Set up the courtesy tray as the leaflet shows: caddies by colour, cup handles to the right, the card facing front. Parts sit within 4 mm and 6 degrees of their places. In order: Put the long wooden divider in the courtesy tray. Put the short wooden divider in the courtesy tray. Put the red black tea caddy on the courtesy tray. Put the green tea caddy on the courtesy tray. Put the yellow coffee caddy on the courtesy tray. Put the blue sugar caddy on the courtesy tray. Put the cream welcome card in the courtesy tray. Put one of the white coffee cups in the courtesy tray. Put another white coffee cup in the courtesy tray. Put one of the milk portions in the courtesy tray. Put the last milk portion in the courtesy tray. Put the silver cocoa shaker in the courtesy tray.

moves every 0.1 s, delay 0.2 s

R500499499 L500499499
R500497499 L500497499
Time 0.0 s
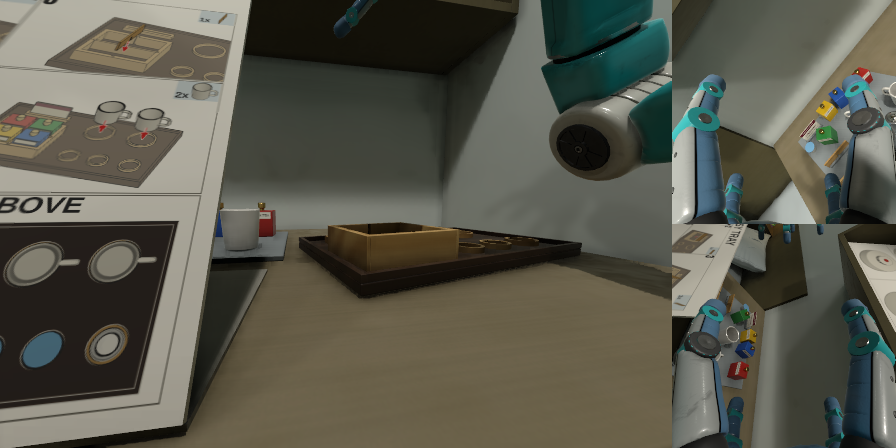C505 R493435311410526534524463590126t500427623i572500623m500572623r428500623e577481310 L405434304508535593600499492126t500573623i573500623m500427623r427500623e356468234 E490506

R500492498e502493499 L500492498e499492494
R501486497e504487497 L501486498e499484491
R501482497501500500500e505483496 L501481497501500500500e499480490
R501479499e504480496 L501478498e500478493
R500476499e502477496 L500476499e501477496
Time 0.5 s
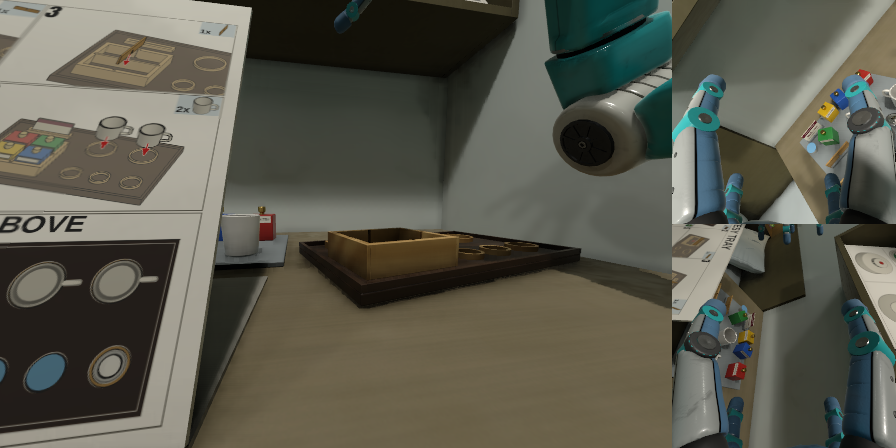C505 R493434311410525534524463590126t500427623i572500623m500572623r428500623e578481310 L405433303508535593600499492126t500573623i573500623m500427623r427500623e356468232 E490506

R500475499e502477496 L500475499e501477496
R500478498e502480496 L500478498e500479495
R500478499e502480496 L500478499e500478495
R500478500e502479496 L500478499e500477495
R500477499e502478496 L500477499e501477496
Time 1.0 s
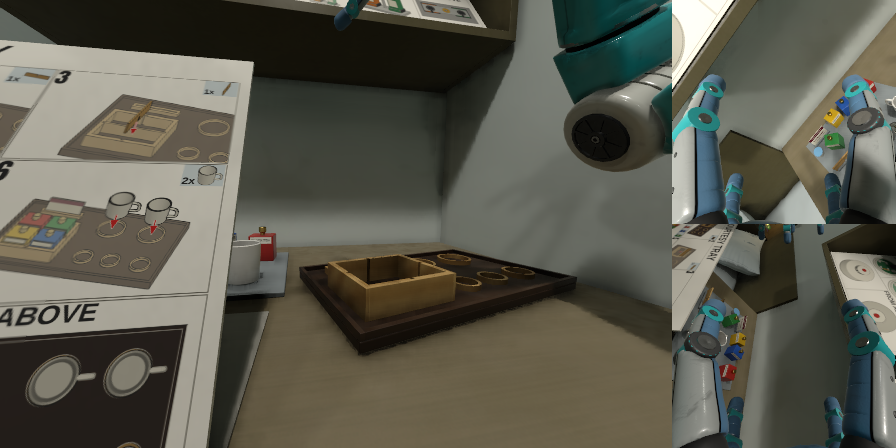C505 R493433311410525534524463590126t500427623i572500623m500572623r428500623e579480308 L405432303508535593600499492126t500573623i573500623m500427623r427500623e357466229 E490506

R500478499e502479497 L501478499e501478497
R500480499e502482497 L501480499e501480497
R501481500e502483497 L500481500e500481497
R501479499e502481497 L500479499e500480497
R500478499e502480497 L500478499e500479497
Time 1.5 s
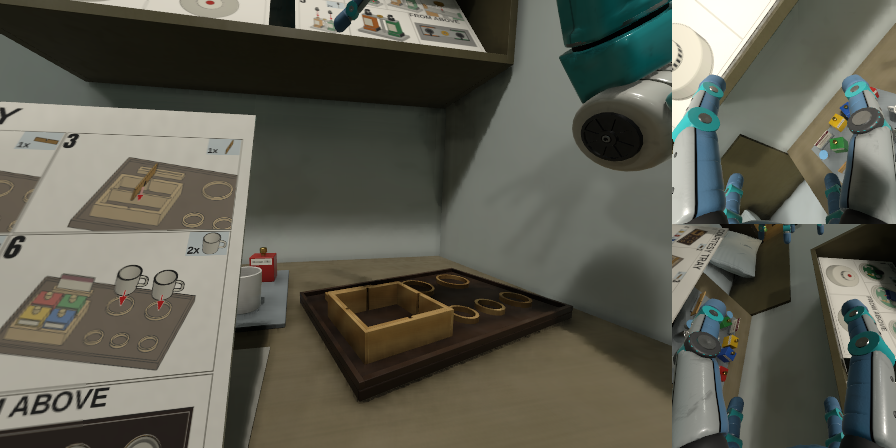C505 R493433311410525534524463590126t500427623i572500623m500572623r428500623e580479306 L405433304508535593600499492126t500573623i573500623m500427623r427500623e357465227 E490506

R500479499e502480497 L500479499e500479497
R500478500e502479497 L500478500e500478497
R500477500e502478497 L500477500e501477497
R500479499e501480498 L501479499e501479498
R500481499e501482498 L500480499e500481498
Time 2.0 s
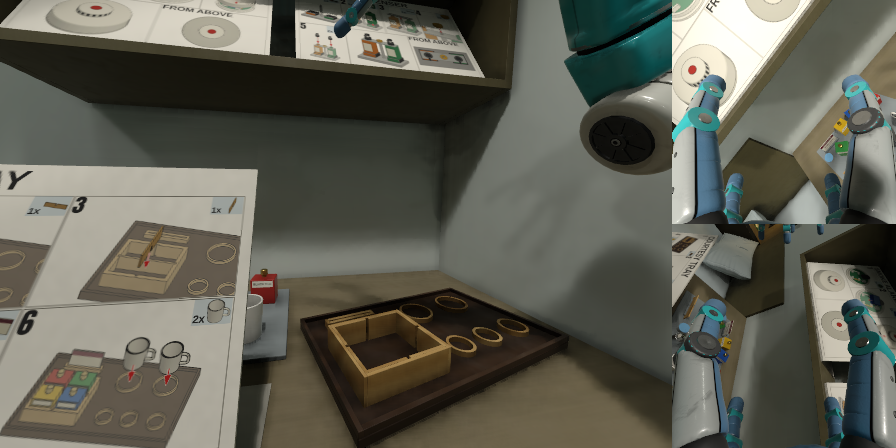C505 R493434312410525534524463590126t500427623i572500623m500572623r428500623e581479305 L405433304508535593600499492126t500573623i573500623m500427623r427500623e357465226 E490506

R500479499e501480498 L500479500e500479498
R500478499e502479498 L500479500e500478497
R500482499e503482498 L500482499e499479496
R501487500e503487498 L500487499e499484495
R501492500e502493499 L500492499500500500500e499491496
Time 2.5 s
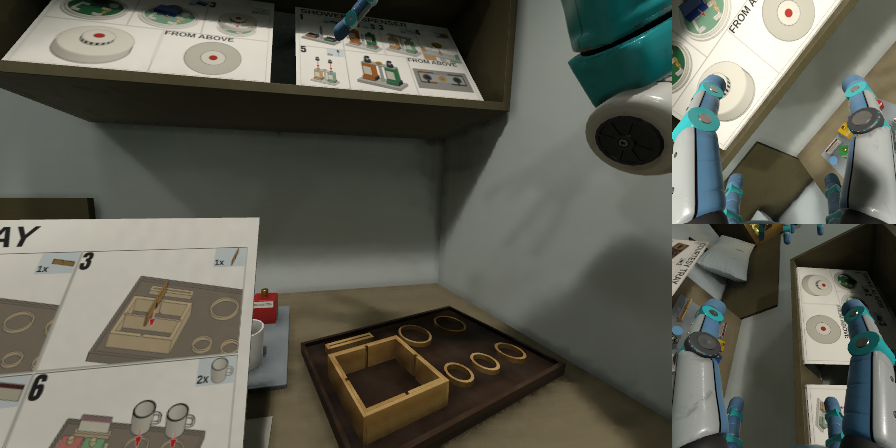C505 R492435312410525534524463590126t500427623i572500623m500572623r428500623e582481304 L405435305508535593600499492126t500573623i573500623m500427623r427500623e357466225 E490506

R500497500
hold
L500498499
hold
hold
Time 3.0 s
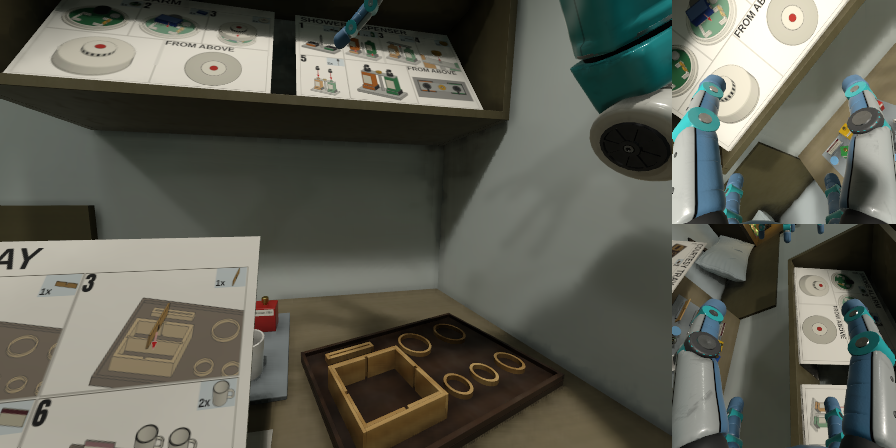C505 R493437312410525534524463590126t500427623i572500623m500572623r428500623e583481303 L405436305508535593600499492126t500573623i573500623m500427623r427500623e357465224 E490506

Re494503501
R500498498e481511503
Re468518504
Re464520503
R500499500499500500500e464518501
Re461513498
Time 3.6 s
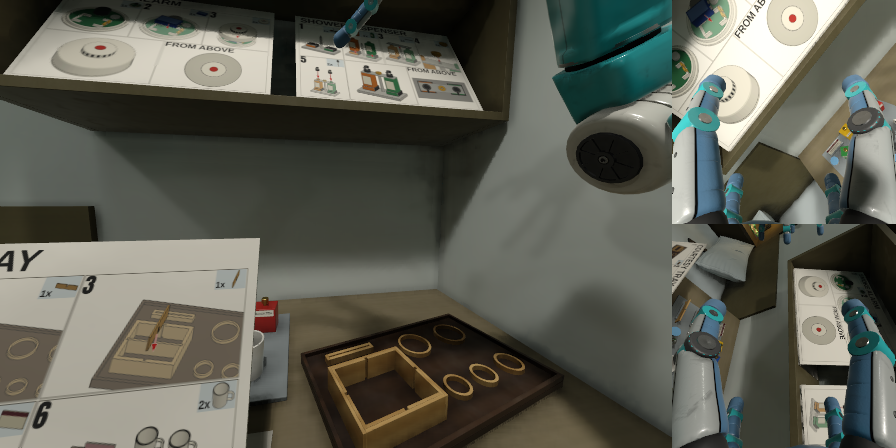C505 R493437312409525534524463590126t500427623i572500623m500572623r428500623e571488305 L405436305508535593600499492126t500573623i573500623m500427623r427500623e357466224 E490506

Re461512496
R499499498e462510494
Re462508492
Re464505491
Re470502491
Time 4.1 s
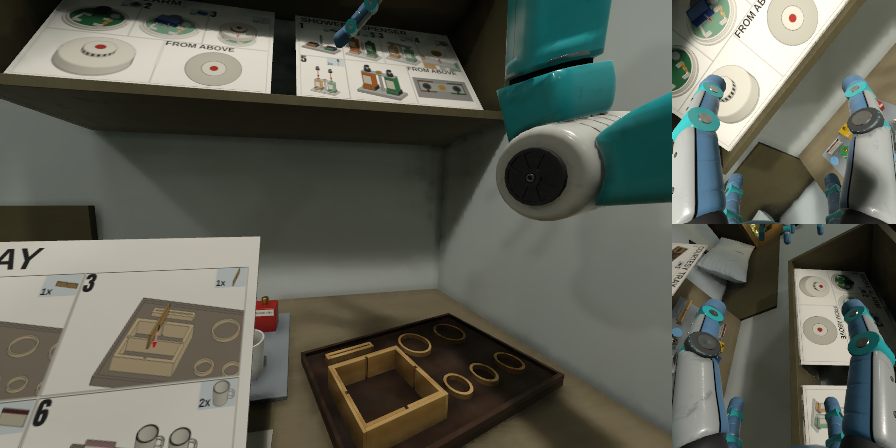C505 R493437312409525534524464590126t500427623i572500623m500572623r428500623e554494303 L405436305508535593600499492126t500573623i573500623m500427623r427500623e357465224 E490506

hold
hold
hold
hold
hold
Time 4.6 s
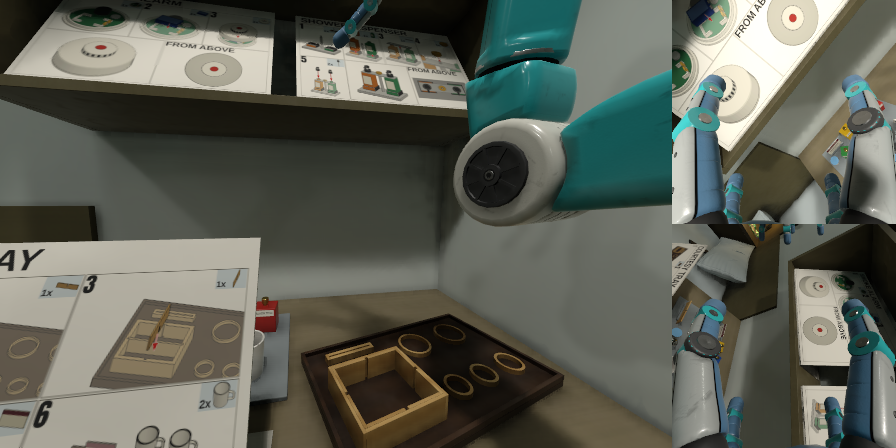C505 R493437312409525534524463590126t500427623i572500623m500572623r428500623e542495300 L405436305508535593600499492126t500573623i573500623m500427623r427500623e357466224 E490506

B496500500
B483500500
L501497497500500500500 B469500500
B460500500
L501497495 B459500499
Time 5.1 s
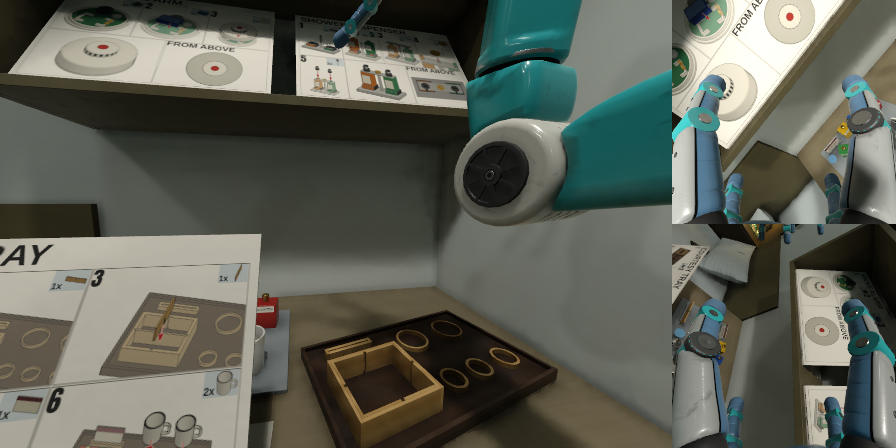C506 R493437313410526534524464590126t500427623i572500623m500572623r428500623e542495300 L405437305508536593600499492126t500573623i573500623m500427623r427500623e357465224 E490506

B466500499
B480500499
B493500497
B498500490
B500500478
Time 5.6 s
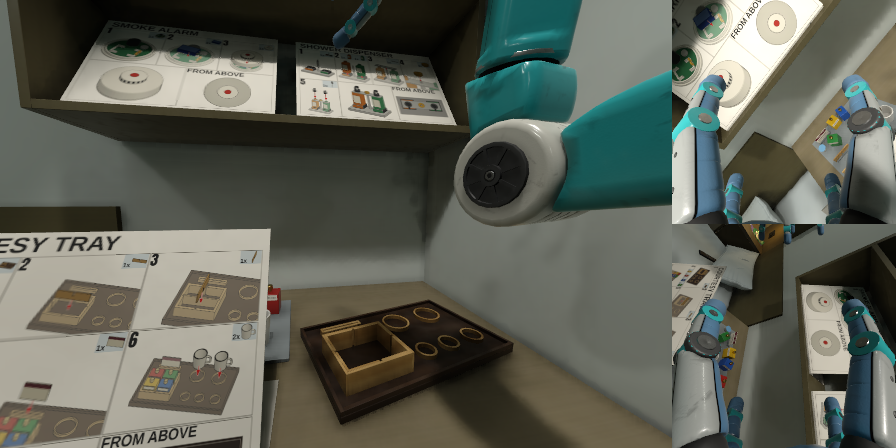C505 R493437312409525534524463590126t500427623i572500623m500572623r428500623e542495301 L405436305508535593600499492126t500573623i573500623m500427623r427500623e357466225 E490506

B502499468
R502498497 B503498461
L501500502 B503497453
B504496443
B504495438
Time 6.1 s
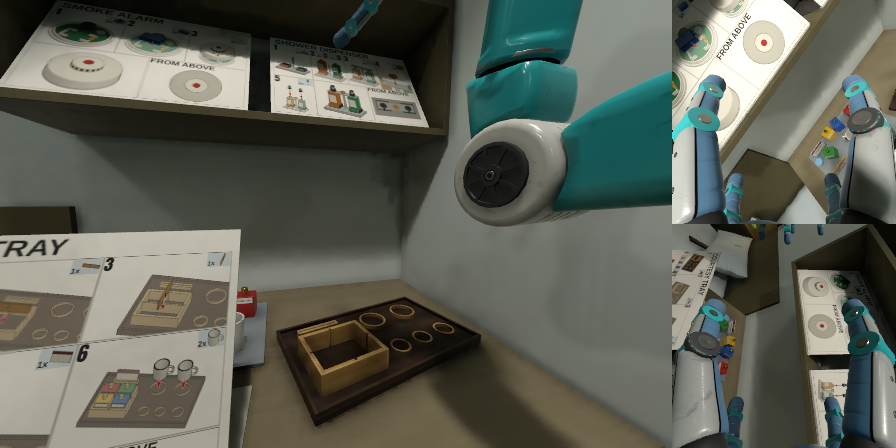C505 R493437312409525534524463590126t500427623i572500623m500572623r428500623e541495301 L405436305508535593600499492126t500573623i573500623m500427623r427500623e357466221 E490506

L501498500 B504493436
B504490433
R501499500 B505488429
B505486428
L501499500 B506483429
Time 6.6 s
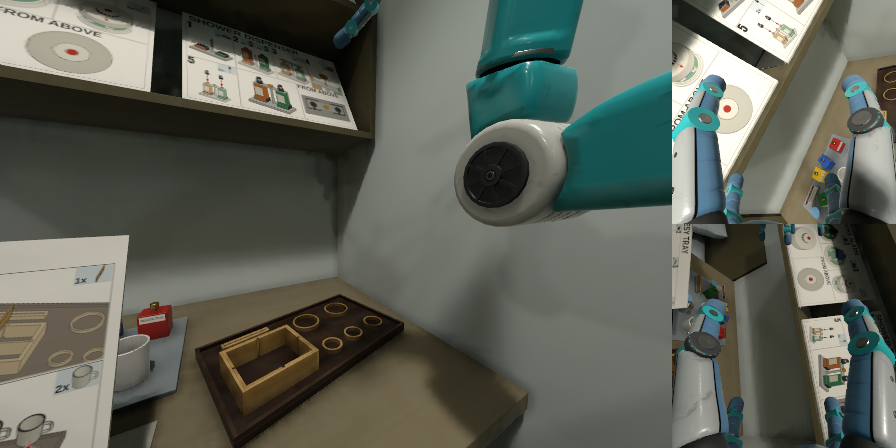C505 R493437312409525534524463590126t500427623i572500623m500572623r428500623e542495300 L405436305508535593600499492126t500573623i573500623m500427623r427500623e357465225 E490506

B507481427
B508478431
B508476437
B507474447
B507471458
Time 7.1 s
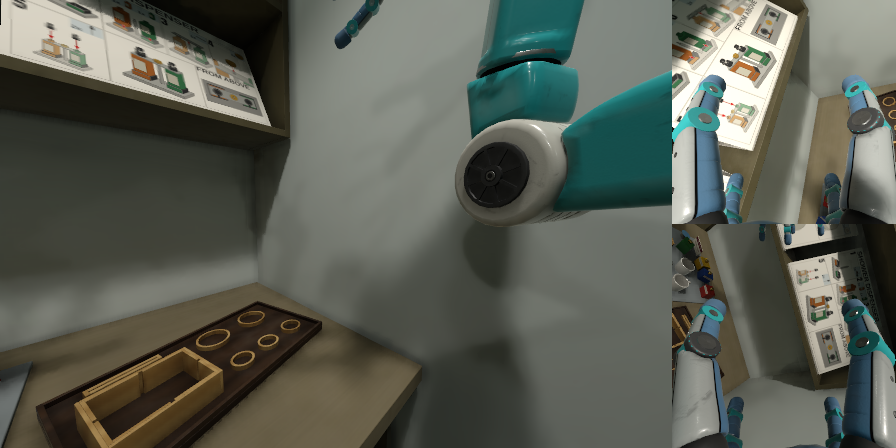C505 R493437312409525534524463590126t500427623i572500623m500572623r428500623e542495300 L405436305508535593600499492126t500573623i573500623m500427623r427500623e357465225 E490506

B506469464
B505467472
B504466477
L500498497 B503464486
B501463495
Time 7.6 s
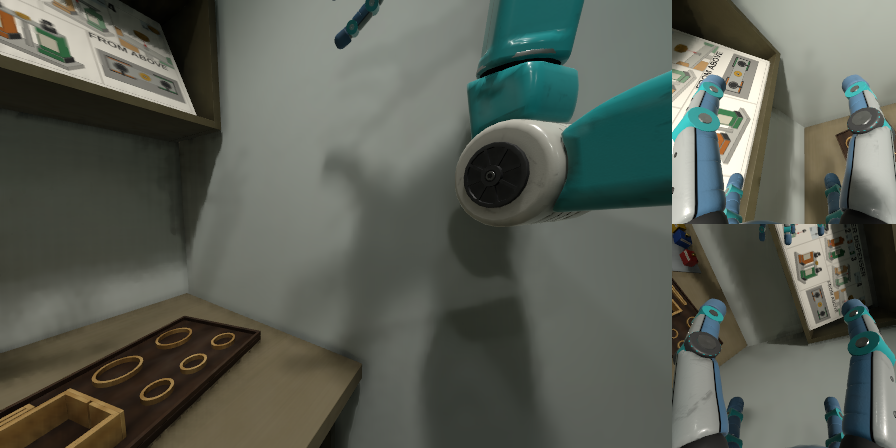C505 R493437312409525534524463590126t500427623i572500623m500572623r428500623e542495300 L405436305508535593600499492126t500573623i573500623m500427623r427500623e357465225 E490506

R499498497 L499498497 B500462499
hold
L500499499
hold
hold
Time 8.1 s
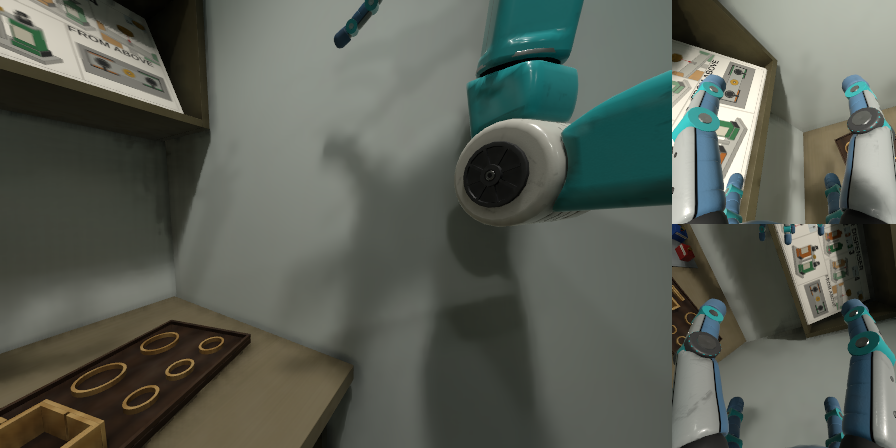C505 R493437312409525534524463590126t500427623i572500623m500572623r428500623e542495300 L405436305508535593600499492126t500573623i573500623m500427623r427500623e357465224 E490506

hold
hold
hold
B500500500
E513506
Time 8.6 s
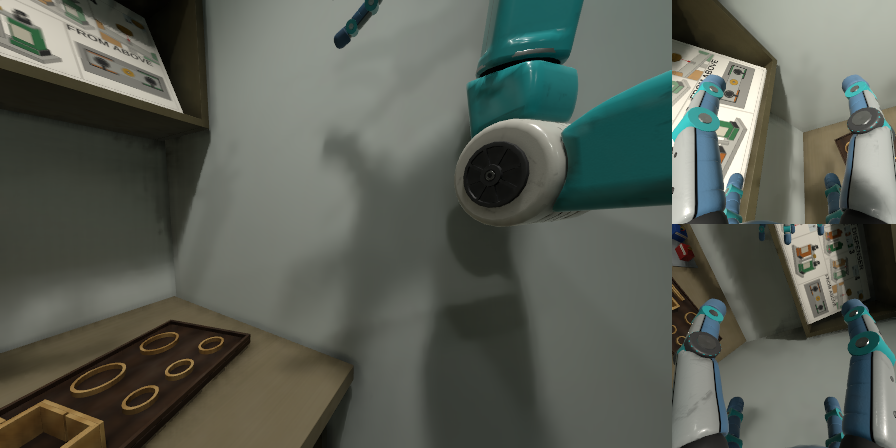C505 R493437312409525534524463590126t500427623i572500623m500572623r428500623e542495300 L405436305508535593600499492126t500573623i573500623m500427623r427500623e357465224 E490506

E540519
L501498499 E574534
R501498498 E605548
E623556
E625557
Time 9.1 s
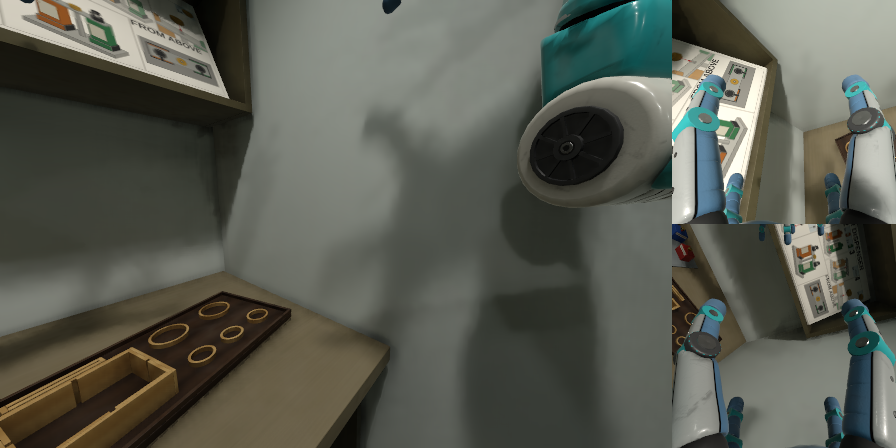C511 R511434311418525551541463584126t500427623i572500623m500572623r428500623e557493289 L423434321526535590596499473126t500573623i573500623m500427623r427500623e360463252 E502511

E610551
E580537
R499499499 E546521
R499499500 L499499499
hold
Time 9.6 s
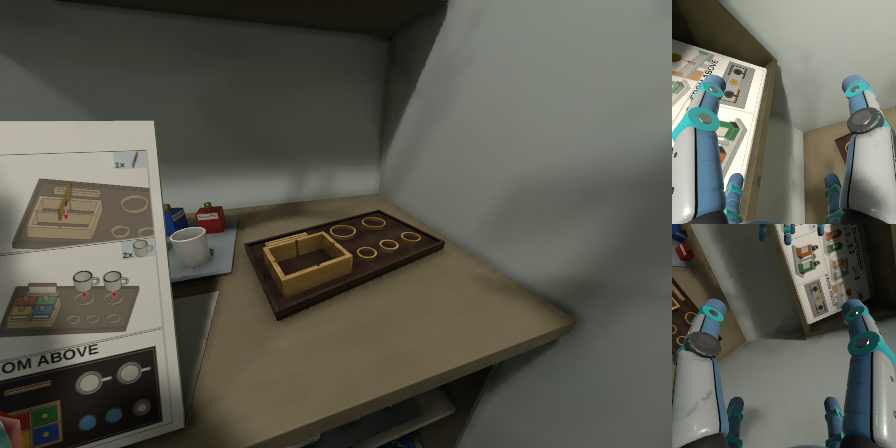C526 R558427289460525588580463547126t500427623i572500623m500572623r428500623e584485245 L491426346571535561565499424126t500573623i573500623m500427623r427500623e400455323 E535526

hold
hold
hold
hold
Le495497497
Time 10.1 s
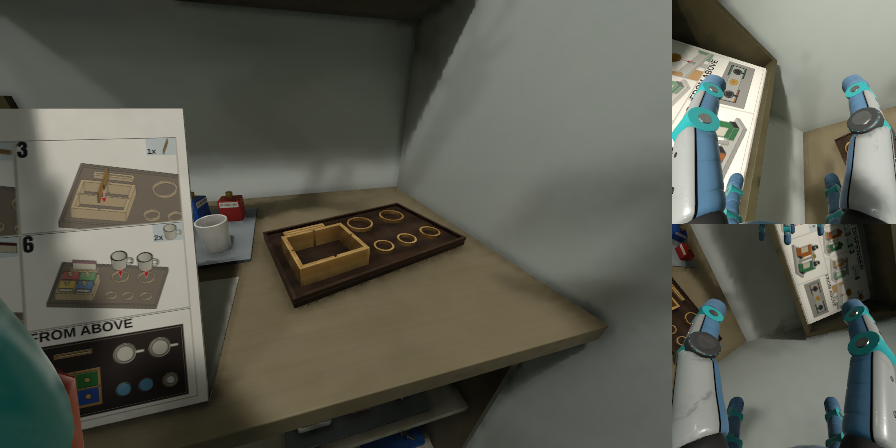C527 R560426286464525590582463543126t500427623i572500623m500572623r428500623e585485241 L496426346574535557562499421126t500573623i573500623m500427623r427500623e404455327 E538527

Le489489491
Le484484487
Le483483485
Le486484486
Le489487488
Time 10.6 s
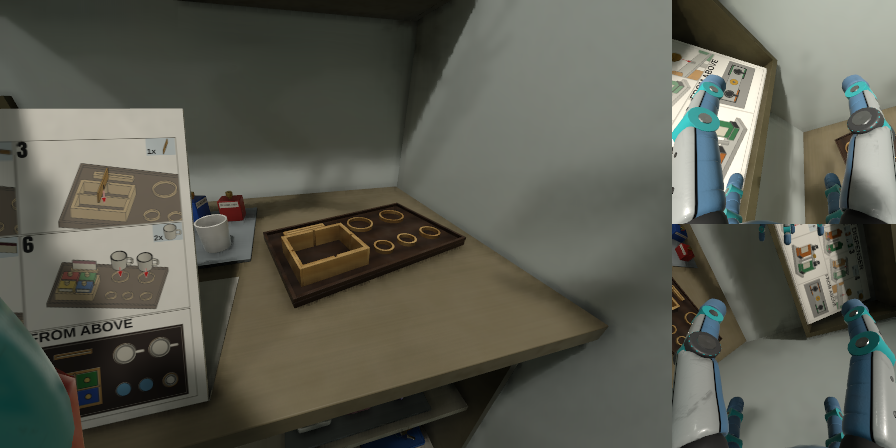C527 R560426286464525590582463543126t500427623i572500623m500572623r428500623e585485241 L496426346574535557562499421126t500573623i573500623m500427623r427500623e400451324 E538527

Le491488489
Le492489489
Le493490490
Le495491492
Le496492493
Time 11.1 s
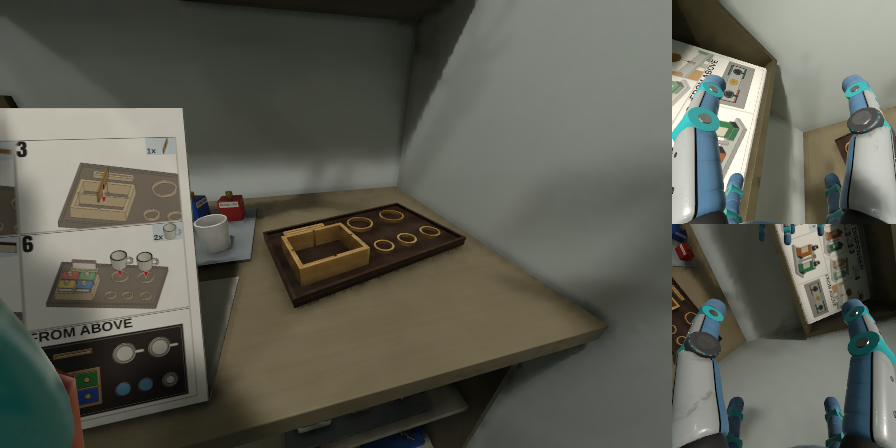C527 R560426286464525590582463543126t500427623i572500623m500572623r428500623e585484241 L496425346574535557562499421126t500573623i573500623m500427623r427500623e394443317 E538527

Le496493493
hold
Le498496496
hold
hold
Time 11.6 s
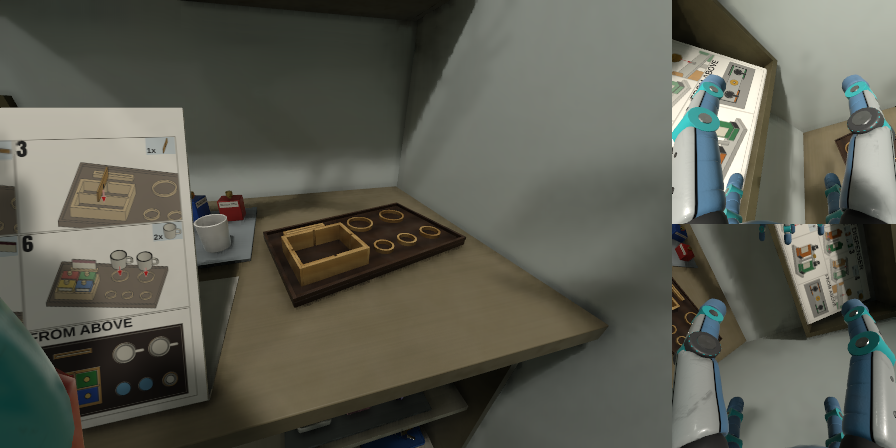C527 R560426286464525590582463543126t500427623i572500623m500572623r428500623e585484241 L496425346574535557562499421126t500573623i573500623m500427623r427500623e392439313 E538527

hold
L498500499t500499500i499500500m500501500r501500500
L493505498499500501500t500491500i491500500m500509500r509500500
L487511496498500502500t500488500i488500500m500512500r512500500
L481517496497499503500t500489500i489500500m500511500r511500500
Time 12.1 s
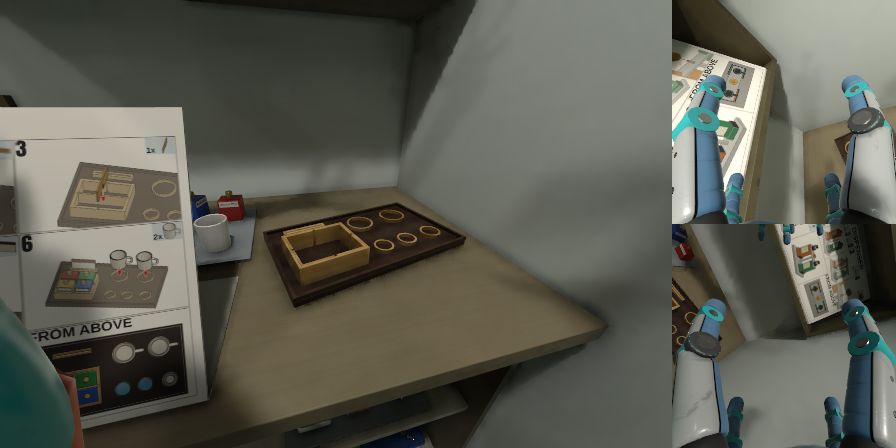C527 R560426286464525590582463543126t500427623i572500623m500572623r428500623e585484241 L495426346574536557562499421126t500572623i572500623m500428623r428500623e391438312 E538527

L477521495496499504500t500492500i489500500m500511500r511500500
L472526494494499505500t500494500i489500500m500511500r511500500
L469530494493499506500t500495500i489500500m500511500r511500500
L465534493492499507500t500495500i489500500m500511500r511500500
L462537492491498508500t500494500i489500500m500511500r511500500
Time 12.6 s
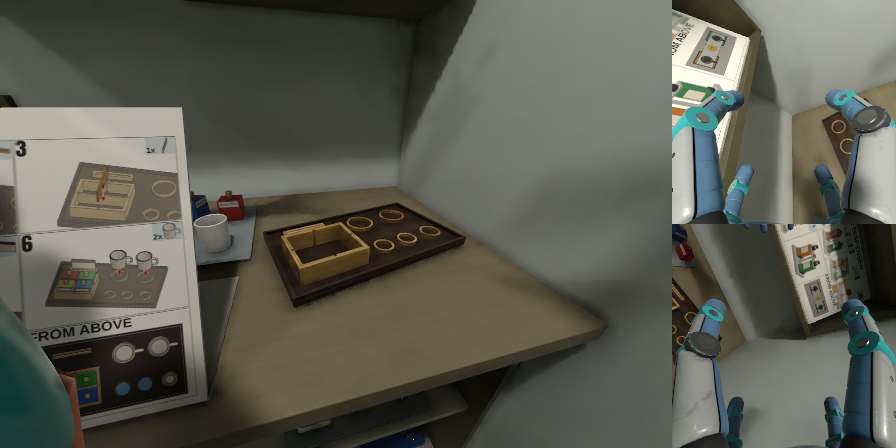C527 R560426286464525590582463543126t500427623i572500623m500572623r428500623e585484241 L483438343570545555563497422096t500556624i553500624m500447624r447500624e382443305 E538527

L460539492490497509500t500492500i489500500m500511500r511500500
L459539492489497510500t500491500i488500500m500512500r512500500
L459539492488497511500t500491500i488500500m500512500r512500500
L460540492488497511500t500491500i487500500m500513500r513500500e487511474
L460540492488497511500t500488500i487500500m500513500r513500500e489510475
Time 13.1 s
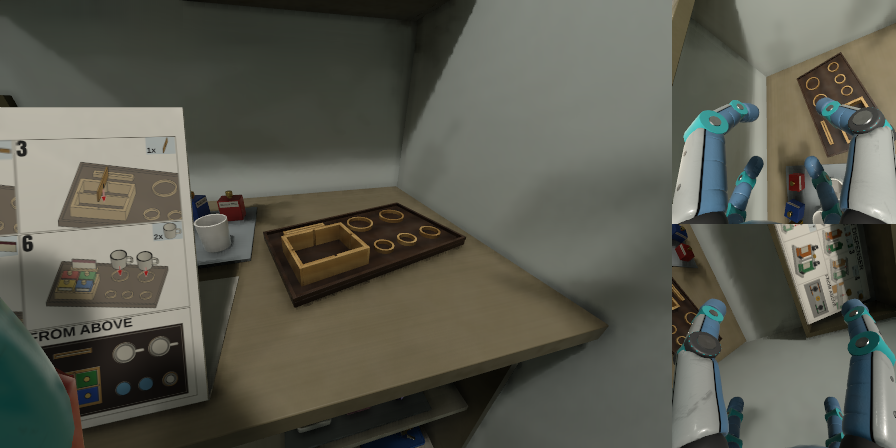C527 R560426286464525590582463543126t500427623i572500623m500572623r428500623e585484241 L459463339557568547568493427066t500544624i536500624m500464624r464500624e367450285 E538527

L460539492488496512500t500488500i487500500m500513500r513500500e491506476
L460539493488496512500t500487499i494500499m500507499r507500499e494503478
L460539493488496512500t500487499i494500499m500506499r506500499e495502480
L460540493489495512500t500496499i493500498m500507498r507500498e497500482
L460540492490495512500t500487494i477500489m500523489r523500489
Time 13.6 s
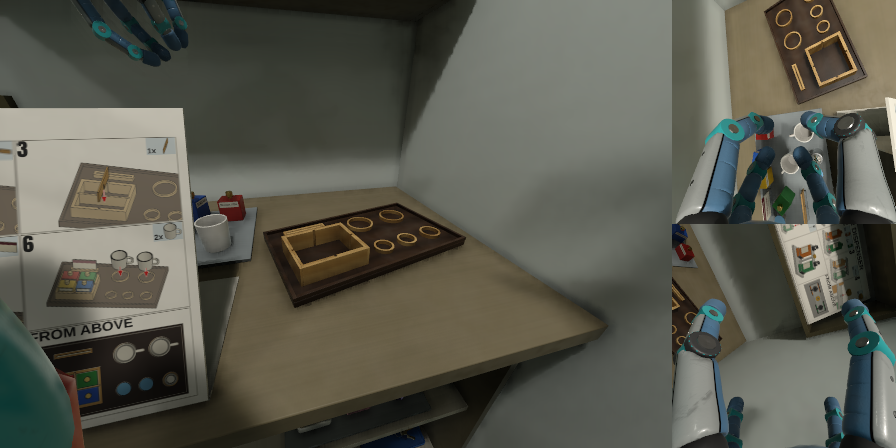C527 R560426286464525590582463543126t500427623i572500623m500572623r428500623e585484241 L437486335538587532574492433033t500526623i521500623m500479623r479500623e363454272 E538527

L460540492490496513500t500496500i499500500m500501500r501500500
L461539493490496513500t500498501m500495502r495500502
L461540493490495512500t500501503e501493495
L460540493491495512500t500494497i491500495m500509495r509500495e501495498
L460540493492496511500t500499501i502500501m500498501r498500501e502494502
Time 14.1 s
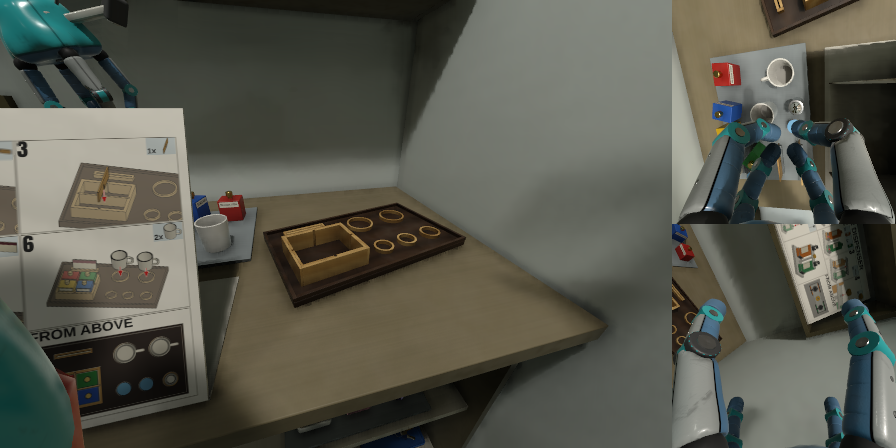C527 R560426286464525590582463543126t500427623i572500623m500572623r428500623e585484241 L417507331516597518580497440021t500519622i515500622m500485622r485500622e362452266 E538527

L463539492492496510500t500501501i504500502e502494505
L466537493493496510500e502496509
L469535494495497509500
L474531495496498507500
L478527496496498506500m500499500r499500500
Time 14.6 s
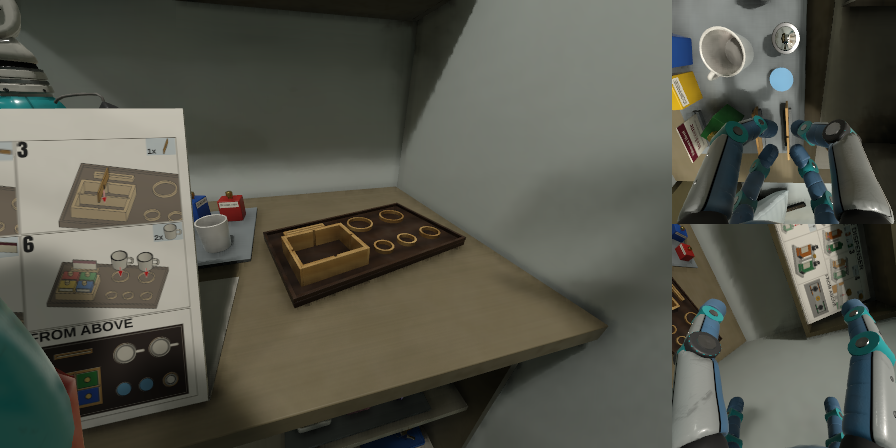C527 R560426286464525590582463543126t500427623i572500623m500572623r428500623e585485241 L396530327496600503585505447022t500518623i518500623m500483623r483500623e363449267 E538527

L484524497497498504500
L488521497498499503500
L492516498499499503500
L497512499
L499506500
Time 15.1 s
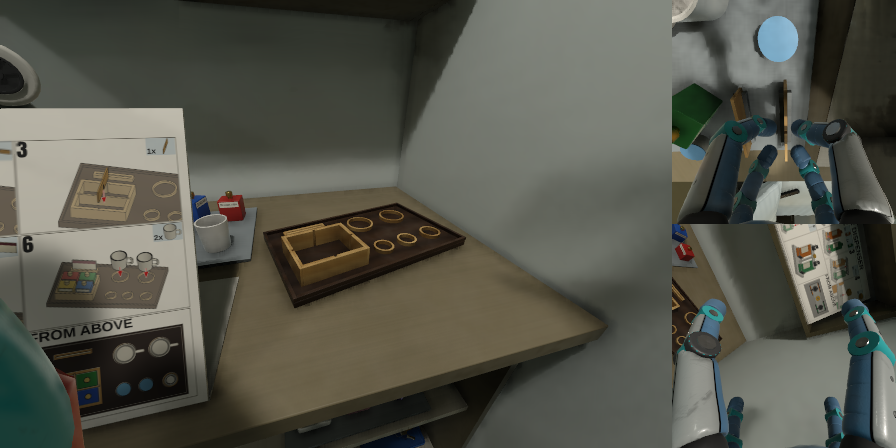C527 R560426286464525590582463543126t500427623i572500623m500572623r428500623e585484241 L386545325487599497586510449024t500518623i519500623m500482623r482500623e365448276 E538527

L499501499
hold
hold
hold
hold
L500498500
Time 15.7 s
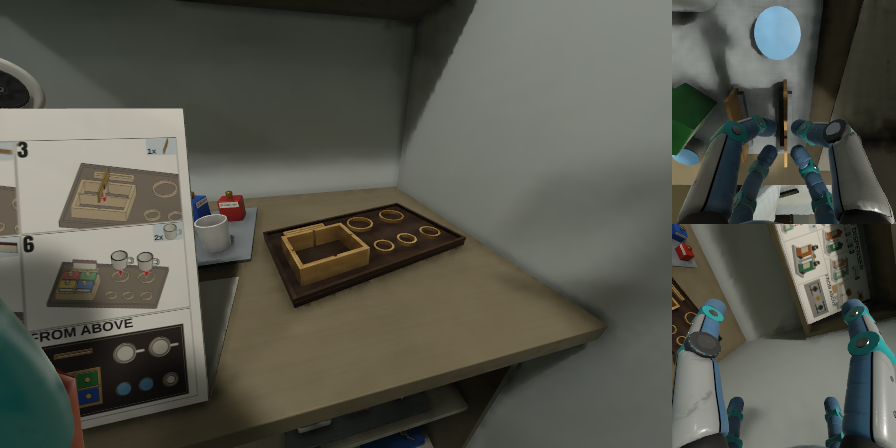C527 R560426286464525590582463543126t500427623i572500623m500572623r428500623e585484241 L386547325486599497586510449024t500518623i519500623m500482623r482500623e366448278 E538527

hold
hold
hold
L500505499
L500512499
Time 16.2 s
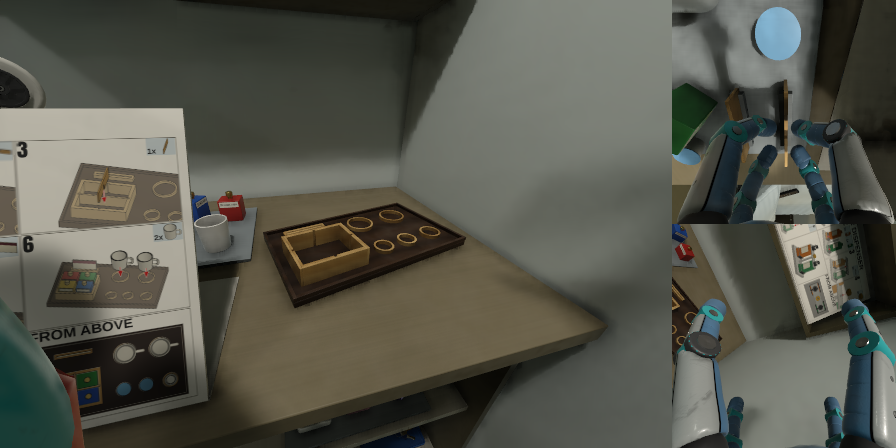C527 R560426286464525590582463543126t500427623i572500623m500572623r428500623e585484241 L386547325487599497586510449024t500518623i519500623m500482623r482500623e366448278 E538527

L500515499500499500500
L500516499
L500515499e507499518
L500512499e507498516
L500506499
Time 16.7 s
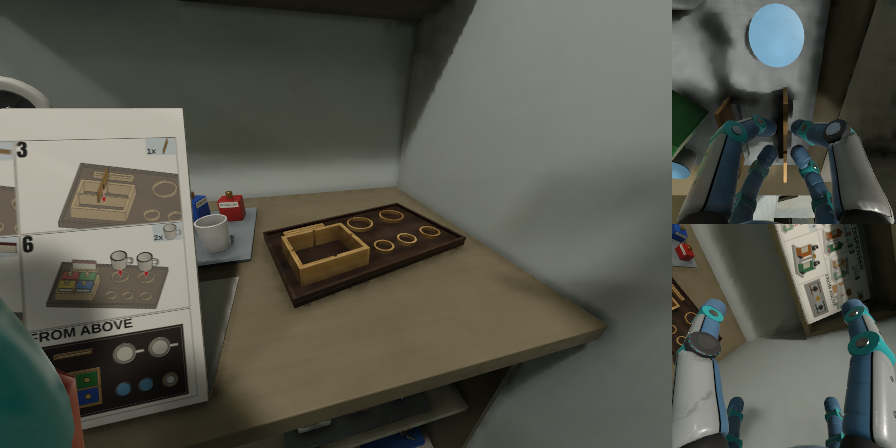C527 R560426286464525590582463543126t500427623i572500623m500572623r428500623e585484241 L386554324487599497586510450024t500518623i519500623m500482623r482500623e368448285 E538527

hold
hold
Lt500496500i495500500m500504500r504500500
Lt500495500
Lt500495500i494500500m500505500r505500500
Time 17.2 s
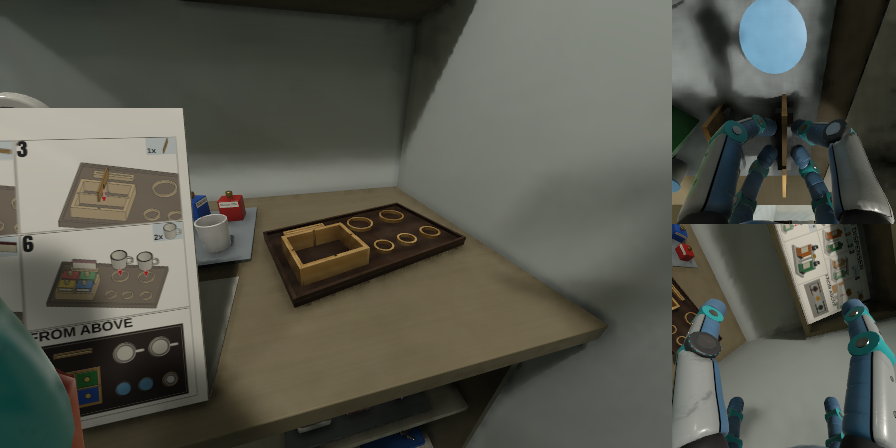C527 R560426286464525590582463543126t500427623i572500623m500572623r428500623e585484241 L386557324487599497586510450023t500518623i519500623m500482623r482500623e369448287 E538527

Lt500495500i494500500m500505500r505500500
Lt500495500i494500500m500505500r505500500
Lt500495500i494500499m500505500r505500500
Lt500498500i497500499m500505500r505500500
Lt500501500i499500499m500501500
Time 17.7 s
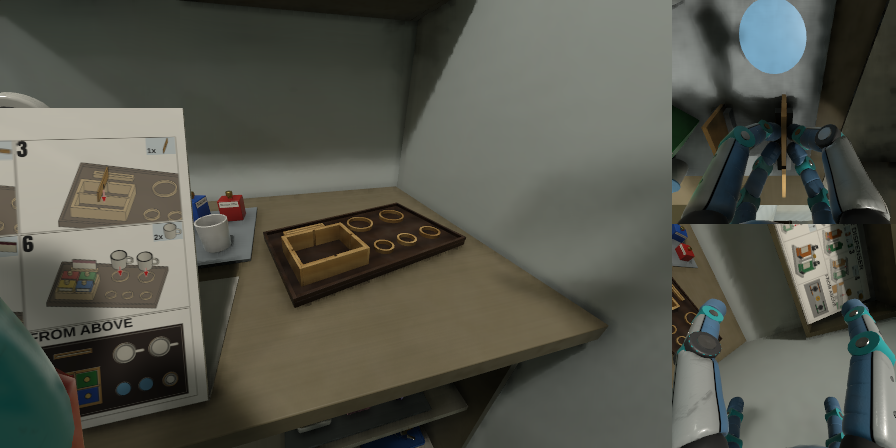C527 R560426286464525590582463543126t500427623i572500623m500572623r428500623e585484241 L386557324487599497586510450010t500511623i511500624m500488623r488500623e369448287 E538527

Lt500494496i490500495m500508495r508500495
Lt500488494i483500491m500515491r514500491
L500498500t500485491i478500486m500519487r519500487
L500491500t500487492i480500487m500518488r518500488
L500483500
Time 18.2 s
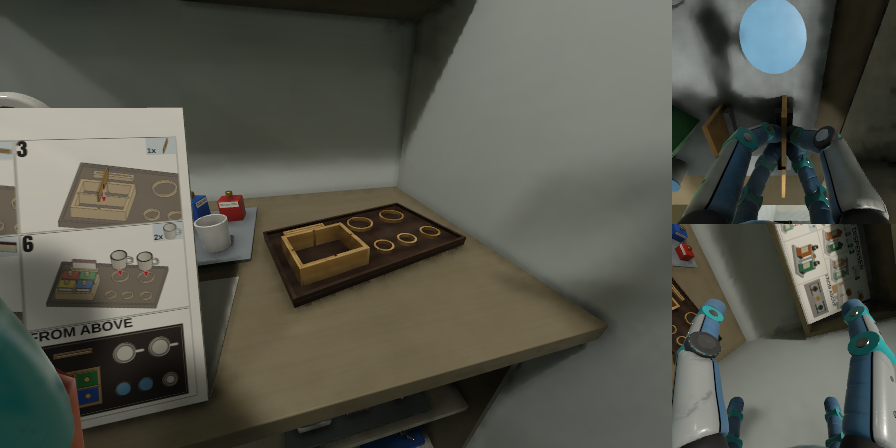C527 R560426286464525590582463543126t500427623i572500623m500572623r428500623e585484241 L386557324487599497586510450004t500509623i509500623m500491623r491500623e369448287 E538527

L502475500m500517489r517500489
L505469501500499500500
L513465503
L522463506499498500500e497499491
L535468510499497500500e500504507
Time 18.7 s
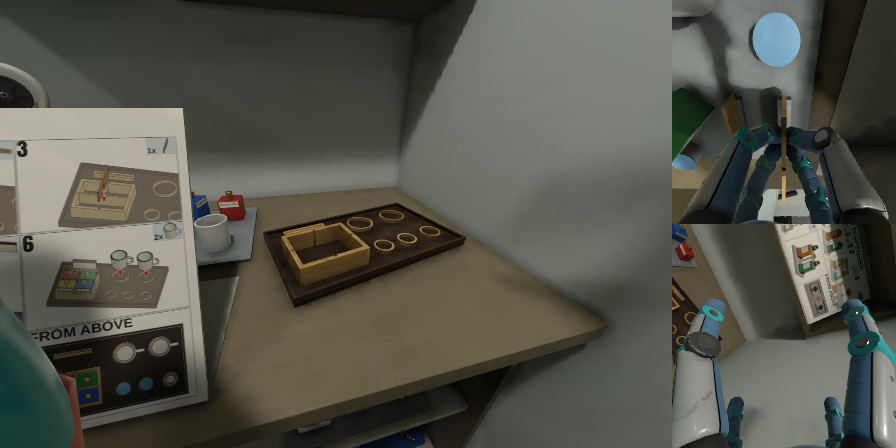C527 R560426286464525590582463543126t500427623i572500623m500572623r428500623e585484241 L387547325487599497586510451004t500508622i508500623m500491622r492500622e367445280 E538527

L547475513500497500500e506506525
L555485515500497501500e512507540
L560492516500497501500
L562497515500497500500
L562499513500497499500
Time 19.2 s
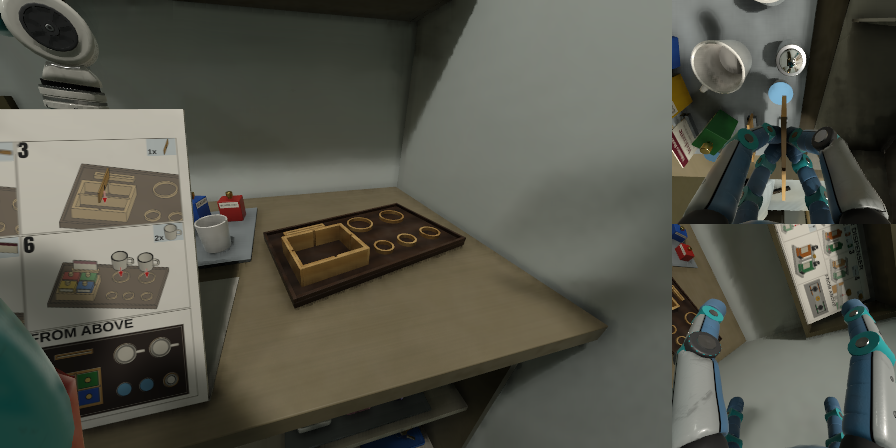C527 R560426286464525590582463543126t500427623i572500623m500572623r428500623e585485241 L412532331486599496589510455004t500508622i508500623m500491622r492500622e372448293 E538527

L561499509500496500500
L562499506501496500500
L563499504501497499500
L563499502500497499500
L562499499500496500500e552504532
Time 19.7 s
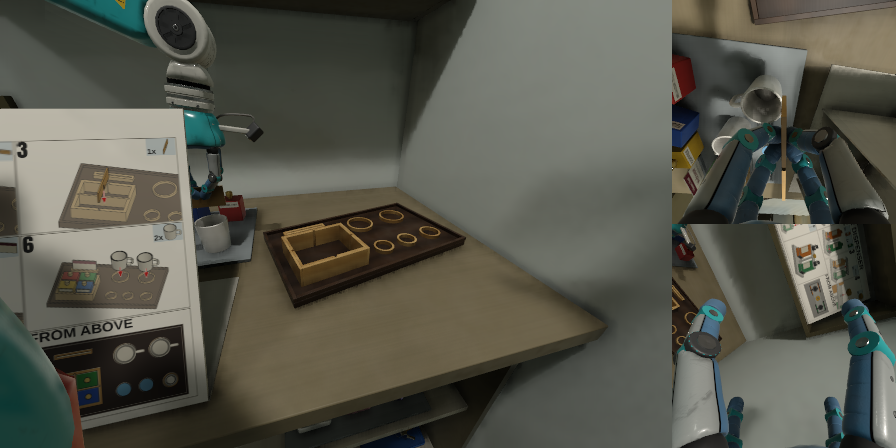C527 R560426286464525590582463543126t500427623i572500623m500572623r428500623e585485241 L443532337486599495591511461004t500508622i508500623m500491622r492500622e388452315 E538527

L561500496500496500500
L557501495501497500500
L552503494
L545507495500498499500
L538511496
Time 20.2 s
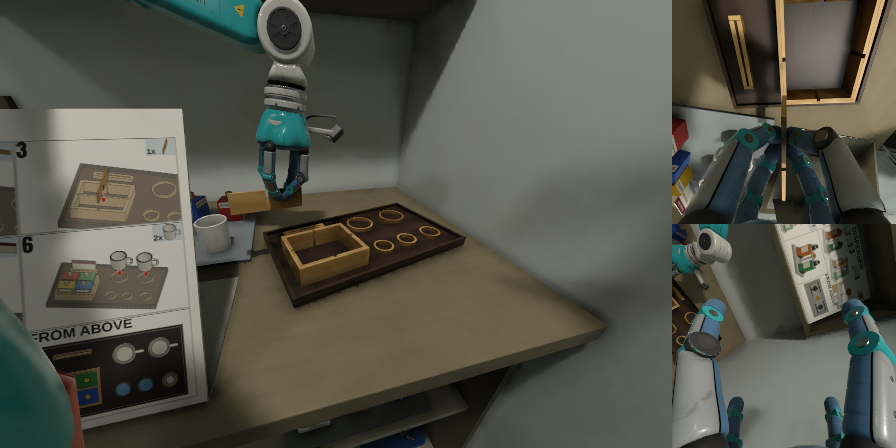C527 R560426286464525590583463543126t500427623i572500623m500572623r428500623e585485241 L477532336486599494594511467004t500508622i508500623m500491622r492500622e416455332 E538527

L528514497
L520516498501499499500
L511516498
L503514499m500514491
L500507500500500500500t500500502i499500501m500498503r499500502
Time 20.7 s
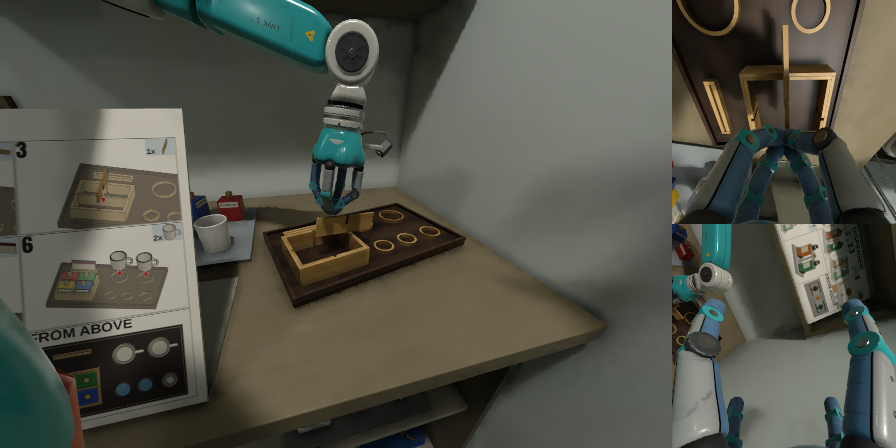C527 R560426286464525590582463543126t500427623i572500623m500572623r428500623e585485241 L497540335487599493595510469000t500506621i506500622m500494620r494500621e436463336 E538527

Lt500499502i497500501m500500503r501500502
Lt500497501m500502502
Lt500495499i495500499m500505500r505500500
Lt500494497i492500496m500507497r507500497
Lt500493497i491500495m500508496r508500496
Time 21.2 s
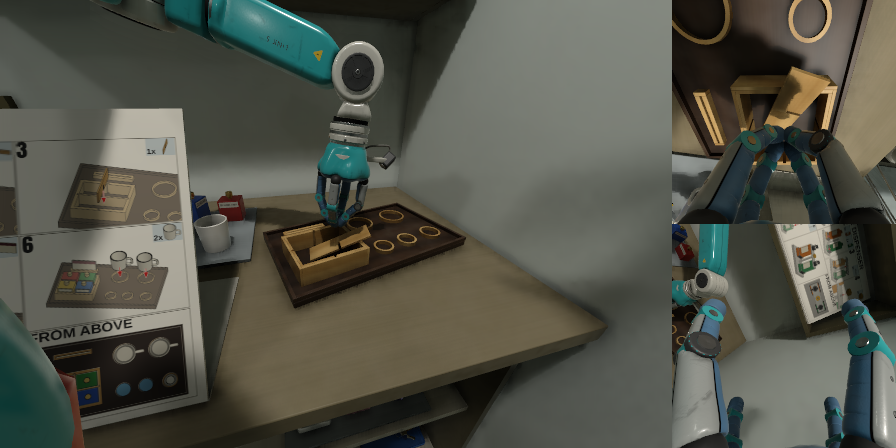C527 R560426286464525590582463543126t500427623i572500623m500572623r428500623e585485241 L497543335487599493595510469003t500508624i508500625m500492624r492500624e437464336 E538527

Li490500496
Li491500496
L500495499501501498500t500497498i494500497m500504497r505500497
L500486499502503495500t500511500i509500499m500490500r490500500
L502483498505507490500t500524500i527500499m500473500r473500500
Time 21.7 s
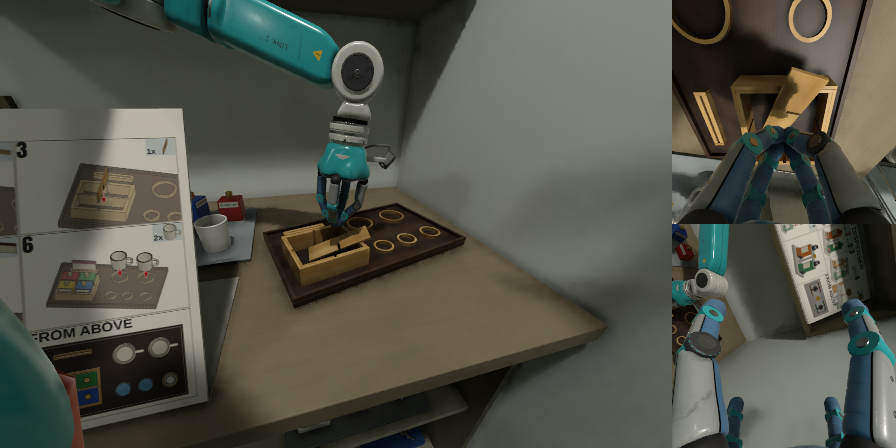C527 R560426286464525590582463543126t500427623i572500623m500572623r428500623e585485241 L497543335487599493595510469000t500507625i507500625m500493624r493500624e437464336 E538527

L507487496509512483500t500531499i533500498m500467499r467500499
L509496495512515479500t500525498i527500499
L506508496513515479500i516500499r485500499
L502515497512514481500
L500515498510511485500t500502500m500497500
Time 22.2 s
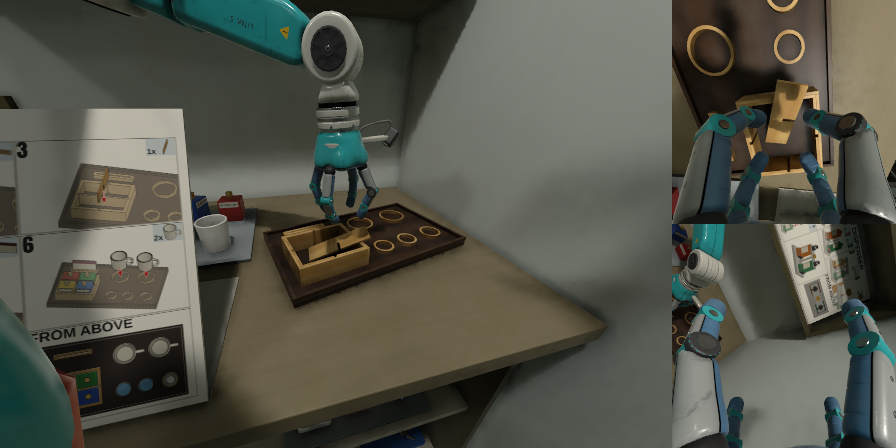C527 R560426286464525590582463543126t500427623i572500623m500572623r428500623e585485241 L501538334511599507588493454058t500536624i535500623m500465624r465500624e427461335 E538527

L500511498507507491500
L500505499504502496500
L500501499501500499500
hold
L499498500
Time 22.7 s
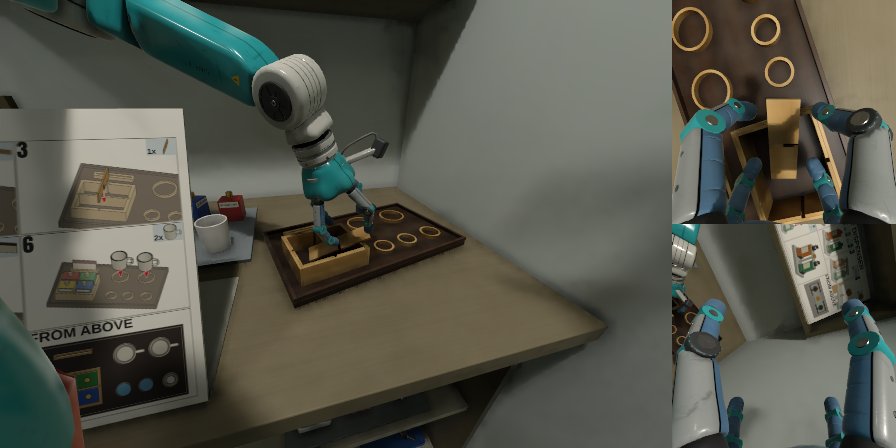C527 R560426286464525590582463543126t500427623i572500623m500572623r428500623e585485241 L502545333535592519577483438070t500542623i542500623m500459623r459500623e418467334 E538527

L499498500
L501502500
L503509502
L504512503
L503508502
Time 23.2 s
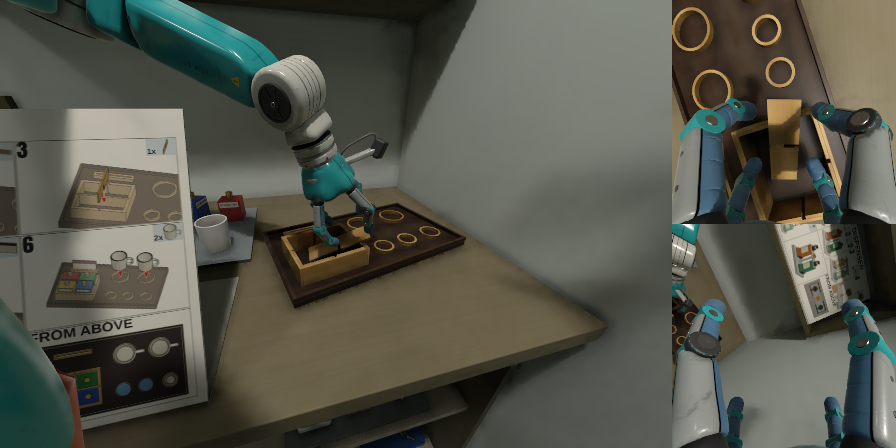C527 R560426286464525590582463543126t500427623i572500623m500572623r428500623e585485241 L503546334535592519577483438070t500542623i542500623m500459623r459500623e419468335 E538527

L502505500
L501505500
L501505501
L502504501
L502502500
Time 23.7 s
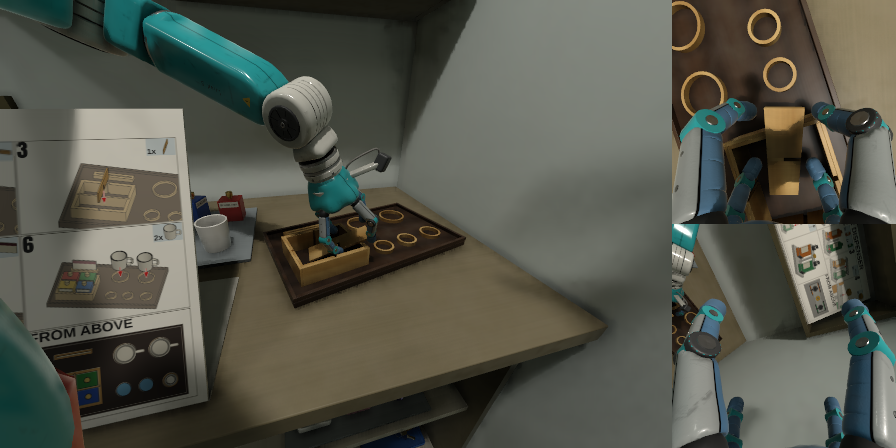C527 R560426286464525590582463543126t500427623i572500623m500572623r428500623e585485241 L504551335535592519577483438070t500542623i542500623m500459623r459500623e421471335 E538527

hold
hold
L499499500t500497500i497500500m500503500r503500500
Lt500495500i495500500m500505500r505500500e502498500
Lt500495500r505500500
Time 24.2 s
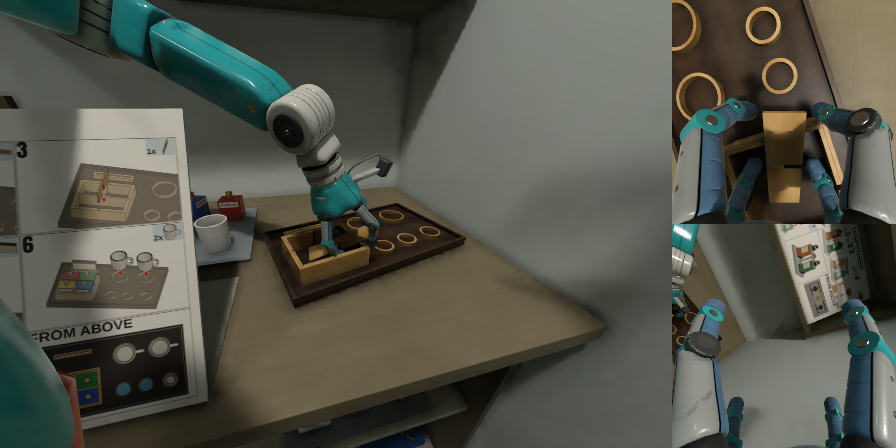C527 R560426286464525590582463543126t500427623i572500623m500572623r428500623e585485241 L505552335535592519577483438070t500542623i542500623m500459623r459500623e422472335 E538527

L500498499t500495500i495500500m500505500r505500500
Lt500495500i495500500m500505500r505500500
Lt500495500i495500500m500505500r505500500
Lt500495500i495500500m500505500r505500500
Lt500499500i499500500m500502500r501500500
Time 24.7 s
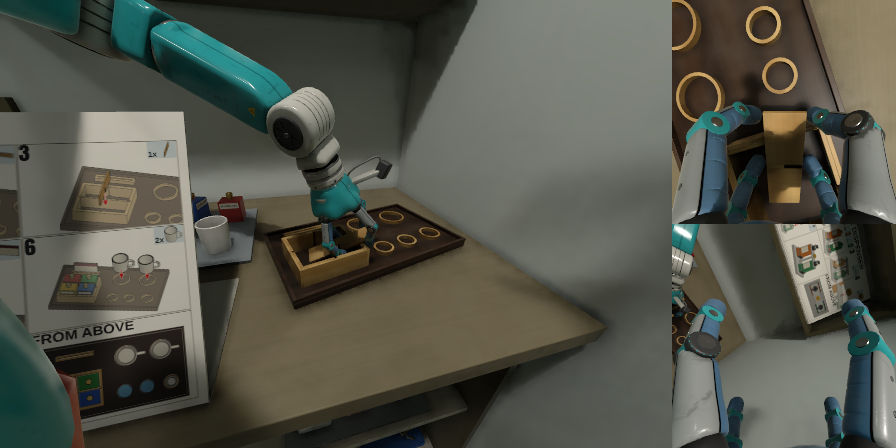C527 R560427286464525590582463543126t500427623i572500623m500572623r428500623e585485241 L505553335535592519577483438056t500534623i535500623m500465623r466500623e422472335 E538527

Lt500497499i495500499m500505499r505500499
Lt500494498i491500497m500509497r509500497
hold
Li492500498m500508498
hold
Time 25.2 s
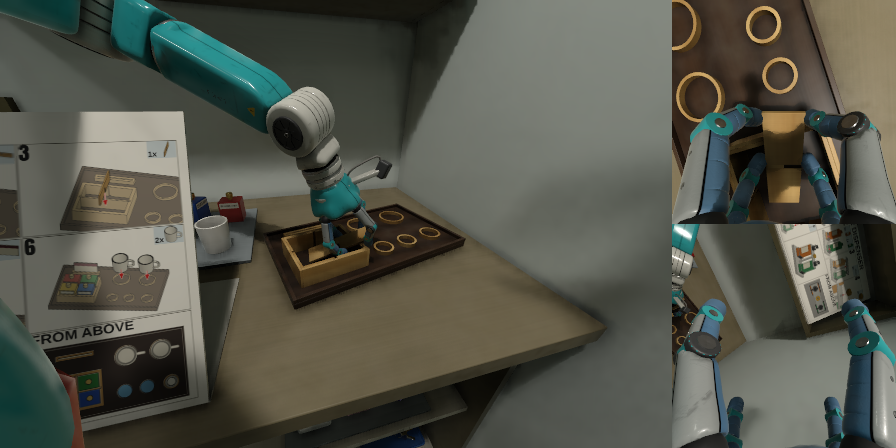C527 R560427286464525590582463543126t500427623i572500623m500572623r428500623e585485241 L505553335535592519577483438051t500532623i532500623m500468623r468500623e422472335 E538527

L500495499
L500490499
L499484499499499501500
L499480498497496503500
L498479492493492507500
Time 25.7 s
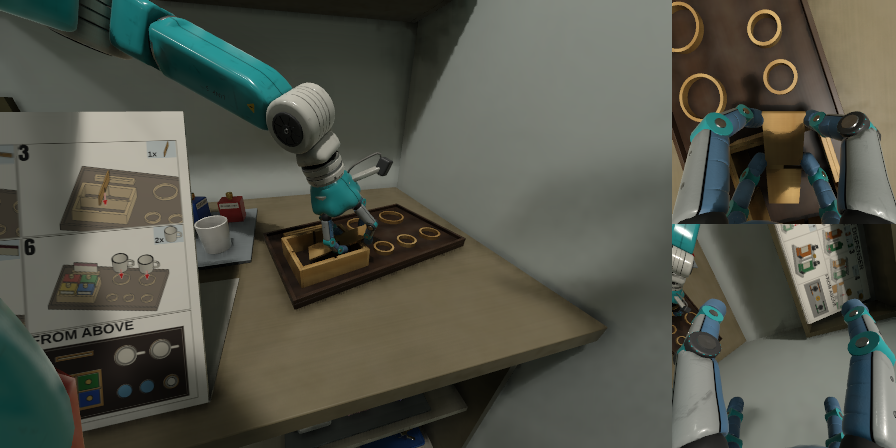C527 R560427286464525590582463543126t500427623i572500623m500572623r428500623e585485241 L505550335535592518577483438051t500532623i532500623m500468623r468500623e421469335 E538527

L495482485491489510500
L494489480490487512500
L493496478490486513500
L494504481491488513500e522499502
L496510485493490511500
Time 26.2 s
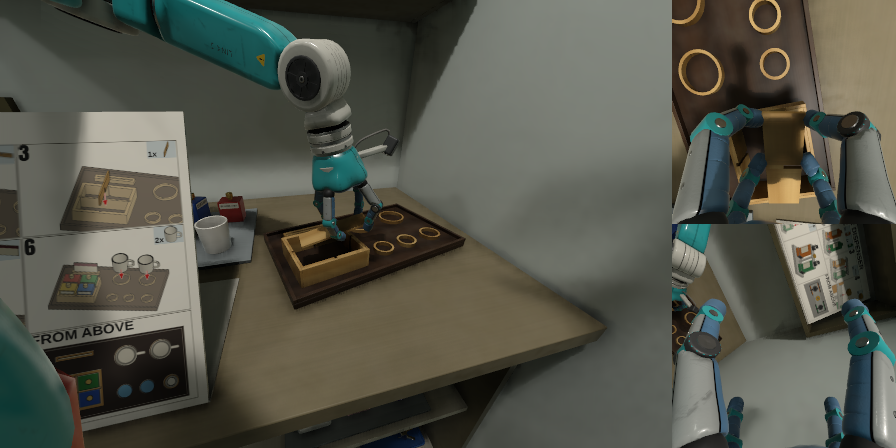C527 R560427286464525590582463543126t500427623i572500623m500572623r428500623e585485241 L503543329519598510588488453051t500532623i532500623m500468623r468500623e426465336 E538527

L498512491496493508500
L499511496498496505500
L499507498
L499502499
hold
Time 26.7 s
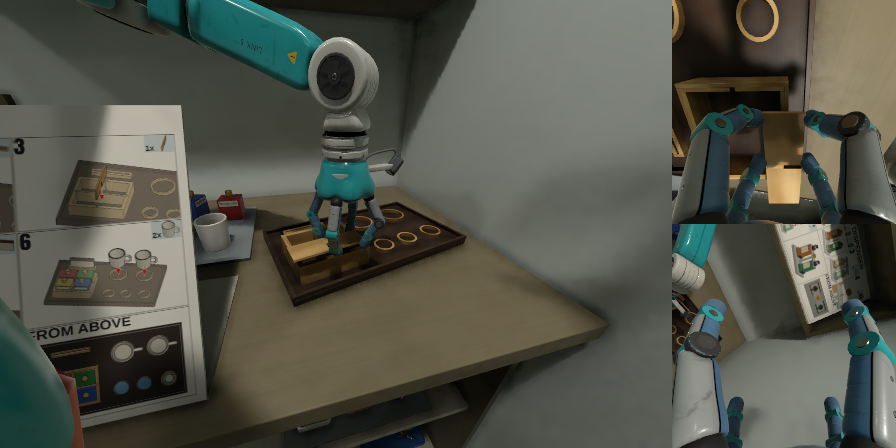C527 R560425286464525590582463543126t500427623i572500623m500572623r428500623e585484241 L500547322500600501595500470051t500532623i532500623m500468623r468500623e435466337 E538527

hold
L500503499499500500500
L500507499
L500507499
L500505499
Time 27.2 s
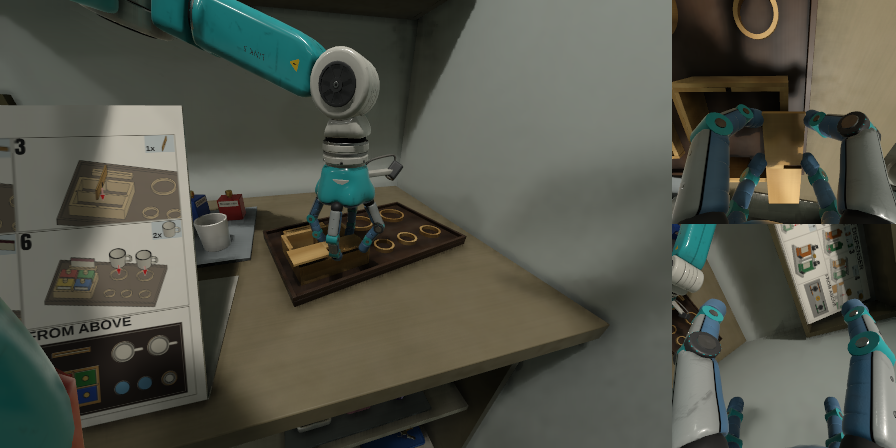C527 R560425286464525590582463543126t500427623i572500623m500572623r428500623e585484241 L500549322500600500595500470051t500532623i532500623m500468623r468500623e436467337 E538527

L499503499
L499501499500499500500
hold
hold
hold
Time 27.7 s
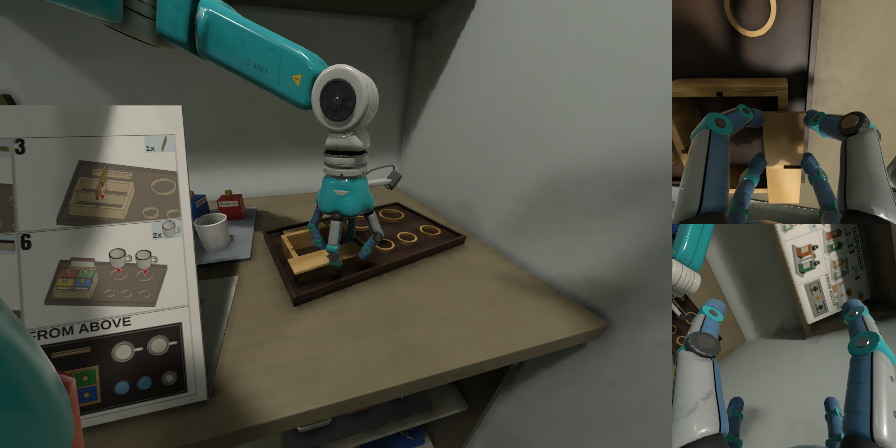C527 R560425286464525590582463543126t500427623i572500623m500572623r428500623e585484241 L500551322500600500595500470051t500532623i532500623m500468623r468500623e436468337 E538527

Lt500498499i496500499m500504499r504500499
Lt500499500i499500500m500501500r501500500
Lt500501500i502500500m500498500r499500500
Lt500503500i503500500m500497500r497500500
Lt500504500i504500500m500496500r496500500
Lt500506500i505500500m500495500r494500500
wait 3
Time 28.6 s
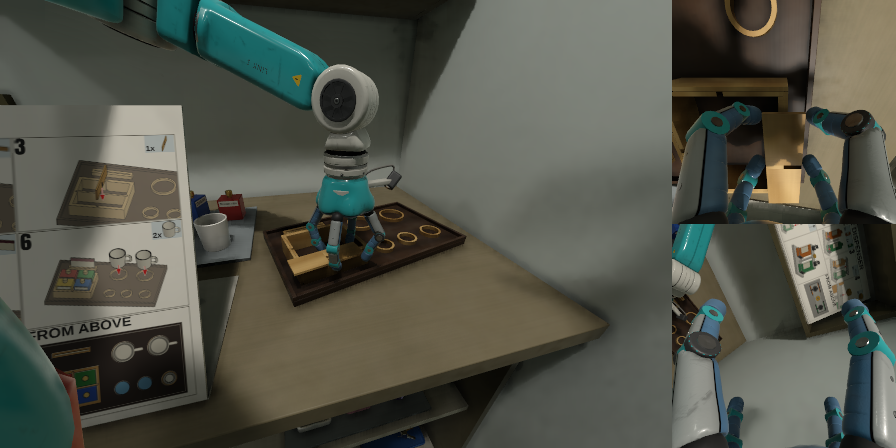C527 R560425286464525590582463543126t500427623i572500623m500572623r428500623e585484241 L500551322500600500596500470060t500537623i537500623m500463623r464500623e436469337 E538527

hold
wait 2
L499494500
L499486500
L500481496506500503500
L500481490516500508500
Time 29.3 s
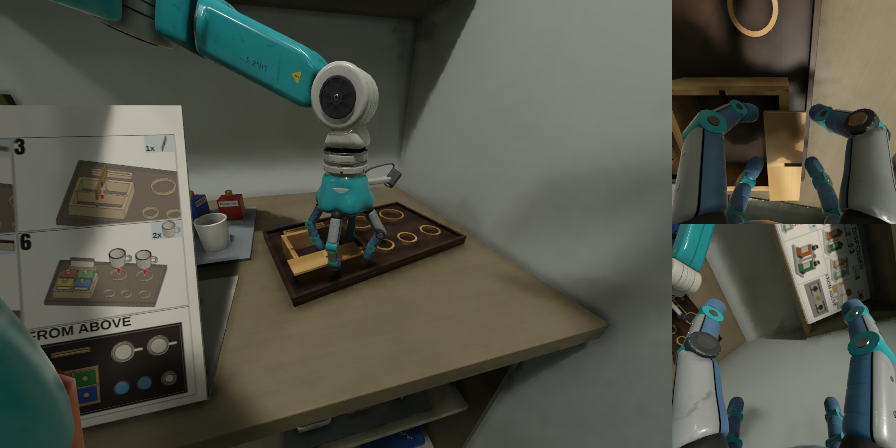C527 R560425286464525590582463543126t500427623i572500623m500572623r428500623e585484241 L500549322500600500596500471065t500539623i539500623m500461623r461500623e435467337 E538527

L500485485523500512500
L500492483526500514500
L499497482528500514500
L500500483528501514500
L500503483528501514500e571505471
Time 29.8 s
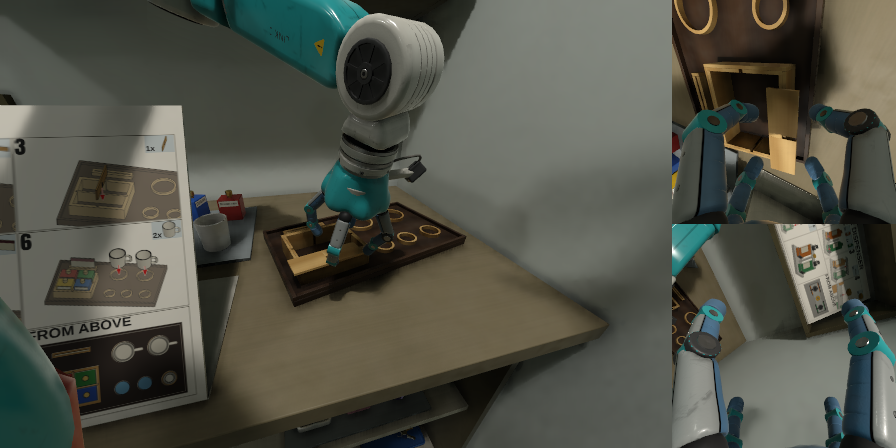C527 R560425286464525590582463543126t500427623i572500623m500572623r428500623e585484241 L500543317482592534593528476065t500539623i539500623m500461623r461500623e452463335 E538527

L500507484528500514500e574501459
L500511487527500514500e570504450
L499515490526500514500e562511444
L499515494523500511500e548519446
L500515496518500508500e531521458
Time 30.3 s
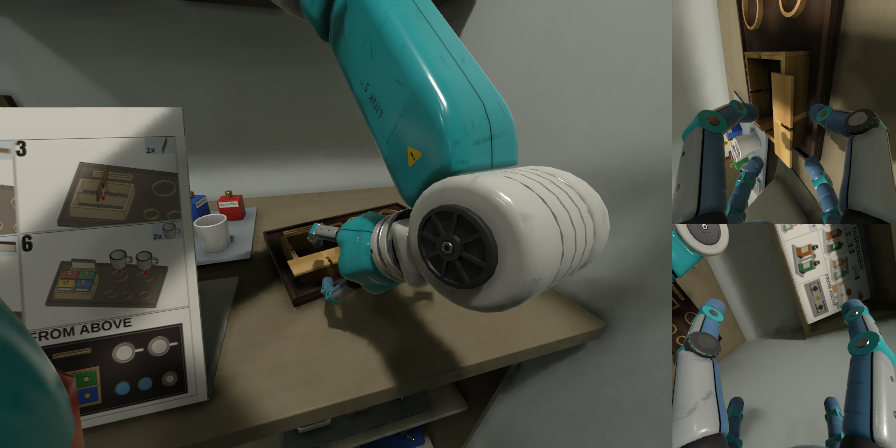C527 R560426286464525590582463543126t500427623i572500623m500572623r428500623e585484241 L499548310460550577579561502065t500539623i539500623m500461623r461500623e497467310 E538527

L500512497510500505500e517517473
L499505498504500502500e507508488
hold
hold
hold
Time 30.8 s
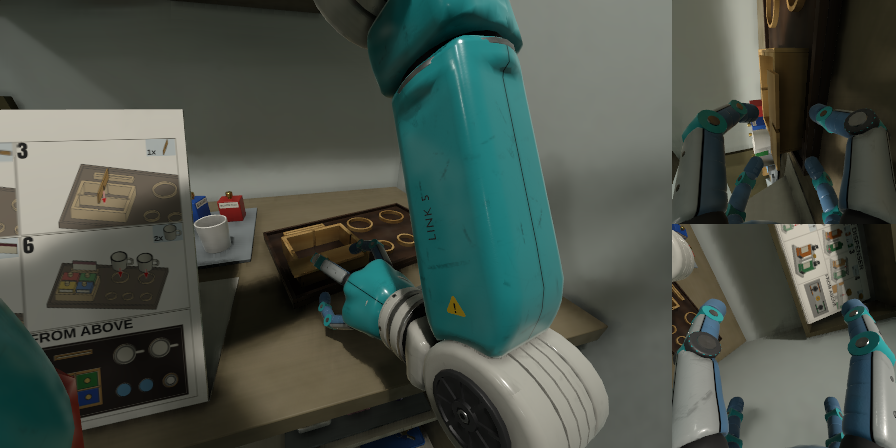C527 R560426286464525590582463543126t500427623i572500623m500572623r428500623e585485241 L499553309456531584573567514065t500539623i539500623m500461623r461500623e506475297 E538527

L497499502t500492500i492500500m500508500r508500500
L495500504t500488500i488500500m500512500r512500500
L495500504t500488500i488500500m500512500r512500500
L496499504t500488500i488500500m500512500r512500500
L497498505t500496500i496500500m500504500r504500500
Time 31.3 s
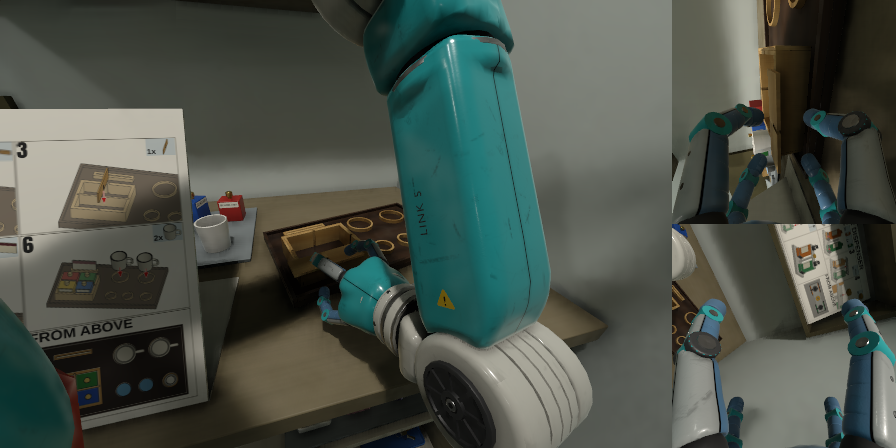C527 R560426286464525590582463543126t500427623i572500623m500572623r428500623e585485241 L498553310456532584574566513049t500531623i532500623m500469623r468500623e505474298 E538527

L497498506500500501500t500496499i493500498m500507498r507500498
L496499506t500497500i497500500m500503500r503500500
L496499506t500496500i496500500m500504500r504500500
L496499505t500499501i499500501m500500501r501500501
L497499505t500497499i495500498m500505498r505500498
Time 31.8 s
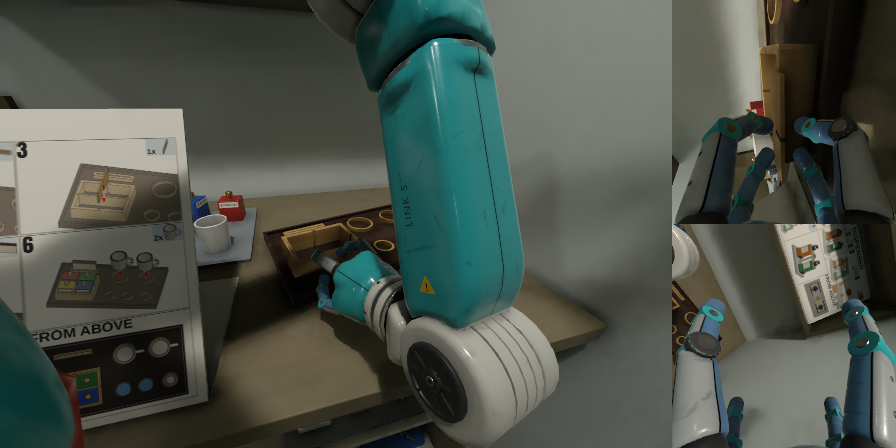C527 R560426286464525590582463543126t500427623i572500623m500572623r428500623e585485241 L496553314456531584573567513030t500521623i522500623m500478623r478500623e504474301 E538527

L497499504t500499500i498500500m500502500r502500500
L498498502t500497499i496500499m500504499r504500499
Lt500495498i494500498m500506498r506500498
Lt500499500i499500500m500501500r501500500
Lt500502501i503500501m500497501r497500501
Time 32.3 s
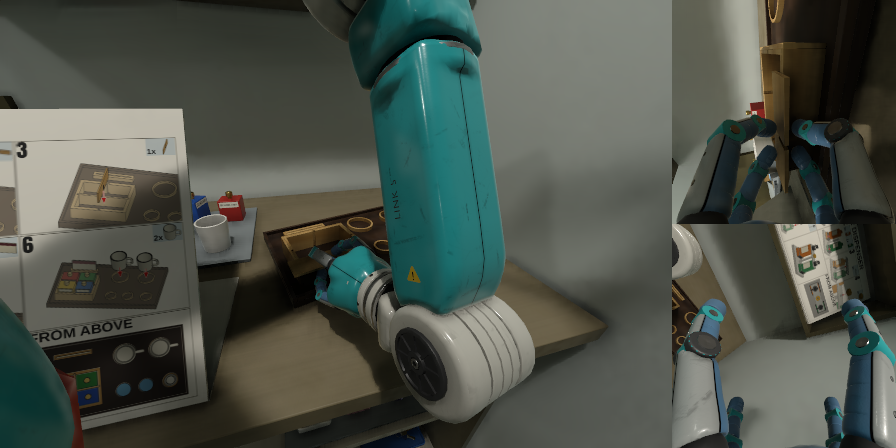C527 R560426286464525590582463543126t500427623i572500623m500572623r428500623e585485241 L495553316456531584573567513021t500517622i517500622m500483622r483500622e503473302 E538527

L499499500i504500502m500496502r496500502
hold
hold
Lt500496500i496500500m500504500r504500500
Lm500505500
Lt500496500i495500500m500505500r504500500
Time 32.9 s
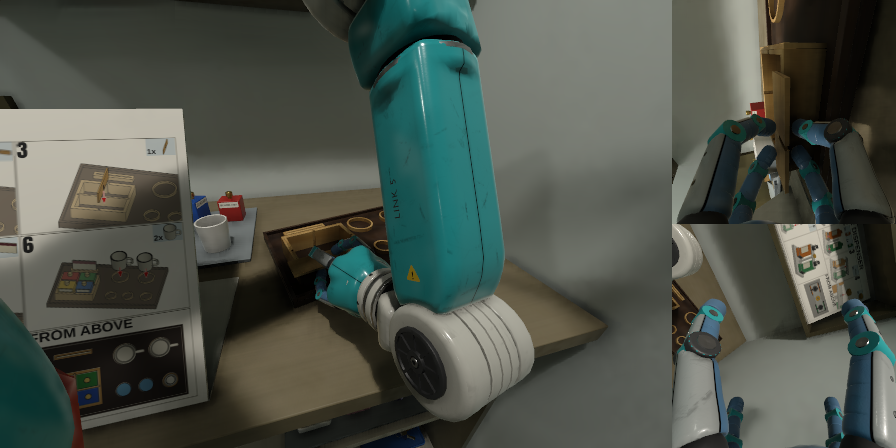C527 R560426286464525590582463543126t500427623i572500623m500572623r428500623e585485241 L495553316456531584573567513025t500519623i519500623m500481623r481500623e503473302 E538527

Lt500496500i495500500m500505500r505500500
Lt500496500i495500500m500505500r505500500
Lt500496500i495500500m500505500r506500500
Lt500496500i499500500m500506500r507500499
Lt500496500i500500499m500501499r508500499
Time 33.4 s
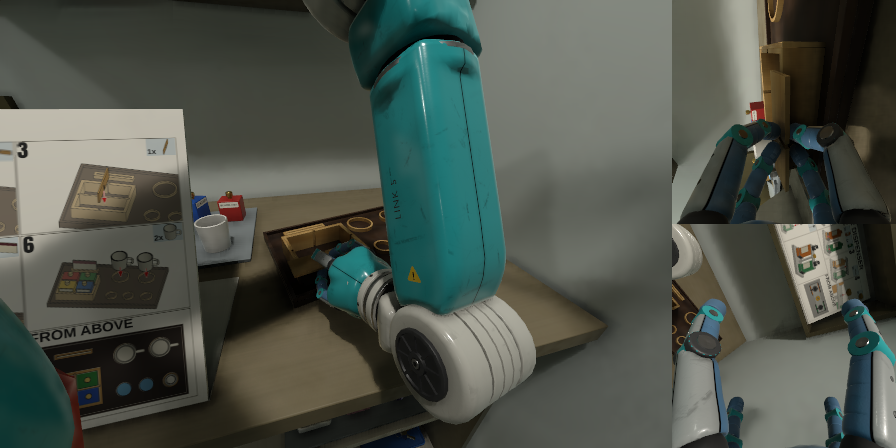C527 R560426286464525590582463543126t500427623i572500623m500572623r428500623e585485241 L495553315456532584573567513011t500512623i513500624m500487624r484500624e503473302 E538527

Lr509500499
Lt500501500r508500499
Lr508500499
Lt500498499m500502499r505500498
Lt500492497i492500496m500509496r511500494
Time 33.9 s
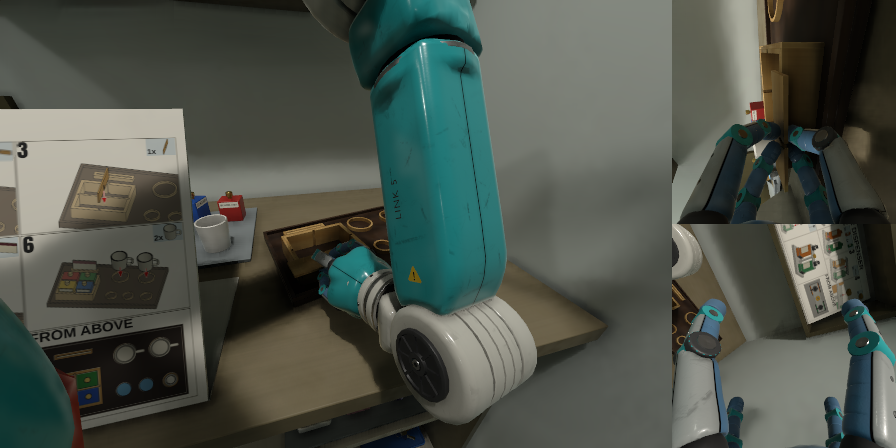C527 R560426286464525590582463543126t500427623i572500623m500572623r428500623e585485241 L495553315456532584573567513010t500510624i513500623m500487623r490500625e503473302 E538527

Lt500488494i485500492m500516492r517500489
Lt500486492i480500488m500521487r521500485
Li481500489m500521487r520500487
L499496500t500488493r519500487
L499489500r518500488
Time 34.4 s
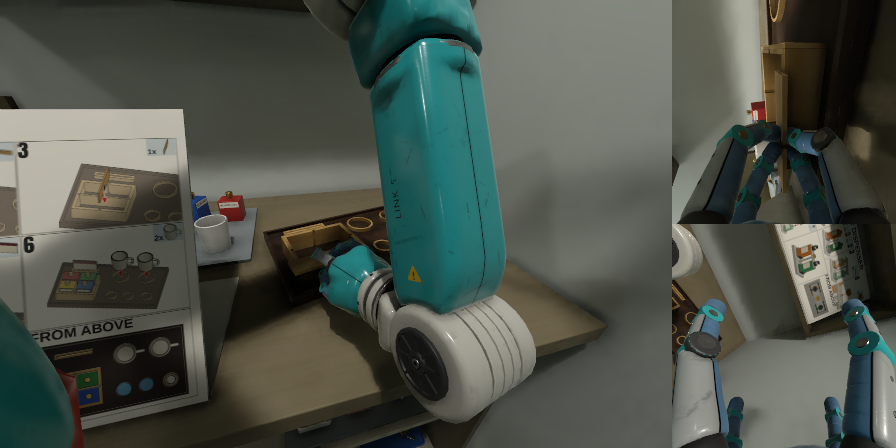C527 R560426286464525590582463543126t500427623i572500623m500572623r428500623e585485241 L495553316456531584573567514006t500507622i512500622m500488623r493500623e503473302 E538527

L499482501494500496500
L499477503484500491500t500492496i489499494m500513493r512499493
L498476506476500488500t500492495i488499493m500514492r513499492
L496479508473500487500
L496483511473500486500t500490494i486499492m500516490r516499490
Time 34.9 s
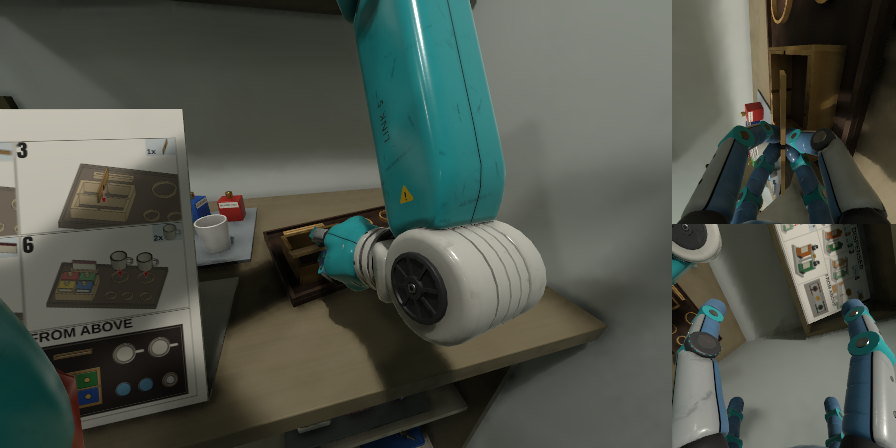C527 R560426286464525590582463543126t500427623i572500623m500572623r428500623e585485241 L495545317460548578579562503004t500507623i510500622m500490623r493500623e499462307 E538527

L496487514472500486500t500489493i485499491m500518489r517499489
L495491517472500486500t500490494i486499492m500516490r515499490
L494495518472499486500t500492496i489499494m500513493r512499493
L493498519473499486500i489499494m500513492r512499493
L494500520474500487500i489499494r512499493
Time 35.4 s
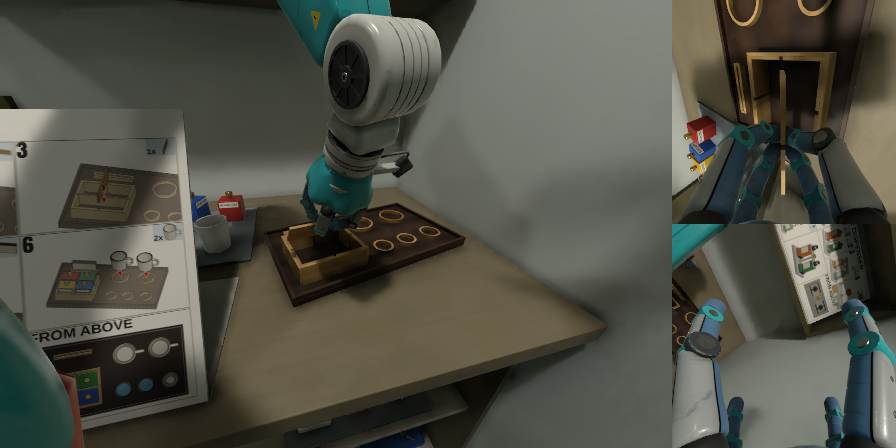C527 R560426286464525590582463543126t500427623i572500623m500572623r428500623e585485241 L493540323479589541592532477004t500507622i510500622m500490622r493500623e464442326 E538527

L495502518478500488500t500492495i489499494r512499493
L496505514483500491500
L497505509490500495500e484508502
L498502503496500498500e496501500
hold
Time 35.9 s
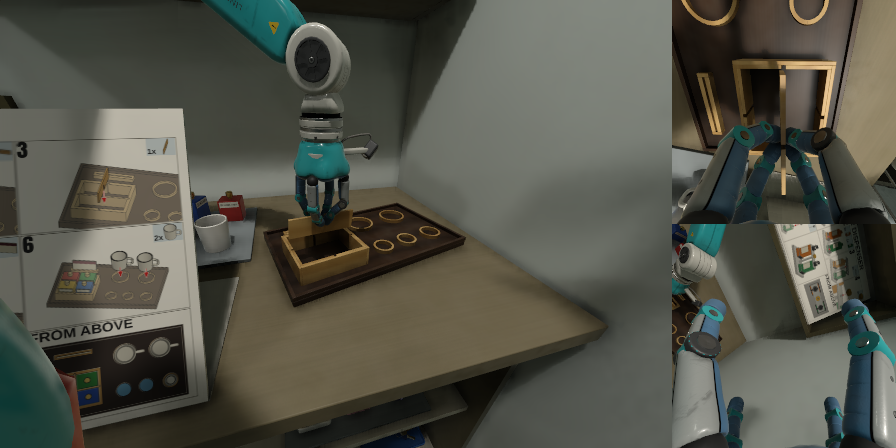C527 R560426286464525590582463543126t500427623i572500623m500572623r428500623e585485241 L491542332499600501596501470004t500507622i510500622m500490622r493500623e433446332 E538527

hold
Li489499494r512499494
Li489499494r512499494
Li489499493m499514492r512499493
L500499498i489499494m499514492r512499493
Li489499494m499514492r512499493
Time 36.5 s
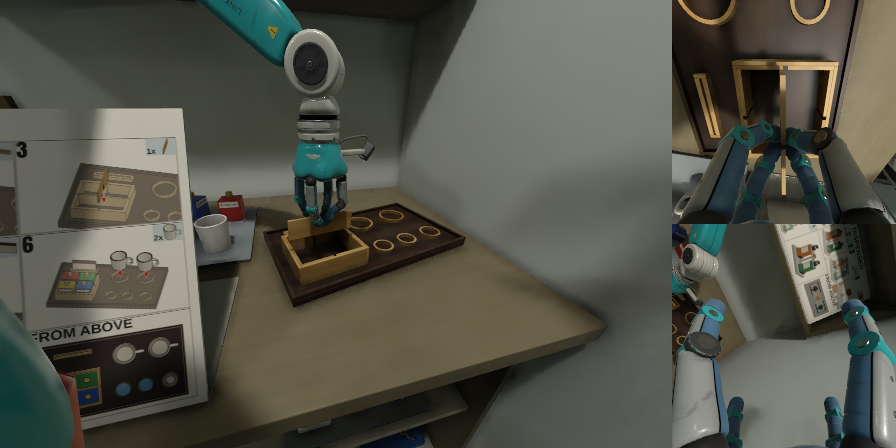C527 R560426286464525590582463543126t500427623i572500623m500572623r428500623e585485241 L491542332500600500596499470004t500507622i510500622m500490622r493500623e432446332 E538527

Li489499494m499514492r512499493
Li489499494m499514492r512499493
Li489499494m499514492r512498494
L499499499i489498494m499514492r511498494
L499501500500501497500i489498494m499514492r511498494
L499503500499501494500i489498494m499514492r512498493
L498504500499501493500i489498494m499514492r512498493
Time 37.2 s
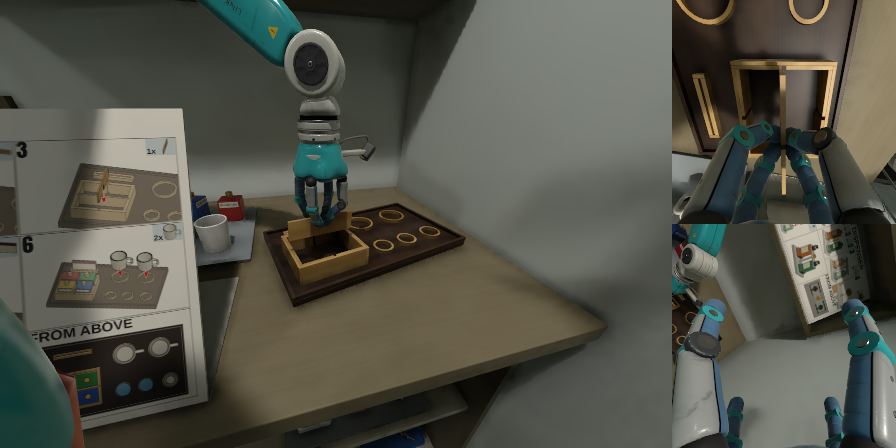C527 R560426286464525590582463543126t500427623i572500623m500572623r428500623e585485241 L491542332500600500595500470004t500507622i510500622m500490622r493500623e432446332 E538527

L499504501499500493500i489498494m499514492r511498494
L500504500i489498494m499514492r511498494
L500503499500500499500i489498494m499514492r511498494
L500502499i489498494m499514492r511498494
L500500498i489498494m499514492r511498494
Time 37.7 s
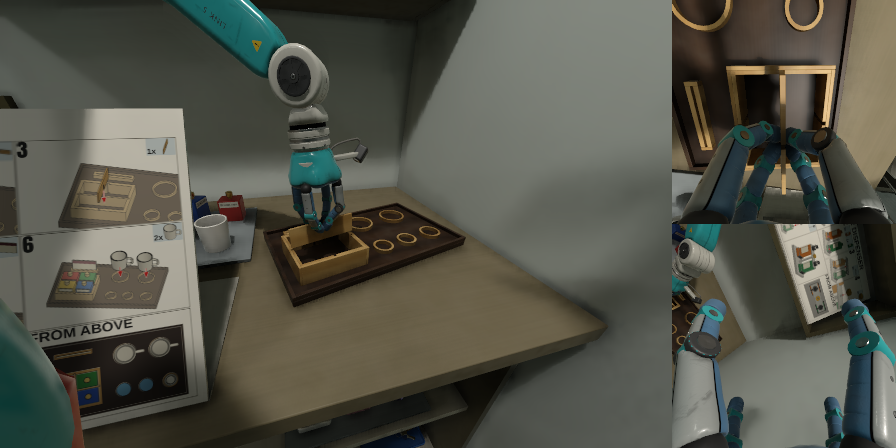C527 R560426286464525590582463543126t500427623i572500623m500572623r428500623e585485241 L491545332511599498595489470004t500507622i510500622m500490622r493500623e427449333 E538527

L500499497i489498494m499514492r511498494
L500499497i489498494m499514492r511498494
L499499498i489498494m498514492r511498494
L498500499t500490494i487498492m498516490r513498492
L498501500499500501500t499489493i485498491m498518488r515498491
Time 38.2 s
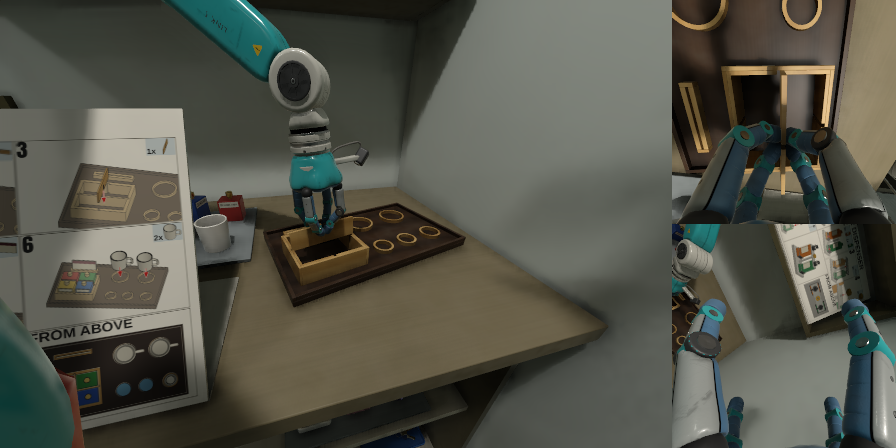C527 R560426286464525590582463543126t500427623i572500623m500572623r428500623e585485241 L491546331511599498595489469005t500507622i510500622m500490622r493500623e428449333 E538527

L498501501499500502500t499488492i484498490m498520487r516498490
L499500500499500502500t499490494i486498492m498517489r513498492
L499500499t499491495i488498493m498515491r511498494
L500500498500500501500t499492496i489498494m498514492r510498495
L500500498t499491495i488498493m498515491r512498494
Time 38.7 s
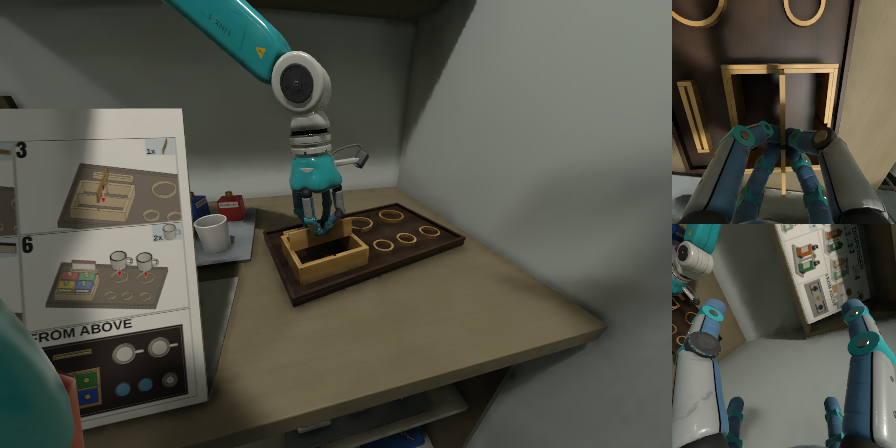C527 R560426286464525590582463543126t500427623i572500623m500572623r428500623e585485241 L491547332509600497595491469004t500507622i510500622m500490622r493500623e429450333 E538527

L500500499499500501500i488498494m498515491r512498494
L500501500t499489494i486498492m498517490r514498492
Lt499491495i489498494m498514491r511498494
Li489498494m498515491r511498494
Li489498494m498515491r511498494
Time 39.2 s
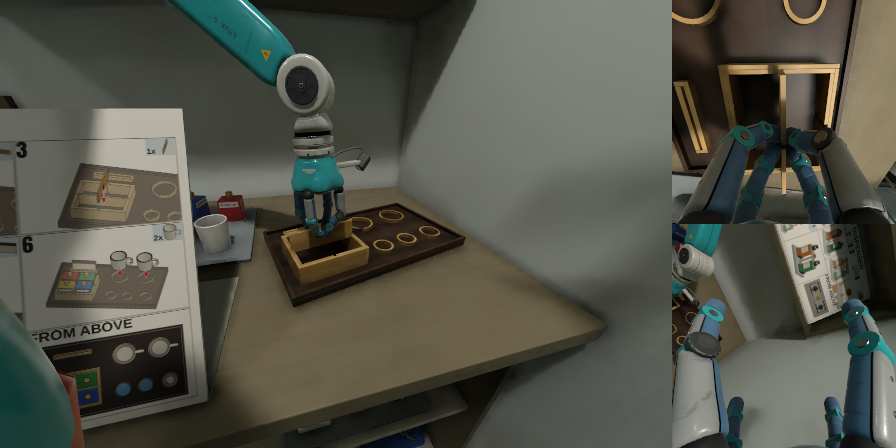C527 R560426286464525590582463543126t500427623i572500623m500572623r428500623e585485241 L491548332507600496595492469004t500507622i510500622m500490622r493500623e430450333 E538527

Li489498494m498515491r511498494
Li489498494m498515491r511498494
Lt499492495i489498494m498515491r511498494
Lt499492495i489498494m498515491r511498494
L500498500i489498494m498515491r511498494
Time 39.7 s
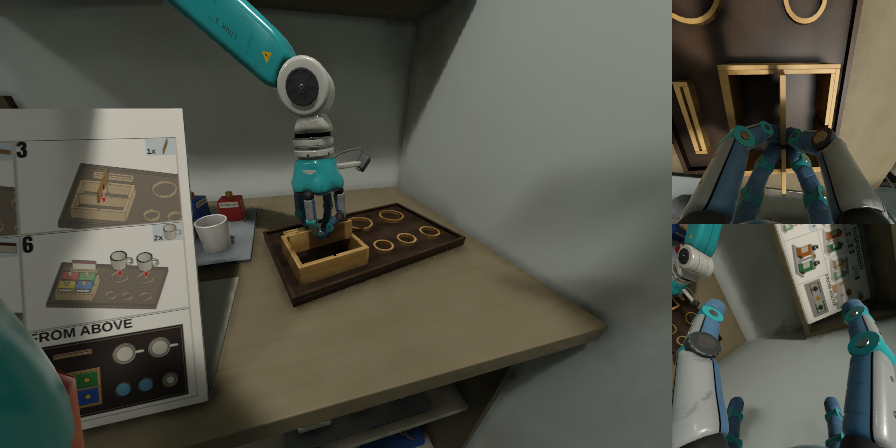C527 R560426286464525590582463543126t500427623i572500623m500572623r428500623e585485241 L491548332507600496595492469004t500507622i510500622m500490622r493500623e430450333 E538527

Li489498494m498515491r511498494
Li489498494m498515491r511498494
Li489498494m498515491r511498494
Lt499492495i489498494m498515491r511498494
L499500499t499492495i489498494m498515491r511498494
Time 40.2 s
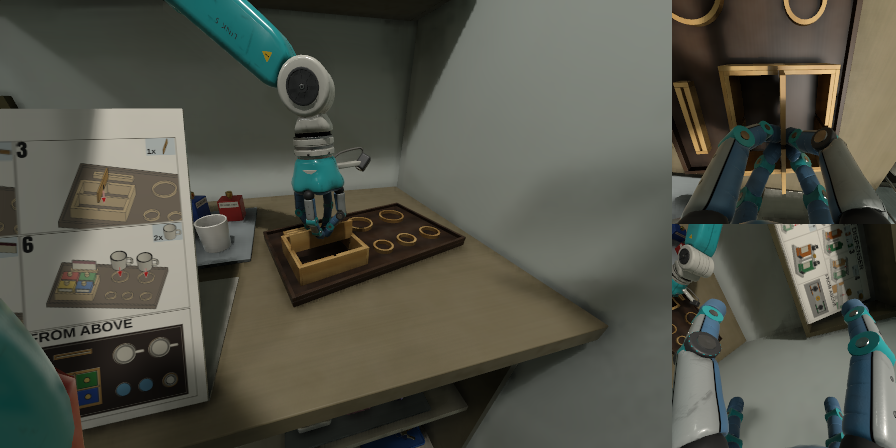C527 R560426286464525590582463543126t500427623i572500623m500572623r428500623e585485241 L491547332507600496595492469004t500508622i510500622m500490622r493500623e430450333 E538527

L499504499i489498494m498515491r511498494
L499507499500500501500i490498494m498515491r511498494
L500509500t499492496i490498494m497515491r511498494
L500510499t499492496i490498494m497515491r511498494
L499509499t499492495i490498494m497515490r512498493
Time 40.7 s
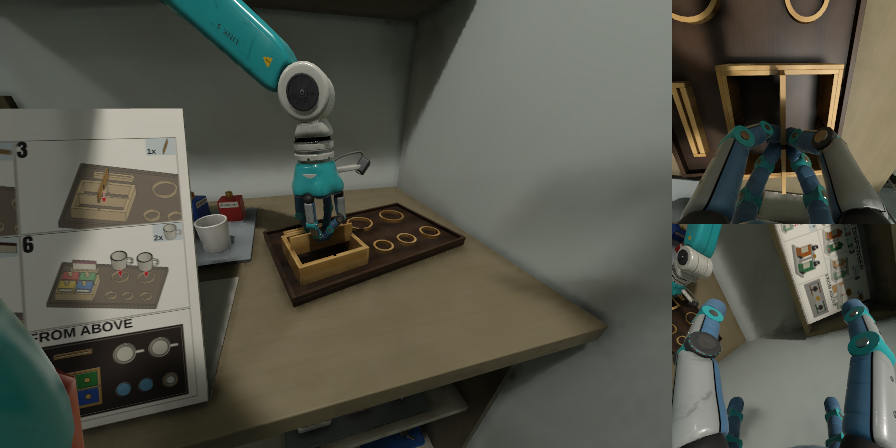C527 R560426286464525590582463543126t500427623i572500623m500572623r428500623e585485241 L491549332507600496595493469004t500508622i510500622m500490622r493500623e431451334 E538527

L499507500t499491495i490498494m497515490r512498493
L500504500t499491495i490498494m497515490r512498493
L500502499t499492495i490498494m497515491r511498494
Li490498495m497515491r511498494
Li490498495m497515491r512498494
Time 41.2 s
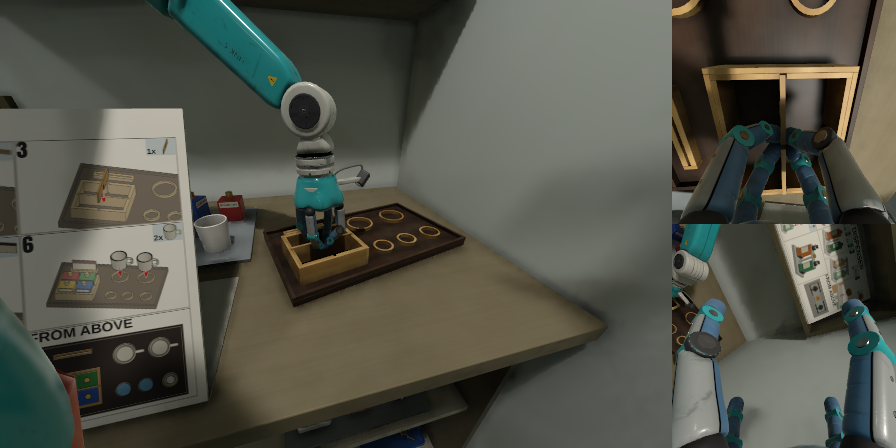C527 R560426286464525590582463543126t500427623i572500623m500572623r428500623e585485241 L491555332506600496595493469004t500507622i510500622m500490622r493500623e433454335 E538527

Lt499492496i490498495m497515491r512498494
Lt499492496i490498495m497515491r512498494
Lt500496498i495499497m499508496r506499497
Lt500500499i499500500m500501500r500500499
Lt500501500i501500500m500499500r499500500
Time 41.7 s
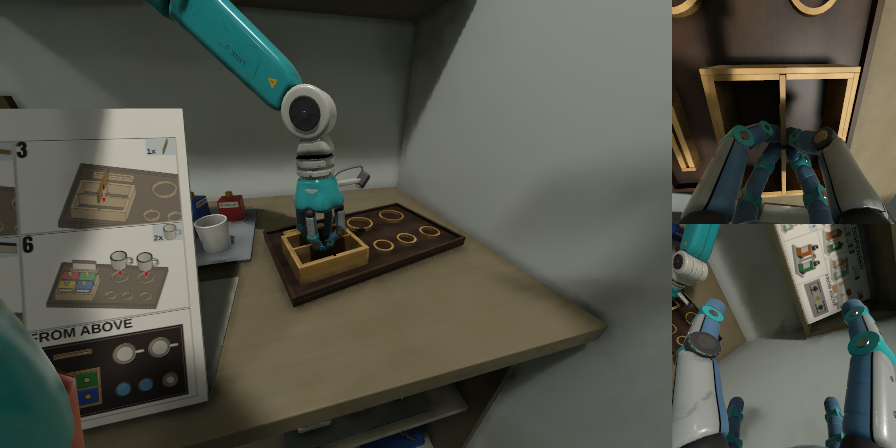C527 R560426286464525590582463543126t500427623i572500623m500572623r428500623e585485241 L491555332506600496595493469004t500508622i511500622m500490622r493500624e433454335 E538527

Lt500503500i503500500m500497500r497500500
Lt500504500i504500500m500496500r496500500
Li504500500
Lm500497500r497500500
Lt500503500i501500500m500499500r495500500
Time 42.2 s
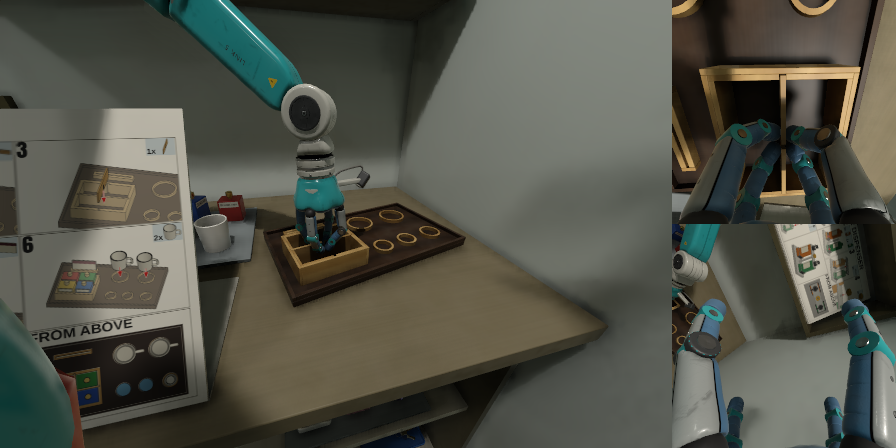C527 R560426286464525590582463543126t500427623i572500623m500572623r428500623e585485241 L491555332506600496595493469011t500511622i513500622m500487623r489500624e433454335 E538527

hold
Lt500503501i500500501
hold
hold
L499493500m500499500
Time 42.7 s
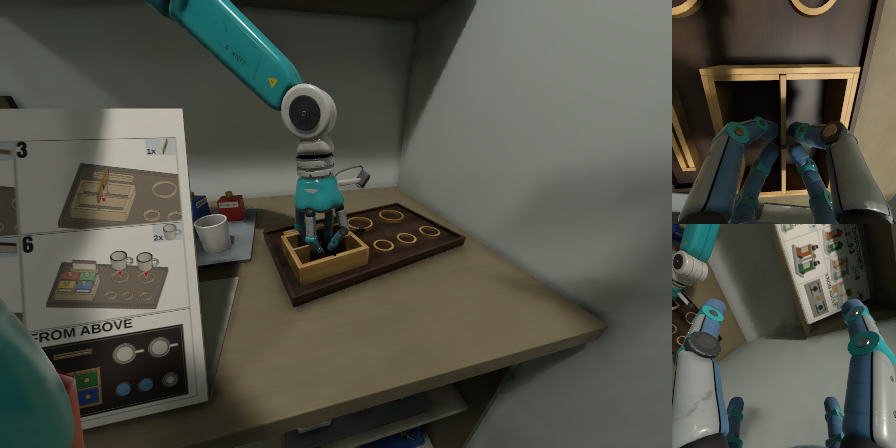C527 R560426286464525590582463543126t500427623i572500623m500572623r428500623e585485241 L491555332506600496595493469018t500515623i516500623m500484623r484500623e433454335 E538527

L499484500501500500500
L498475500505500499500
L495469501511501499500
L490466505515501500500e486475491
L483464510518501500500e480474488
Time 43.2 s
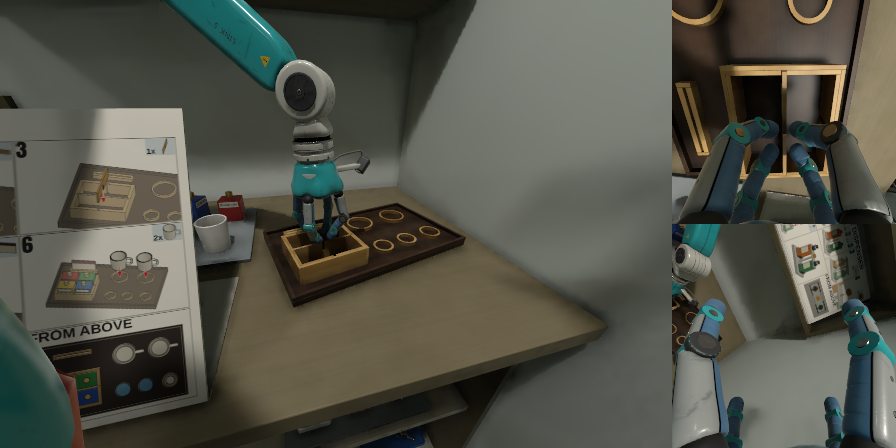C527 R560426286464525590582463543126t500427623i572500623m500572623r428500623e585485241 L491547332507600502595494469019t500516623i516500623m500484623r484500624e430451334 E538527

L473468516521501499500
L465474521522501499500e457498488
L458481526522501500500e451509487
L454489529522501501500
L452495530520502501500e449518479
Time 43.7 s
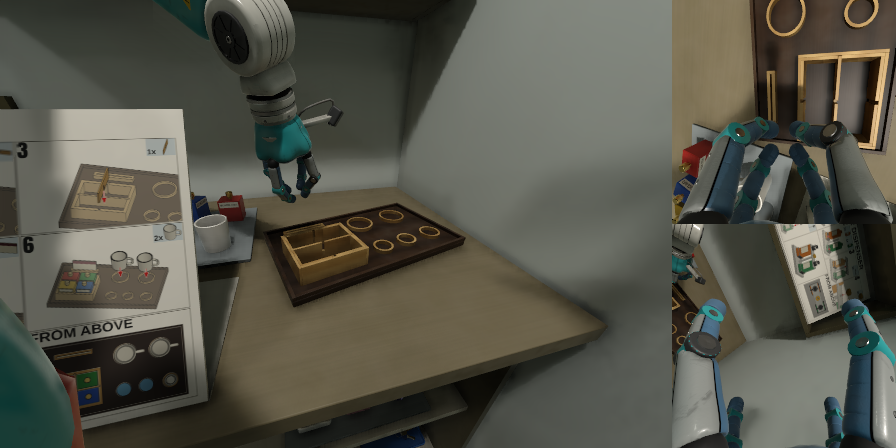C527 R560426286464525590582463543126t500427623i572500623m500572623r428500623e585485241 L477531342508592538594505467019t500516623i516500623m500484623r484500624e415442327 E538527

L449498529518502501500
L445500525514502502500
L442500519509502503500
L440499512503502503500
L438499504497503503500
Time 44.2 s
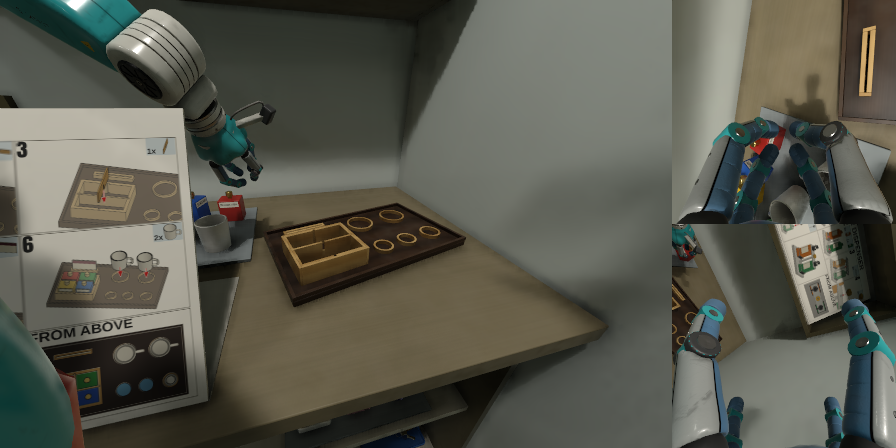C527 R560426286464525590582463543126t500427623i572500623m500572623r428500623e585485241 L445529358507575566593519467019t500516623i516500623m500484623r483500624e382451309 E538527

L439499495492503504500
L440498488488502504500
L443499482484502504500
L447500479481503504500
L451501478479503503500
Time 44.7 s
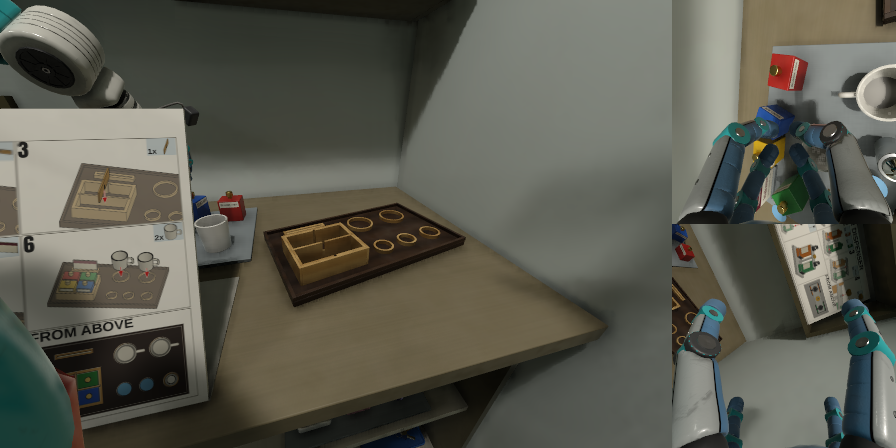C527 R560426286464525590582463543126t500427623i572500623m500572623r428500623e585485241 L412529355505586552590519460019t500516623i516500623m500484623r483500624e365451280 E538527

L455502479479503503500e499494487
L461505481480502502500e499499495
L466509483482502501500e500500501
L472512486484502501500e502500508
L479515489487501502500e503501513
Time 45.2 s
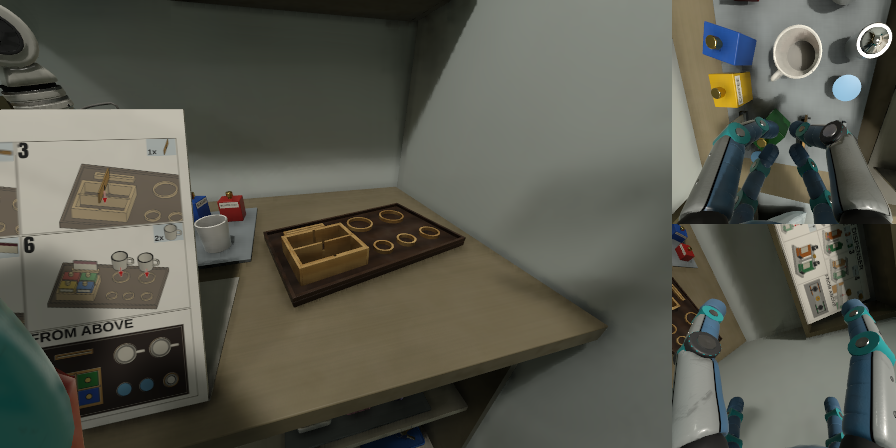C527 R560426286464525590582463543126t500427623i572500623m500572623r428500623e585485241 L390532344503598520587507452019t500516623i516500623m500484623r483500624e364448273 E538527

L486516493490501502500
L493515497493501501500
L497510499
L499504499499500500500
hold
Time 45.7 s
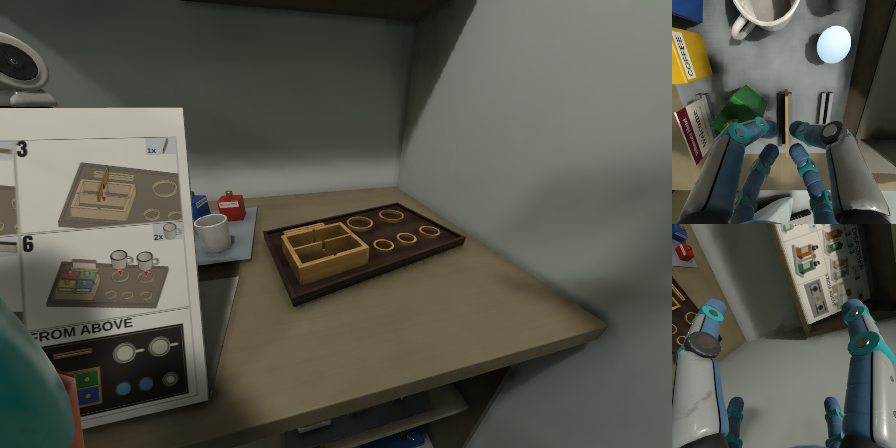C527 R560426286464525590582463543126t500427623i572500623m500572623r428500623e585484241 L382540339501600500586499449019t500516623i516500623m500484623r483500624e366449279 E538527

hold
hold
L500505500t500503500i503500500m500498501r498500500
L500512499
L501516498500499501500t500502500m500498500
L501517499
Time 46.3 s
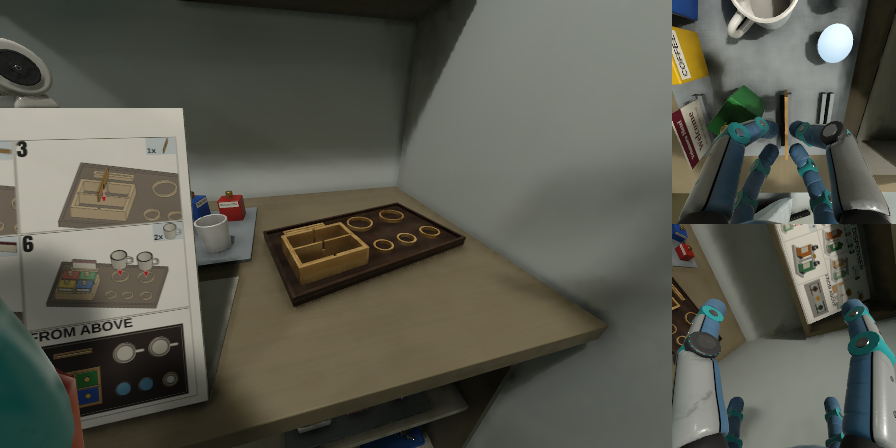C527 R560426286464525590582463543126t500427623i572500623m500572623r428500623e585484241 L381542339501600500586499449020t500517623i516500623m500483623r483500624e366449281 E538527

L500518499
L499518499
L500516499
L500511499
L500505499
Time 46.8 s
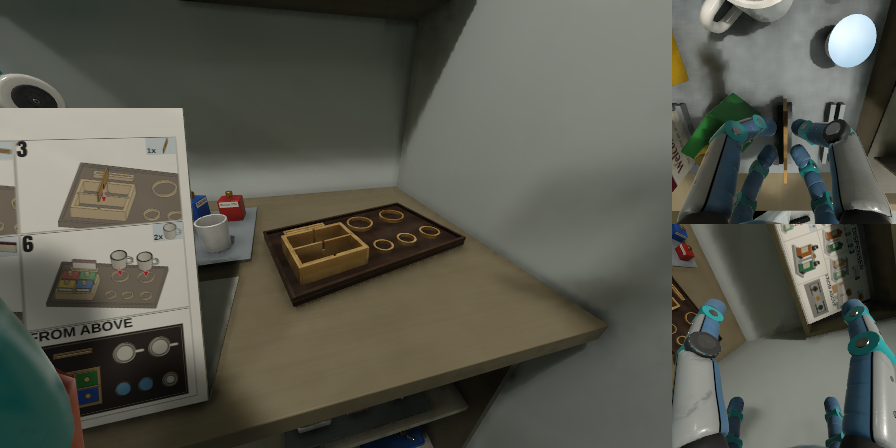C527 R560426286464525590582463543126t500427623i572500623m500572623r428500623e585484241 L382553339500600500587500450024t500519623i519500623m500482623r482500624e369450289 E538527

hold
hold
hold
Lt500494500i495500500m500505500r506500500
hold
Lt500494500i494500500m500505500r506500500
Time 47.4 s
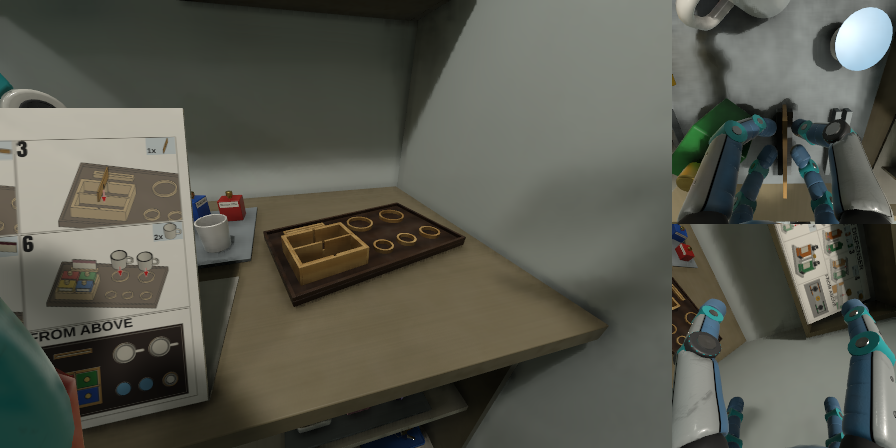C527 R560426286464525590582463543126t500427623i572500623m500572623r428500623e585484241 L382556339500600500587500450024t500519623i519500623m500482623r482500624e369450290 E538527

Lt500494500i494500500m500505500r507500499
Lt500494500i494500500m500505500r506500499
Lt500494500i494500500m500505500r506500500
Lt500498499i497500499m500502499r502500499
Lt500494496i490500494m500509495r509500495
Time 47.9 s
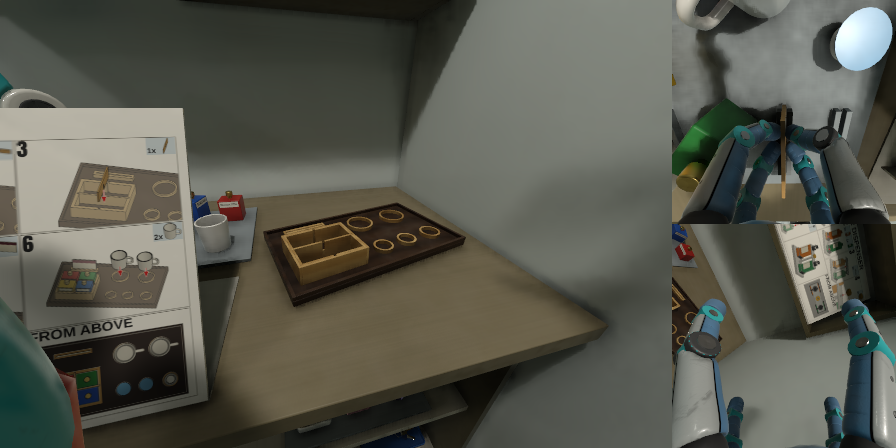C527 R560426286464525590582463543126t500427623i572500623m500572623r428500623e585484241 L382556339500600500587500450009t500510624i512500624m500488623r490500624e369450290 E538527

Lt500489492i483500489m500516490r516500489
Lt500486491i479500486m500519488r520500487
L500495500i481500488r519500488
L500488500r518500488
L500480500500501500500
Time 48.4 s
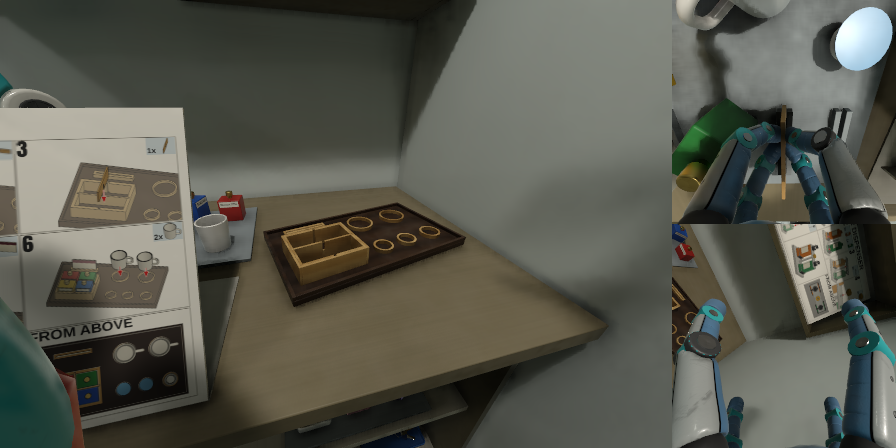C527 R560426286464525590582463543126t500427623i572500623m500572623r428500623e585484241 L382556339500600500587500450004t500508623i509500623m500491622r492500623e369450290 E538527

L502474500500504499500
L508469500500507499500
L516466500500508500500
L527467501500511500500
L538472503500513500500
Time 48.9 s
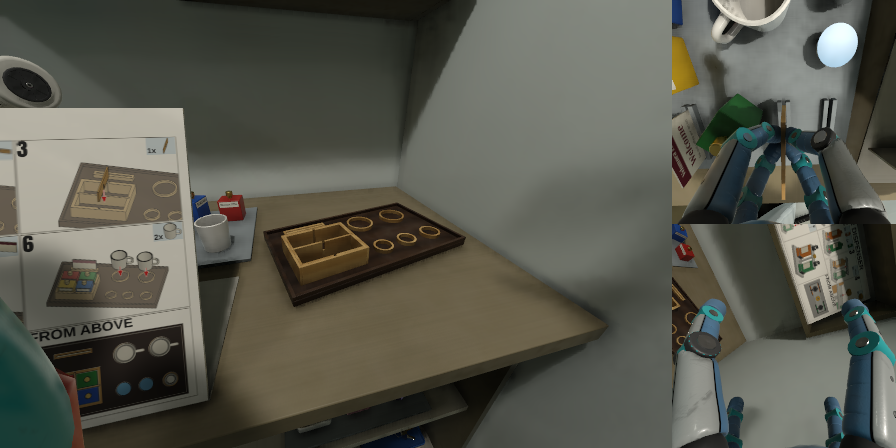C527 R560426286464525590582463543126t500427623i572500623m500572623r428500623e585484241 L385543339501600500583499444004t500508623i509500623m500491622r492500622e367447281 E538527

L547480504500515500500
L554488504500517500500
L557493503500519500500
L557497501500520500500
L557498500500520499500
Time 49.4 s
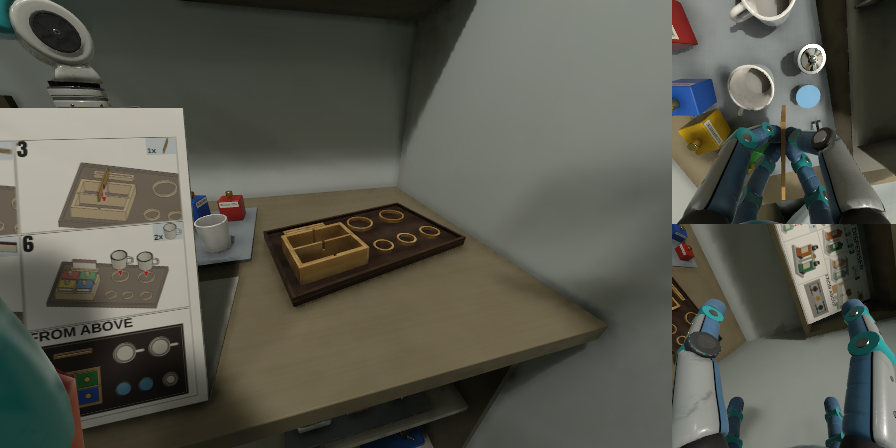C527 R560426286464525590582463543126t500427623i572500623m500572623r428500623e585484241 L406532341501600500567500425004t500508623i509500623m500491622r492500622e369447287 E538527

L557499498500520499500
L556499496500520500500
L556498494500520500500
L556498491500520499500e534504536
L555499489500519499500
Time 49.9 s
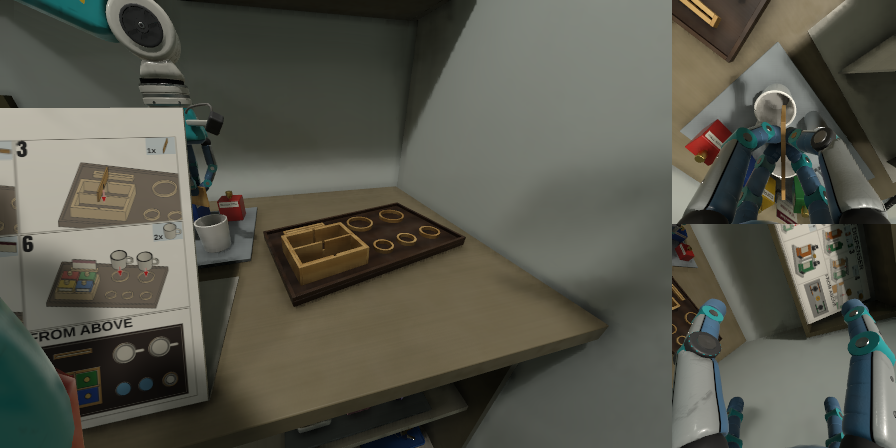C527 R560426286464525590582463543126t500427623i572500623m500572623r428500623e585484241 L438531340500600500534500406004t500508623i509500623m500491622r492500622e380450306 E538527

L555498487500519500500
L554499485500518500500
L552500485501517499500e546504525
L547503486500515499500e545502520
L542505487500512500500e542506517
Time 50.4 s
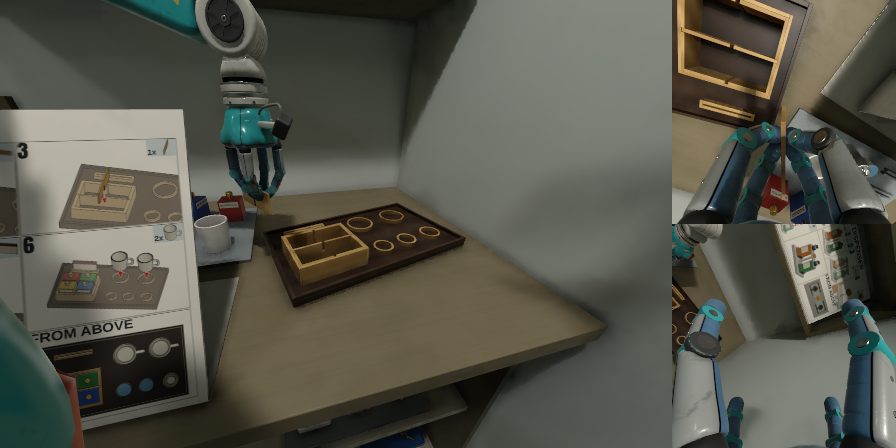C527 R560426286464525590582463543126t500427623i572500623m500572623r428500623e585485241 L469531334500600500497500400004t500508623i509500623m500491622r492500622e401453325 E538527

L536508488500510500500e537510514
L529512490500508499500e531511510
L521516493500506499500e526509506
L512516496500505499500e516510504
L505514498
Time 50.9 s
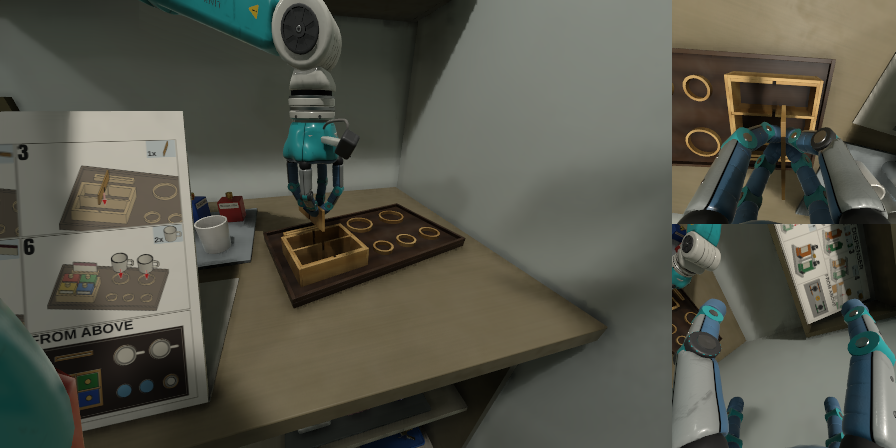C527 R560427286464525590582463543126t500427623i572500623m500572623r428500623e585485241 L492537328501600500474500403004t500508623i509500623m500491622r492500622e426458335 E538527

L501509499500501500500
L500504498500501500500i481501488m500516490r518501488
L500499499
hold
hold
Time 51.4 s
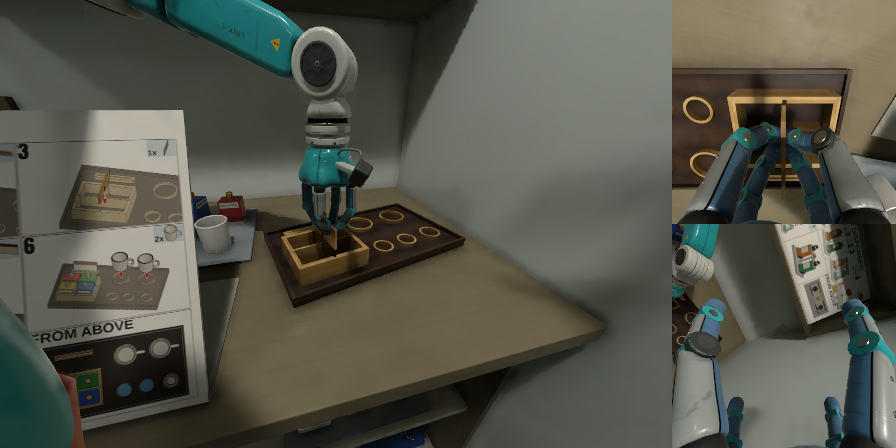C527 R560427286464525590582463543126t500427623i572500623m500572623r428500623e585485241 L495543327501600499470500405004t500508623i509500623m500491622r492500622e428461335 E538527

hold
L500503499503500501500
L500506499506500501500
L500506499
L500504499
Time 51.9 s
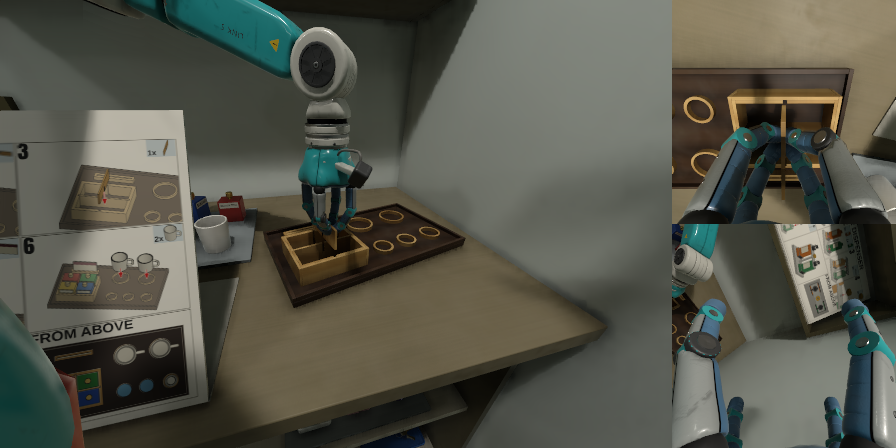C527 R560426286464525590582463543126t500427623i572500623m500572623r428500623e585485241 L495544327500600502470502405004t500508623i509500623m500491622r492500622e429461336 E538527

L499502499
L498500499
L497499498
L497500498
L499500498i481501488r518501488
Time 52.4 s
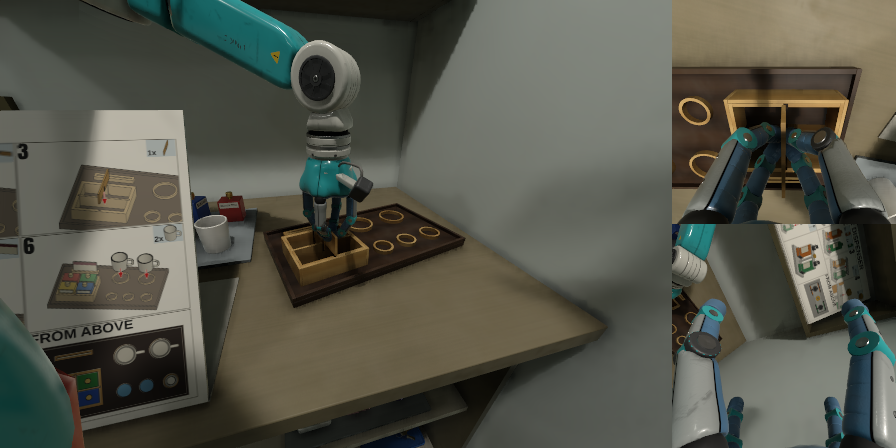C527 R560426286464525590582463543126t500427623i572500623m500572623r428500623e585485241 L494546327500600505470505405004t500508622i509500623m500491622r492500622e430462336 E538527

L501500498t500488493i481501488r518501488
L502500499499500499500i481501488r518501488
L501500500498500499500i481501488r518501488
L500499500498500499500i481501488r518501488
L499499500i481501488r518501488
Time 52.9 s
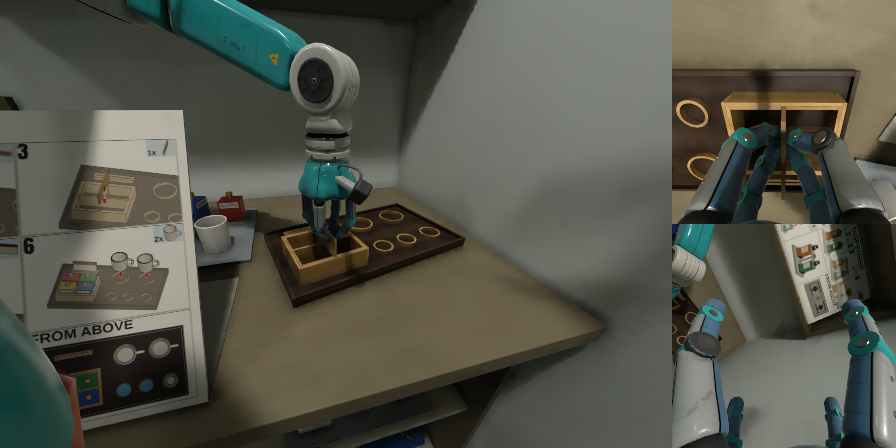C527 R560426286464525590582463543126t500427623i572500623m500572623r428500623e585485241 L494547326501600504470504405004t500508623i509500623m500491622r492500622e430463336 E538527

L498499500499500499500i481501488r518501488
L498500500i481501488r518501488
L499500500i481502488r518502488
L500500500i481502488r518502488
L500500500499500500500i481502488r518502488
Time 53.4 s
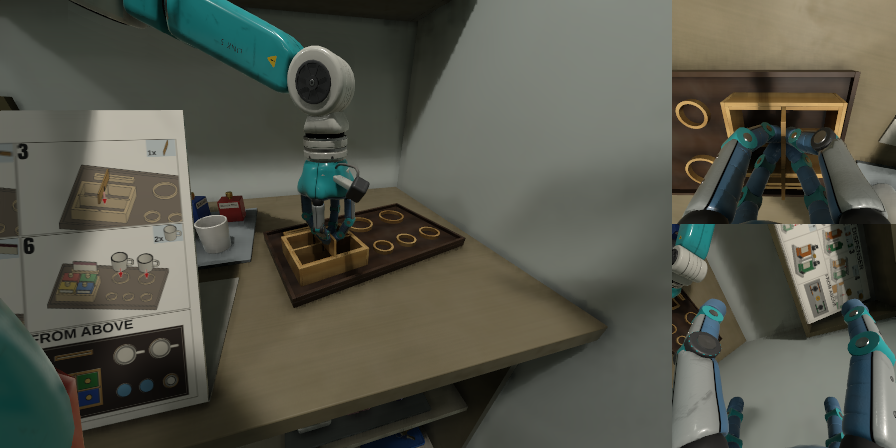C527 R560426286464525590582463543126t500427623i572500623m500572623r428500623e585485241 L494547326502600501470502405004t500508623i509500623m500491622r492500622e428463336 E538527

Li481502488r518502488
Li481502488r518502488
Li481502488r518502488
Li481502488r518502488
L500501499i481502488r518502488
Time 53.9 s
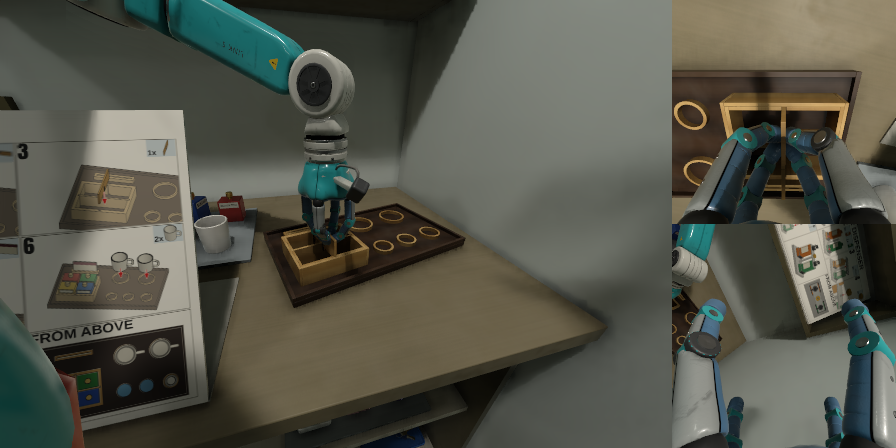C527 R560426286464525590582463543126t500427623i572500623m500572623r428500623e585485241 L494547327502600500470501405004t500508623i509500623m500491622r492500622e428463336 E538527

L500503499i481502488r518502488
L499504499i481502488r518502488
L499504499i481502488r518502488
L500504499i481502488r518502488
L501502499i481502488r518502488
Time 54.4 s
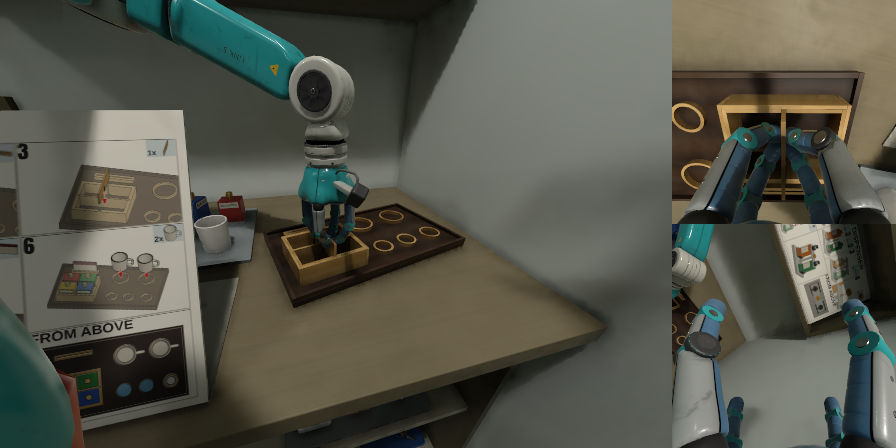C527 R560426286464525590582463543126t500427623i572500623m500572623r428500623e585485241 L494550327502600501470501405004t500508623i509500623m500491622r492500622e429465336 E538527

L500500500i481502488r518502488
L499499501i481502488m499516491r518502488
Li481502488m499516491r518502488
L498499500i481502488m499516491r518502488
L498499499i481502488r518502488
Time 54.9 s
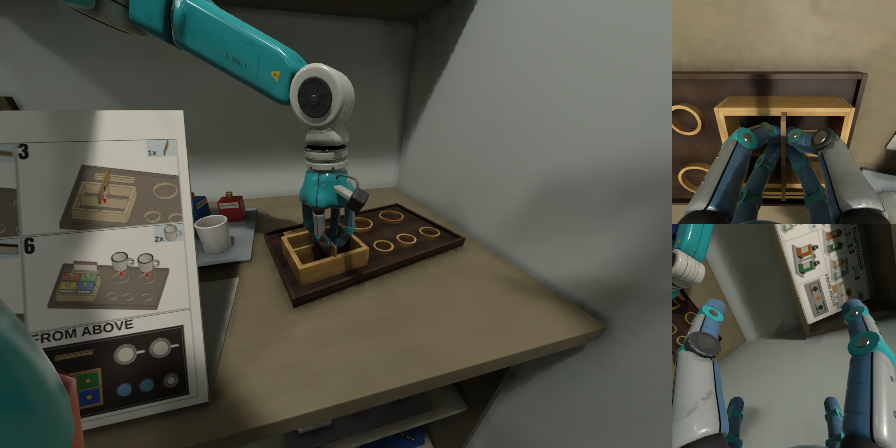C527 R560426286464525590582463543126t500427623i572500623m500572623r428500623e585485241 L494550327502600500470501405004t500508623i509500623m500491622r492500622e429465336 E538527

L500500498i481502488m499516490r518502488
Li481502488m499516490r518502488
L501499499i481502488m499516490r518502488
L500500500i481502488m499516490r518502488
Li481502488m499516490r518502488
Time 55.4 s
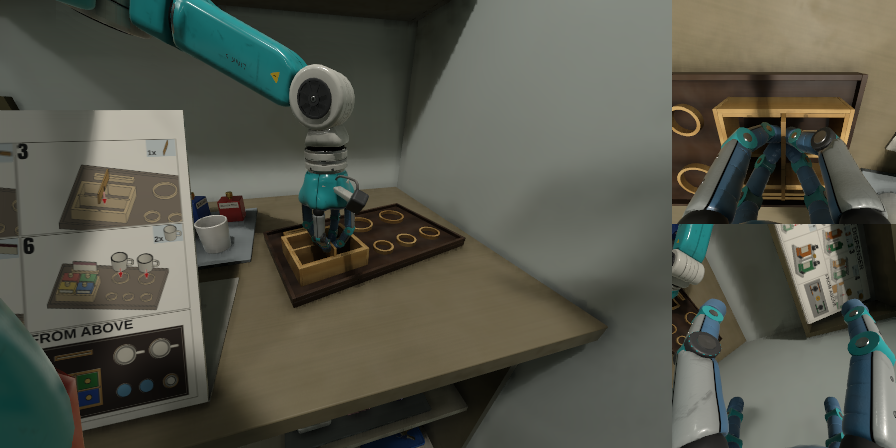C527 R560426286464525590582463543126t500427623i572500623m500572623r428500623e585485241 L494551327502600501470501405004t500508623i509500623m500491622r492500622e429465336 E538527

L499500500i481502488m499516490r518502488
Li481502488m499516490r518502488
Li481502488m499516490r518502488
Li481502488m499516490r518502488
L500499499t500487492i481503488m499516490r518503488
L500501499i481503488m499516490r518503488
L499504499499500499500i481503488m499516490r518503488
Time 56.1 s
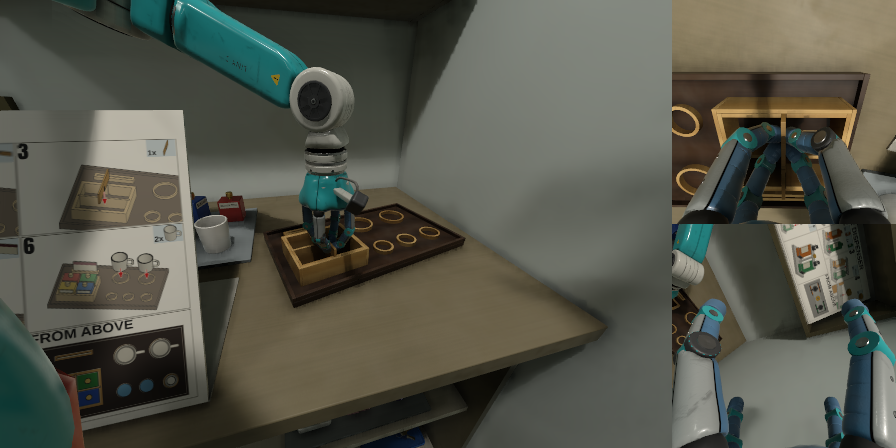C527 R560426286464525590582463543126t500427623i572500623m500572623r428500623e585485241 L494551327502600501470501405004t500508623i509500623m500491622r492500622e429466336 E538527

L499505500i481503488m499516491r518503488
L500504500i481503488m499516491r518503488
L500503499i481503488m499515491r518503488
Li481503488m499516490r518503488
L500500499i481503488m499516490r518503488
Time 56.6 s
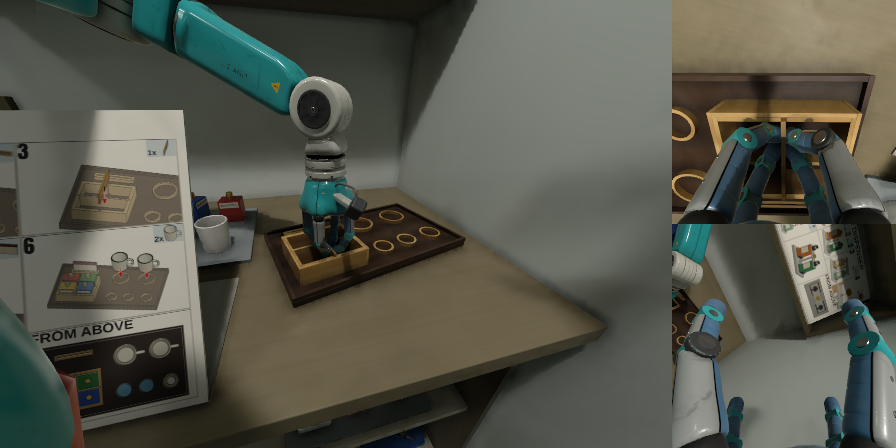C527 R560426286464525590582463543126t500427623i572500623m500572623r428500623e585485241 L494554327503600500470500405004t500508623i509500623m500491622r492500622e429467336 E538527

Li481503488m499516490r518503488
Li481503488m499515490r518503488
Li481503488m499515491r518503488
Lt500491494i486502491m499512493r514502491
Lt500497498i495501497m500504498r505501497
Lt500501500i501500500m500499500r499500500
Lt500502500i502500500m500498500r498500500
Lt500503500i503500500m500497500r497500500
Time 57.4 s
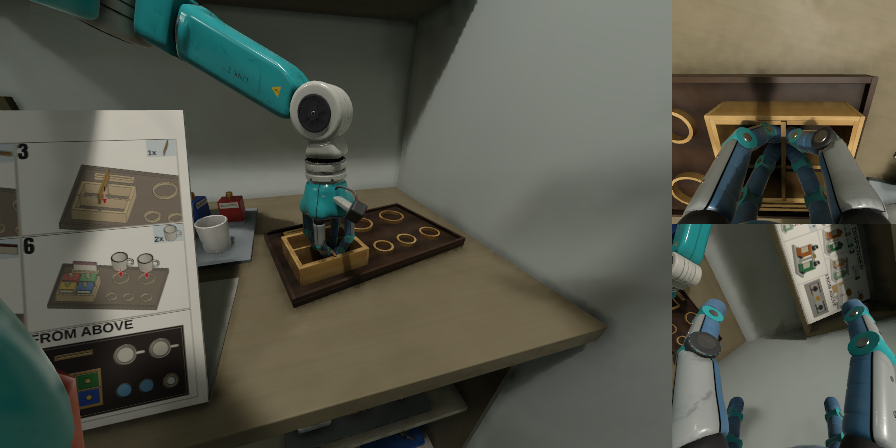C527 R560426286464525590582463543126t500427623i572500623m500572623r428500623e585485241 L494555327503600500470500405005t500508623i509500623m500490622r492500623e429468336 E538527

Lt500504500i504500500m500496500r496500500
Li505500500
Lm500496500r497500500
Li505500501
Li506500502
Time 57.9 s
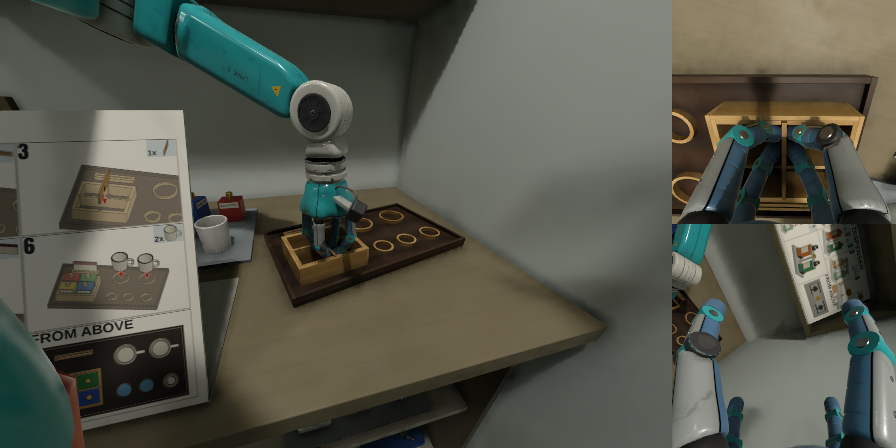C527 R560426286464525590582463543126t500427623i572500623m500572623r428500623e585485241 L494554327503600500470501405014t500514623i512500621m500487622r488500622e429468336 E538527

L499498499i506500502m500497501r497500501
L499490499501499500500i506500502
L499481500503498500500i506500502
L498473502508496499500i501500501m500501501e495481498
L496469505514493498500t500501500i498500500
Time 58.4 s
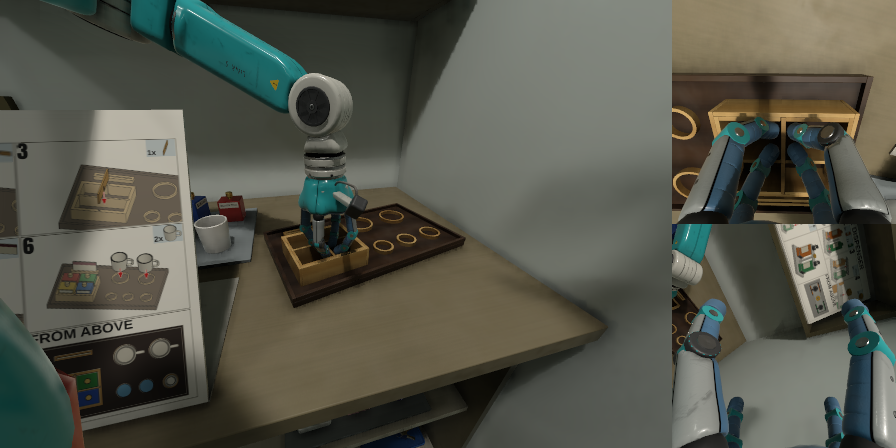C527 R560427286464525590582463543126t500427623i572500623m500572623r428500623e585485241 L494552327503600501471502404016t500514623i516500623m500484622r486500623e429467336 E538527

L493468512518489497500
L490471519520487496500t500501500
L486477527521486494500
L483484533521485493500
L481491537520484491500
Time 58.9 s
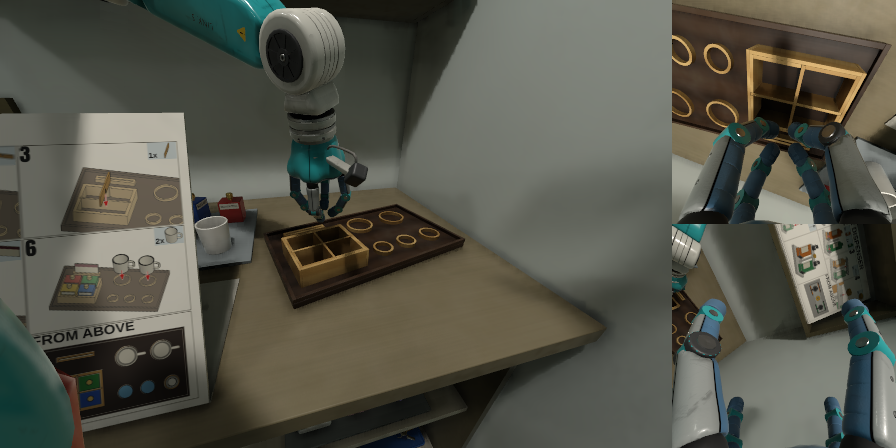C527 R560427286464525590582463543126t500427623i572500623m500572623r428500623e585486241 L491537334505595531489532406016t500515623i515500623m500485623r485500623e424458334 E538527

L479496540519483489500
L475498540516483488500
L470499540513482487500
L464499537508481487500
L459499533504481487500
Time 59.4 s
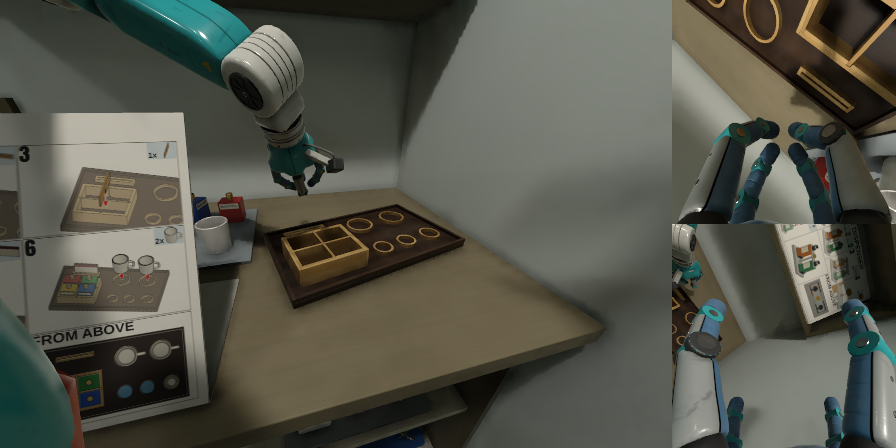C527 R560427286464525590582463543126t500427623i572500623m500572623r428500623e585486241 L479533357506577563527560424016t500515623i515500623m500485623r485500623e413459332 E538527

L454499528499482488500
L451499522494482489500
L452498517490483491500
L455498513488485493500
L459500510488487495500
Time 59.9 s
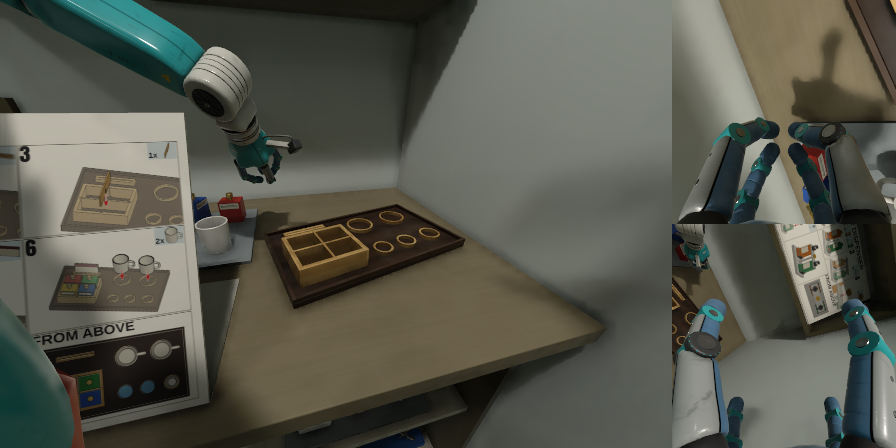C527 R560427286464525590582463543126t500427623i572500623m500572623r428500623e585486241 L452533373499579562566547441016t500515623i515500623m500485623r485500623e392457320 E538527

L463502508489488497500
L468503507490490498500
L474505506491493499500
L483508504494495499500
L491509502496497500500
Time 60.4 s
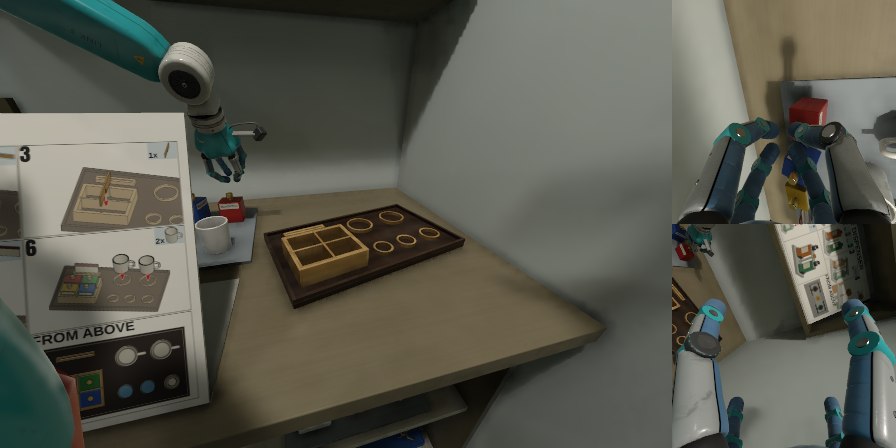C527 R560427286464525590582463543126t500427623i572500623m500572623r428500623e585486241 L432536378494590544580531449016t500515623i515500623m500485623r485500623e386454314 E538527

L496505500498498500500
hold
hold
hold
L500504499t500505500i504500500m500495500r495500500
L501510499500501500500t500507500i507500500m500493500r493500500
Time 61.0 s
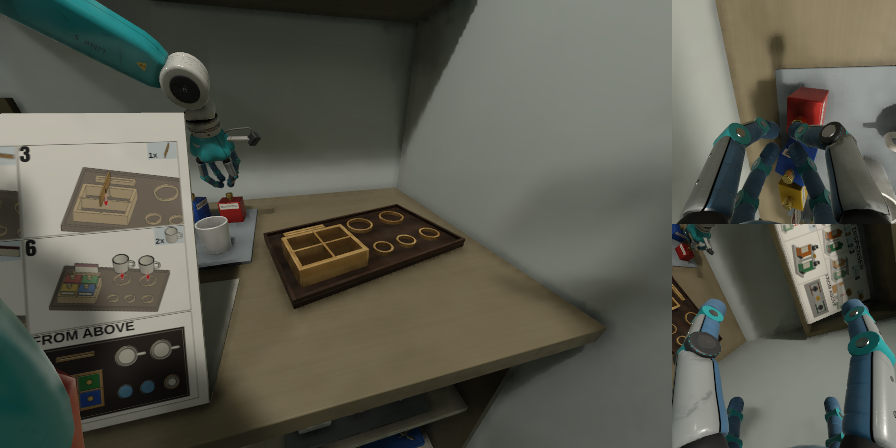C527 R560427286464525590582463543126t500427623i572500623m500572623r428500623e585486241 L430538378493591541582529450016t500515623i515500623m500485623r485500623e386455315 E538527

L501513499i506500500
L500514498
L500513498
L500509499
L499505500
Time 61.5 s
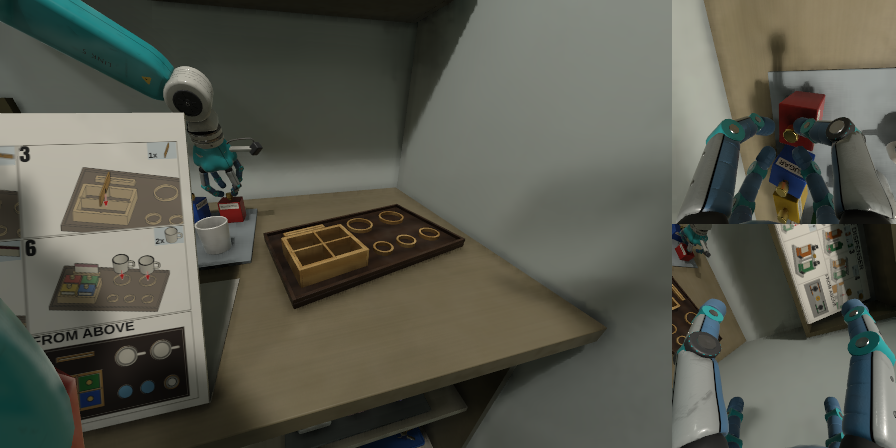C527 R560427286464525590582463543126t500427623i572500623m500572623r428500623e585486241 L430544378493591540581529450029t500521623i521500623m500479623r479500623e387457317 E538527

hold
hold
Lt500502501r499500501
Lt500498501i496500500m500504500r503500501
Li495500500m500505500
Lt500497501i495500500m500505500r504500500
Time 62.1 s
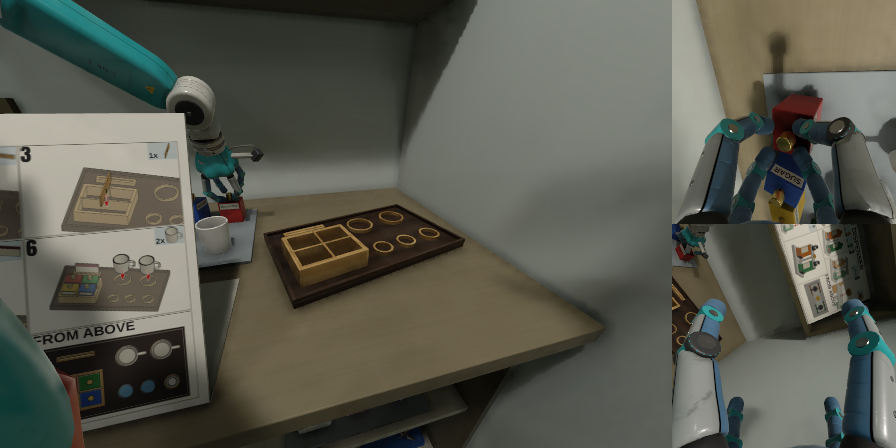C527 R560427286464525590582463543126t500427623i572500623m500572623r428500623e585486241 L430547378493591541582528450028t500520622i521500623m500478623r479500623e388458318 E538527

Lt500497501i495500500m500506500r505500500
Lt500497501i495500500m500505500
Lt500496501i495500500m500506500r502500501
Lt500496500i495500500m500506500r499500500
Lt500501500i494500500m500501499
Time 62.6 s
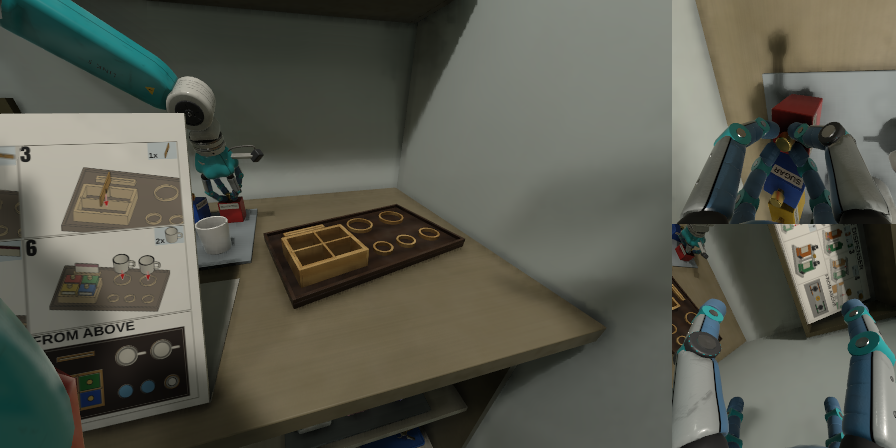C527 R560427286464525590582463543126t500427623i572500623m500572623r428500623e585486241 L430547378493591541582528450014t500514623i514500623m500486624r485500623e388458318 E538527

Li496500500
Lt500494498i493500496m500510495r509500497
Lt500489495i486500491m500518491r516500493
Lt500485493i481500487m500522488r521500489
L499499499
L499493499
L499485500t500487492
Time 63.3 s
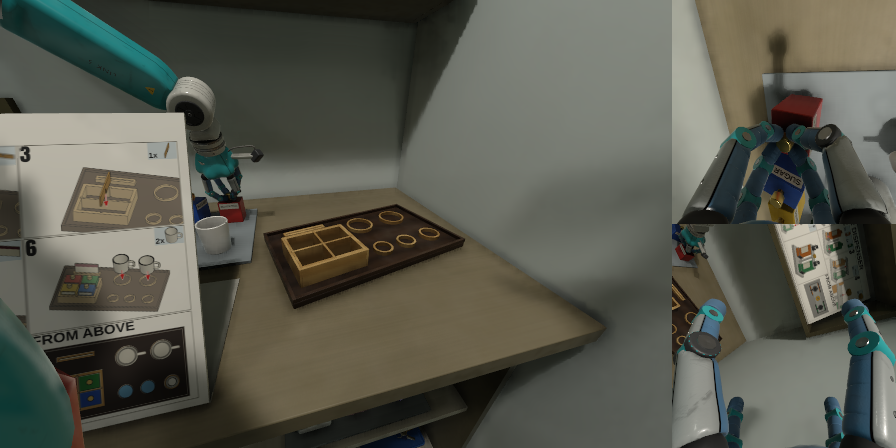C527 R560427286464525590582463543126t500427623i572500623m500572623r428500623e585486241 L430547378493591540582528450011t500512623i510500623m500488623r486500623e388458318 E538527

L502478498500499500500
L506474494499498500500
L514473489499497500500
L520476482499496500500
L528480475499496499500
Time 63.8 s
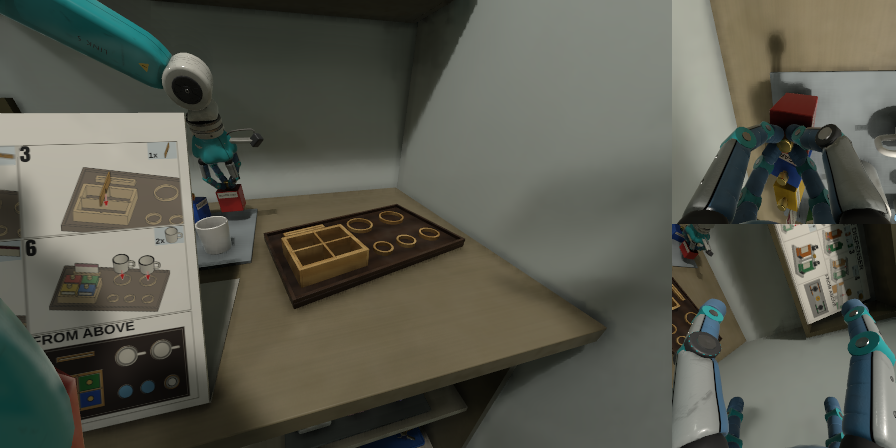C527 R560427286464525590582463543126t500427623i572500623m500572623r428500623e585485241 L433536375492592539583528452010t500512623i510500623m500488623r486500623e386455315 E538527

L535485470499495499500
L540490466499493500500
L543493465499492500500
L543496464498493499500i483500489m499520488e530503521
L541498464498493499500m499520488
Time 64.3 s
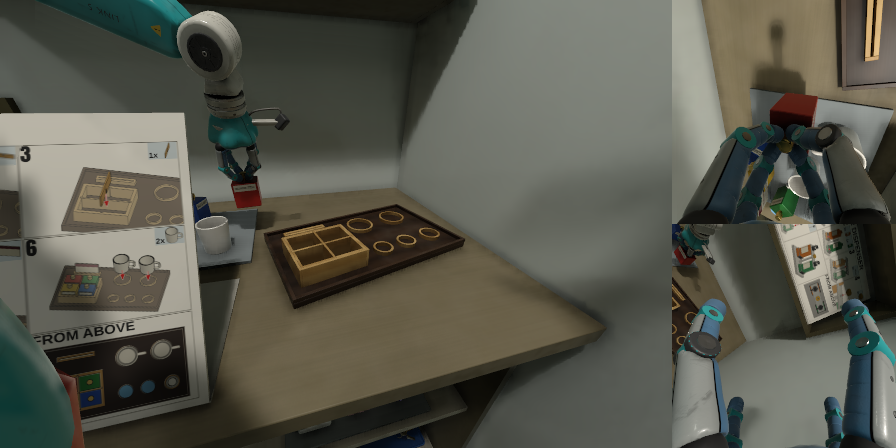C527 R560427286464525590582463543126t500427623i572500623m500572623r428500623e585485241 L451530361489592537587526459010t500512623i510500623m500488623r486500623e391455319 E538527

L538499467499493500500m499520488
L534500470499494500500m498520488
L530501474498496499500m498520488r520500488
L527502476498497499500m498520488
L523503480499497500500m498520488
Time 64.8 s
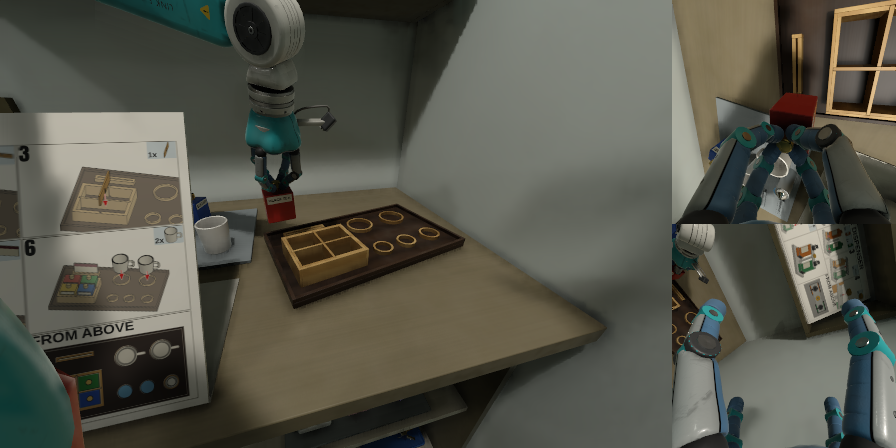C527 R560427286464525590582463543126t500427623i572500623m500572623r428500623e585485241 L472530343486593533592525470010t500512623i510500623m500488623r486500623e409458330 E538527

L518504484500497500500m498520488
L512507489m498520488
L506508494m498520488
L502505497m498520488
Lm498520488
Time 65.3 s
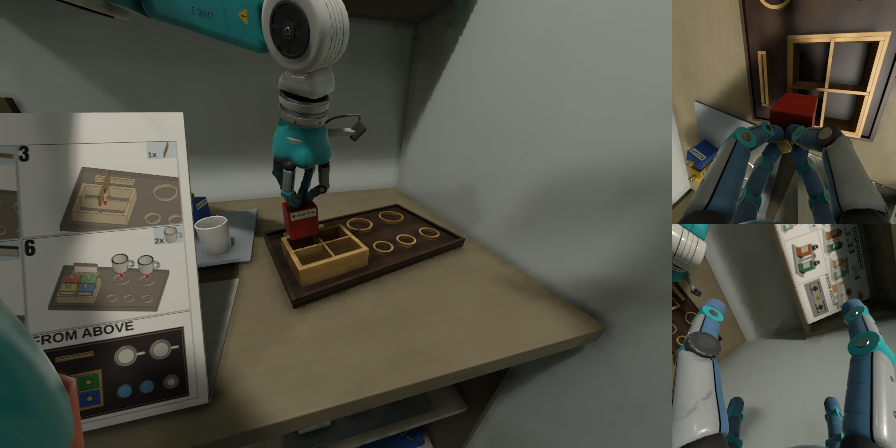C527 R560427286464525590582463543126t500427623i572500623m500572623r428500623e585485241 L482533334485594531593524473010t500512623i510500623m500488623r486500623e423462335 E538527

Lm497520488
Lm497520488
Lm497520488
L500501500497498500500m497520488r520501488
L500504501495497501500t499487492m497520488r520501488e503498500
L500504501t499487493m497520488r520501488e504500500
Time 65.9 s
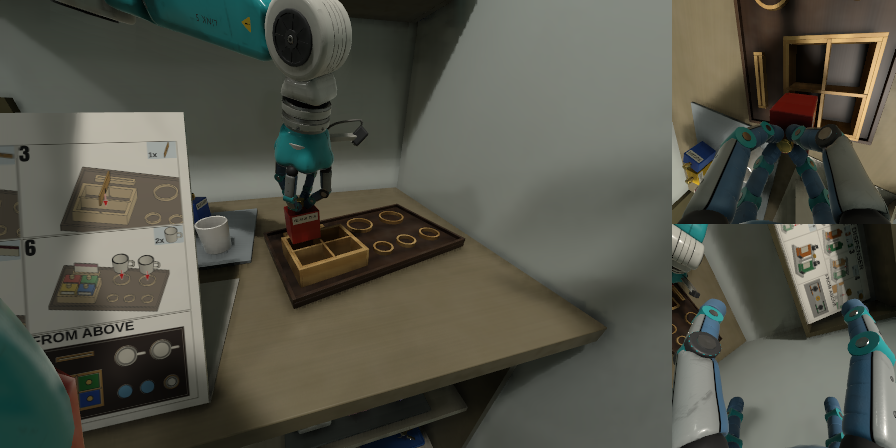C527 R560427286464525590582463543126t500427623i572500623m500572623r428500623e585485241 L482534334485594530593524473010t500512623i510500622m500488623r486500623e424463335 E538527

L500503500t499487493i484501490m497520488r520501488
L499502499t499487493i484501490m497520488r521501488
L499502499t499486492i484501490m497520488r521501488
L500502499i484501490m497520489r521501488
L500502499i484501490m497520489r521501488
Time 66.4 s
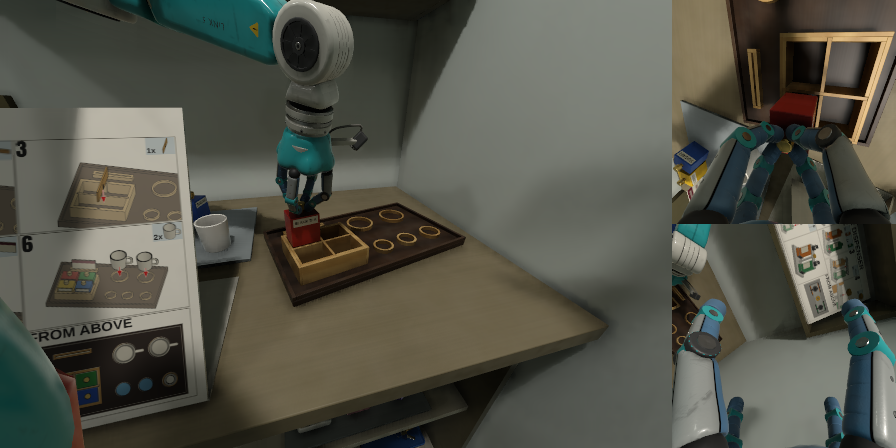C527 R560426286464525590582463543126t500427623i572500623m500572623r428500623e585484241 L483536334483595526594523475010t500512623i510500623m500488623r486500623e424463335 E538527

Lt499486493i484501490m497520489r521501488
Lt499486492i484501490m497520488r521501487
Lt499486492i484501490m497520488r521501487
Lt499486492i484501490m496520488r521501487
L499499499t499487492i484501490m496520488r521501487
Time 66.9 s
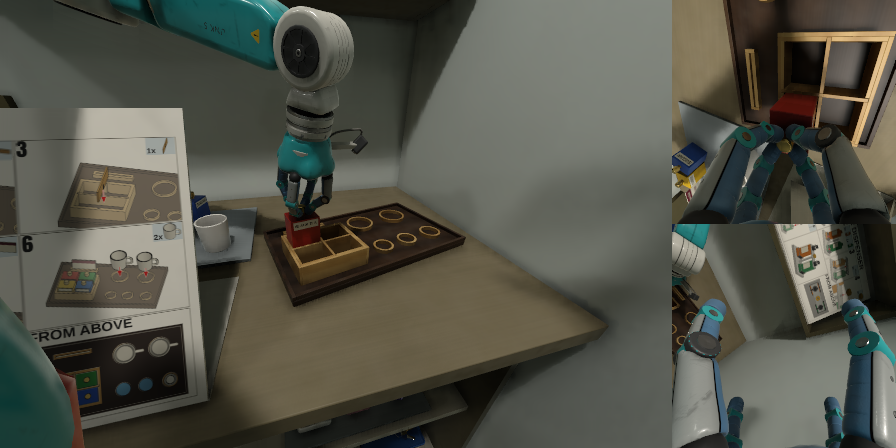C527 R560426286464525590582463543126t500427623i572500623m500572623r428500623e585484241 L483537334483595526594523475010t500512623i510500623m500488623r486500623e425463335 E538527

L499502499t499486492i484501490m496520488r521501487
L499506499t499486492i484501490m496520488r521501487
L500508499t499487492i484501490m496520488r521501487
L500509500t499487492i484501490m496520488r521501487
L500509500t499487492i484501490m496520488r521501487
L499508499t499486492i484501490m496520488r521501487
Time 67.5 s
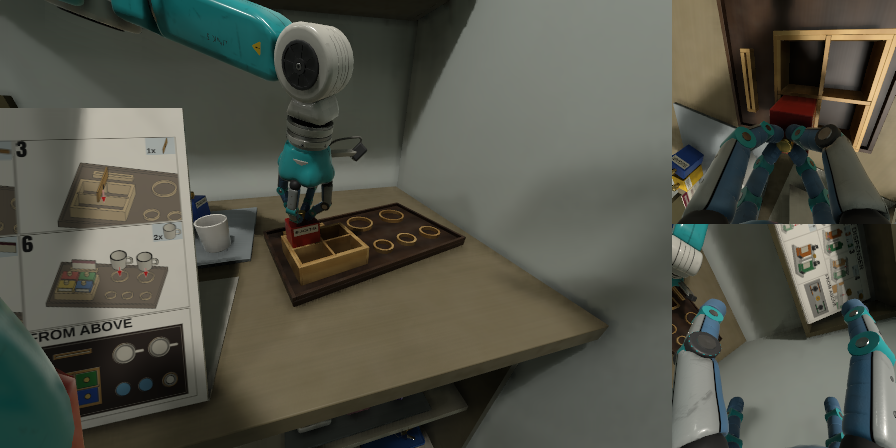C527 R560426286464525590582463543126t500427623i572500623m500572623r428500623e585484241 L483541334483595526594523475010t500512623i510500623m500488623r486500623e425465336 E538527

L499506499t499486492i484501490m496520488r521501487
L500503499t499486493i485501491m496520489r522501487
L500501499t499487493i485501491m496520489r522501487
Lt499486492i485501490m496520488r522501486
Lt499486492i485501491m496520488r522501487
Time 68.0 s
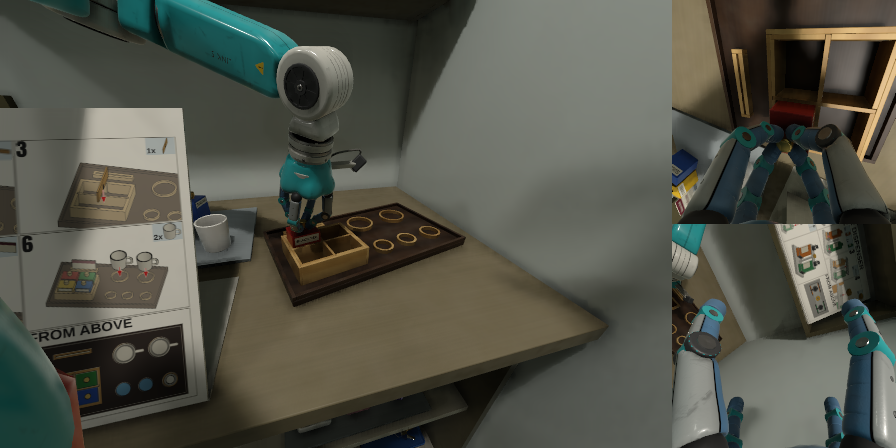C527 R560426286464525590582463543126t500427623i572500623m500572623r428500623e585484241 L483545334483595526594524475010t500512623i510500623m500488624r486500623e426467336 E538527

Lt499486492i484501491m496520488r522501487
Lt499490495i488501494m497515492r517501491
Lt500496498i496500498m499505498r506500497
Lt500501500i501500500m500499500r499500500
Lt500502500i502500500m500498500r498500500
Lt500503500i503500500m500497500r497500500
Lt500504499i504500499m500496499r496500499
Lt500509500i509500500m500492500r492500500
Lt500509500m500493499r495500500
Lr498500501
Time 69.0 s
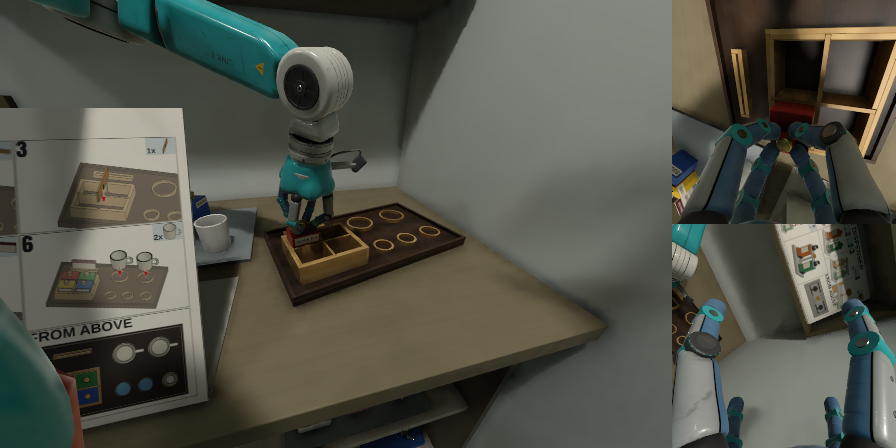C527 R560426286464525590582463543126t500427623i572500623m500572623r428500623e585484241 L483544334483595526594523475021t500517622i516500623m500483623r481500623e426467336 E538527

Lm500498500
Lt500504501
hold
L500497500t500503502
L499490500r499500500
L498482501501499500500t500499501
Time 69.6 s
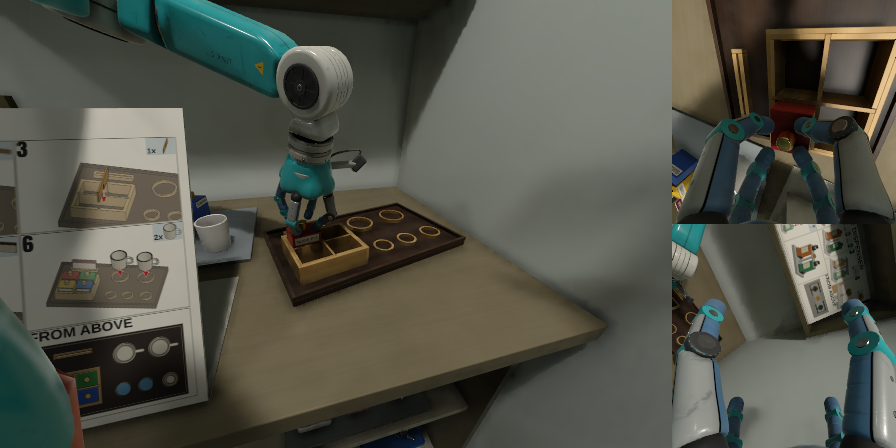C527 R560426286464525590582463543126t500427623i572500623m500572623r428500623e585484241 L483544334483595526594523475031t500523622i521500623m500478623r479500624e426467336 E538527

L491479507504498501500
L484479514508496503500t500497499
L476483521511495503500
L469489527512493503500
L463493531513492504500
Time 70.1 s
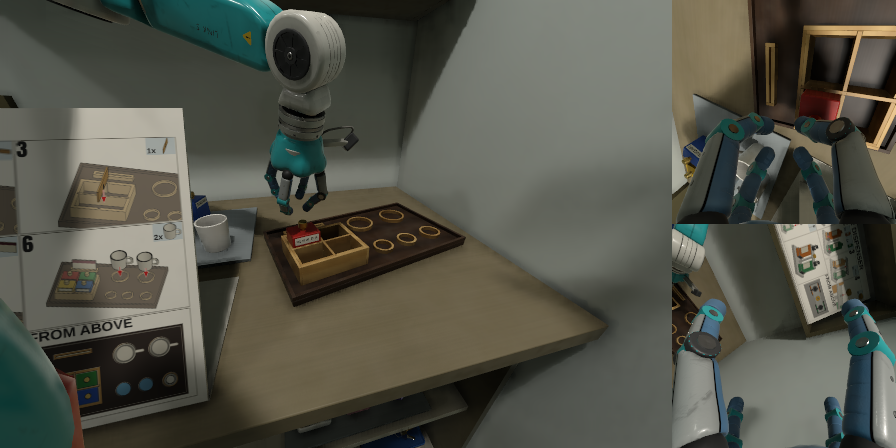C527 R560426286464525590582463543126t500427623i572500623m500572623r428500623e585484241 L478535339480592533594528481031t500522623i521500623m500478623r478500624e422463335 E538527

L460496534514491504500
L458498535514490502500e474495490
L455499535514489501500e475495489
L451499532512488500500
L447499526509488499500
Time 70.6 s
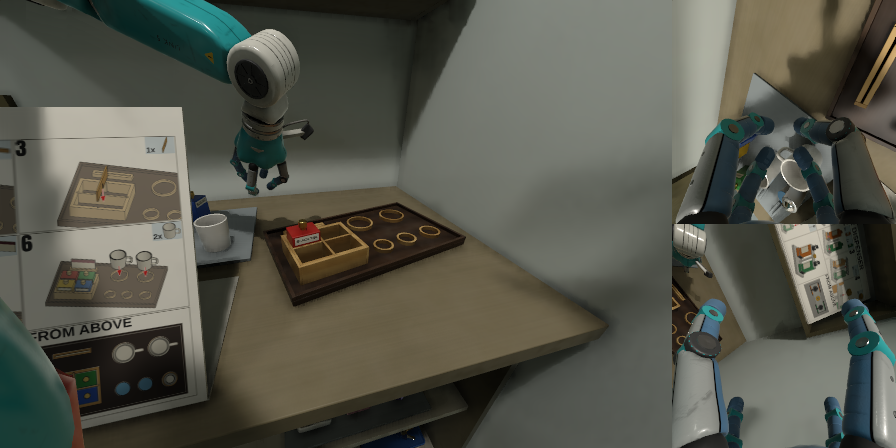C527 R560426286464525590582463543126t500427623i572500623m500572623r428500623e585484241 L456532358468580550594535505030t500521623i521500623m500478623r478500624e409460330 E538527

L444499518506488497500
L442499510503488496500
L441499502499487495500
L441498495496487494500
L443498489493487494500
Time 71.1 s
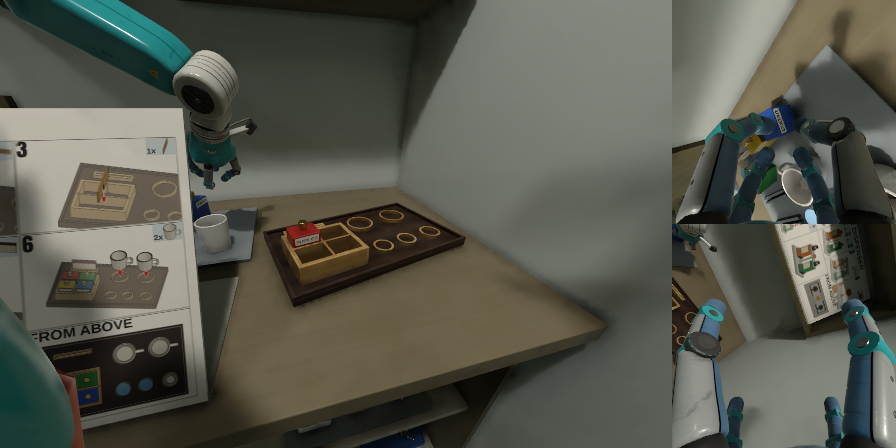C527 R560426286464525590582463543126t500427623i572500623m500572623r428500623e585484241 L425533369459576550591529531030t500521623i521500623m500478623r478500624e391457320 E538527

L446499484491487494500
L450499483491488495500
L455500484490489495500
L460501485490490496500
L464502487491492497500
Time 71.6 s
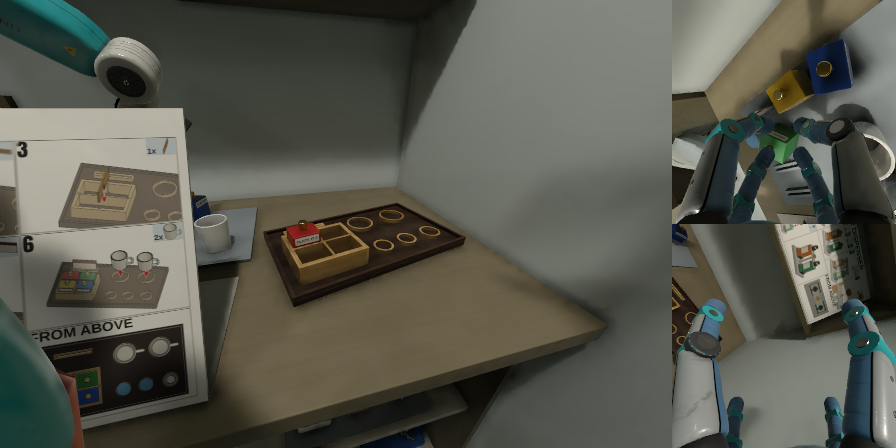C527 R560426286464525590582463543126t500427623i572500623m500572623r428500623e585484241 L396533361458586529584525548030t500521623i521500623m500478623r478500624e377449302 E538527

L471503489493494497500e494500490
L477505491494495498500
L484507494496496499500
L490508496497498500500
L496505499
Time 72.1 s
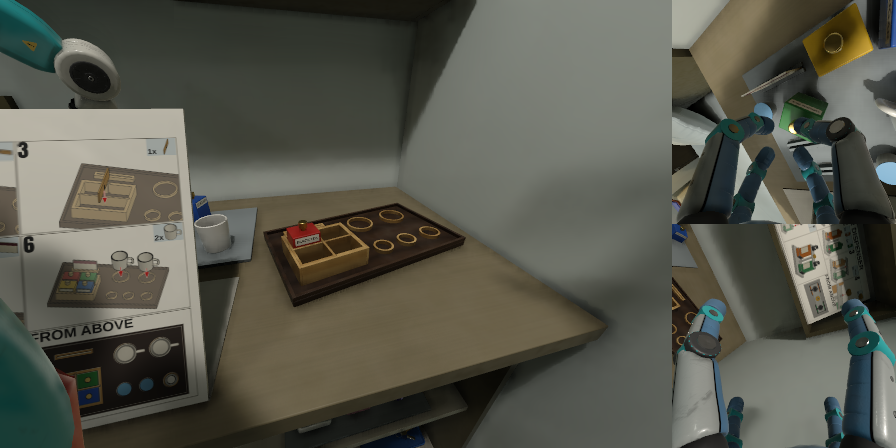C527 R560426286464525590582463543126t500427623i572500623m500572623r428500623e585485241 L379537354461591510578528555030t500521623i521500623m500478623r478500624e373448295 E538527

L499501500
hold
hold
L500504498
L501509497500499499500
L502512497
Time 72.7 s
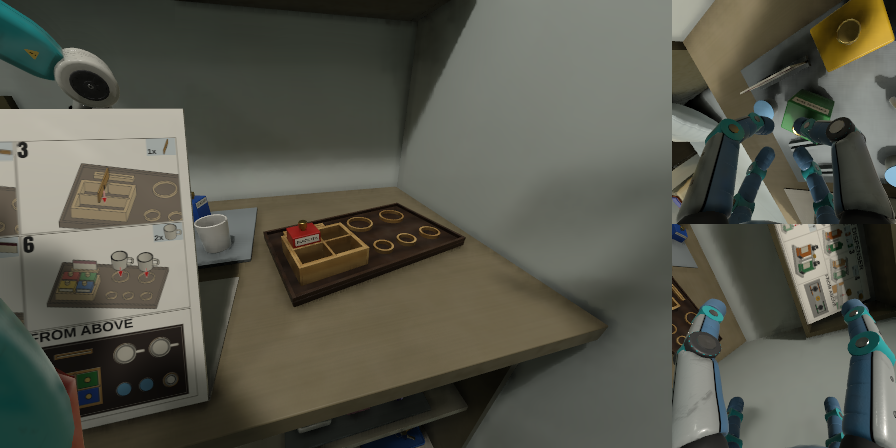C527 R560426286464525590582463543126t500427623i572500623m500572623r428500623e585485241 L378538354460591508578529555030t500521623i521500623m500478623r478500624e373448296 E538527

L501514498501500500500
L500512498
L500509499
L500505499
hold
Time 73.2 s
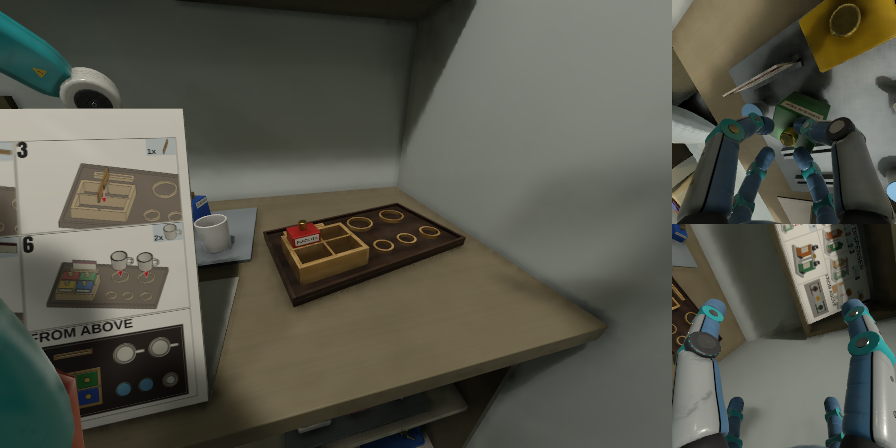C527 R560426286464525590582463543126t500427623i572500623m500572623r428500623e585485241 L378545353461592509578528556030t500521623i521500623m500478623r478500624e374449299 E538527

Lt500502501
hold
Lt500499501i496500500m500505500r503500501
Lt500497501i495500500r504500501
Li495500500m500506500
Lt500497501i495500500m500506500r505500500
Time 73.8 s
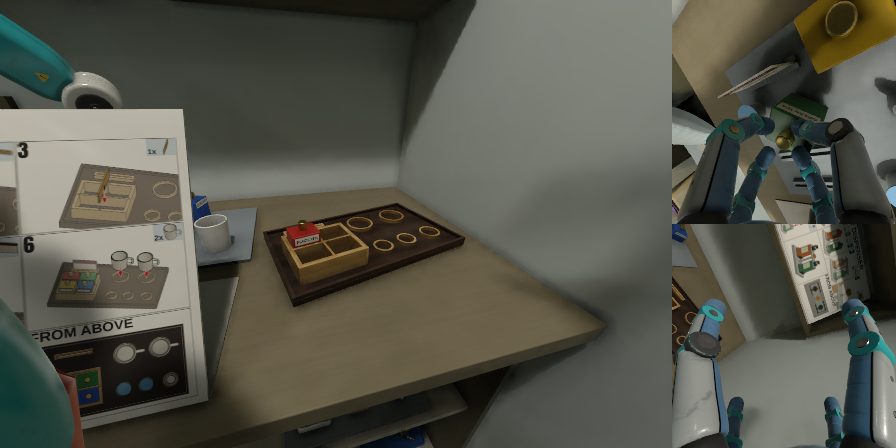C527 R560426286464525590582463543126t500427623i572500623m500572623r428500623e585485241 L378546353461592509578528556024t500518622i519500623m500481624r482500623e375450300 E538527

Lt500497501i495500500m500506500r505500500
Lt500496501i495500500m500506500r505500500
Lt500501501i494500500m500506500r499500500
Lt500498499i496500498m500505497r504500498
Lt500493496i489500494m500513493r512500494
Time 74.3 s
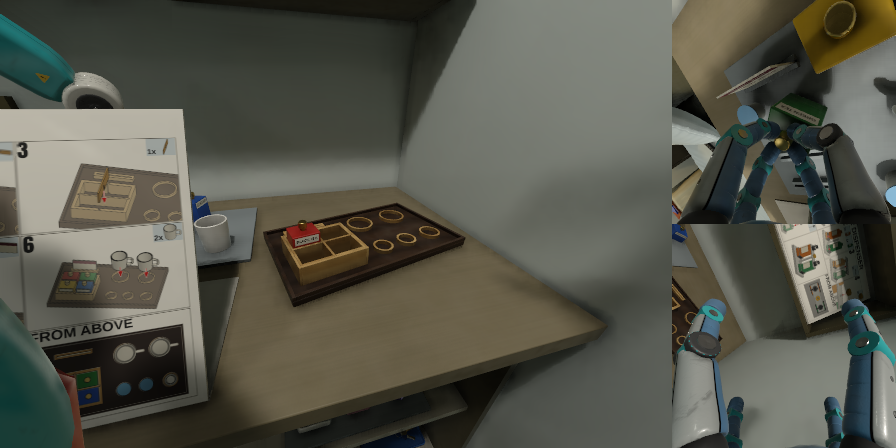C527 R560426286464525590582463543126t500427623i572500623m500572623r428500623e585485241 L379546353461592509578528556013t500513623i514500624m500486624r486500624e375450300 E538527

Lt500488494i482500489m500519488r519500490
L498499499t500487493i481500488m500521487r520500488
L498492500r519500489
L499483500500501500500
L502474499500505500500m500519488
L505468498500509500500
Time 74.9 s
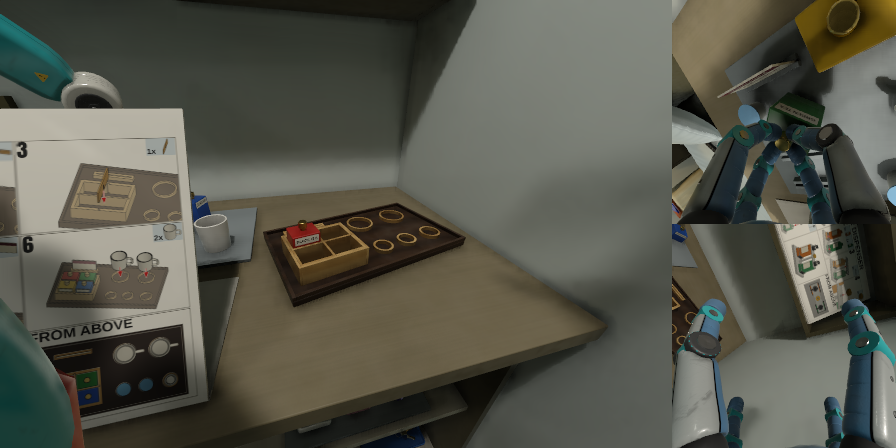C527 R560426286464525590582463543126t500427623i572500623m500572623r428500623e585485241 L378544353461592509578528556010t500512622i512500623m500488623r488500623e374449298 E538527

L511464498500512500500
L518462498499515500500
L529464496499519501500e494498485
L538469495500522501500e496500490
L545477494499524500500e499501498
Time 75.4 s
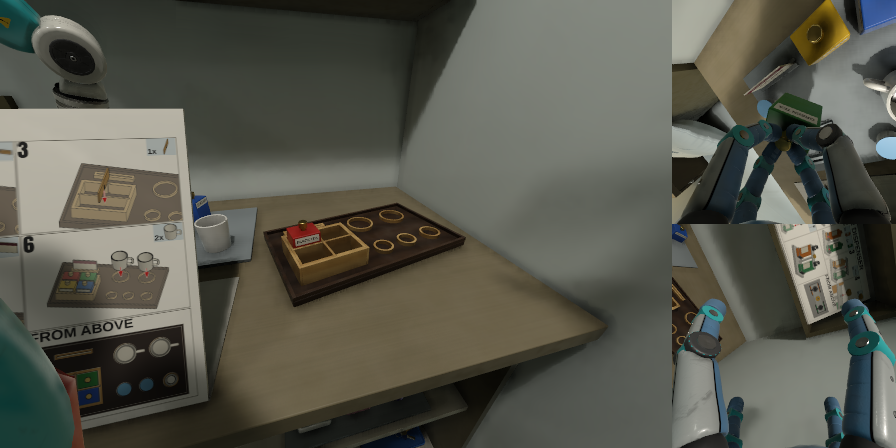C527 R560426286464525590582463543126t500427623i572500623m500572623r428500623e585485241 L383528353463592516587528540010t500512622i512500623m500488623r488500623e371445289 E538527

L549485493499525500500e502502506
L550491494499526500500
L549495494499527500500
L549497494499527500500
L549498494499527500500
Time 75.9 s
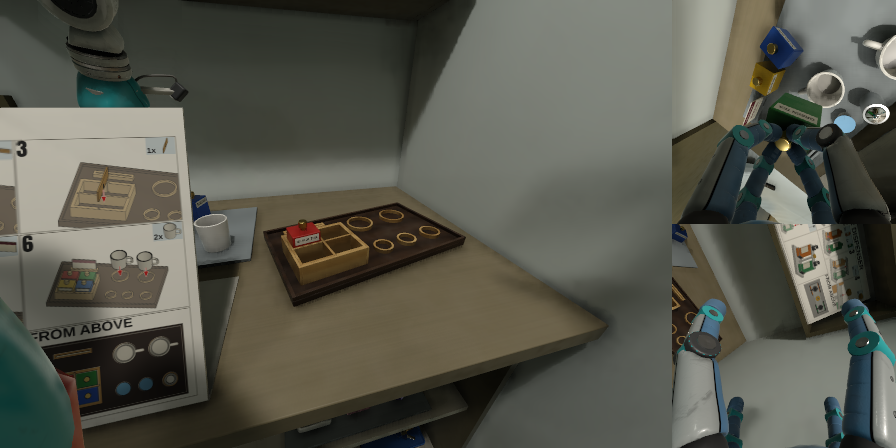C527 R560426286464525590582463543126t500427623i572500623m500572623r428500623e585484241 L408517350473591530595530497010t500512622i512500623m500488623r488500623e371445289 E538527

L548499494499528500500
L548499494498528499500
L548498494498527499500
L548498493499527500500
L549499494499527500500
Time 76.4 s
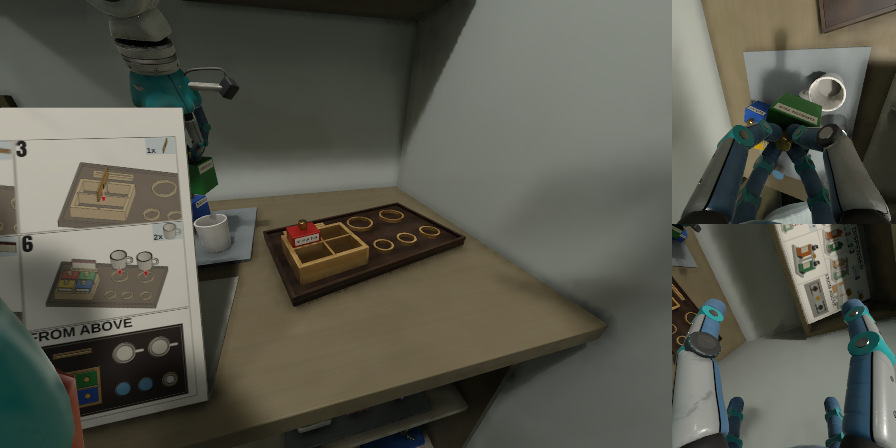C527 R560426286464525590582463543126t500427623i572500623m500572623r428500623e585484241 L436517347491592538580529448010t500512622i512500623m500488623r488500623e376447301 E538527

L549499494498527499500t500487493i483501490m499519489r519501489
L550499494498526499500
L550499494499525499500e531505527
L549502495499523499500e532503525
L546504495498521499500i483501490m499519489r519501489
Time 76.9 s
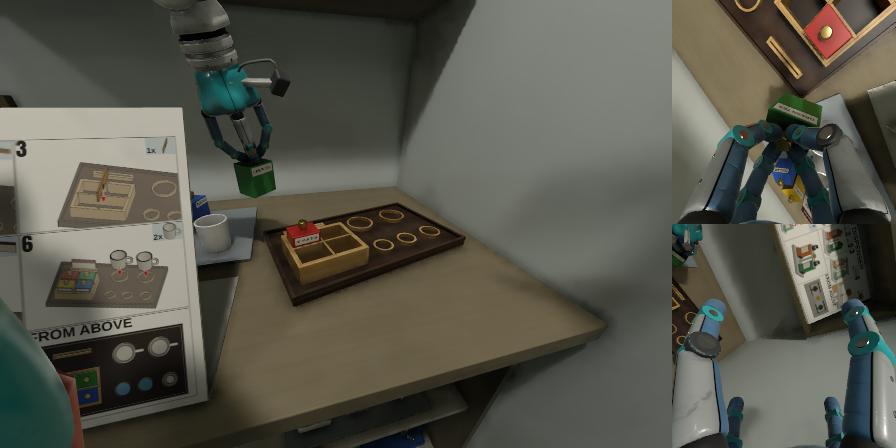C527 R560426286464525590582463543126t500427623i572500623m500572623r428500623e585484241 L464517344510593535544527415010t500512623i512500623m500488623r488500623e389451316 E538527

L541507495498518499500i483501490m499519489r519501489
L536509495499515499500i483501490m499519489r519501489
L528513496500512500500i483501490m499519489r519501489
L520515497500510500500i483501490m499519489r519501489
L511515498500507499500i483501490m499519489r519501489
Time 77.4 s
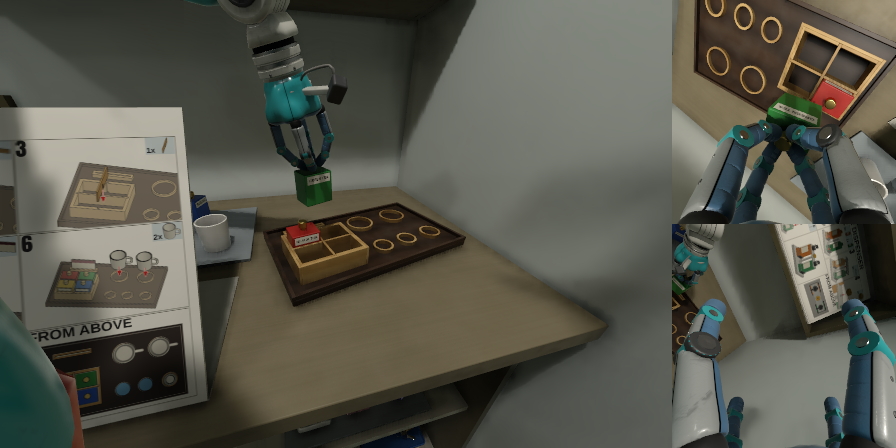C527 R560426286464525590582463543126t500427623i572500623m500572623r428500623e585484241 L489520341523594526510524404010t500512623i512500623m500488623r488500623e406455328 E538527

L504512499500504499500i483501490m499519489r519501489
L501506499i483501490m498519489r519501489
Li483502490m498519489r519502489
Li483502490m498519489r519502489
Lt500487492i483502490m498519489r519502489
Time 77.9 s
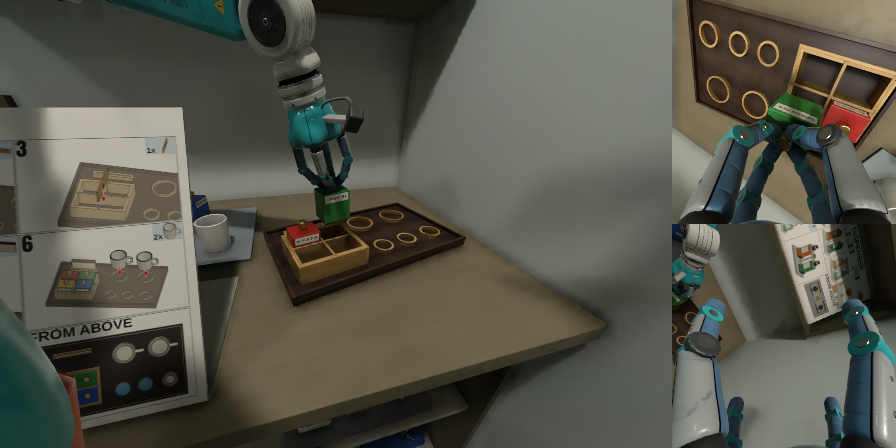C527 R560426286464525590582463543126t500427623i572500623m500572623r428500623e585484241 L495528341526594523499524403010t500512623i512500623m500488623r488500623e411459331 E538527

L499499500i483502490m498519489r519502489
L499501500498499502500i483502490m498519489r519502489
L499504499496499503500i483502490m498519489r519502489
L500508499497499502500i483502490m498519489r519502489
L499510499i483502490m498519489r519502489
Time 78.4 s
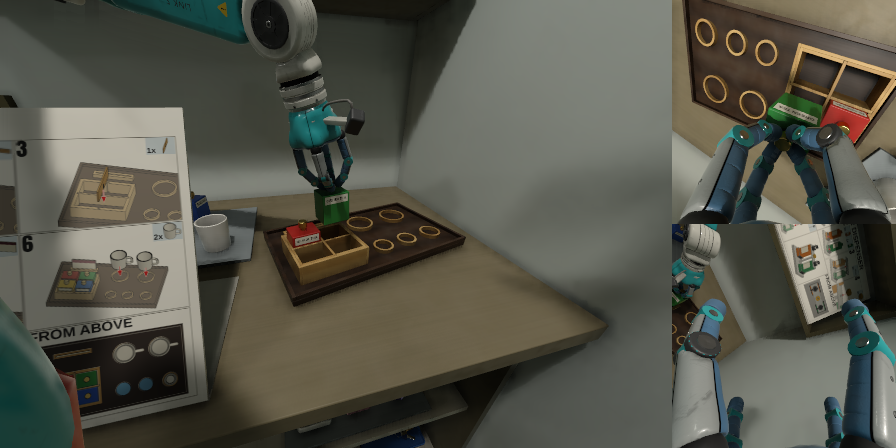C527 R560426286464525590582463543126t500427623i572500623m500572623r428500623e585484241 L495529341524595521499521402010t500512622i512500623m500488623r488500623e412459332 E538527

L499510499i483502490m498519489r519502489
L500509499i483502490m498519489r519502489
L500506499i483502490m498519489r519502489
L500503500i483502490m498519489r519502489
L499502499i483502490m498519489r519502489
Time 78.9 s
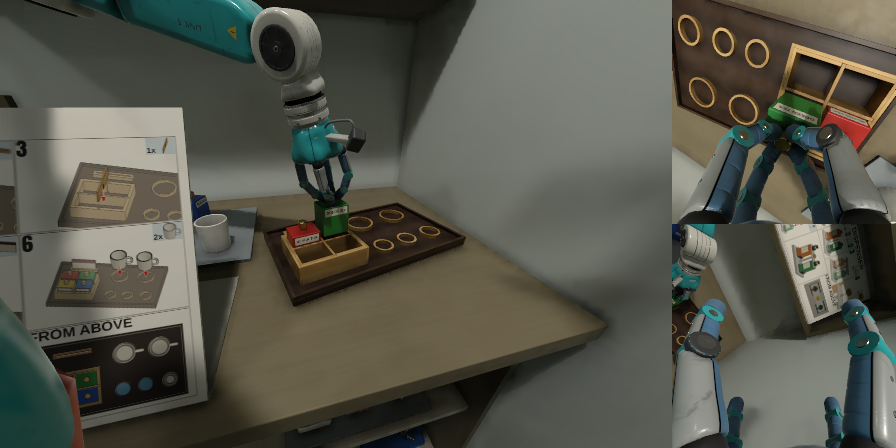C527 R560426286464525590582463543126t500427623i572500623m500572623r428500623e585484241 L495534341523595520500520402010t500512622i512500623m500488623r488500623e414462332 E538527

L499502499i483502490m498519489r519502489
L500502499i483502490m498519488r519502488
L500502499i483502490m498519488r519502488
Li483502490m498519488r519502488
Li483502490m498519489r519502489
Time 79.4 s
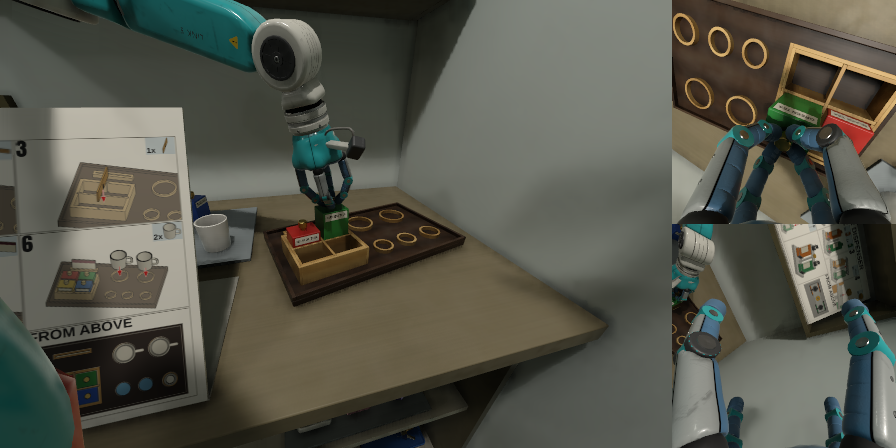C527 R560426286464525590582463543126t500427623i572500623m500572623r428500623e585484241 L495537341523595520500520402010t500512622i512500623m500488623r488500623e414463333 E538527

Li483502490m498519489r519502489
Li483502490m498519489r519502489
L500499500i483502490m498519489r519502489
L500502500i483502490m498519488r519502488
L499506499501500500500i483502490m498519489r519502488
L499508499i483502490m498519489r519502488
L499510499i483502490m498519489r519502488
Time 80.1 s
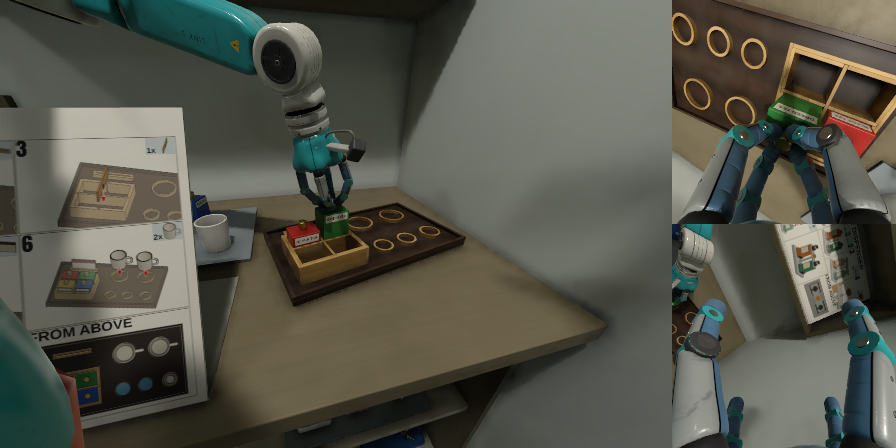C527 R560426286464525590582463543126t500427623i572500623m500572623r428500623e585484241 L495538341523595520500521402010t500512622i512500623m500488623r488500623e414464333 E538527

L499510499i483502490m498519489r519502488
L500508499i483502490m498519489r519502488e503503501
L500505500t499487492i483502490m498519489r519502488e503500501
L500503500t499487492i483502490m497519489r519502488
Lt499487492i483502490m497519489r519502488
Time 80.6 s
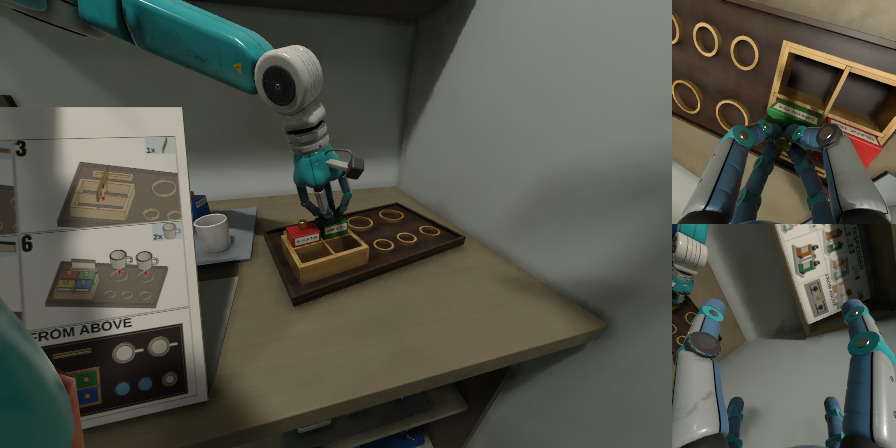C527 R560426286464525590582463543126t500427623i572500623m500572623r428500623e585484241 L495543341523595521500521402010t500512622i512500623m500488623r488500623e415466333 E538527

Lt499487492i483502490m497519489r519502488
Lt499487492i483502490m497518489r519502488
Lt499487492i483502490m497518489r519502488
Lt500490494i487502493m498514492r515502492
Lt500497498i496501498m499505498r505501498
Lt500501500i501500500m500499500r499500500
Lt500502500i502500500m500498500r498500500
Lt500503500i503500500m500497500r497500500
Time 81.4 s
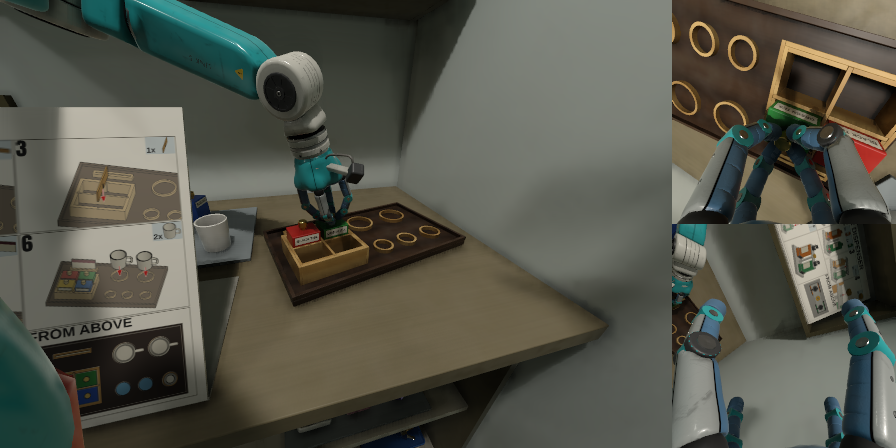C527 R560426286464525590582463543126t500427623i572500623m500572623r428500623e585484241 L495544341523595521500521402014t500514623i514500623m500486624r486500623e416466333 E538527

Lt500504500i504500500m500496500r496500500
Lt500507500i507500500m500492500r493500500
hold
Lt500506501m500496500r494500500
Lt500505501m500498500r495500501
Lt500505502
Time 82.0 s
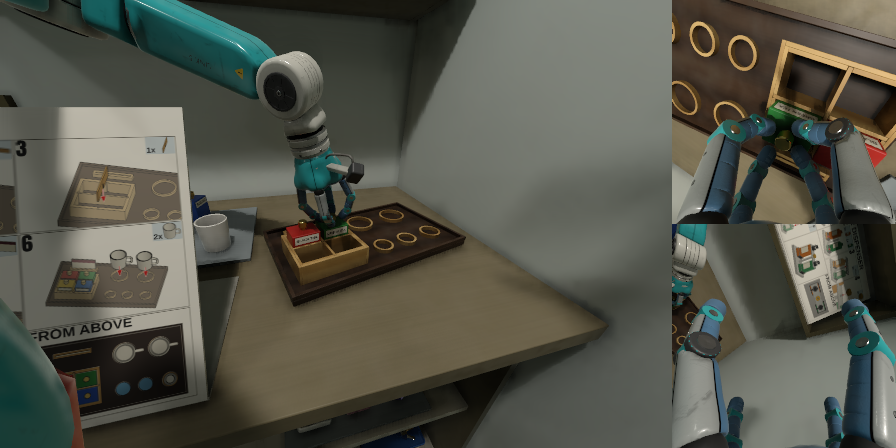C527 R560426286464525590582463543126t500427623i572500623m500572623r428500623e585484241 L495544341523595521500521402028t500520622i521500623m500479623r480500622e416466333 E538527

Lr497500501
L499498499r497500501
L499491499
L498483500501499500500t500503501r499500500
L491478505505497500500t500499500r501500500
L483478512508494499500t500497499r502500500
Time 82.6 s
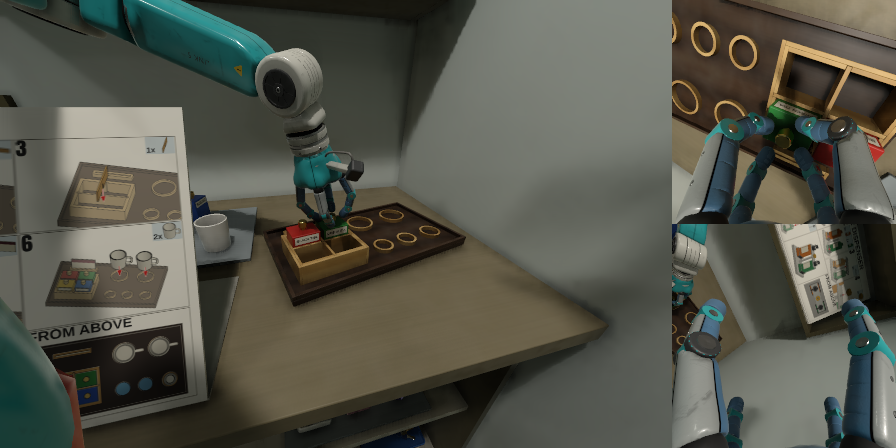C527 R560426286464525590582463543126t500427623i572500623m500572623r428500623e585484241 L495543341523595521500521402033t500524624i522500623m500478623r477500623e415466333 E538527

L475482518511491498500
L469488523513489497500
L463493527513487496500
L459496530514486496500
L457498531513485495500
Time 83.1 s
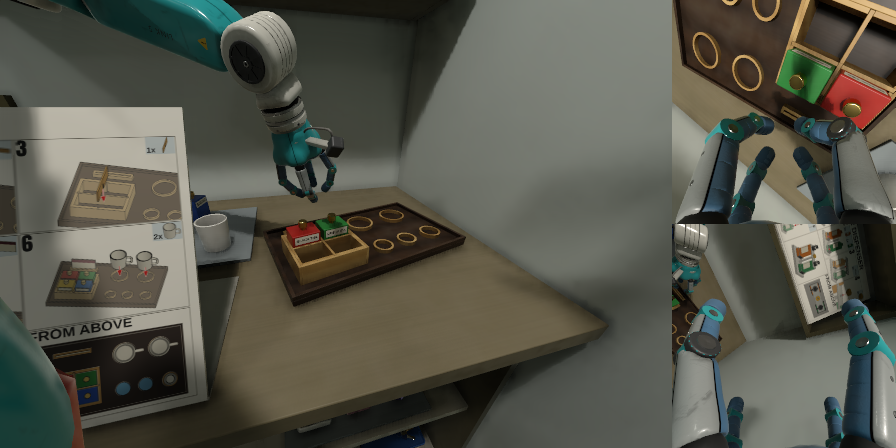C527 R560426286464525590582463543126t500427623i572500623m500572623r428500623e585484241 L484533349521590539513537408031t500522623i522500623m500478623r478500623e405461329 E538527

L455499531511484493500
L452499528509484493500
L450499525506484493500
L447499521502484492500
L445499517499484493500
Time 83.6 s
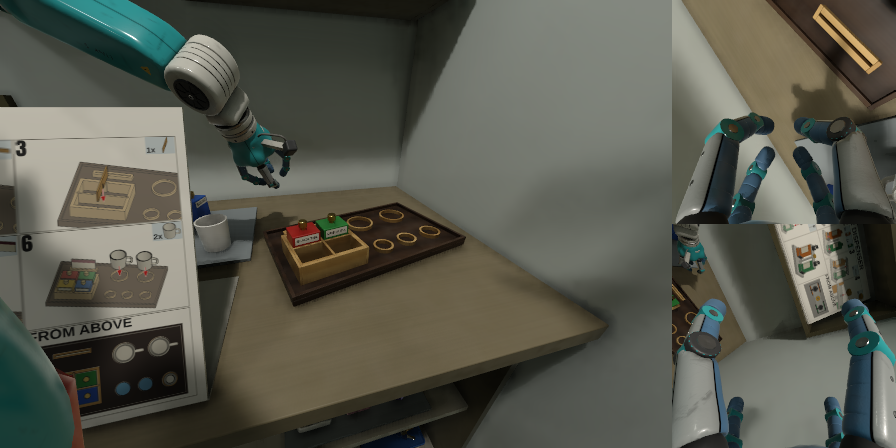C527 R560426286464525590582463543126t500427623i572500623m500572623r428500623e585484241 L460532366515577562542552426030t500522623i522500623m500478623r478500623e389458318 E538527

L444499513495484494500
L445499509491484494500
L445499505488484495500
L446498501487485497500
L450499499486487498500
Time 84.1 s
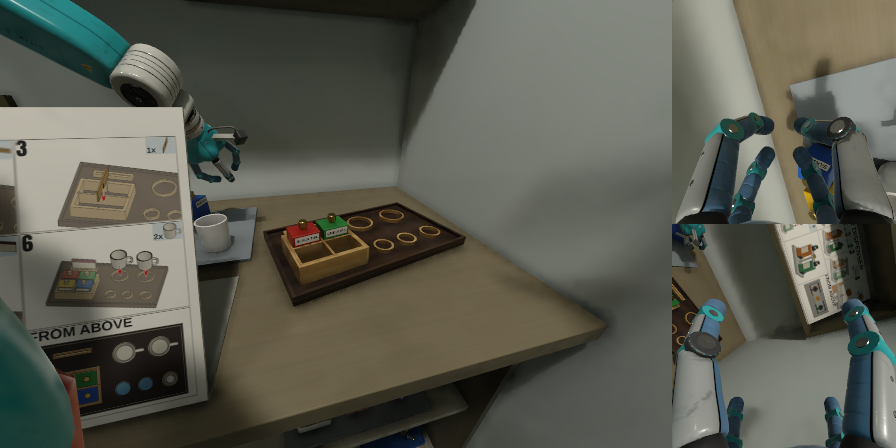C527 R560426286464525590582463543126t500427623i572500623m500572623r428500623e585484241 L429533375506579561569541441030t500522623i522500623m500478623r478500623e379451305 E538527

L455500499486488499500
L460501499487490500500
L464502499488491500500
L469503499490493500500
L475505499492495501500
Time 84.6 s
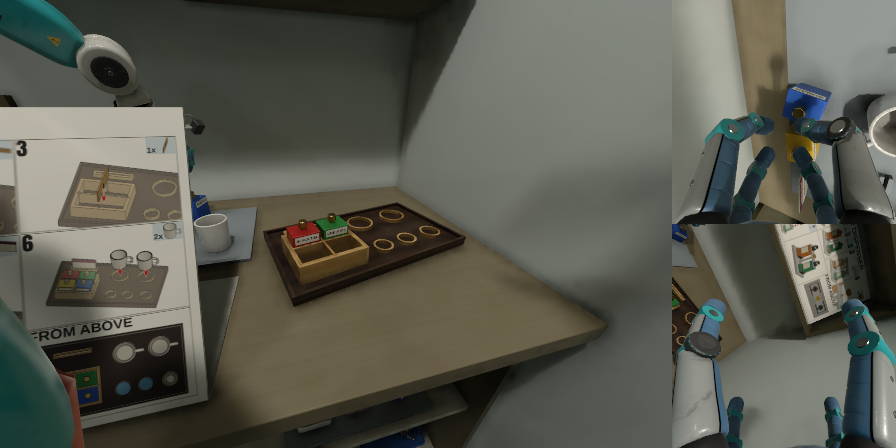C527 R560426286464525590582463543126t500427623i572500623m500572623r428500623e585484241 L403533375496592540584525451030t500522623i522500623m500478623r478500623e376447299 E538527

L484508499495496501500
L491508499497497501500
L495505499
hold
L500499500
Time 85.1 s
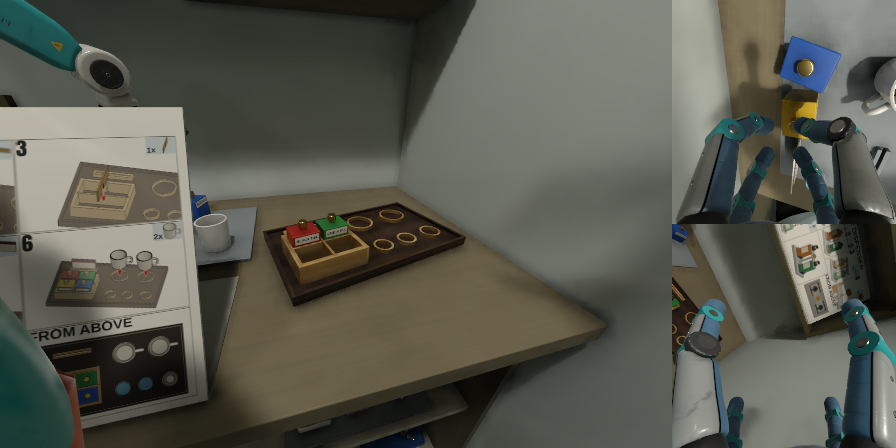C527 R560426286464525590582463543126t500427623i572500623m500572623r428500623e585484241 L391537374492596527588519457030t500522623i522500623m500478623r478500623e376448301 E538527

hold
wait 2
L500503498
L501508497
L501512497
L501512498
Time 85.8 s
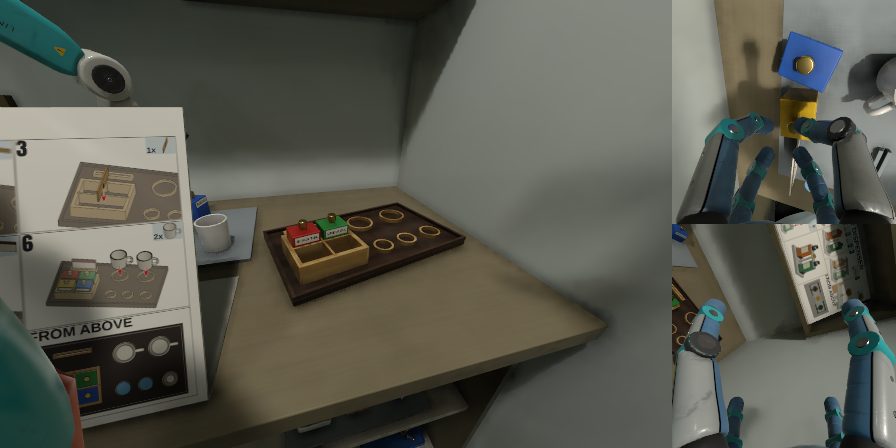C527 R560426286464525590582463543126t500427623i572500623m500572623r428500623e585484241 L391539374492596527588520457030t500522623i522500623m500478623r478500623e377449302 E538527

L500511499
L500509499
hold
L500500500
hold
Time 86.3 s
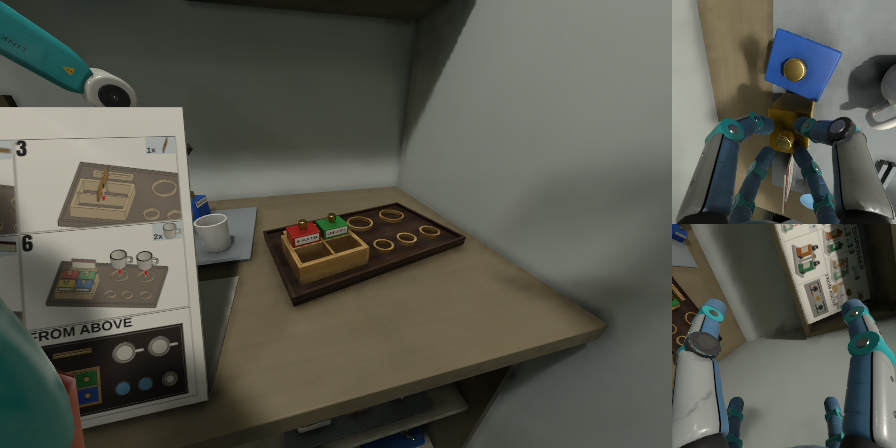C527 R560426286464525590582463543126t500427623i572500623m500572623r428500623e585484241 L391545374492596527588520457030t500522623i522500623m500478623r478500623e377451304 E538527

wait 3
Lt500496500i495500500m500506500r505500500
hold
Lt500496500i495500500m500506500r506500500
Lt500496501i495500500m500506500r506500500
Lt500496501i495500500m500506500r506500500
Lt500495500i495500500m500506500r506500500
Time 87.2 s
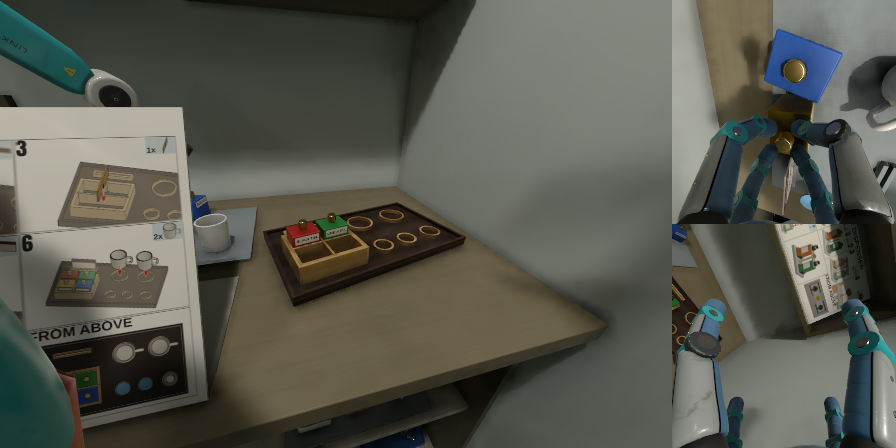C527 R560426286464525590582463543126t500427623i572500623m500572623r428500623e585484241 L391545374492596527588520457021t500518623i517500623m500483624r483500623e378451304 E538527

Lt500494499i494500499r501500499
Lt500498499i498500499r503500498
Lt500494497i492500496m500511494r511500495
Lt500490494i486500492m500517490r517500491
L500495499
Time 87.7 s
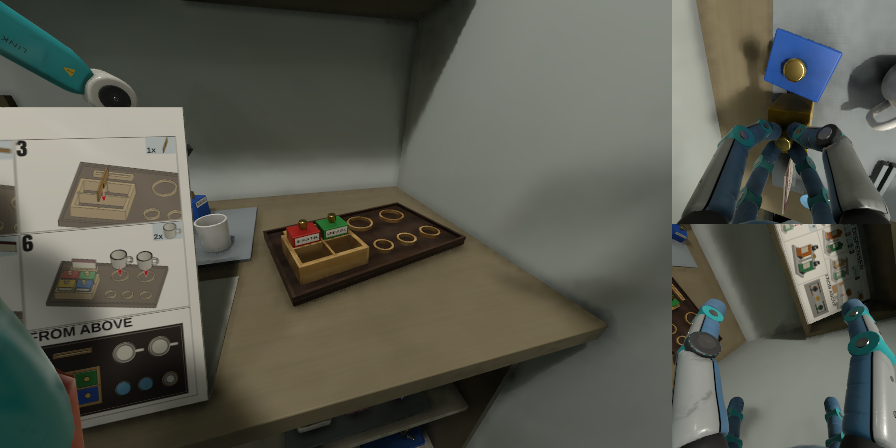C527 R560426286464525590582463543126t500427623i572500623m500572623r428500623e585484241 L391545374492596527588520457013t500513624i513500624m500487625r486500624e378451304 E538527

L499487499
L500479500
L501472499499499500500
L503467497
L507462495500499499500t500490495i486500492m500516490r516500491
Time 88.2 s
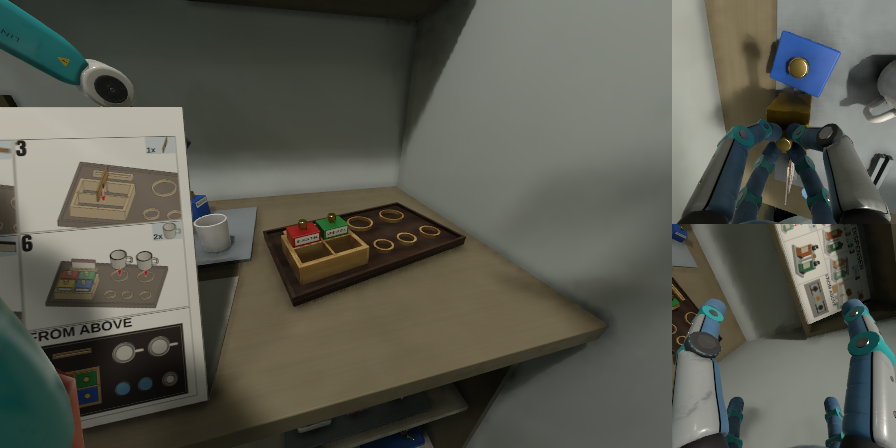C527 R560426286464525590582463543126t500427623i572500623m500572623r428500623e585484241 L391541374492596527588520457011t500513623i512500623m500489624r488500623e377449302 E538527

L514458492t500489494i484500491m500518489r518500490
L523456487500498500500t500487493i482500490m500520488r520500489
L533461482499498500500i482500489m500521487r521500488
L543469478499498500500
L549478475499498500500
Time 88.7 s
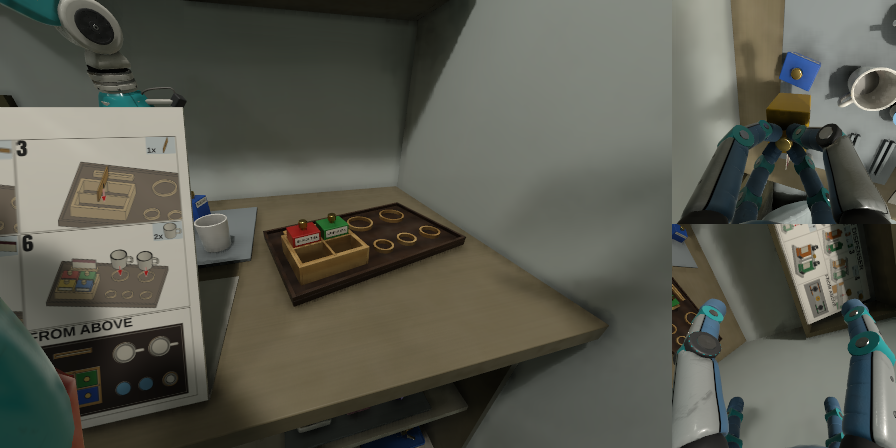C527 R560426286464525590582463543126t500427623i572500623m500572623r428500623e585484241 L400518369492596526589519460010t500512623i512500623m500489623r488500623e374442293 E538527

L552487473499497500500
L553494471499497499500
L553497471499498499500t500489494i485500491m500518489r518500490
L554498471499498499500t500491495i488500493m500515491r515500492
L554499472499497500500
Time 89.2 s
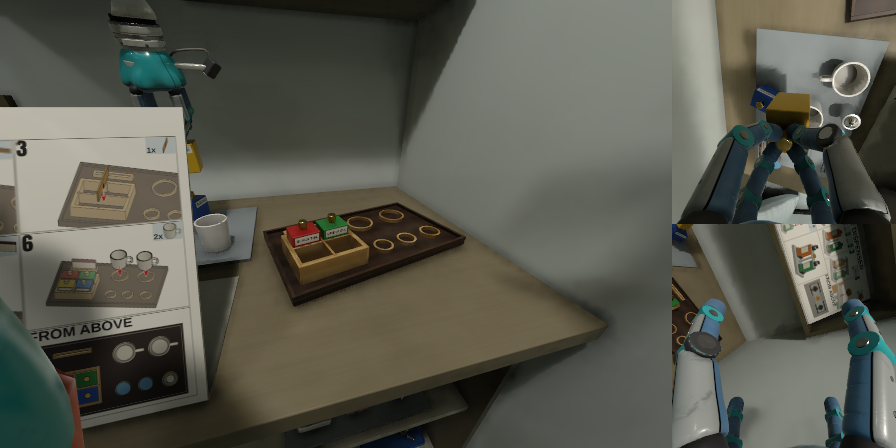C527 R560426286464525590582463543126t500427623i572500623m500572623r428500623e585484241 L428510354491597524591518463010t500512623i512500622m500489623r488500623e377444300 E538527

L553499472499497500500
L554499472499497499500e534518540
L553500472e542516539
L552501472500498500500e549518538
L549506473e552517533
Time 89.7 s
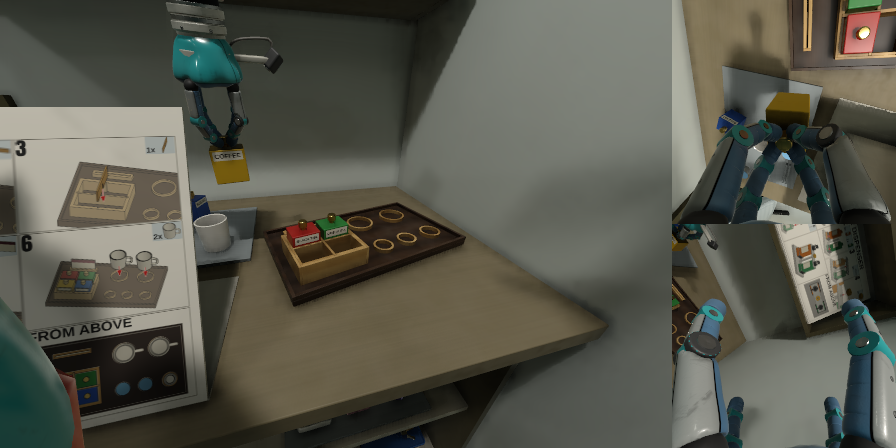C527 R560426286464525590582463543126t500427623i572500623m500572623r428500623e585484241 L458510339491597522593516467011t500513623i512500622m500489623r488500623e394455321 E538527

L545510476499498499500
L537515479499498499500
L529519483
L521521488500499499500
L513522492
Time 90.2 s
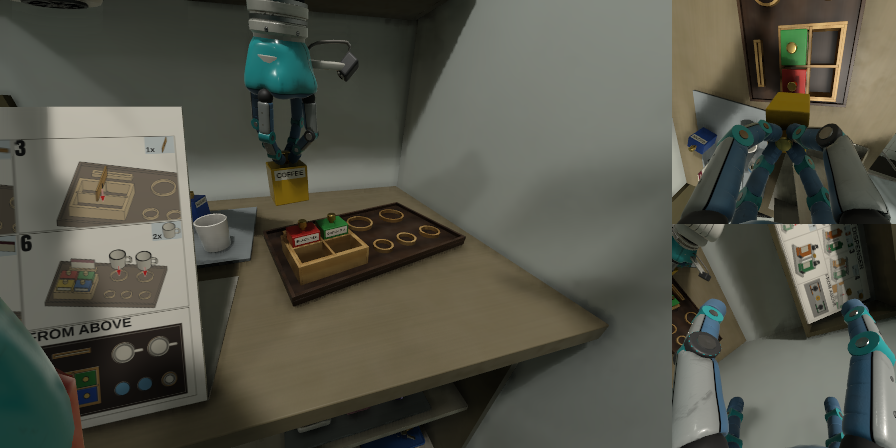C527 R560426286464525590582463543126t500427623i572500623m500572623r428500623e585484241 L480515327490597521594516470011t500513623i512500622m500489623r488500623e415462333 E538527

L507520495
L503516498
L501510499
L499503499500499500500
L499499499
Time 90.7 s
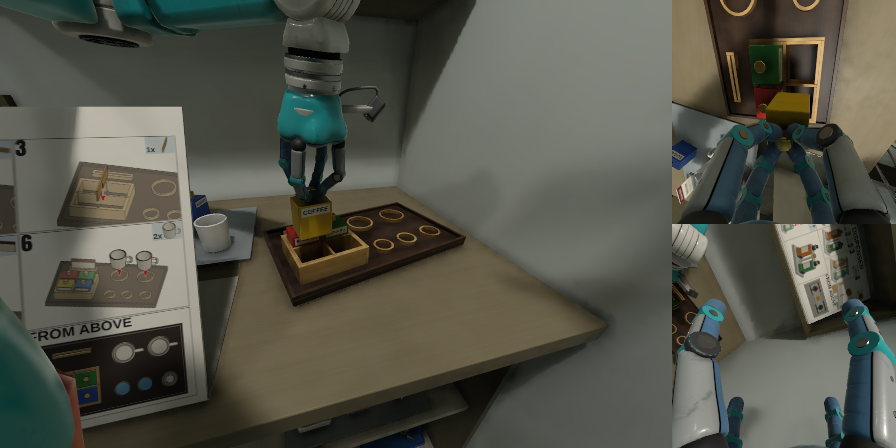C527 R560426286464525590582463543126t500427623i572500623m500572623r428500623e585484241 L488527323490597521594516471011t500513623i512500622m500489623r488500623e425471336 E538527

hold
hold
Le501493500
Le502484499
Le502479499
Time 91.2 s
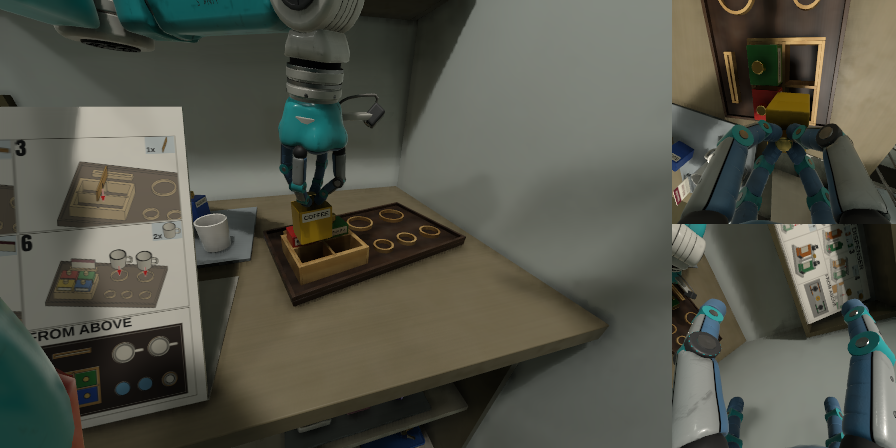C527 R560426286464525590582463543126t500427623i572500623m500572623r428500623e585484241 L488528323490597520595516472011t500513623i512500622m500489623r488500623e425471336 E538527

Le504476498
Le503477498
Le505477497
Le507477496
Le504483497
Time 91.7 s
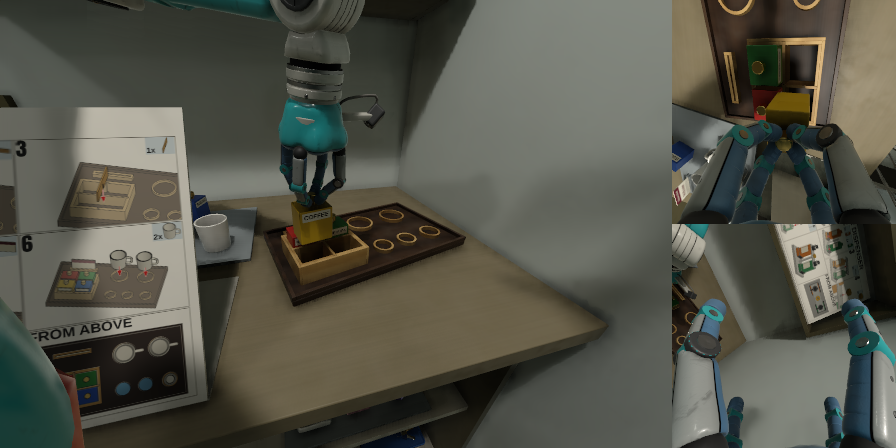C527 R560426286464525590582463543126t500427623i572500623m500572623r428500623e585484241 L488528323490597520595516472011t500513623i512500622m500489623r488500623e427457335 E538527

hold
hold
L498502500497499499500
L498505500494499498500
L499508500495499499500
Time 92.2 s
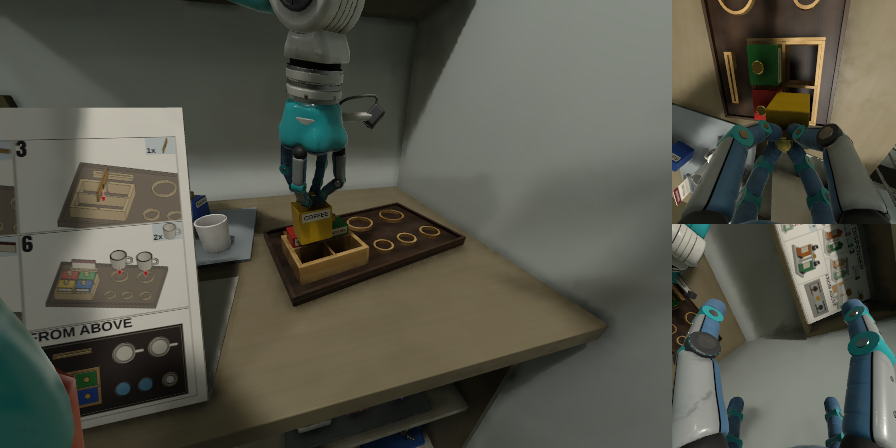C527 R560426286464525590582463543126t500427623i572500623m500572623r428500623e585484241 L488528323490598520595515472011t500513623i512500622m500489623r488500623e428453334 E538527

L500509499
L500510499i488500495m499515492
L500509499
L499506499
L499503499
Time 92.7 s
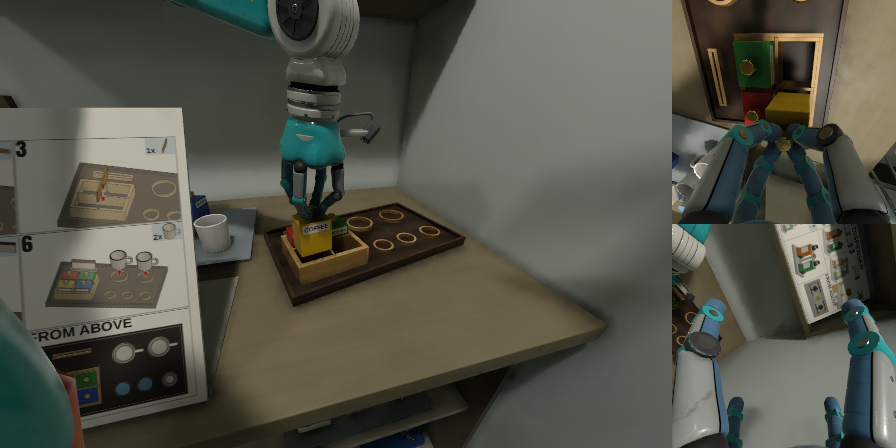C527 R560426286464525590582463543126t500427623i572500623m500572623r428500623e585484241 L488534323491599514595512472011t500513623i512500623m500489623r488500623e427456334 E538527

L500503499
L500503500
L499502500
L499501499
Li488500493m499515491
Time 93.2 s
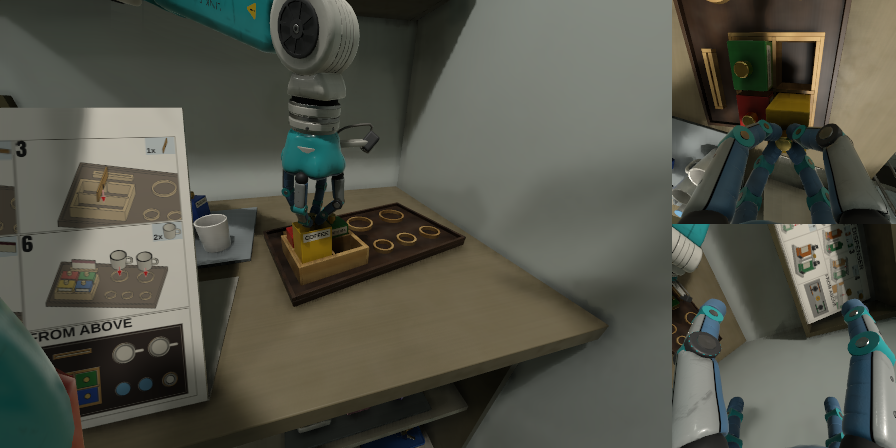C527 R560426286464525590582463543126t500427623i572500623m500572623r428500623e585484241 L488537323491599514595512472011t500513623i512500623m500489623r488500623e428458335 E538527

L500499499m499515491
Lm499515491
Lm499515492
hold
L499502499501501500500m499515492
L499506499m499515492
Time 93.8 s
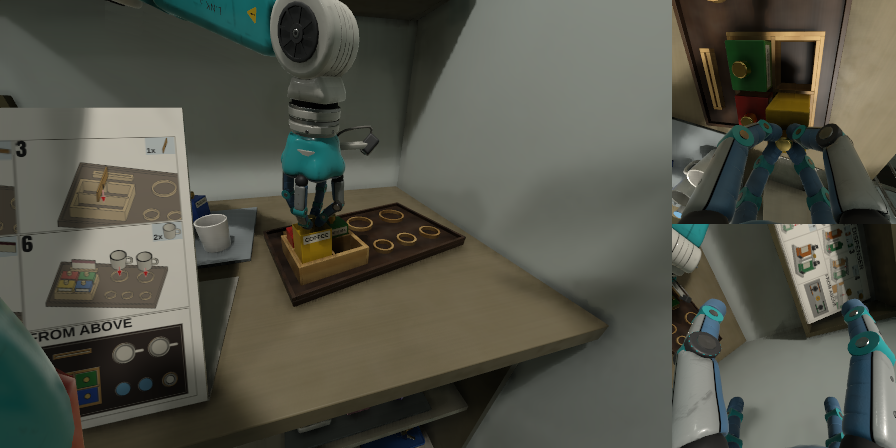C527 R560426286464525590582463543126t500427623i572500623m500572623r428500623e585484241 L488537323491599514595512472011t500513623i512500623m500489623r488500623e428458335 E538527

L500509499m499515491
L500510500m499515491
L500509500501500499500m499515491
L499508499m499515492r516500491e504502500
L499506498500500500500m499515492e502501501
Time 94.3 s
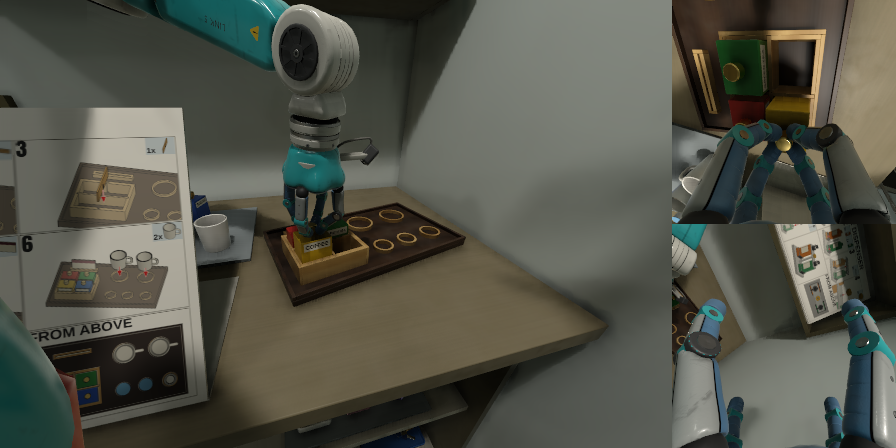C527 R560426286464525590582463543126t500427623i572500623m500572623r428500623e585484241 L488541323491598515595513471011t500513623i512500623m500489623r488500623e429461336 E538527

L500502499m499515492
Lm499515492
L499500499m499515492
Lm499515492
Lm499515492
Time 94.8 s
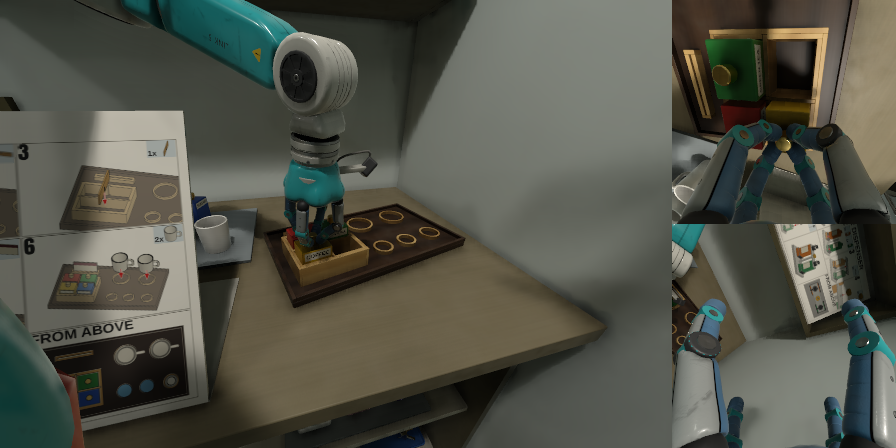C527 R560427286464525590582463543126t500427623i572500623m500572623r428500623e585485241 L488545323492598515595512471011t500513623i512500623m500488623r488500623e430463336 E538527

Lt500493497i491500496m499512494r512500494
Lt500498499i497500499m500504498r504500498
Lt500501500i501500500m500499500r499500500
Lt500502500i502500500m500498500r498500500
Lt500503500i503500500m500497500r497500500
Lt500504500i504500500m500496500r496500500
Lt500507500i507500500m500492500r492500500
Lt500505500
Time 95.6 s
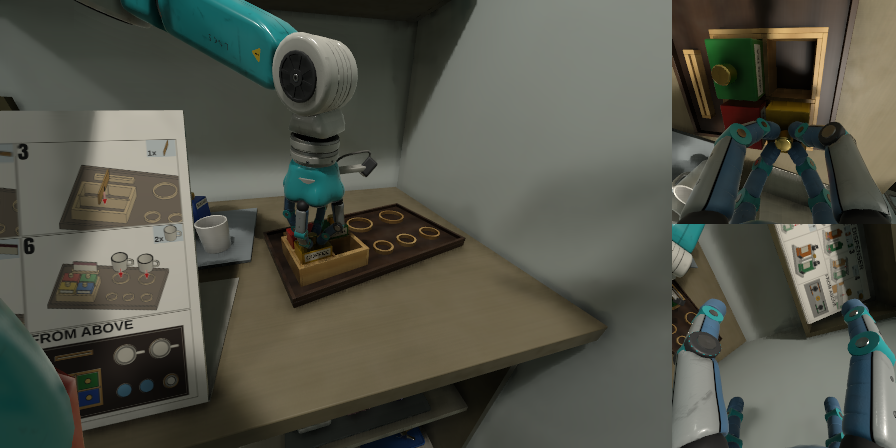C527 R560427286464525590582463543126t500427623i572500623m500572623r428500623e585485241 L488545323492598515595512471017t500516623i515500623m500486624r485500624e430463336 E538527

Lr496500500
Lt500502500
Lt500502500
hold
L500497500
L500490500t500499500r499500499
L498482501502500500500t500499500
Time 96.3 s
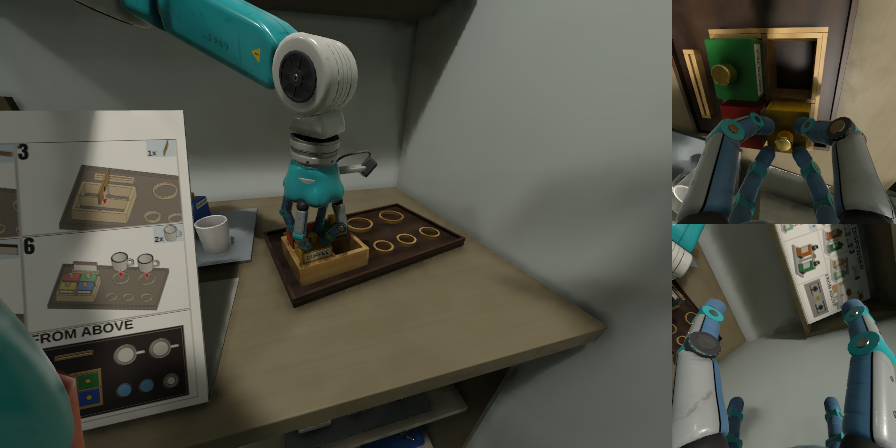C527 R560427286464525590582463543126t500427623i572500623m500572623r428500623e585485241 L488545323492598515595512471030t500522623i521500623m500478624r479500624e430463336 E538527

L494478507506499501500
L489478515510499502500
L483482523514499502500
L478487531517498502500
L474493537518497503500
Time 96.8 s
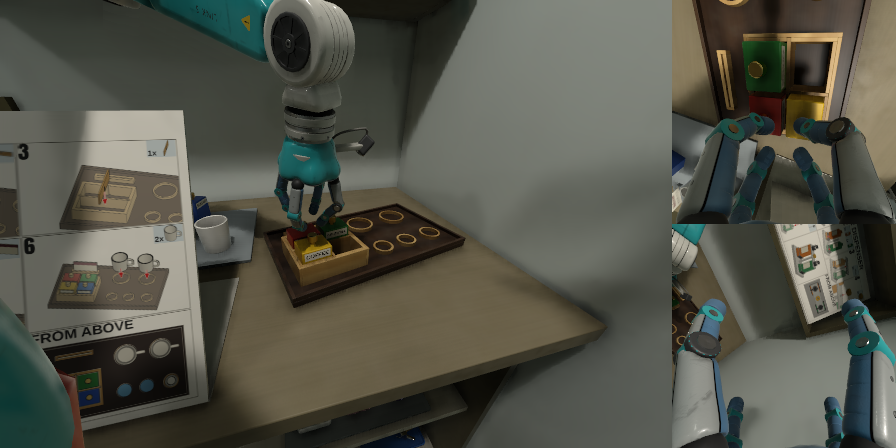C527 R560427286464525590582463543126t500427623i572500623m500572623r428500623e585485241 L485537327490597523595516473030t500521623i521500623m500478624r478500623e427458335 E538527

L471496540519497503500
L468498542518497502500e479499493
L465500542516497502500
L460499540513496502500
L455499537509496501500
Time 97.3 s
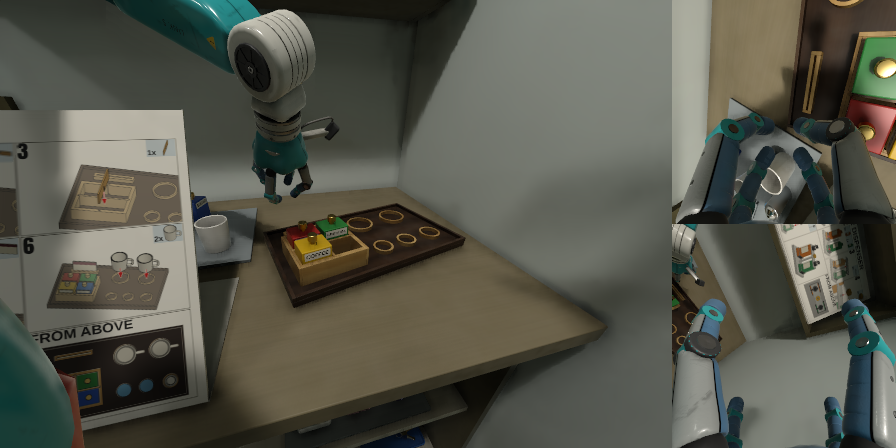C527 R560426286464525590582463543126t500427623i572500623m500572623r428500623e585485241 L470533348484583553595528486030t500521623i521500623m500478624r478500623e416456332 E538527

L451500533504496500500
L448500527499495500500
L446499522494494500500
L447498517491495499500
L450499513489495499500
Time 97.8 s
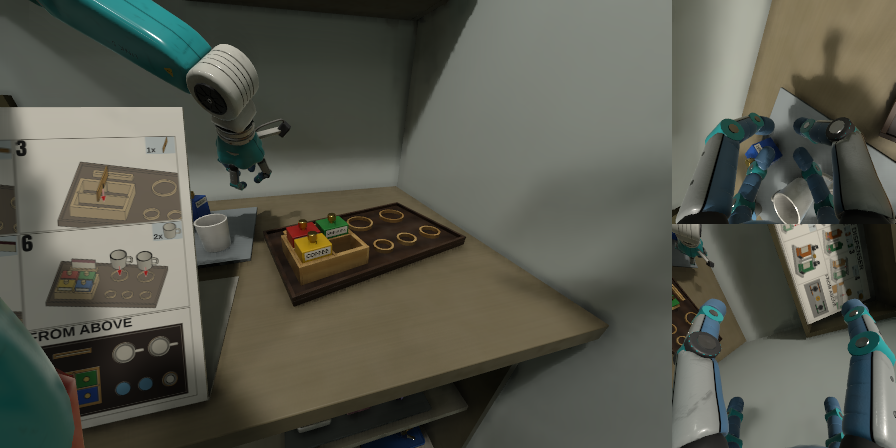C527 R560426286464525590582463543126t500427623i572500623m500572623r428500623e585484241 L442533369477576560595531498030t500521623i521500623m500478624r478500623e393454320 E538527

L453500510488495499500
L459500509488496499500
L464501508489497499500
L470503506491497500500
L476505504493498500500
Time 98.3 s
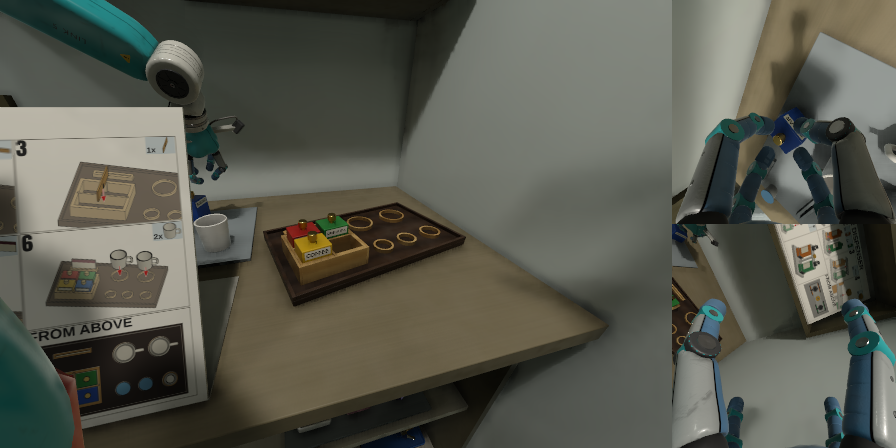C527 R560426286464525590582463543126t500427623i572500623m500572623r428500623e585484241 L418533375474587542596529500030t500521623i521500623m500478624r478500623e384452312 E538527

L484508503495499500500
L491508502497499500500
L496505500
hold
L500499499500500500500
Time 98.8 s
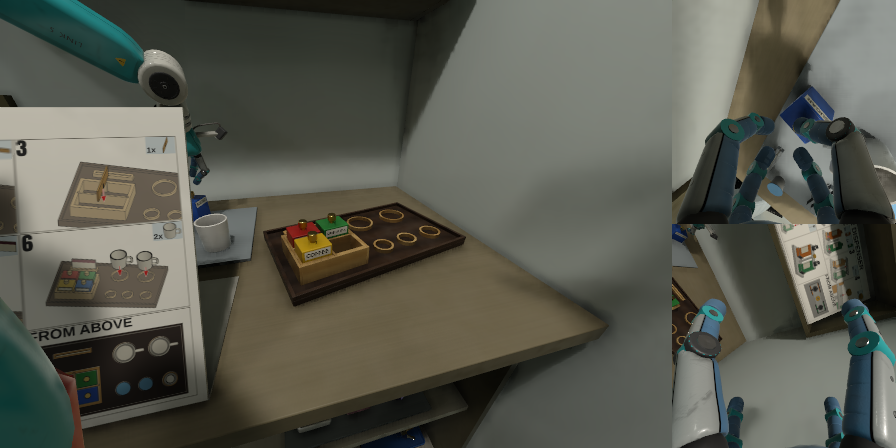C527 R560426286464525590582463543126t500427623i572500623m500572623r428500623e585484241 L407538378473591530596528500030t500521623i521500623m500478624r478500623e383453311 E538527

hold
L500499500
L500503499500499500500
L501508497500497500500
L501512497500497500500
L501513498500498500500
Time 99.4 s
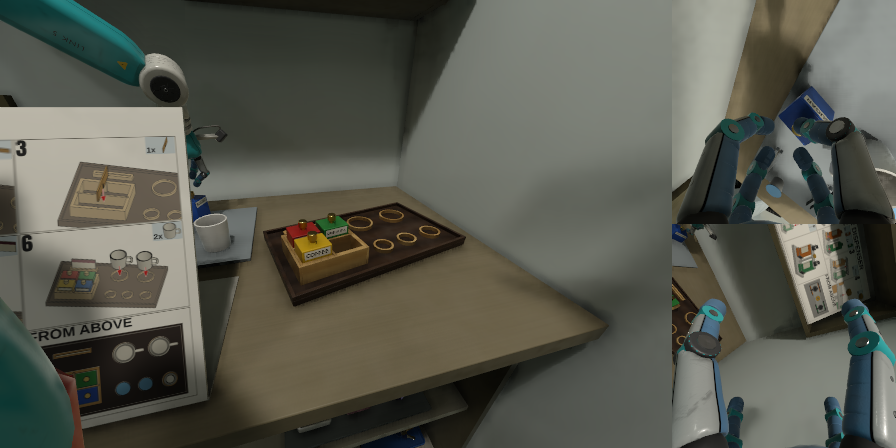C527 R560426286464525590582463543126t500427623i572500623m500572623r428500623e585484241 L407539377473592530596528500030t500521623i521500623m500478624r478500623e383453312 E538527

L500511498
L500508499e505501505
L499505499e504498503
hold
Lt500502501r500500501
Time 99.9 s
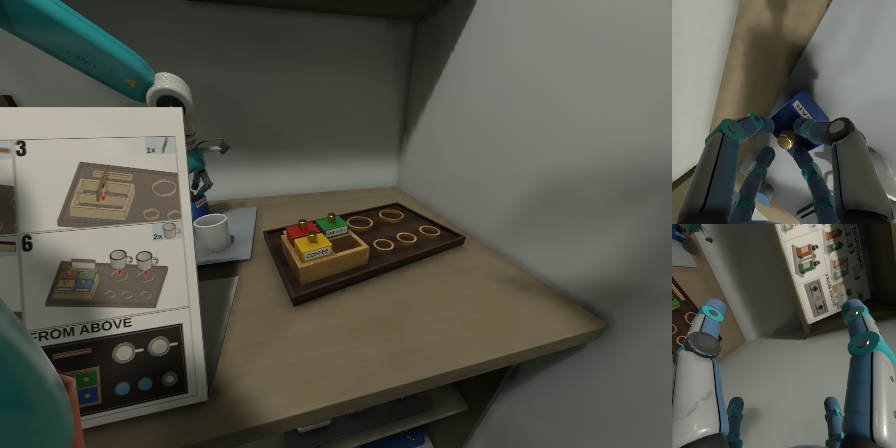C527 R560426286464525590582463543126t500427623i572500623m500572623r428500623e585484241 L407545377472592529596528503028t500520622i521500623m500478624r478500623e386454315 E538527

Lt500503501
Lt500498501i496500500m500505499r502500501
Lt500497501i495500500m500506500r504500501
Lt500497501i495500500m500506500
Lt500496500i495500500m500505500r504500500
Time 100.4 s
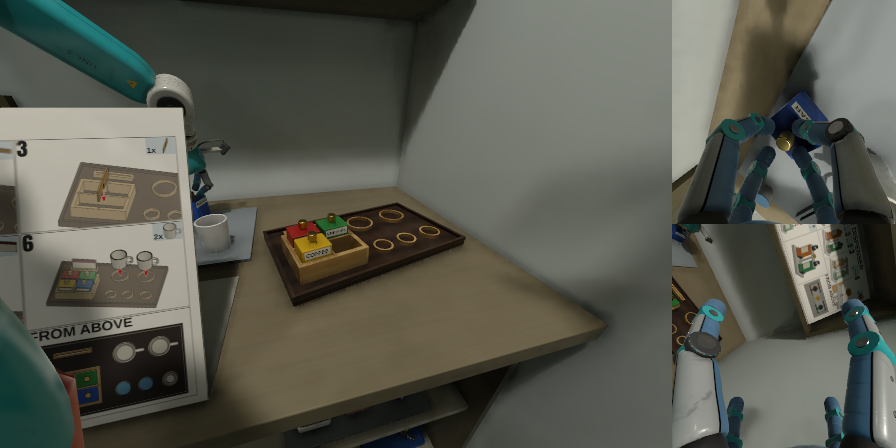C527 R560426286464525590582463543126t500427623i572500623m500572623r428500623e585484241 L407546377473592529596528503023t500518623i519500623m500481623r481500623e386454315 E538527

Lt500496500i495500500m500506499r505500500
Lt500496500i495500500m500506499r505500500
Lt500501501i495500500m500504500r499500501
Li494500500m500500499r499500500
L499500500t500497498i494500497m500507496r506500497
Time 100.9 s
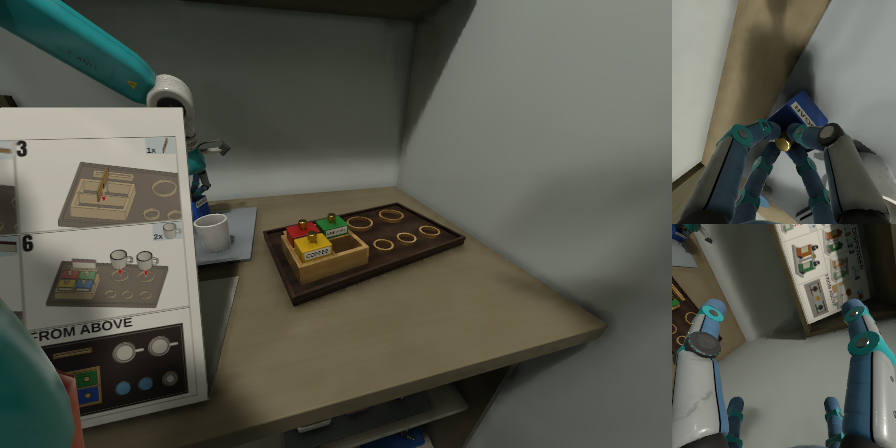C527 R560426286464525590582463543126t500427623i572500623m500572623r428500623e585484241 L407546377472592529596528503014t500513623i513500624m500486624r485500623e386454315 E538527

Lt500491495i488500492m500514492r514500493
Lt500487493i482500488m500520489r521500489
Lt500489495i484500491m500517491r518500491
L500498499t500489495i484500491
L500491500i484500490m500518490
L500483500t500489494r518500490
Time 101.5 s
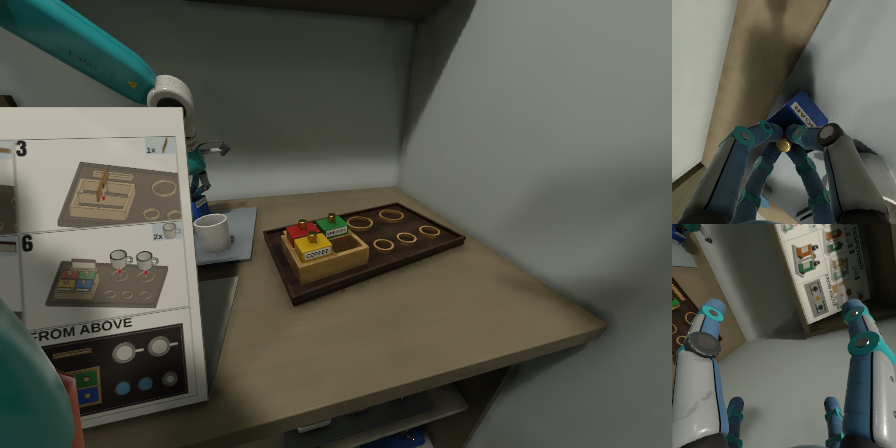C527 R560426286464525590582463543126t500427623i572500623m500572623r428500623e585484241 L407546377472592529596528503011t500512622i511500623m500488623r487500623e386454315 E538527

L501476499500502500500
L501470498500504500500t500488493i484500490m499518490r519500489
L504465497500506500500i483500489m499519489r520500488
L509460495500507500500m499519489
L517457491499509500500m499519489
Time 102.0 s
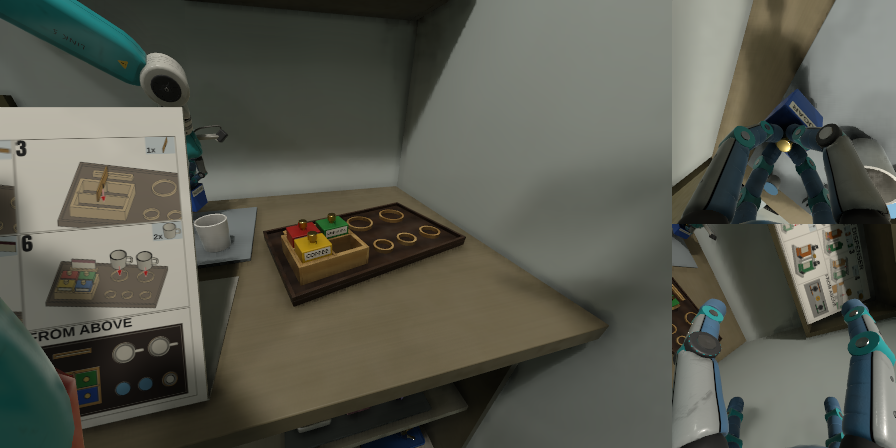C527 R560426286464525590582463543126t500427623i572500623m500572623r428500623e585484241 L408535376473592530596528499010t500512623i511500623m500488623r486500623e382451309 E538527

L526458486499511500500
L535464481499513501500
L543472477499514500500
L548482475499515500500i483500490m499519489
L551489474499516500500m499519489
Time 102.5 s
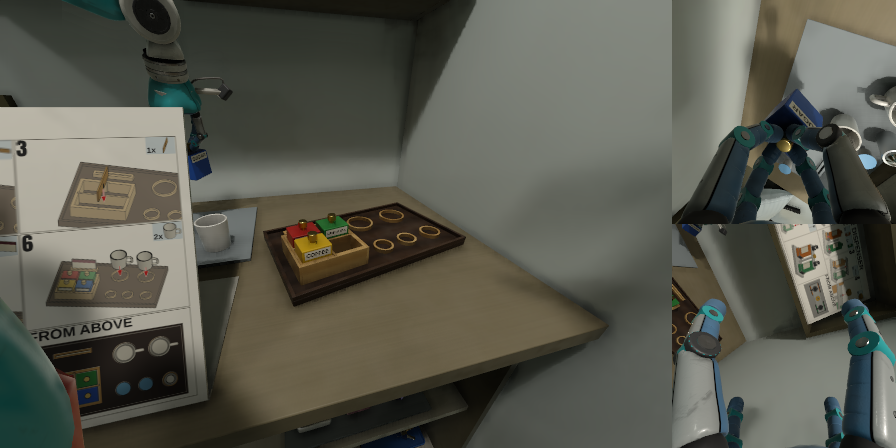C527 R560426286464525590582463543126t500427623i572500623m500572623r428500623e585484241 L420515370479592533594528482010t500512622i511500622m500488623r486500623e379449305 E538527

L552494474499516500500m498519489
L551497473498516500500m498518489
L551499473498516499500m498518489e525494520
L551499473499517499500m498518489r520501488
L551498473499517499500t500487493m498518489r520501488
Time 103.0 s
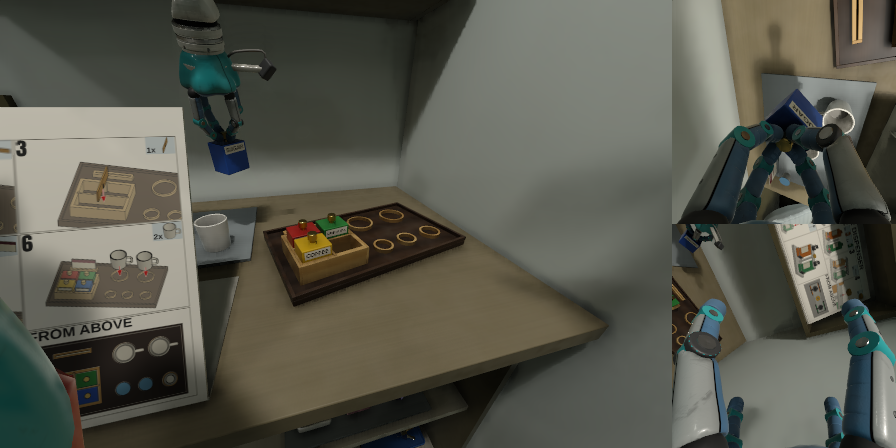C527 R560426286464525590582463543126t500427623i572500623m500572623r428500623e585484241 L448510356489593536584528454010t500512622i511500622m500488623r486500623e387448313 E538527

L551499473498516499500i484501490m498518490r520501488
L551501474499515499500i484501490m498518490r520501488
L549504475499514499500i484501490m498518490r520501488
L545508476499512499500i484501490m498518489e542500517
L539512479499510499500i484501490m498518489r520501487e541500513
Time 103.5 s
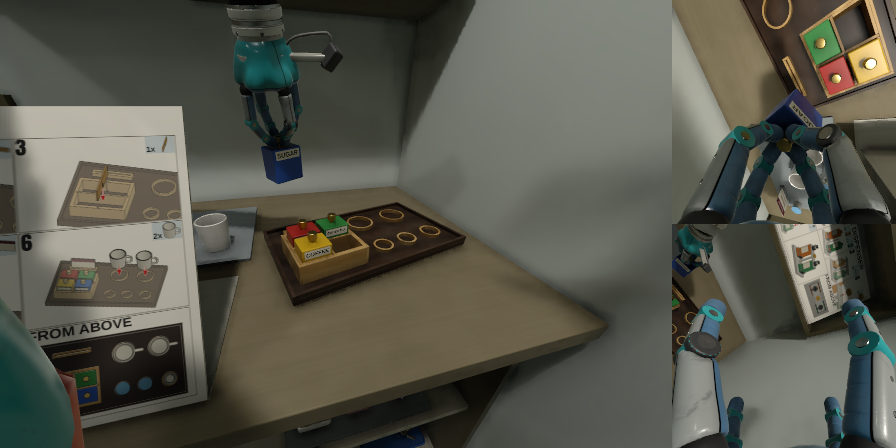C527 R560426286464525590582463543126t500427623i572500623m500572623r428500623e585484241 L480511340503593536564526428010t500512623i511500622m500488623r487500623e410445327 E538527

L532517483499509499500i484501490m498518489r520501487
L525520486499508500500i484501490m497518489
L516521491500506499500i484501490m497518489r520501488
L509521494500504499500t499487492i484501490m497518489r520501488
L504518496500503500500t499487492i484501490m497518489r520501488
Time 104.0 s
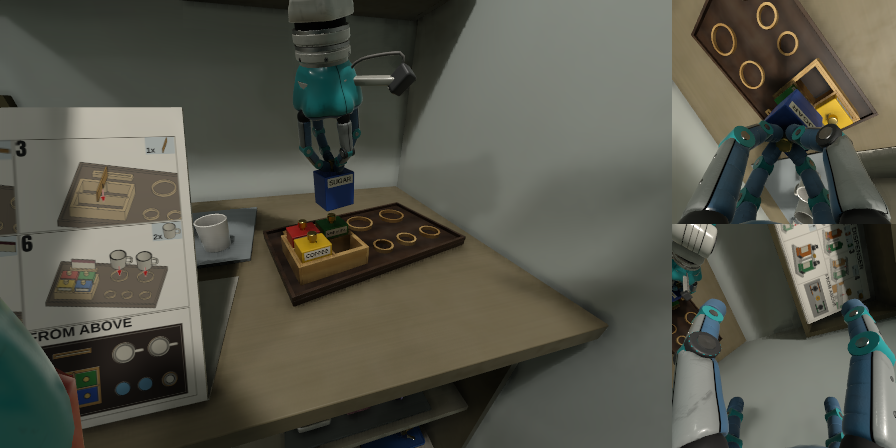C527 R560426286464525590582463543126t500427623i572500623m500572623r428500623e585484241 L498519331509594533551524418010t500512623i511500622m500488623r487500623e426447332 E538527

L501513498500502500500t499487492i484501490m497518489r520501488
L500506499t499487493i484501490m497518490r520501488
Lt499487493i484501491m497518490r520501488
Lt499487493i484501491m497518490r520501488
Li484501491m497518490r520501488
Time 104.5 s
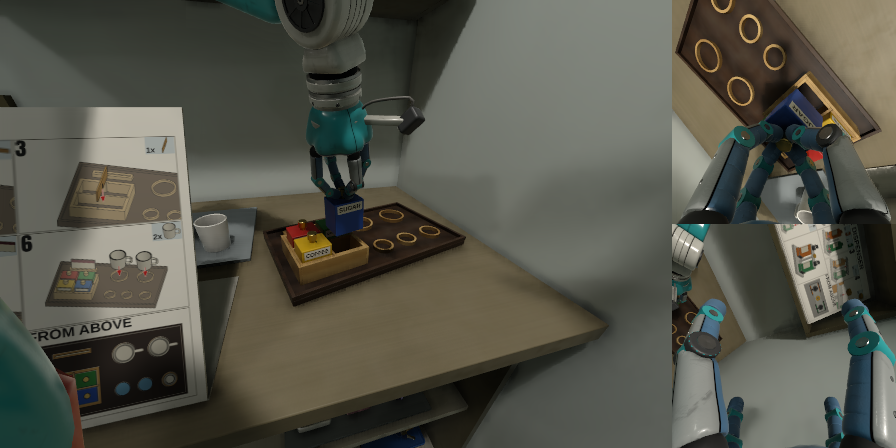C527 R560426286464525590582463543126t500427623i572500623m500572623r428500623e585484241 L500528330511594532547524415010t500512622i511500622m500488623r487500623e431452334 E538527

L500499499t499487492i484501490m497518489r520501487
L500502499497500502500t499487492i484501490m497518489r520501487
L501505500495500504500t499487492i484501490m497518489r520501487
L501507500t499487493i484501491m497518490r520501488
L500509499t499487493i484501491m497518490r520501488
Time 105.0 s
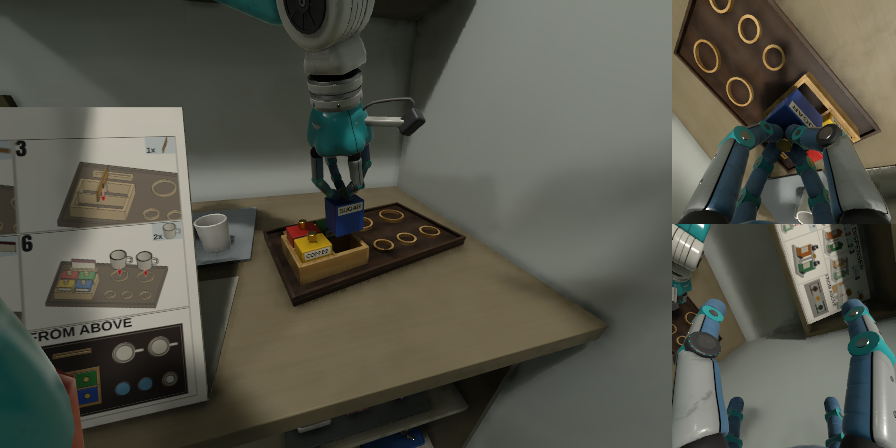C527 R560426286464525590582463543126t500427623i572500623m500572623r428500623e585484241 L501528330510595531547523415010t500512622i511500622m500488623r487500623e431452334 E538527

L499510499t499487493i484501491m497518490r521501488
L499509499i484501491m497518490r521501488
L500506499t499487492i484501490m497518489r521501487
L500504500t499487492i484501491m497518490r521501487
L499502499t499487492i484501491m497518490r521501487
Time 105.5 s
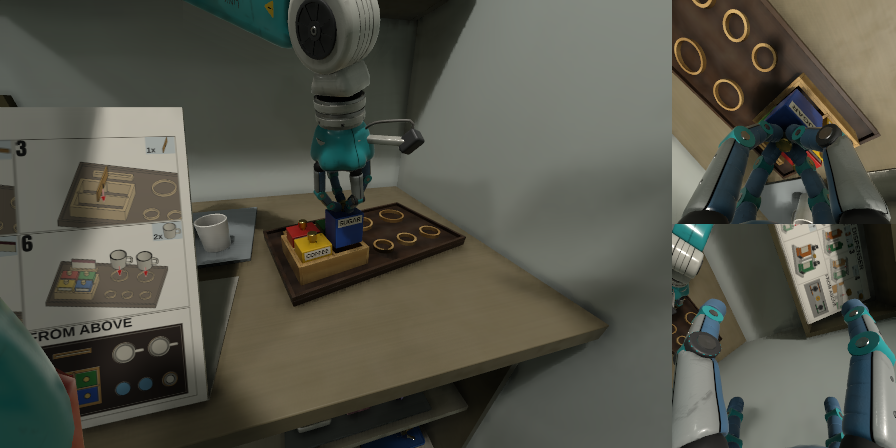C527 R560426286464525590582463543126t500427623i572500623m500572623r428500623e585484241 L501534330507596528547522414010t500512623i511500623m500488623r487500623e433455335 E538527

L499502499t499487492i484501491m496518490r521501487
L500502499t499487493i484501491m496518490r521501487
L500502499t499487493i484501491m496518490r521501487
Lt499487493i484501491m496518490r521501487
Lt499487492i484501491m496518490r521501487
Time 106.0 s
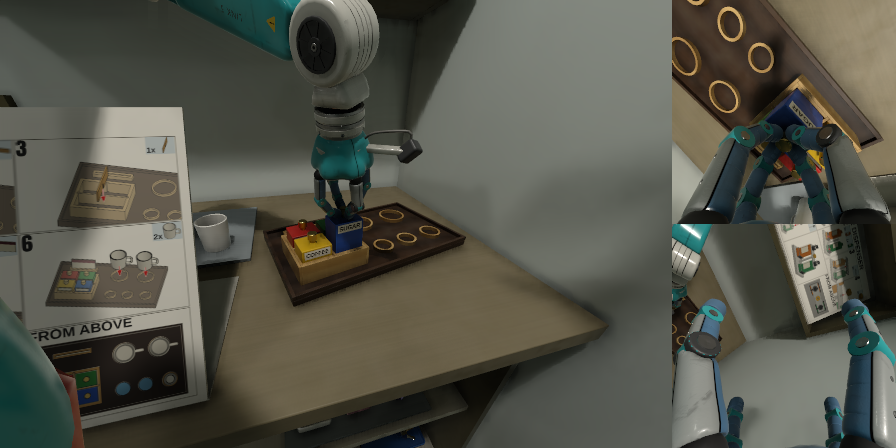C527 R560426286464525590582463543126t500427623i572500623m500572623r428500623e585484241 L501536330507596528547522414010t500512622i511500623m500488623r487500623e434457335 E538527

Lt499487492i485501491m496518490r521501487
Lt499487492i485501491m496518490r521501487
Lt499487492i485501491m496518490r521501487
L499502500499499500500t499487492i485501491m496518489r521501486
L499506500t499487492i485501491m496518489r522501486
L500509499t499487492i485501491m496518490r521501487
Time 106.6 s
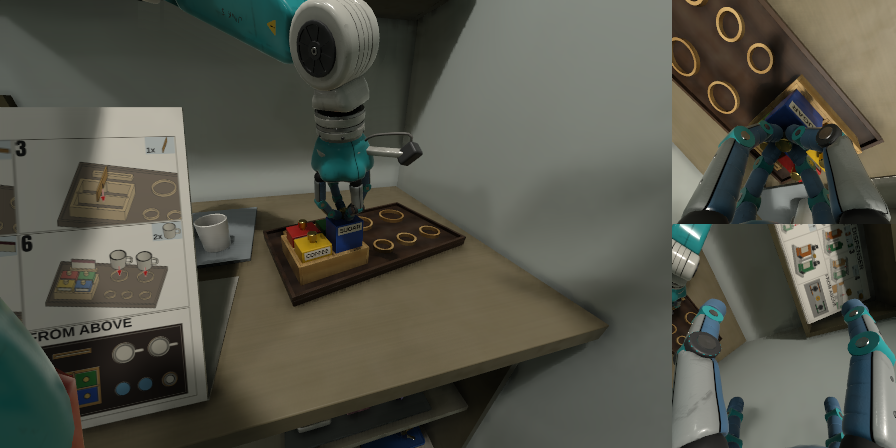C527 R560426286464525590582463543126t500427623i572500623m500572623r428500623e585484241 L501537330507596528547522414010t500512622i511500623m500488623r487500623e434457335 E538527

L500509499t499487492i485501491m496518490r520501488
L499509499t499487492i485501491m496518490r520501488e505503500
L499508500t499487492i485501491m496518489r520501487
L500505500t499487492i485501491m496518489r521501487
L500503499t499487492i485501491m496518489r521501487
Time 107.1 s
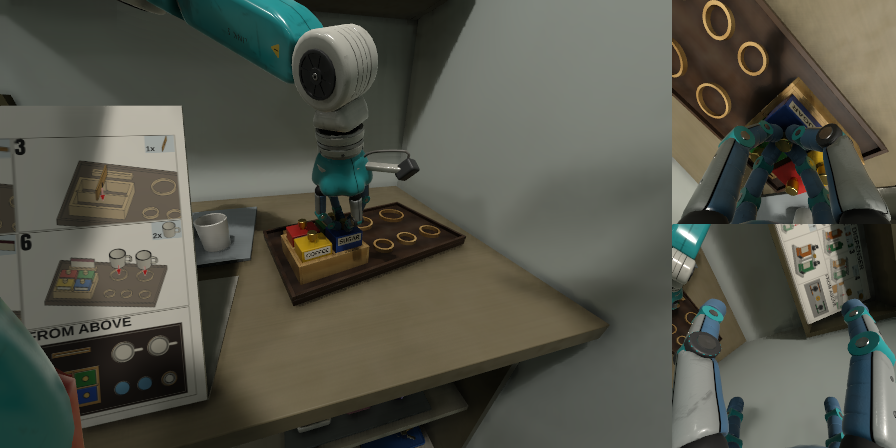C527 R560425286464525590582464543126t500427623i572500623m500572623r428500623e585484241 L501543330507596527547521414010t500512622i511500623m500488623r487500623e436459336 E538527

Lt499487493i485501492m496518490r520501488
Lt499487493i485501492m496518490r520501488
Lt499487492i485501491m496517490r520501487
Lt499487492i485501491m496517490r521501487
Lt499490494i489501494m497513493r516501491
Lt500497498i496500498m499505498r506500497
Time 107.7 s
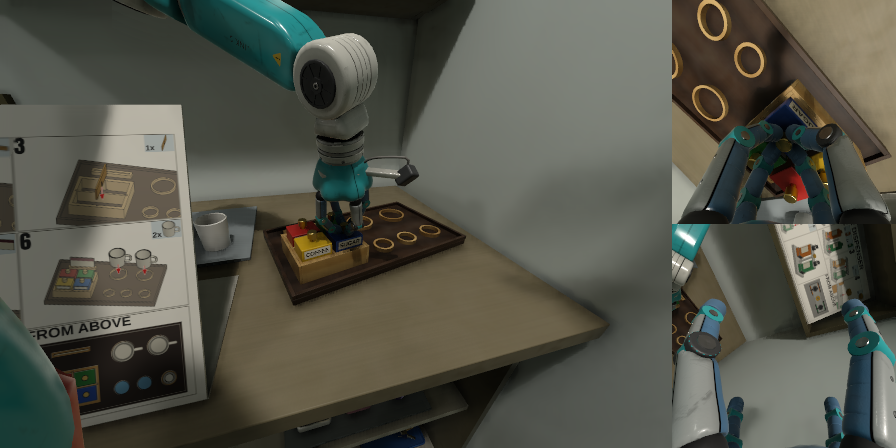C527 R560425286464525590582463543126t500427623i572500623m500572623r428500623e585484241 L501544330507596527547521414010t500512622i511500623m500488623r487500623e436460336 E538527

Lt500501500i501500500m500499500r499500500
Lt500502500i502500500m500498500r498500500
Lt500503500i503500500m500497500r497500500
Lt500504500i504500500m500496500r496500500
Lt500506500i507500500m500494500r495500500
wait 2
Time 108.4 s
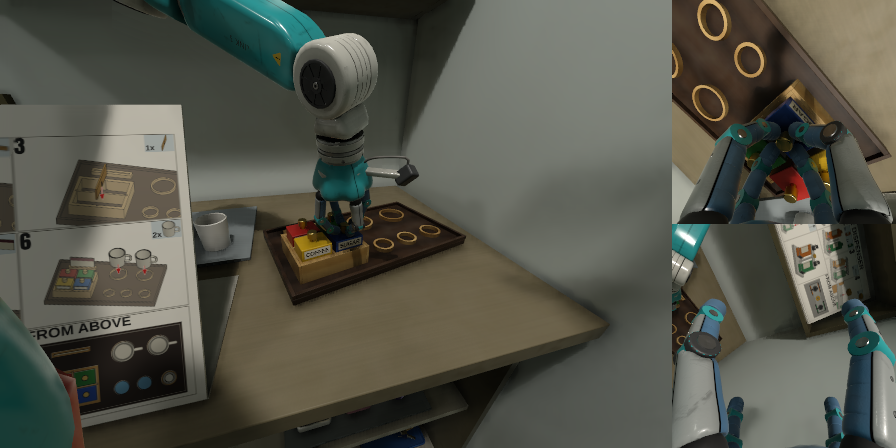C527 R560425286464525590582463543126t500427623i572500623m500572623r428500623e585484241 L501544330507596527547521414018t500516623i514500623m500485623r483500623e436460336 E538527

Lt500502501m500498500
Lt500502501
Li501500500
L499498500t500502501
L499490500501500500500t500503501
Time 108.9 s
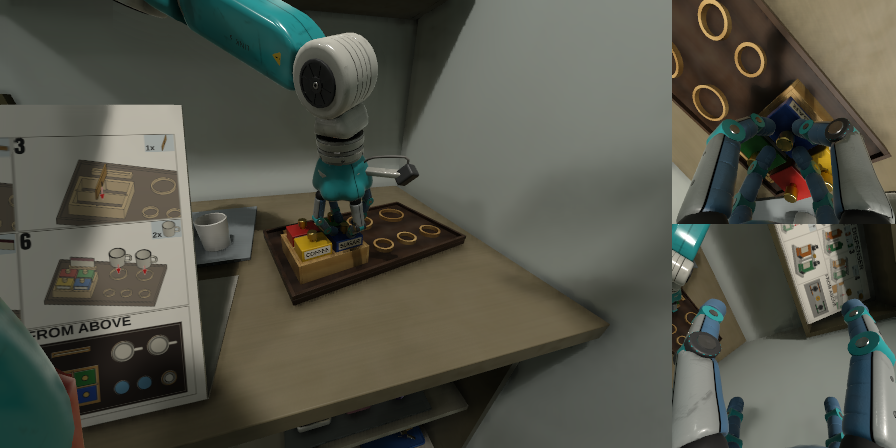C527 R560425286464525590582463543126t500427623i572500623m500572623r428500623e585484241 L501544330507596527547521414027t500520623i520500623m500480623r479500623e436460336 E538527

L499481500502500500500
L495475503504499500500t500499500
L489472508507498499500t500499500
L479474516509497499500
L471479524511496499500
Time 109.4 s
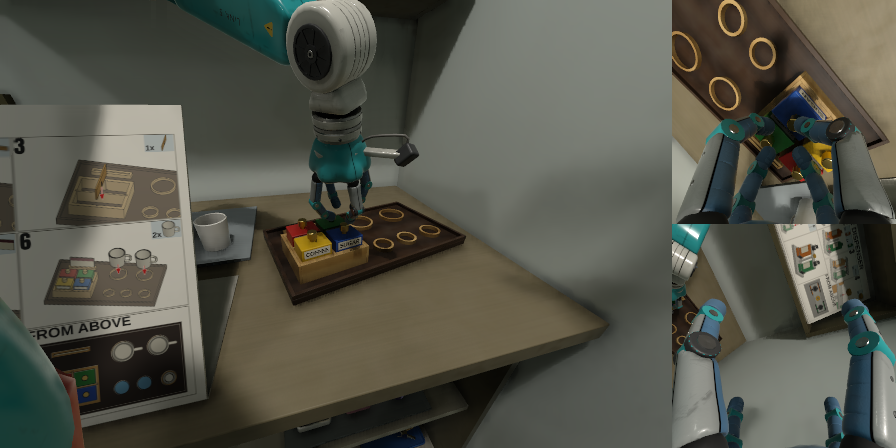C527 R560425286464525590582463543126t500427623i572500623m500572623r428500623e585484241 L499536331507595532548525416029t500522623i521500623m500479623r479500623e434456335 E538527

L465485530512496498500
L460490533513495498500e459495489
L457494535513494498500e458498487
L456497537513494497500e457500484
L453499536511494497500
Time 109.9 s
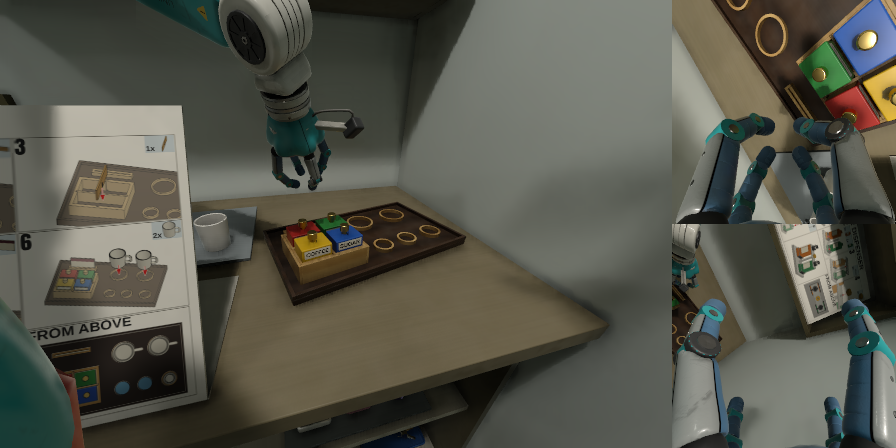C527 R560426286464525590582463543126t500427623i572500623m500572623r428500623e585484241 L479527349506584554557542429028t500521623i521500623m500479623r479500623e411452329 E538527

L453499535509495496500
L450499532507495496500
L448499528504494496500
L446499523501494496500
L443499520498494496500
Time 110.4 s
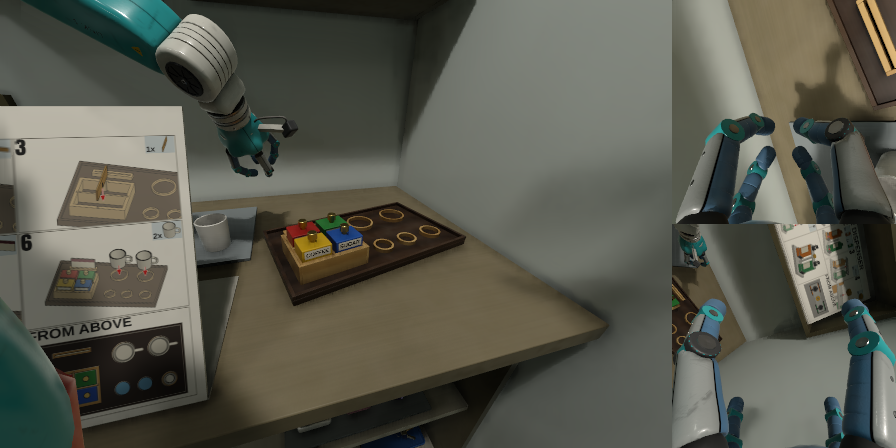C527 R560426286464525590582463543126t500427623i572500623m500572623r428500623e585484241 L452527368505574567567547443028t500521623i521500623m500479623r479500623e388452316 E538527

L442499514495494496500
L441499509492494497500
L441498505490494497500
L441498501487494497500
L442498497485495497500e488499478
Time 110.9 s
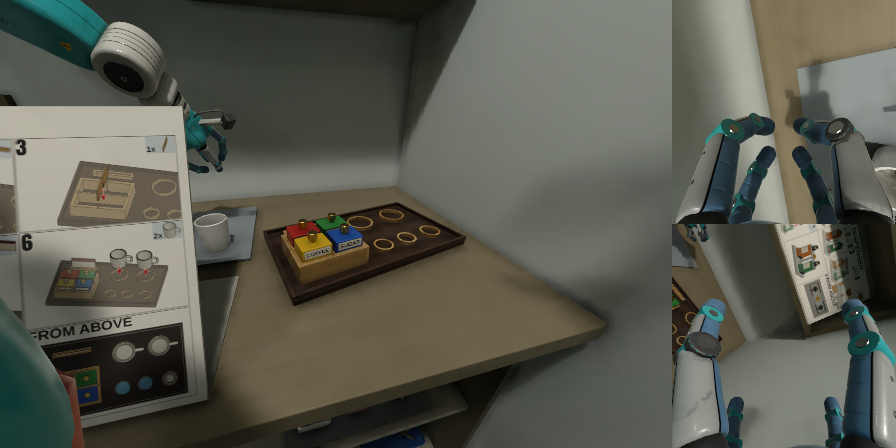C527 R560426286464525590582463543126t500427623i572500623m500572623r428500623e585484241 L423527375503580560575538446028t500521623i521500623m500479623r479500623e376450301 E538527

L443499494484495498500e491501484
L445501492482495499500e495502492
L447502492481495499500
L452505493482496499500
L457508493484496500500
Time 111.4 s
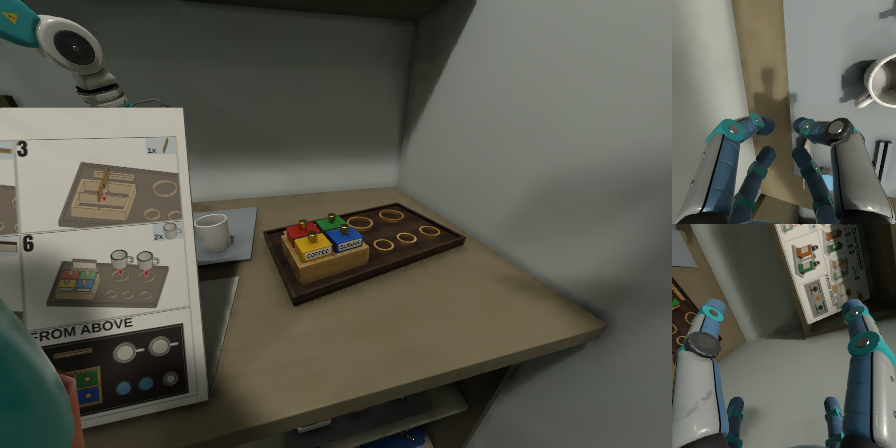C527 R560426286464525590582463543126t500427623i572500623m500572623r428500623e585484241 L388528372502595531583516447028t500521623i521500623m500479623r479500623e370449291 E538527

L463512494486497500500
L469516495488497501500
L477518497490498501500
L486518498492498501500
L493516499495499501500
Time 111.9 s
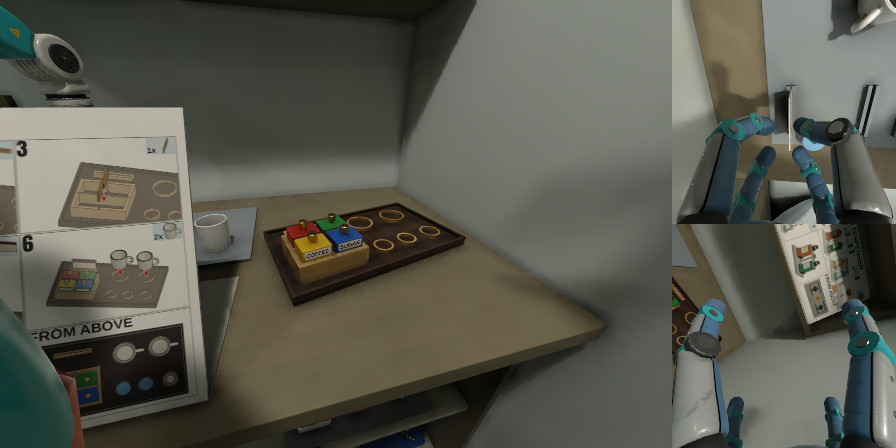C527 R560426286464525590582463543126t500427623i572500623m500572623r428500623e585484241 L369536368501600506586502449028t500521623i521500623m500479623r479500623e375451300 E538527

L496513499497499500500
L498507499
hold
hold
L500504499500501500500t500499500
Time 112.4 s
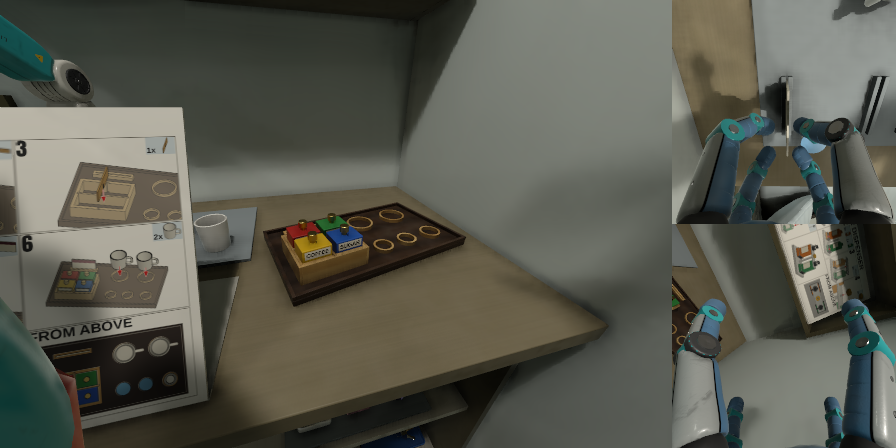C527 R560426286464525590582463543126t500427623i572500623m500572623r428500623e585484241 L367542368501600501587500450028t500521623i521500623m500479623r479500623e378453306 E538527

L501509499t500495498i494500498m500506498r506500498
L501513499500501500500t500498500i498500500m500502500r502500500
L501514498t500495498i494500497m500507497r507500497
L500512499t500501501i502500501m500499501r499500501
L500509499i501500501
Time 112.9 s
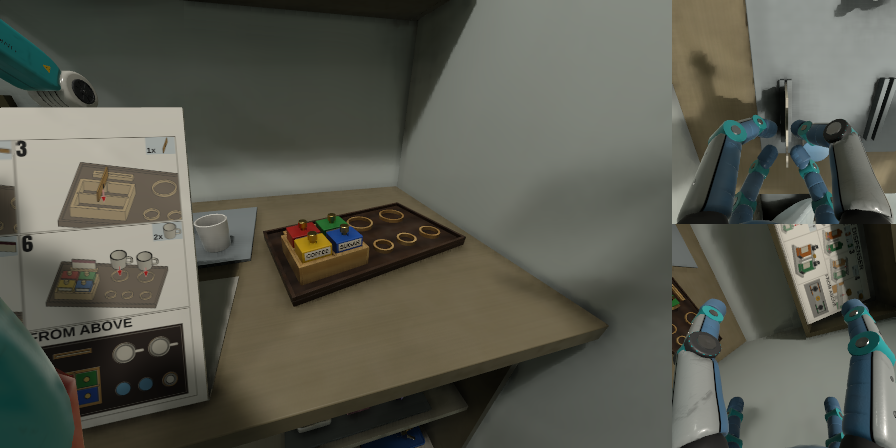C527 R560426286464525590582463543126t500427623i572500623m500572623r428500623e585484241 L368547368501600500586500449023t500518623i518500622m500482622r482500622e379454308 E538527

L499504499t500502501
hold
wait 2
Lt500495500i495500500m500505500r505500500
hold
Lt500495500i495500500m500505500r505500500
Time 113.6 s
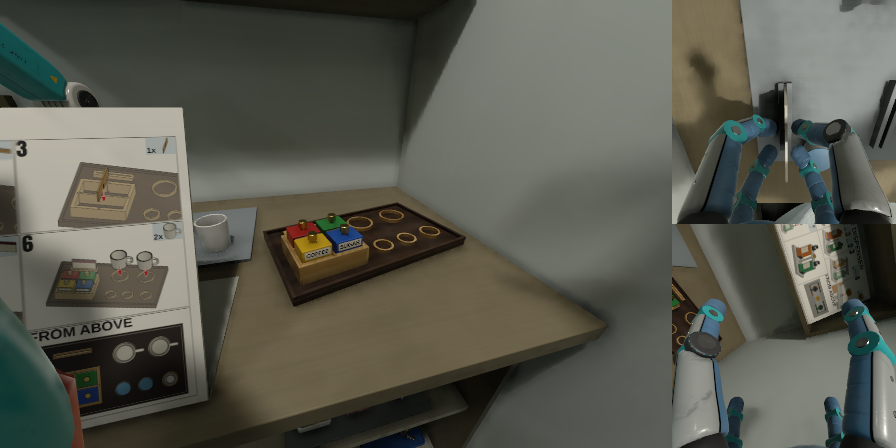C527 R560426286464525590582463543126t500427623i572500623m500572623r428500623e585484241 L368551368501600500586500449024t500519623i519500623m500482623r482500623e381456310 E538527

Lt500495500i495500500m500505500r505500500
Lt500495500i495500500m500505500r505500500
Lt500495500i495500500m500506500r506500500
Lt500495500i495500500m500506500r506500500
Li494500500m500506500r506500500
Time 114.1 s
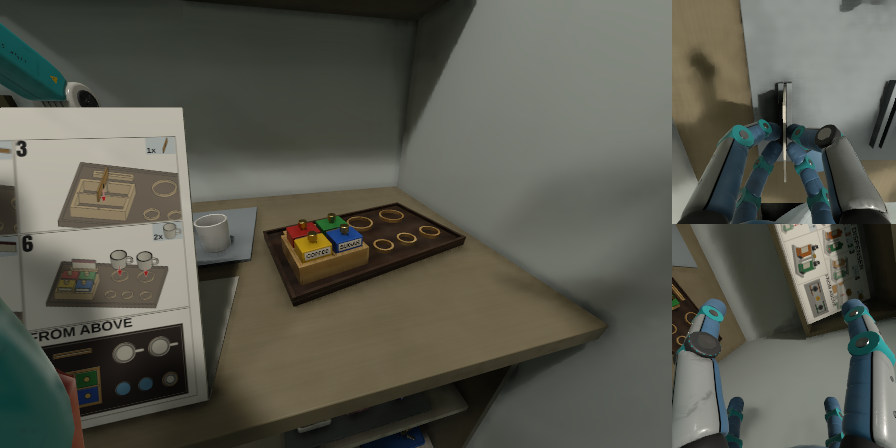C527 R560426286464525590582463543126t500427623i572500623m500572623r428500623e585484241 L368551368501600500586500449009t500511623i512500623m500488624r488500624e381456310 E538527

Lt500497498i496500497m500505497r505500497
Lt500493495i490500493m500511493r511500493
L500500500t500489492i484500489m500516488r516500488
Lt500489493m500517489r517500489
L500495499m500516490r516500490
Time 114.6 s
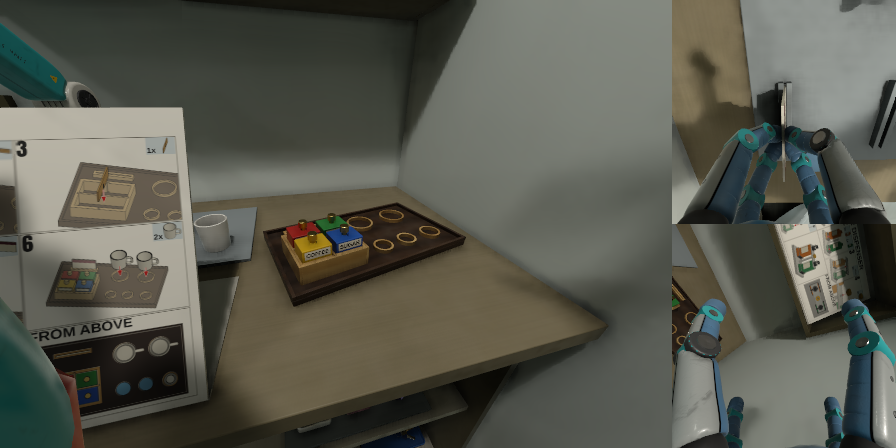C527 R560426286464525590582463543126t500427623i572500623m500572623r428500623e585484241 L368551368501600501586500449003t500508623i509500623m500492624r492500624e381456310 E538527

L500487499
L502479500
L504472499
L512469498499499500500
L523469497499498500500
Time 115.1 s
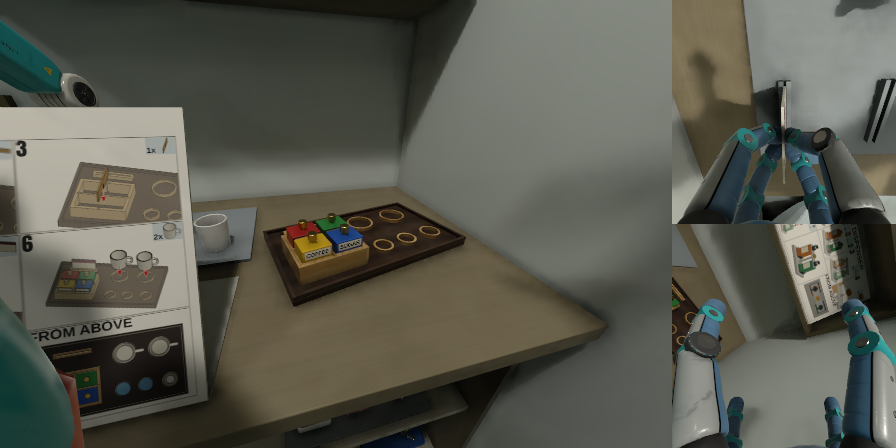C527 R560426286464525590582463543126t500427623i572500623m500572623r428500623e585484241 L368546368501600501586500449001t500507622i508500622m500493623r493500623e379454307 E538527

L536473496500498500500
L547478494500497500500
L555484493500497500500
L559490493500497500500
L561495493500496500500
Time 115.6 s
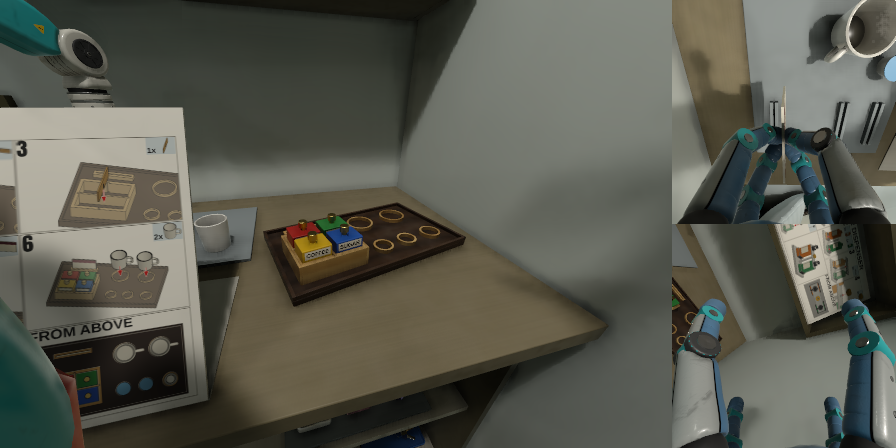C527 R560426286464525590582463543126t500427623i572500623m500572623r428500623e585484241 L387531366500600500588500453001t500507622i508500622m500493623r493500623e375450300 E538527

L562498493500496500500
L562499492500496500500
L561498492500496499500
L561498492500496499500
L561499492500496500500
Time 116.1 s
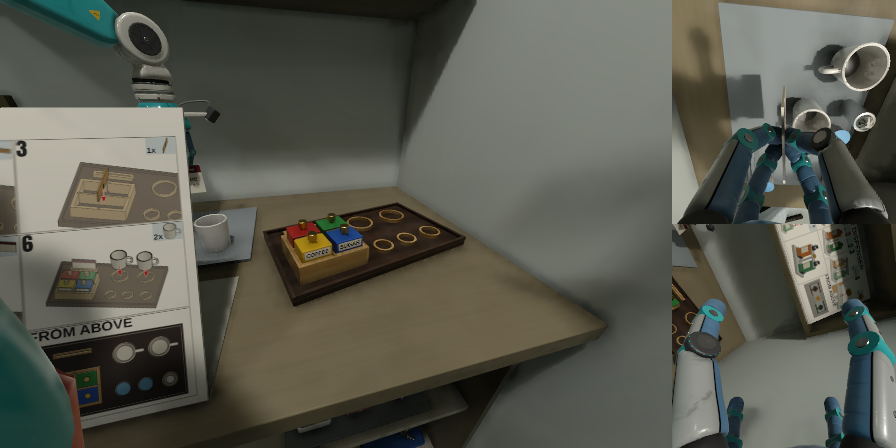C527 R560426286464525590582463543126t500427623i572500623m500572623r428500623e585484241 L418529362500600500591500458001t500507622i508500622m500493623r493500623e379450306 E538527

L562500493500496500500
L561500493500497499500e534502527
L557502492500497499500e538503526
L553505493500497500500e538503523
L546510494500497500500
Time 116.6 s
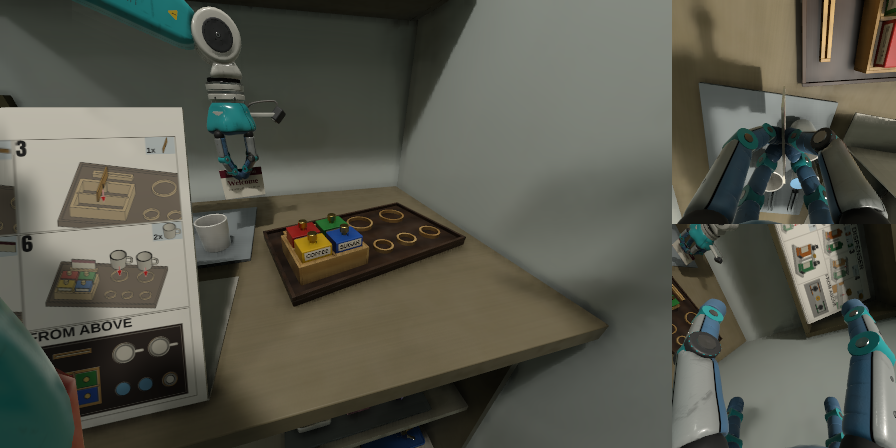C527 R560426286464525590582463543126t500427623i572500623m500572623r428500623e585484241 L452529359501600500593499464001t500507622i508500622m500493623r493500623e395452321 E538527

L539514495
L529517496500499499500
L520519497500499499500
L512518498501499500500
L505516498
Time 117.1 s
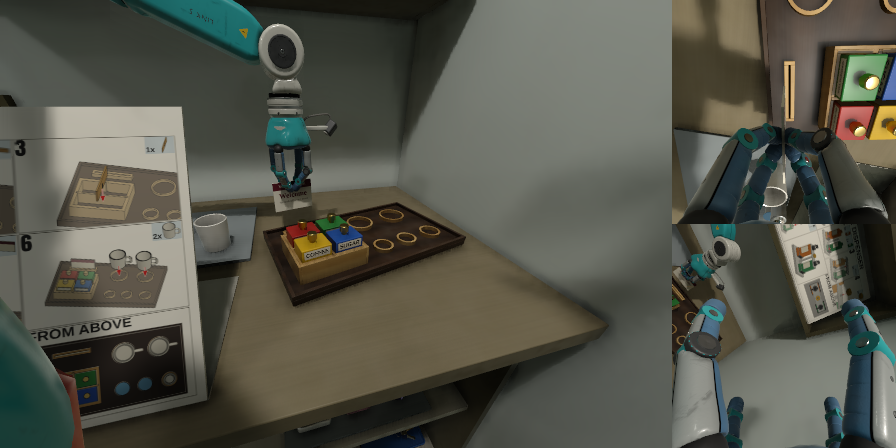C527 R560426286464525590582463543126t500427623i572500623m500572623r428500623e585484241 L477537356501600499595499469001t500507622i508500622m500493623r493500623e415457332 E538527

L501510499
hold
hold
hold
L500502501500500503500
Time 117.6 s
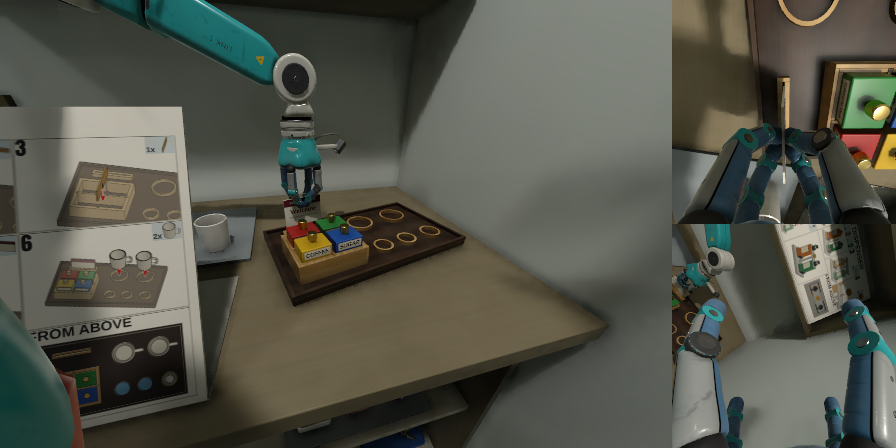C527 R560426286464525590582463543126t500427623i572500623m500572623r428500623e585484241 L479543355500600500595500469001t500507622i508500622m500493623r493500623e418459333 E538527

L501506503500501505500
L501506502500501504500
L500504500
L499501498
L500499497
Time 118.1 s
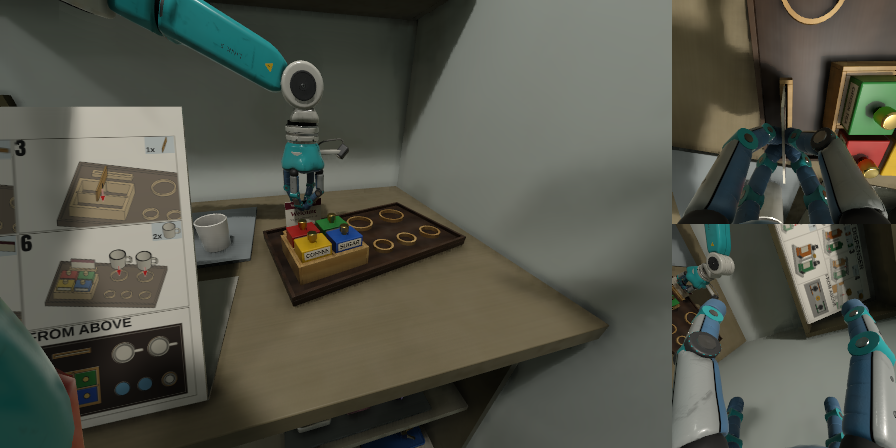C527 R560426286464525590582464543126t500427623i572500623m500572623r428500623e585484241 L480546356495600500595504468001t500507622i508500622m500493623r493500623e421461334 E538527

L501499496
L502499497
L500500499
L498500500501500499500
L498500501501500498500
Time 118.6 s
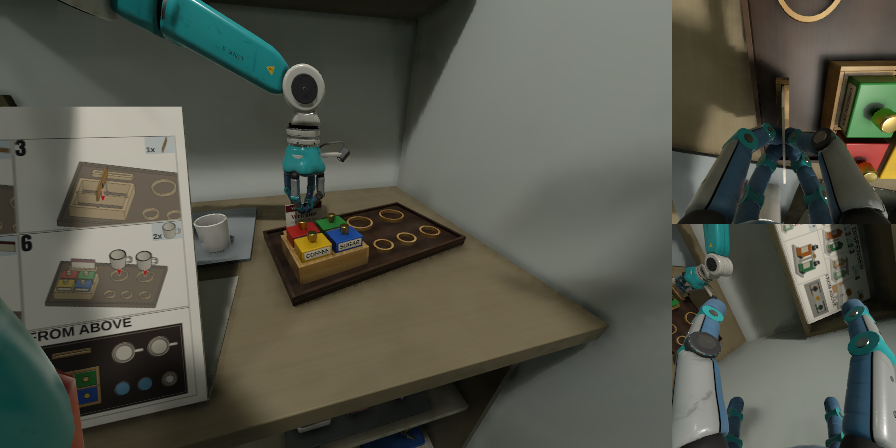C527 R560426286464525590582463543126t500427623i572500623m500572623r428500623e585484241 L480546355495600500595505468001t500507622i508500622m500493623r493500623e421461334 E538527

L498500500501500498500
L498501499501500498500
L498502498501500498500
L499504499
L499505499
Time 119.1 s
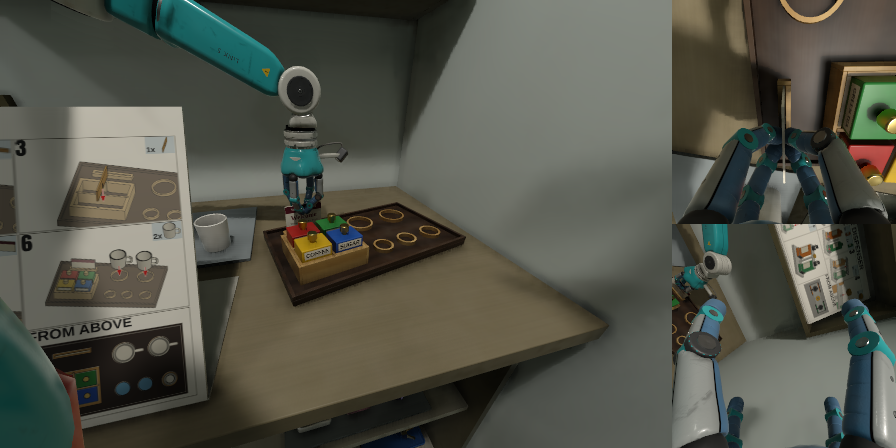C527 R560426286464525590582463543126t500427623i572500623m500572623r428500623e585484241 L480547356498600502595503468001t500507622i508500622m500493623r493500623e420461334 E538527

L500503499
Li486501491r516501490
Lt500491495i486501492r516501490
hold
Lt500493496i489501494m500512493r512501493
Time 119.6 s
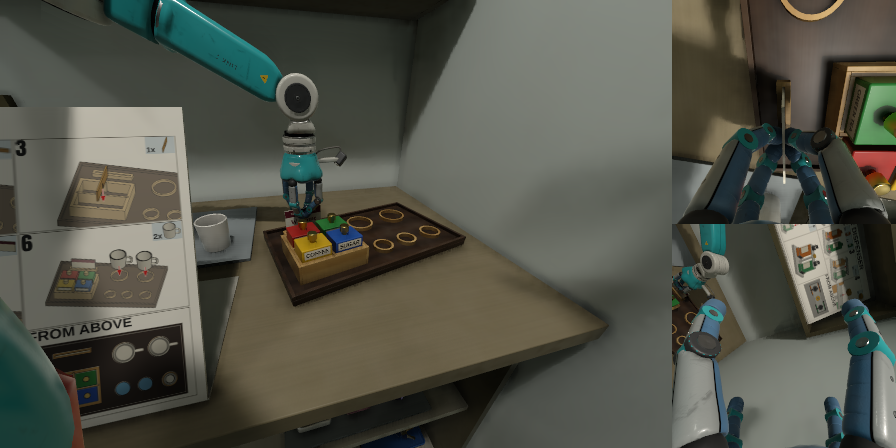C527 R560426286464525590582463543126t500427623i572500623m500572623r428500623e585484241 L480549355499600502595502469001t500507622i508500622m500493623r493500623e419462334 E538527

Lt500497499i496500498m500504498r504500498
Lt500501500i501500500m500499500r499500500
Lt500502500i502500500m500498500r498500500
Lt500503500i503500500m500497500r497500500
Lt500504500i504500500m500496500r496500500
Lt500513500i514500500m500486500r486500500
Lt500520500i521500500m500479500r479500500
Lt500525500i526500500m500474500r474500500
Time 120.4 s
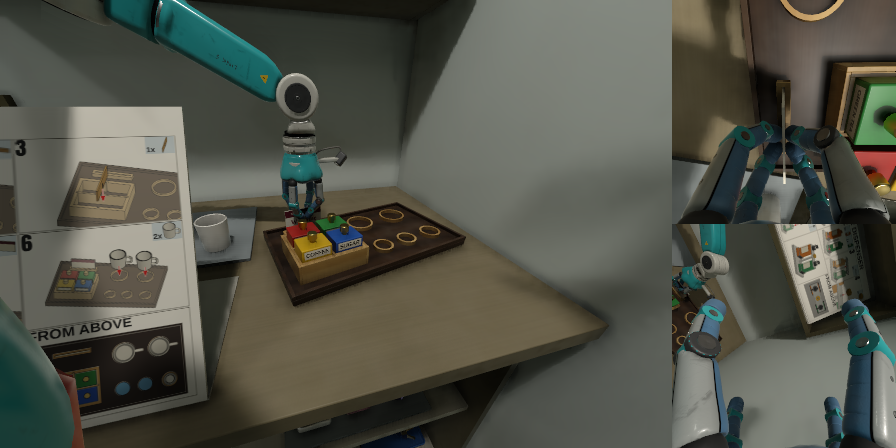C527 R560426286464525590582463543126t500427623i572500623m500572623r428500623e585484241 L480549355499600502595502469010t500512623i512500622m500488623r488500623e420462334 E538527

Lt500524500i525500500m500474500r474500500
Li517500500m500482500r482500500
Li510500500
Lt500503500r496500500
hold
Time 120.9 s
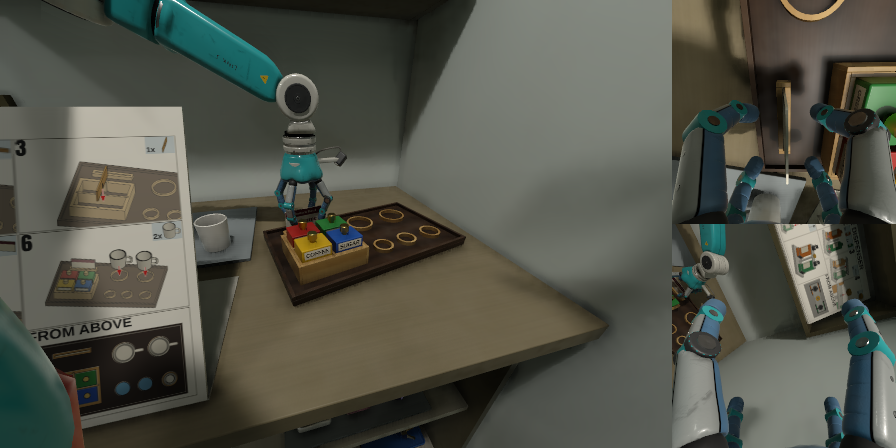C527 R560426286464525590582463543126t500427623i572500623m500572623r428500623e585484241 L480549355499600502595502469071t500543623i541500623m500458623r458500623e420462334 E538527

hold
hold
L499496499
L499489500501499500500
L499481500503498501500
L494475501509496505500
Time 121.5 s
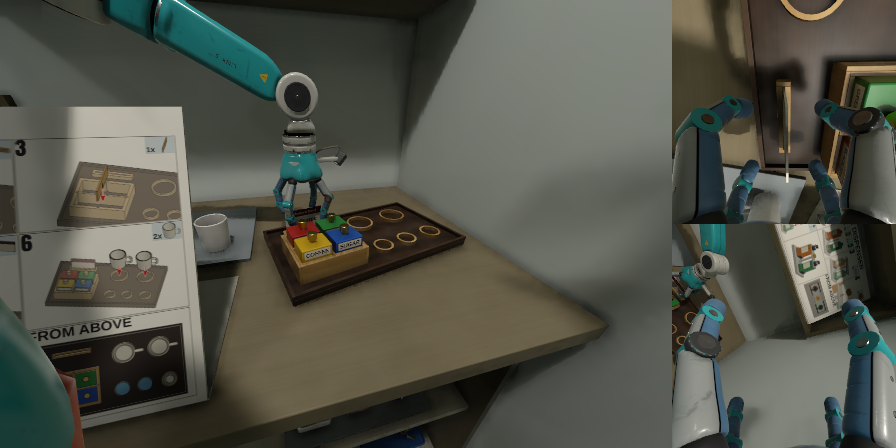C527 R560426286464525590582463543126t500427623i572500623m500572623r428500623e585484241 L480548356499600503595502469077t500545623i545500623m500454623r455500623e419461334 E538527

L489473504515492508500
L481478508519489509500
L474484512521488509500
L469489514523487508500e492491496
L466494515523485506500
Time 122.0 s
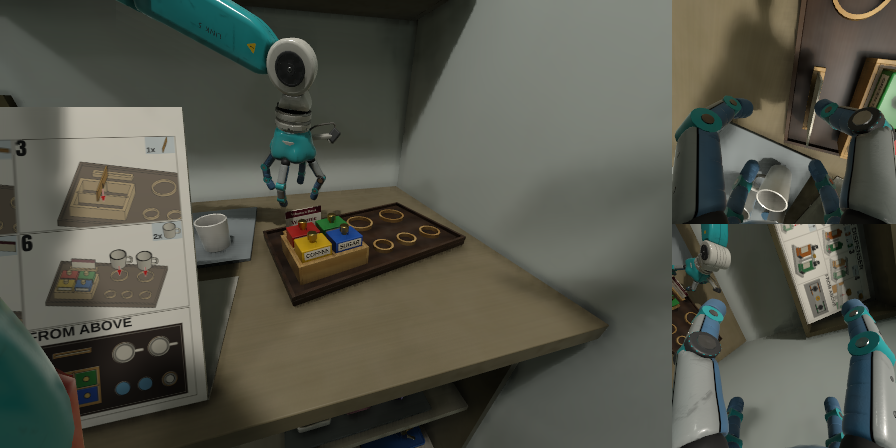C527 R560426286464525590582463543126t500427623i572500623m500572623r428500623e585484241 L471536360483594529597521488078t500545623i545500623m500454623r455500623e416455332 E538527

L462497515522483504500
L458499514520482502500
L454500510516480499500
L450500502511478496500
L449499494504478494500
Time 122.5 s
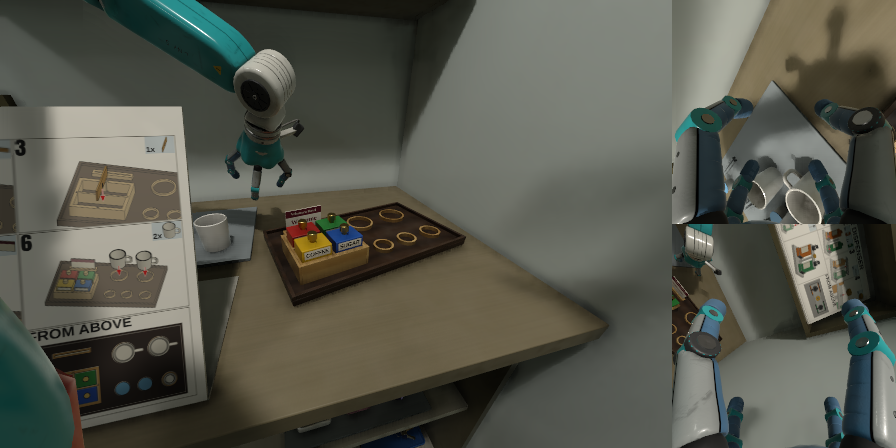C527 R560426286464525590582463543126t500427623i572500623m500572623r428500623e585484241 L452535368465578552593525525078t500545623i545500623m500454623r455500623e411455330 E538527

L452498487498478492500
L458498482492479491500
L463499480488480491500
L467500480486482492500
L470501482486484493500
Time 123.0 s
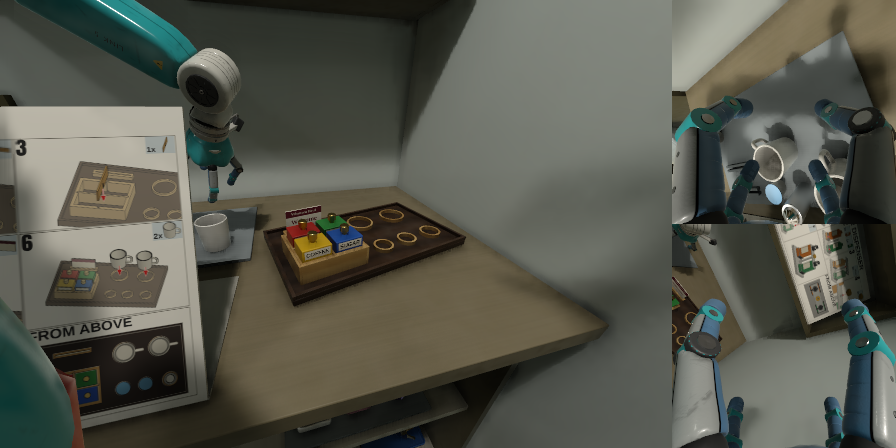C527 R560426286464525590582463543126t500427623i572500623m500572623r428500623e585484241 L426535362457584534578515561078t500545623i545500623m500454623r455500623e393454320 E538527

L474503484487487494500
L478505487488490496500
L485508491491493497500
L492509495494495498500
L496506498
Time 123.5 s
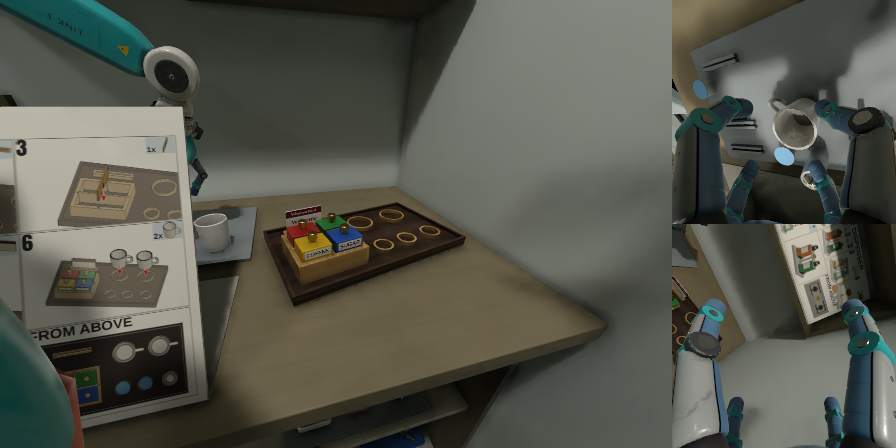C527 R560426286464525590582463543126t500427623i572500623m500572623r428500623e585484241 L412538352462593502563524574078t500545623i545500623m500454623r455500623e384452312 E538527

L499501499499499500500
hold
hold
L500498499508491499500
L500498498516481498500
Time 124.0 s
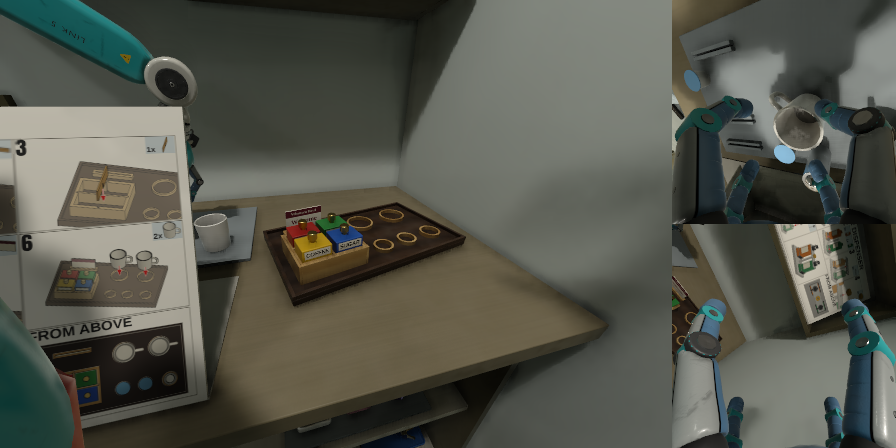C527 R560426286464525590582463543126t500427623i572500623m500572623r428500623e585484241 L411540351463593497560526576078t500545623i545500623m500454623r455500623e384453312 E538527

L499498497518477496500
L499498497518477495500
L500498498518477494500
L501499498518477494500
L500499497517477493500
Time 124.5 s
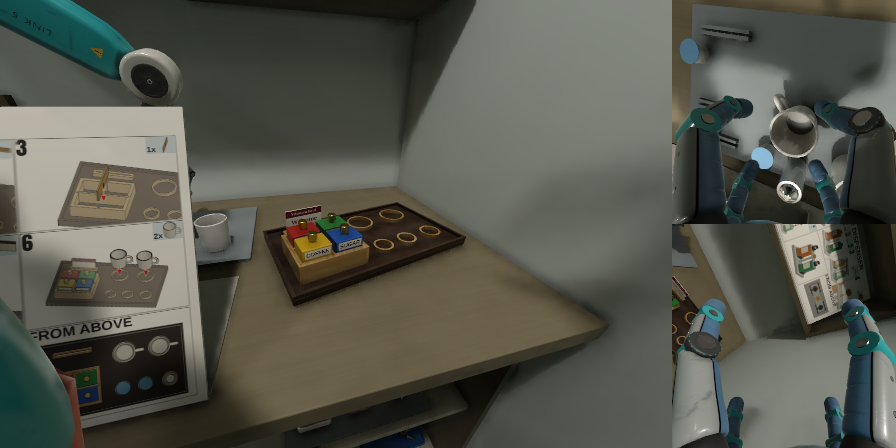C527 R560426286464525590582463543126t500427623i572500623m500572623r428500623e585484241 L411540351468594511529498596078t500545623i545500623m500454623r455500623e380451307 E538527

L500499497515479493500
L500499498509488495500
L500499499503496498500
hold
hold
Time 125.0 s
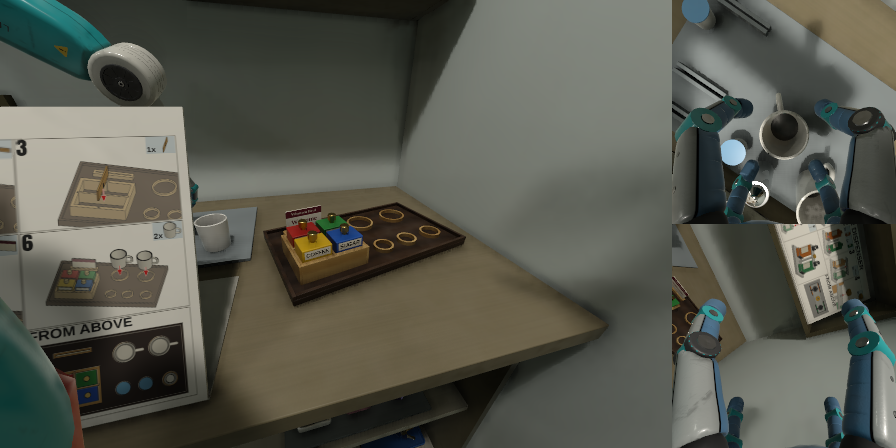C527 R560426286464525590582463543126t500427623i572500623m500572623r428500623e585484241 L411540350472593524495473596078t500545623i545500623m500454623r455500623e376450302 E538527

L500504500
L500510500
L499513499
L499514499
L499514499
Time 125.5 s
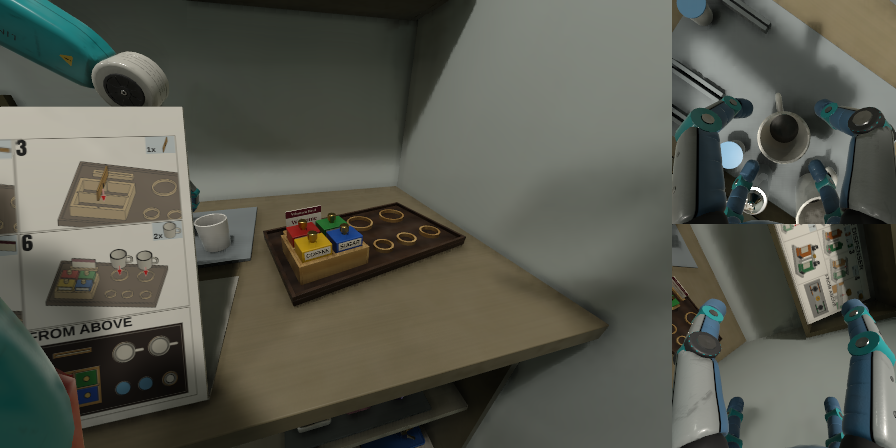C527 R560426286464525590582463543126t500427623i572500623m500572623r428500623e585484241 L411543350472593524495473596078t500545623i545500623m500454623r455500623e377451304 E538527

L500514499
L500512500
L500509500
L500504499
hold
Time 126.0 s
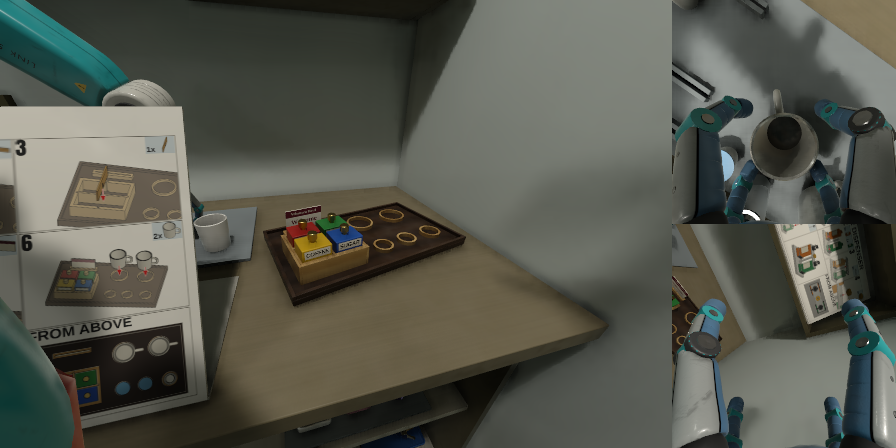C527 R560426286464525590582463543126t500427623i572500623m500572623r428500623e585484241 L411551350472593524495473596078t500545623i545500623m500454623r455500623e380453308 E538527

L500499499
hold
Lt500496500i496500500m500504500r504500500
Lt500495500i495500500m500505500r505500500
Lt500495500i495500500m500505500r505500500
Lt500495500i495500500m500505500r505500500
Lt500495500i495500500m500505500r505500500
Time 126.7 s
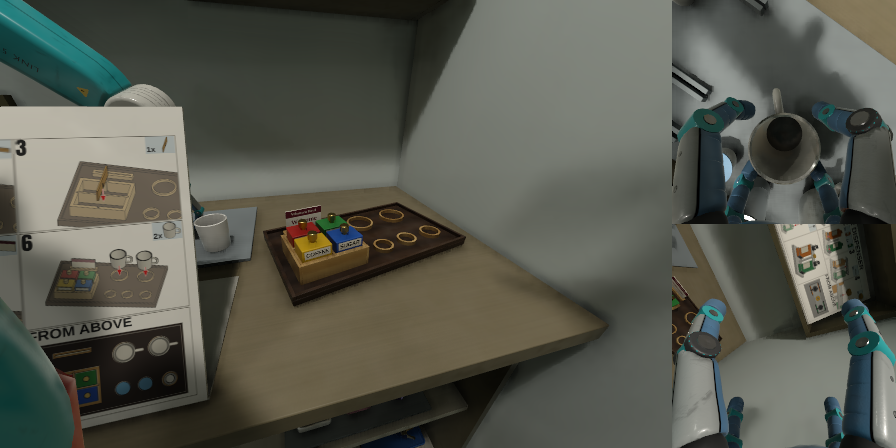C527 R560426286464525590582463543126t500427623i572500623m500572623r428500623e585484241 L411552350472593524495473596071t500542623i542500623m500458623r458500623e381453309 E538527

Lt500495500i495500500m500505500r505500500
Lt500495500i495500500m500505500r505500500
Lt500495500i495500500m500505500r505500500
Lt500495500i495500500m500505500r505500500
Lt500500499i495500500m500502500r502500500
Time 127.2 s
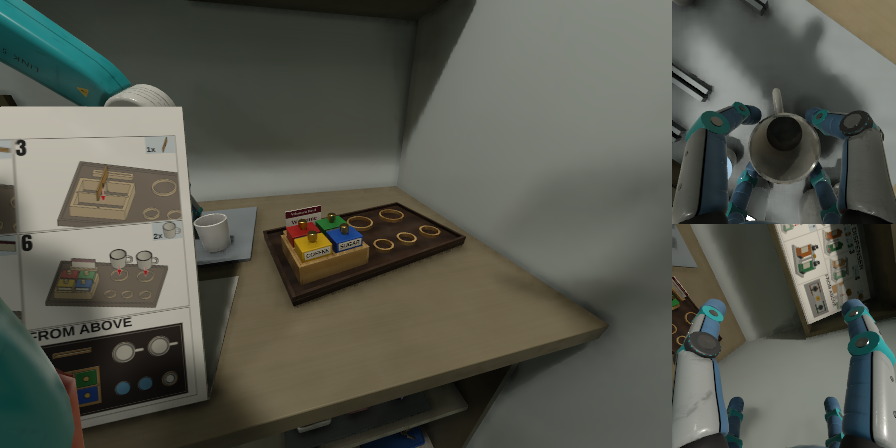C527 R560426286464525590582463543126t500427623i572500623m500572623r428500623e585484241 L411552350472593524495473596057t500534623i536500623m500464623r464500623e381453309 E538527

Lt500498499i499500500m500502499r502500499
Lt500493498i493500498m500509497r509500497
Lt500488497i487500496m500515496r516500495
Lt500487496i483500494m500518494r518500494
L500497500m500518495
L500491500i484500495r517500495
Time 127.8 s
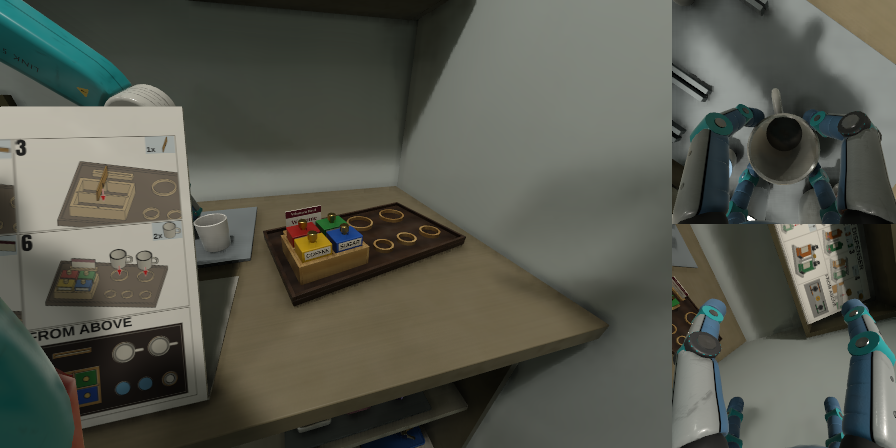C527 R560426286464525590582463543126t500427623i572500623m500572623r428500623e585484241 L411552350472593524495473596053t500532623i533500623m500466623r467500623e380453309 E538527

L500484500500501500500
L501476500500504500500
L505471500500507500500
L512468501500510500500
L521468504500513500500
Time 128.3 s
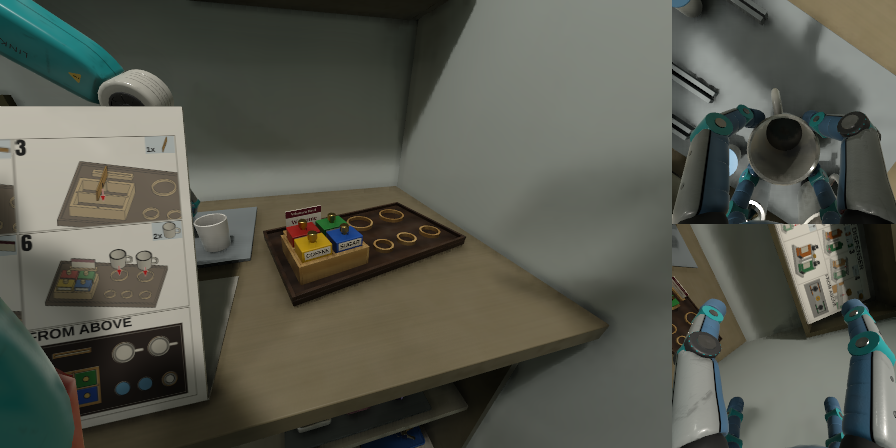C527 R560426286464525590582463543126t500427623i572500623m500572623r428500623e585484241 L412544351473593525499473596051t500532623i532500622m500467623r467500623e377451304 E538527

L532472507500516500500
L541476509500518501500
L547483509500521501500
L549489509500523500500
L549493510500523500500
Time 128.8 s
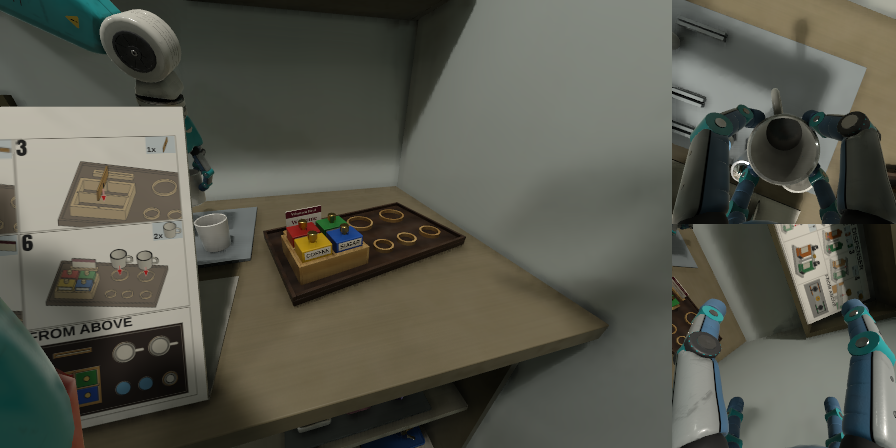C527 R560426286464525590582463543126t500427623i572500623m500572623r428500623e585484241 L426530354479593531523474594051t500532623i532500622m500467623r467500623e379450306 E538527

L549496510499524500500
L549498509499524500500e527502523
L548498509500524500500
L547498509500525500500
L547499509499525500500
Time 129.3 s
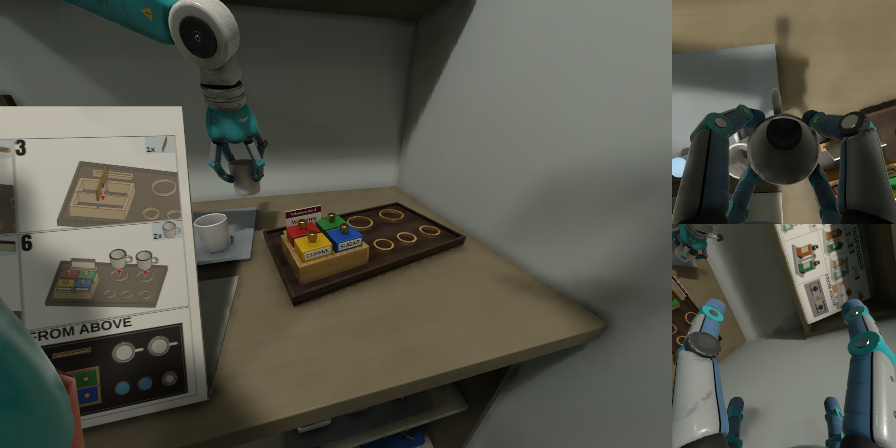C527 R560426286464525590582463543126t500427623i572500623m500572623r428500623e585484241 L456527360496593537566475571051t500532623i532500622m500467623r467500623e395452321 E538527

L547498510499525500500
L547498509500525500500
L548498509500525499500
L548498509499525499500e534505513
L548499510499525500500e535504511
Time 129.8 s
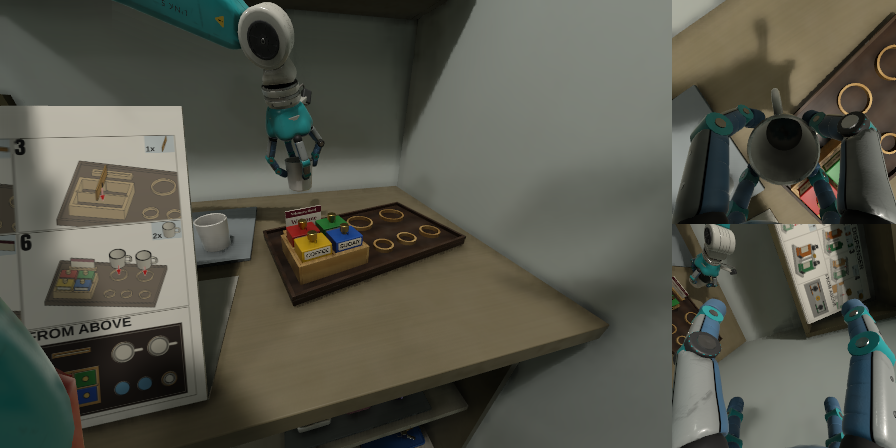C527 R560426286464525590582463543126t500427623i572500623m500572623r428500623e585484241 L480527365511593534590476537051t500532623i532500622m500467623r467500623e408455329 E538527

L549499510500524500500
L549501510500523500500
L548503510499522500500
L545508509499521500500
L541512507500518499500
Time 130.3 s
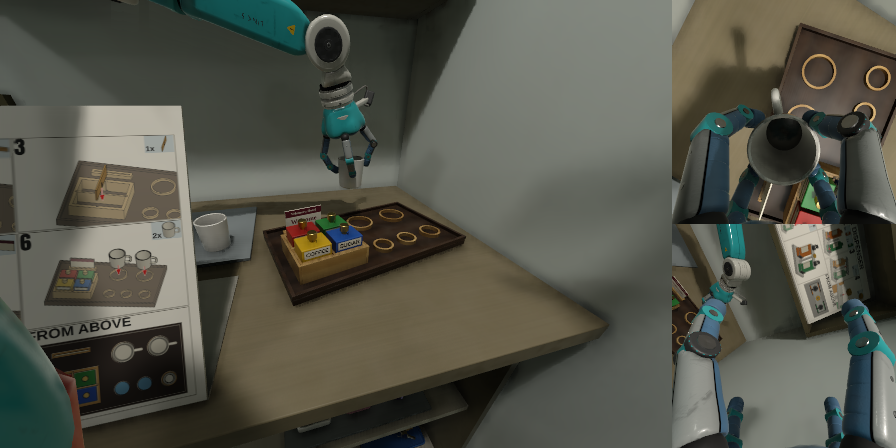C527 R560426286464525590582463543126t500427623i572500623m500572623r428500623e585484241 L508528371524594524597476494051t500532623i532500622m500467623r467500623e429459335 E538527

L533516506500515499500
L526519505500513500500
L517521503500510500500
L510520502500507499500
L504517501501505499500
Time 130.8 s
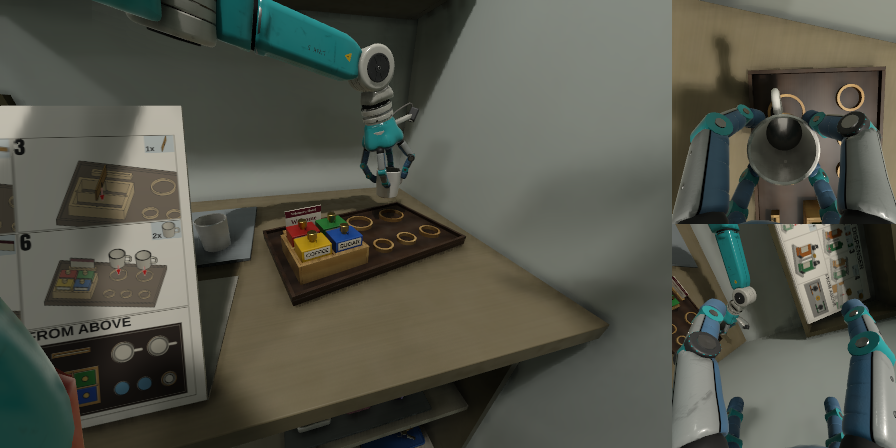C527 R560426286464525590582463543126t500427623i572500623m500572623r428500623e585484241 L529536375530594514590476463051t500532623i532500622m500467623r467500623e450470336 E538527

L501512500500503500500
L500505499500502500500
hold
L499499499
hold
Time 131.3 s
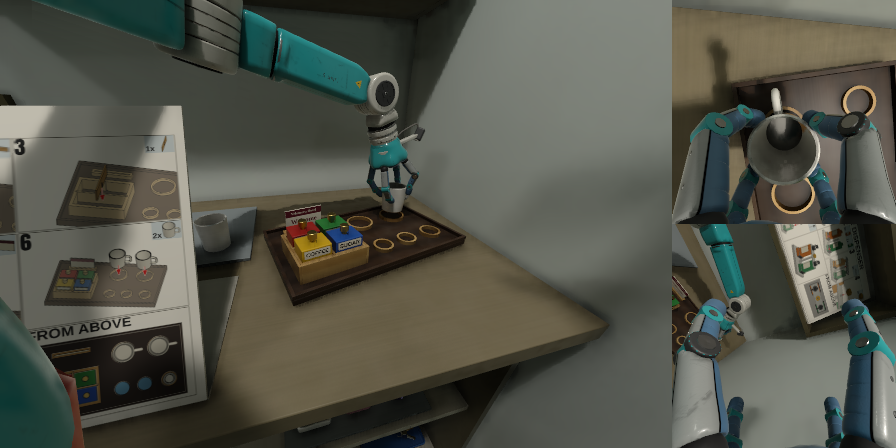C527 R560426286464525590582463543126t500427623i572500623m500572623r428500623e585484241 L532545376532594511586476455051t500532623i532500622m500467623r467500623e454476335 E538527

hold
L500501499501501500500
L500505499502502499500
L500505499
L499502500
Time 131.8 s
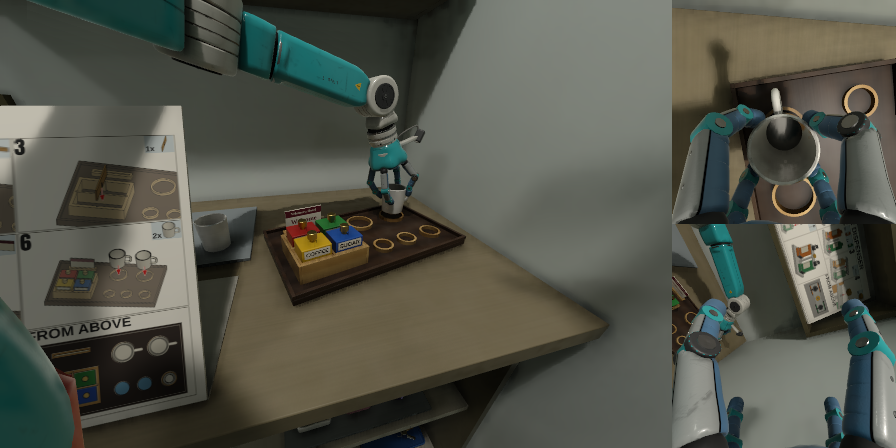C527 R560426286464525590582463543126t500427623i572500623m500572623r428500623e585484241 L532546376532594511585476454051t500532623i532500622m500467623r467500623e454477335 E538527

L499501500
L499502499
L500503499
L500503499
hold
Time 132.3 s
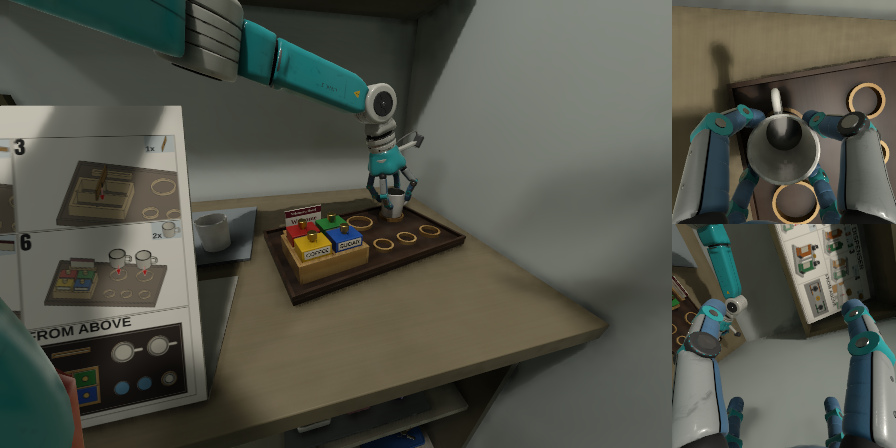C527 R560426286464525590582463543126t500427623i572500623m500572623r428500623e585484241 L532549376533594512585476453051t500532623i532500622m500467623r467500623e454479335 E538527

L499500499
L499499499
hold
Lt500492498i488499497m499513496r513499497
Lt500497499i496500499m500505499r504500499
Lt500501500i501500500m500499500r499500500
Lt500502500i502500500m500498500r498500500
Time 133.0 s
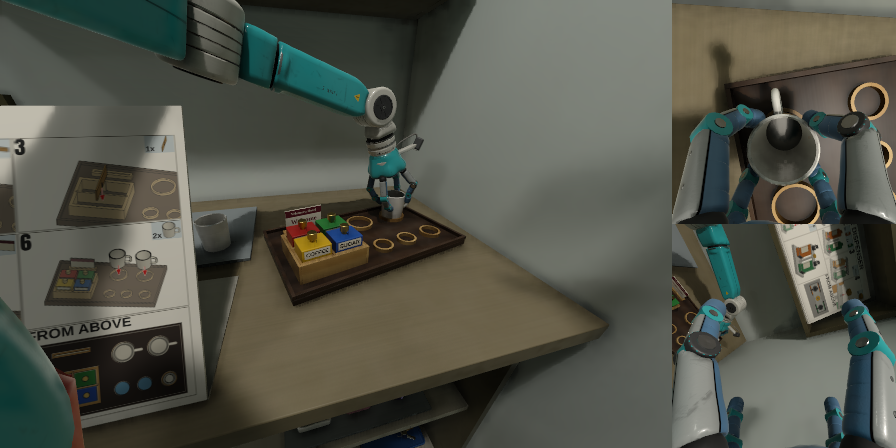C527 R560426286464525590582463543126t500427623i572500623m500572623r428500623e585484241 L532550376533594512585476453052t500532623i532500622m500467623r467500623e454479335 E538527

Lt500503500i503500500m500497500r497500500
Lt500504500i504500500m500496500r496500500
Lt500511500i511500500m500490500r490500500
hold
Lr493500500
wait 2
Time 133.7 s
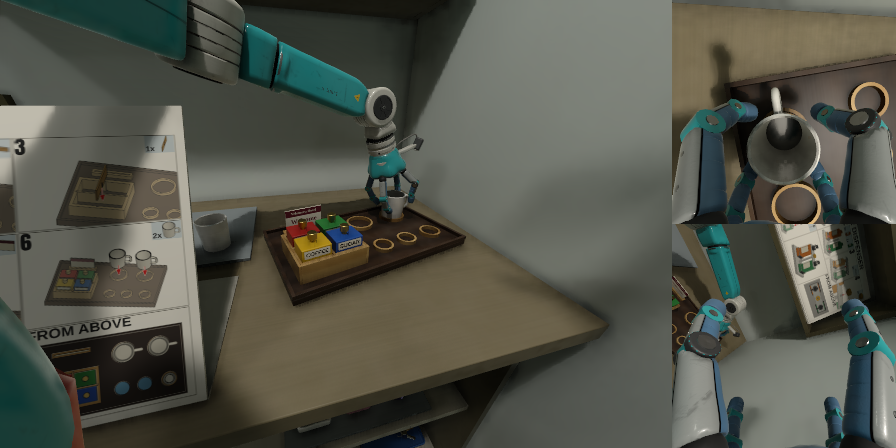C527 R560426286464525590582463543126t500427623i572500623m500572623r428500623e585484241 L532550376533594512585476453072t500543623i542500623m500457623r458500623e454479335 E538527

hold
L500496500
L499489500
L498481499501498500500
L494474498504495498500
L487471498507492496500
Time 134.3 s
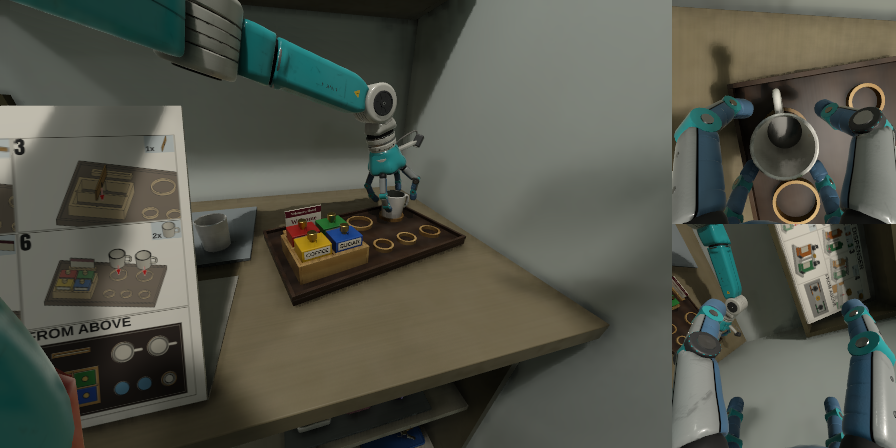C527 R560426286464525590582463543126t500427623i572500623m500572623r428500623e585484241 L532546376533594513586476454077t500545623i545500623m500455623r455500623e453477335 E538527

L476473496509489494500
L465477495509487492500
L457484493509484490500
L452491492508482490500
L449496491506481489500
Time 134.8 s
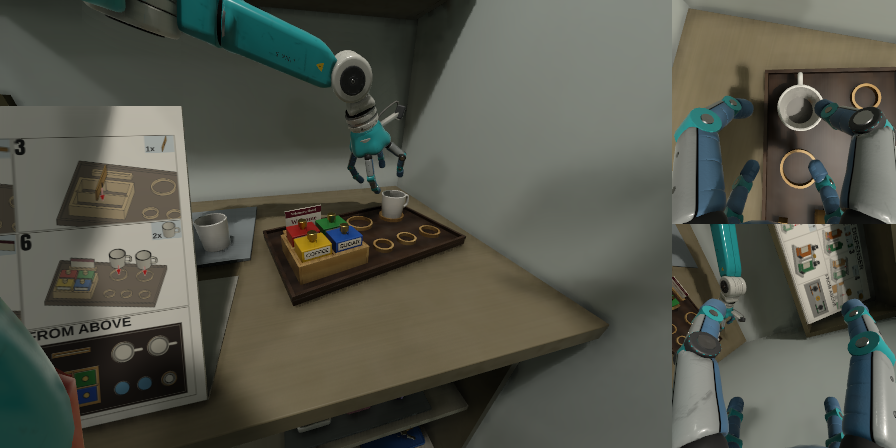C527 R560426286464525590582463543126t500427623i572500623m500572623r428500623e585484241 L520534375538586533590473467077t500545623i545500623m500455623r455500623e437466337 E538527

L448498490505481488500
L447498489502480489500e452497484
L448498487499480490500e457494482
L448499485495480491500e461493480
L449499484492480493500
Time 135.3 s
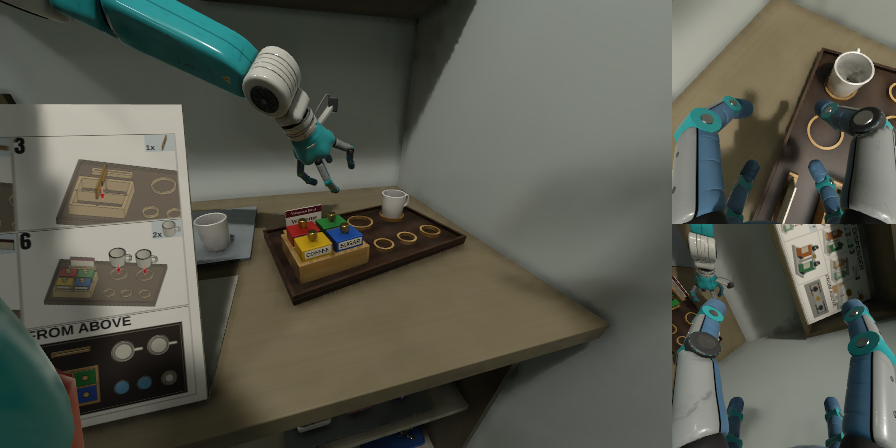C527 R560425286464525590582463543126t500427623i572500623m500572623r428500623e585484241 L492532370539575554590456498077t500545623i545500623m500455623r455500623e408463331 E538527

L450499481489480496500
L452498479487480498500
L455498479485481500500
L457499478484482502500
L460500478484484504500
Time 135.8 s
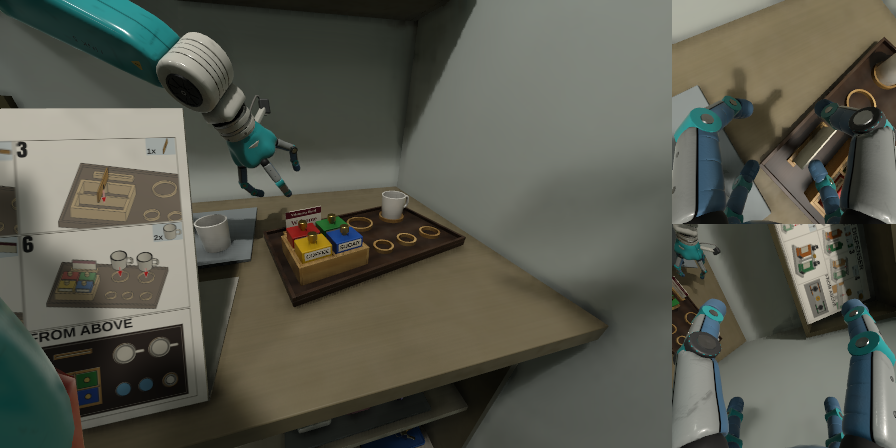C527 R560426286464525590582463543126t500427623i572500623m500572623r428500623e585485241 L461533358523583550577453543077t500545623i545500623m500455623r455500623e387456316 E538527

L463501479485485505500
L466503482487487506500
L470505484488489506500
L475509487490491505500
L481511490492493504500
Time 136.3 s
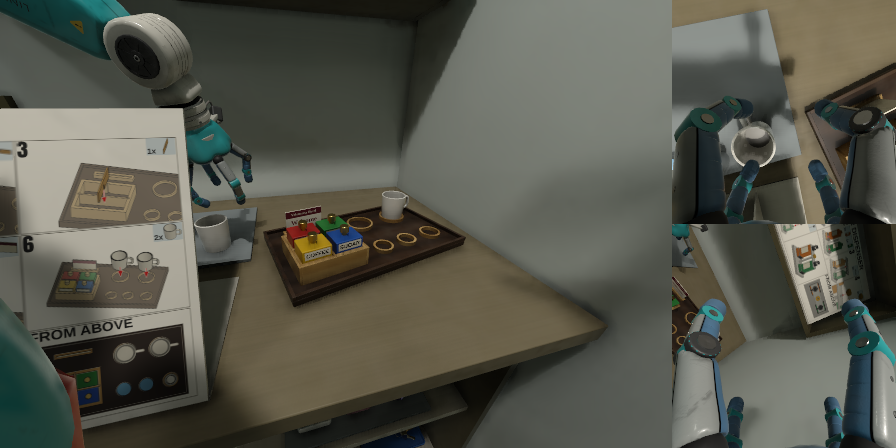C527 R560426286464525590582463543126t500427623i572500623m500572623r428500623e585484241 L443535348506595532565472570077t500545623i545500623m500455623r455500623e380451308 E538527

L488512494494495503500
L495511496497496503500
L498507498499498502500
hold
hold
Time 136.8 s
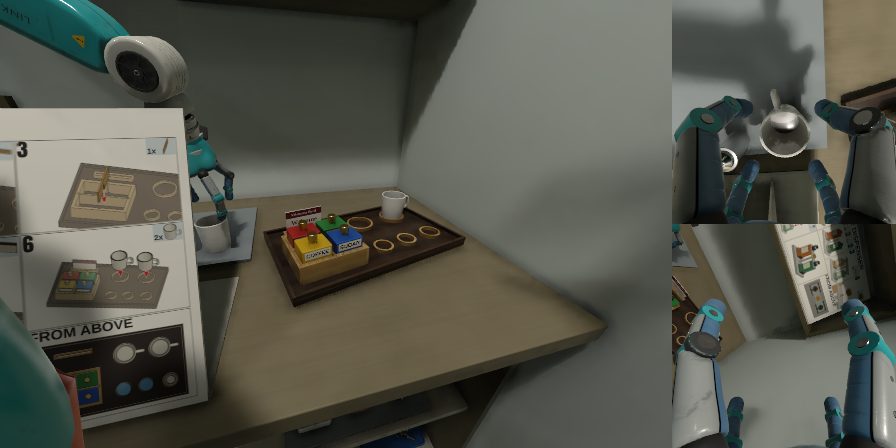C527 R560426286464525590582463543126t500427623i572500623m500572623r428500623e585484241 L436541344497598521558485580077t500545623i545500623m500455623r455500623e380452308 E538527

hold
L501504499
L501510499
L501514499
L500515498
L500513498
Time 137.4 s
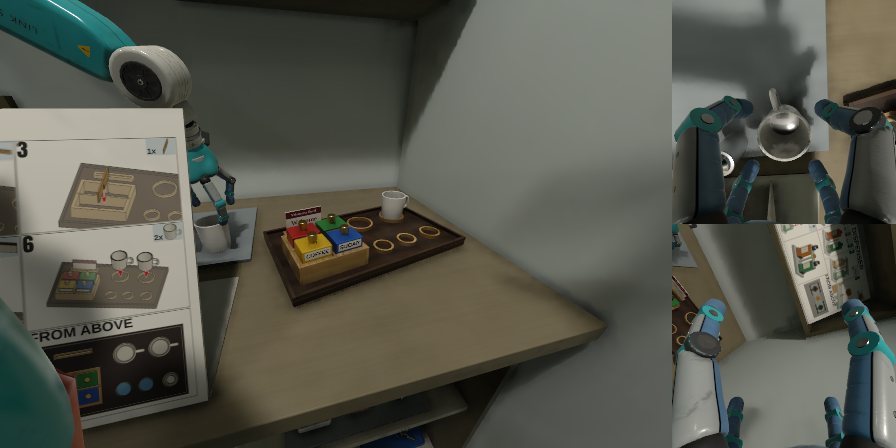C527 R560426286464525590582463543126t500427623i572500623m500572623r428500623e585484241 L436545344497598521558485580077t500545623i545500623m500455623r455500623e382454310 E538527

L500510499
L500505499
hold
hold
hold
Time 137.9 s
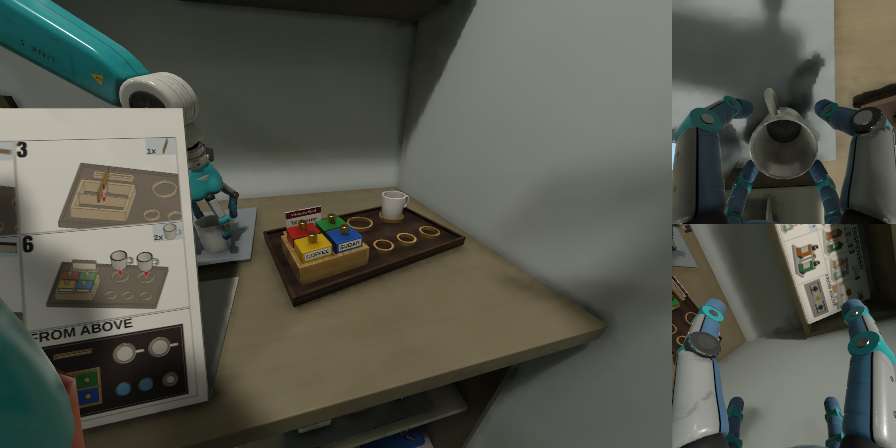C527 R560426286464525590582463543126t500427623i572500623m500572623r428500623e585484241 L436551343497598521558485580077t500545623i545500623m500455623r455500623e383456312 E538527

Lt500495500i495500500m500505500r505500500
hold
Lt500495500m500505500r505500500
Lt500495500i495500500m500505500r505500500
Lt500495500i495500500m500505500r505500500
Lt500496500m500505500r505500500
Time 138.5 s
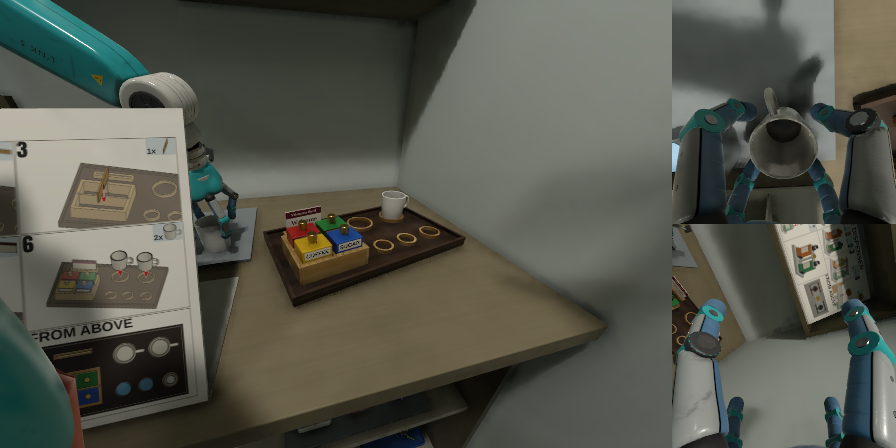C527 R560426286464525590582463543126t500427623i572500623m500572623r428500623e585484241 L436551343497598521558485580068t500540623i541500623m500459623r459500623e383456312 E538527

Lt500496500i496500500m500505500r505500500
Lt500496500i496500500m500505500r505500500
Lt500496500i496500500m500505500r505500500
Lt500496500i496500500m500502500r505500500
Lt500500501i500500501r501500500
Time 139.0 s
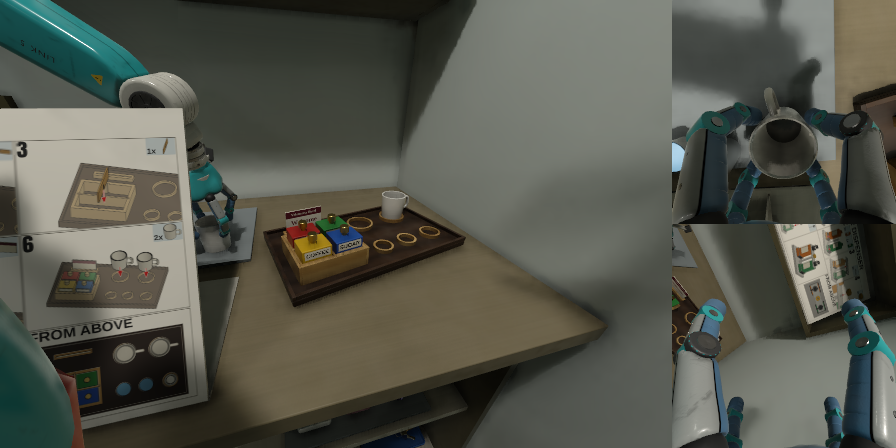C527 R560426286464525590582463543126t500427623i572500623m500572623r428500623e585484241 L436551343497598521558485580054t500533623i535500623m500466623r466500623e383456312 E538527

Lt500496499i493500499m500508498r508500498
Lt500491497i486500496m500515496r514500496
Lt500488496i483500494m500518494r518500494
L499495500
L499488500i485500495
L501479500500502500500
L503472500500506500500
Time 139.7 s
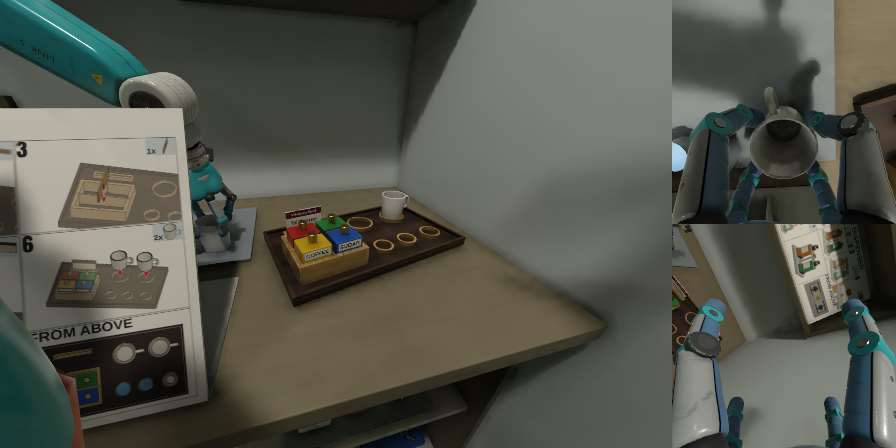C527 R560426286464525590582463543126t500427623i572500623m500572623r428500623e585484241 L436550343497598521558485580050t500531623i533500622m500468623r468500623e383456312 E538527

L508469502500510500500
L516467505500514500500
L526469507500517500500
L536474510500520500500
L543480512499523500500
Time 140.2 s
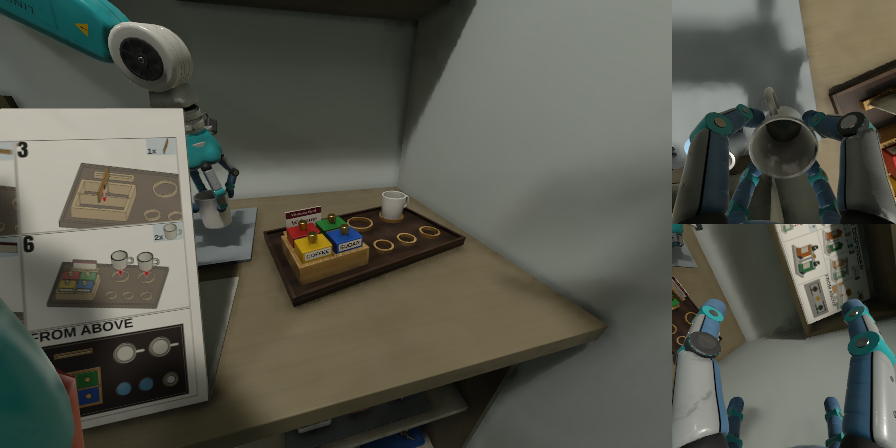C527 R560426286464525590582463543126t500427623i572500623m500572623r428500623e585484241 L442534345501598521572485568050t500531623i533500622m500468623r468500623e382451309 E538527

L546486513500525500500e528505526
L547491513500526500500
L547494513500526500500
L546498513500526500500
L546499513500527500500
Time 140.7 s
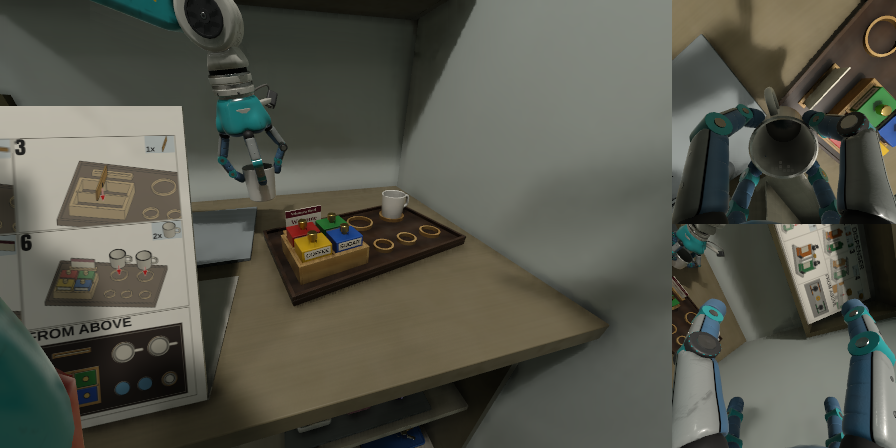C527 R560426286464525590582463543126t500427623i572500623m500572623r428500623e585484241 L466526352509598518595486529050t500531623i533500622m500468623r468500623e397454323 E538527

L546500513500526500500
L546501513500525500500
L545505513500525500500
L543509512500523500500
L538514510500520500500
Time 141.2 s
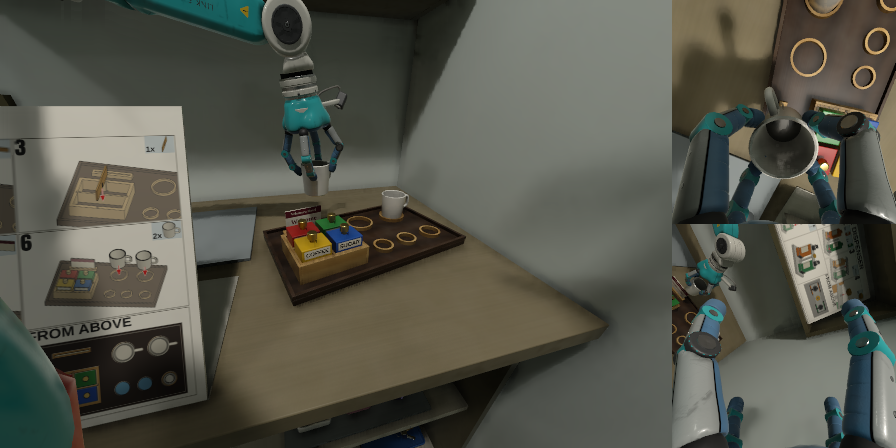C527 R560426286464525590582463543126t500427623i572500623m500572623r428500623e585484241 L489526359515598512598486486050t500531623i533500622m500468623r468500623e414459332 E538527

L531518508500517499500
L523520506500514499500
L515521504501511500500
L508520502501507500500
L503516500500505500500
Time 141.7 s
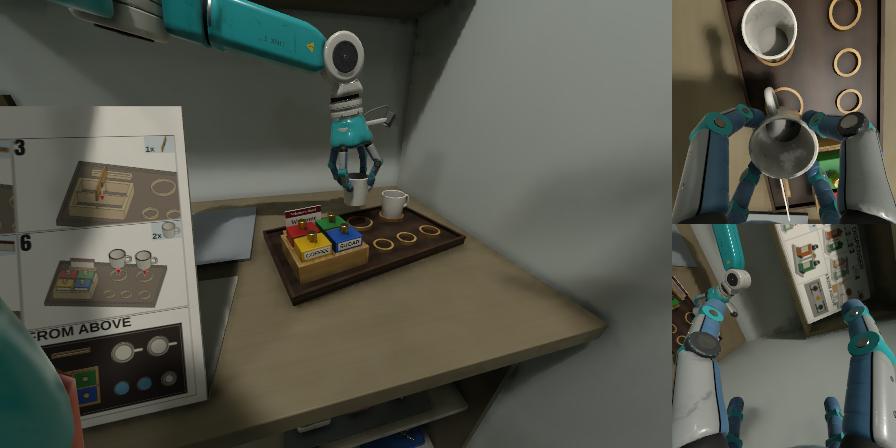C527 R560426286464525590582463543126t500427623i572500623m500572623r428500623e585484241 L509536364518598505587486452050t500531623i533500622m500468623r468500623e433468337 E538527

L500510500
L500503499
hold
hold
hold
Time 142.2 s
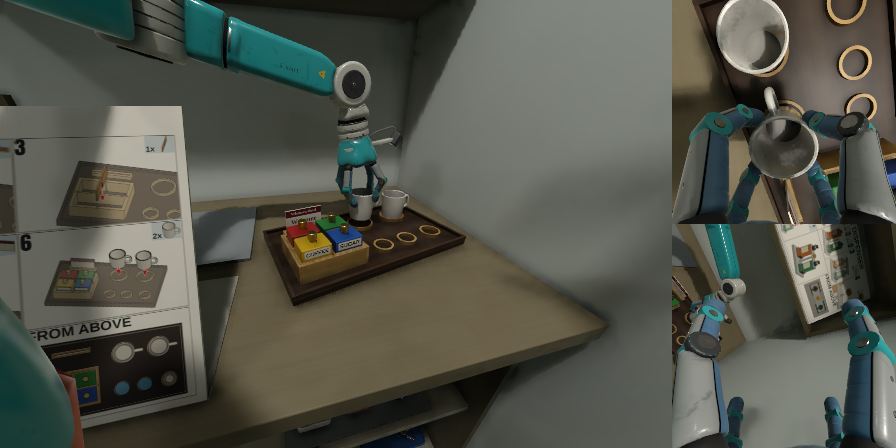C527 R560426286464525590582463543126t500427623i572500623m500572623r428500623e585484241 L512544365518598504582487445050t500531623i533500622m500468623r468500623e437473337 E538527

L498502499500500499500
L498505498
L498505498
L499503499
L500502499
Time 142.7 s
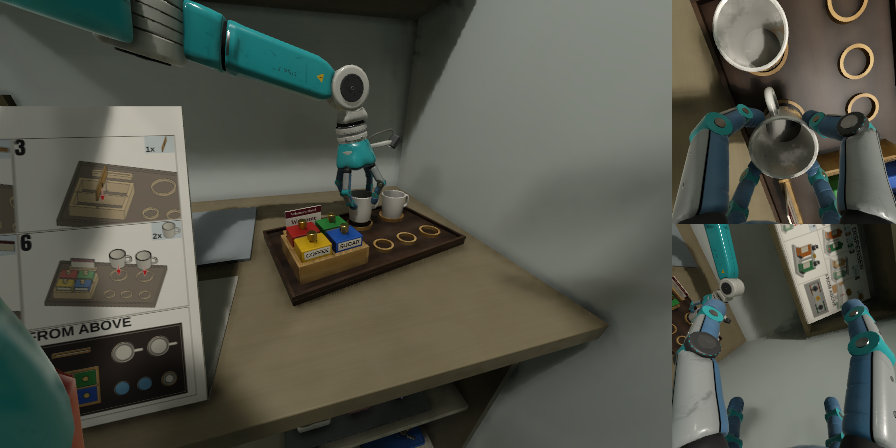C527 R560426286464525590582463543126t500427623i572500623m500572623r428500623e585484241 L511545365519598504582486445050t500531623i533500622m500468623r468500623e436474337 E538527

L500502499
L499503499
L499503500
hold
hold
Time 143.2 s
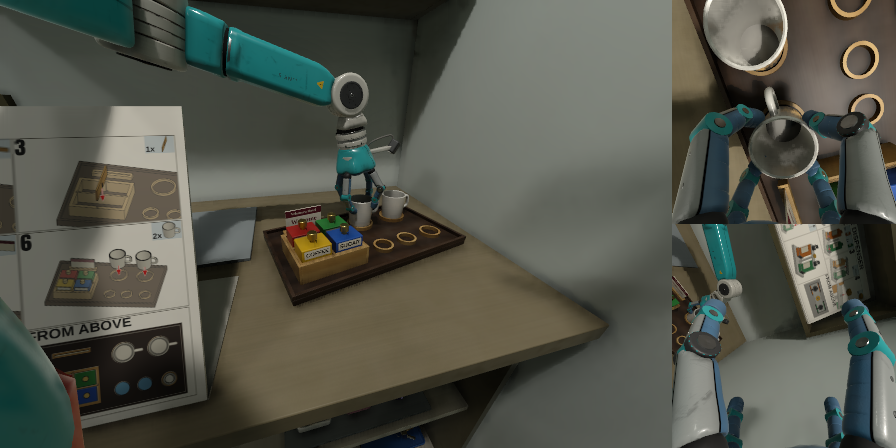C527 R560426286464525590582463543126t500427623i572500623m500572623r428500623e585484241 L511548365519598503582486445050t500531623i533500622m500468623r468500623e436475337 E538527

hold
L500499499t500495498i492500498m500508498r509500498
Lt500499500i499500500m500501500r501500500
L499498499t500502500i501500500m500499500r499500500
Lt500503500i503500500m500498500r497500500
Lt500504500i503500500m500497500r496500500
Lt500508500i508500500m500492500r492500500
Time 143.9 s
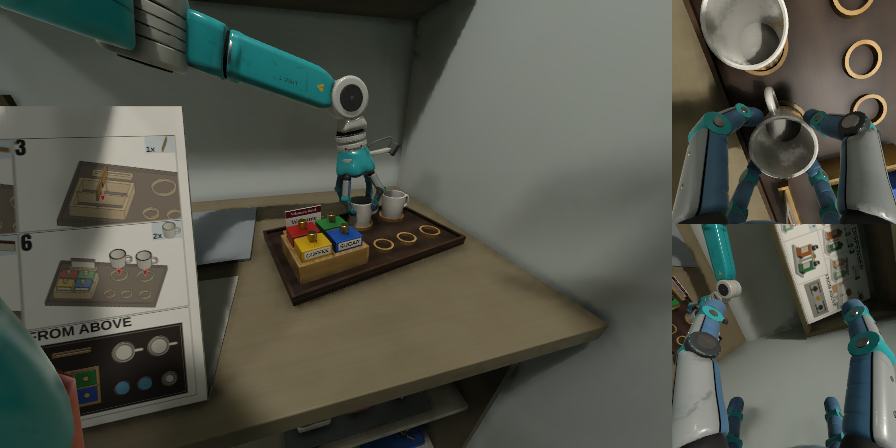C527 R560426286464525590582463543126t500427623i572500623m500572623r428500623e585484241 L511548365519598504582486445055t500534623i535500623m500466623r466500623e436476337 E538527

Lt500508500i508500500m500491500r491500500
Lt500507500m500493500
hold
Lr499500500
hold
hold
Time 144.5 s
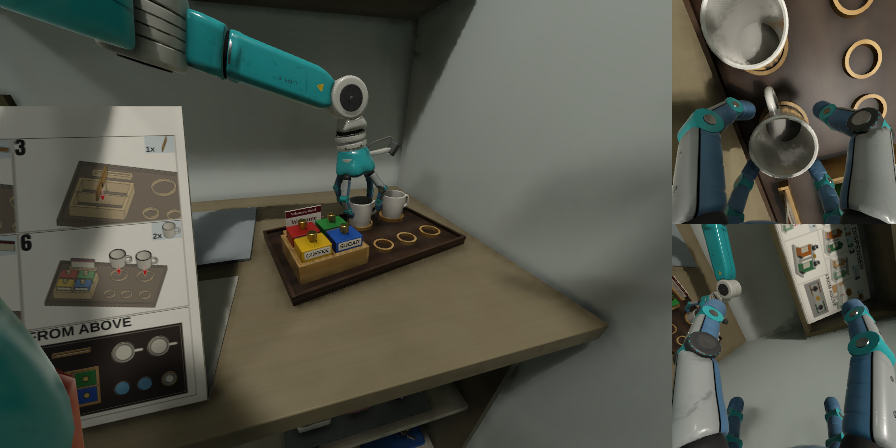C527 R560426286464525590582463543126t500427623i572500623m500572623r428500623e585484241 L511548365519598504582486445074t500544623i543500623m500457623r456500623e436476337 E538527

L500494499
L499486499501500499500
L496478498503501500500e493483500
L490473496505501500500e488479500
L481473493507500500500e477481498
L470477490509500501500
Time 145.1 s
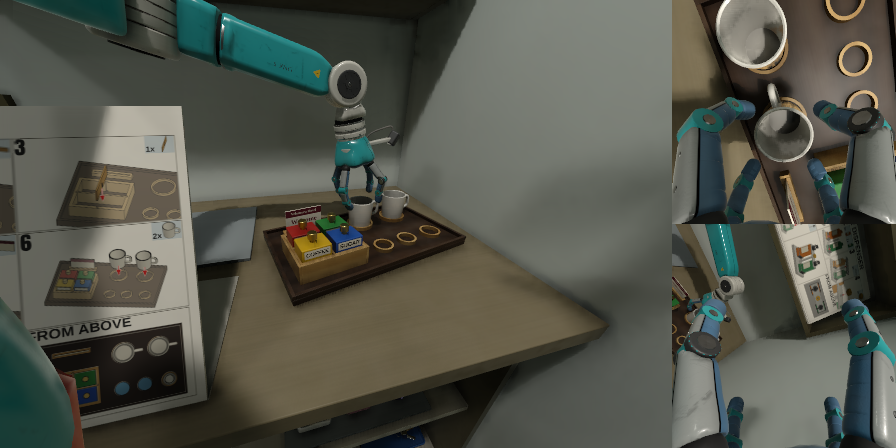C527 R560426286464525590582463543126t500427623i572500623m500572623r428500623e585484241 L510542364519598506582488444074t500544623i543500623m500457623r456500623e435472337 E538527

L460481487510501501500
L453487484511502502500
L448492483511502503500
L445495482510502504500
L444497481509502504500
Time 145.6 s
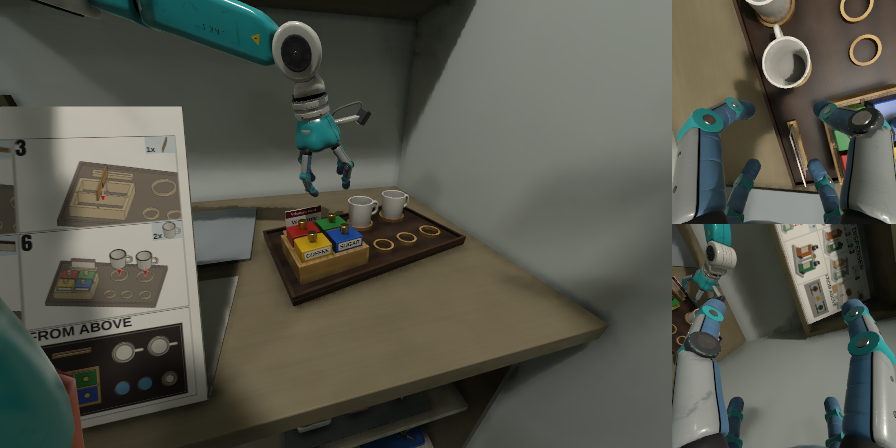C527 R560426286464525590582463543126t500427623i572500623m500572623r428500623e585484241 L487532358517595526581502441074t500544623i543500623m500457623r456500623e410460331 E538527

L444499481506502505500
L444499482503502507500
L444499483500502508500
L444499483497502508500
L445499482495503508500
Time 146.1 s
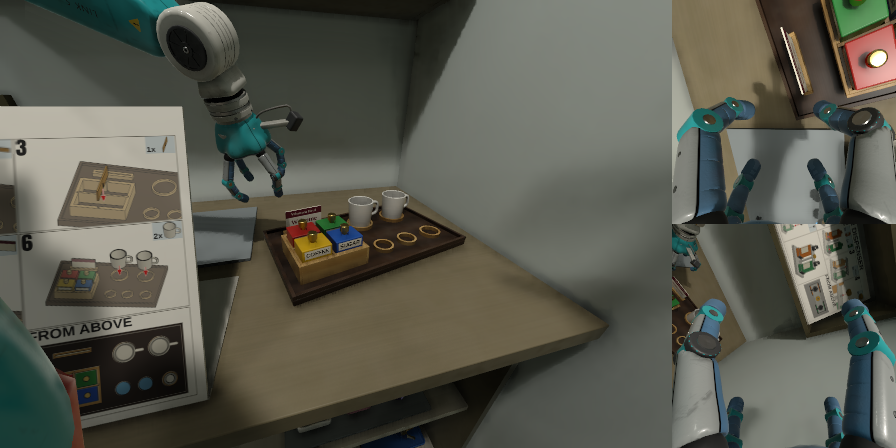C527 R560426286464525590582463543126t500427623i572500623m500572623r428500623e585484241 L459532349509593536577516439074t500544623i543500623m500457623r456500623e390455319 E538527

L446499483492503509500
L446500484490502509500
L450501485489501508500e484492470
L454502486488501507500
L459503488489501506500
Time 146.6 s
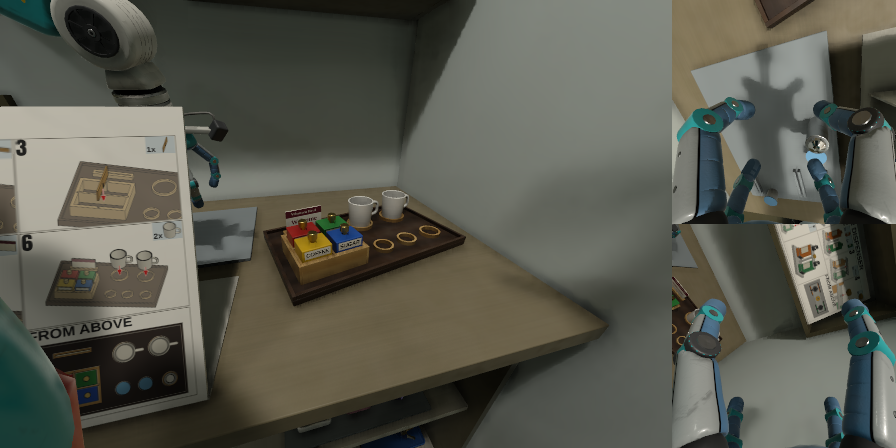C527 R560426286464525590582463543126t500427623i572500623m500572623r428500623e585484241 L428532339496597523572519433074t500544623i543500623m500457623r456500623e375447299 E538527

L464505489490501506500
L470507491492501505500
L476510493494501504500
L483511495495500503500
L491511497496500502500
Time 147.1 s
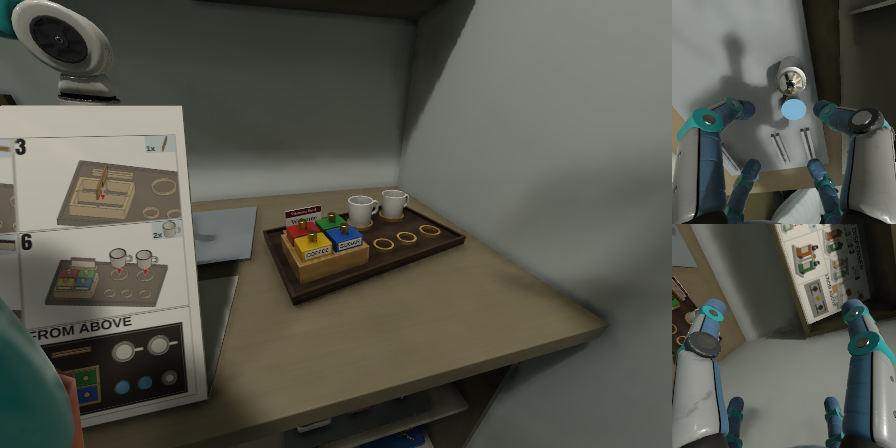C527 R560425286464525590582463543126t500427623i572500623m500572623r428500623e585484241 L408536333486599505569514429074t500544623i543500623m500457623r456500623e371444289 E538527

L496509498
hold
hold
hold
hold
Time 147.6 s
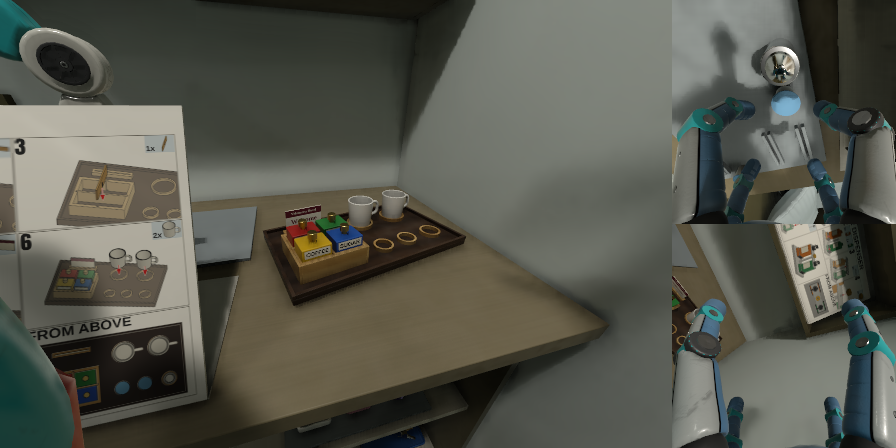C527 R560425286464525590582463543126t500427623i572500623m500572623r428500623e585484241 L404540332483599500568512428074t500544623i543500623m500457623r456500623e372444291 E538527

hold
L500499501
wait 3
L501505499t500492500i492500501m500508500r508500500
L501511498t500498500i498500500m500502500r502500500
L500515498t500494499i492500499m500508499r508500499
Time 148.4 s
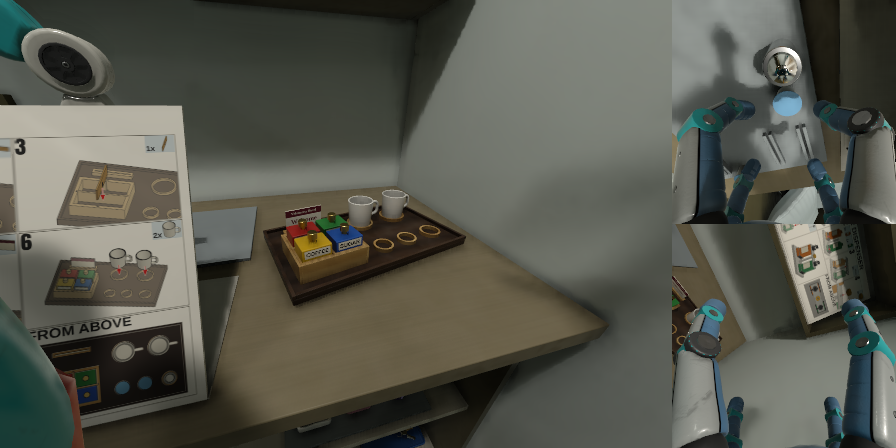C527 R560425286464525590582463543126t500427623i572500623m500572623r428500623e585484241 L405540332483599501568512428074t500544623i543500623m500457623r456500623e372445291 E538527

L500516497t500495500i495500500m500505500r505500500
L501517498r505500500
L501518498t500496500i496500500m500504500r505500500
L500518498t500499500i498500500m500502500r502500500
L500517500t500495499i492500498m500508498r509500498
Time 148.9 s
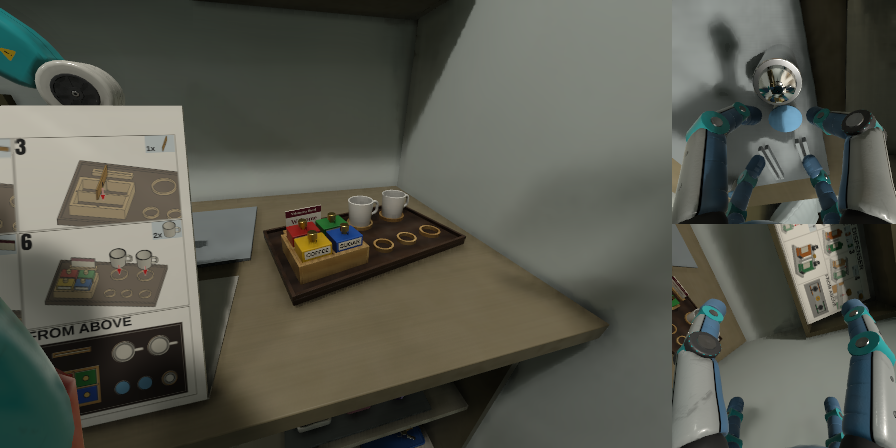C527 R560425286464525590582463543126t500427623i572500623m500572623r428500623e585484241 L405550331483599501568512428057t500535623i535500623m500465623r465500623e374448298 E538527

L499514500t500498500i498500500m500502500r502500500
L499509499t500497500i495500500m500505500r505500499
L500504499t500501501i502500501m500498501r498500501
Lt500500501m500499501
hold
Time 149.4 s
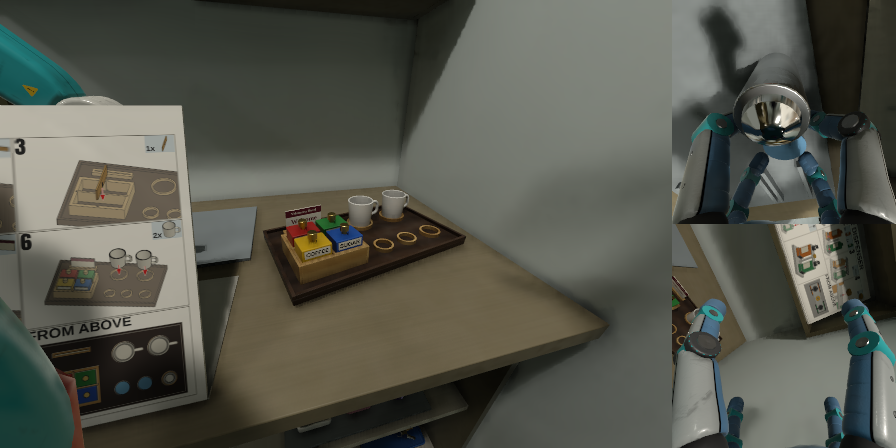C527 R560425286464525590582463543126t500427623i572500623m500572623r428500623e585484241 L405558331483599501568512428049t500532623i530500622m500469622r470500623e376451302 E538527

hold
Lt500494500i496500500m500505500r505500500
hold
Lt500494500i495500500m500506500r505500500
Lt500494500i495500500m500505500r505500500
Lt500494500i496500500m500505500r505500500
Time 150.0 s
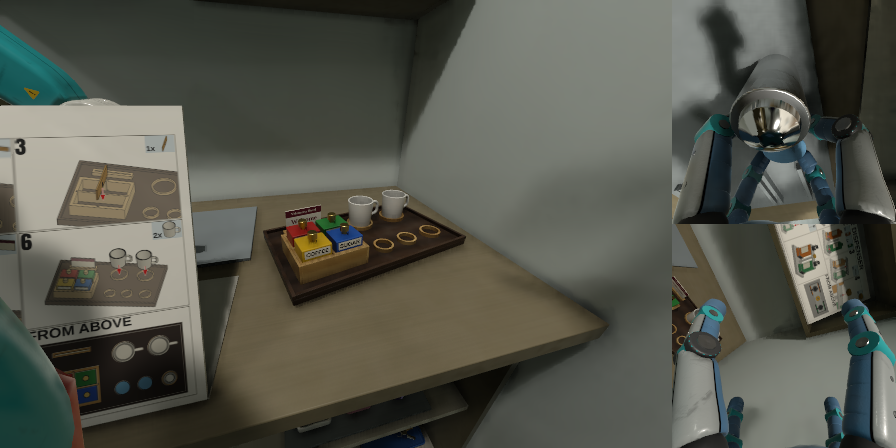C527 R560425286464525590582463543126t500427623i572500623m500572623r428500623e585484241 L405558331483599501568512428040t500526623i528500623m500473623r473500623e376451302 E538527

Lt500494500i495500500m500505500r505500500
Lt500494500i495500500m500506500r505500500
Lt500499500i495500500m500501500r505500500
Li495500500r501500499
Lt500497499i499500500m500504499r503500499
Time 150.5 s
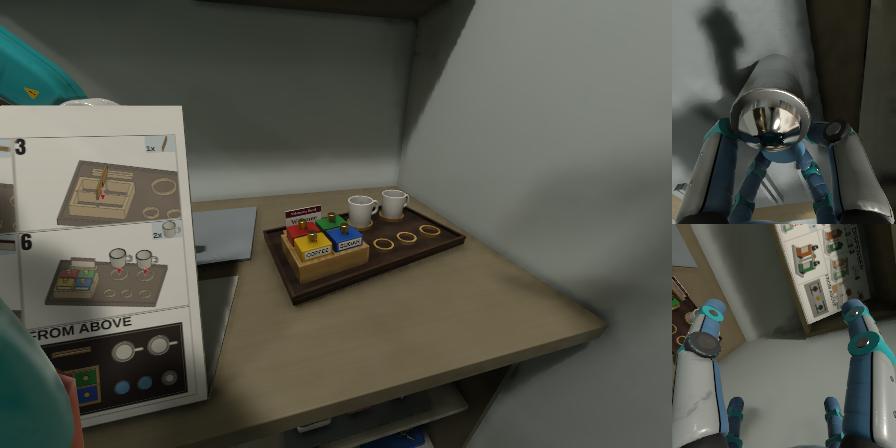C527 R560425286464525590582463543126t500427623i572500623m500572623r428500623e585484241 L405558331483599501568512428029t500520624i522500623m500477624r478500624e376451302 E538527

Lt500492497i495500498m500509497r508500497
Lt500489495i490500495m500514494r513500494
L499495500t500491496i491500496m500512495r511500496
L499488500
L501479500
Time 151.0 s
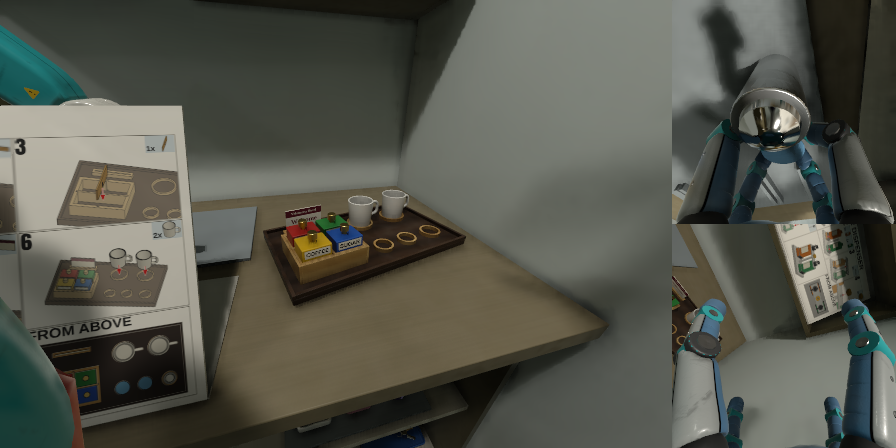C527 R560425286464525590582463543126t500427623i572500623m500572623r428500623e585484241 L405558331483599501568512428027t500519624i520500623m500478623r479500623e376451302 E538527

L502472499500502500500
L504466500500504500500
L509462501499505500500e491494482
L518459502499506499500
L529459503500508499500
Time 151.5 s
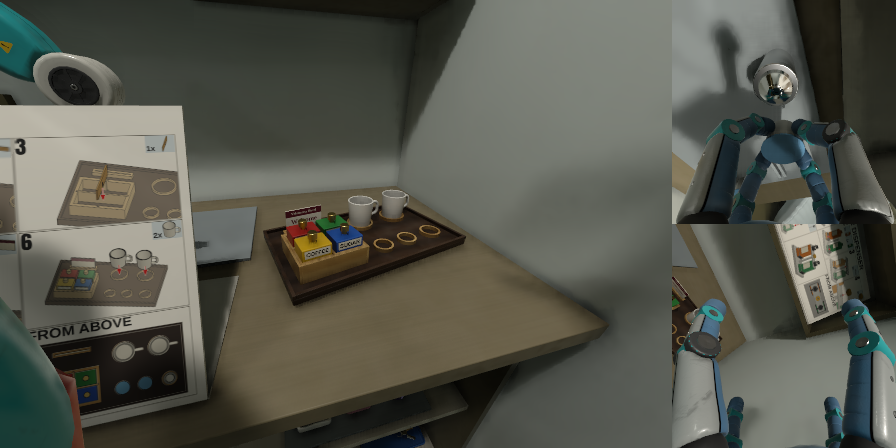C527 R560426286464525590582463543126t500427623i572500623m500572623r428500623e585484241 L408542331483599501564512424027t500519623i520500623m500478623r479500623e372446293 E538527

L539464504499509500500t500491496i490500496m500513495r512500495
L550472506499510500500t500490496i489500495m500514494r513500494
L556482508499511500500t500491496i490500496m500513495r512500495
L559490507499511499500t500492497i491500496m500511496r510500496
L560494507500511499500
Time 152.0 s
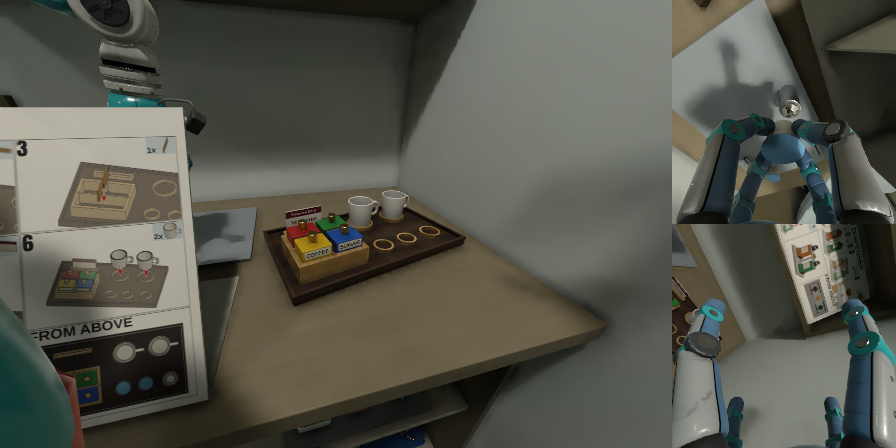C527 R560426286464525590582463543126t500427623i572500623m500572623r428500623e585484241 L428526334485599503552511415027t500519624i520500623m500478623r480500623e375447298 E538527

L560497507500512499500
L560498507500512499500
L559499506500512499500e550510534
L559499507500513498500e551508528
L560498507499513498500e554509524
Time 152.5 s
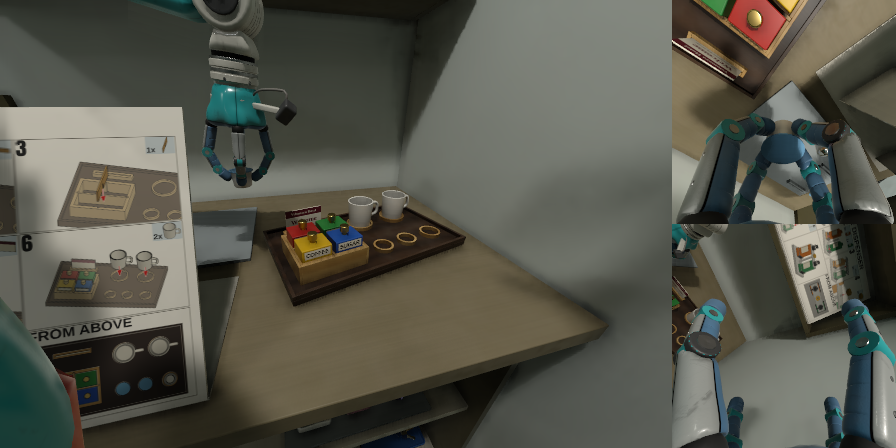C527 R560426286464525590582463543126t500427623i572500623m500572623r428500623e585484241 L464524338487599505530509405027t500519624i520500623m500478623r480500623e402455326 E538527

L559498506499513499500e554509519
L559499506500512499500e554508514
L560499506500512498500
L560500507500512498500
L558504507500511498500t500491496i490500496m500513495r511500496
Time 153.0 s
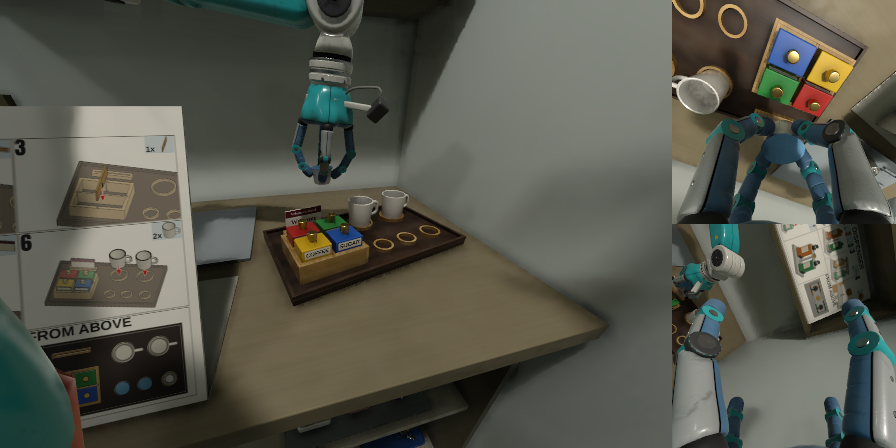C527 R560426286464525590582463543126t500427623i572500623m500572623r428500623e585484241 L498524343490599506506507400027t500519624i520500623m500478623r480500623e432460336 E538527

L556510506500511498500t500490496i488500495m500514495r513500495
L551518505501510499500t500489495i487500494m500515494r514500494
L542525504501508499500
L531530503500507498500
L521532503500506498500
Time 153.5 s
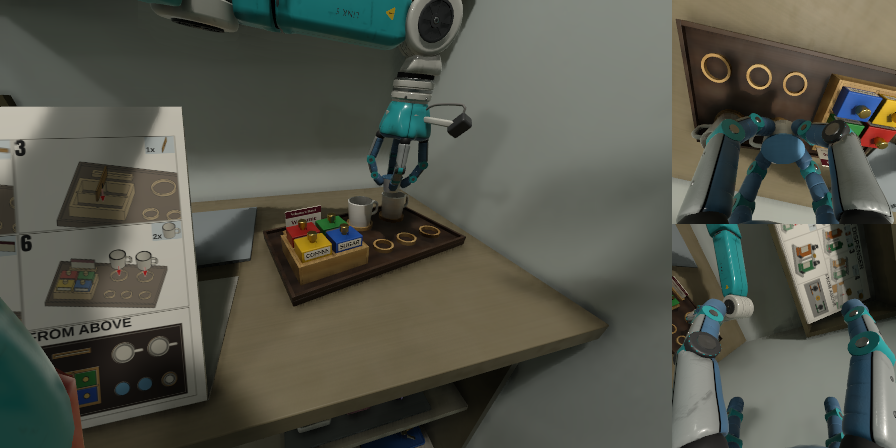C527 R560426286464525590583463543126t500427623i572500623m500572623r428500623e585484241 L525530346493599507488507401027t500519624i520500623m500478624r480500623e455466334 E538527

L513530501501505499500
L506527500501504499500t500491496i489500495m500513494r512500495
L503521499i491500496m500512495r511500495
L500516500500501500500t500492497m500511496r510500496
L500510499500501500500
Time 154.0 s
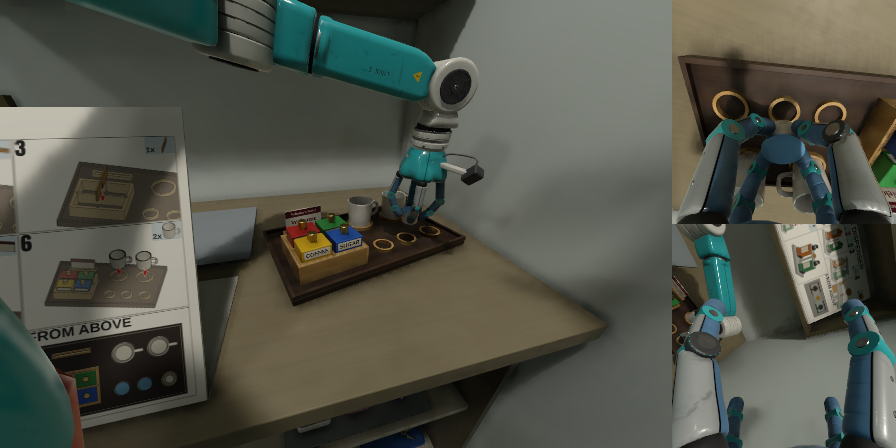C527 R560426286464525590582463543126t500427623i572500623m500572623r428500623e585484241 L534547347495600508479507402027t500519624i520500623m500479623r480500623e467477331 E538527

hold
hold
L499498500
hold
L499500499
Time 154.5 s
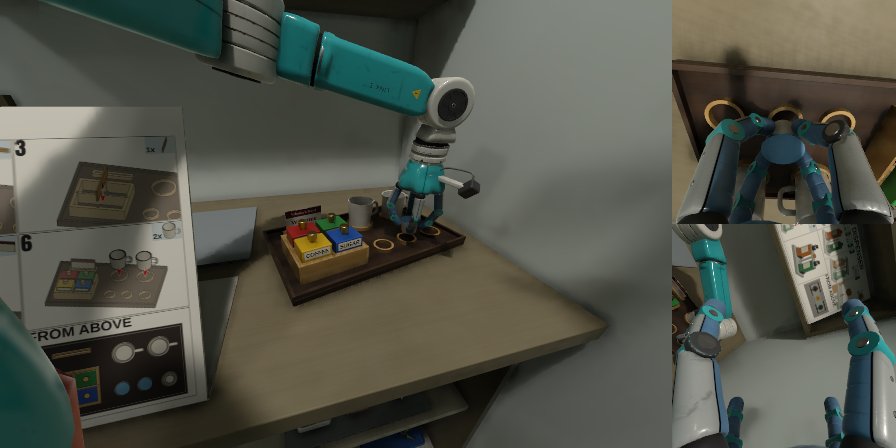C527 R560426286464525590582463543126t500427623i572500623m500572623r428500623e585484241 L535551347496600508478507403027t500519624i520500623m500478624r479500623e468480330 E538527

L499502499501500501500
L499504498
L499504498501500501500
L499504498
L499503499
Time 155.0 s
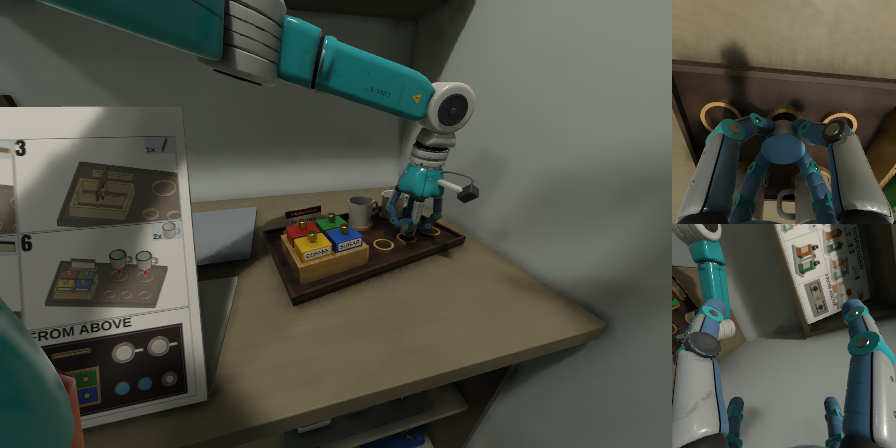C527 R560426286464525590582463543126t500427623i572500623m500572623r428500623e585484241 L534553347494599509478507403027t500519624i520500623m500478624r479500623e469480330 E538527

L499502499
L499502499
L500503499
L500504500
L499503500
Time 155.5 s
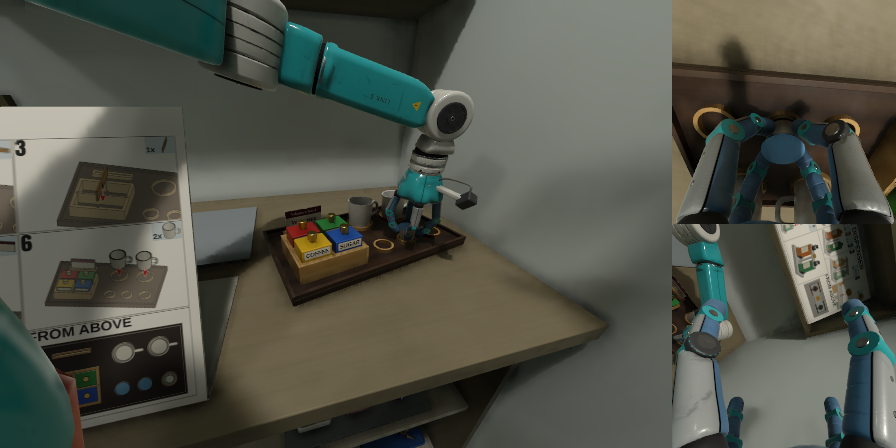C527 R560426286464525590582463543126t500427623i572500623m500572623r428500623e585484241 L534555347494599509478508403027t500519624i520500623m500478624r479500623e469482329 E538527

hold
hold
hold
hold
hold
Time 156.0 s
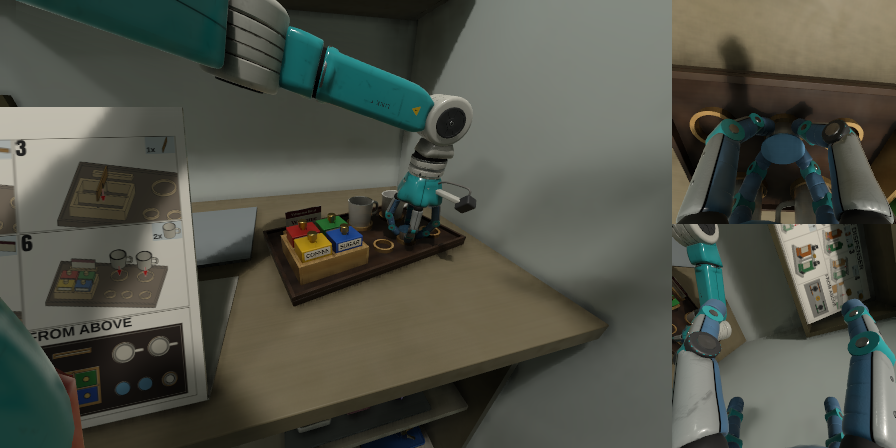C527 R560426286464525590582463543126t500427623i572500623m500572623r428500623e585484241 L534557347494599509478508403027t500519624i520500623m500478624r480500623e469482329 E538527

hold
hold
hold
hold
hold
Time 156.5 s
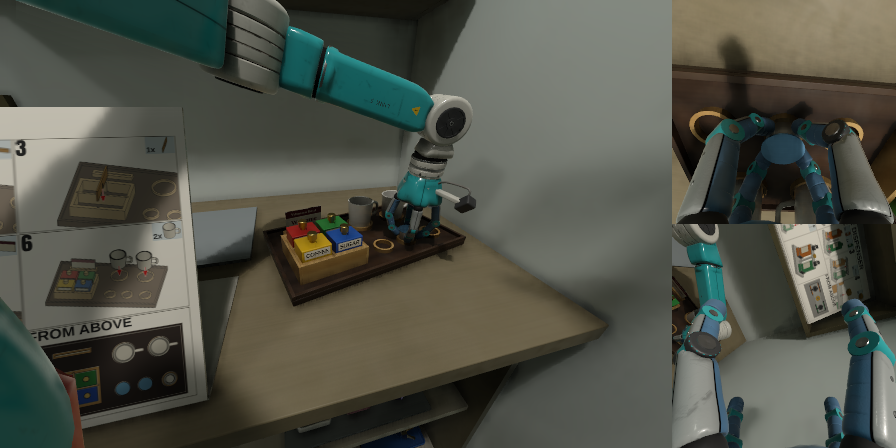C527 R560426286464525590582463543126t500427623i572500623m500572623r428500623e585484241 L534557347494599509478508403027t500519624i520500623m500478624r480500623e469482329 E538527

hold
hold
hold
hold
hold
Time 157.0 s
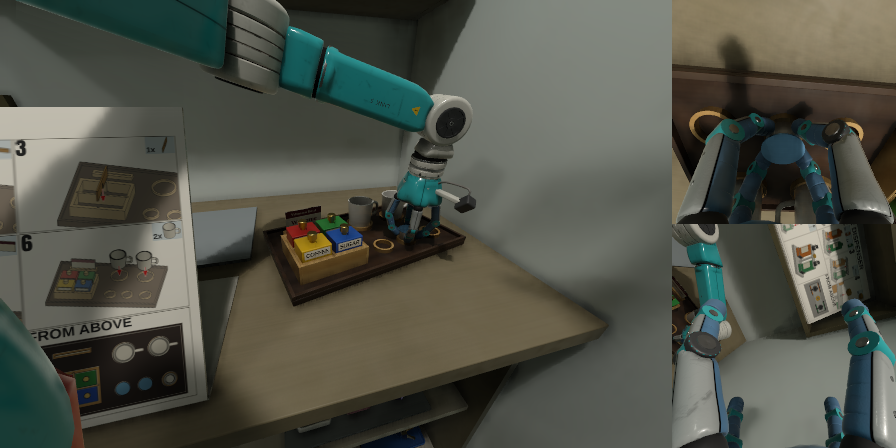C527 R560426286464525590582463543126t500427623i572500623m500572623r428500623e585484241 L534557347494599509478508403027t500519624i520500623m500478624r480500623e469482329 E538527

hold
hold
hold
hold
hold
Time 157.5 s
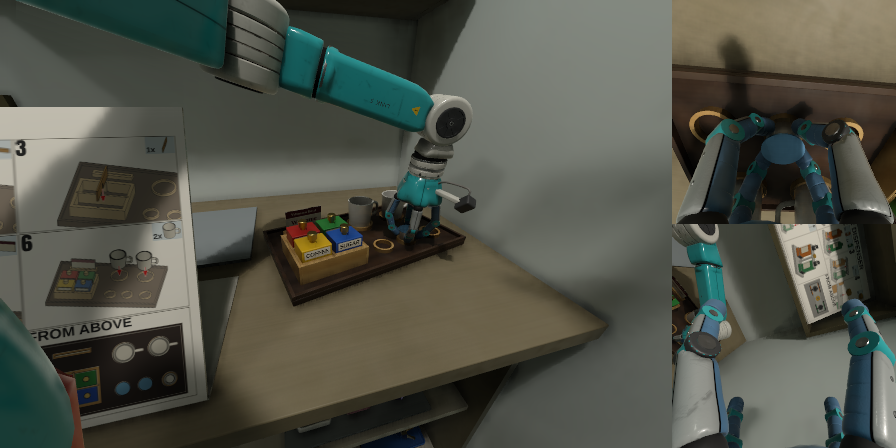C527 R560426286464525590582463543126t500427623i572500623m500572623r428500623e585484241 L534557347494599509478508403027t500519624i520500623m500478624r480500623e469482329 E538527

hold
hold
hold
hold
hold
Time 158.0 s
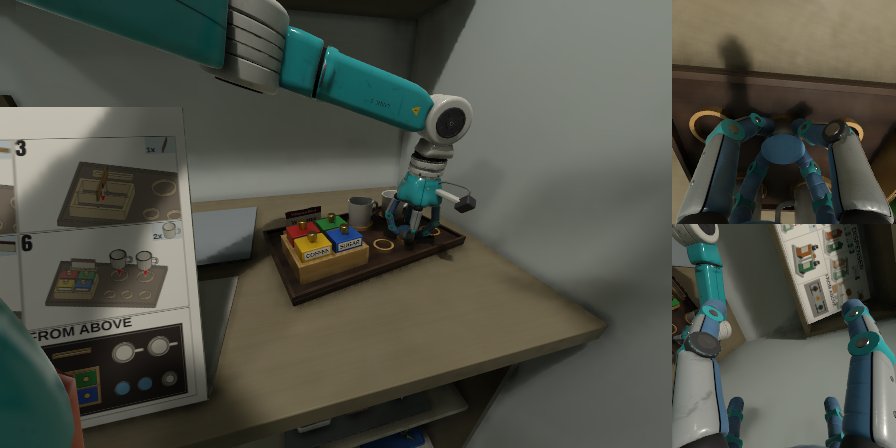C527 R560426286464525590582463543126t500427623i572500623m500572623r428500623e585484241 L534557347494599509478508403027t500519624i520500623m500478624r480500623e469482329 E538527

hold
hold
hold
hold
Lt500492497i492500497m499509497r508500497
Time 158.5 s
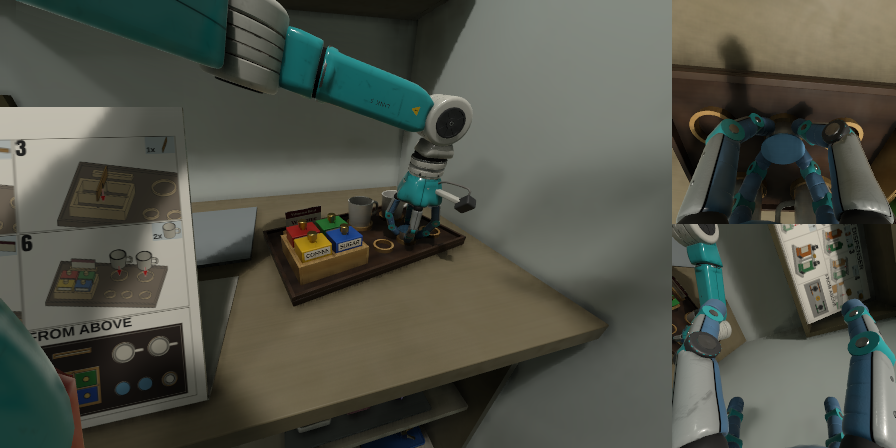C527 R560426286464525590582463543126t500427623i572500623m500572623r428500623e585484241 L534557347494599509478508403027t500519624i520500623m500478624r480500623e469482329 E538527

Lt500497499i497500499m500504499r503500499
Lt500501500i501500500m500499500r499500500
Lt500502500i502500500m500498500r498500500
L500499499t500503500i503500500m500497500r497500500
Lt500504500i504500500m500496500r496500500
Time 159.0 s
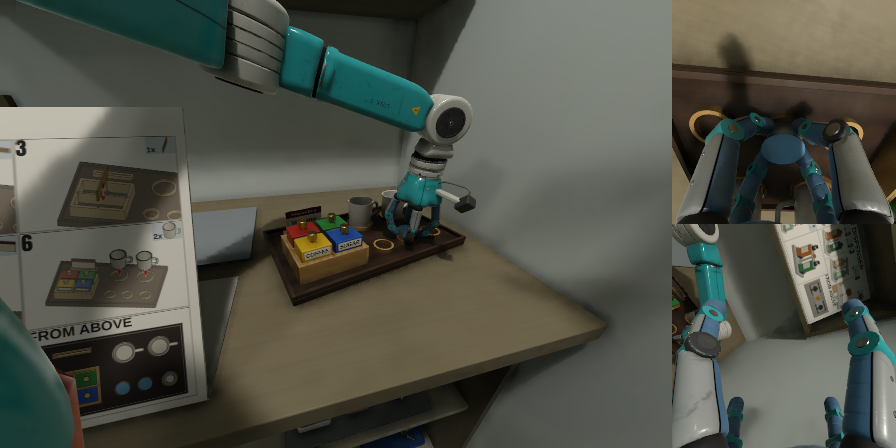C527 R560426286464525590582463543126t500427623i572500623m500572623r428500623e585484241 L534557347494599509478508403030t500521624i521500623m500477624r478500624e469482329 E538527

Lt500511499i512500500m500491499r491500499
Li513500500m500493499
Li507500501r494500500
Li502500501m500498500
hold
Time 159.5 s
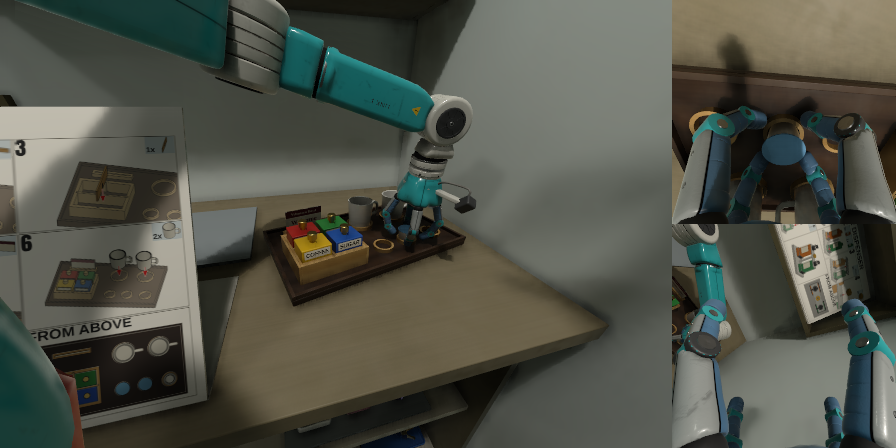C527 R560426286464525590582463543126t500427623i572500623m500572623r428500623e585484241 L534557347494599509478508403049t500531623i533500623m500469623r469500623e469483329 E538527

Li499500500
L499497499
L499490499
L499482500501500501500
L496474501504499501500
L491468501507498501500
L480467504510497501500
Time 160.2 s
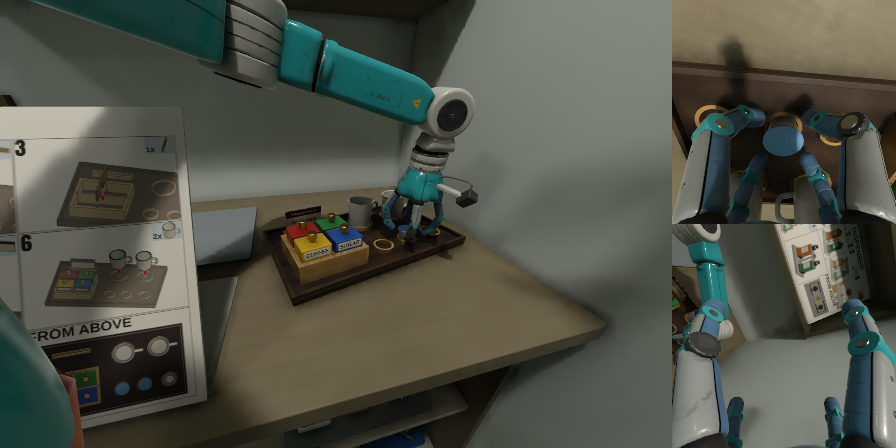C527 R560426286464525590582463543126t500427623i572500623m500572623r428500623e585484241 L534552347493599511478509403050t500532623i532500623m500468623r468500623e468478330 E538527

L469470507512497501500
L458476510513496502500
L450482513514495502500
L445488514515495501500
L442494514516495500500
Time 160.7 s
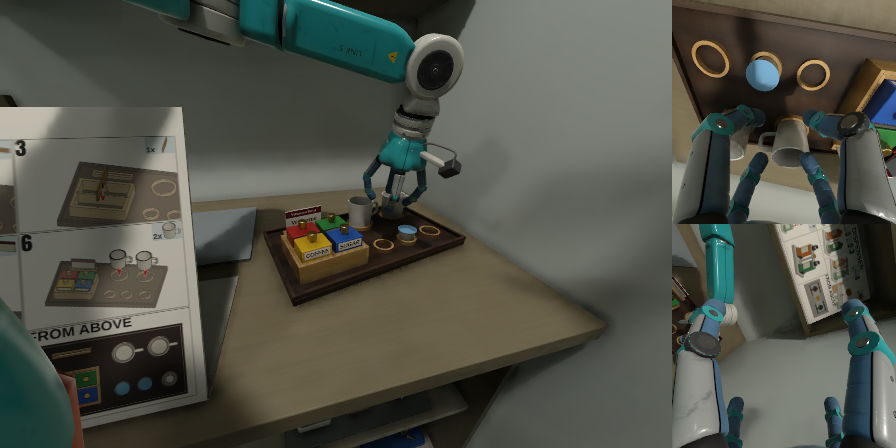C527 R560426286464525590582463543126t500427623i572500623m500572623r428500623e585484241 L518537351490594531484529406051t500532623i532500623m500468623r468500623e451466335 E538527

L442498514515495500500
L442499515513494500500
L441499514512494499500
L440499512511494499500e453493491
L440499510509494498500e453493487
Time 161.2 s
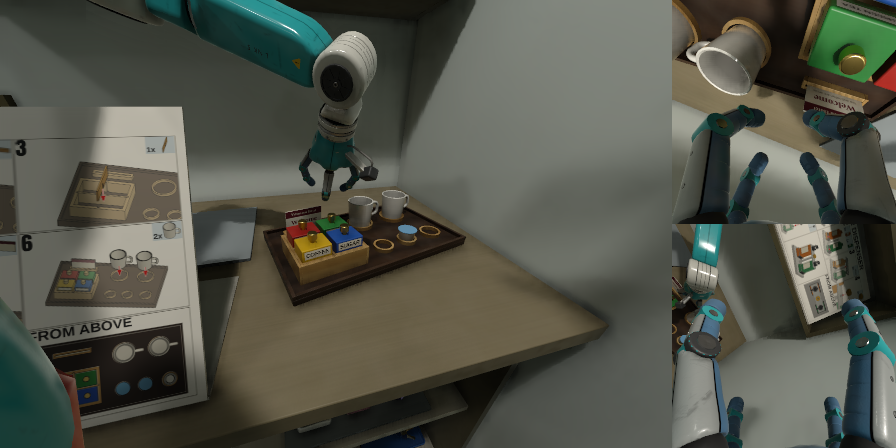C527 R560426286464525590582463543126t500427623i572500623m500572623r428500623e585484241 L486535360485583555493554416051t500532623i532500623m500468623r468500623e425462335 E538527

L440499509508494497500e451494483
L439500507505493497500
L439500505503493497500
L439499503501494496500
L439498501499494496500
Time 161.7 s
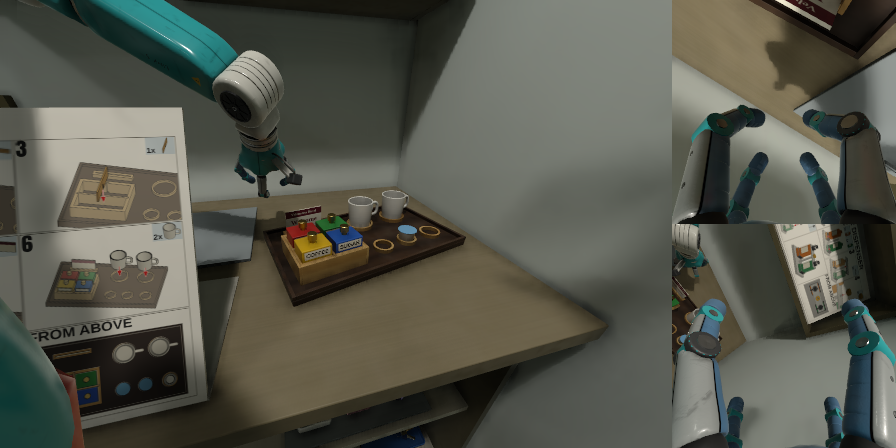C527 R560426286464525590582463543126t500427623i572500623m500572623r428500623e585484241 L453535366482575564506566425051t500532623i532500623m500468623r468500623e398458324 E538527

L438498499496493496500
L438499497494493496500
L439499495492493495500
L440499493490493495500
L440498492489493496500e480491463
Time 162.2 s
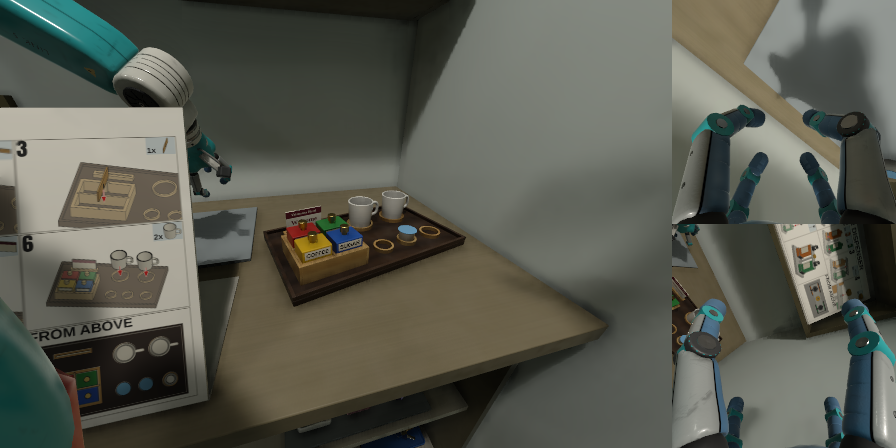C527 R560426286464525590582463543126t500427623i572500623m500572623r428500623e585484241 L422535366480579558519561423051t500532623i532500623m500468623r468500623e380452307 E538527

L440499491488493496500
L441500491486493496500
L442501491486493497500
L447504492487494497500
L452508492487495497500
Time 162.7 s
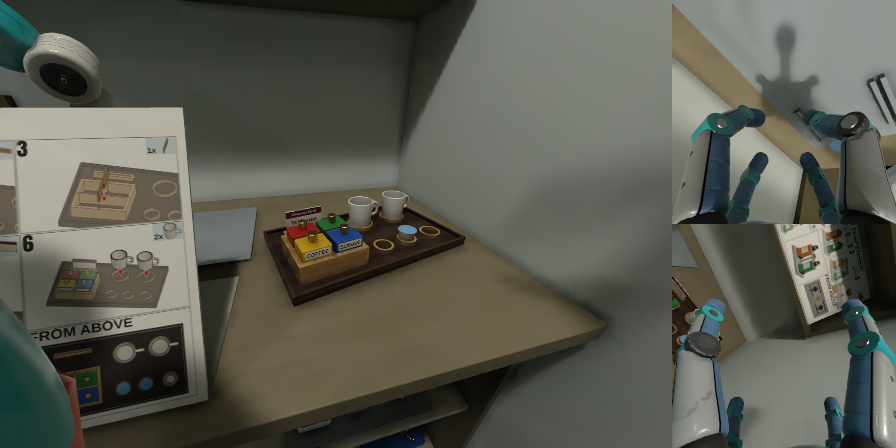C527 R560426286464525590582463543126t500427623i572500623m500572623r428500623e585484241 L386536360481592534536539415051t500532623i532500623m500468623r468500623e370446287 E538527

L459512493488496498500
L466515494490496499500
L475517496492497499500
L484519497493498499500
L491518498495498500500
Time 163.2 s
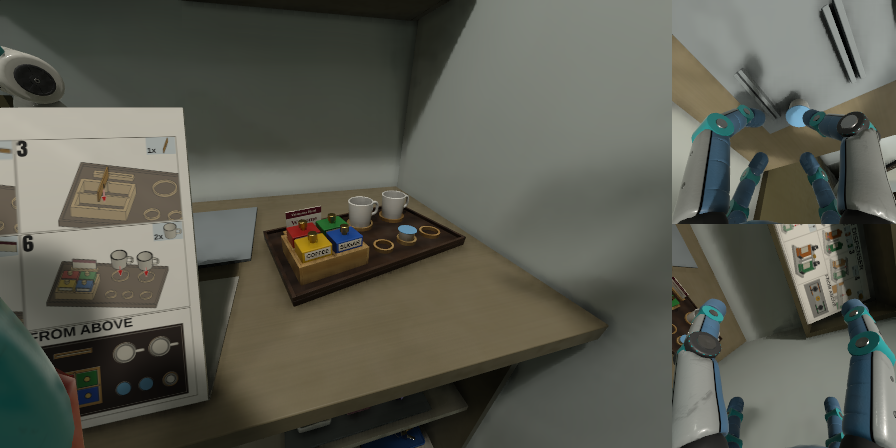C527 R560426286464525590582463543126t500427623i572500623m500572623r428500623e585484241 L362542356483598512545519413051t500532623i532500623m500468623r468500623e371448292 E538527

L496514499497499500500
L498507499
hold
hold
hold
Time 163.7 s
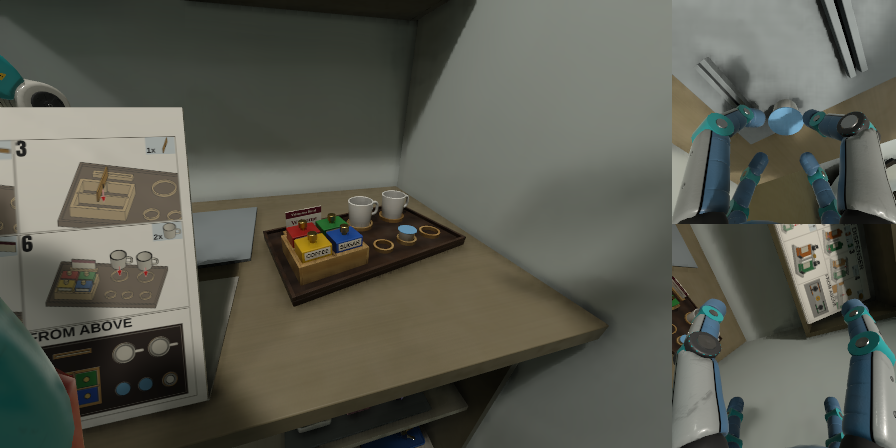C527 R560426286464525590582463543126t500427623i572500623m500572623r428500623e585484241 L359550355484599505547512412051t500532623i532500623m500468623r468500623e373450298 E538527

L501504499500499500500
L502510499
L501513499
L500513499
L500512499
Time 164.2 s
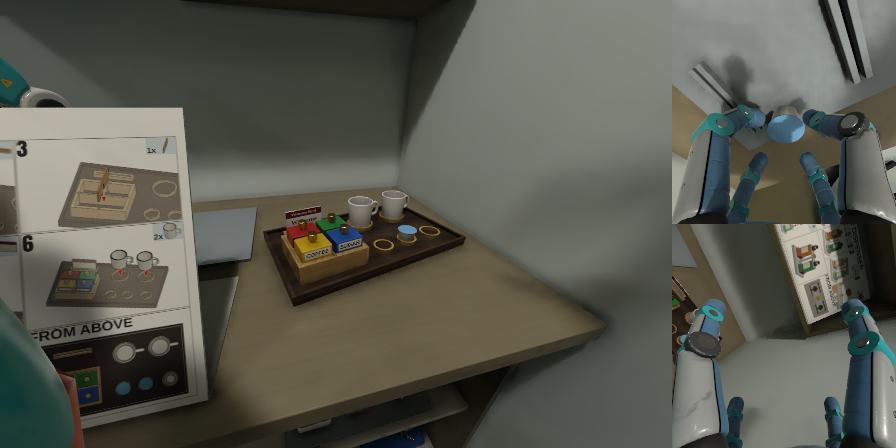C527 R560426286464525590582463543126t500427623i572500623m500572623r428500623e585484241 L359553355484599505547512413051t500532623i532500623m500468623r468500623e374451300 E538527

L500510499
L500505499
hold
hold
Lt500496500i495500500m500504500r504500500
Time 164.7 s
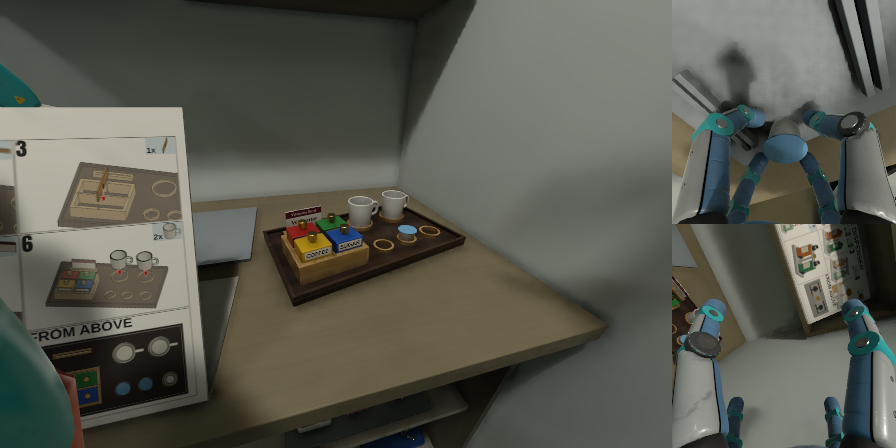C527 R560426286464525590582463543126t500427623i572500623m500572623r428500623e585484241 L360559355484599505547512413051t500532623i532500623m500468623r468500623e376453303 E538527

Lt500495500m500505500r505500500
Lt500495500i495500500m500505500r505500500
Lt500495500i495500500m500505500r505500500
Lt500495500i495500500m500505500r505500500
Lt500495500i495500500m500505500r505500500
Lt500495500i494500500m500505500r505500500
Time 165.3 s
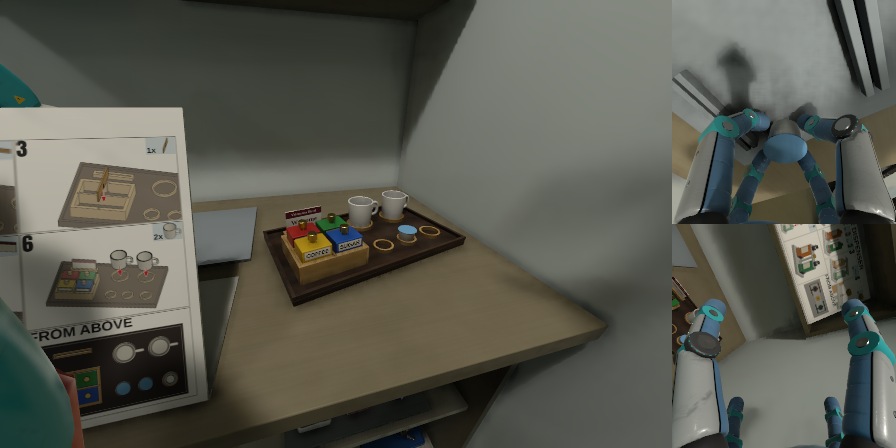C527 R560426286464525590582463543126t500427623i572500623m500572623r428500623e585484241 L360559355484599505547512413038t500525623i526500623m500474623r474500623e376453303 E538527

Lt500495500i495500500m500505500r505500500
Lt500497500i494500500m500505500r506500500
Lt500498499i497500499m500503499r504500499
Lt500495497i492500496m500508496r508500496
Lt500491495i487500493m500513493r513500493
L500498499t500490496i486500493m500514494r514500493
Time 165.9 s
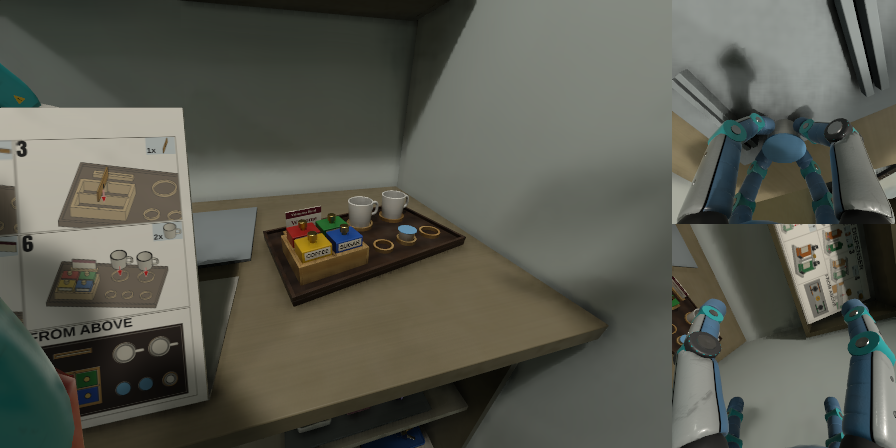C527 R560426286464525590582463543126t500427623i572500623m500572623r428500623e585484241 L360558355484599505547512413029t500521624i521500624m500478624r478500624e376453303 E538527

L500491499
L500483500
L502475500500501500500
L507470499500503500500
L516467498500504500500
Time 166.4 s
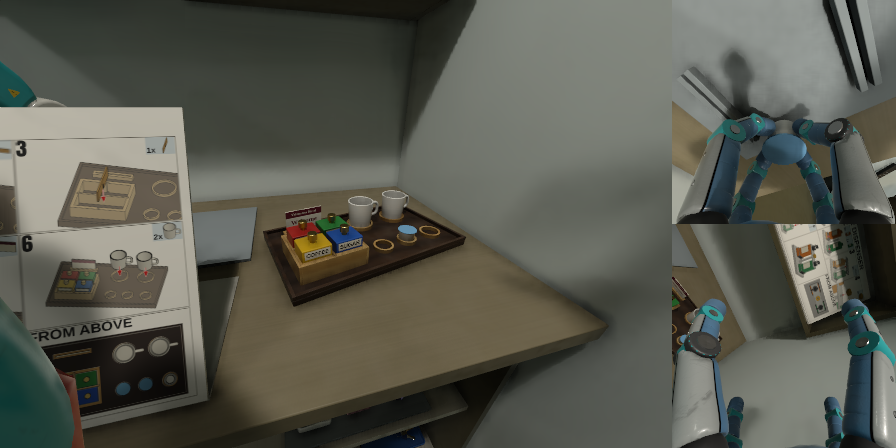C527 R560426286464525590582463543126t500427623i572500623m500572623r428500623e585484241 L360555355484599505547512413027t500520623i520500623m500480623r480500623e375452301 E538527

L526467497499505500500
L539472496499506500500
L550478495499508499500
L556485494499509499500e500501500
L560492494499509500500e502504507
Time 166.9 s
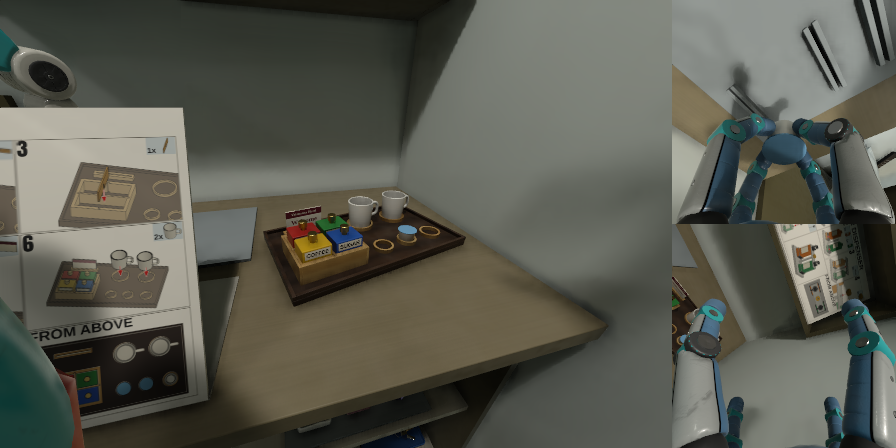C527 R560426286464525590582463543126t500427623i572500623m500572623r428500623e585484241 L372539354484599506540512409027t500520623i520500623m500480623r480500623e371446291 E538527

L561496494500510500500
L561498494499510499500
L561499494499511499500
L561499494499511499500
L561498493499511499500
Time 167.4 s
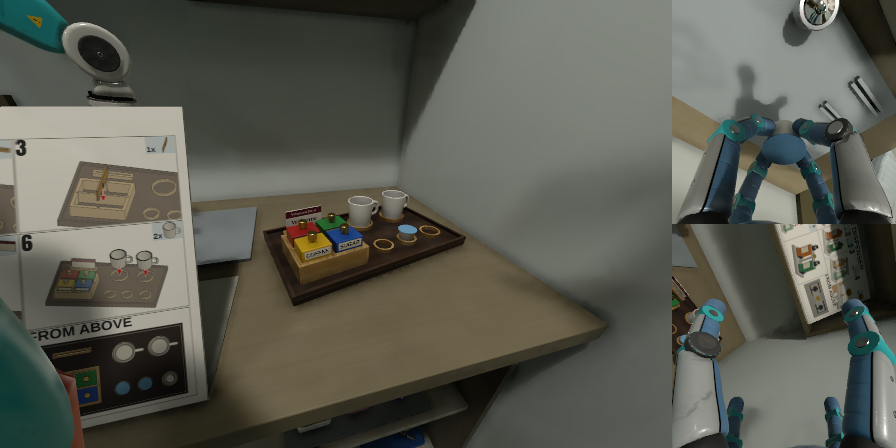C527 R560426286464525590582463543126t500427623i572500623m500572623r428500623e585484241 L405534351486599507523510403027t500520623i520500623m500480623r480500623e374448296 E538527

L561498493499511499500
L561499494499512499500
L561499494499512498500
L561498494500512498500e538507532
L561498494500511499500e542507531
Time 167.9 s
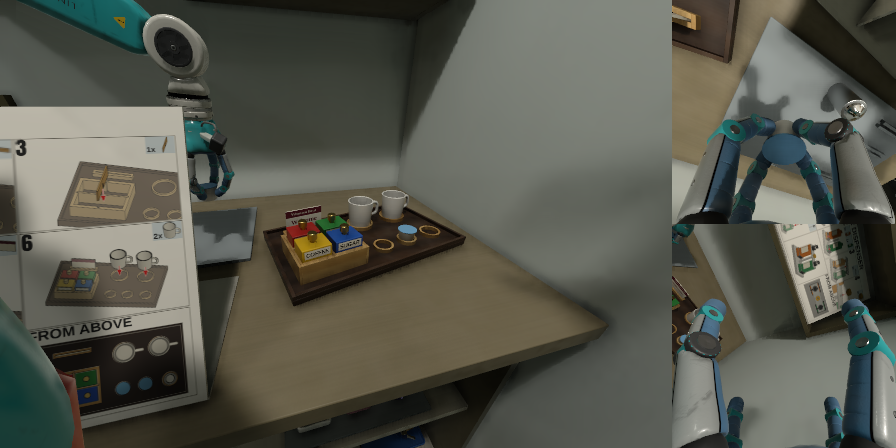C527 R560426286464525590582463543126t500427623i572500623m500572623r428500623e585484241 L439534348489599508501508400027t500520623i520500623m500480623r480500623e385453314 E538527

L561498494500511499500e547509529
L561499493499511499500
L561499494499511499500
L561499493499511499500
L560500493500510499500
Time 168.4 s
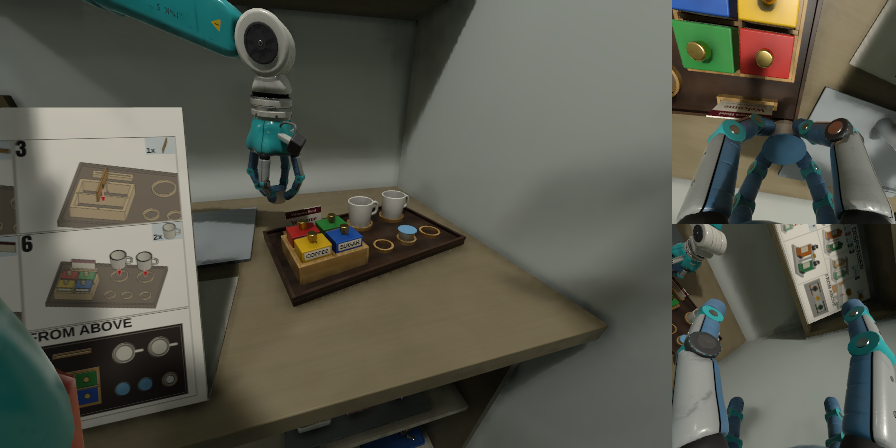C527 R560426286464525590582463543126t500427623i572500623m500572623r428500623e585484241 L477534345493599509478507403027t500520623i520500623m500480623r480500623e415459332 E538527

L558503494500509498500
L553508494500508498500e549511504
L547512495500507499500e547509500
L539516496500506499500e540513499
L530521496500505499500
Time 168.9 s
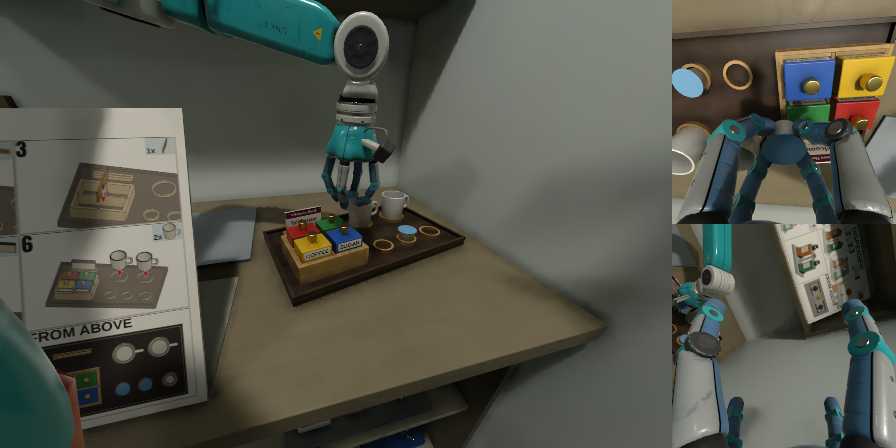C527 R560426286464525590582463543126t500427623i572500623m500572623r428500623e585485241 L506537342496600509462507408027t500520623i520500623m500480623r480500623e438465336 E538527

L519521497500504499500
L510522498500503499500
L505518499
L502513499
L500506499
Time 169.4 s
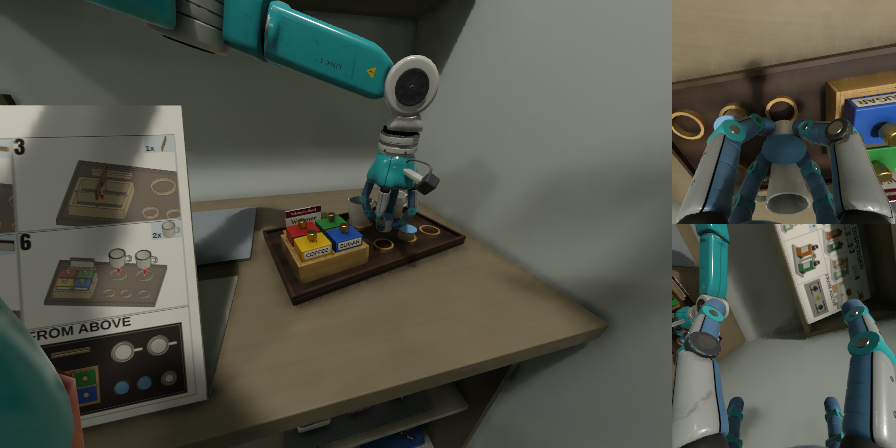C527 R560425286464525590582463543126t500427623i572500623m500572623r428500623e585484241 L521548341498600509454507411027t500520623i520500623m500480623r480500623e453472335 E538527

L499501499
hold
hold
Lt500491496i487501495m500512495r513501495
hold
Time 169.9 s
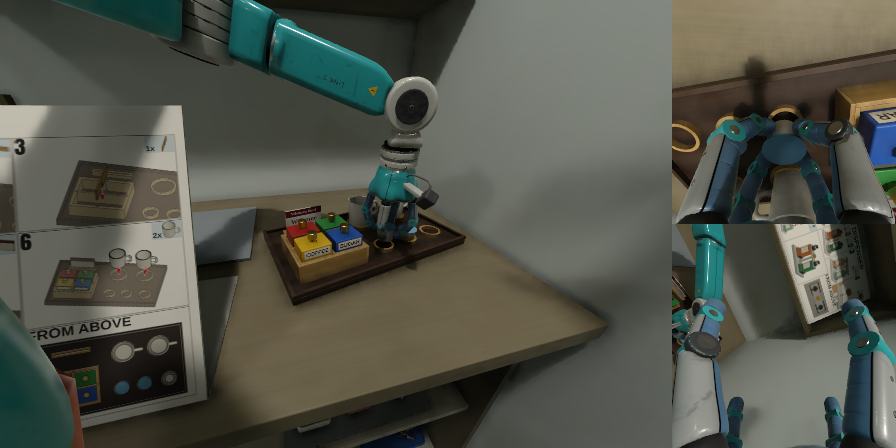C527 R560425286464525590582463543126t500427623i572500623m500572623r428500623e585484241 L521552340498600509454507411027t500520623i520500623m500480623r480500623e454474335 E538527

L499498499
hold
hold
L499502498501500501500i487501494r513501495
L499506498
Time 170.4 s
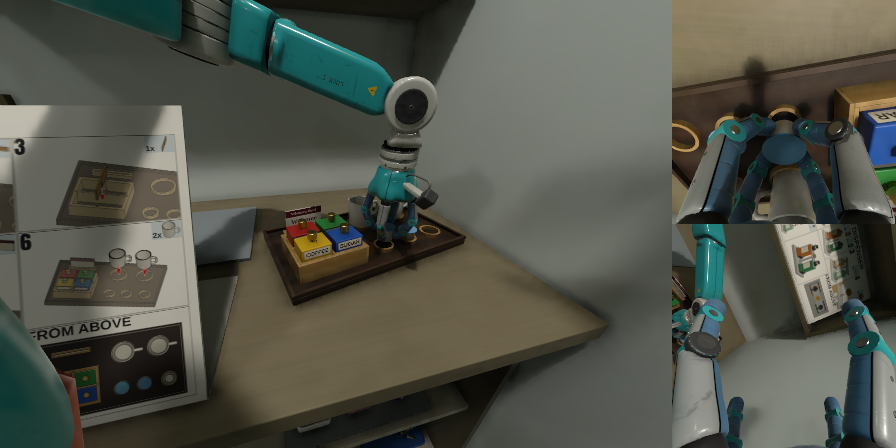C527 R560425286464525590582463543126t500427623i572500623m500572623r428500623e585484241 L521552340498600509454507411027t500520623i520500623m500480623r480500623e454474335 E538527

L499506499
L499503499i487501494r513501494
L499502499
L500502499
L500503499
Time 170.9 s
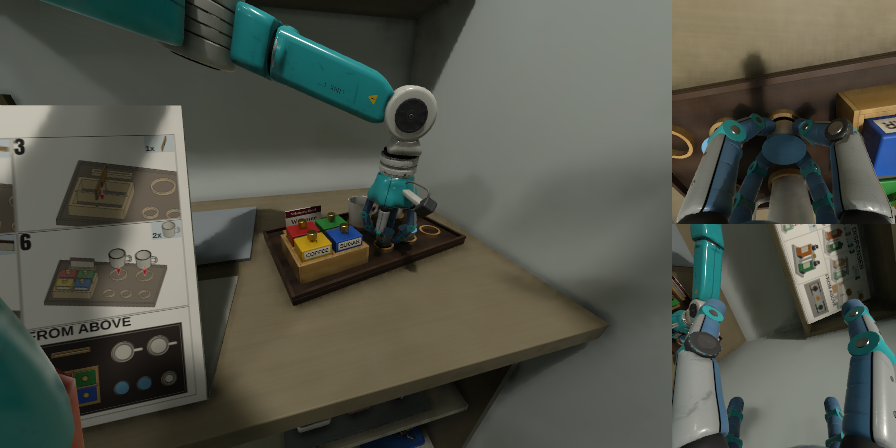C527 R560425286464525590582463543126t500427623i572500623m500572623r428500623e585484241 L521554340497599510454507411027t500520623i520500623m500480623r480500623e455475335 E538527

L500504499i487501494r513501495
Li487501494r513501495
Li487501495r513501495
Li488501495r513501494
Li488501495r513501494
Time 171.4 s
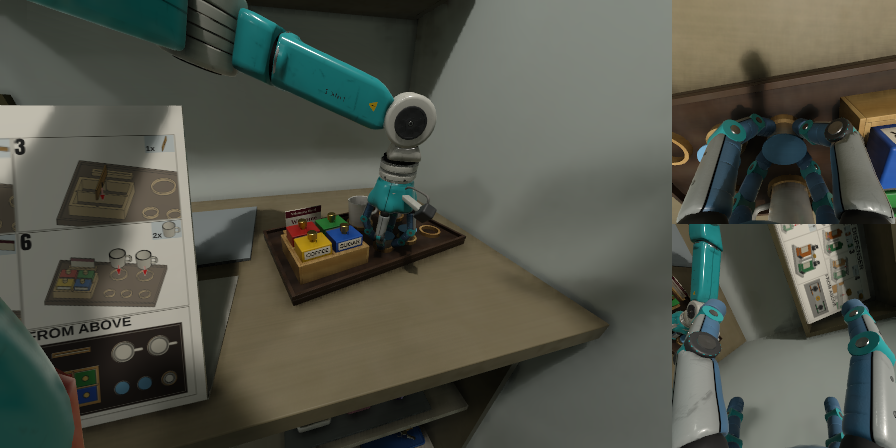C527 R560425286464525590582463543126t500427623i572500623m500572623r428500623e585484241 L521556340497599510454507412027t500520623i520500623m500480623r479500623e456477335 E538527

Lt500493497i490501496m500509496r510501496
Lt500498499i497500499m500503499r503500499
Lt500501500i501500500m500499500r499500500
Lt500502500i502500500m500498500r498500500
Lt500503500i504500500m500497500r497500500
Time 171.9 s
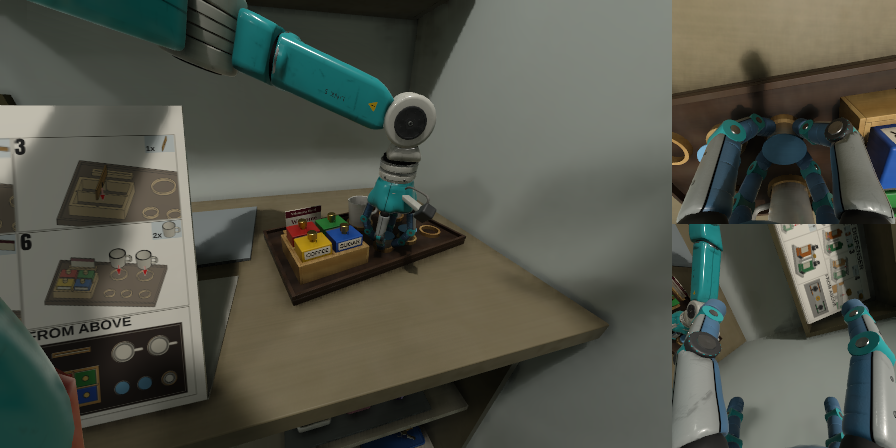C527 R560425286464525590582463543126t500427623i572500623m500572623r428500623e585484241 L521556340497599510454507411028t500521623i520500623m500479623r478500623e455476335 E538527

Lt500504500i505500501m500496500r496500500
Lt500511500i515500500m500489500r488500499
Li513500500r490500499
Li508500500r493500500
hold
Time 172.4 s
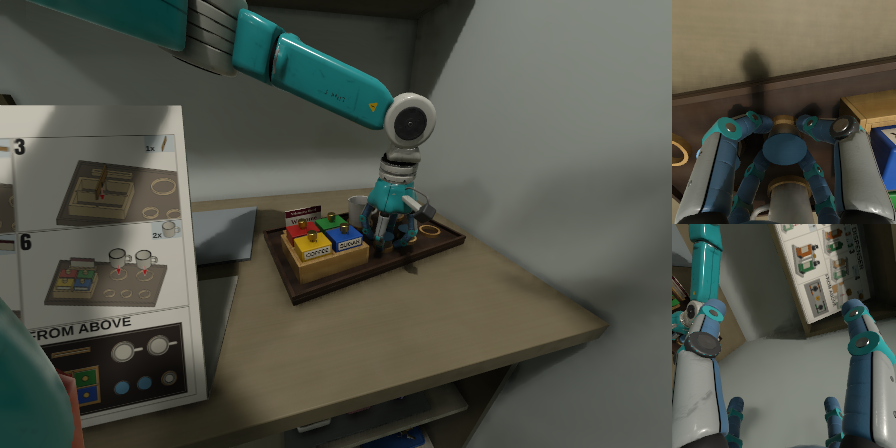C527 R560425286464525590582463543126t500427623i572500623m500572623r428500623e585484241 L521557340497599510454507412044t500529623i528500623m500472623r470500623e456477335 E538527

hold
hold
L499497500
L499489500
L499481500502499501500
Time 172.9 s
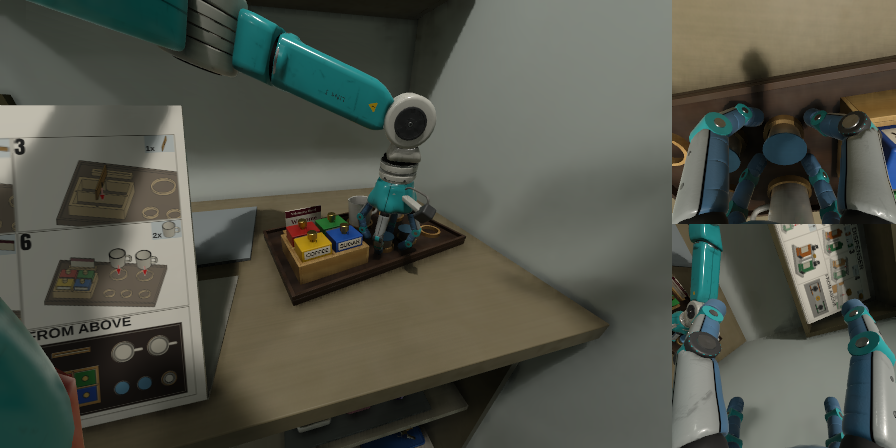C527 R560425286464525590582463543126t500427623i572500623m500572623r428500623e585484241 L521556340497599510454507411054t500533623i534500623m500466623r466500623e455476335 E538527

L497474500506497502500
L493469502510495503500
L486467506513492504500
L479468510515491504500
L470473515517489504500
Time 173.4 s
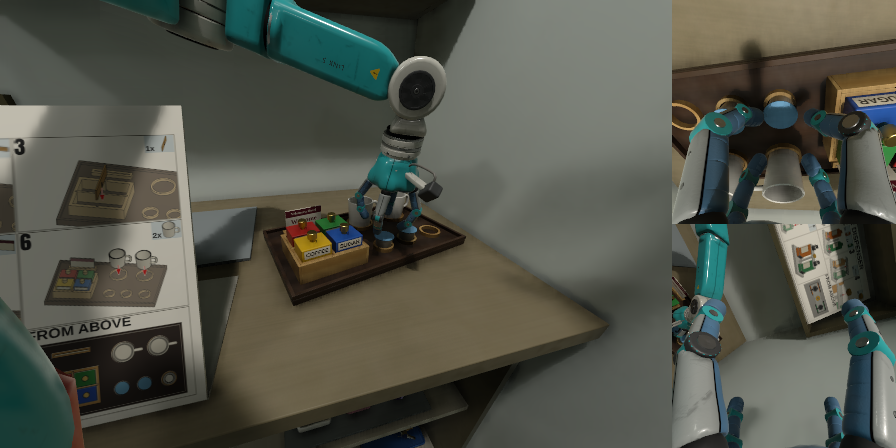C527 R560425286464525590582463543126t500427623i572500623m500572623r428500623e585484241 L518543342492597523460518410054t500533623i534500623m500466623r466500623e454467335 E538527

L463479518518488503500
L458487521518487502500
L455492523518486502500
L452496522516485501500
L450498520515485499500
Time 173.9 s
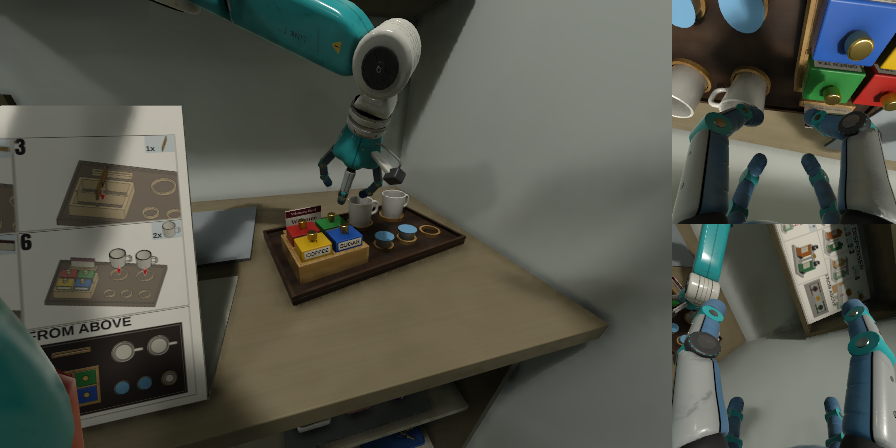C527 R560425286464525590582463543126t500427623i572500623m500572623r428500623e585484241 L499533352480586547478543413054t500533623i534500623m500466623r466500623e446460336 E538527

L447500515512484498500
L445500509509483497500e463497497
L444499502505483496500e460495494
L445499494502483495500e458494491
L446498486498483495500
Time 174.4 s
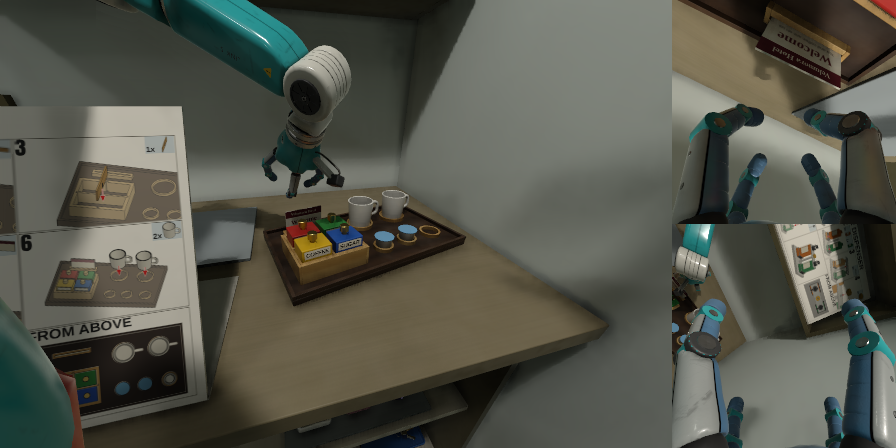C527 R560426286464525590582463543126t500427623i572500623m500572623r428500623e585484241 L470533360465575557505562422054t500533623i534500623m500466623r466500623e428459335 E538527

L449498479495482495500
L452499474492482496500
L456499472490483496500
L460499473489484497500
L464500474489486498500
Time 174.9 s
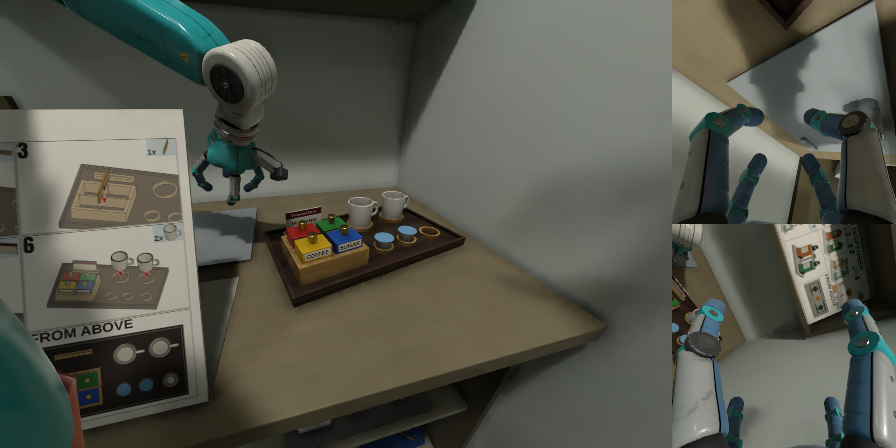C527 R560426286464525590582463543126t500427623i572500623m500572623r428500623e585485241 L442534350457582537536554424054t500533623i534500623m500466623r466500623e404456327 E538527

L468501477490488499500
L471502480490489499500
L475504482491491499500
L480505486493493500500
L487507490496495501500
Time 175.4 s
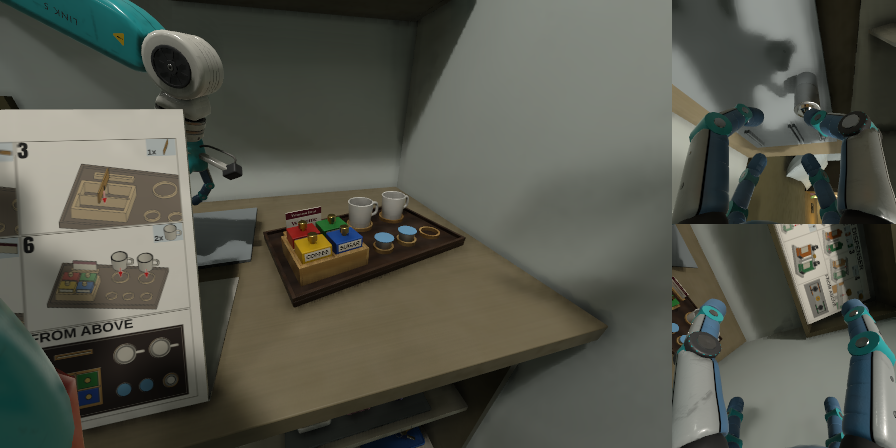C527 R560426286464525590582463543126t500427623i572500623m500572623r428500623e585485241 L424535336454588510556537426054t500533623i534500623m500466623r466500623e388453316 E538527

L493508495497497500500
L496505498
hold
hold
hold
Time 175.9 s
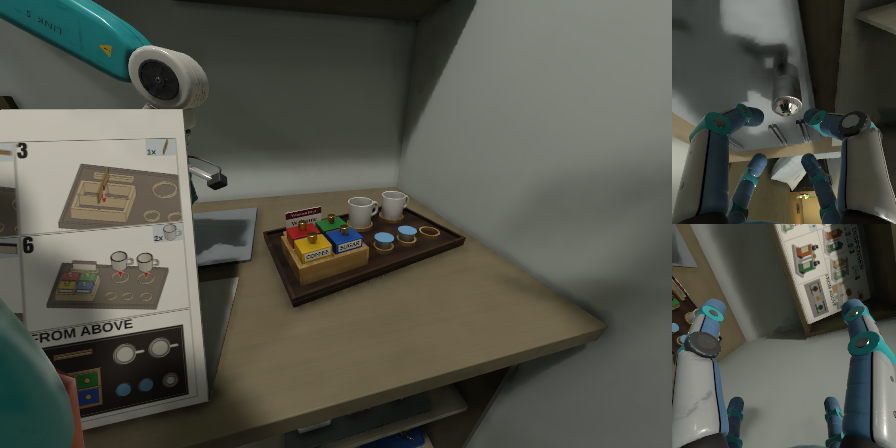C527 R560426286464525590582463543126t500427623i572500623m500572623r428500623e585485241 L419539333454589501561533428054t500533623i534500623m500466623r466500623e385453313 E538527

hold
hold
hold
L501499500
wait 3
L499505498
L499511498
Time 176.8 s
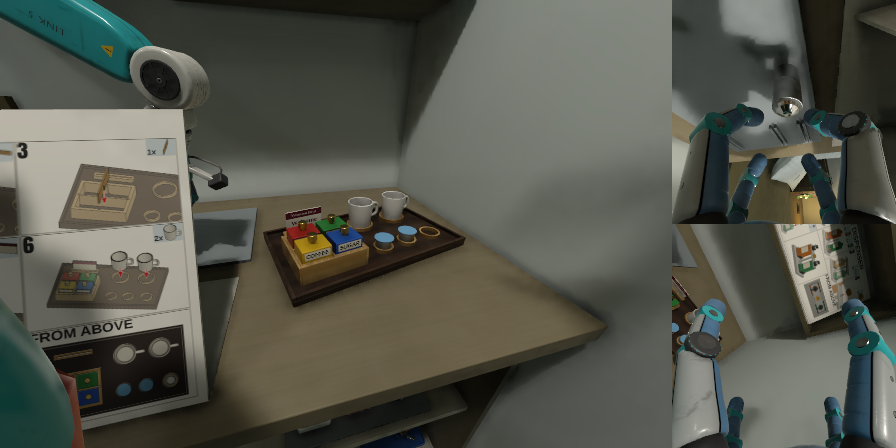C527 R560426286464525590582463543126t500427623i572500623m500572623r428500623e585485241 L419539333454589501561533428054t500533623i534500623m500466623r466500623e385453314 E538527

L499515498
L500517497
L500517498
L500516499
L499514499
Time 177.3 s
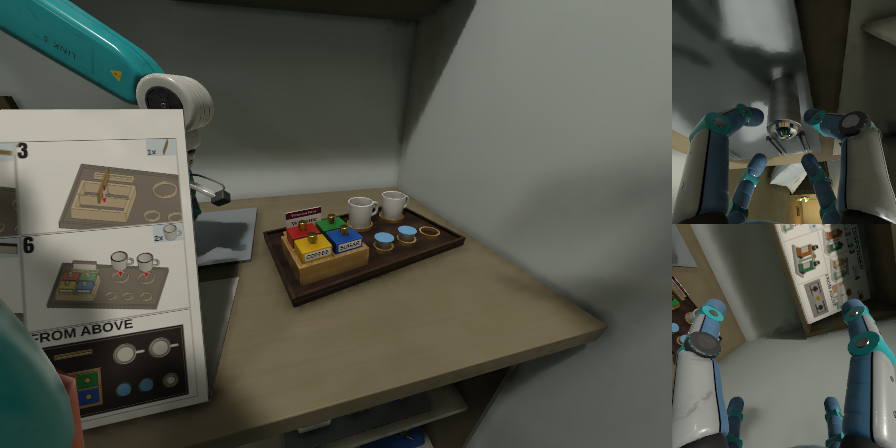C527 R560426286464525590582463543126t500427623i572500623m500572623r428500623e585485241 L419548332454589501561533428054t500533623i534500623m500466623r466500623e388457317 E538527

L500511499
L500506499
hold
hold
L499498500
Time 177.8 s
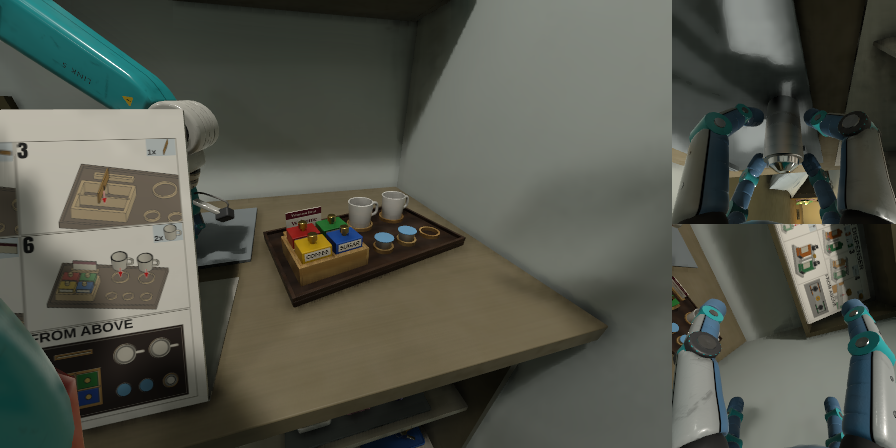C527 R560426286464525590582463543126t500427623i572500623m500572623r428500623e585485241 L419553332454589501561533428054t500533623i534500623m500466623r466500623e390459319 E538527

Lt500496500i496500500m500504500r505500500
Lt500495500i495500500m500505500r506500500
Lt500495500i495500500r506500500
Lt500495500i495500500m500505500r506500500
Lt500495500i495500500m500505500r506500500
Lt500495500i495500500m500505500r506500500
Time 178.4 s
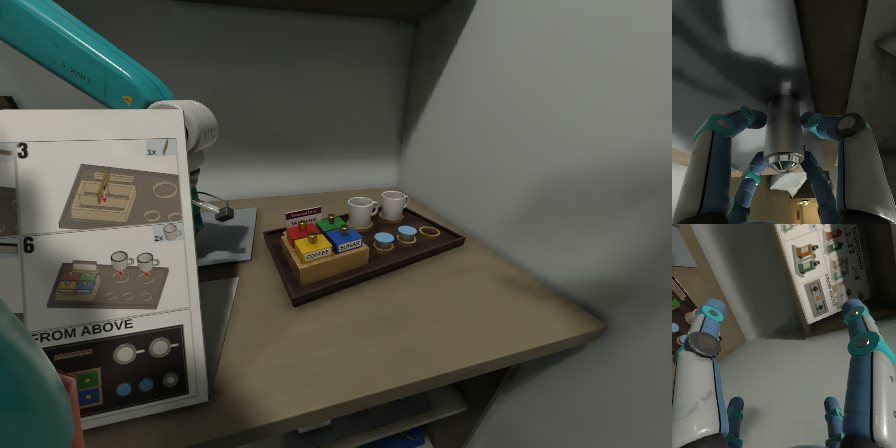C527 R560426286464525590582463543126t500427623i572500623m500572623r428500623e585485241 L419553332454589501561533428045t500529623i530500623m500470623r471500623e390459319 E538527

Lt500495500i495500500m500505500r506500500
Lt500501500i499500500m500505500r506500500
Lm500505500r506500500
Lt500495499i494500498m500504499r505500498
Lt500491497i488500496m500508496r510500495
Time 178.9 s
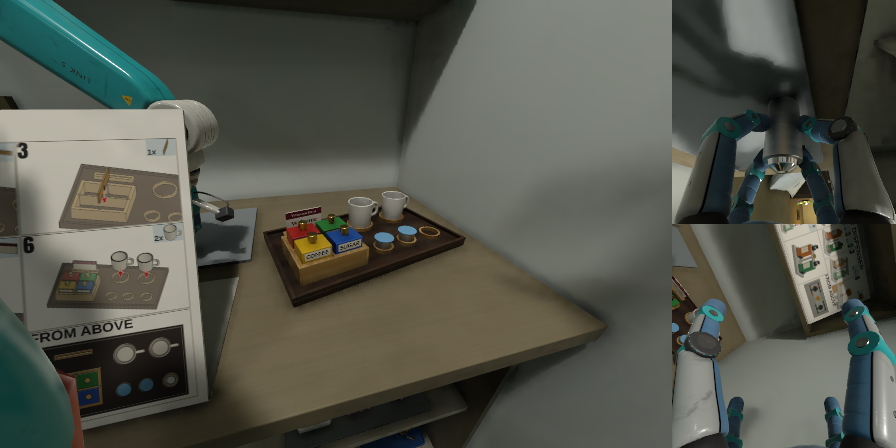C527 R560426286464525590582463543126t500427623i572500623m500572623r428500623e585485241 L419553332454589501561533428035t500525624i526500624m500477623r478500624e390459319 E538527

Lt500491497m500508496
L500498499
L500491499i489500496
L500483500
L502475500500502501500
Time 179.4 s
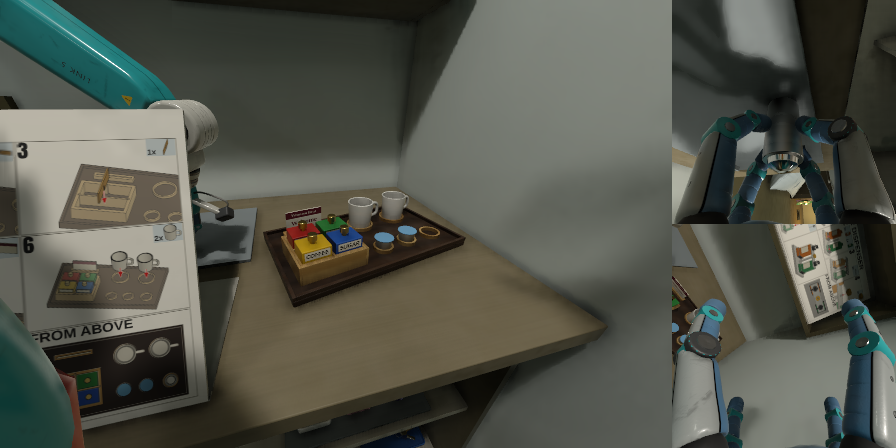C527 R560426286464525590582463543126t500427623i572500623m500572623r428500623e585485241 L419553332454589501561533428031t500523623i525500623m500479622r480500623e389458319 E538527

L506470500500505501500
L515467502500507500500t500491497i487500495m500509497r510500496
L525467504499508500500t500490496i485500494m500510496r511500495
L538471506499510500500e522494515
L548477507499513500500e535495523
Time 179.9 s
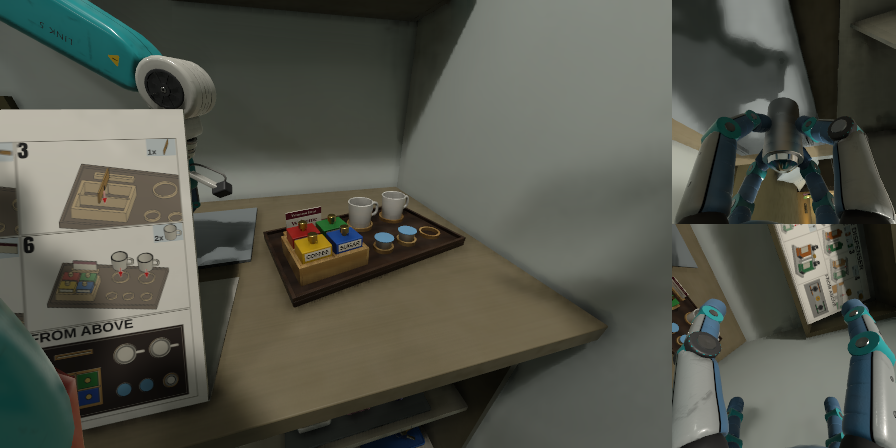C527 R560426286464525590582463543126t500427623i572500623m500572623r428500623e585485241 L424538333454588505555533423031t500523623i525500623m500479622r480500623e389454317 E538527

L555484509499515500500t500490496
L558491509499515499500i485499494r511499495
L558495509498516499500
L559497509499517499500
L559499508499518499500
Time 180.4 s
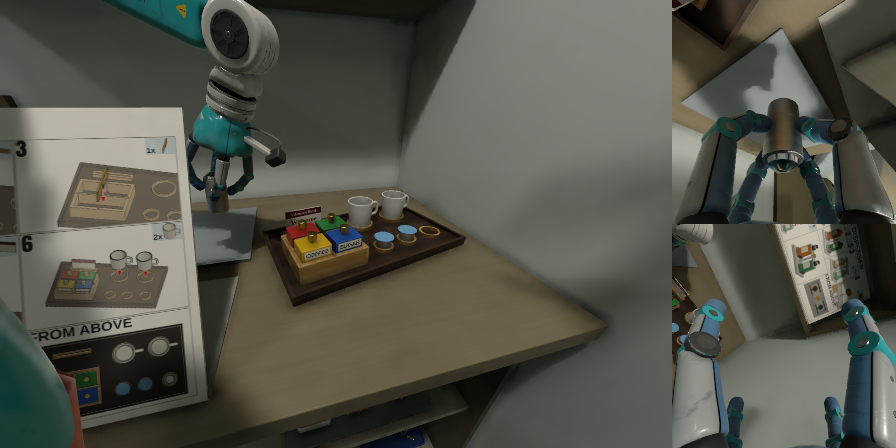C527 R560426286464525590582463543126t500427623i572500623m500572623r428500623e585484241 L449529337456589514536531412031t500523623i525500623m500479622r481500623e406453328 E538527

L558499508499518499500e549503510
L558498509499518498500e546502506
L558498509499518498500e544504503
L558499509499518498500i484499494r510499496e544505500
L558498509499518498500i484499493r510499496e544504497
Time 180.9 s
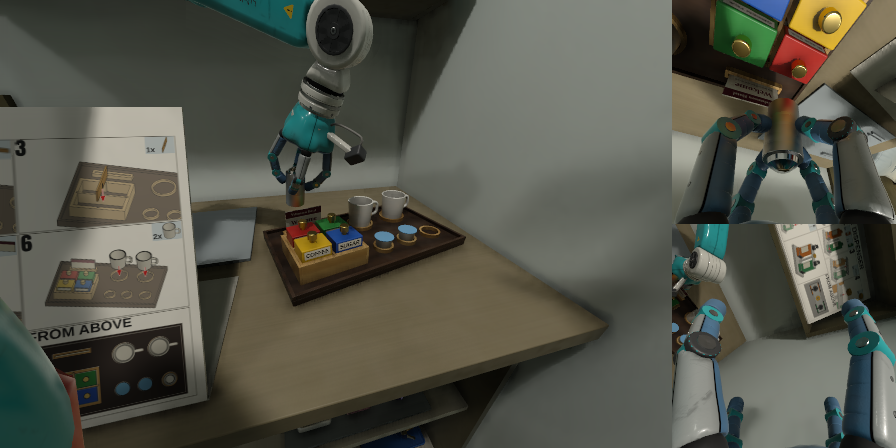C527 R560426286464525590582463543126t500427623i572500623m500572623r428500623e585484241 L485528343465590526502528404031t500523623i525500623m500479622r481500623e439455335 E538527

L558498509499518498500i485499493r510499496
L558499509499518498500t500489495i485499493r510499495
L557501509499517498500i485499494r511499496
L557503509500516498500i485499494r511499496
L552507508500514498500i485499494r510499496
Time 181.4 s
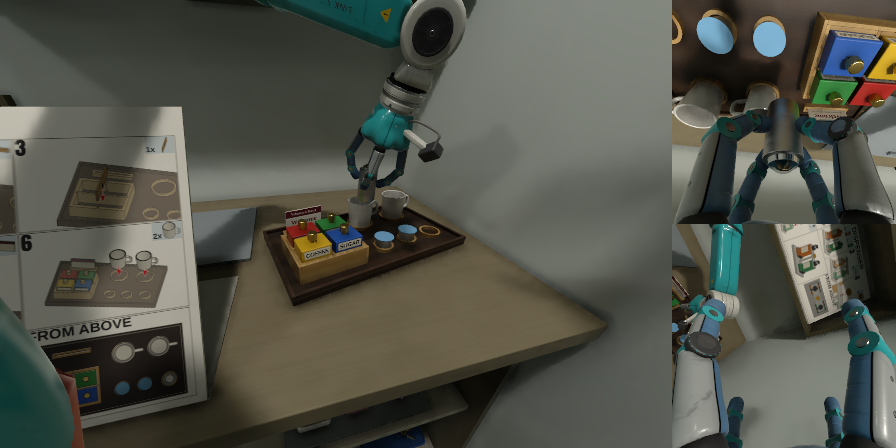C527 R560426286464525590582463543126t500427623i572500623m500572623r428500623e585484241 L518528349478592533470526408030t500523623i524500623m500479622r480500623e463459332 E538527

L546512507500512498500i485499494r511499496
L538517506500510498500i485498494r511498496
L529520504500508498500i485498494r511498496
L519522503500506499500i485498494r511498496
L511522502500505499500i485498494r511498496
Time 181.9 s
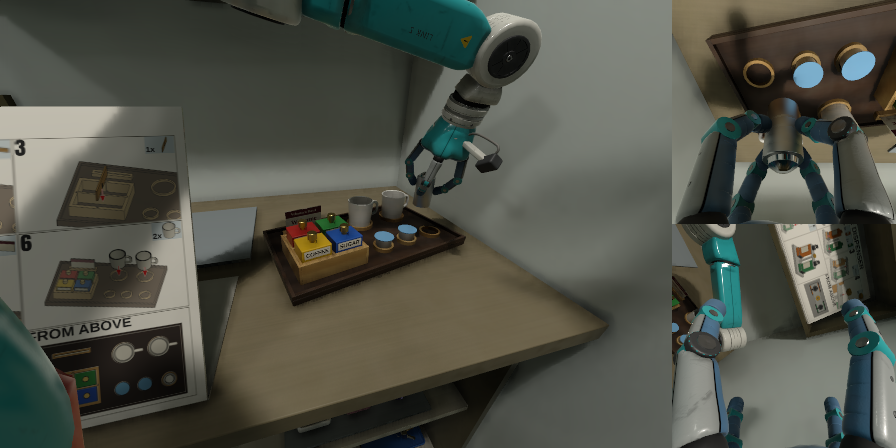C527 R560426286464525590582463543126t500427623i572500623m500572623r428500623e585484241 L544535354489593536450526417030t500523623i524500623m500479622r480500623e482469323 E538527

L505518500500503499500i485498494r510498496
L501514500500502499500i485498493r510498495
L500506500i485498493r510498495
Li485498494r510498496
Li485498494r510498496
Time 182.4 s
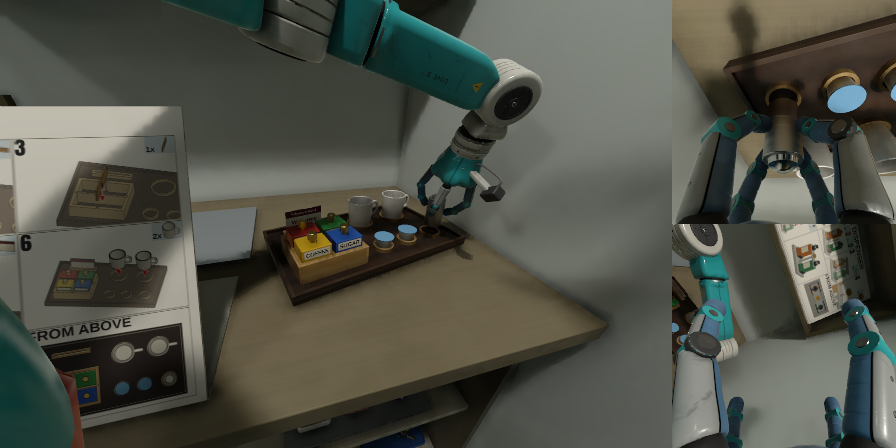C527 R560426286464525590582463543126t500427623i572500623m500572623r428500623e585484241 L549546355492593536445526421030t500523623i524500623m500479622r480500623e485476320 E538527

Li485498494r510498496
Li485498494r510498496
Li485498494r510498496
L499498499i485498494r510498496
Li485498494r510498496
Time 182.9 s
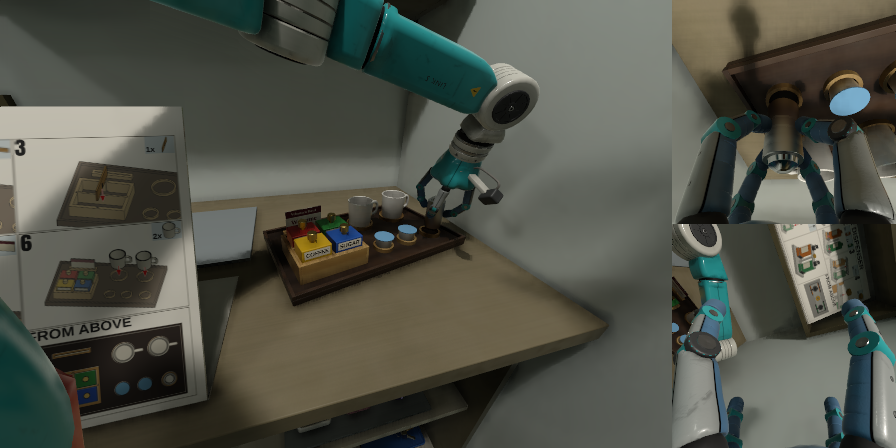C527 R560426286464525590582463543126t500427623i572500623m500572623r428500623e585484241 L549546355493593536445527421030t500523623i524500623m500479622r480500623e485476320 E538527

L499498499i485498494r510498496
Li485498493r510498496
Li485498493r510497496
Li485498493r510497496
L499499499i485497494r510497496
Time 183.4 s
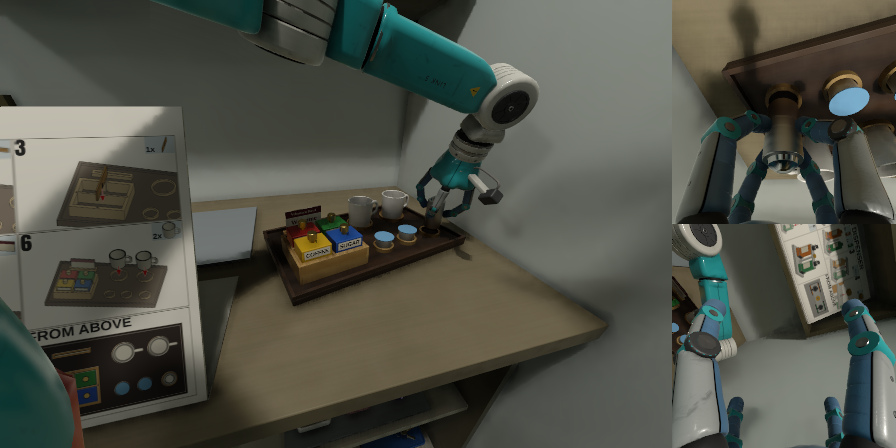C527 R560426286464525590582463543126t500427623i572500623m500572623r428500623e585484241 L549546355493593536445527421030t500523623i524500623m500479622r480500623e485476321 E538527

L499502500i485497494r510497496
L499504500i485497494r510497496
L499504500i485497494r510497496
L499503500i485497494r510497496
L500502499i485497493m499510496r510497496
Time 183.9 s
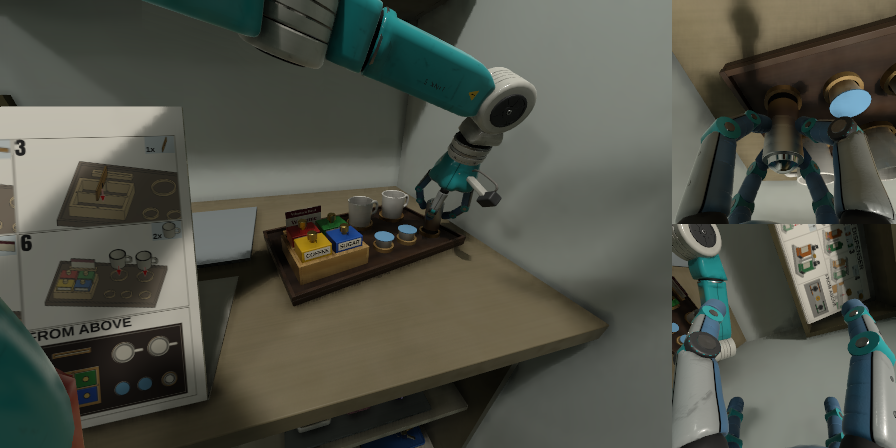C527 R560426286464525590582463543126t500427623i572500623m500572623r428500623e585484241 L549547355492593536445527421030t500523623i524500623m500479622r480500623e485476320 E538527

L500502499i485497493m499510496r510497496
L500502499i485497493m499510496r510497496
L499502499i485497494m499510496r510497496
L499503499i485497494m499510496r510497496
L499503500i485497494m499510496r510497496
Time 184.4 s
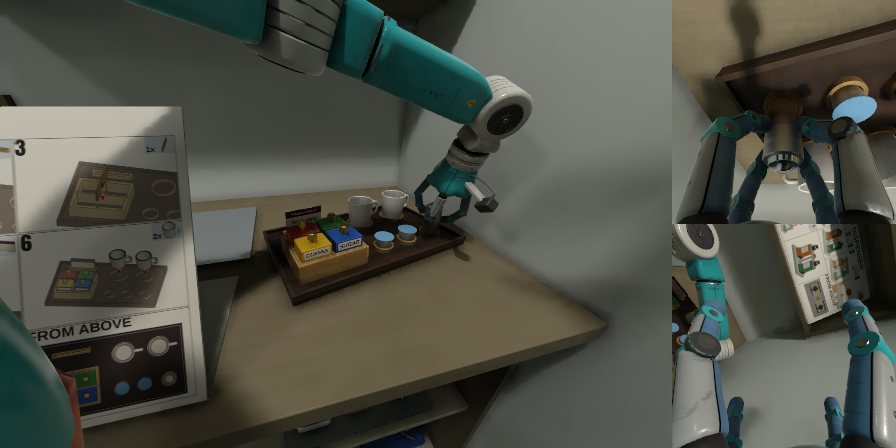C527 R560426286464525590582463543126t500427623i572500623m500572623r428500623e585484241 L549550355493593536445527421030t500523623i524500622m500479622r480500623e486478320 E538527

Li485497494m499510496r510497496
Li485497494m499510496r510497496
Li485497494m499510496r510497496
Li485497494m499510496r510497496
Lt500495498i492498497m500505498r505499498
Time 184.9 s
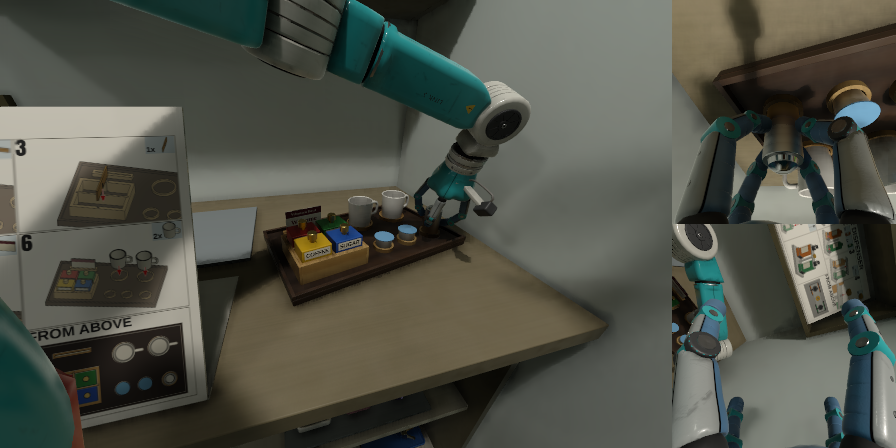C527 R560426286464525590582463543126t500427623i572500623m500572623r428500623e585484241 L549551355493593536445527421030t500523623i524500623m500479622r480500623e486479320 E538527

Lt500501500i499500500m500501500r501500500
Lt500501500i501500500m500499500r498500500
Lt500502500i502500500m500497500r497500500
Lt500503500i503500500m500496500r496500500
Lt500508500i508500500m500491500r489500500
L500498499t500508500i510500500m500490501r489500500
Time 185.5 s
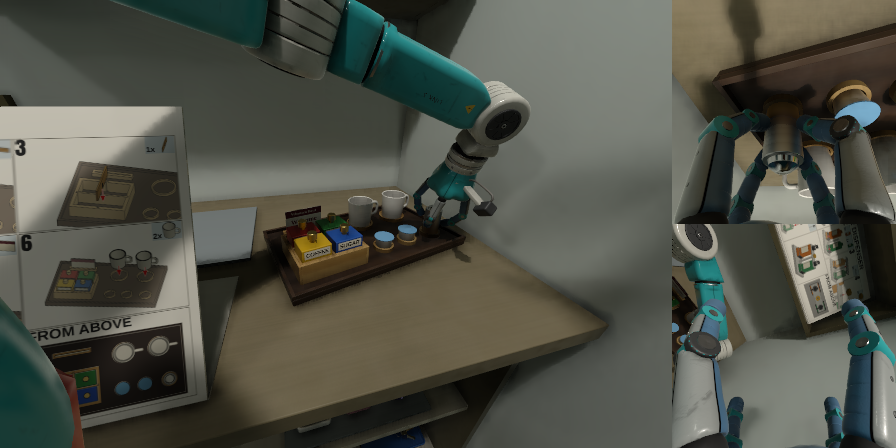C527 R560426286464525590582463543126t500427623i572500623m500572623r428500623e585484241 L549551355493593536445527421035t500525623i527500623m500477622r478500623e486479320 E538527

Lt500506500i506500500r491500500
Li502500500
hold
hold
Lm500499500
L499494499
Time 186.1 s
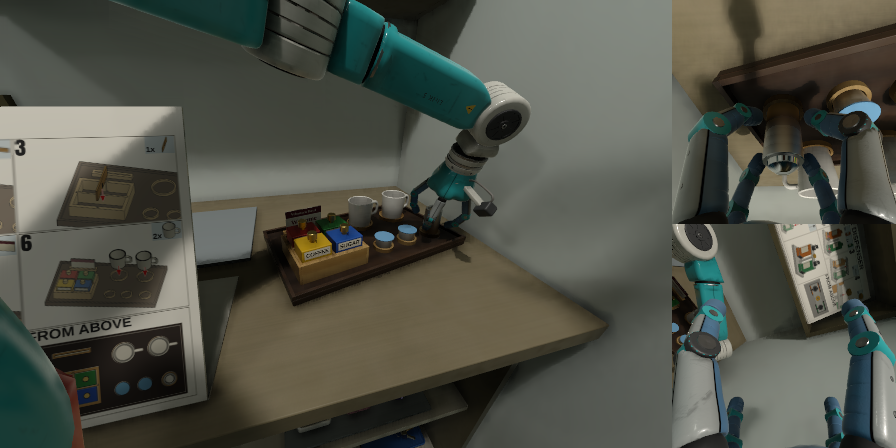C527 R560426286464525590582463543126t500427623i572500623m500572623r428500623e585484241 L549551355492593536445527421054t500534623i535500623m500467623r466500623e486479320 E538527

L499486499
L499477500501501497500
L499471499501502493500
L497466499502502488500
L496462498503503484500
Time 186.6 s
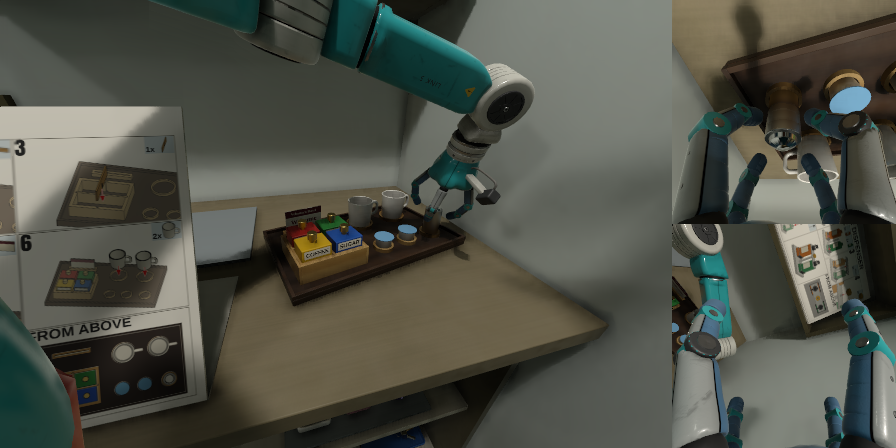C527 R560426286464525590582463543126t500427623i572500623m500572623r428500623e585484241 L549544355496593537445529422054t500534623i534500623m500466623r466500623e484475322 E538527

L494460495503504482500
L491460493503504480500
L486465490503504480500
L481475485503503482500
L479486481502503485500
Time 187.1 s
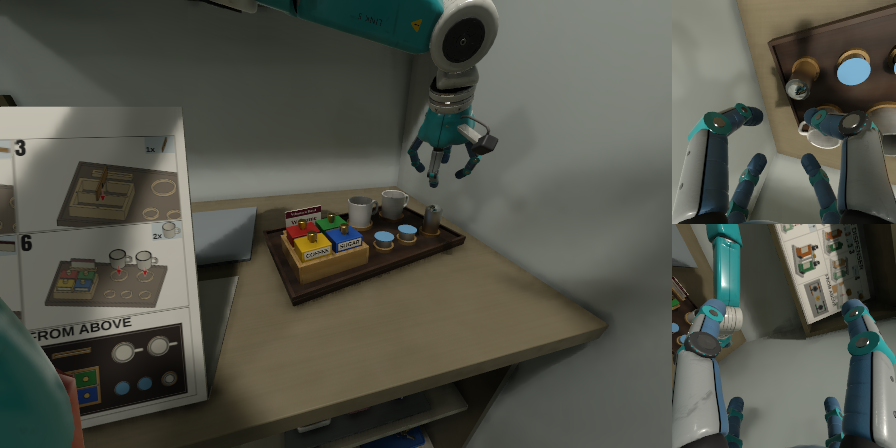C527 R560426286464525590582463543126t500427623i572500623m500572623r428500623e585484241 L546524353528586542454551427054t500534623i534500623m500466623r466500623e464462332 E538527

L479496481502503488500
L483502485502502492500
L488506490501501494500
L493505494
L497502497500500499500
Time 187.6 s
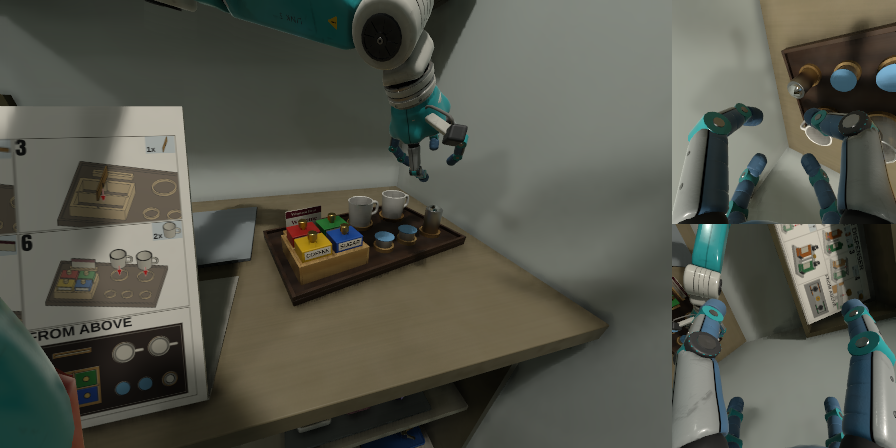C527 R560426286464525590582463543126t500427623i572500623m500572623r428500623e585484241 L537520344549575544464564432054t500534623i534500623m500466623r466500623e444460336 E538527

hold
hold
hold
L499499499
hold
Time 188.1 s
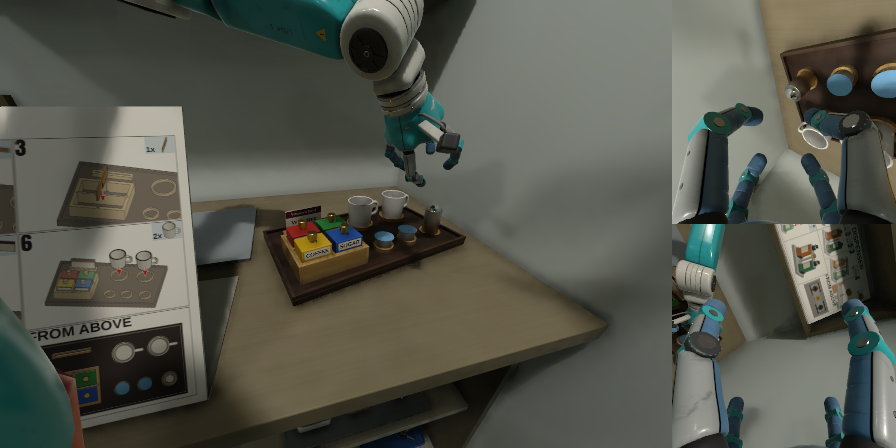C527 R560426286464525590582463543126t500427623i572500623m500572623r428500623e585484241 L536521344551574544465564432054t500534623i534500623m500466623r466500623e441462336 E538527

hold
hold
hold
hold
hold
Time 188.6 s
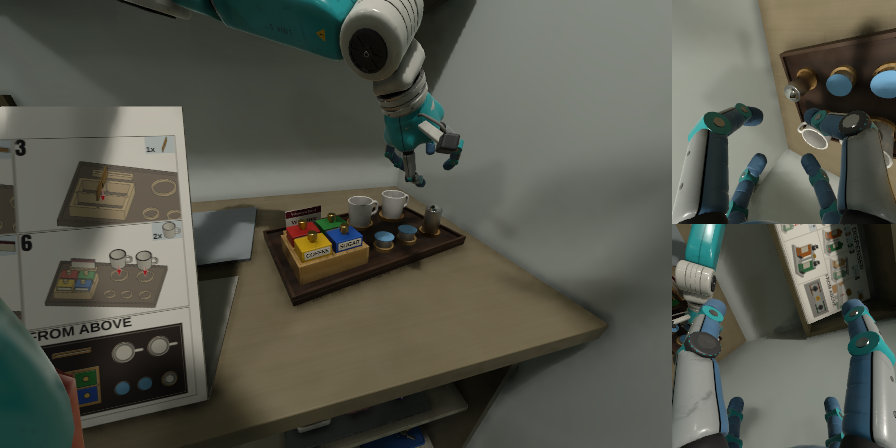C527 R560426286464525590582463543126t500427623i572500623m500572623r428500623e585484241 L536521343551574544465564432054t500534623i534500623m500466623r466500623e441462336 E538527

done
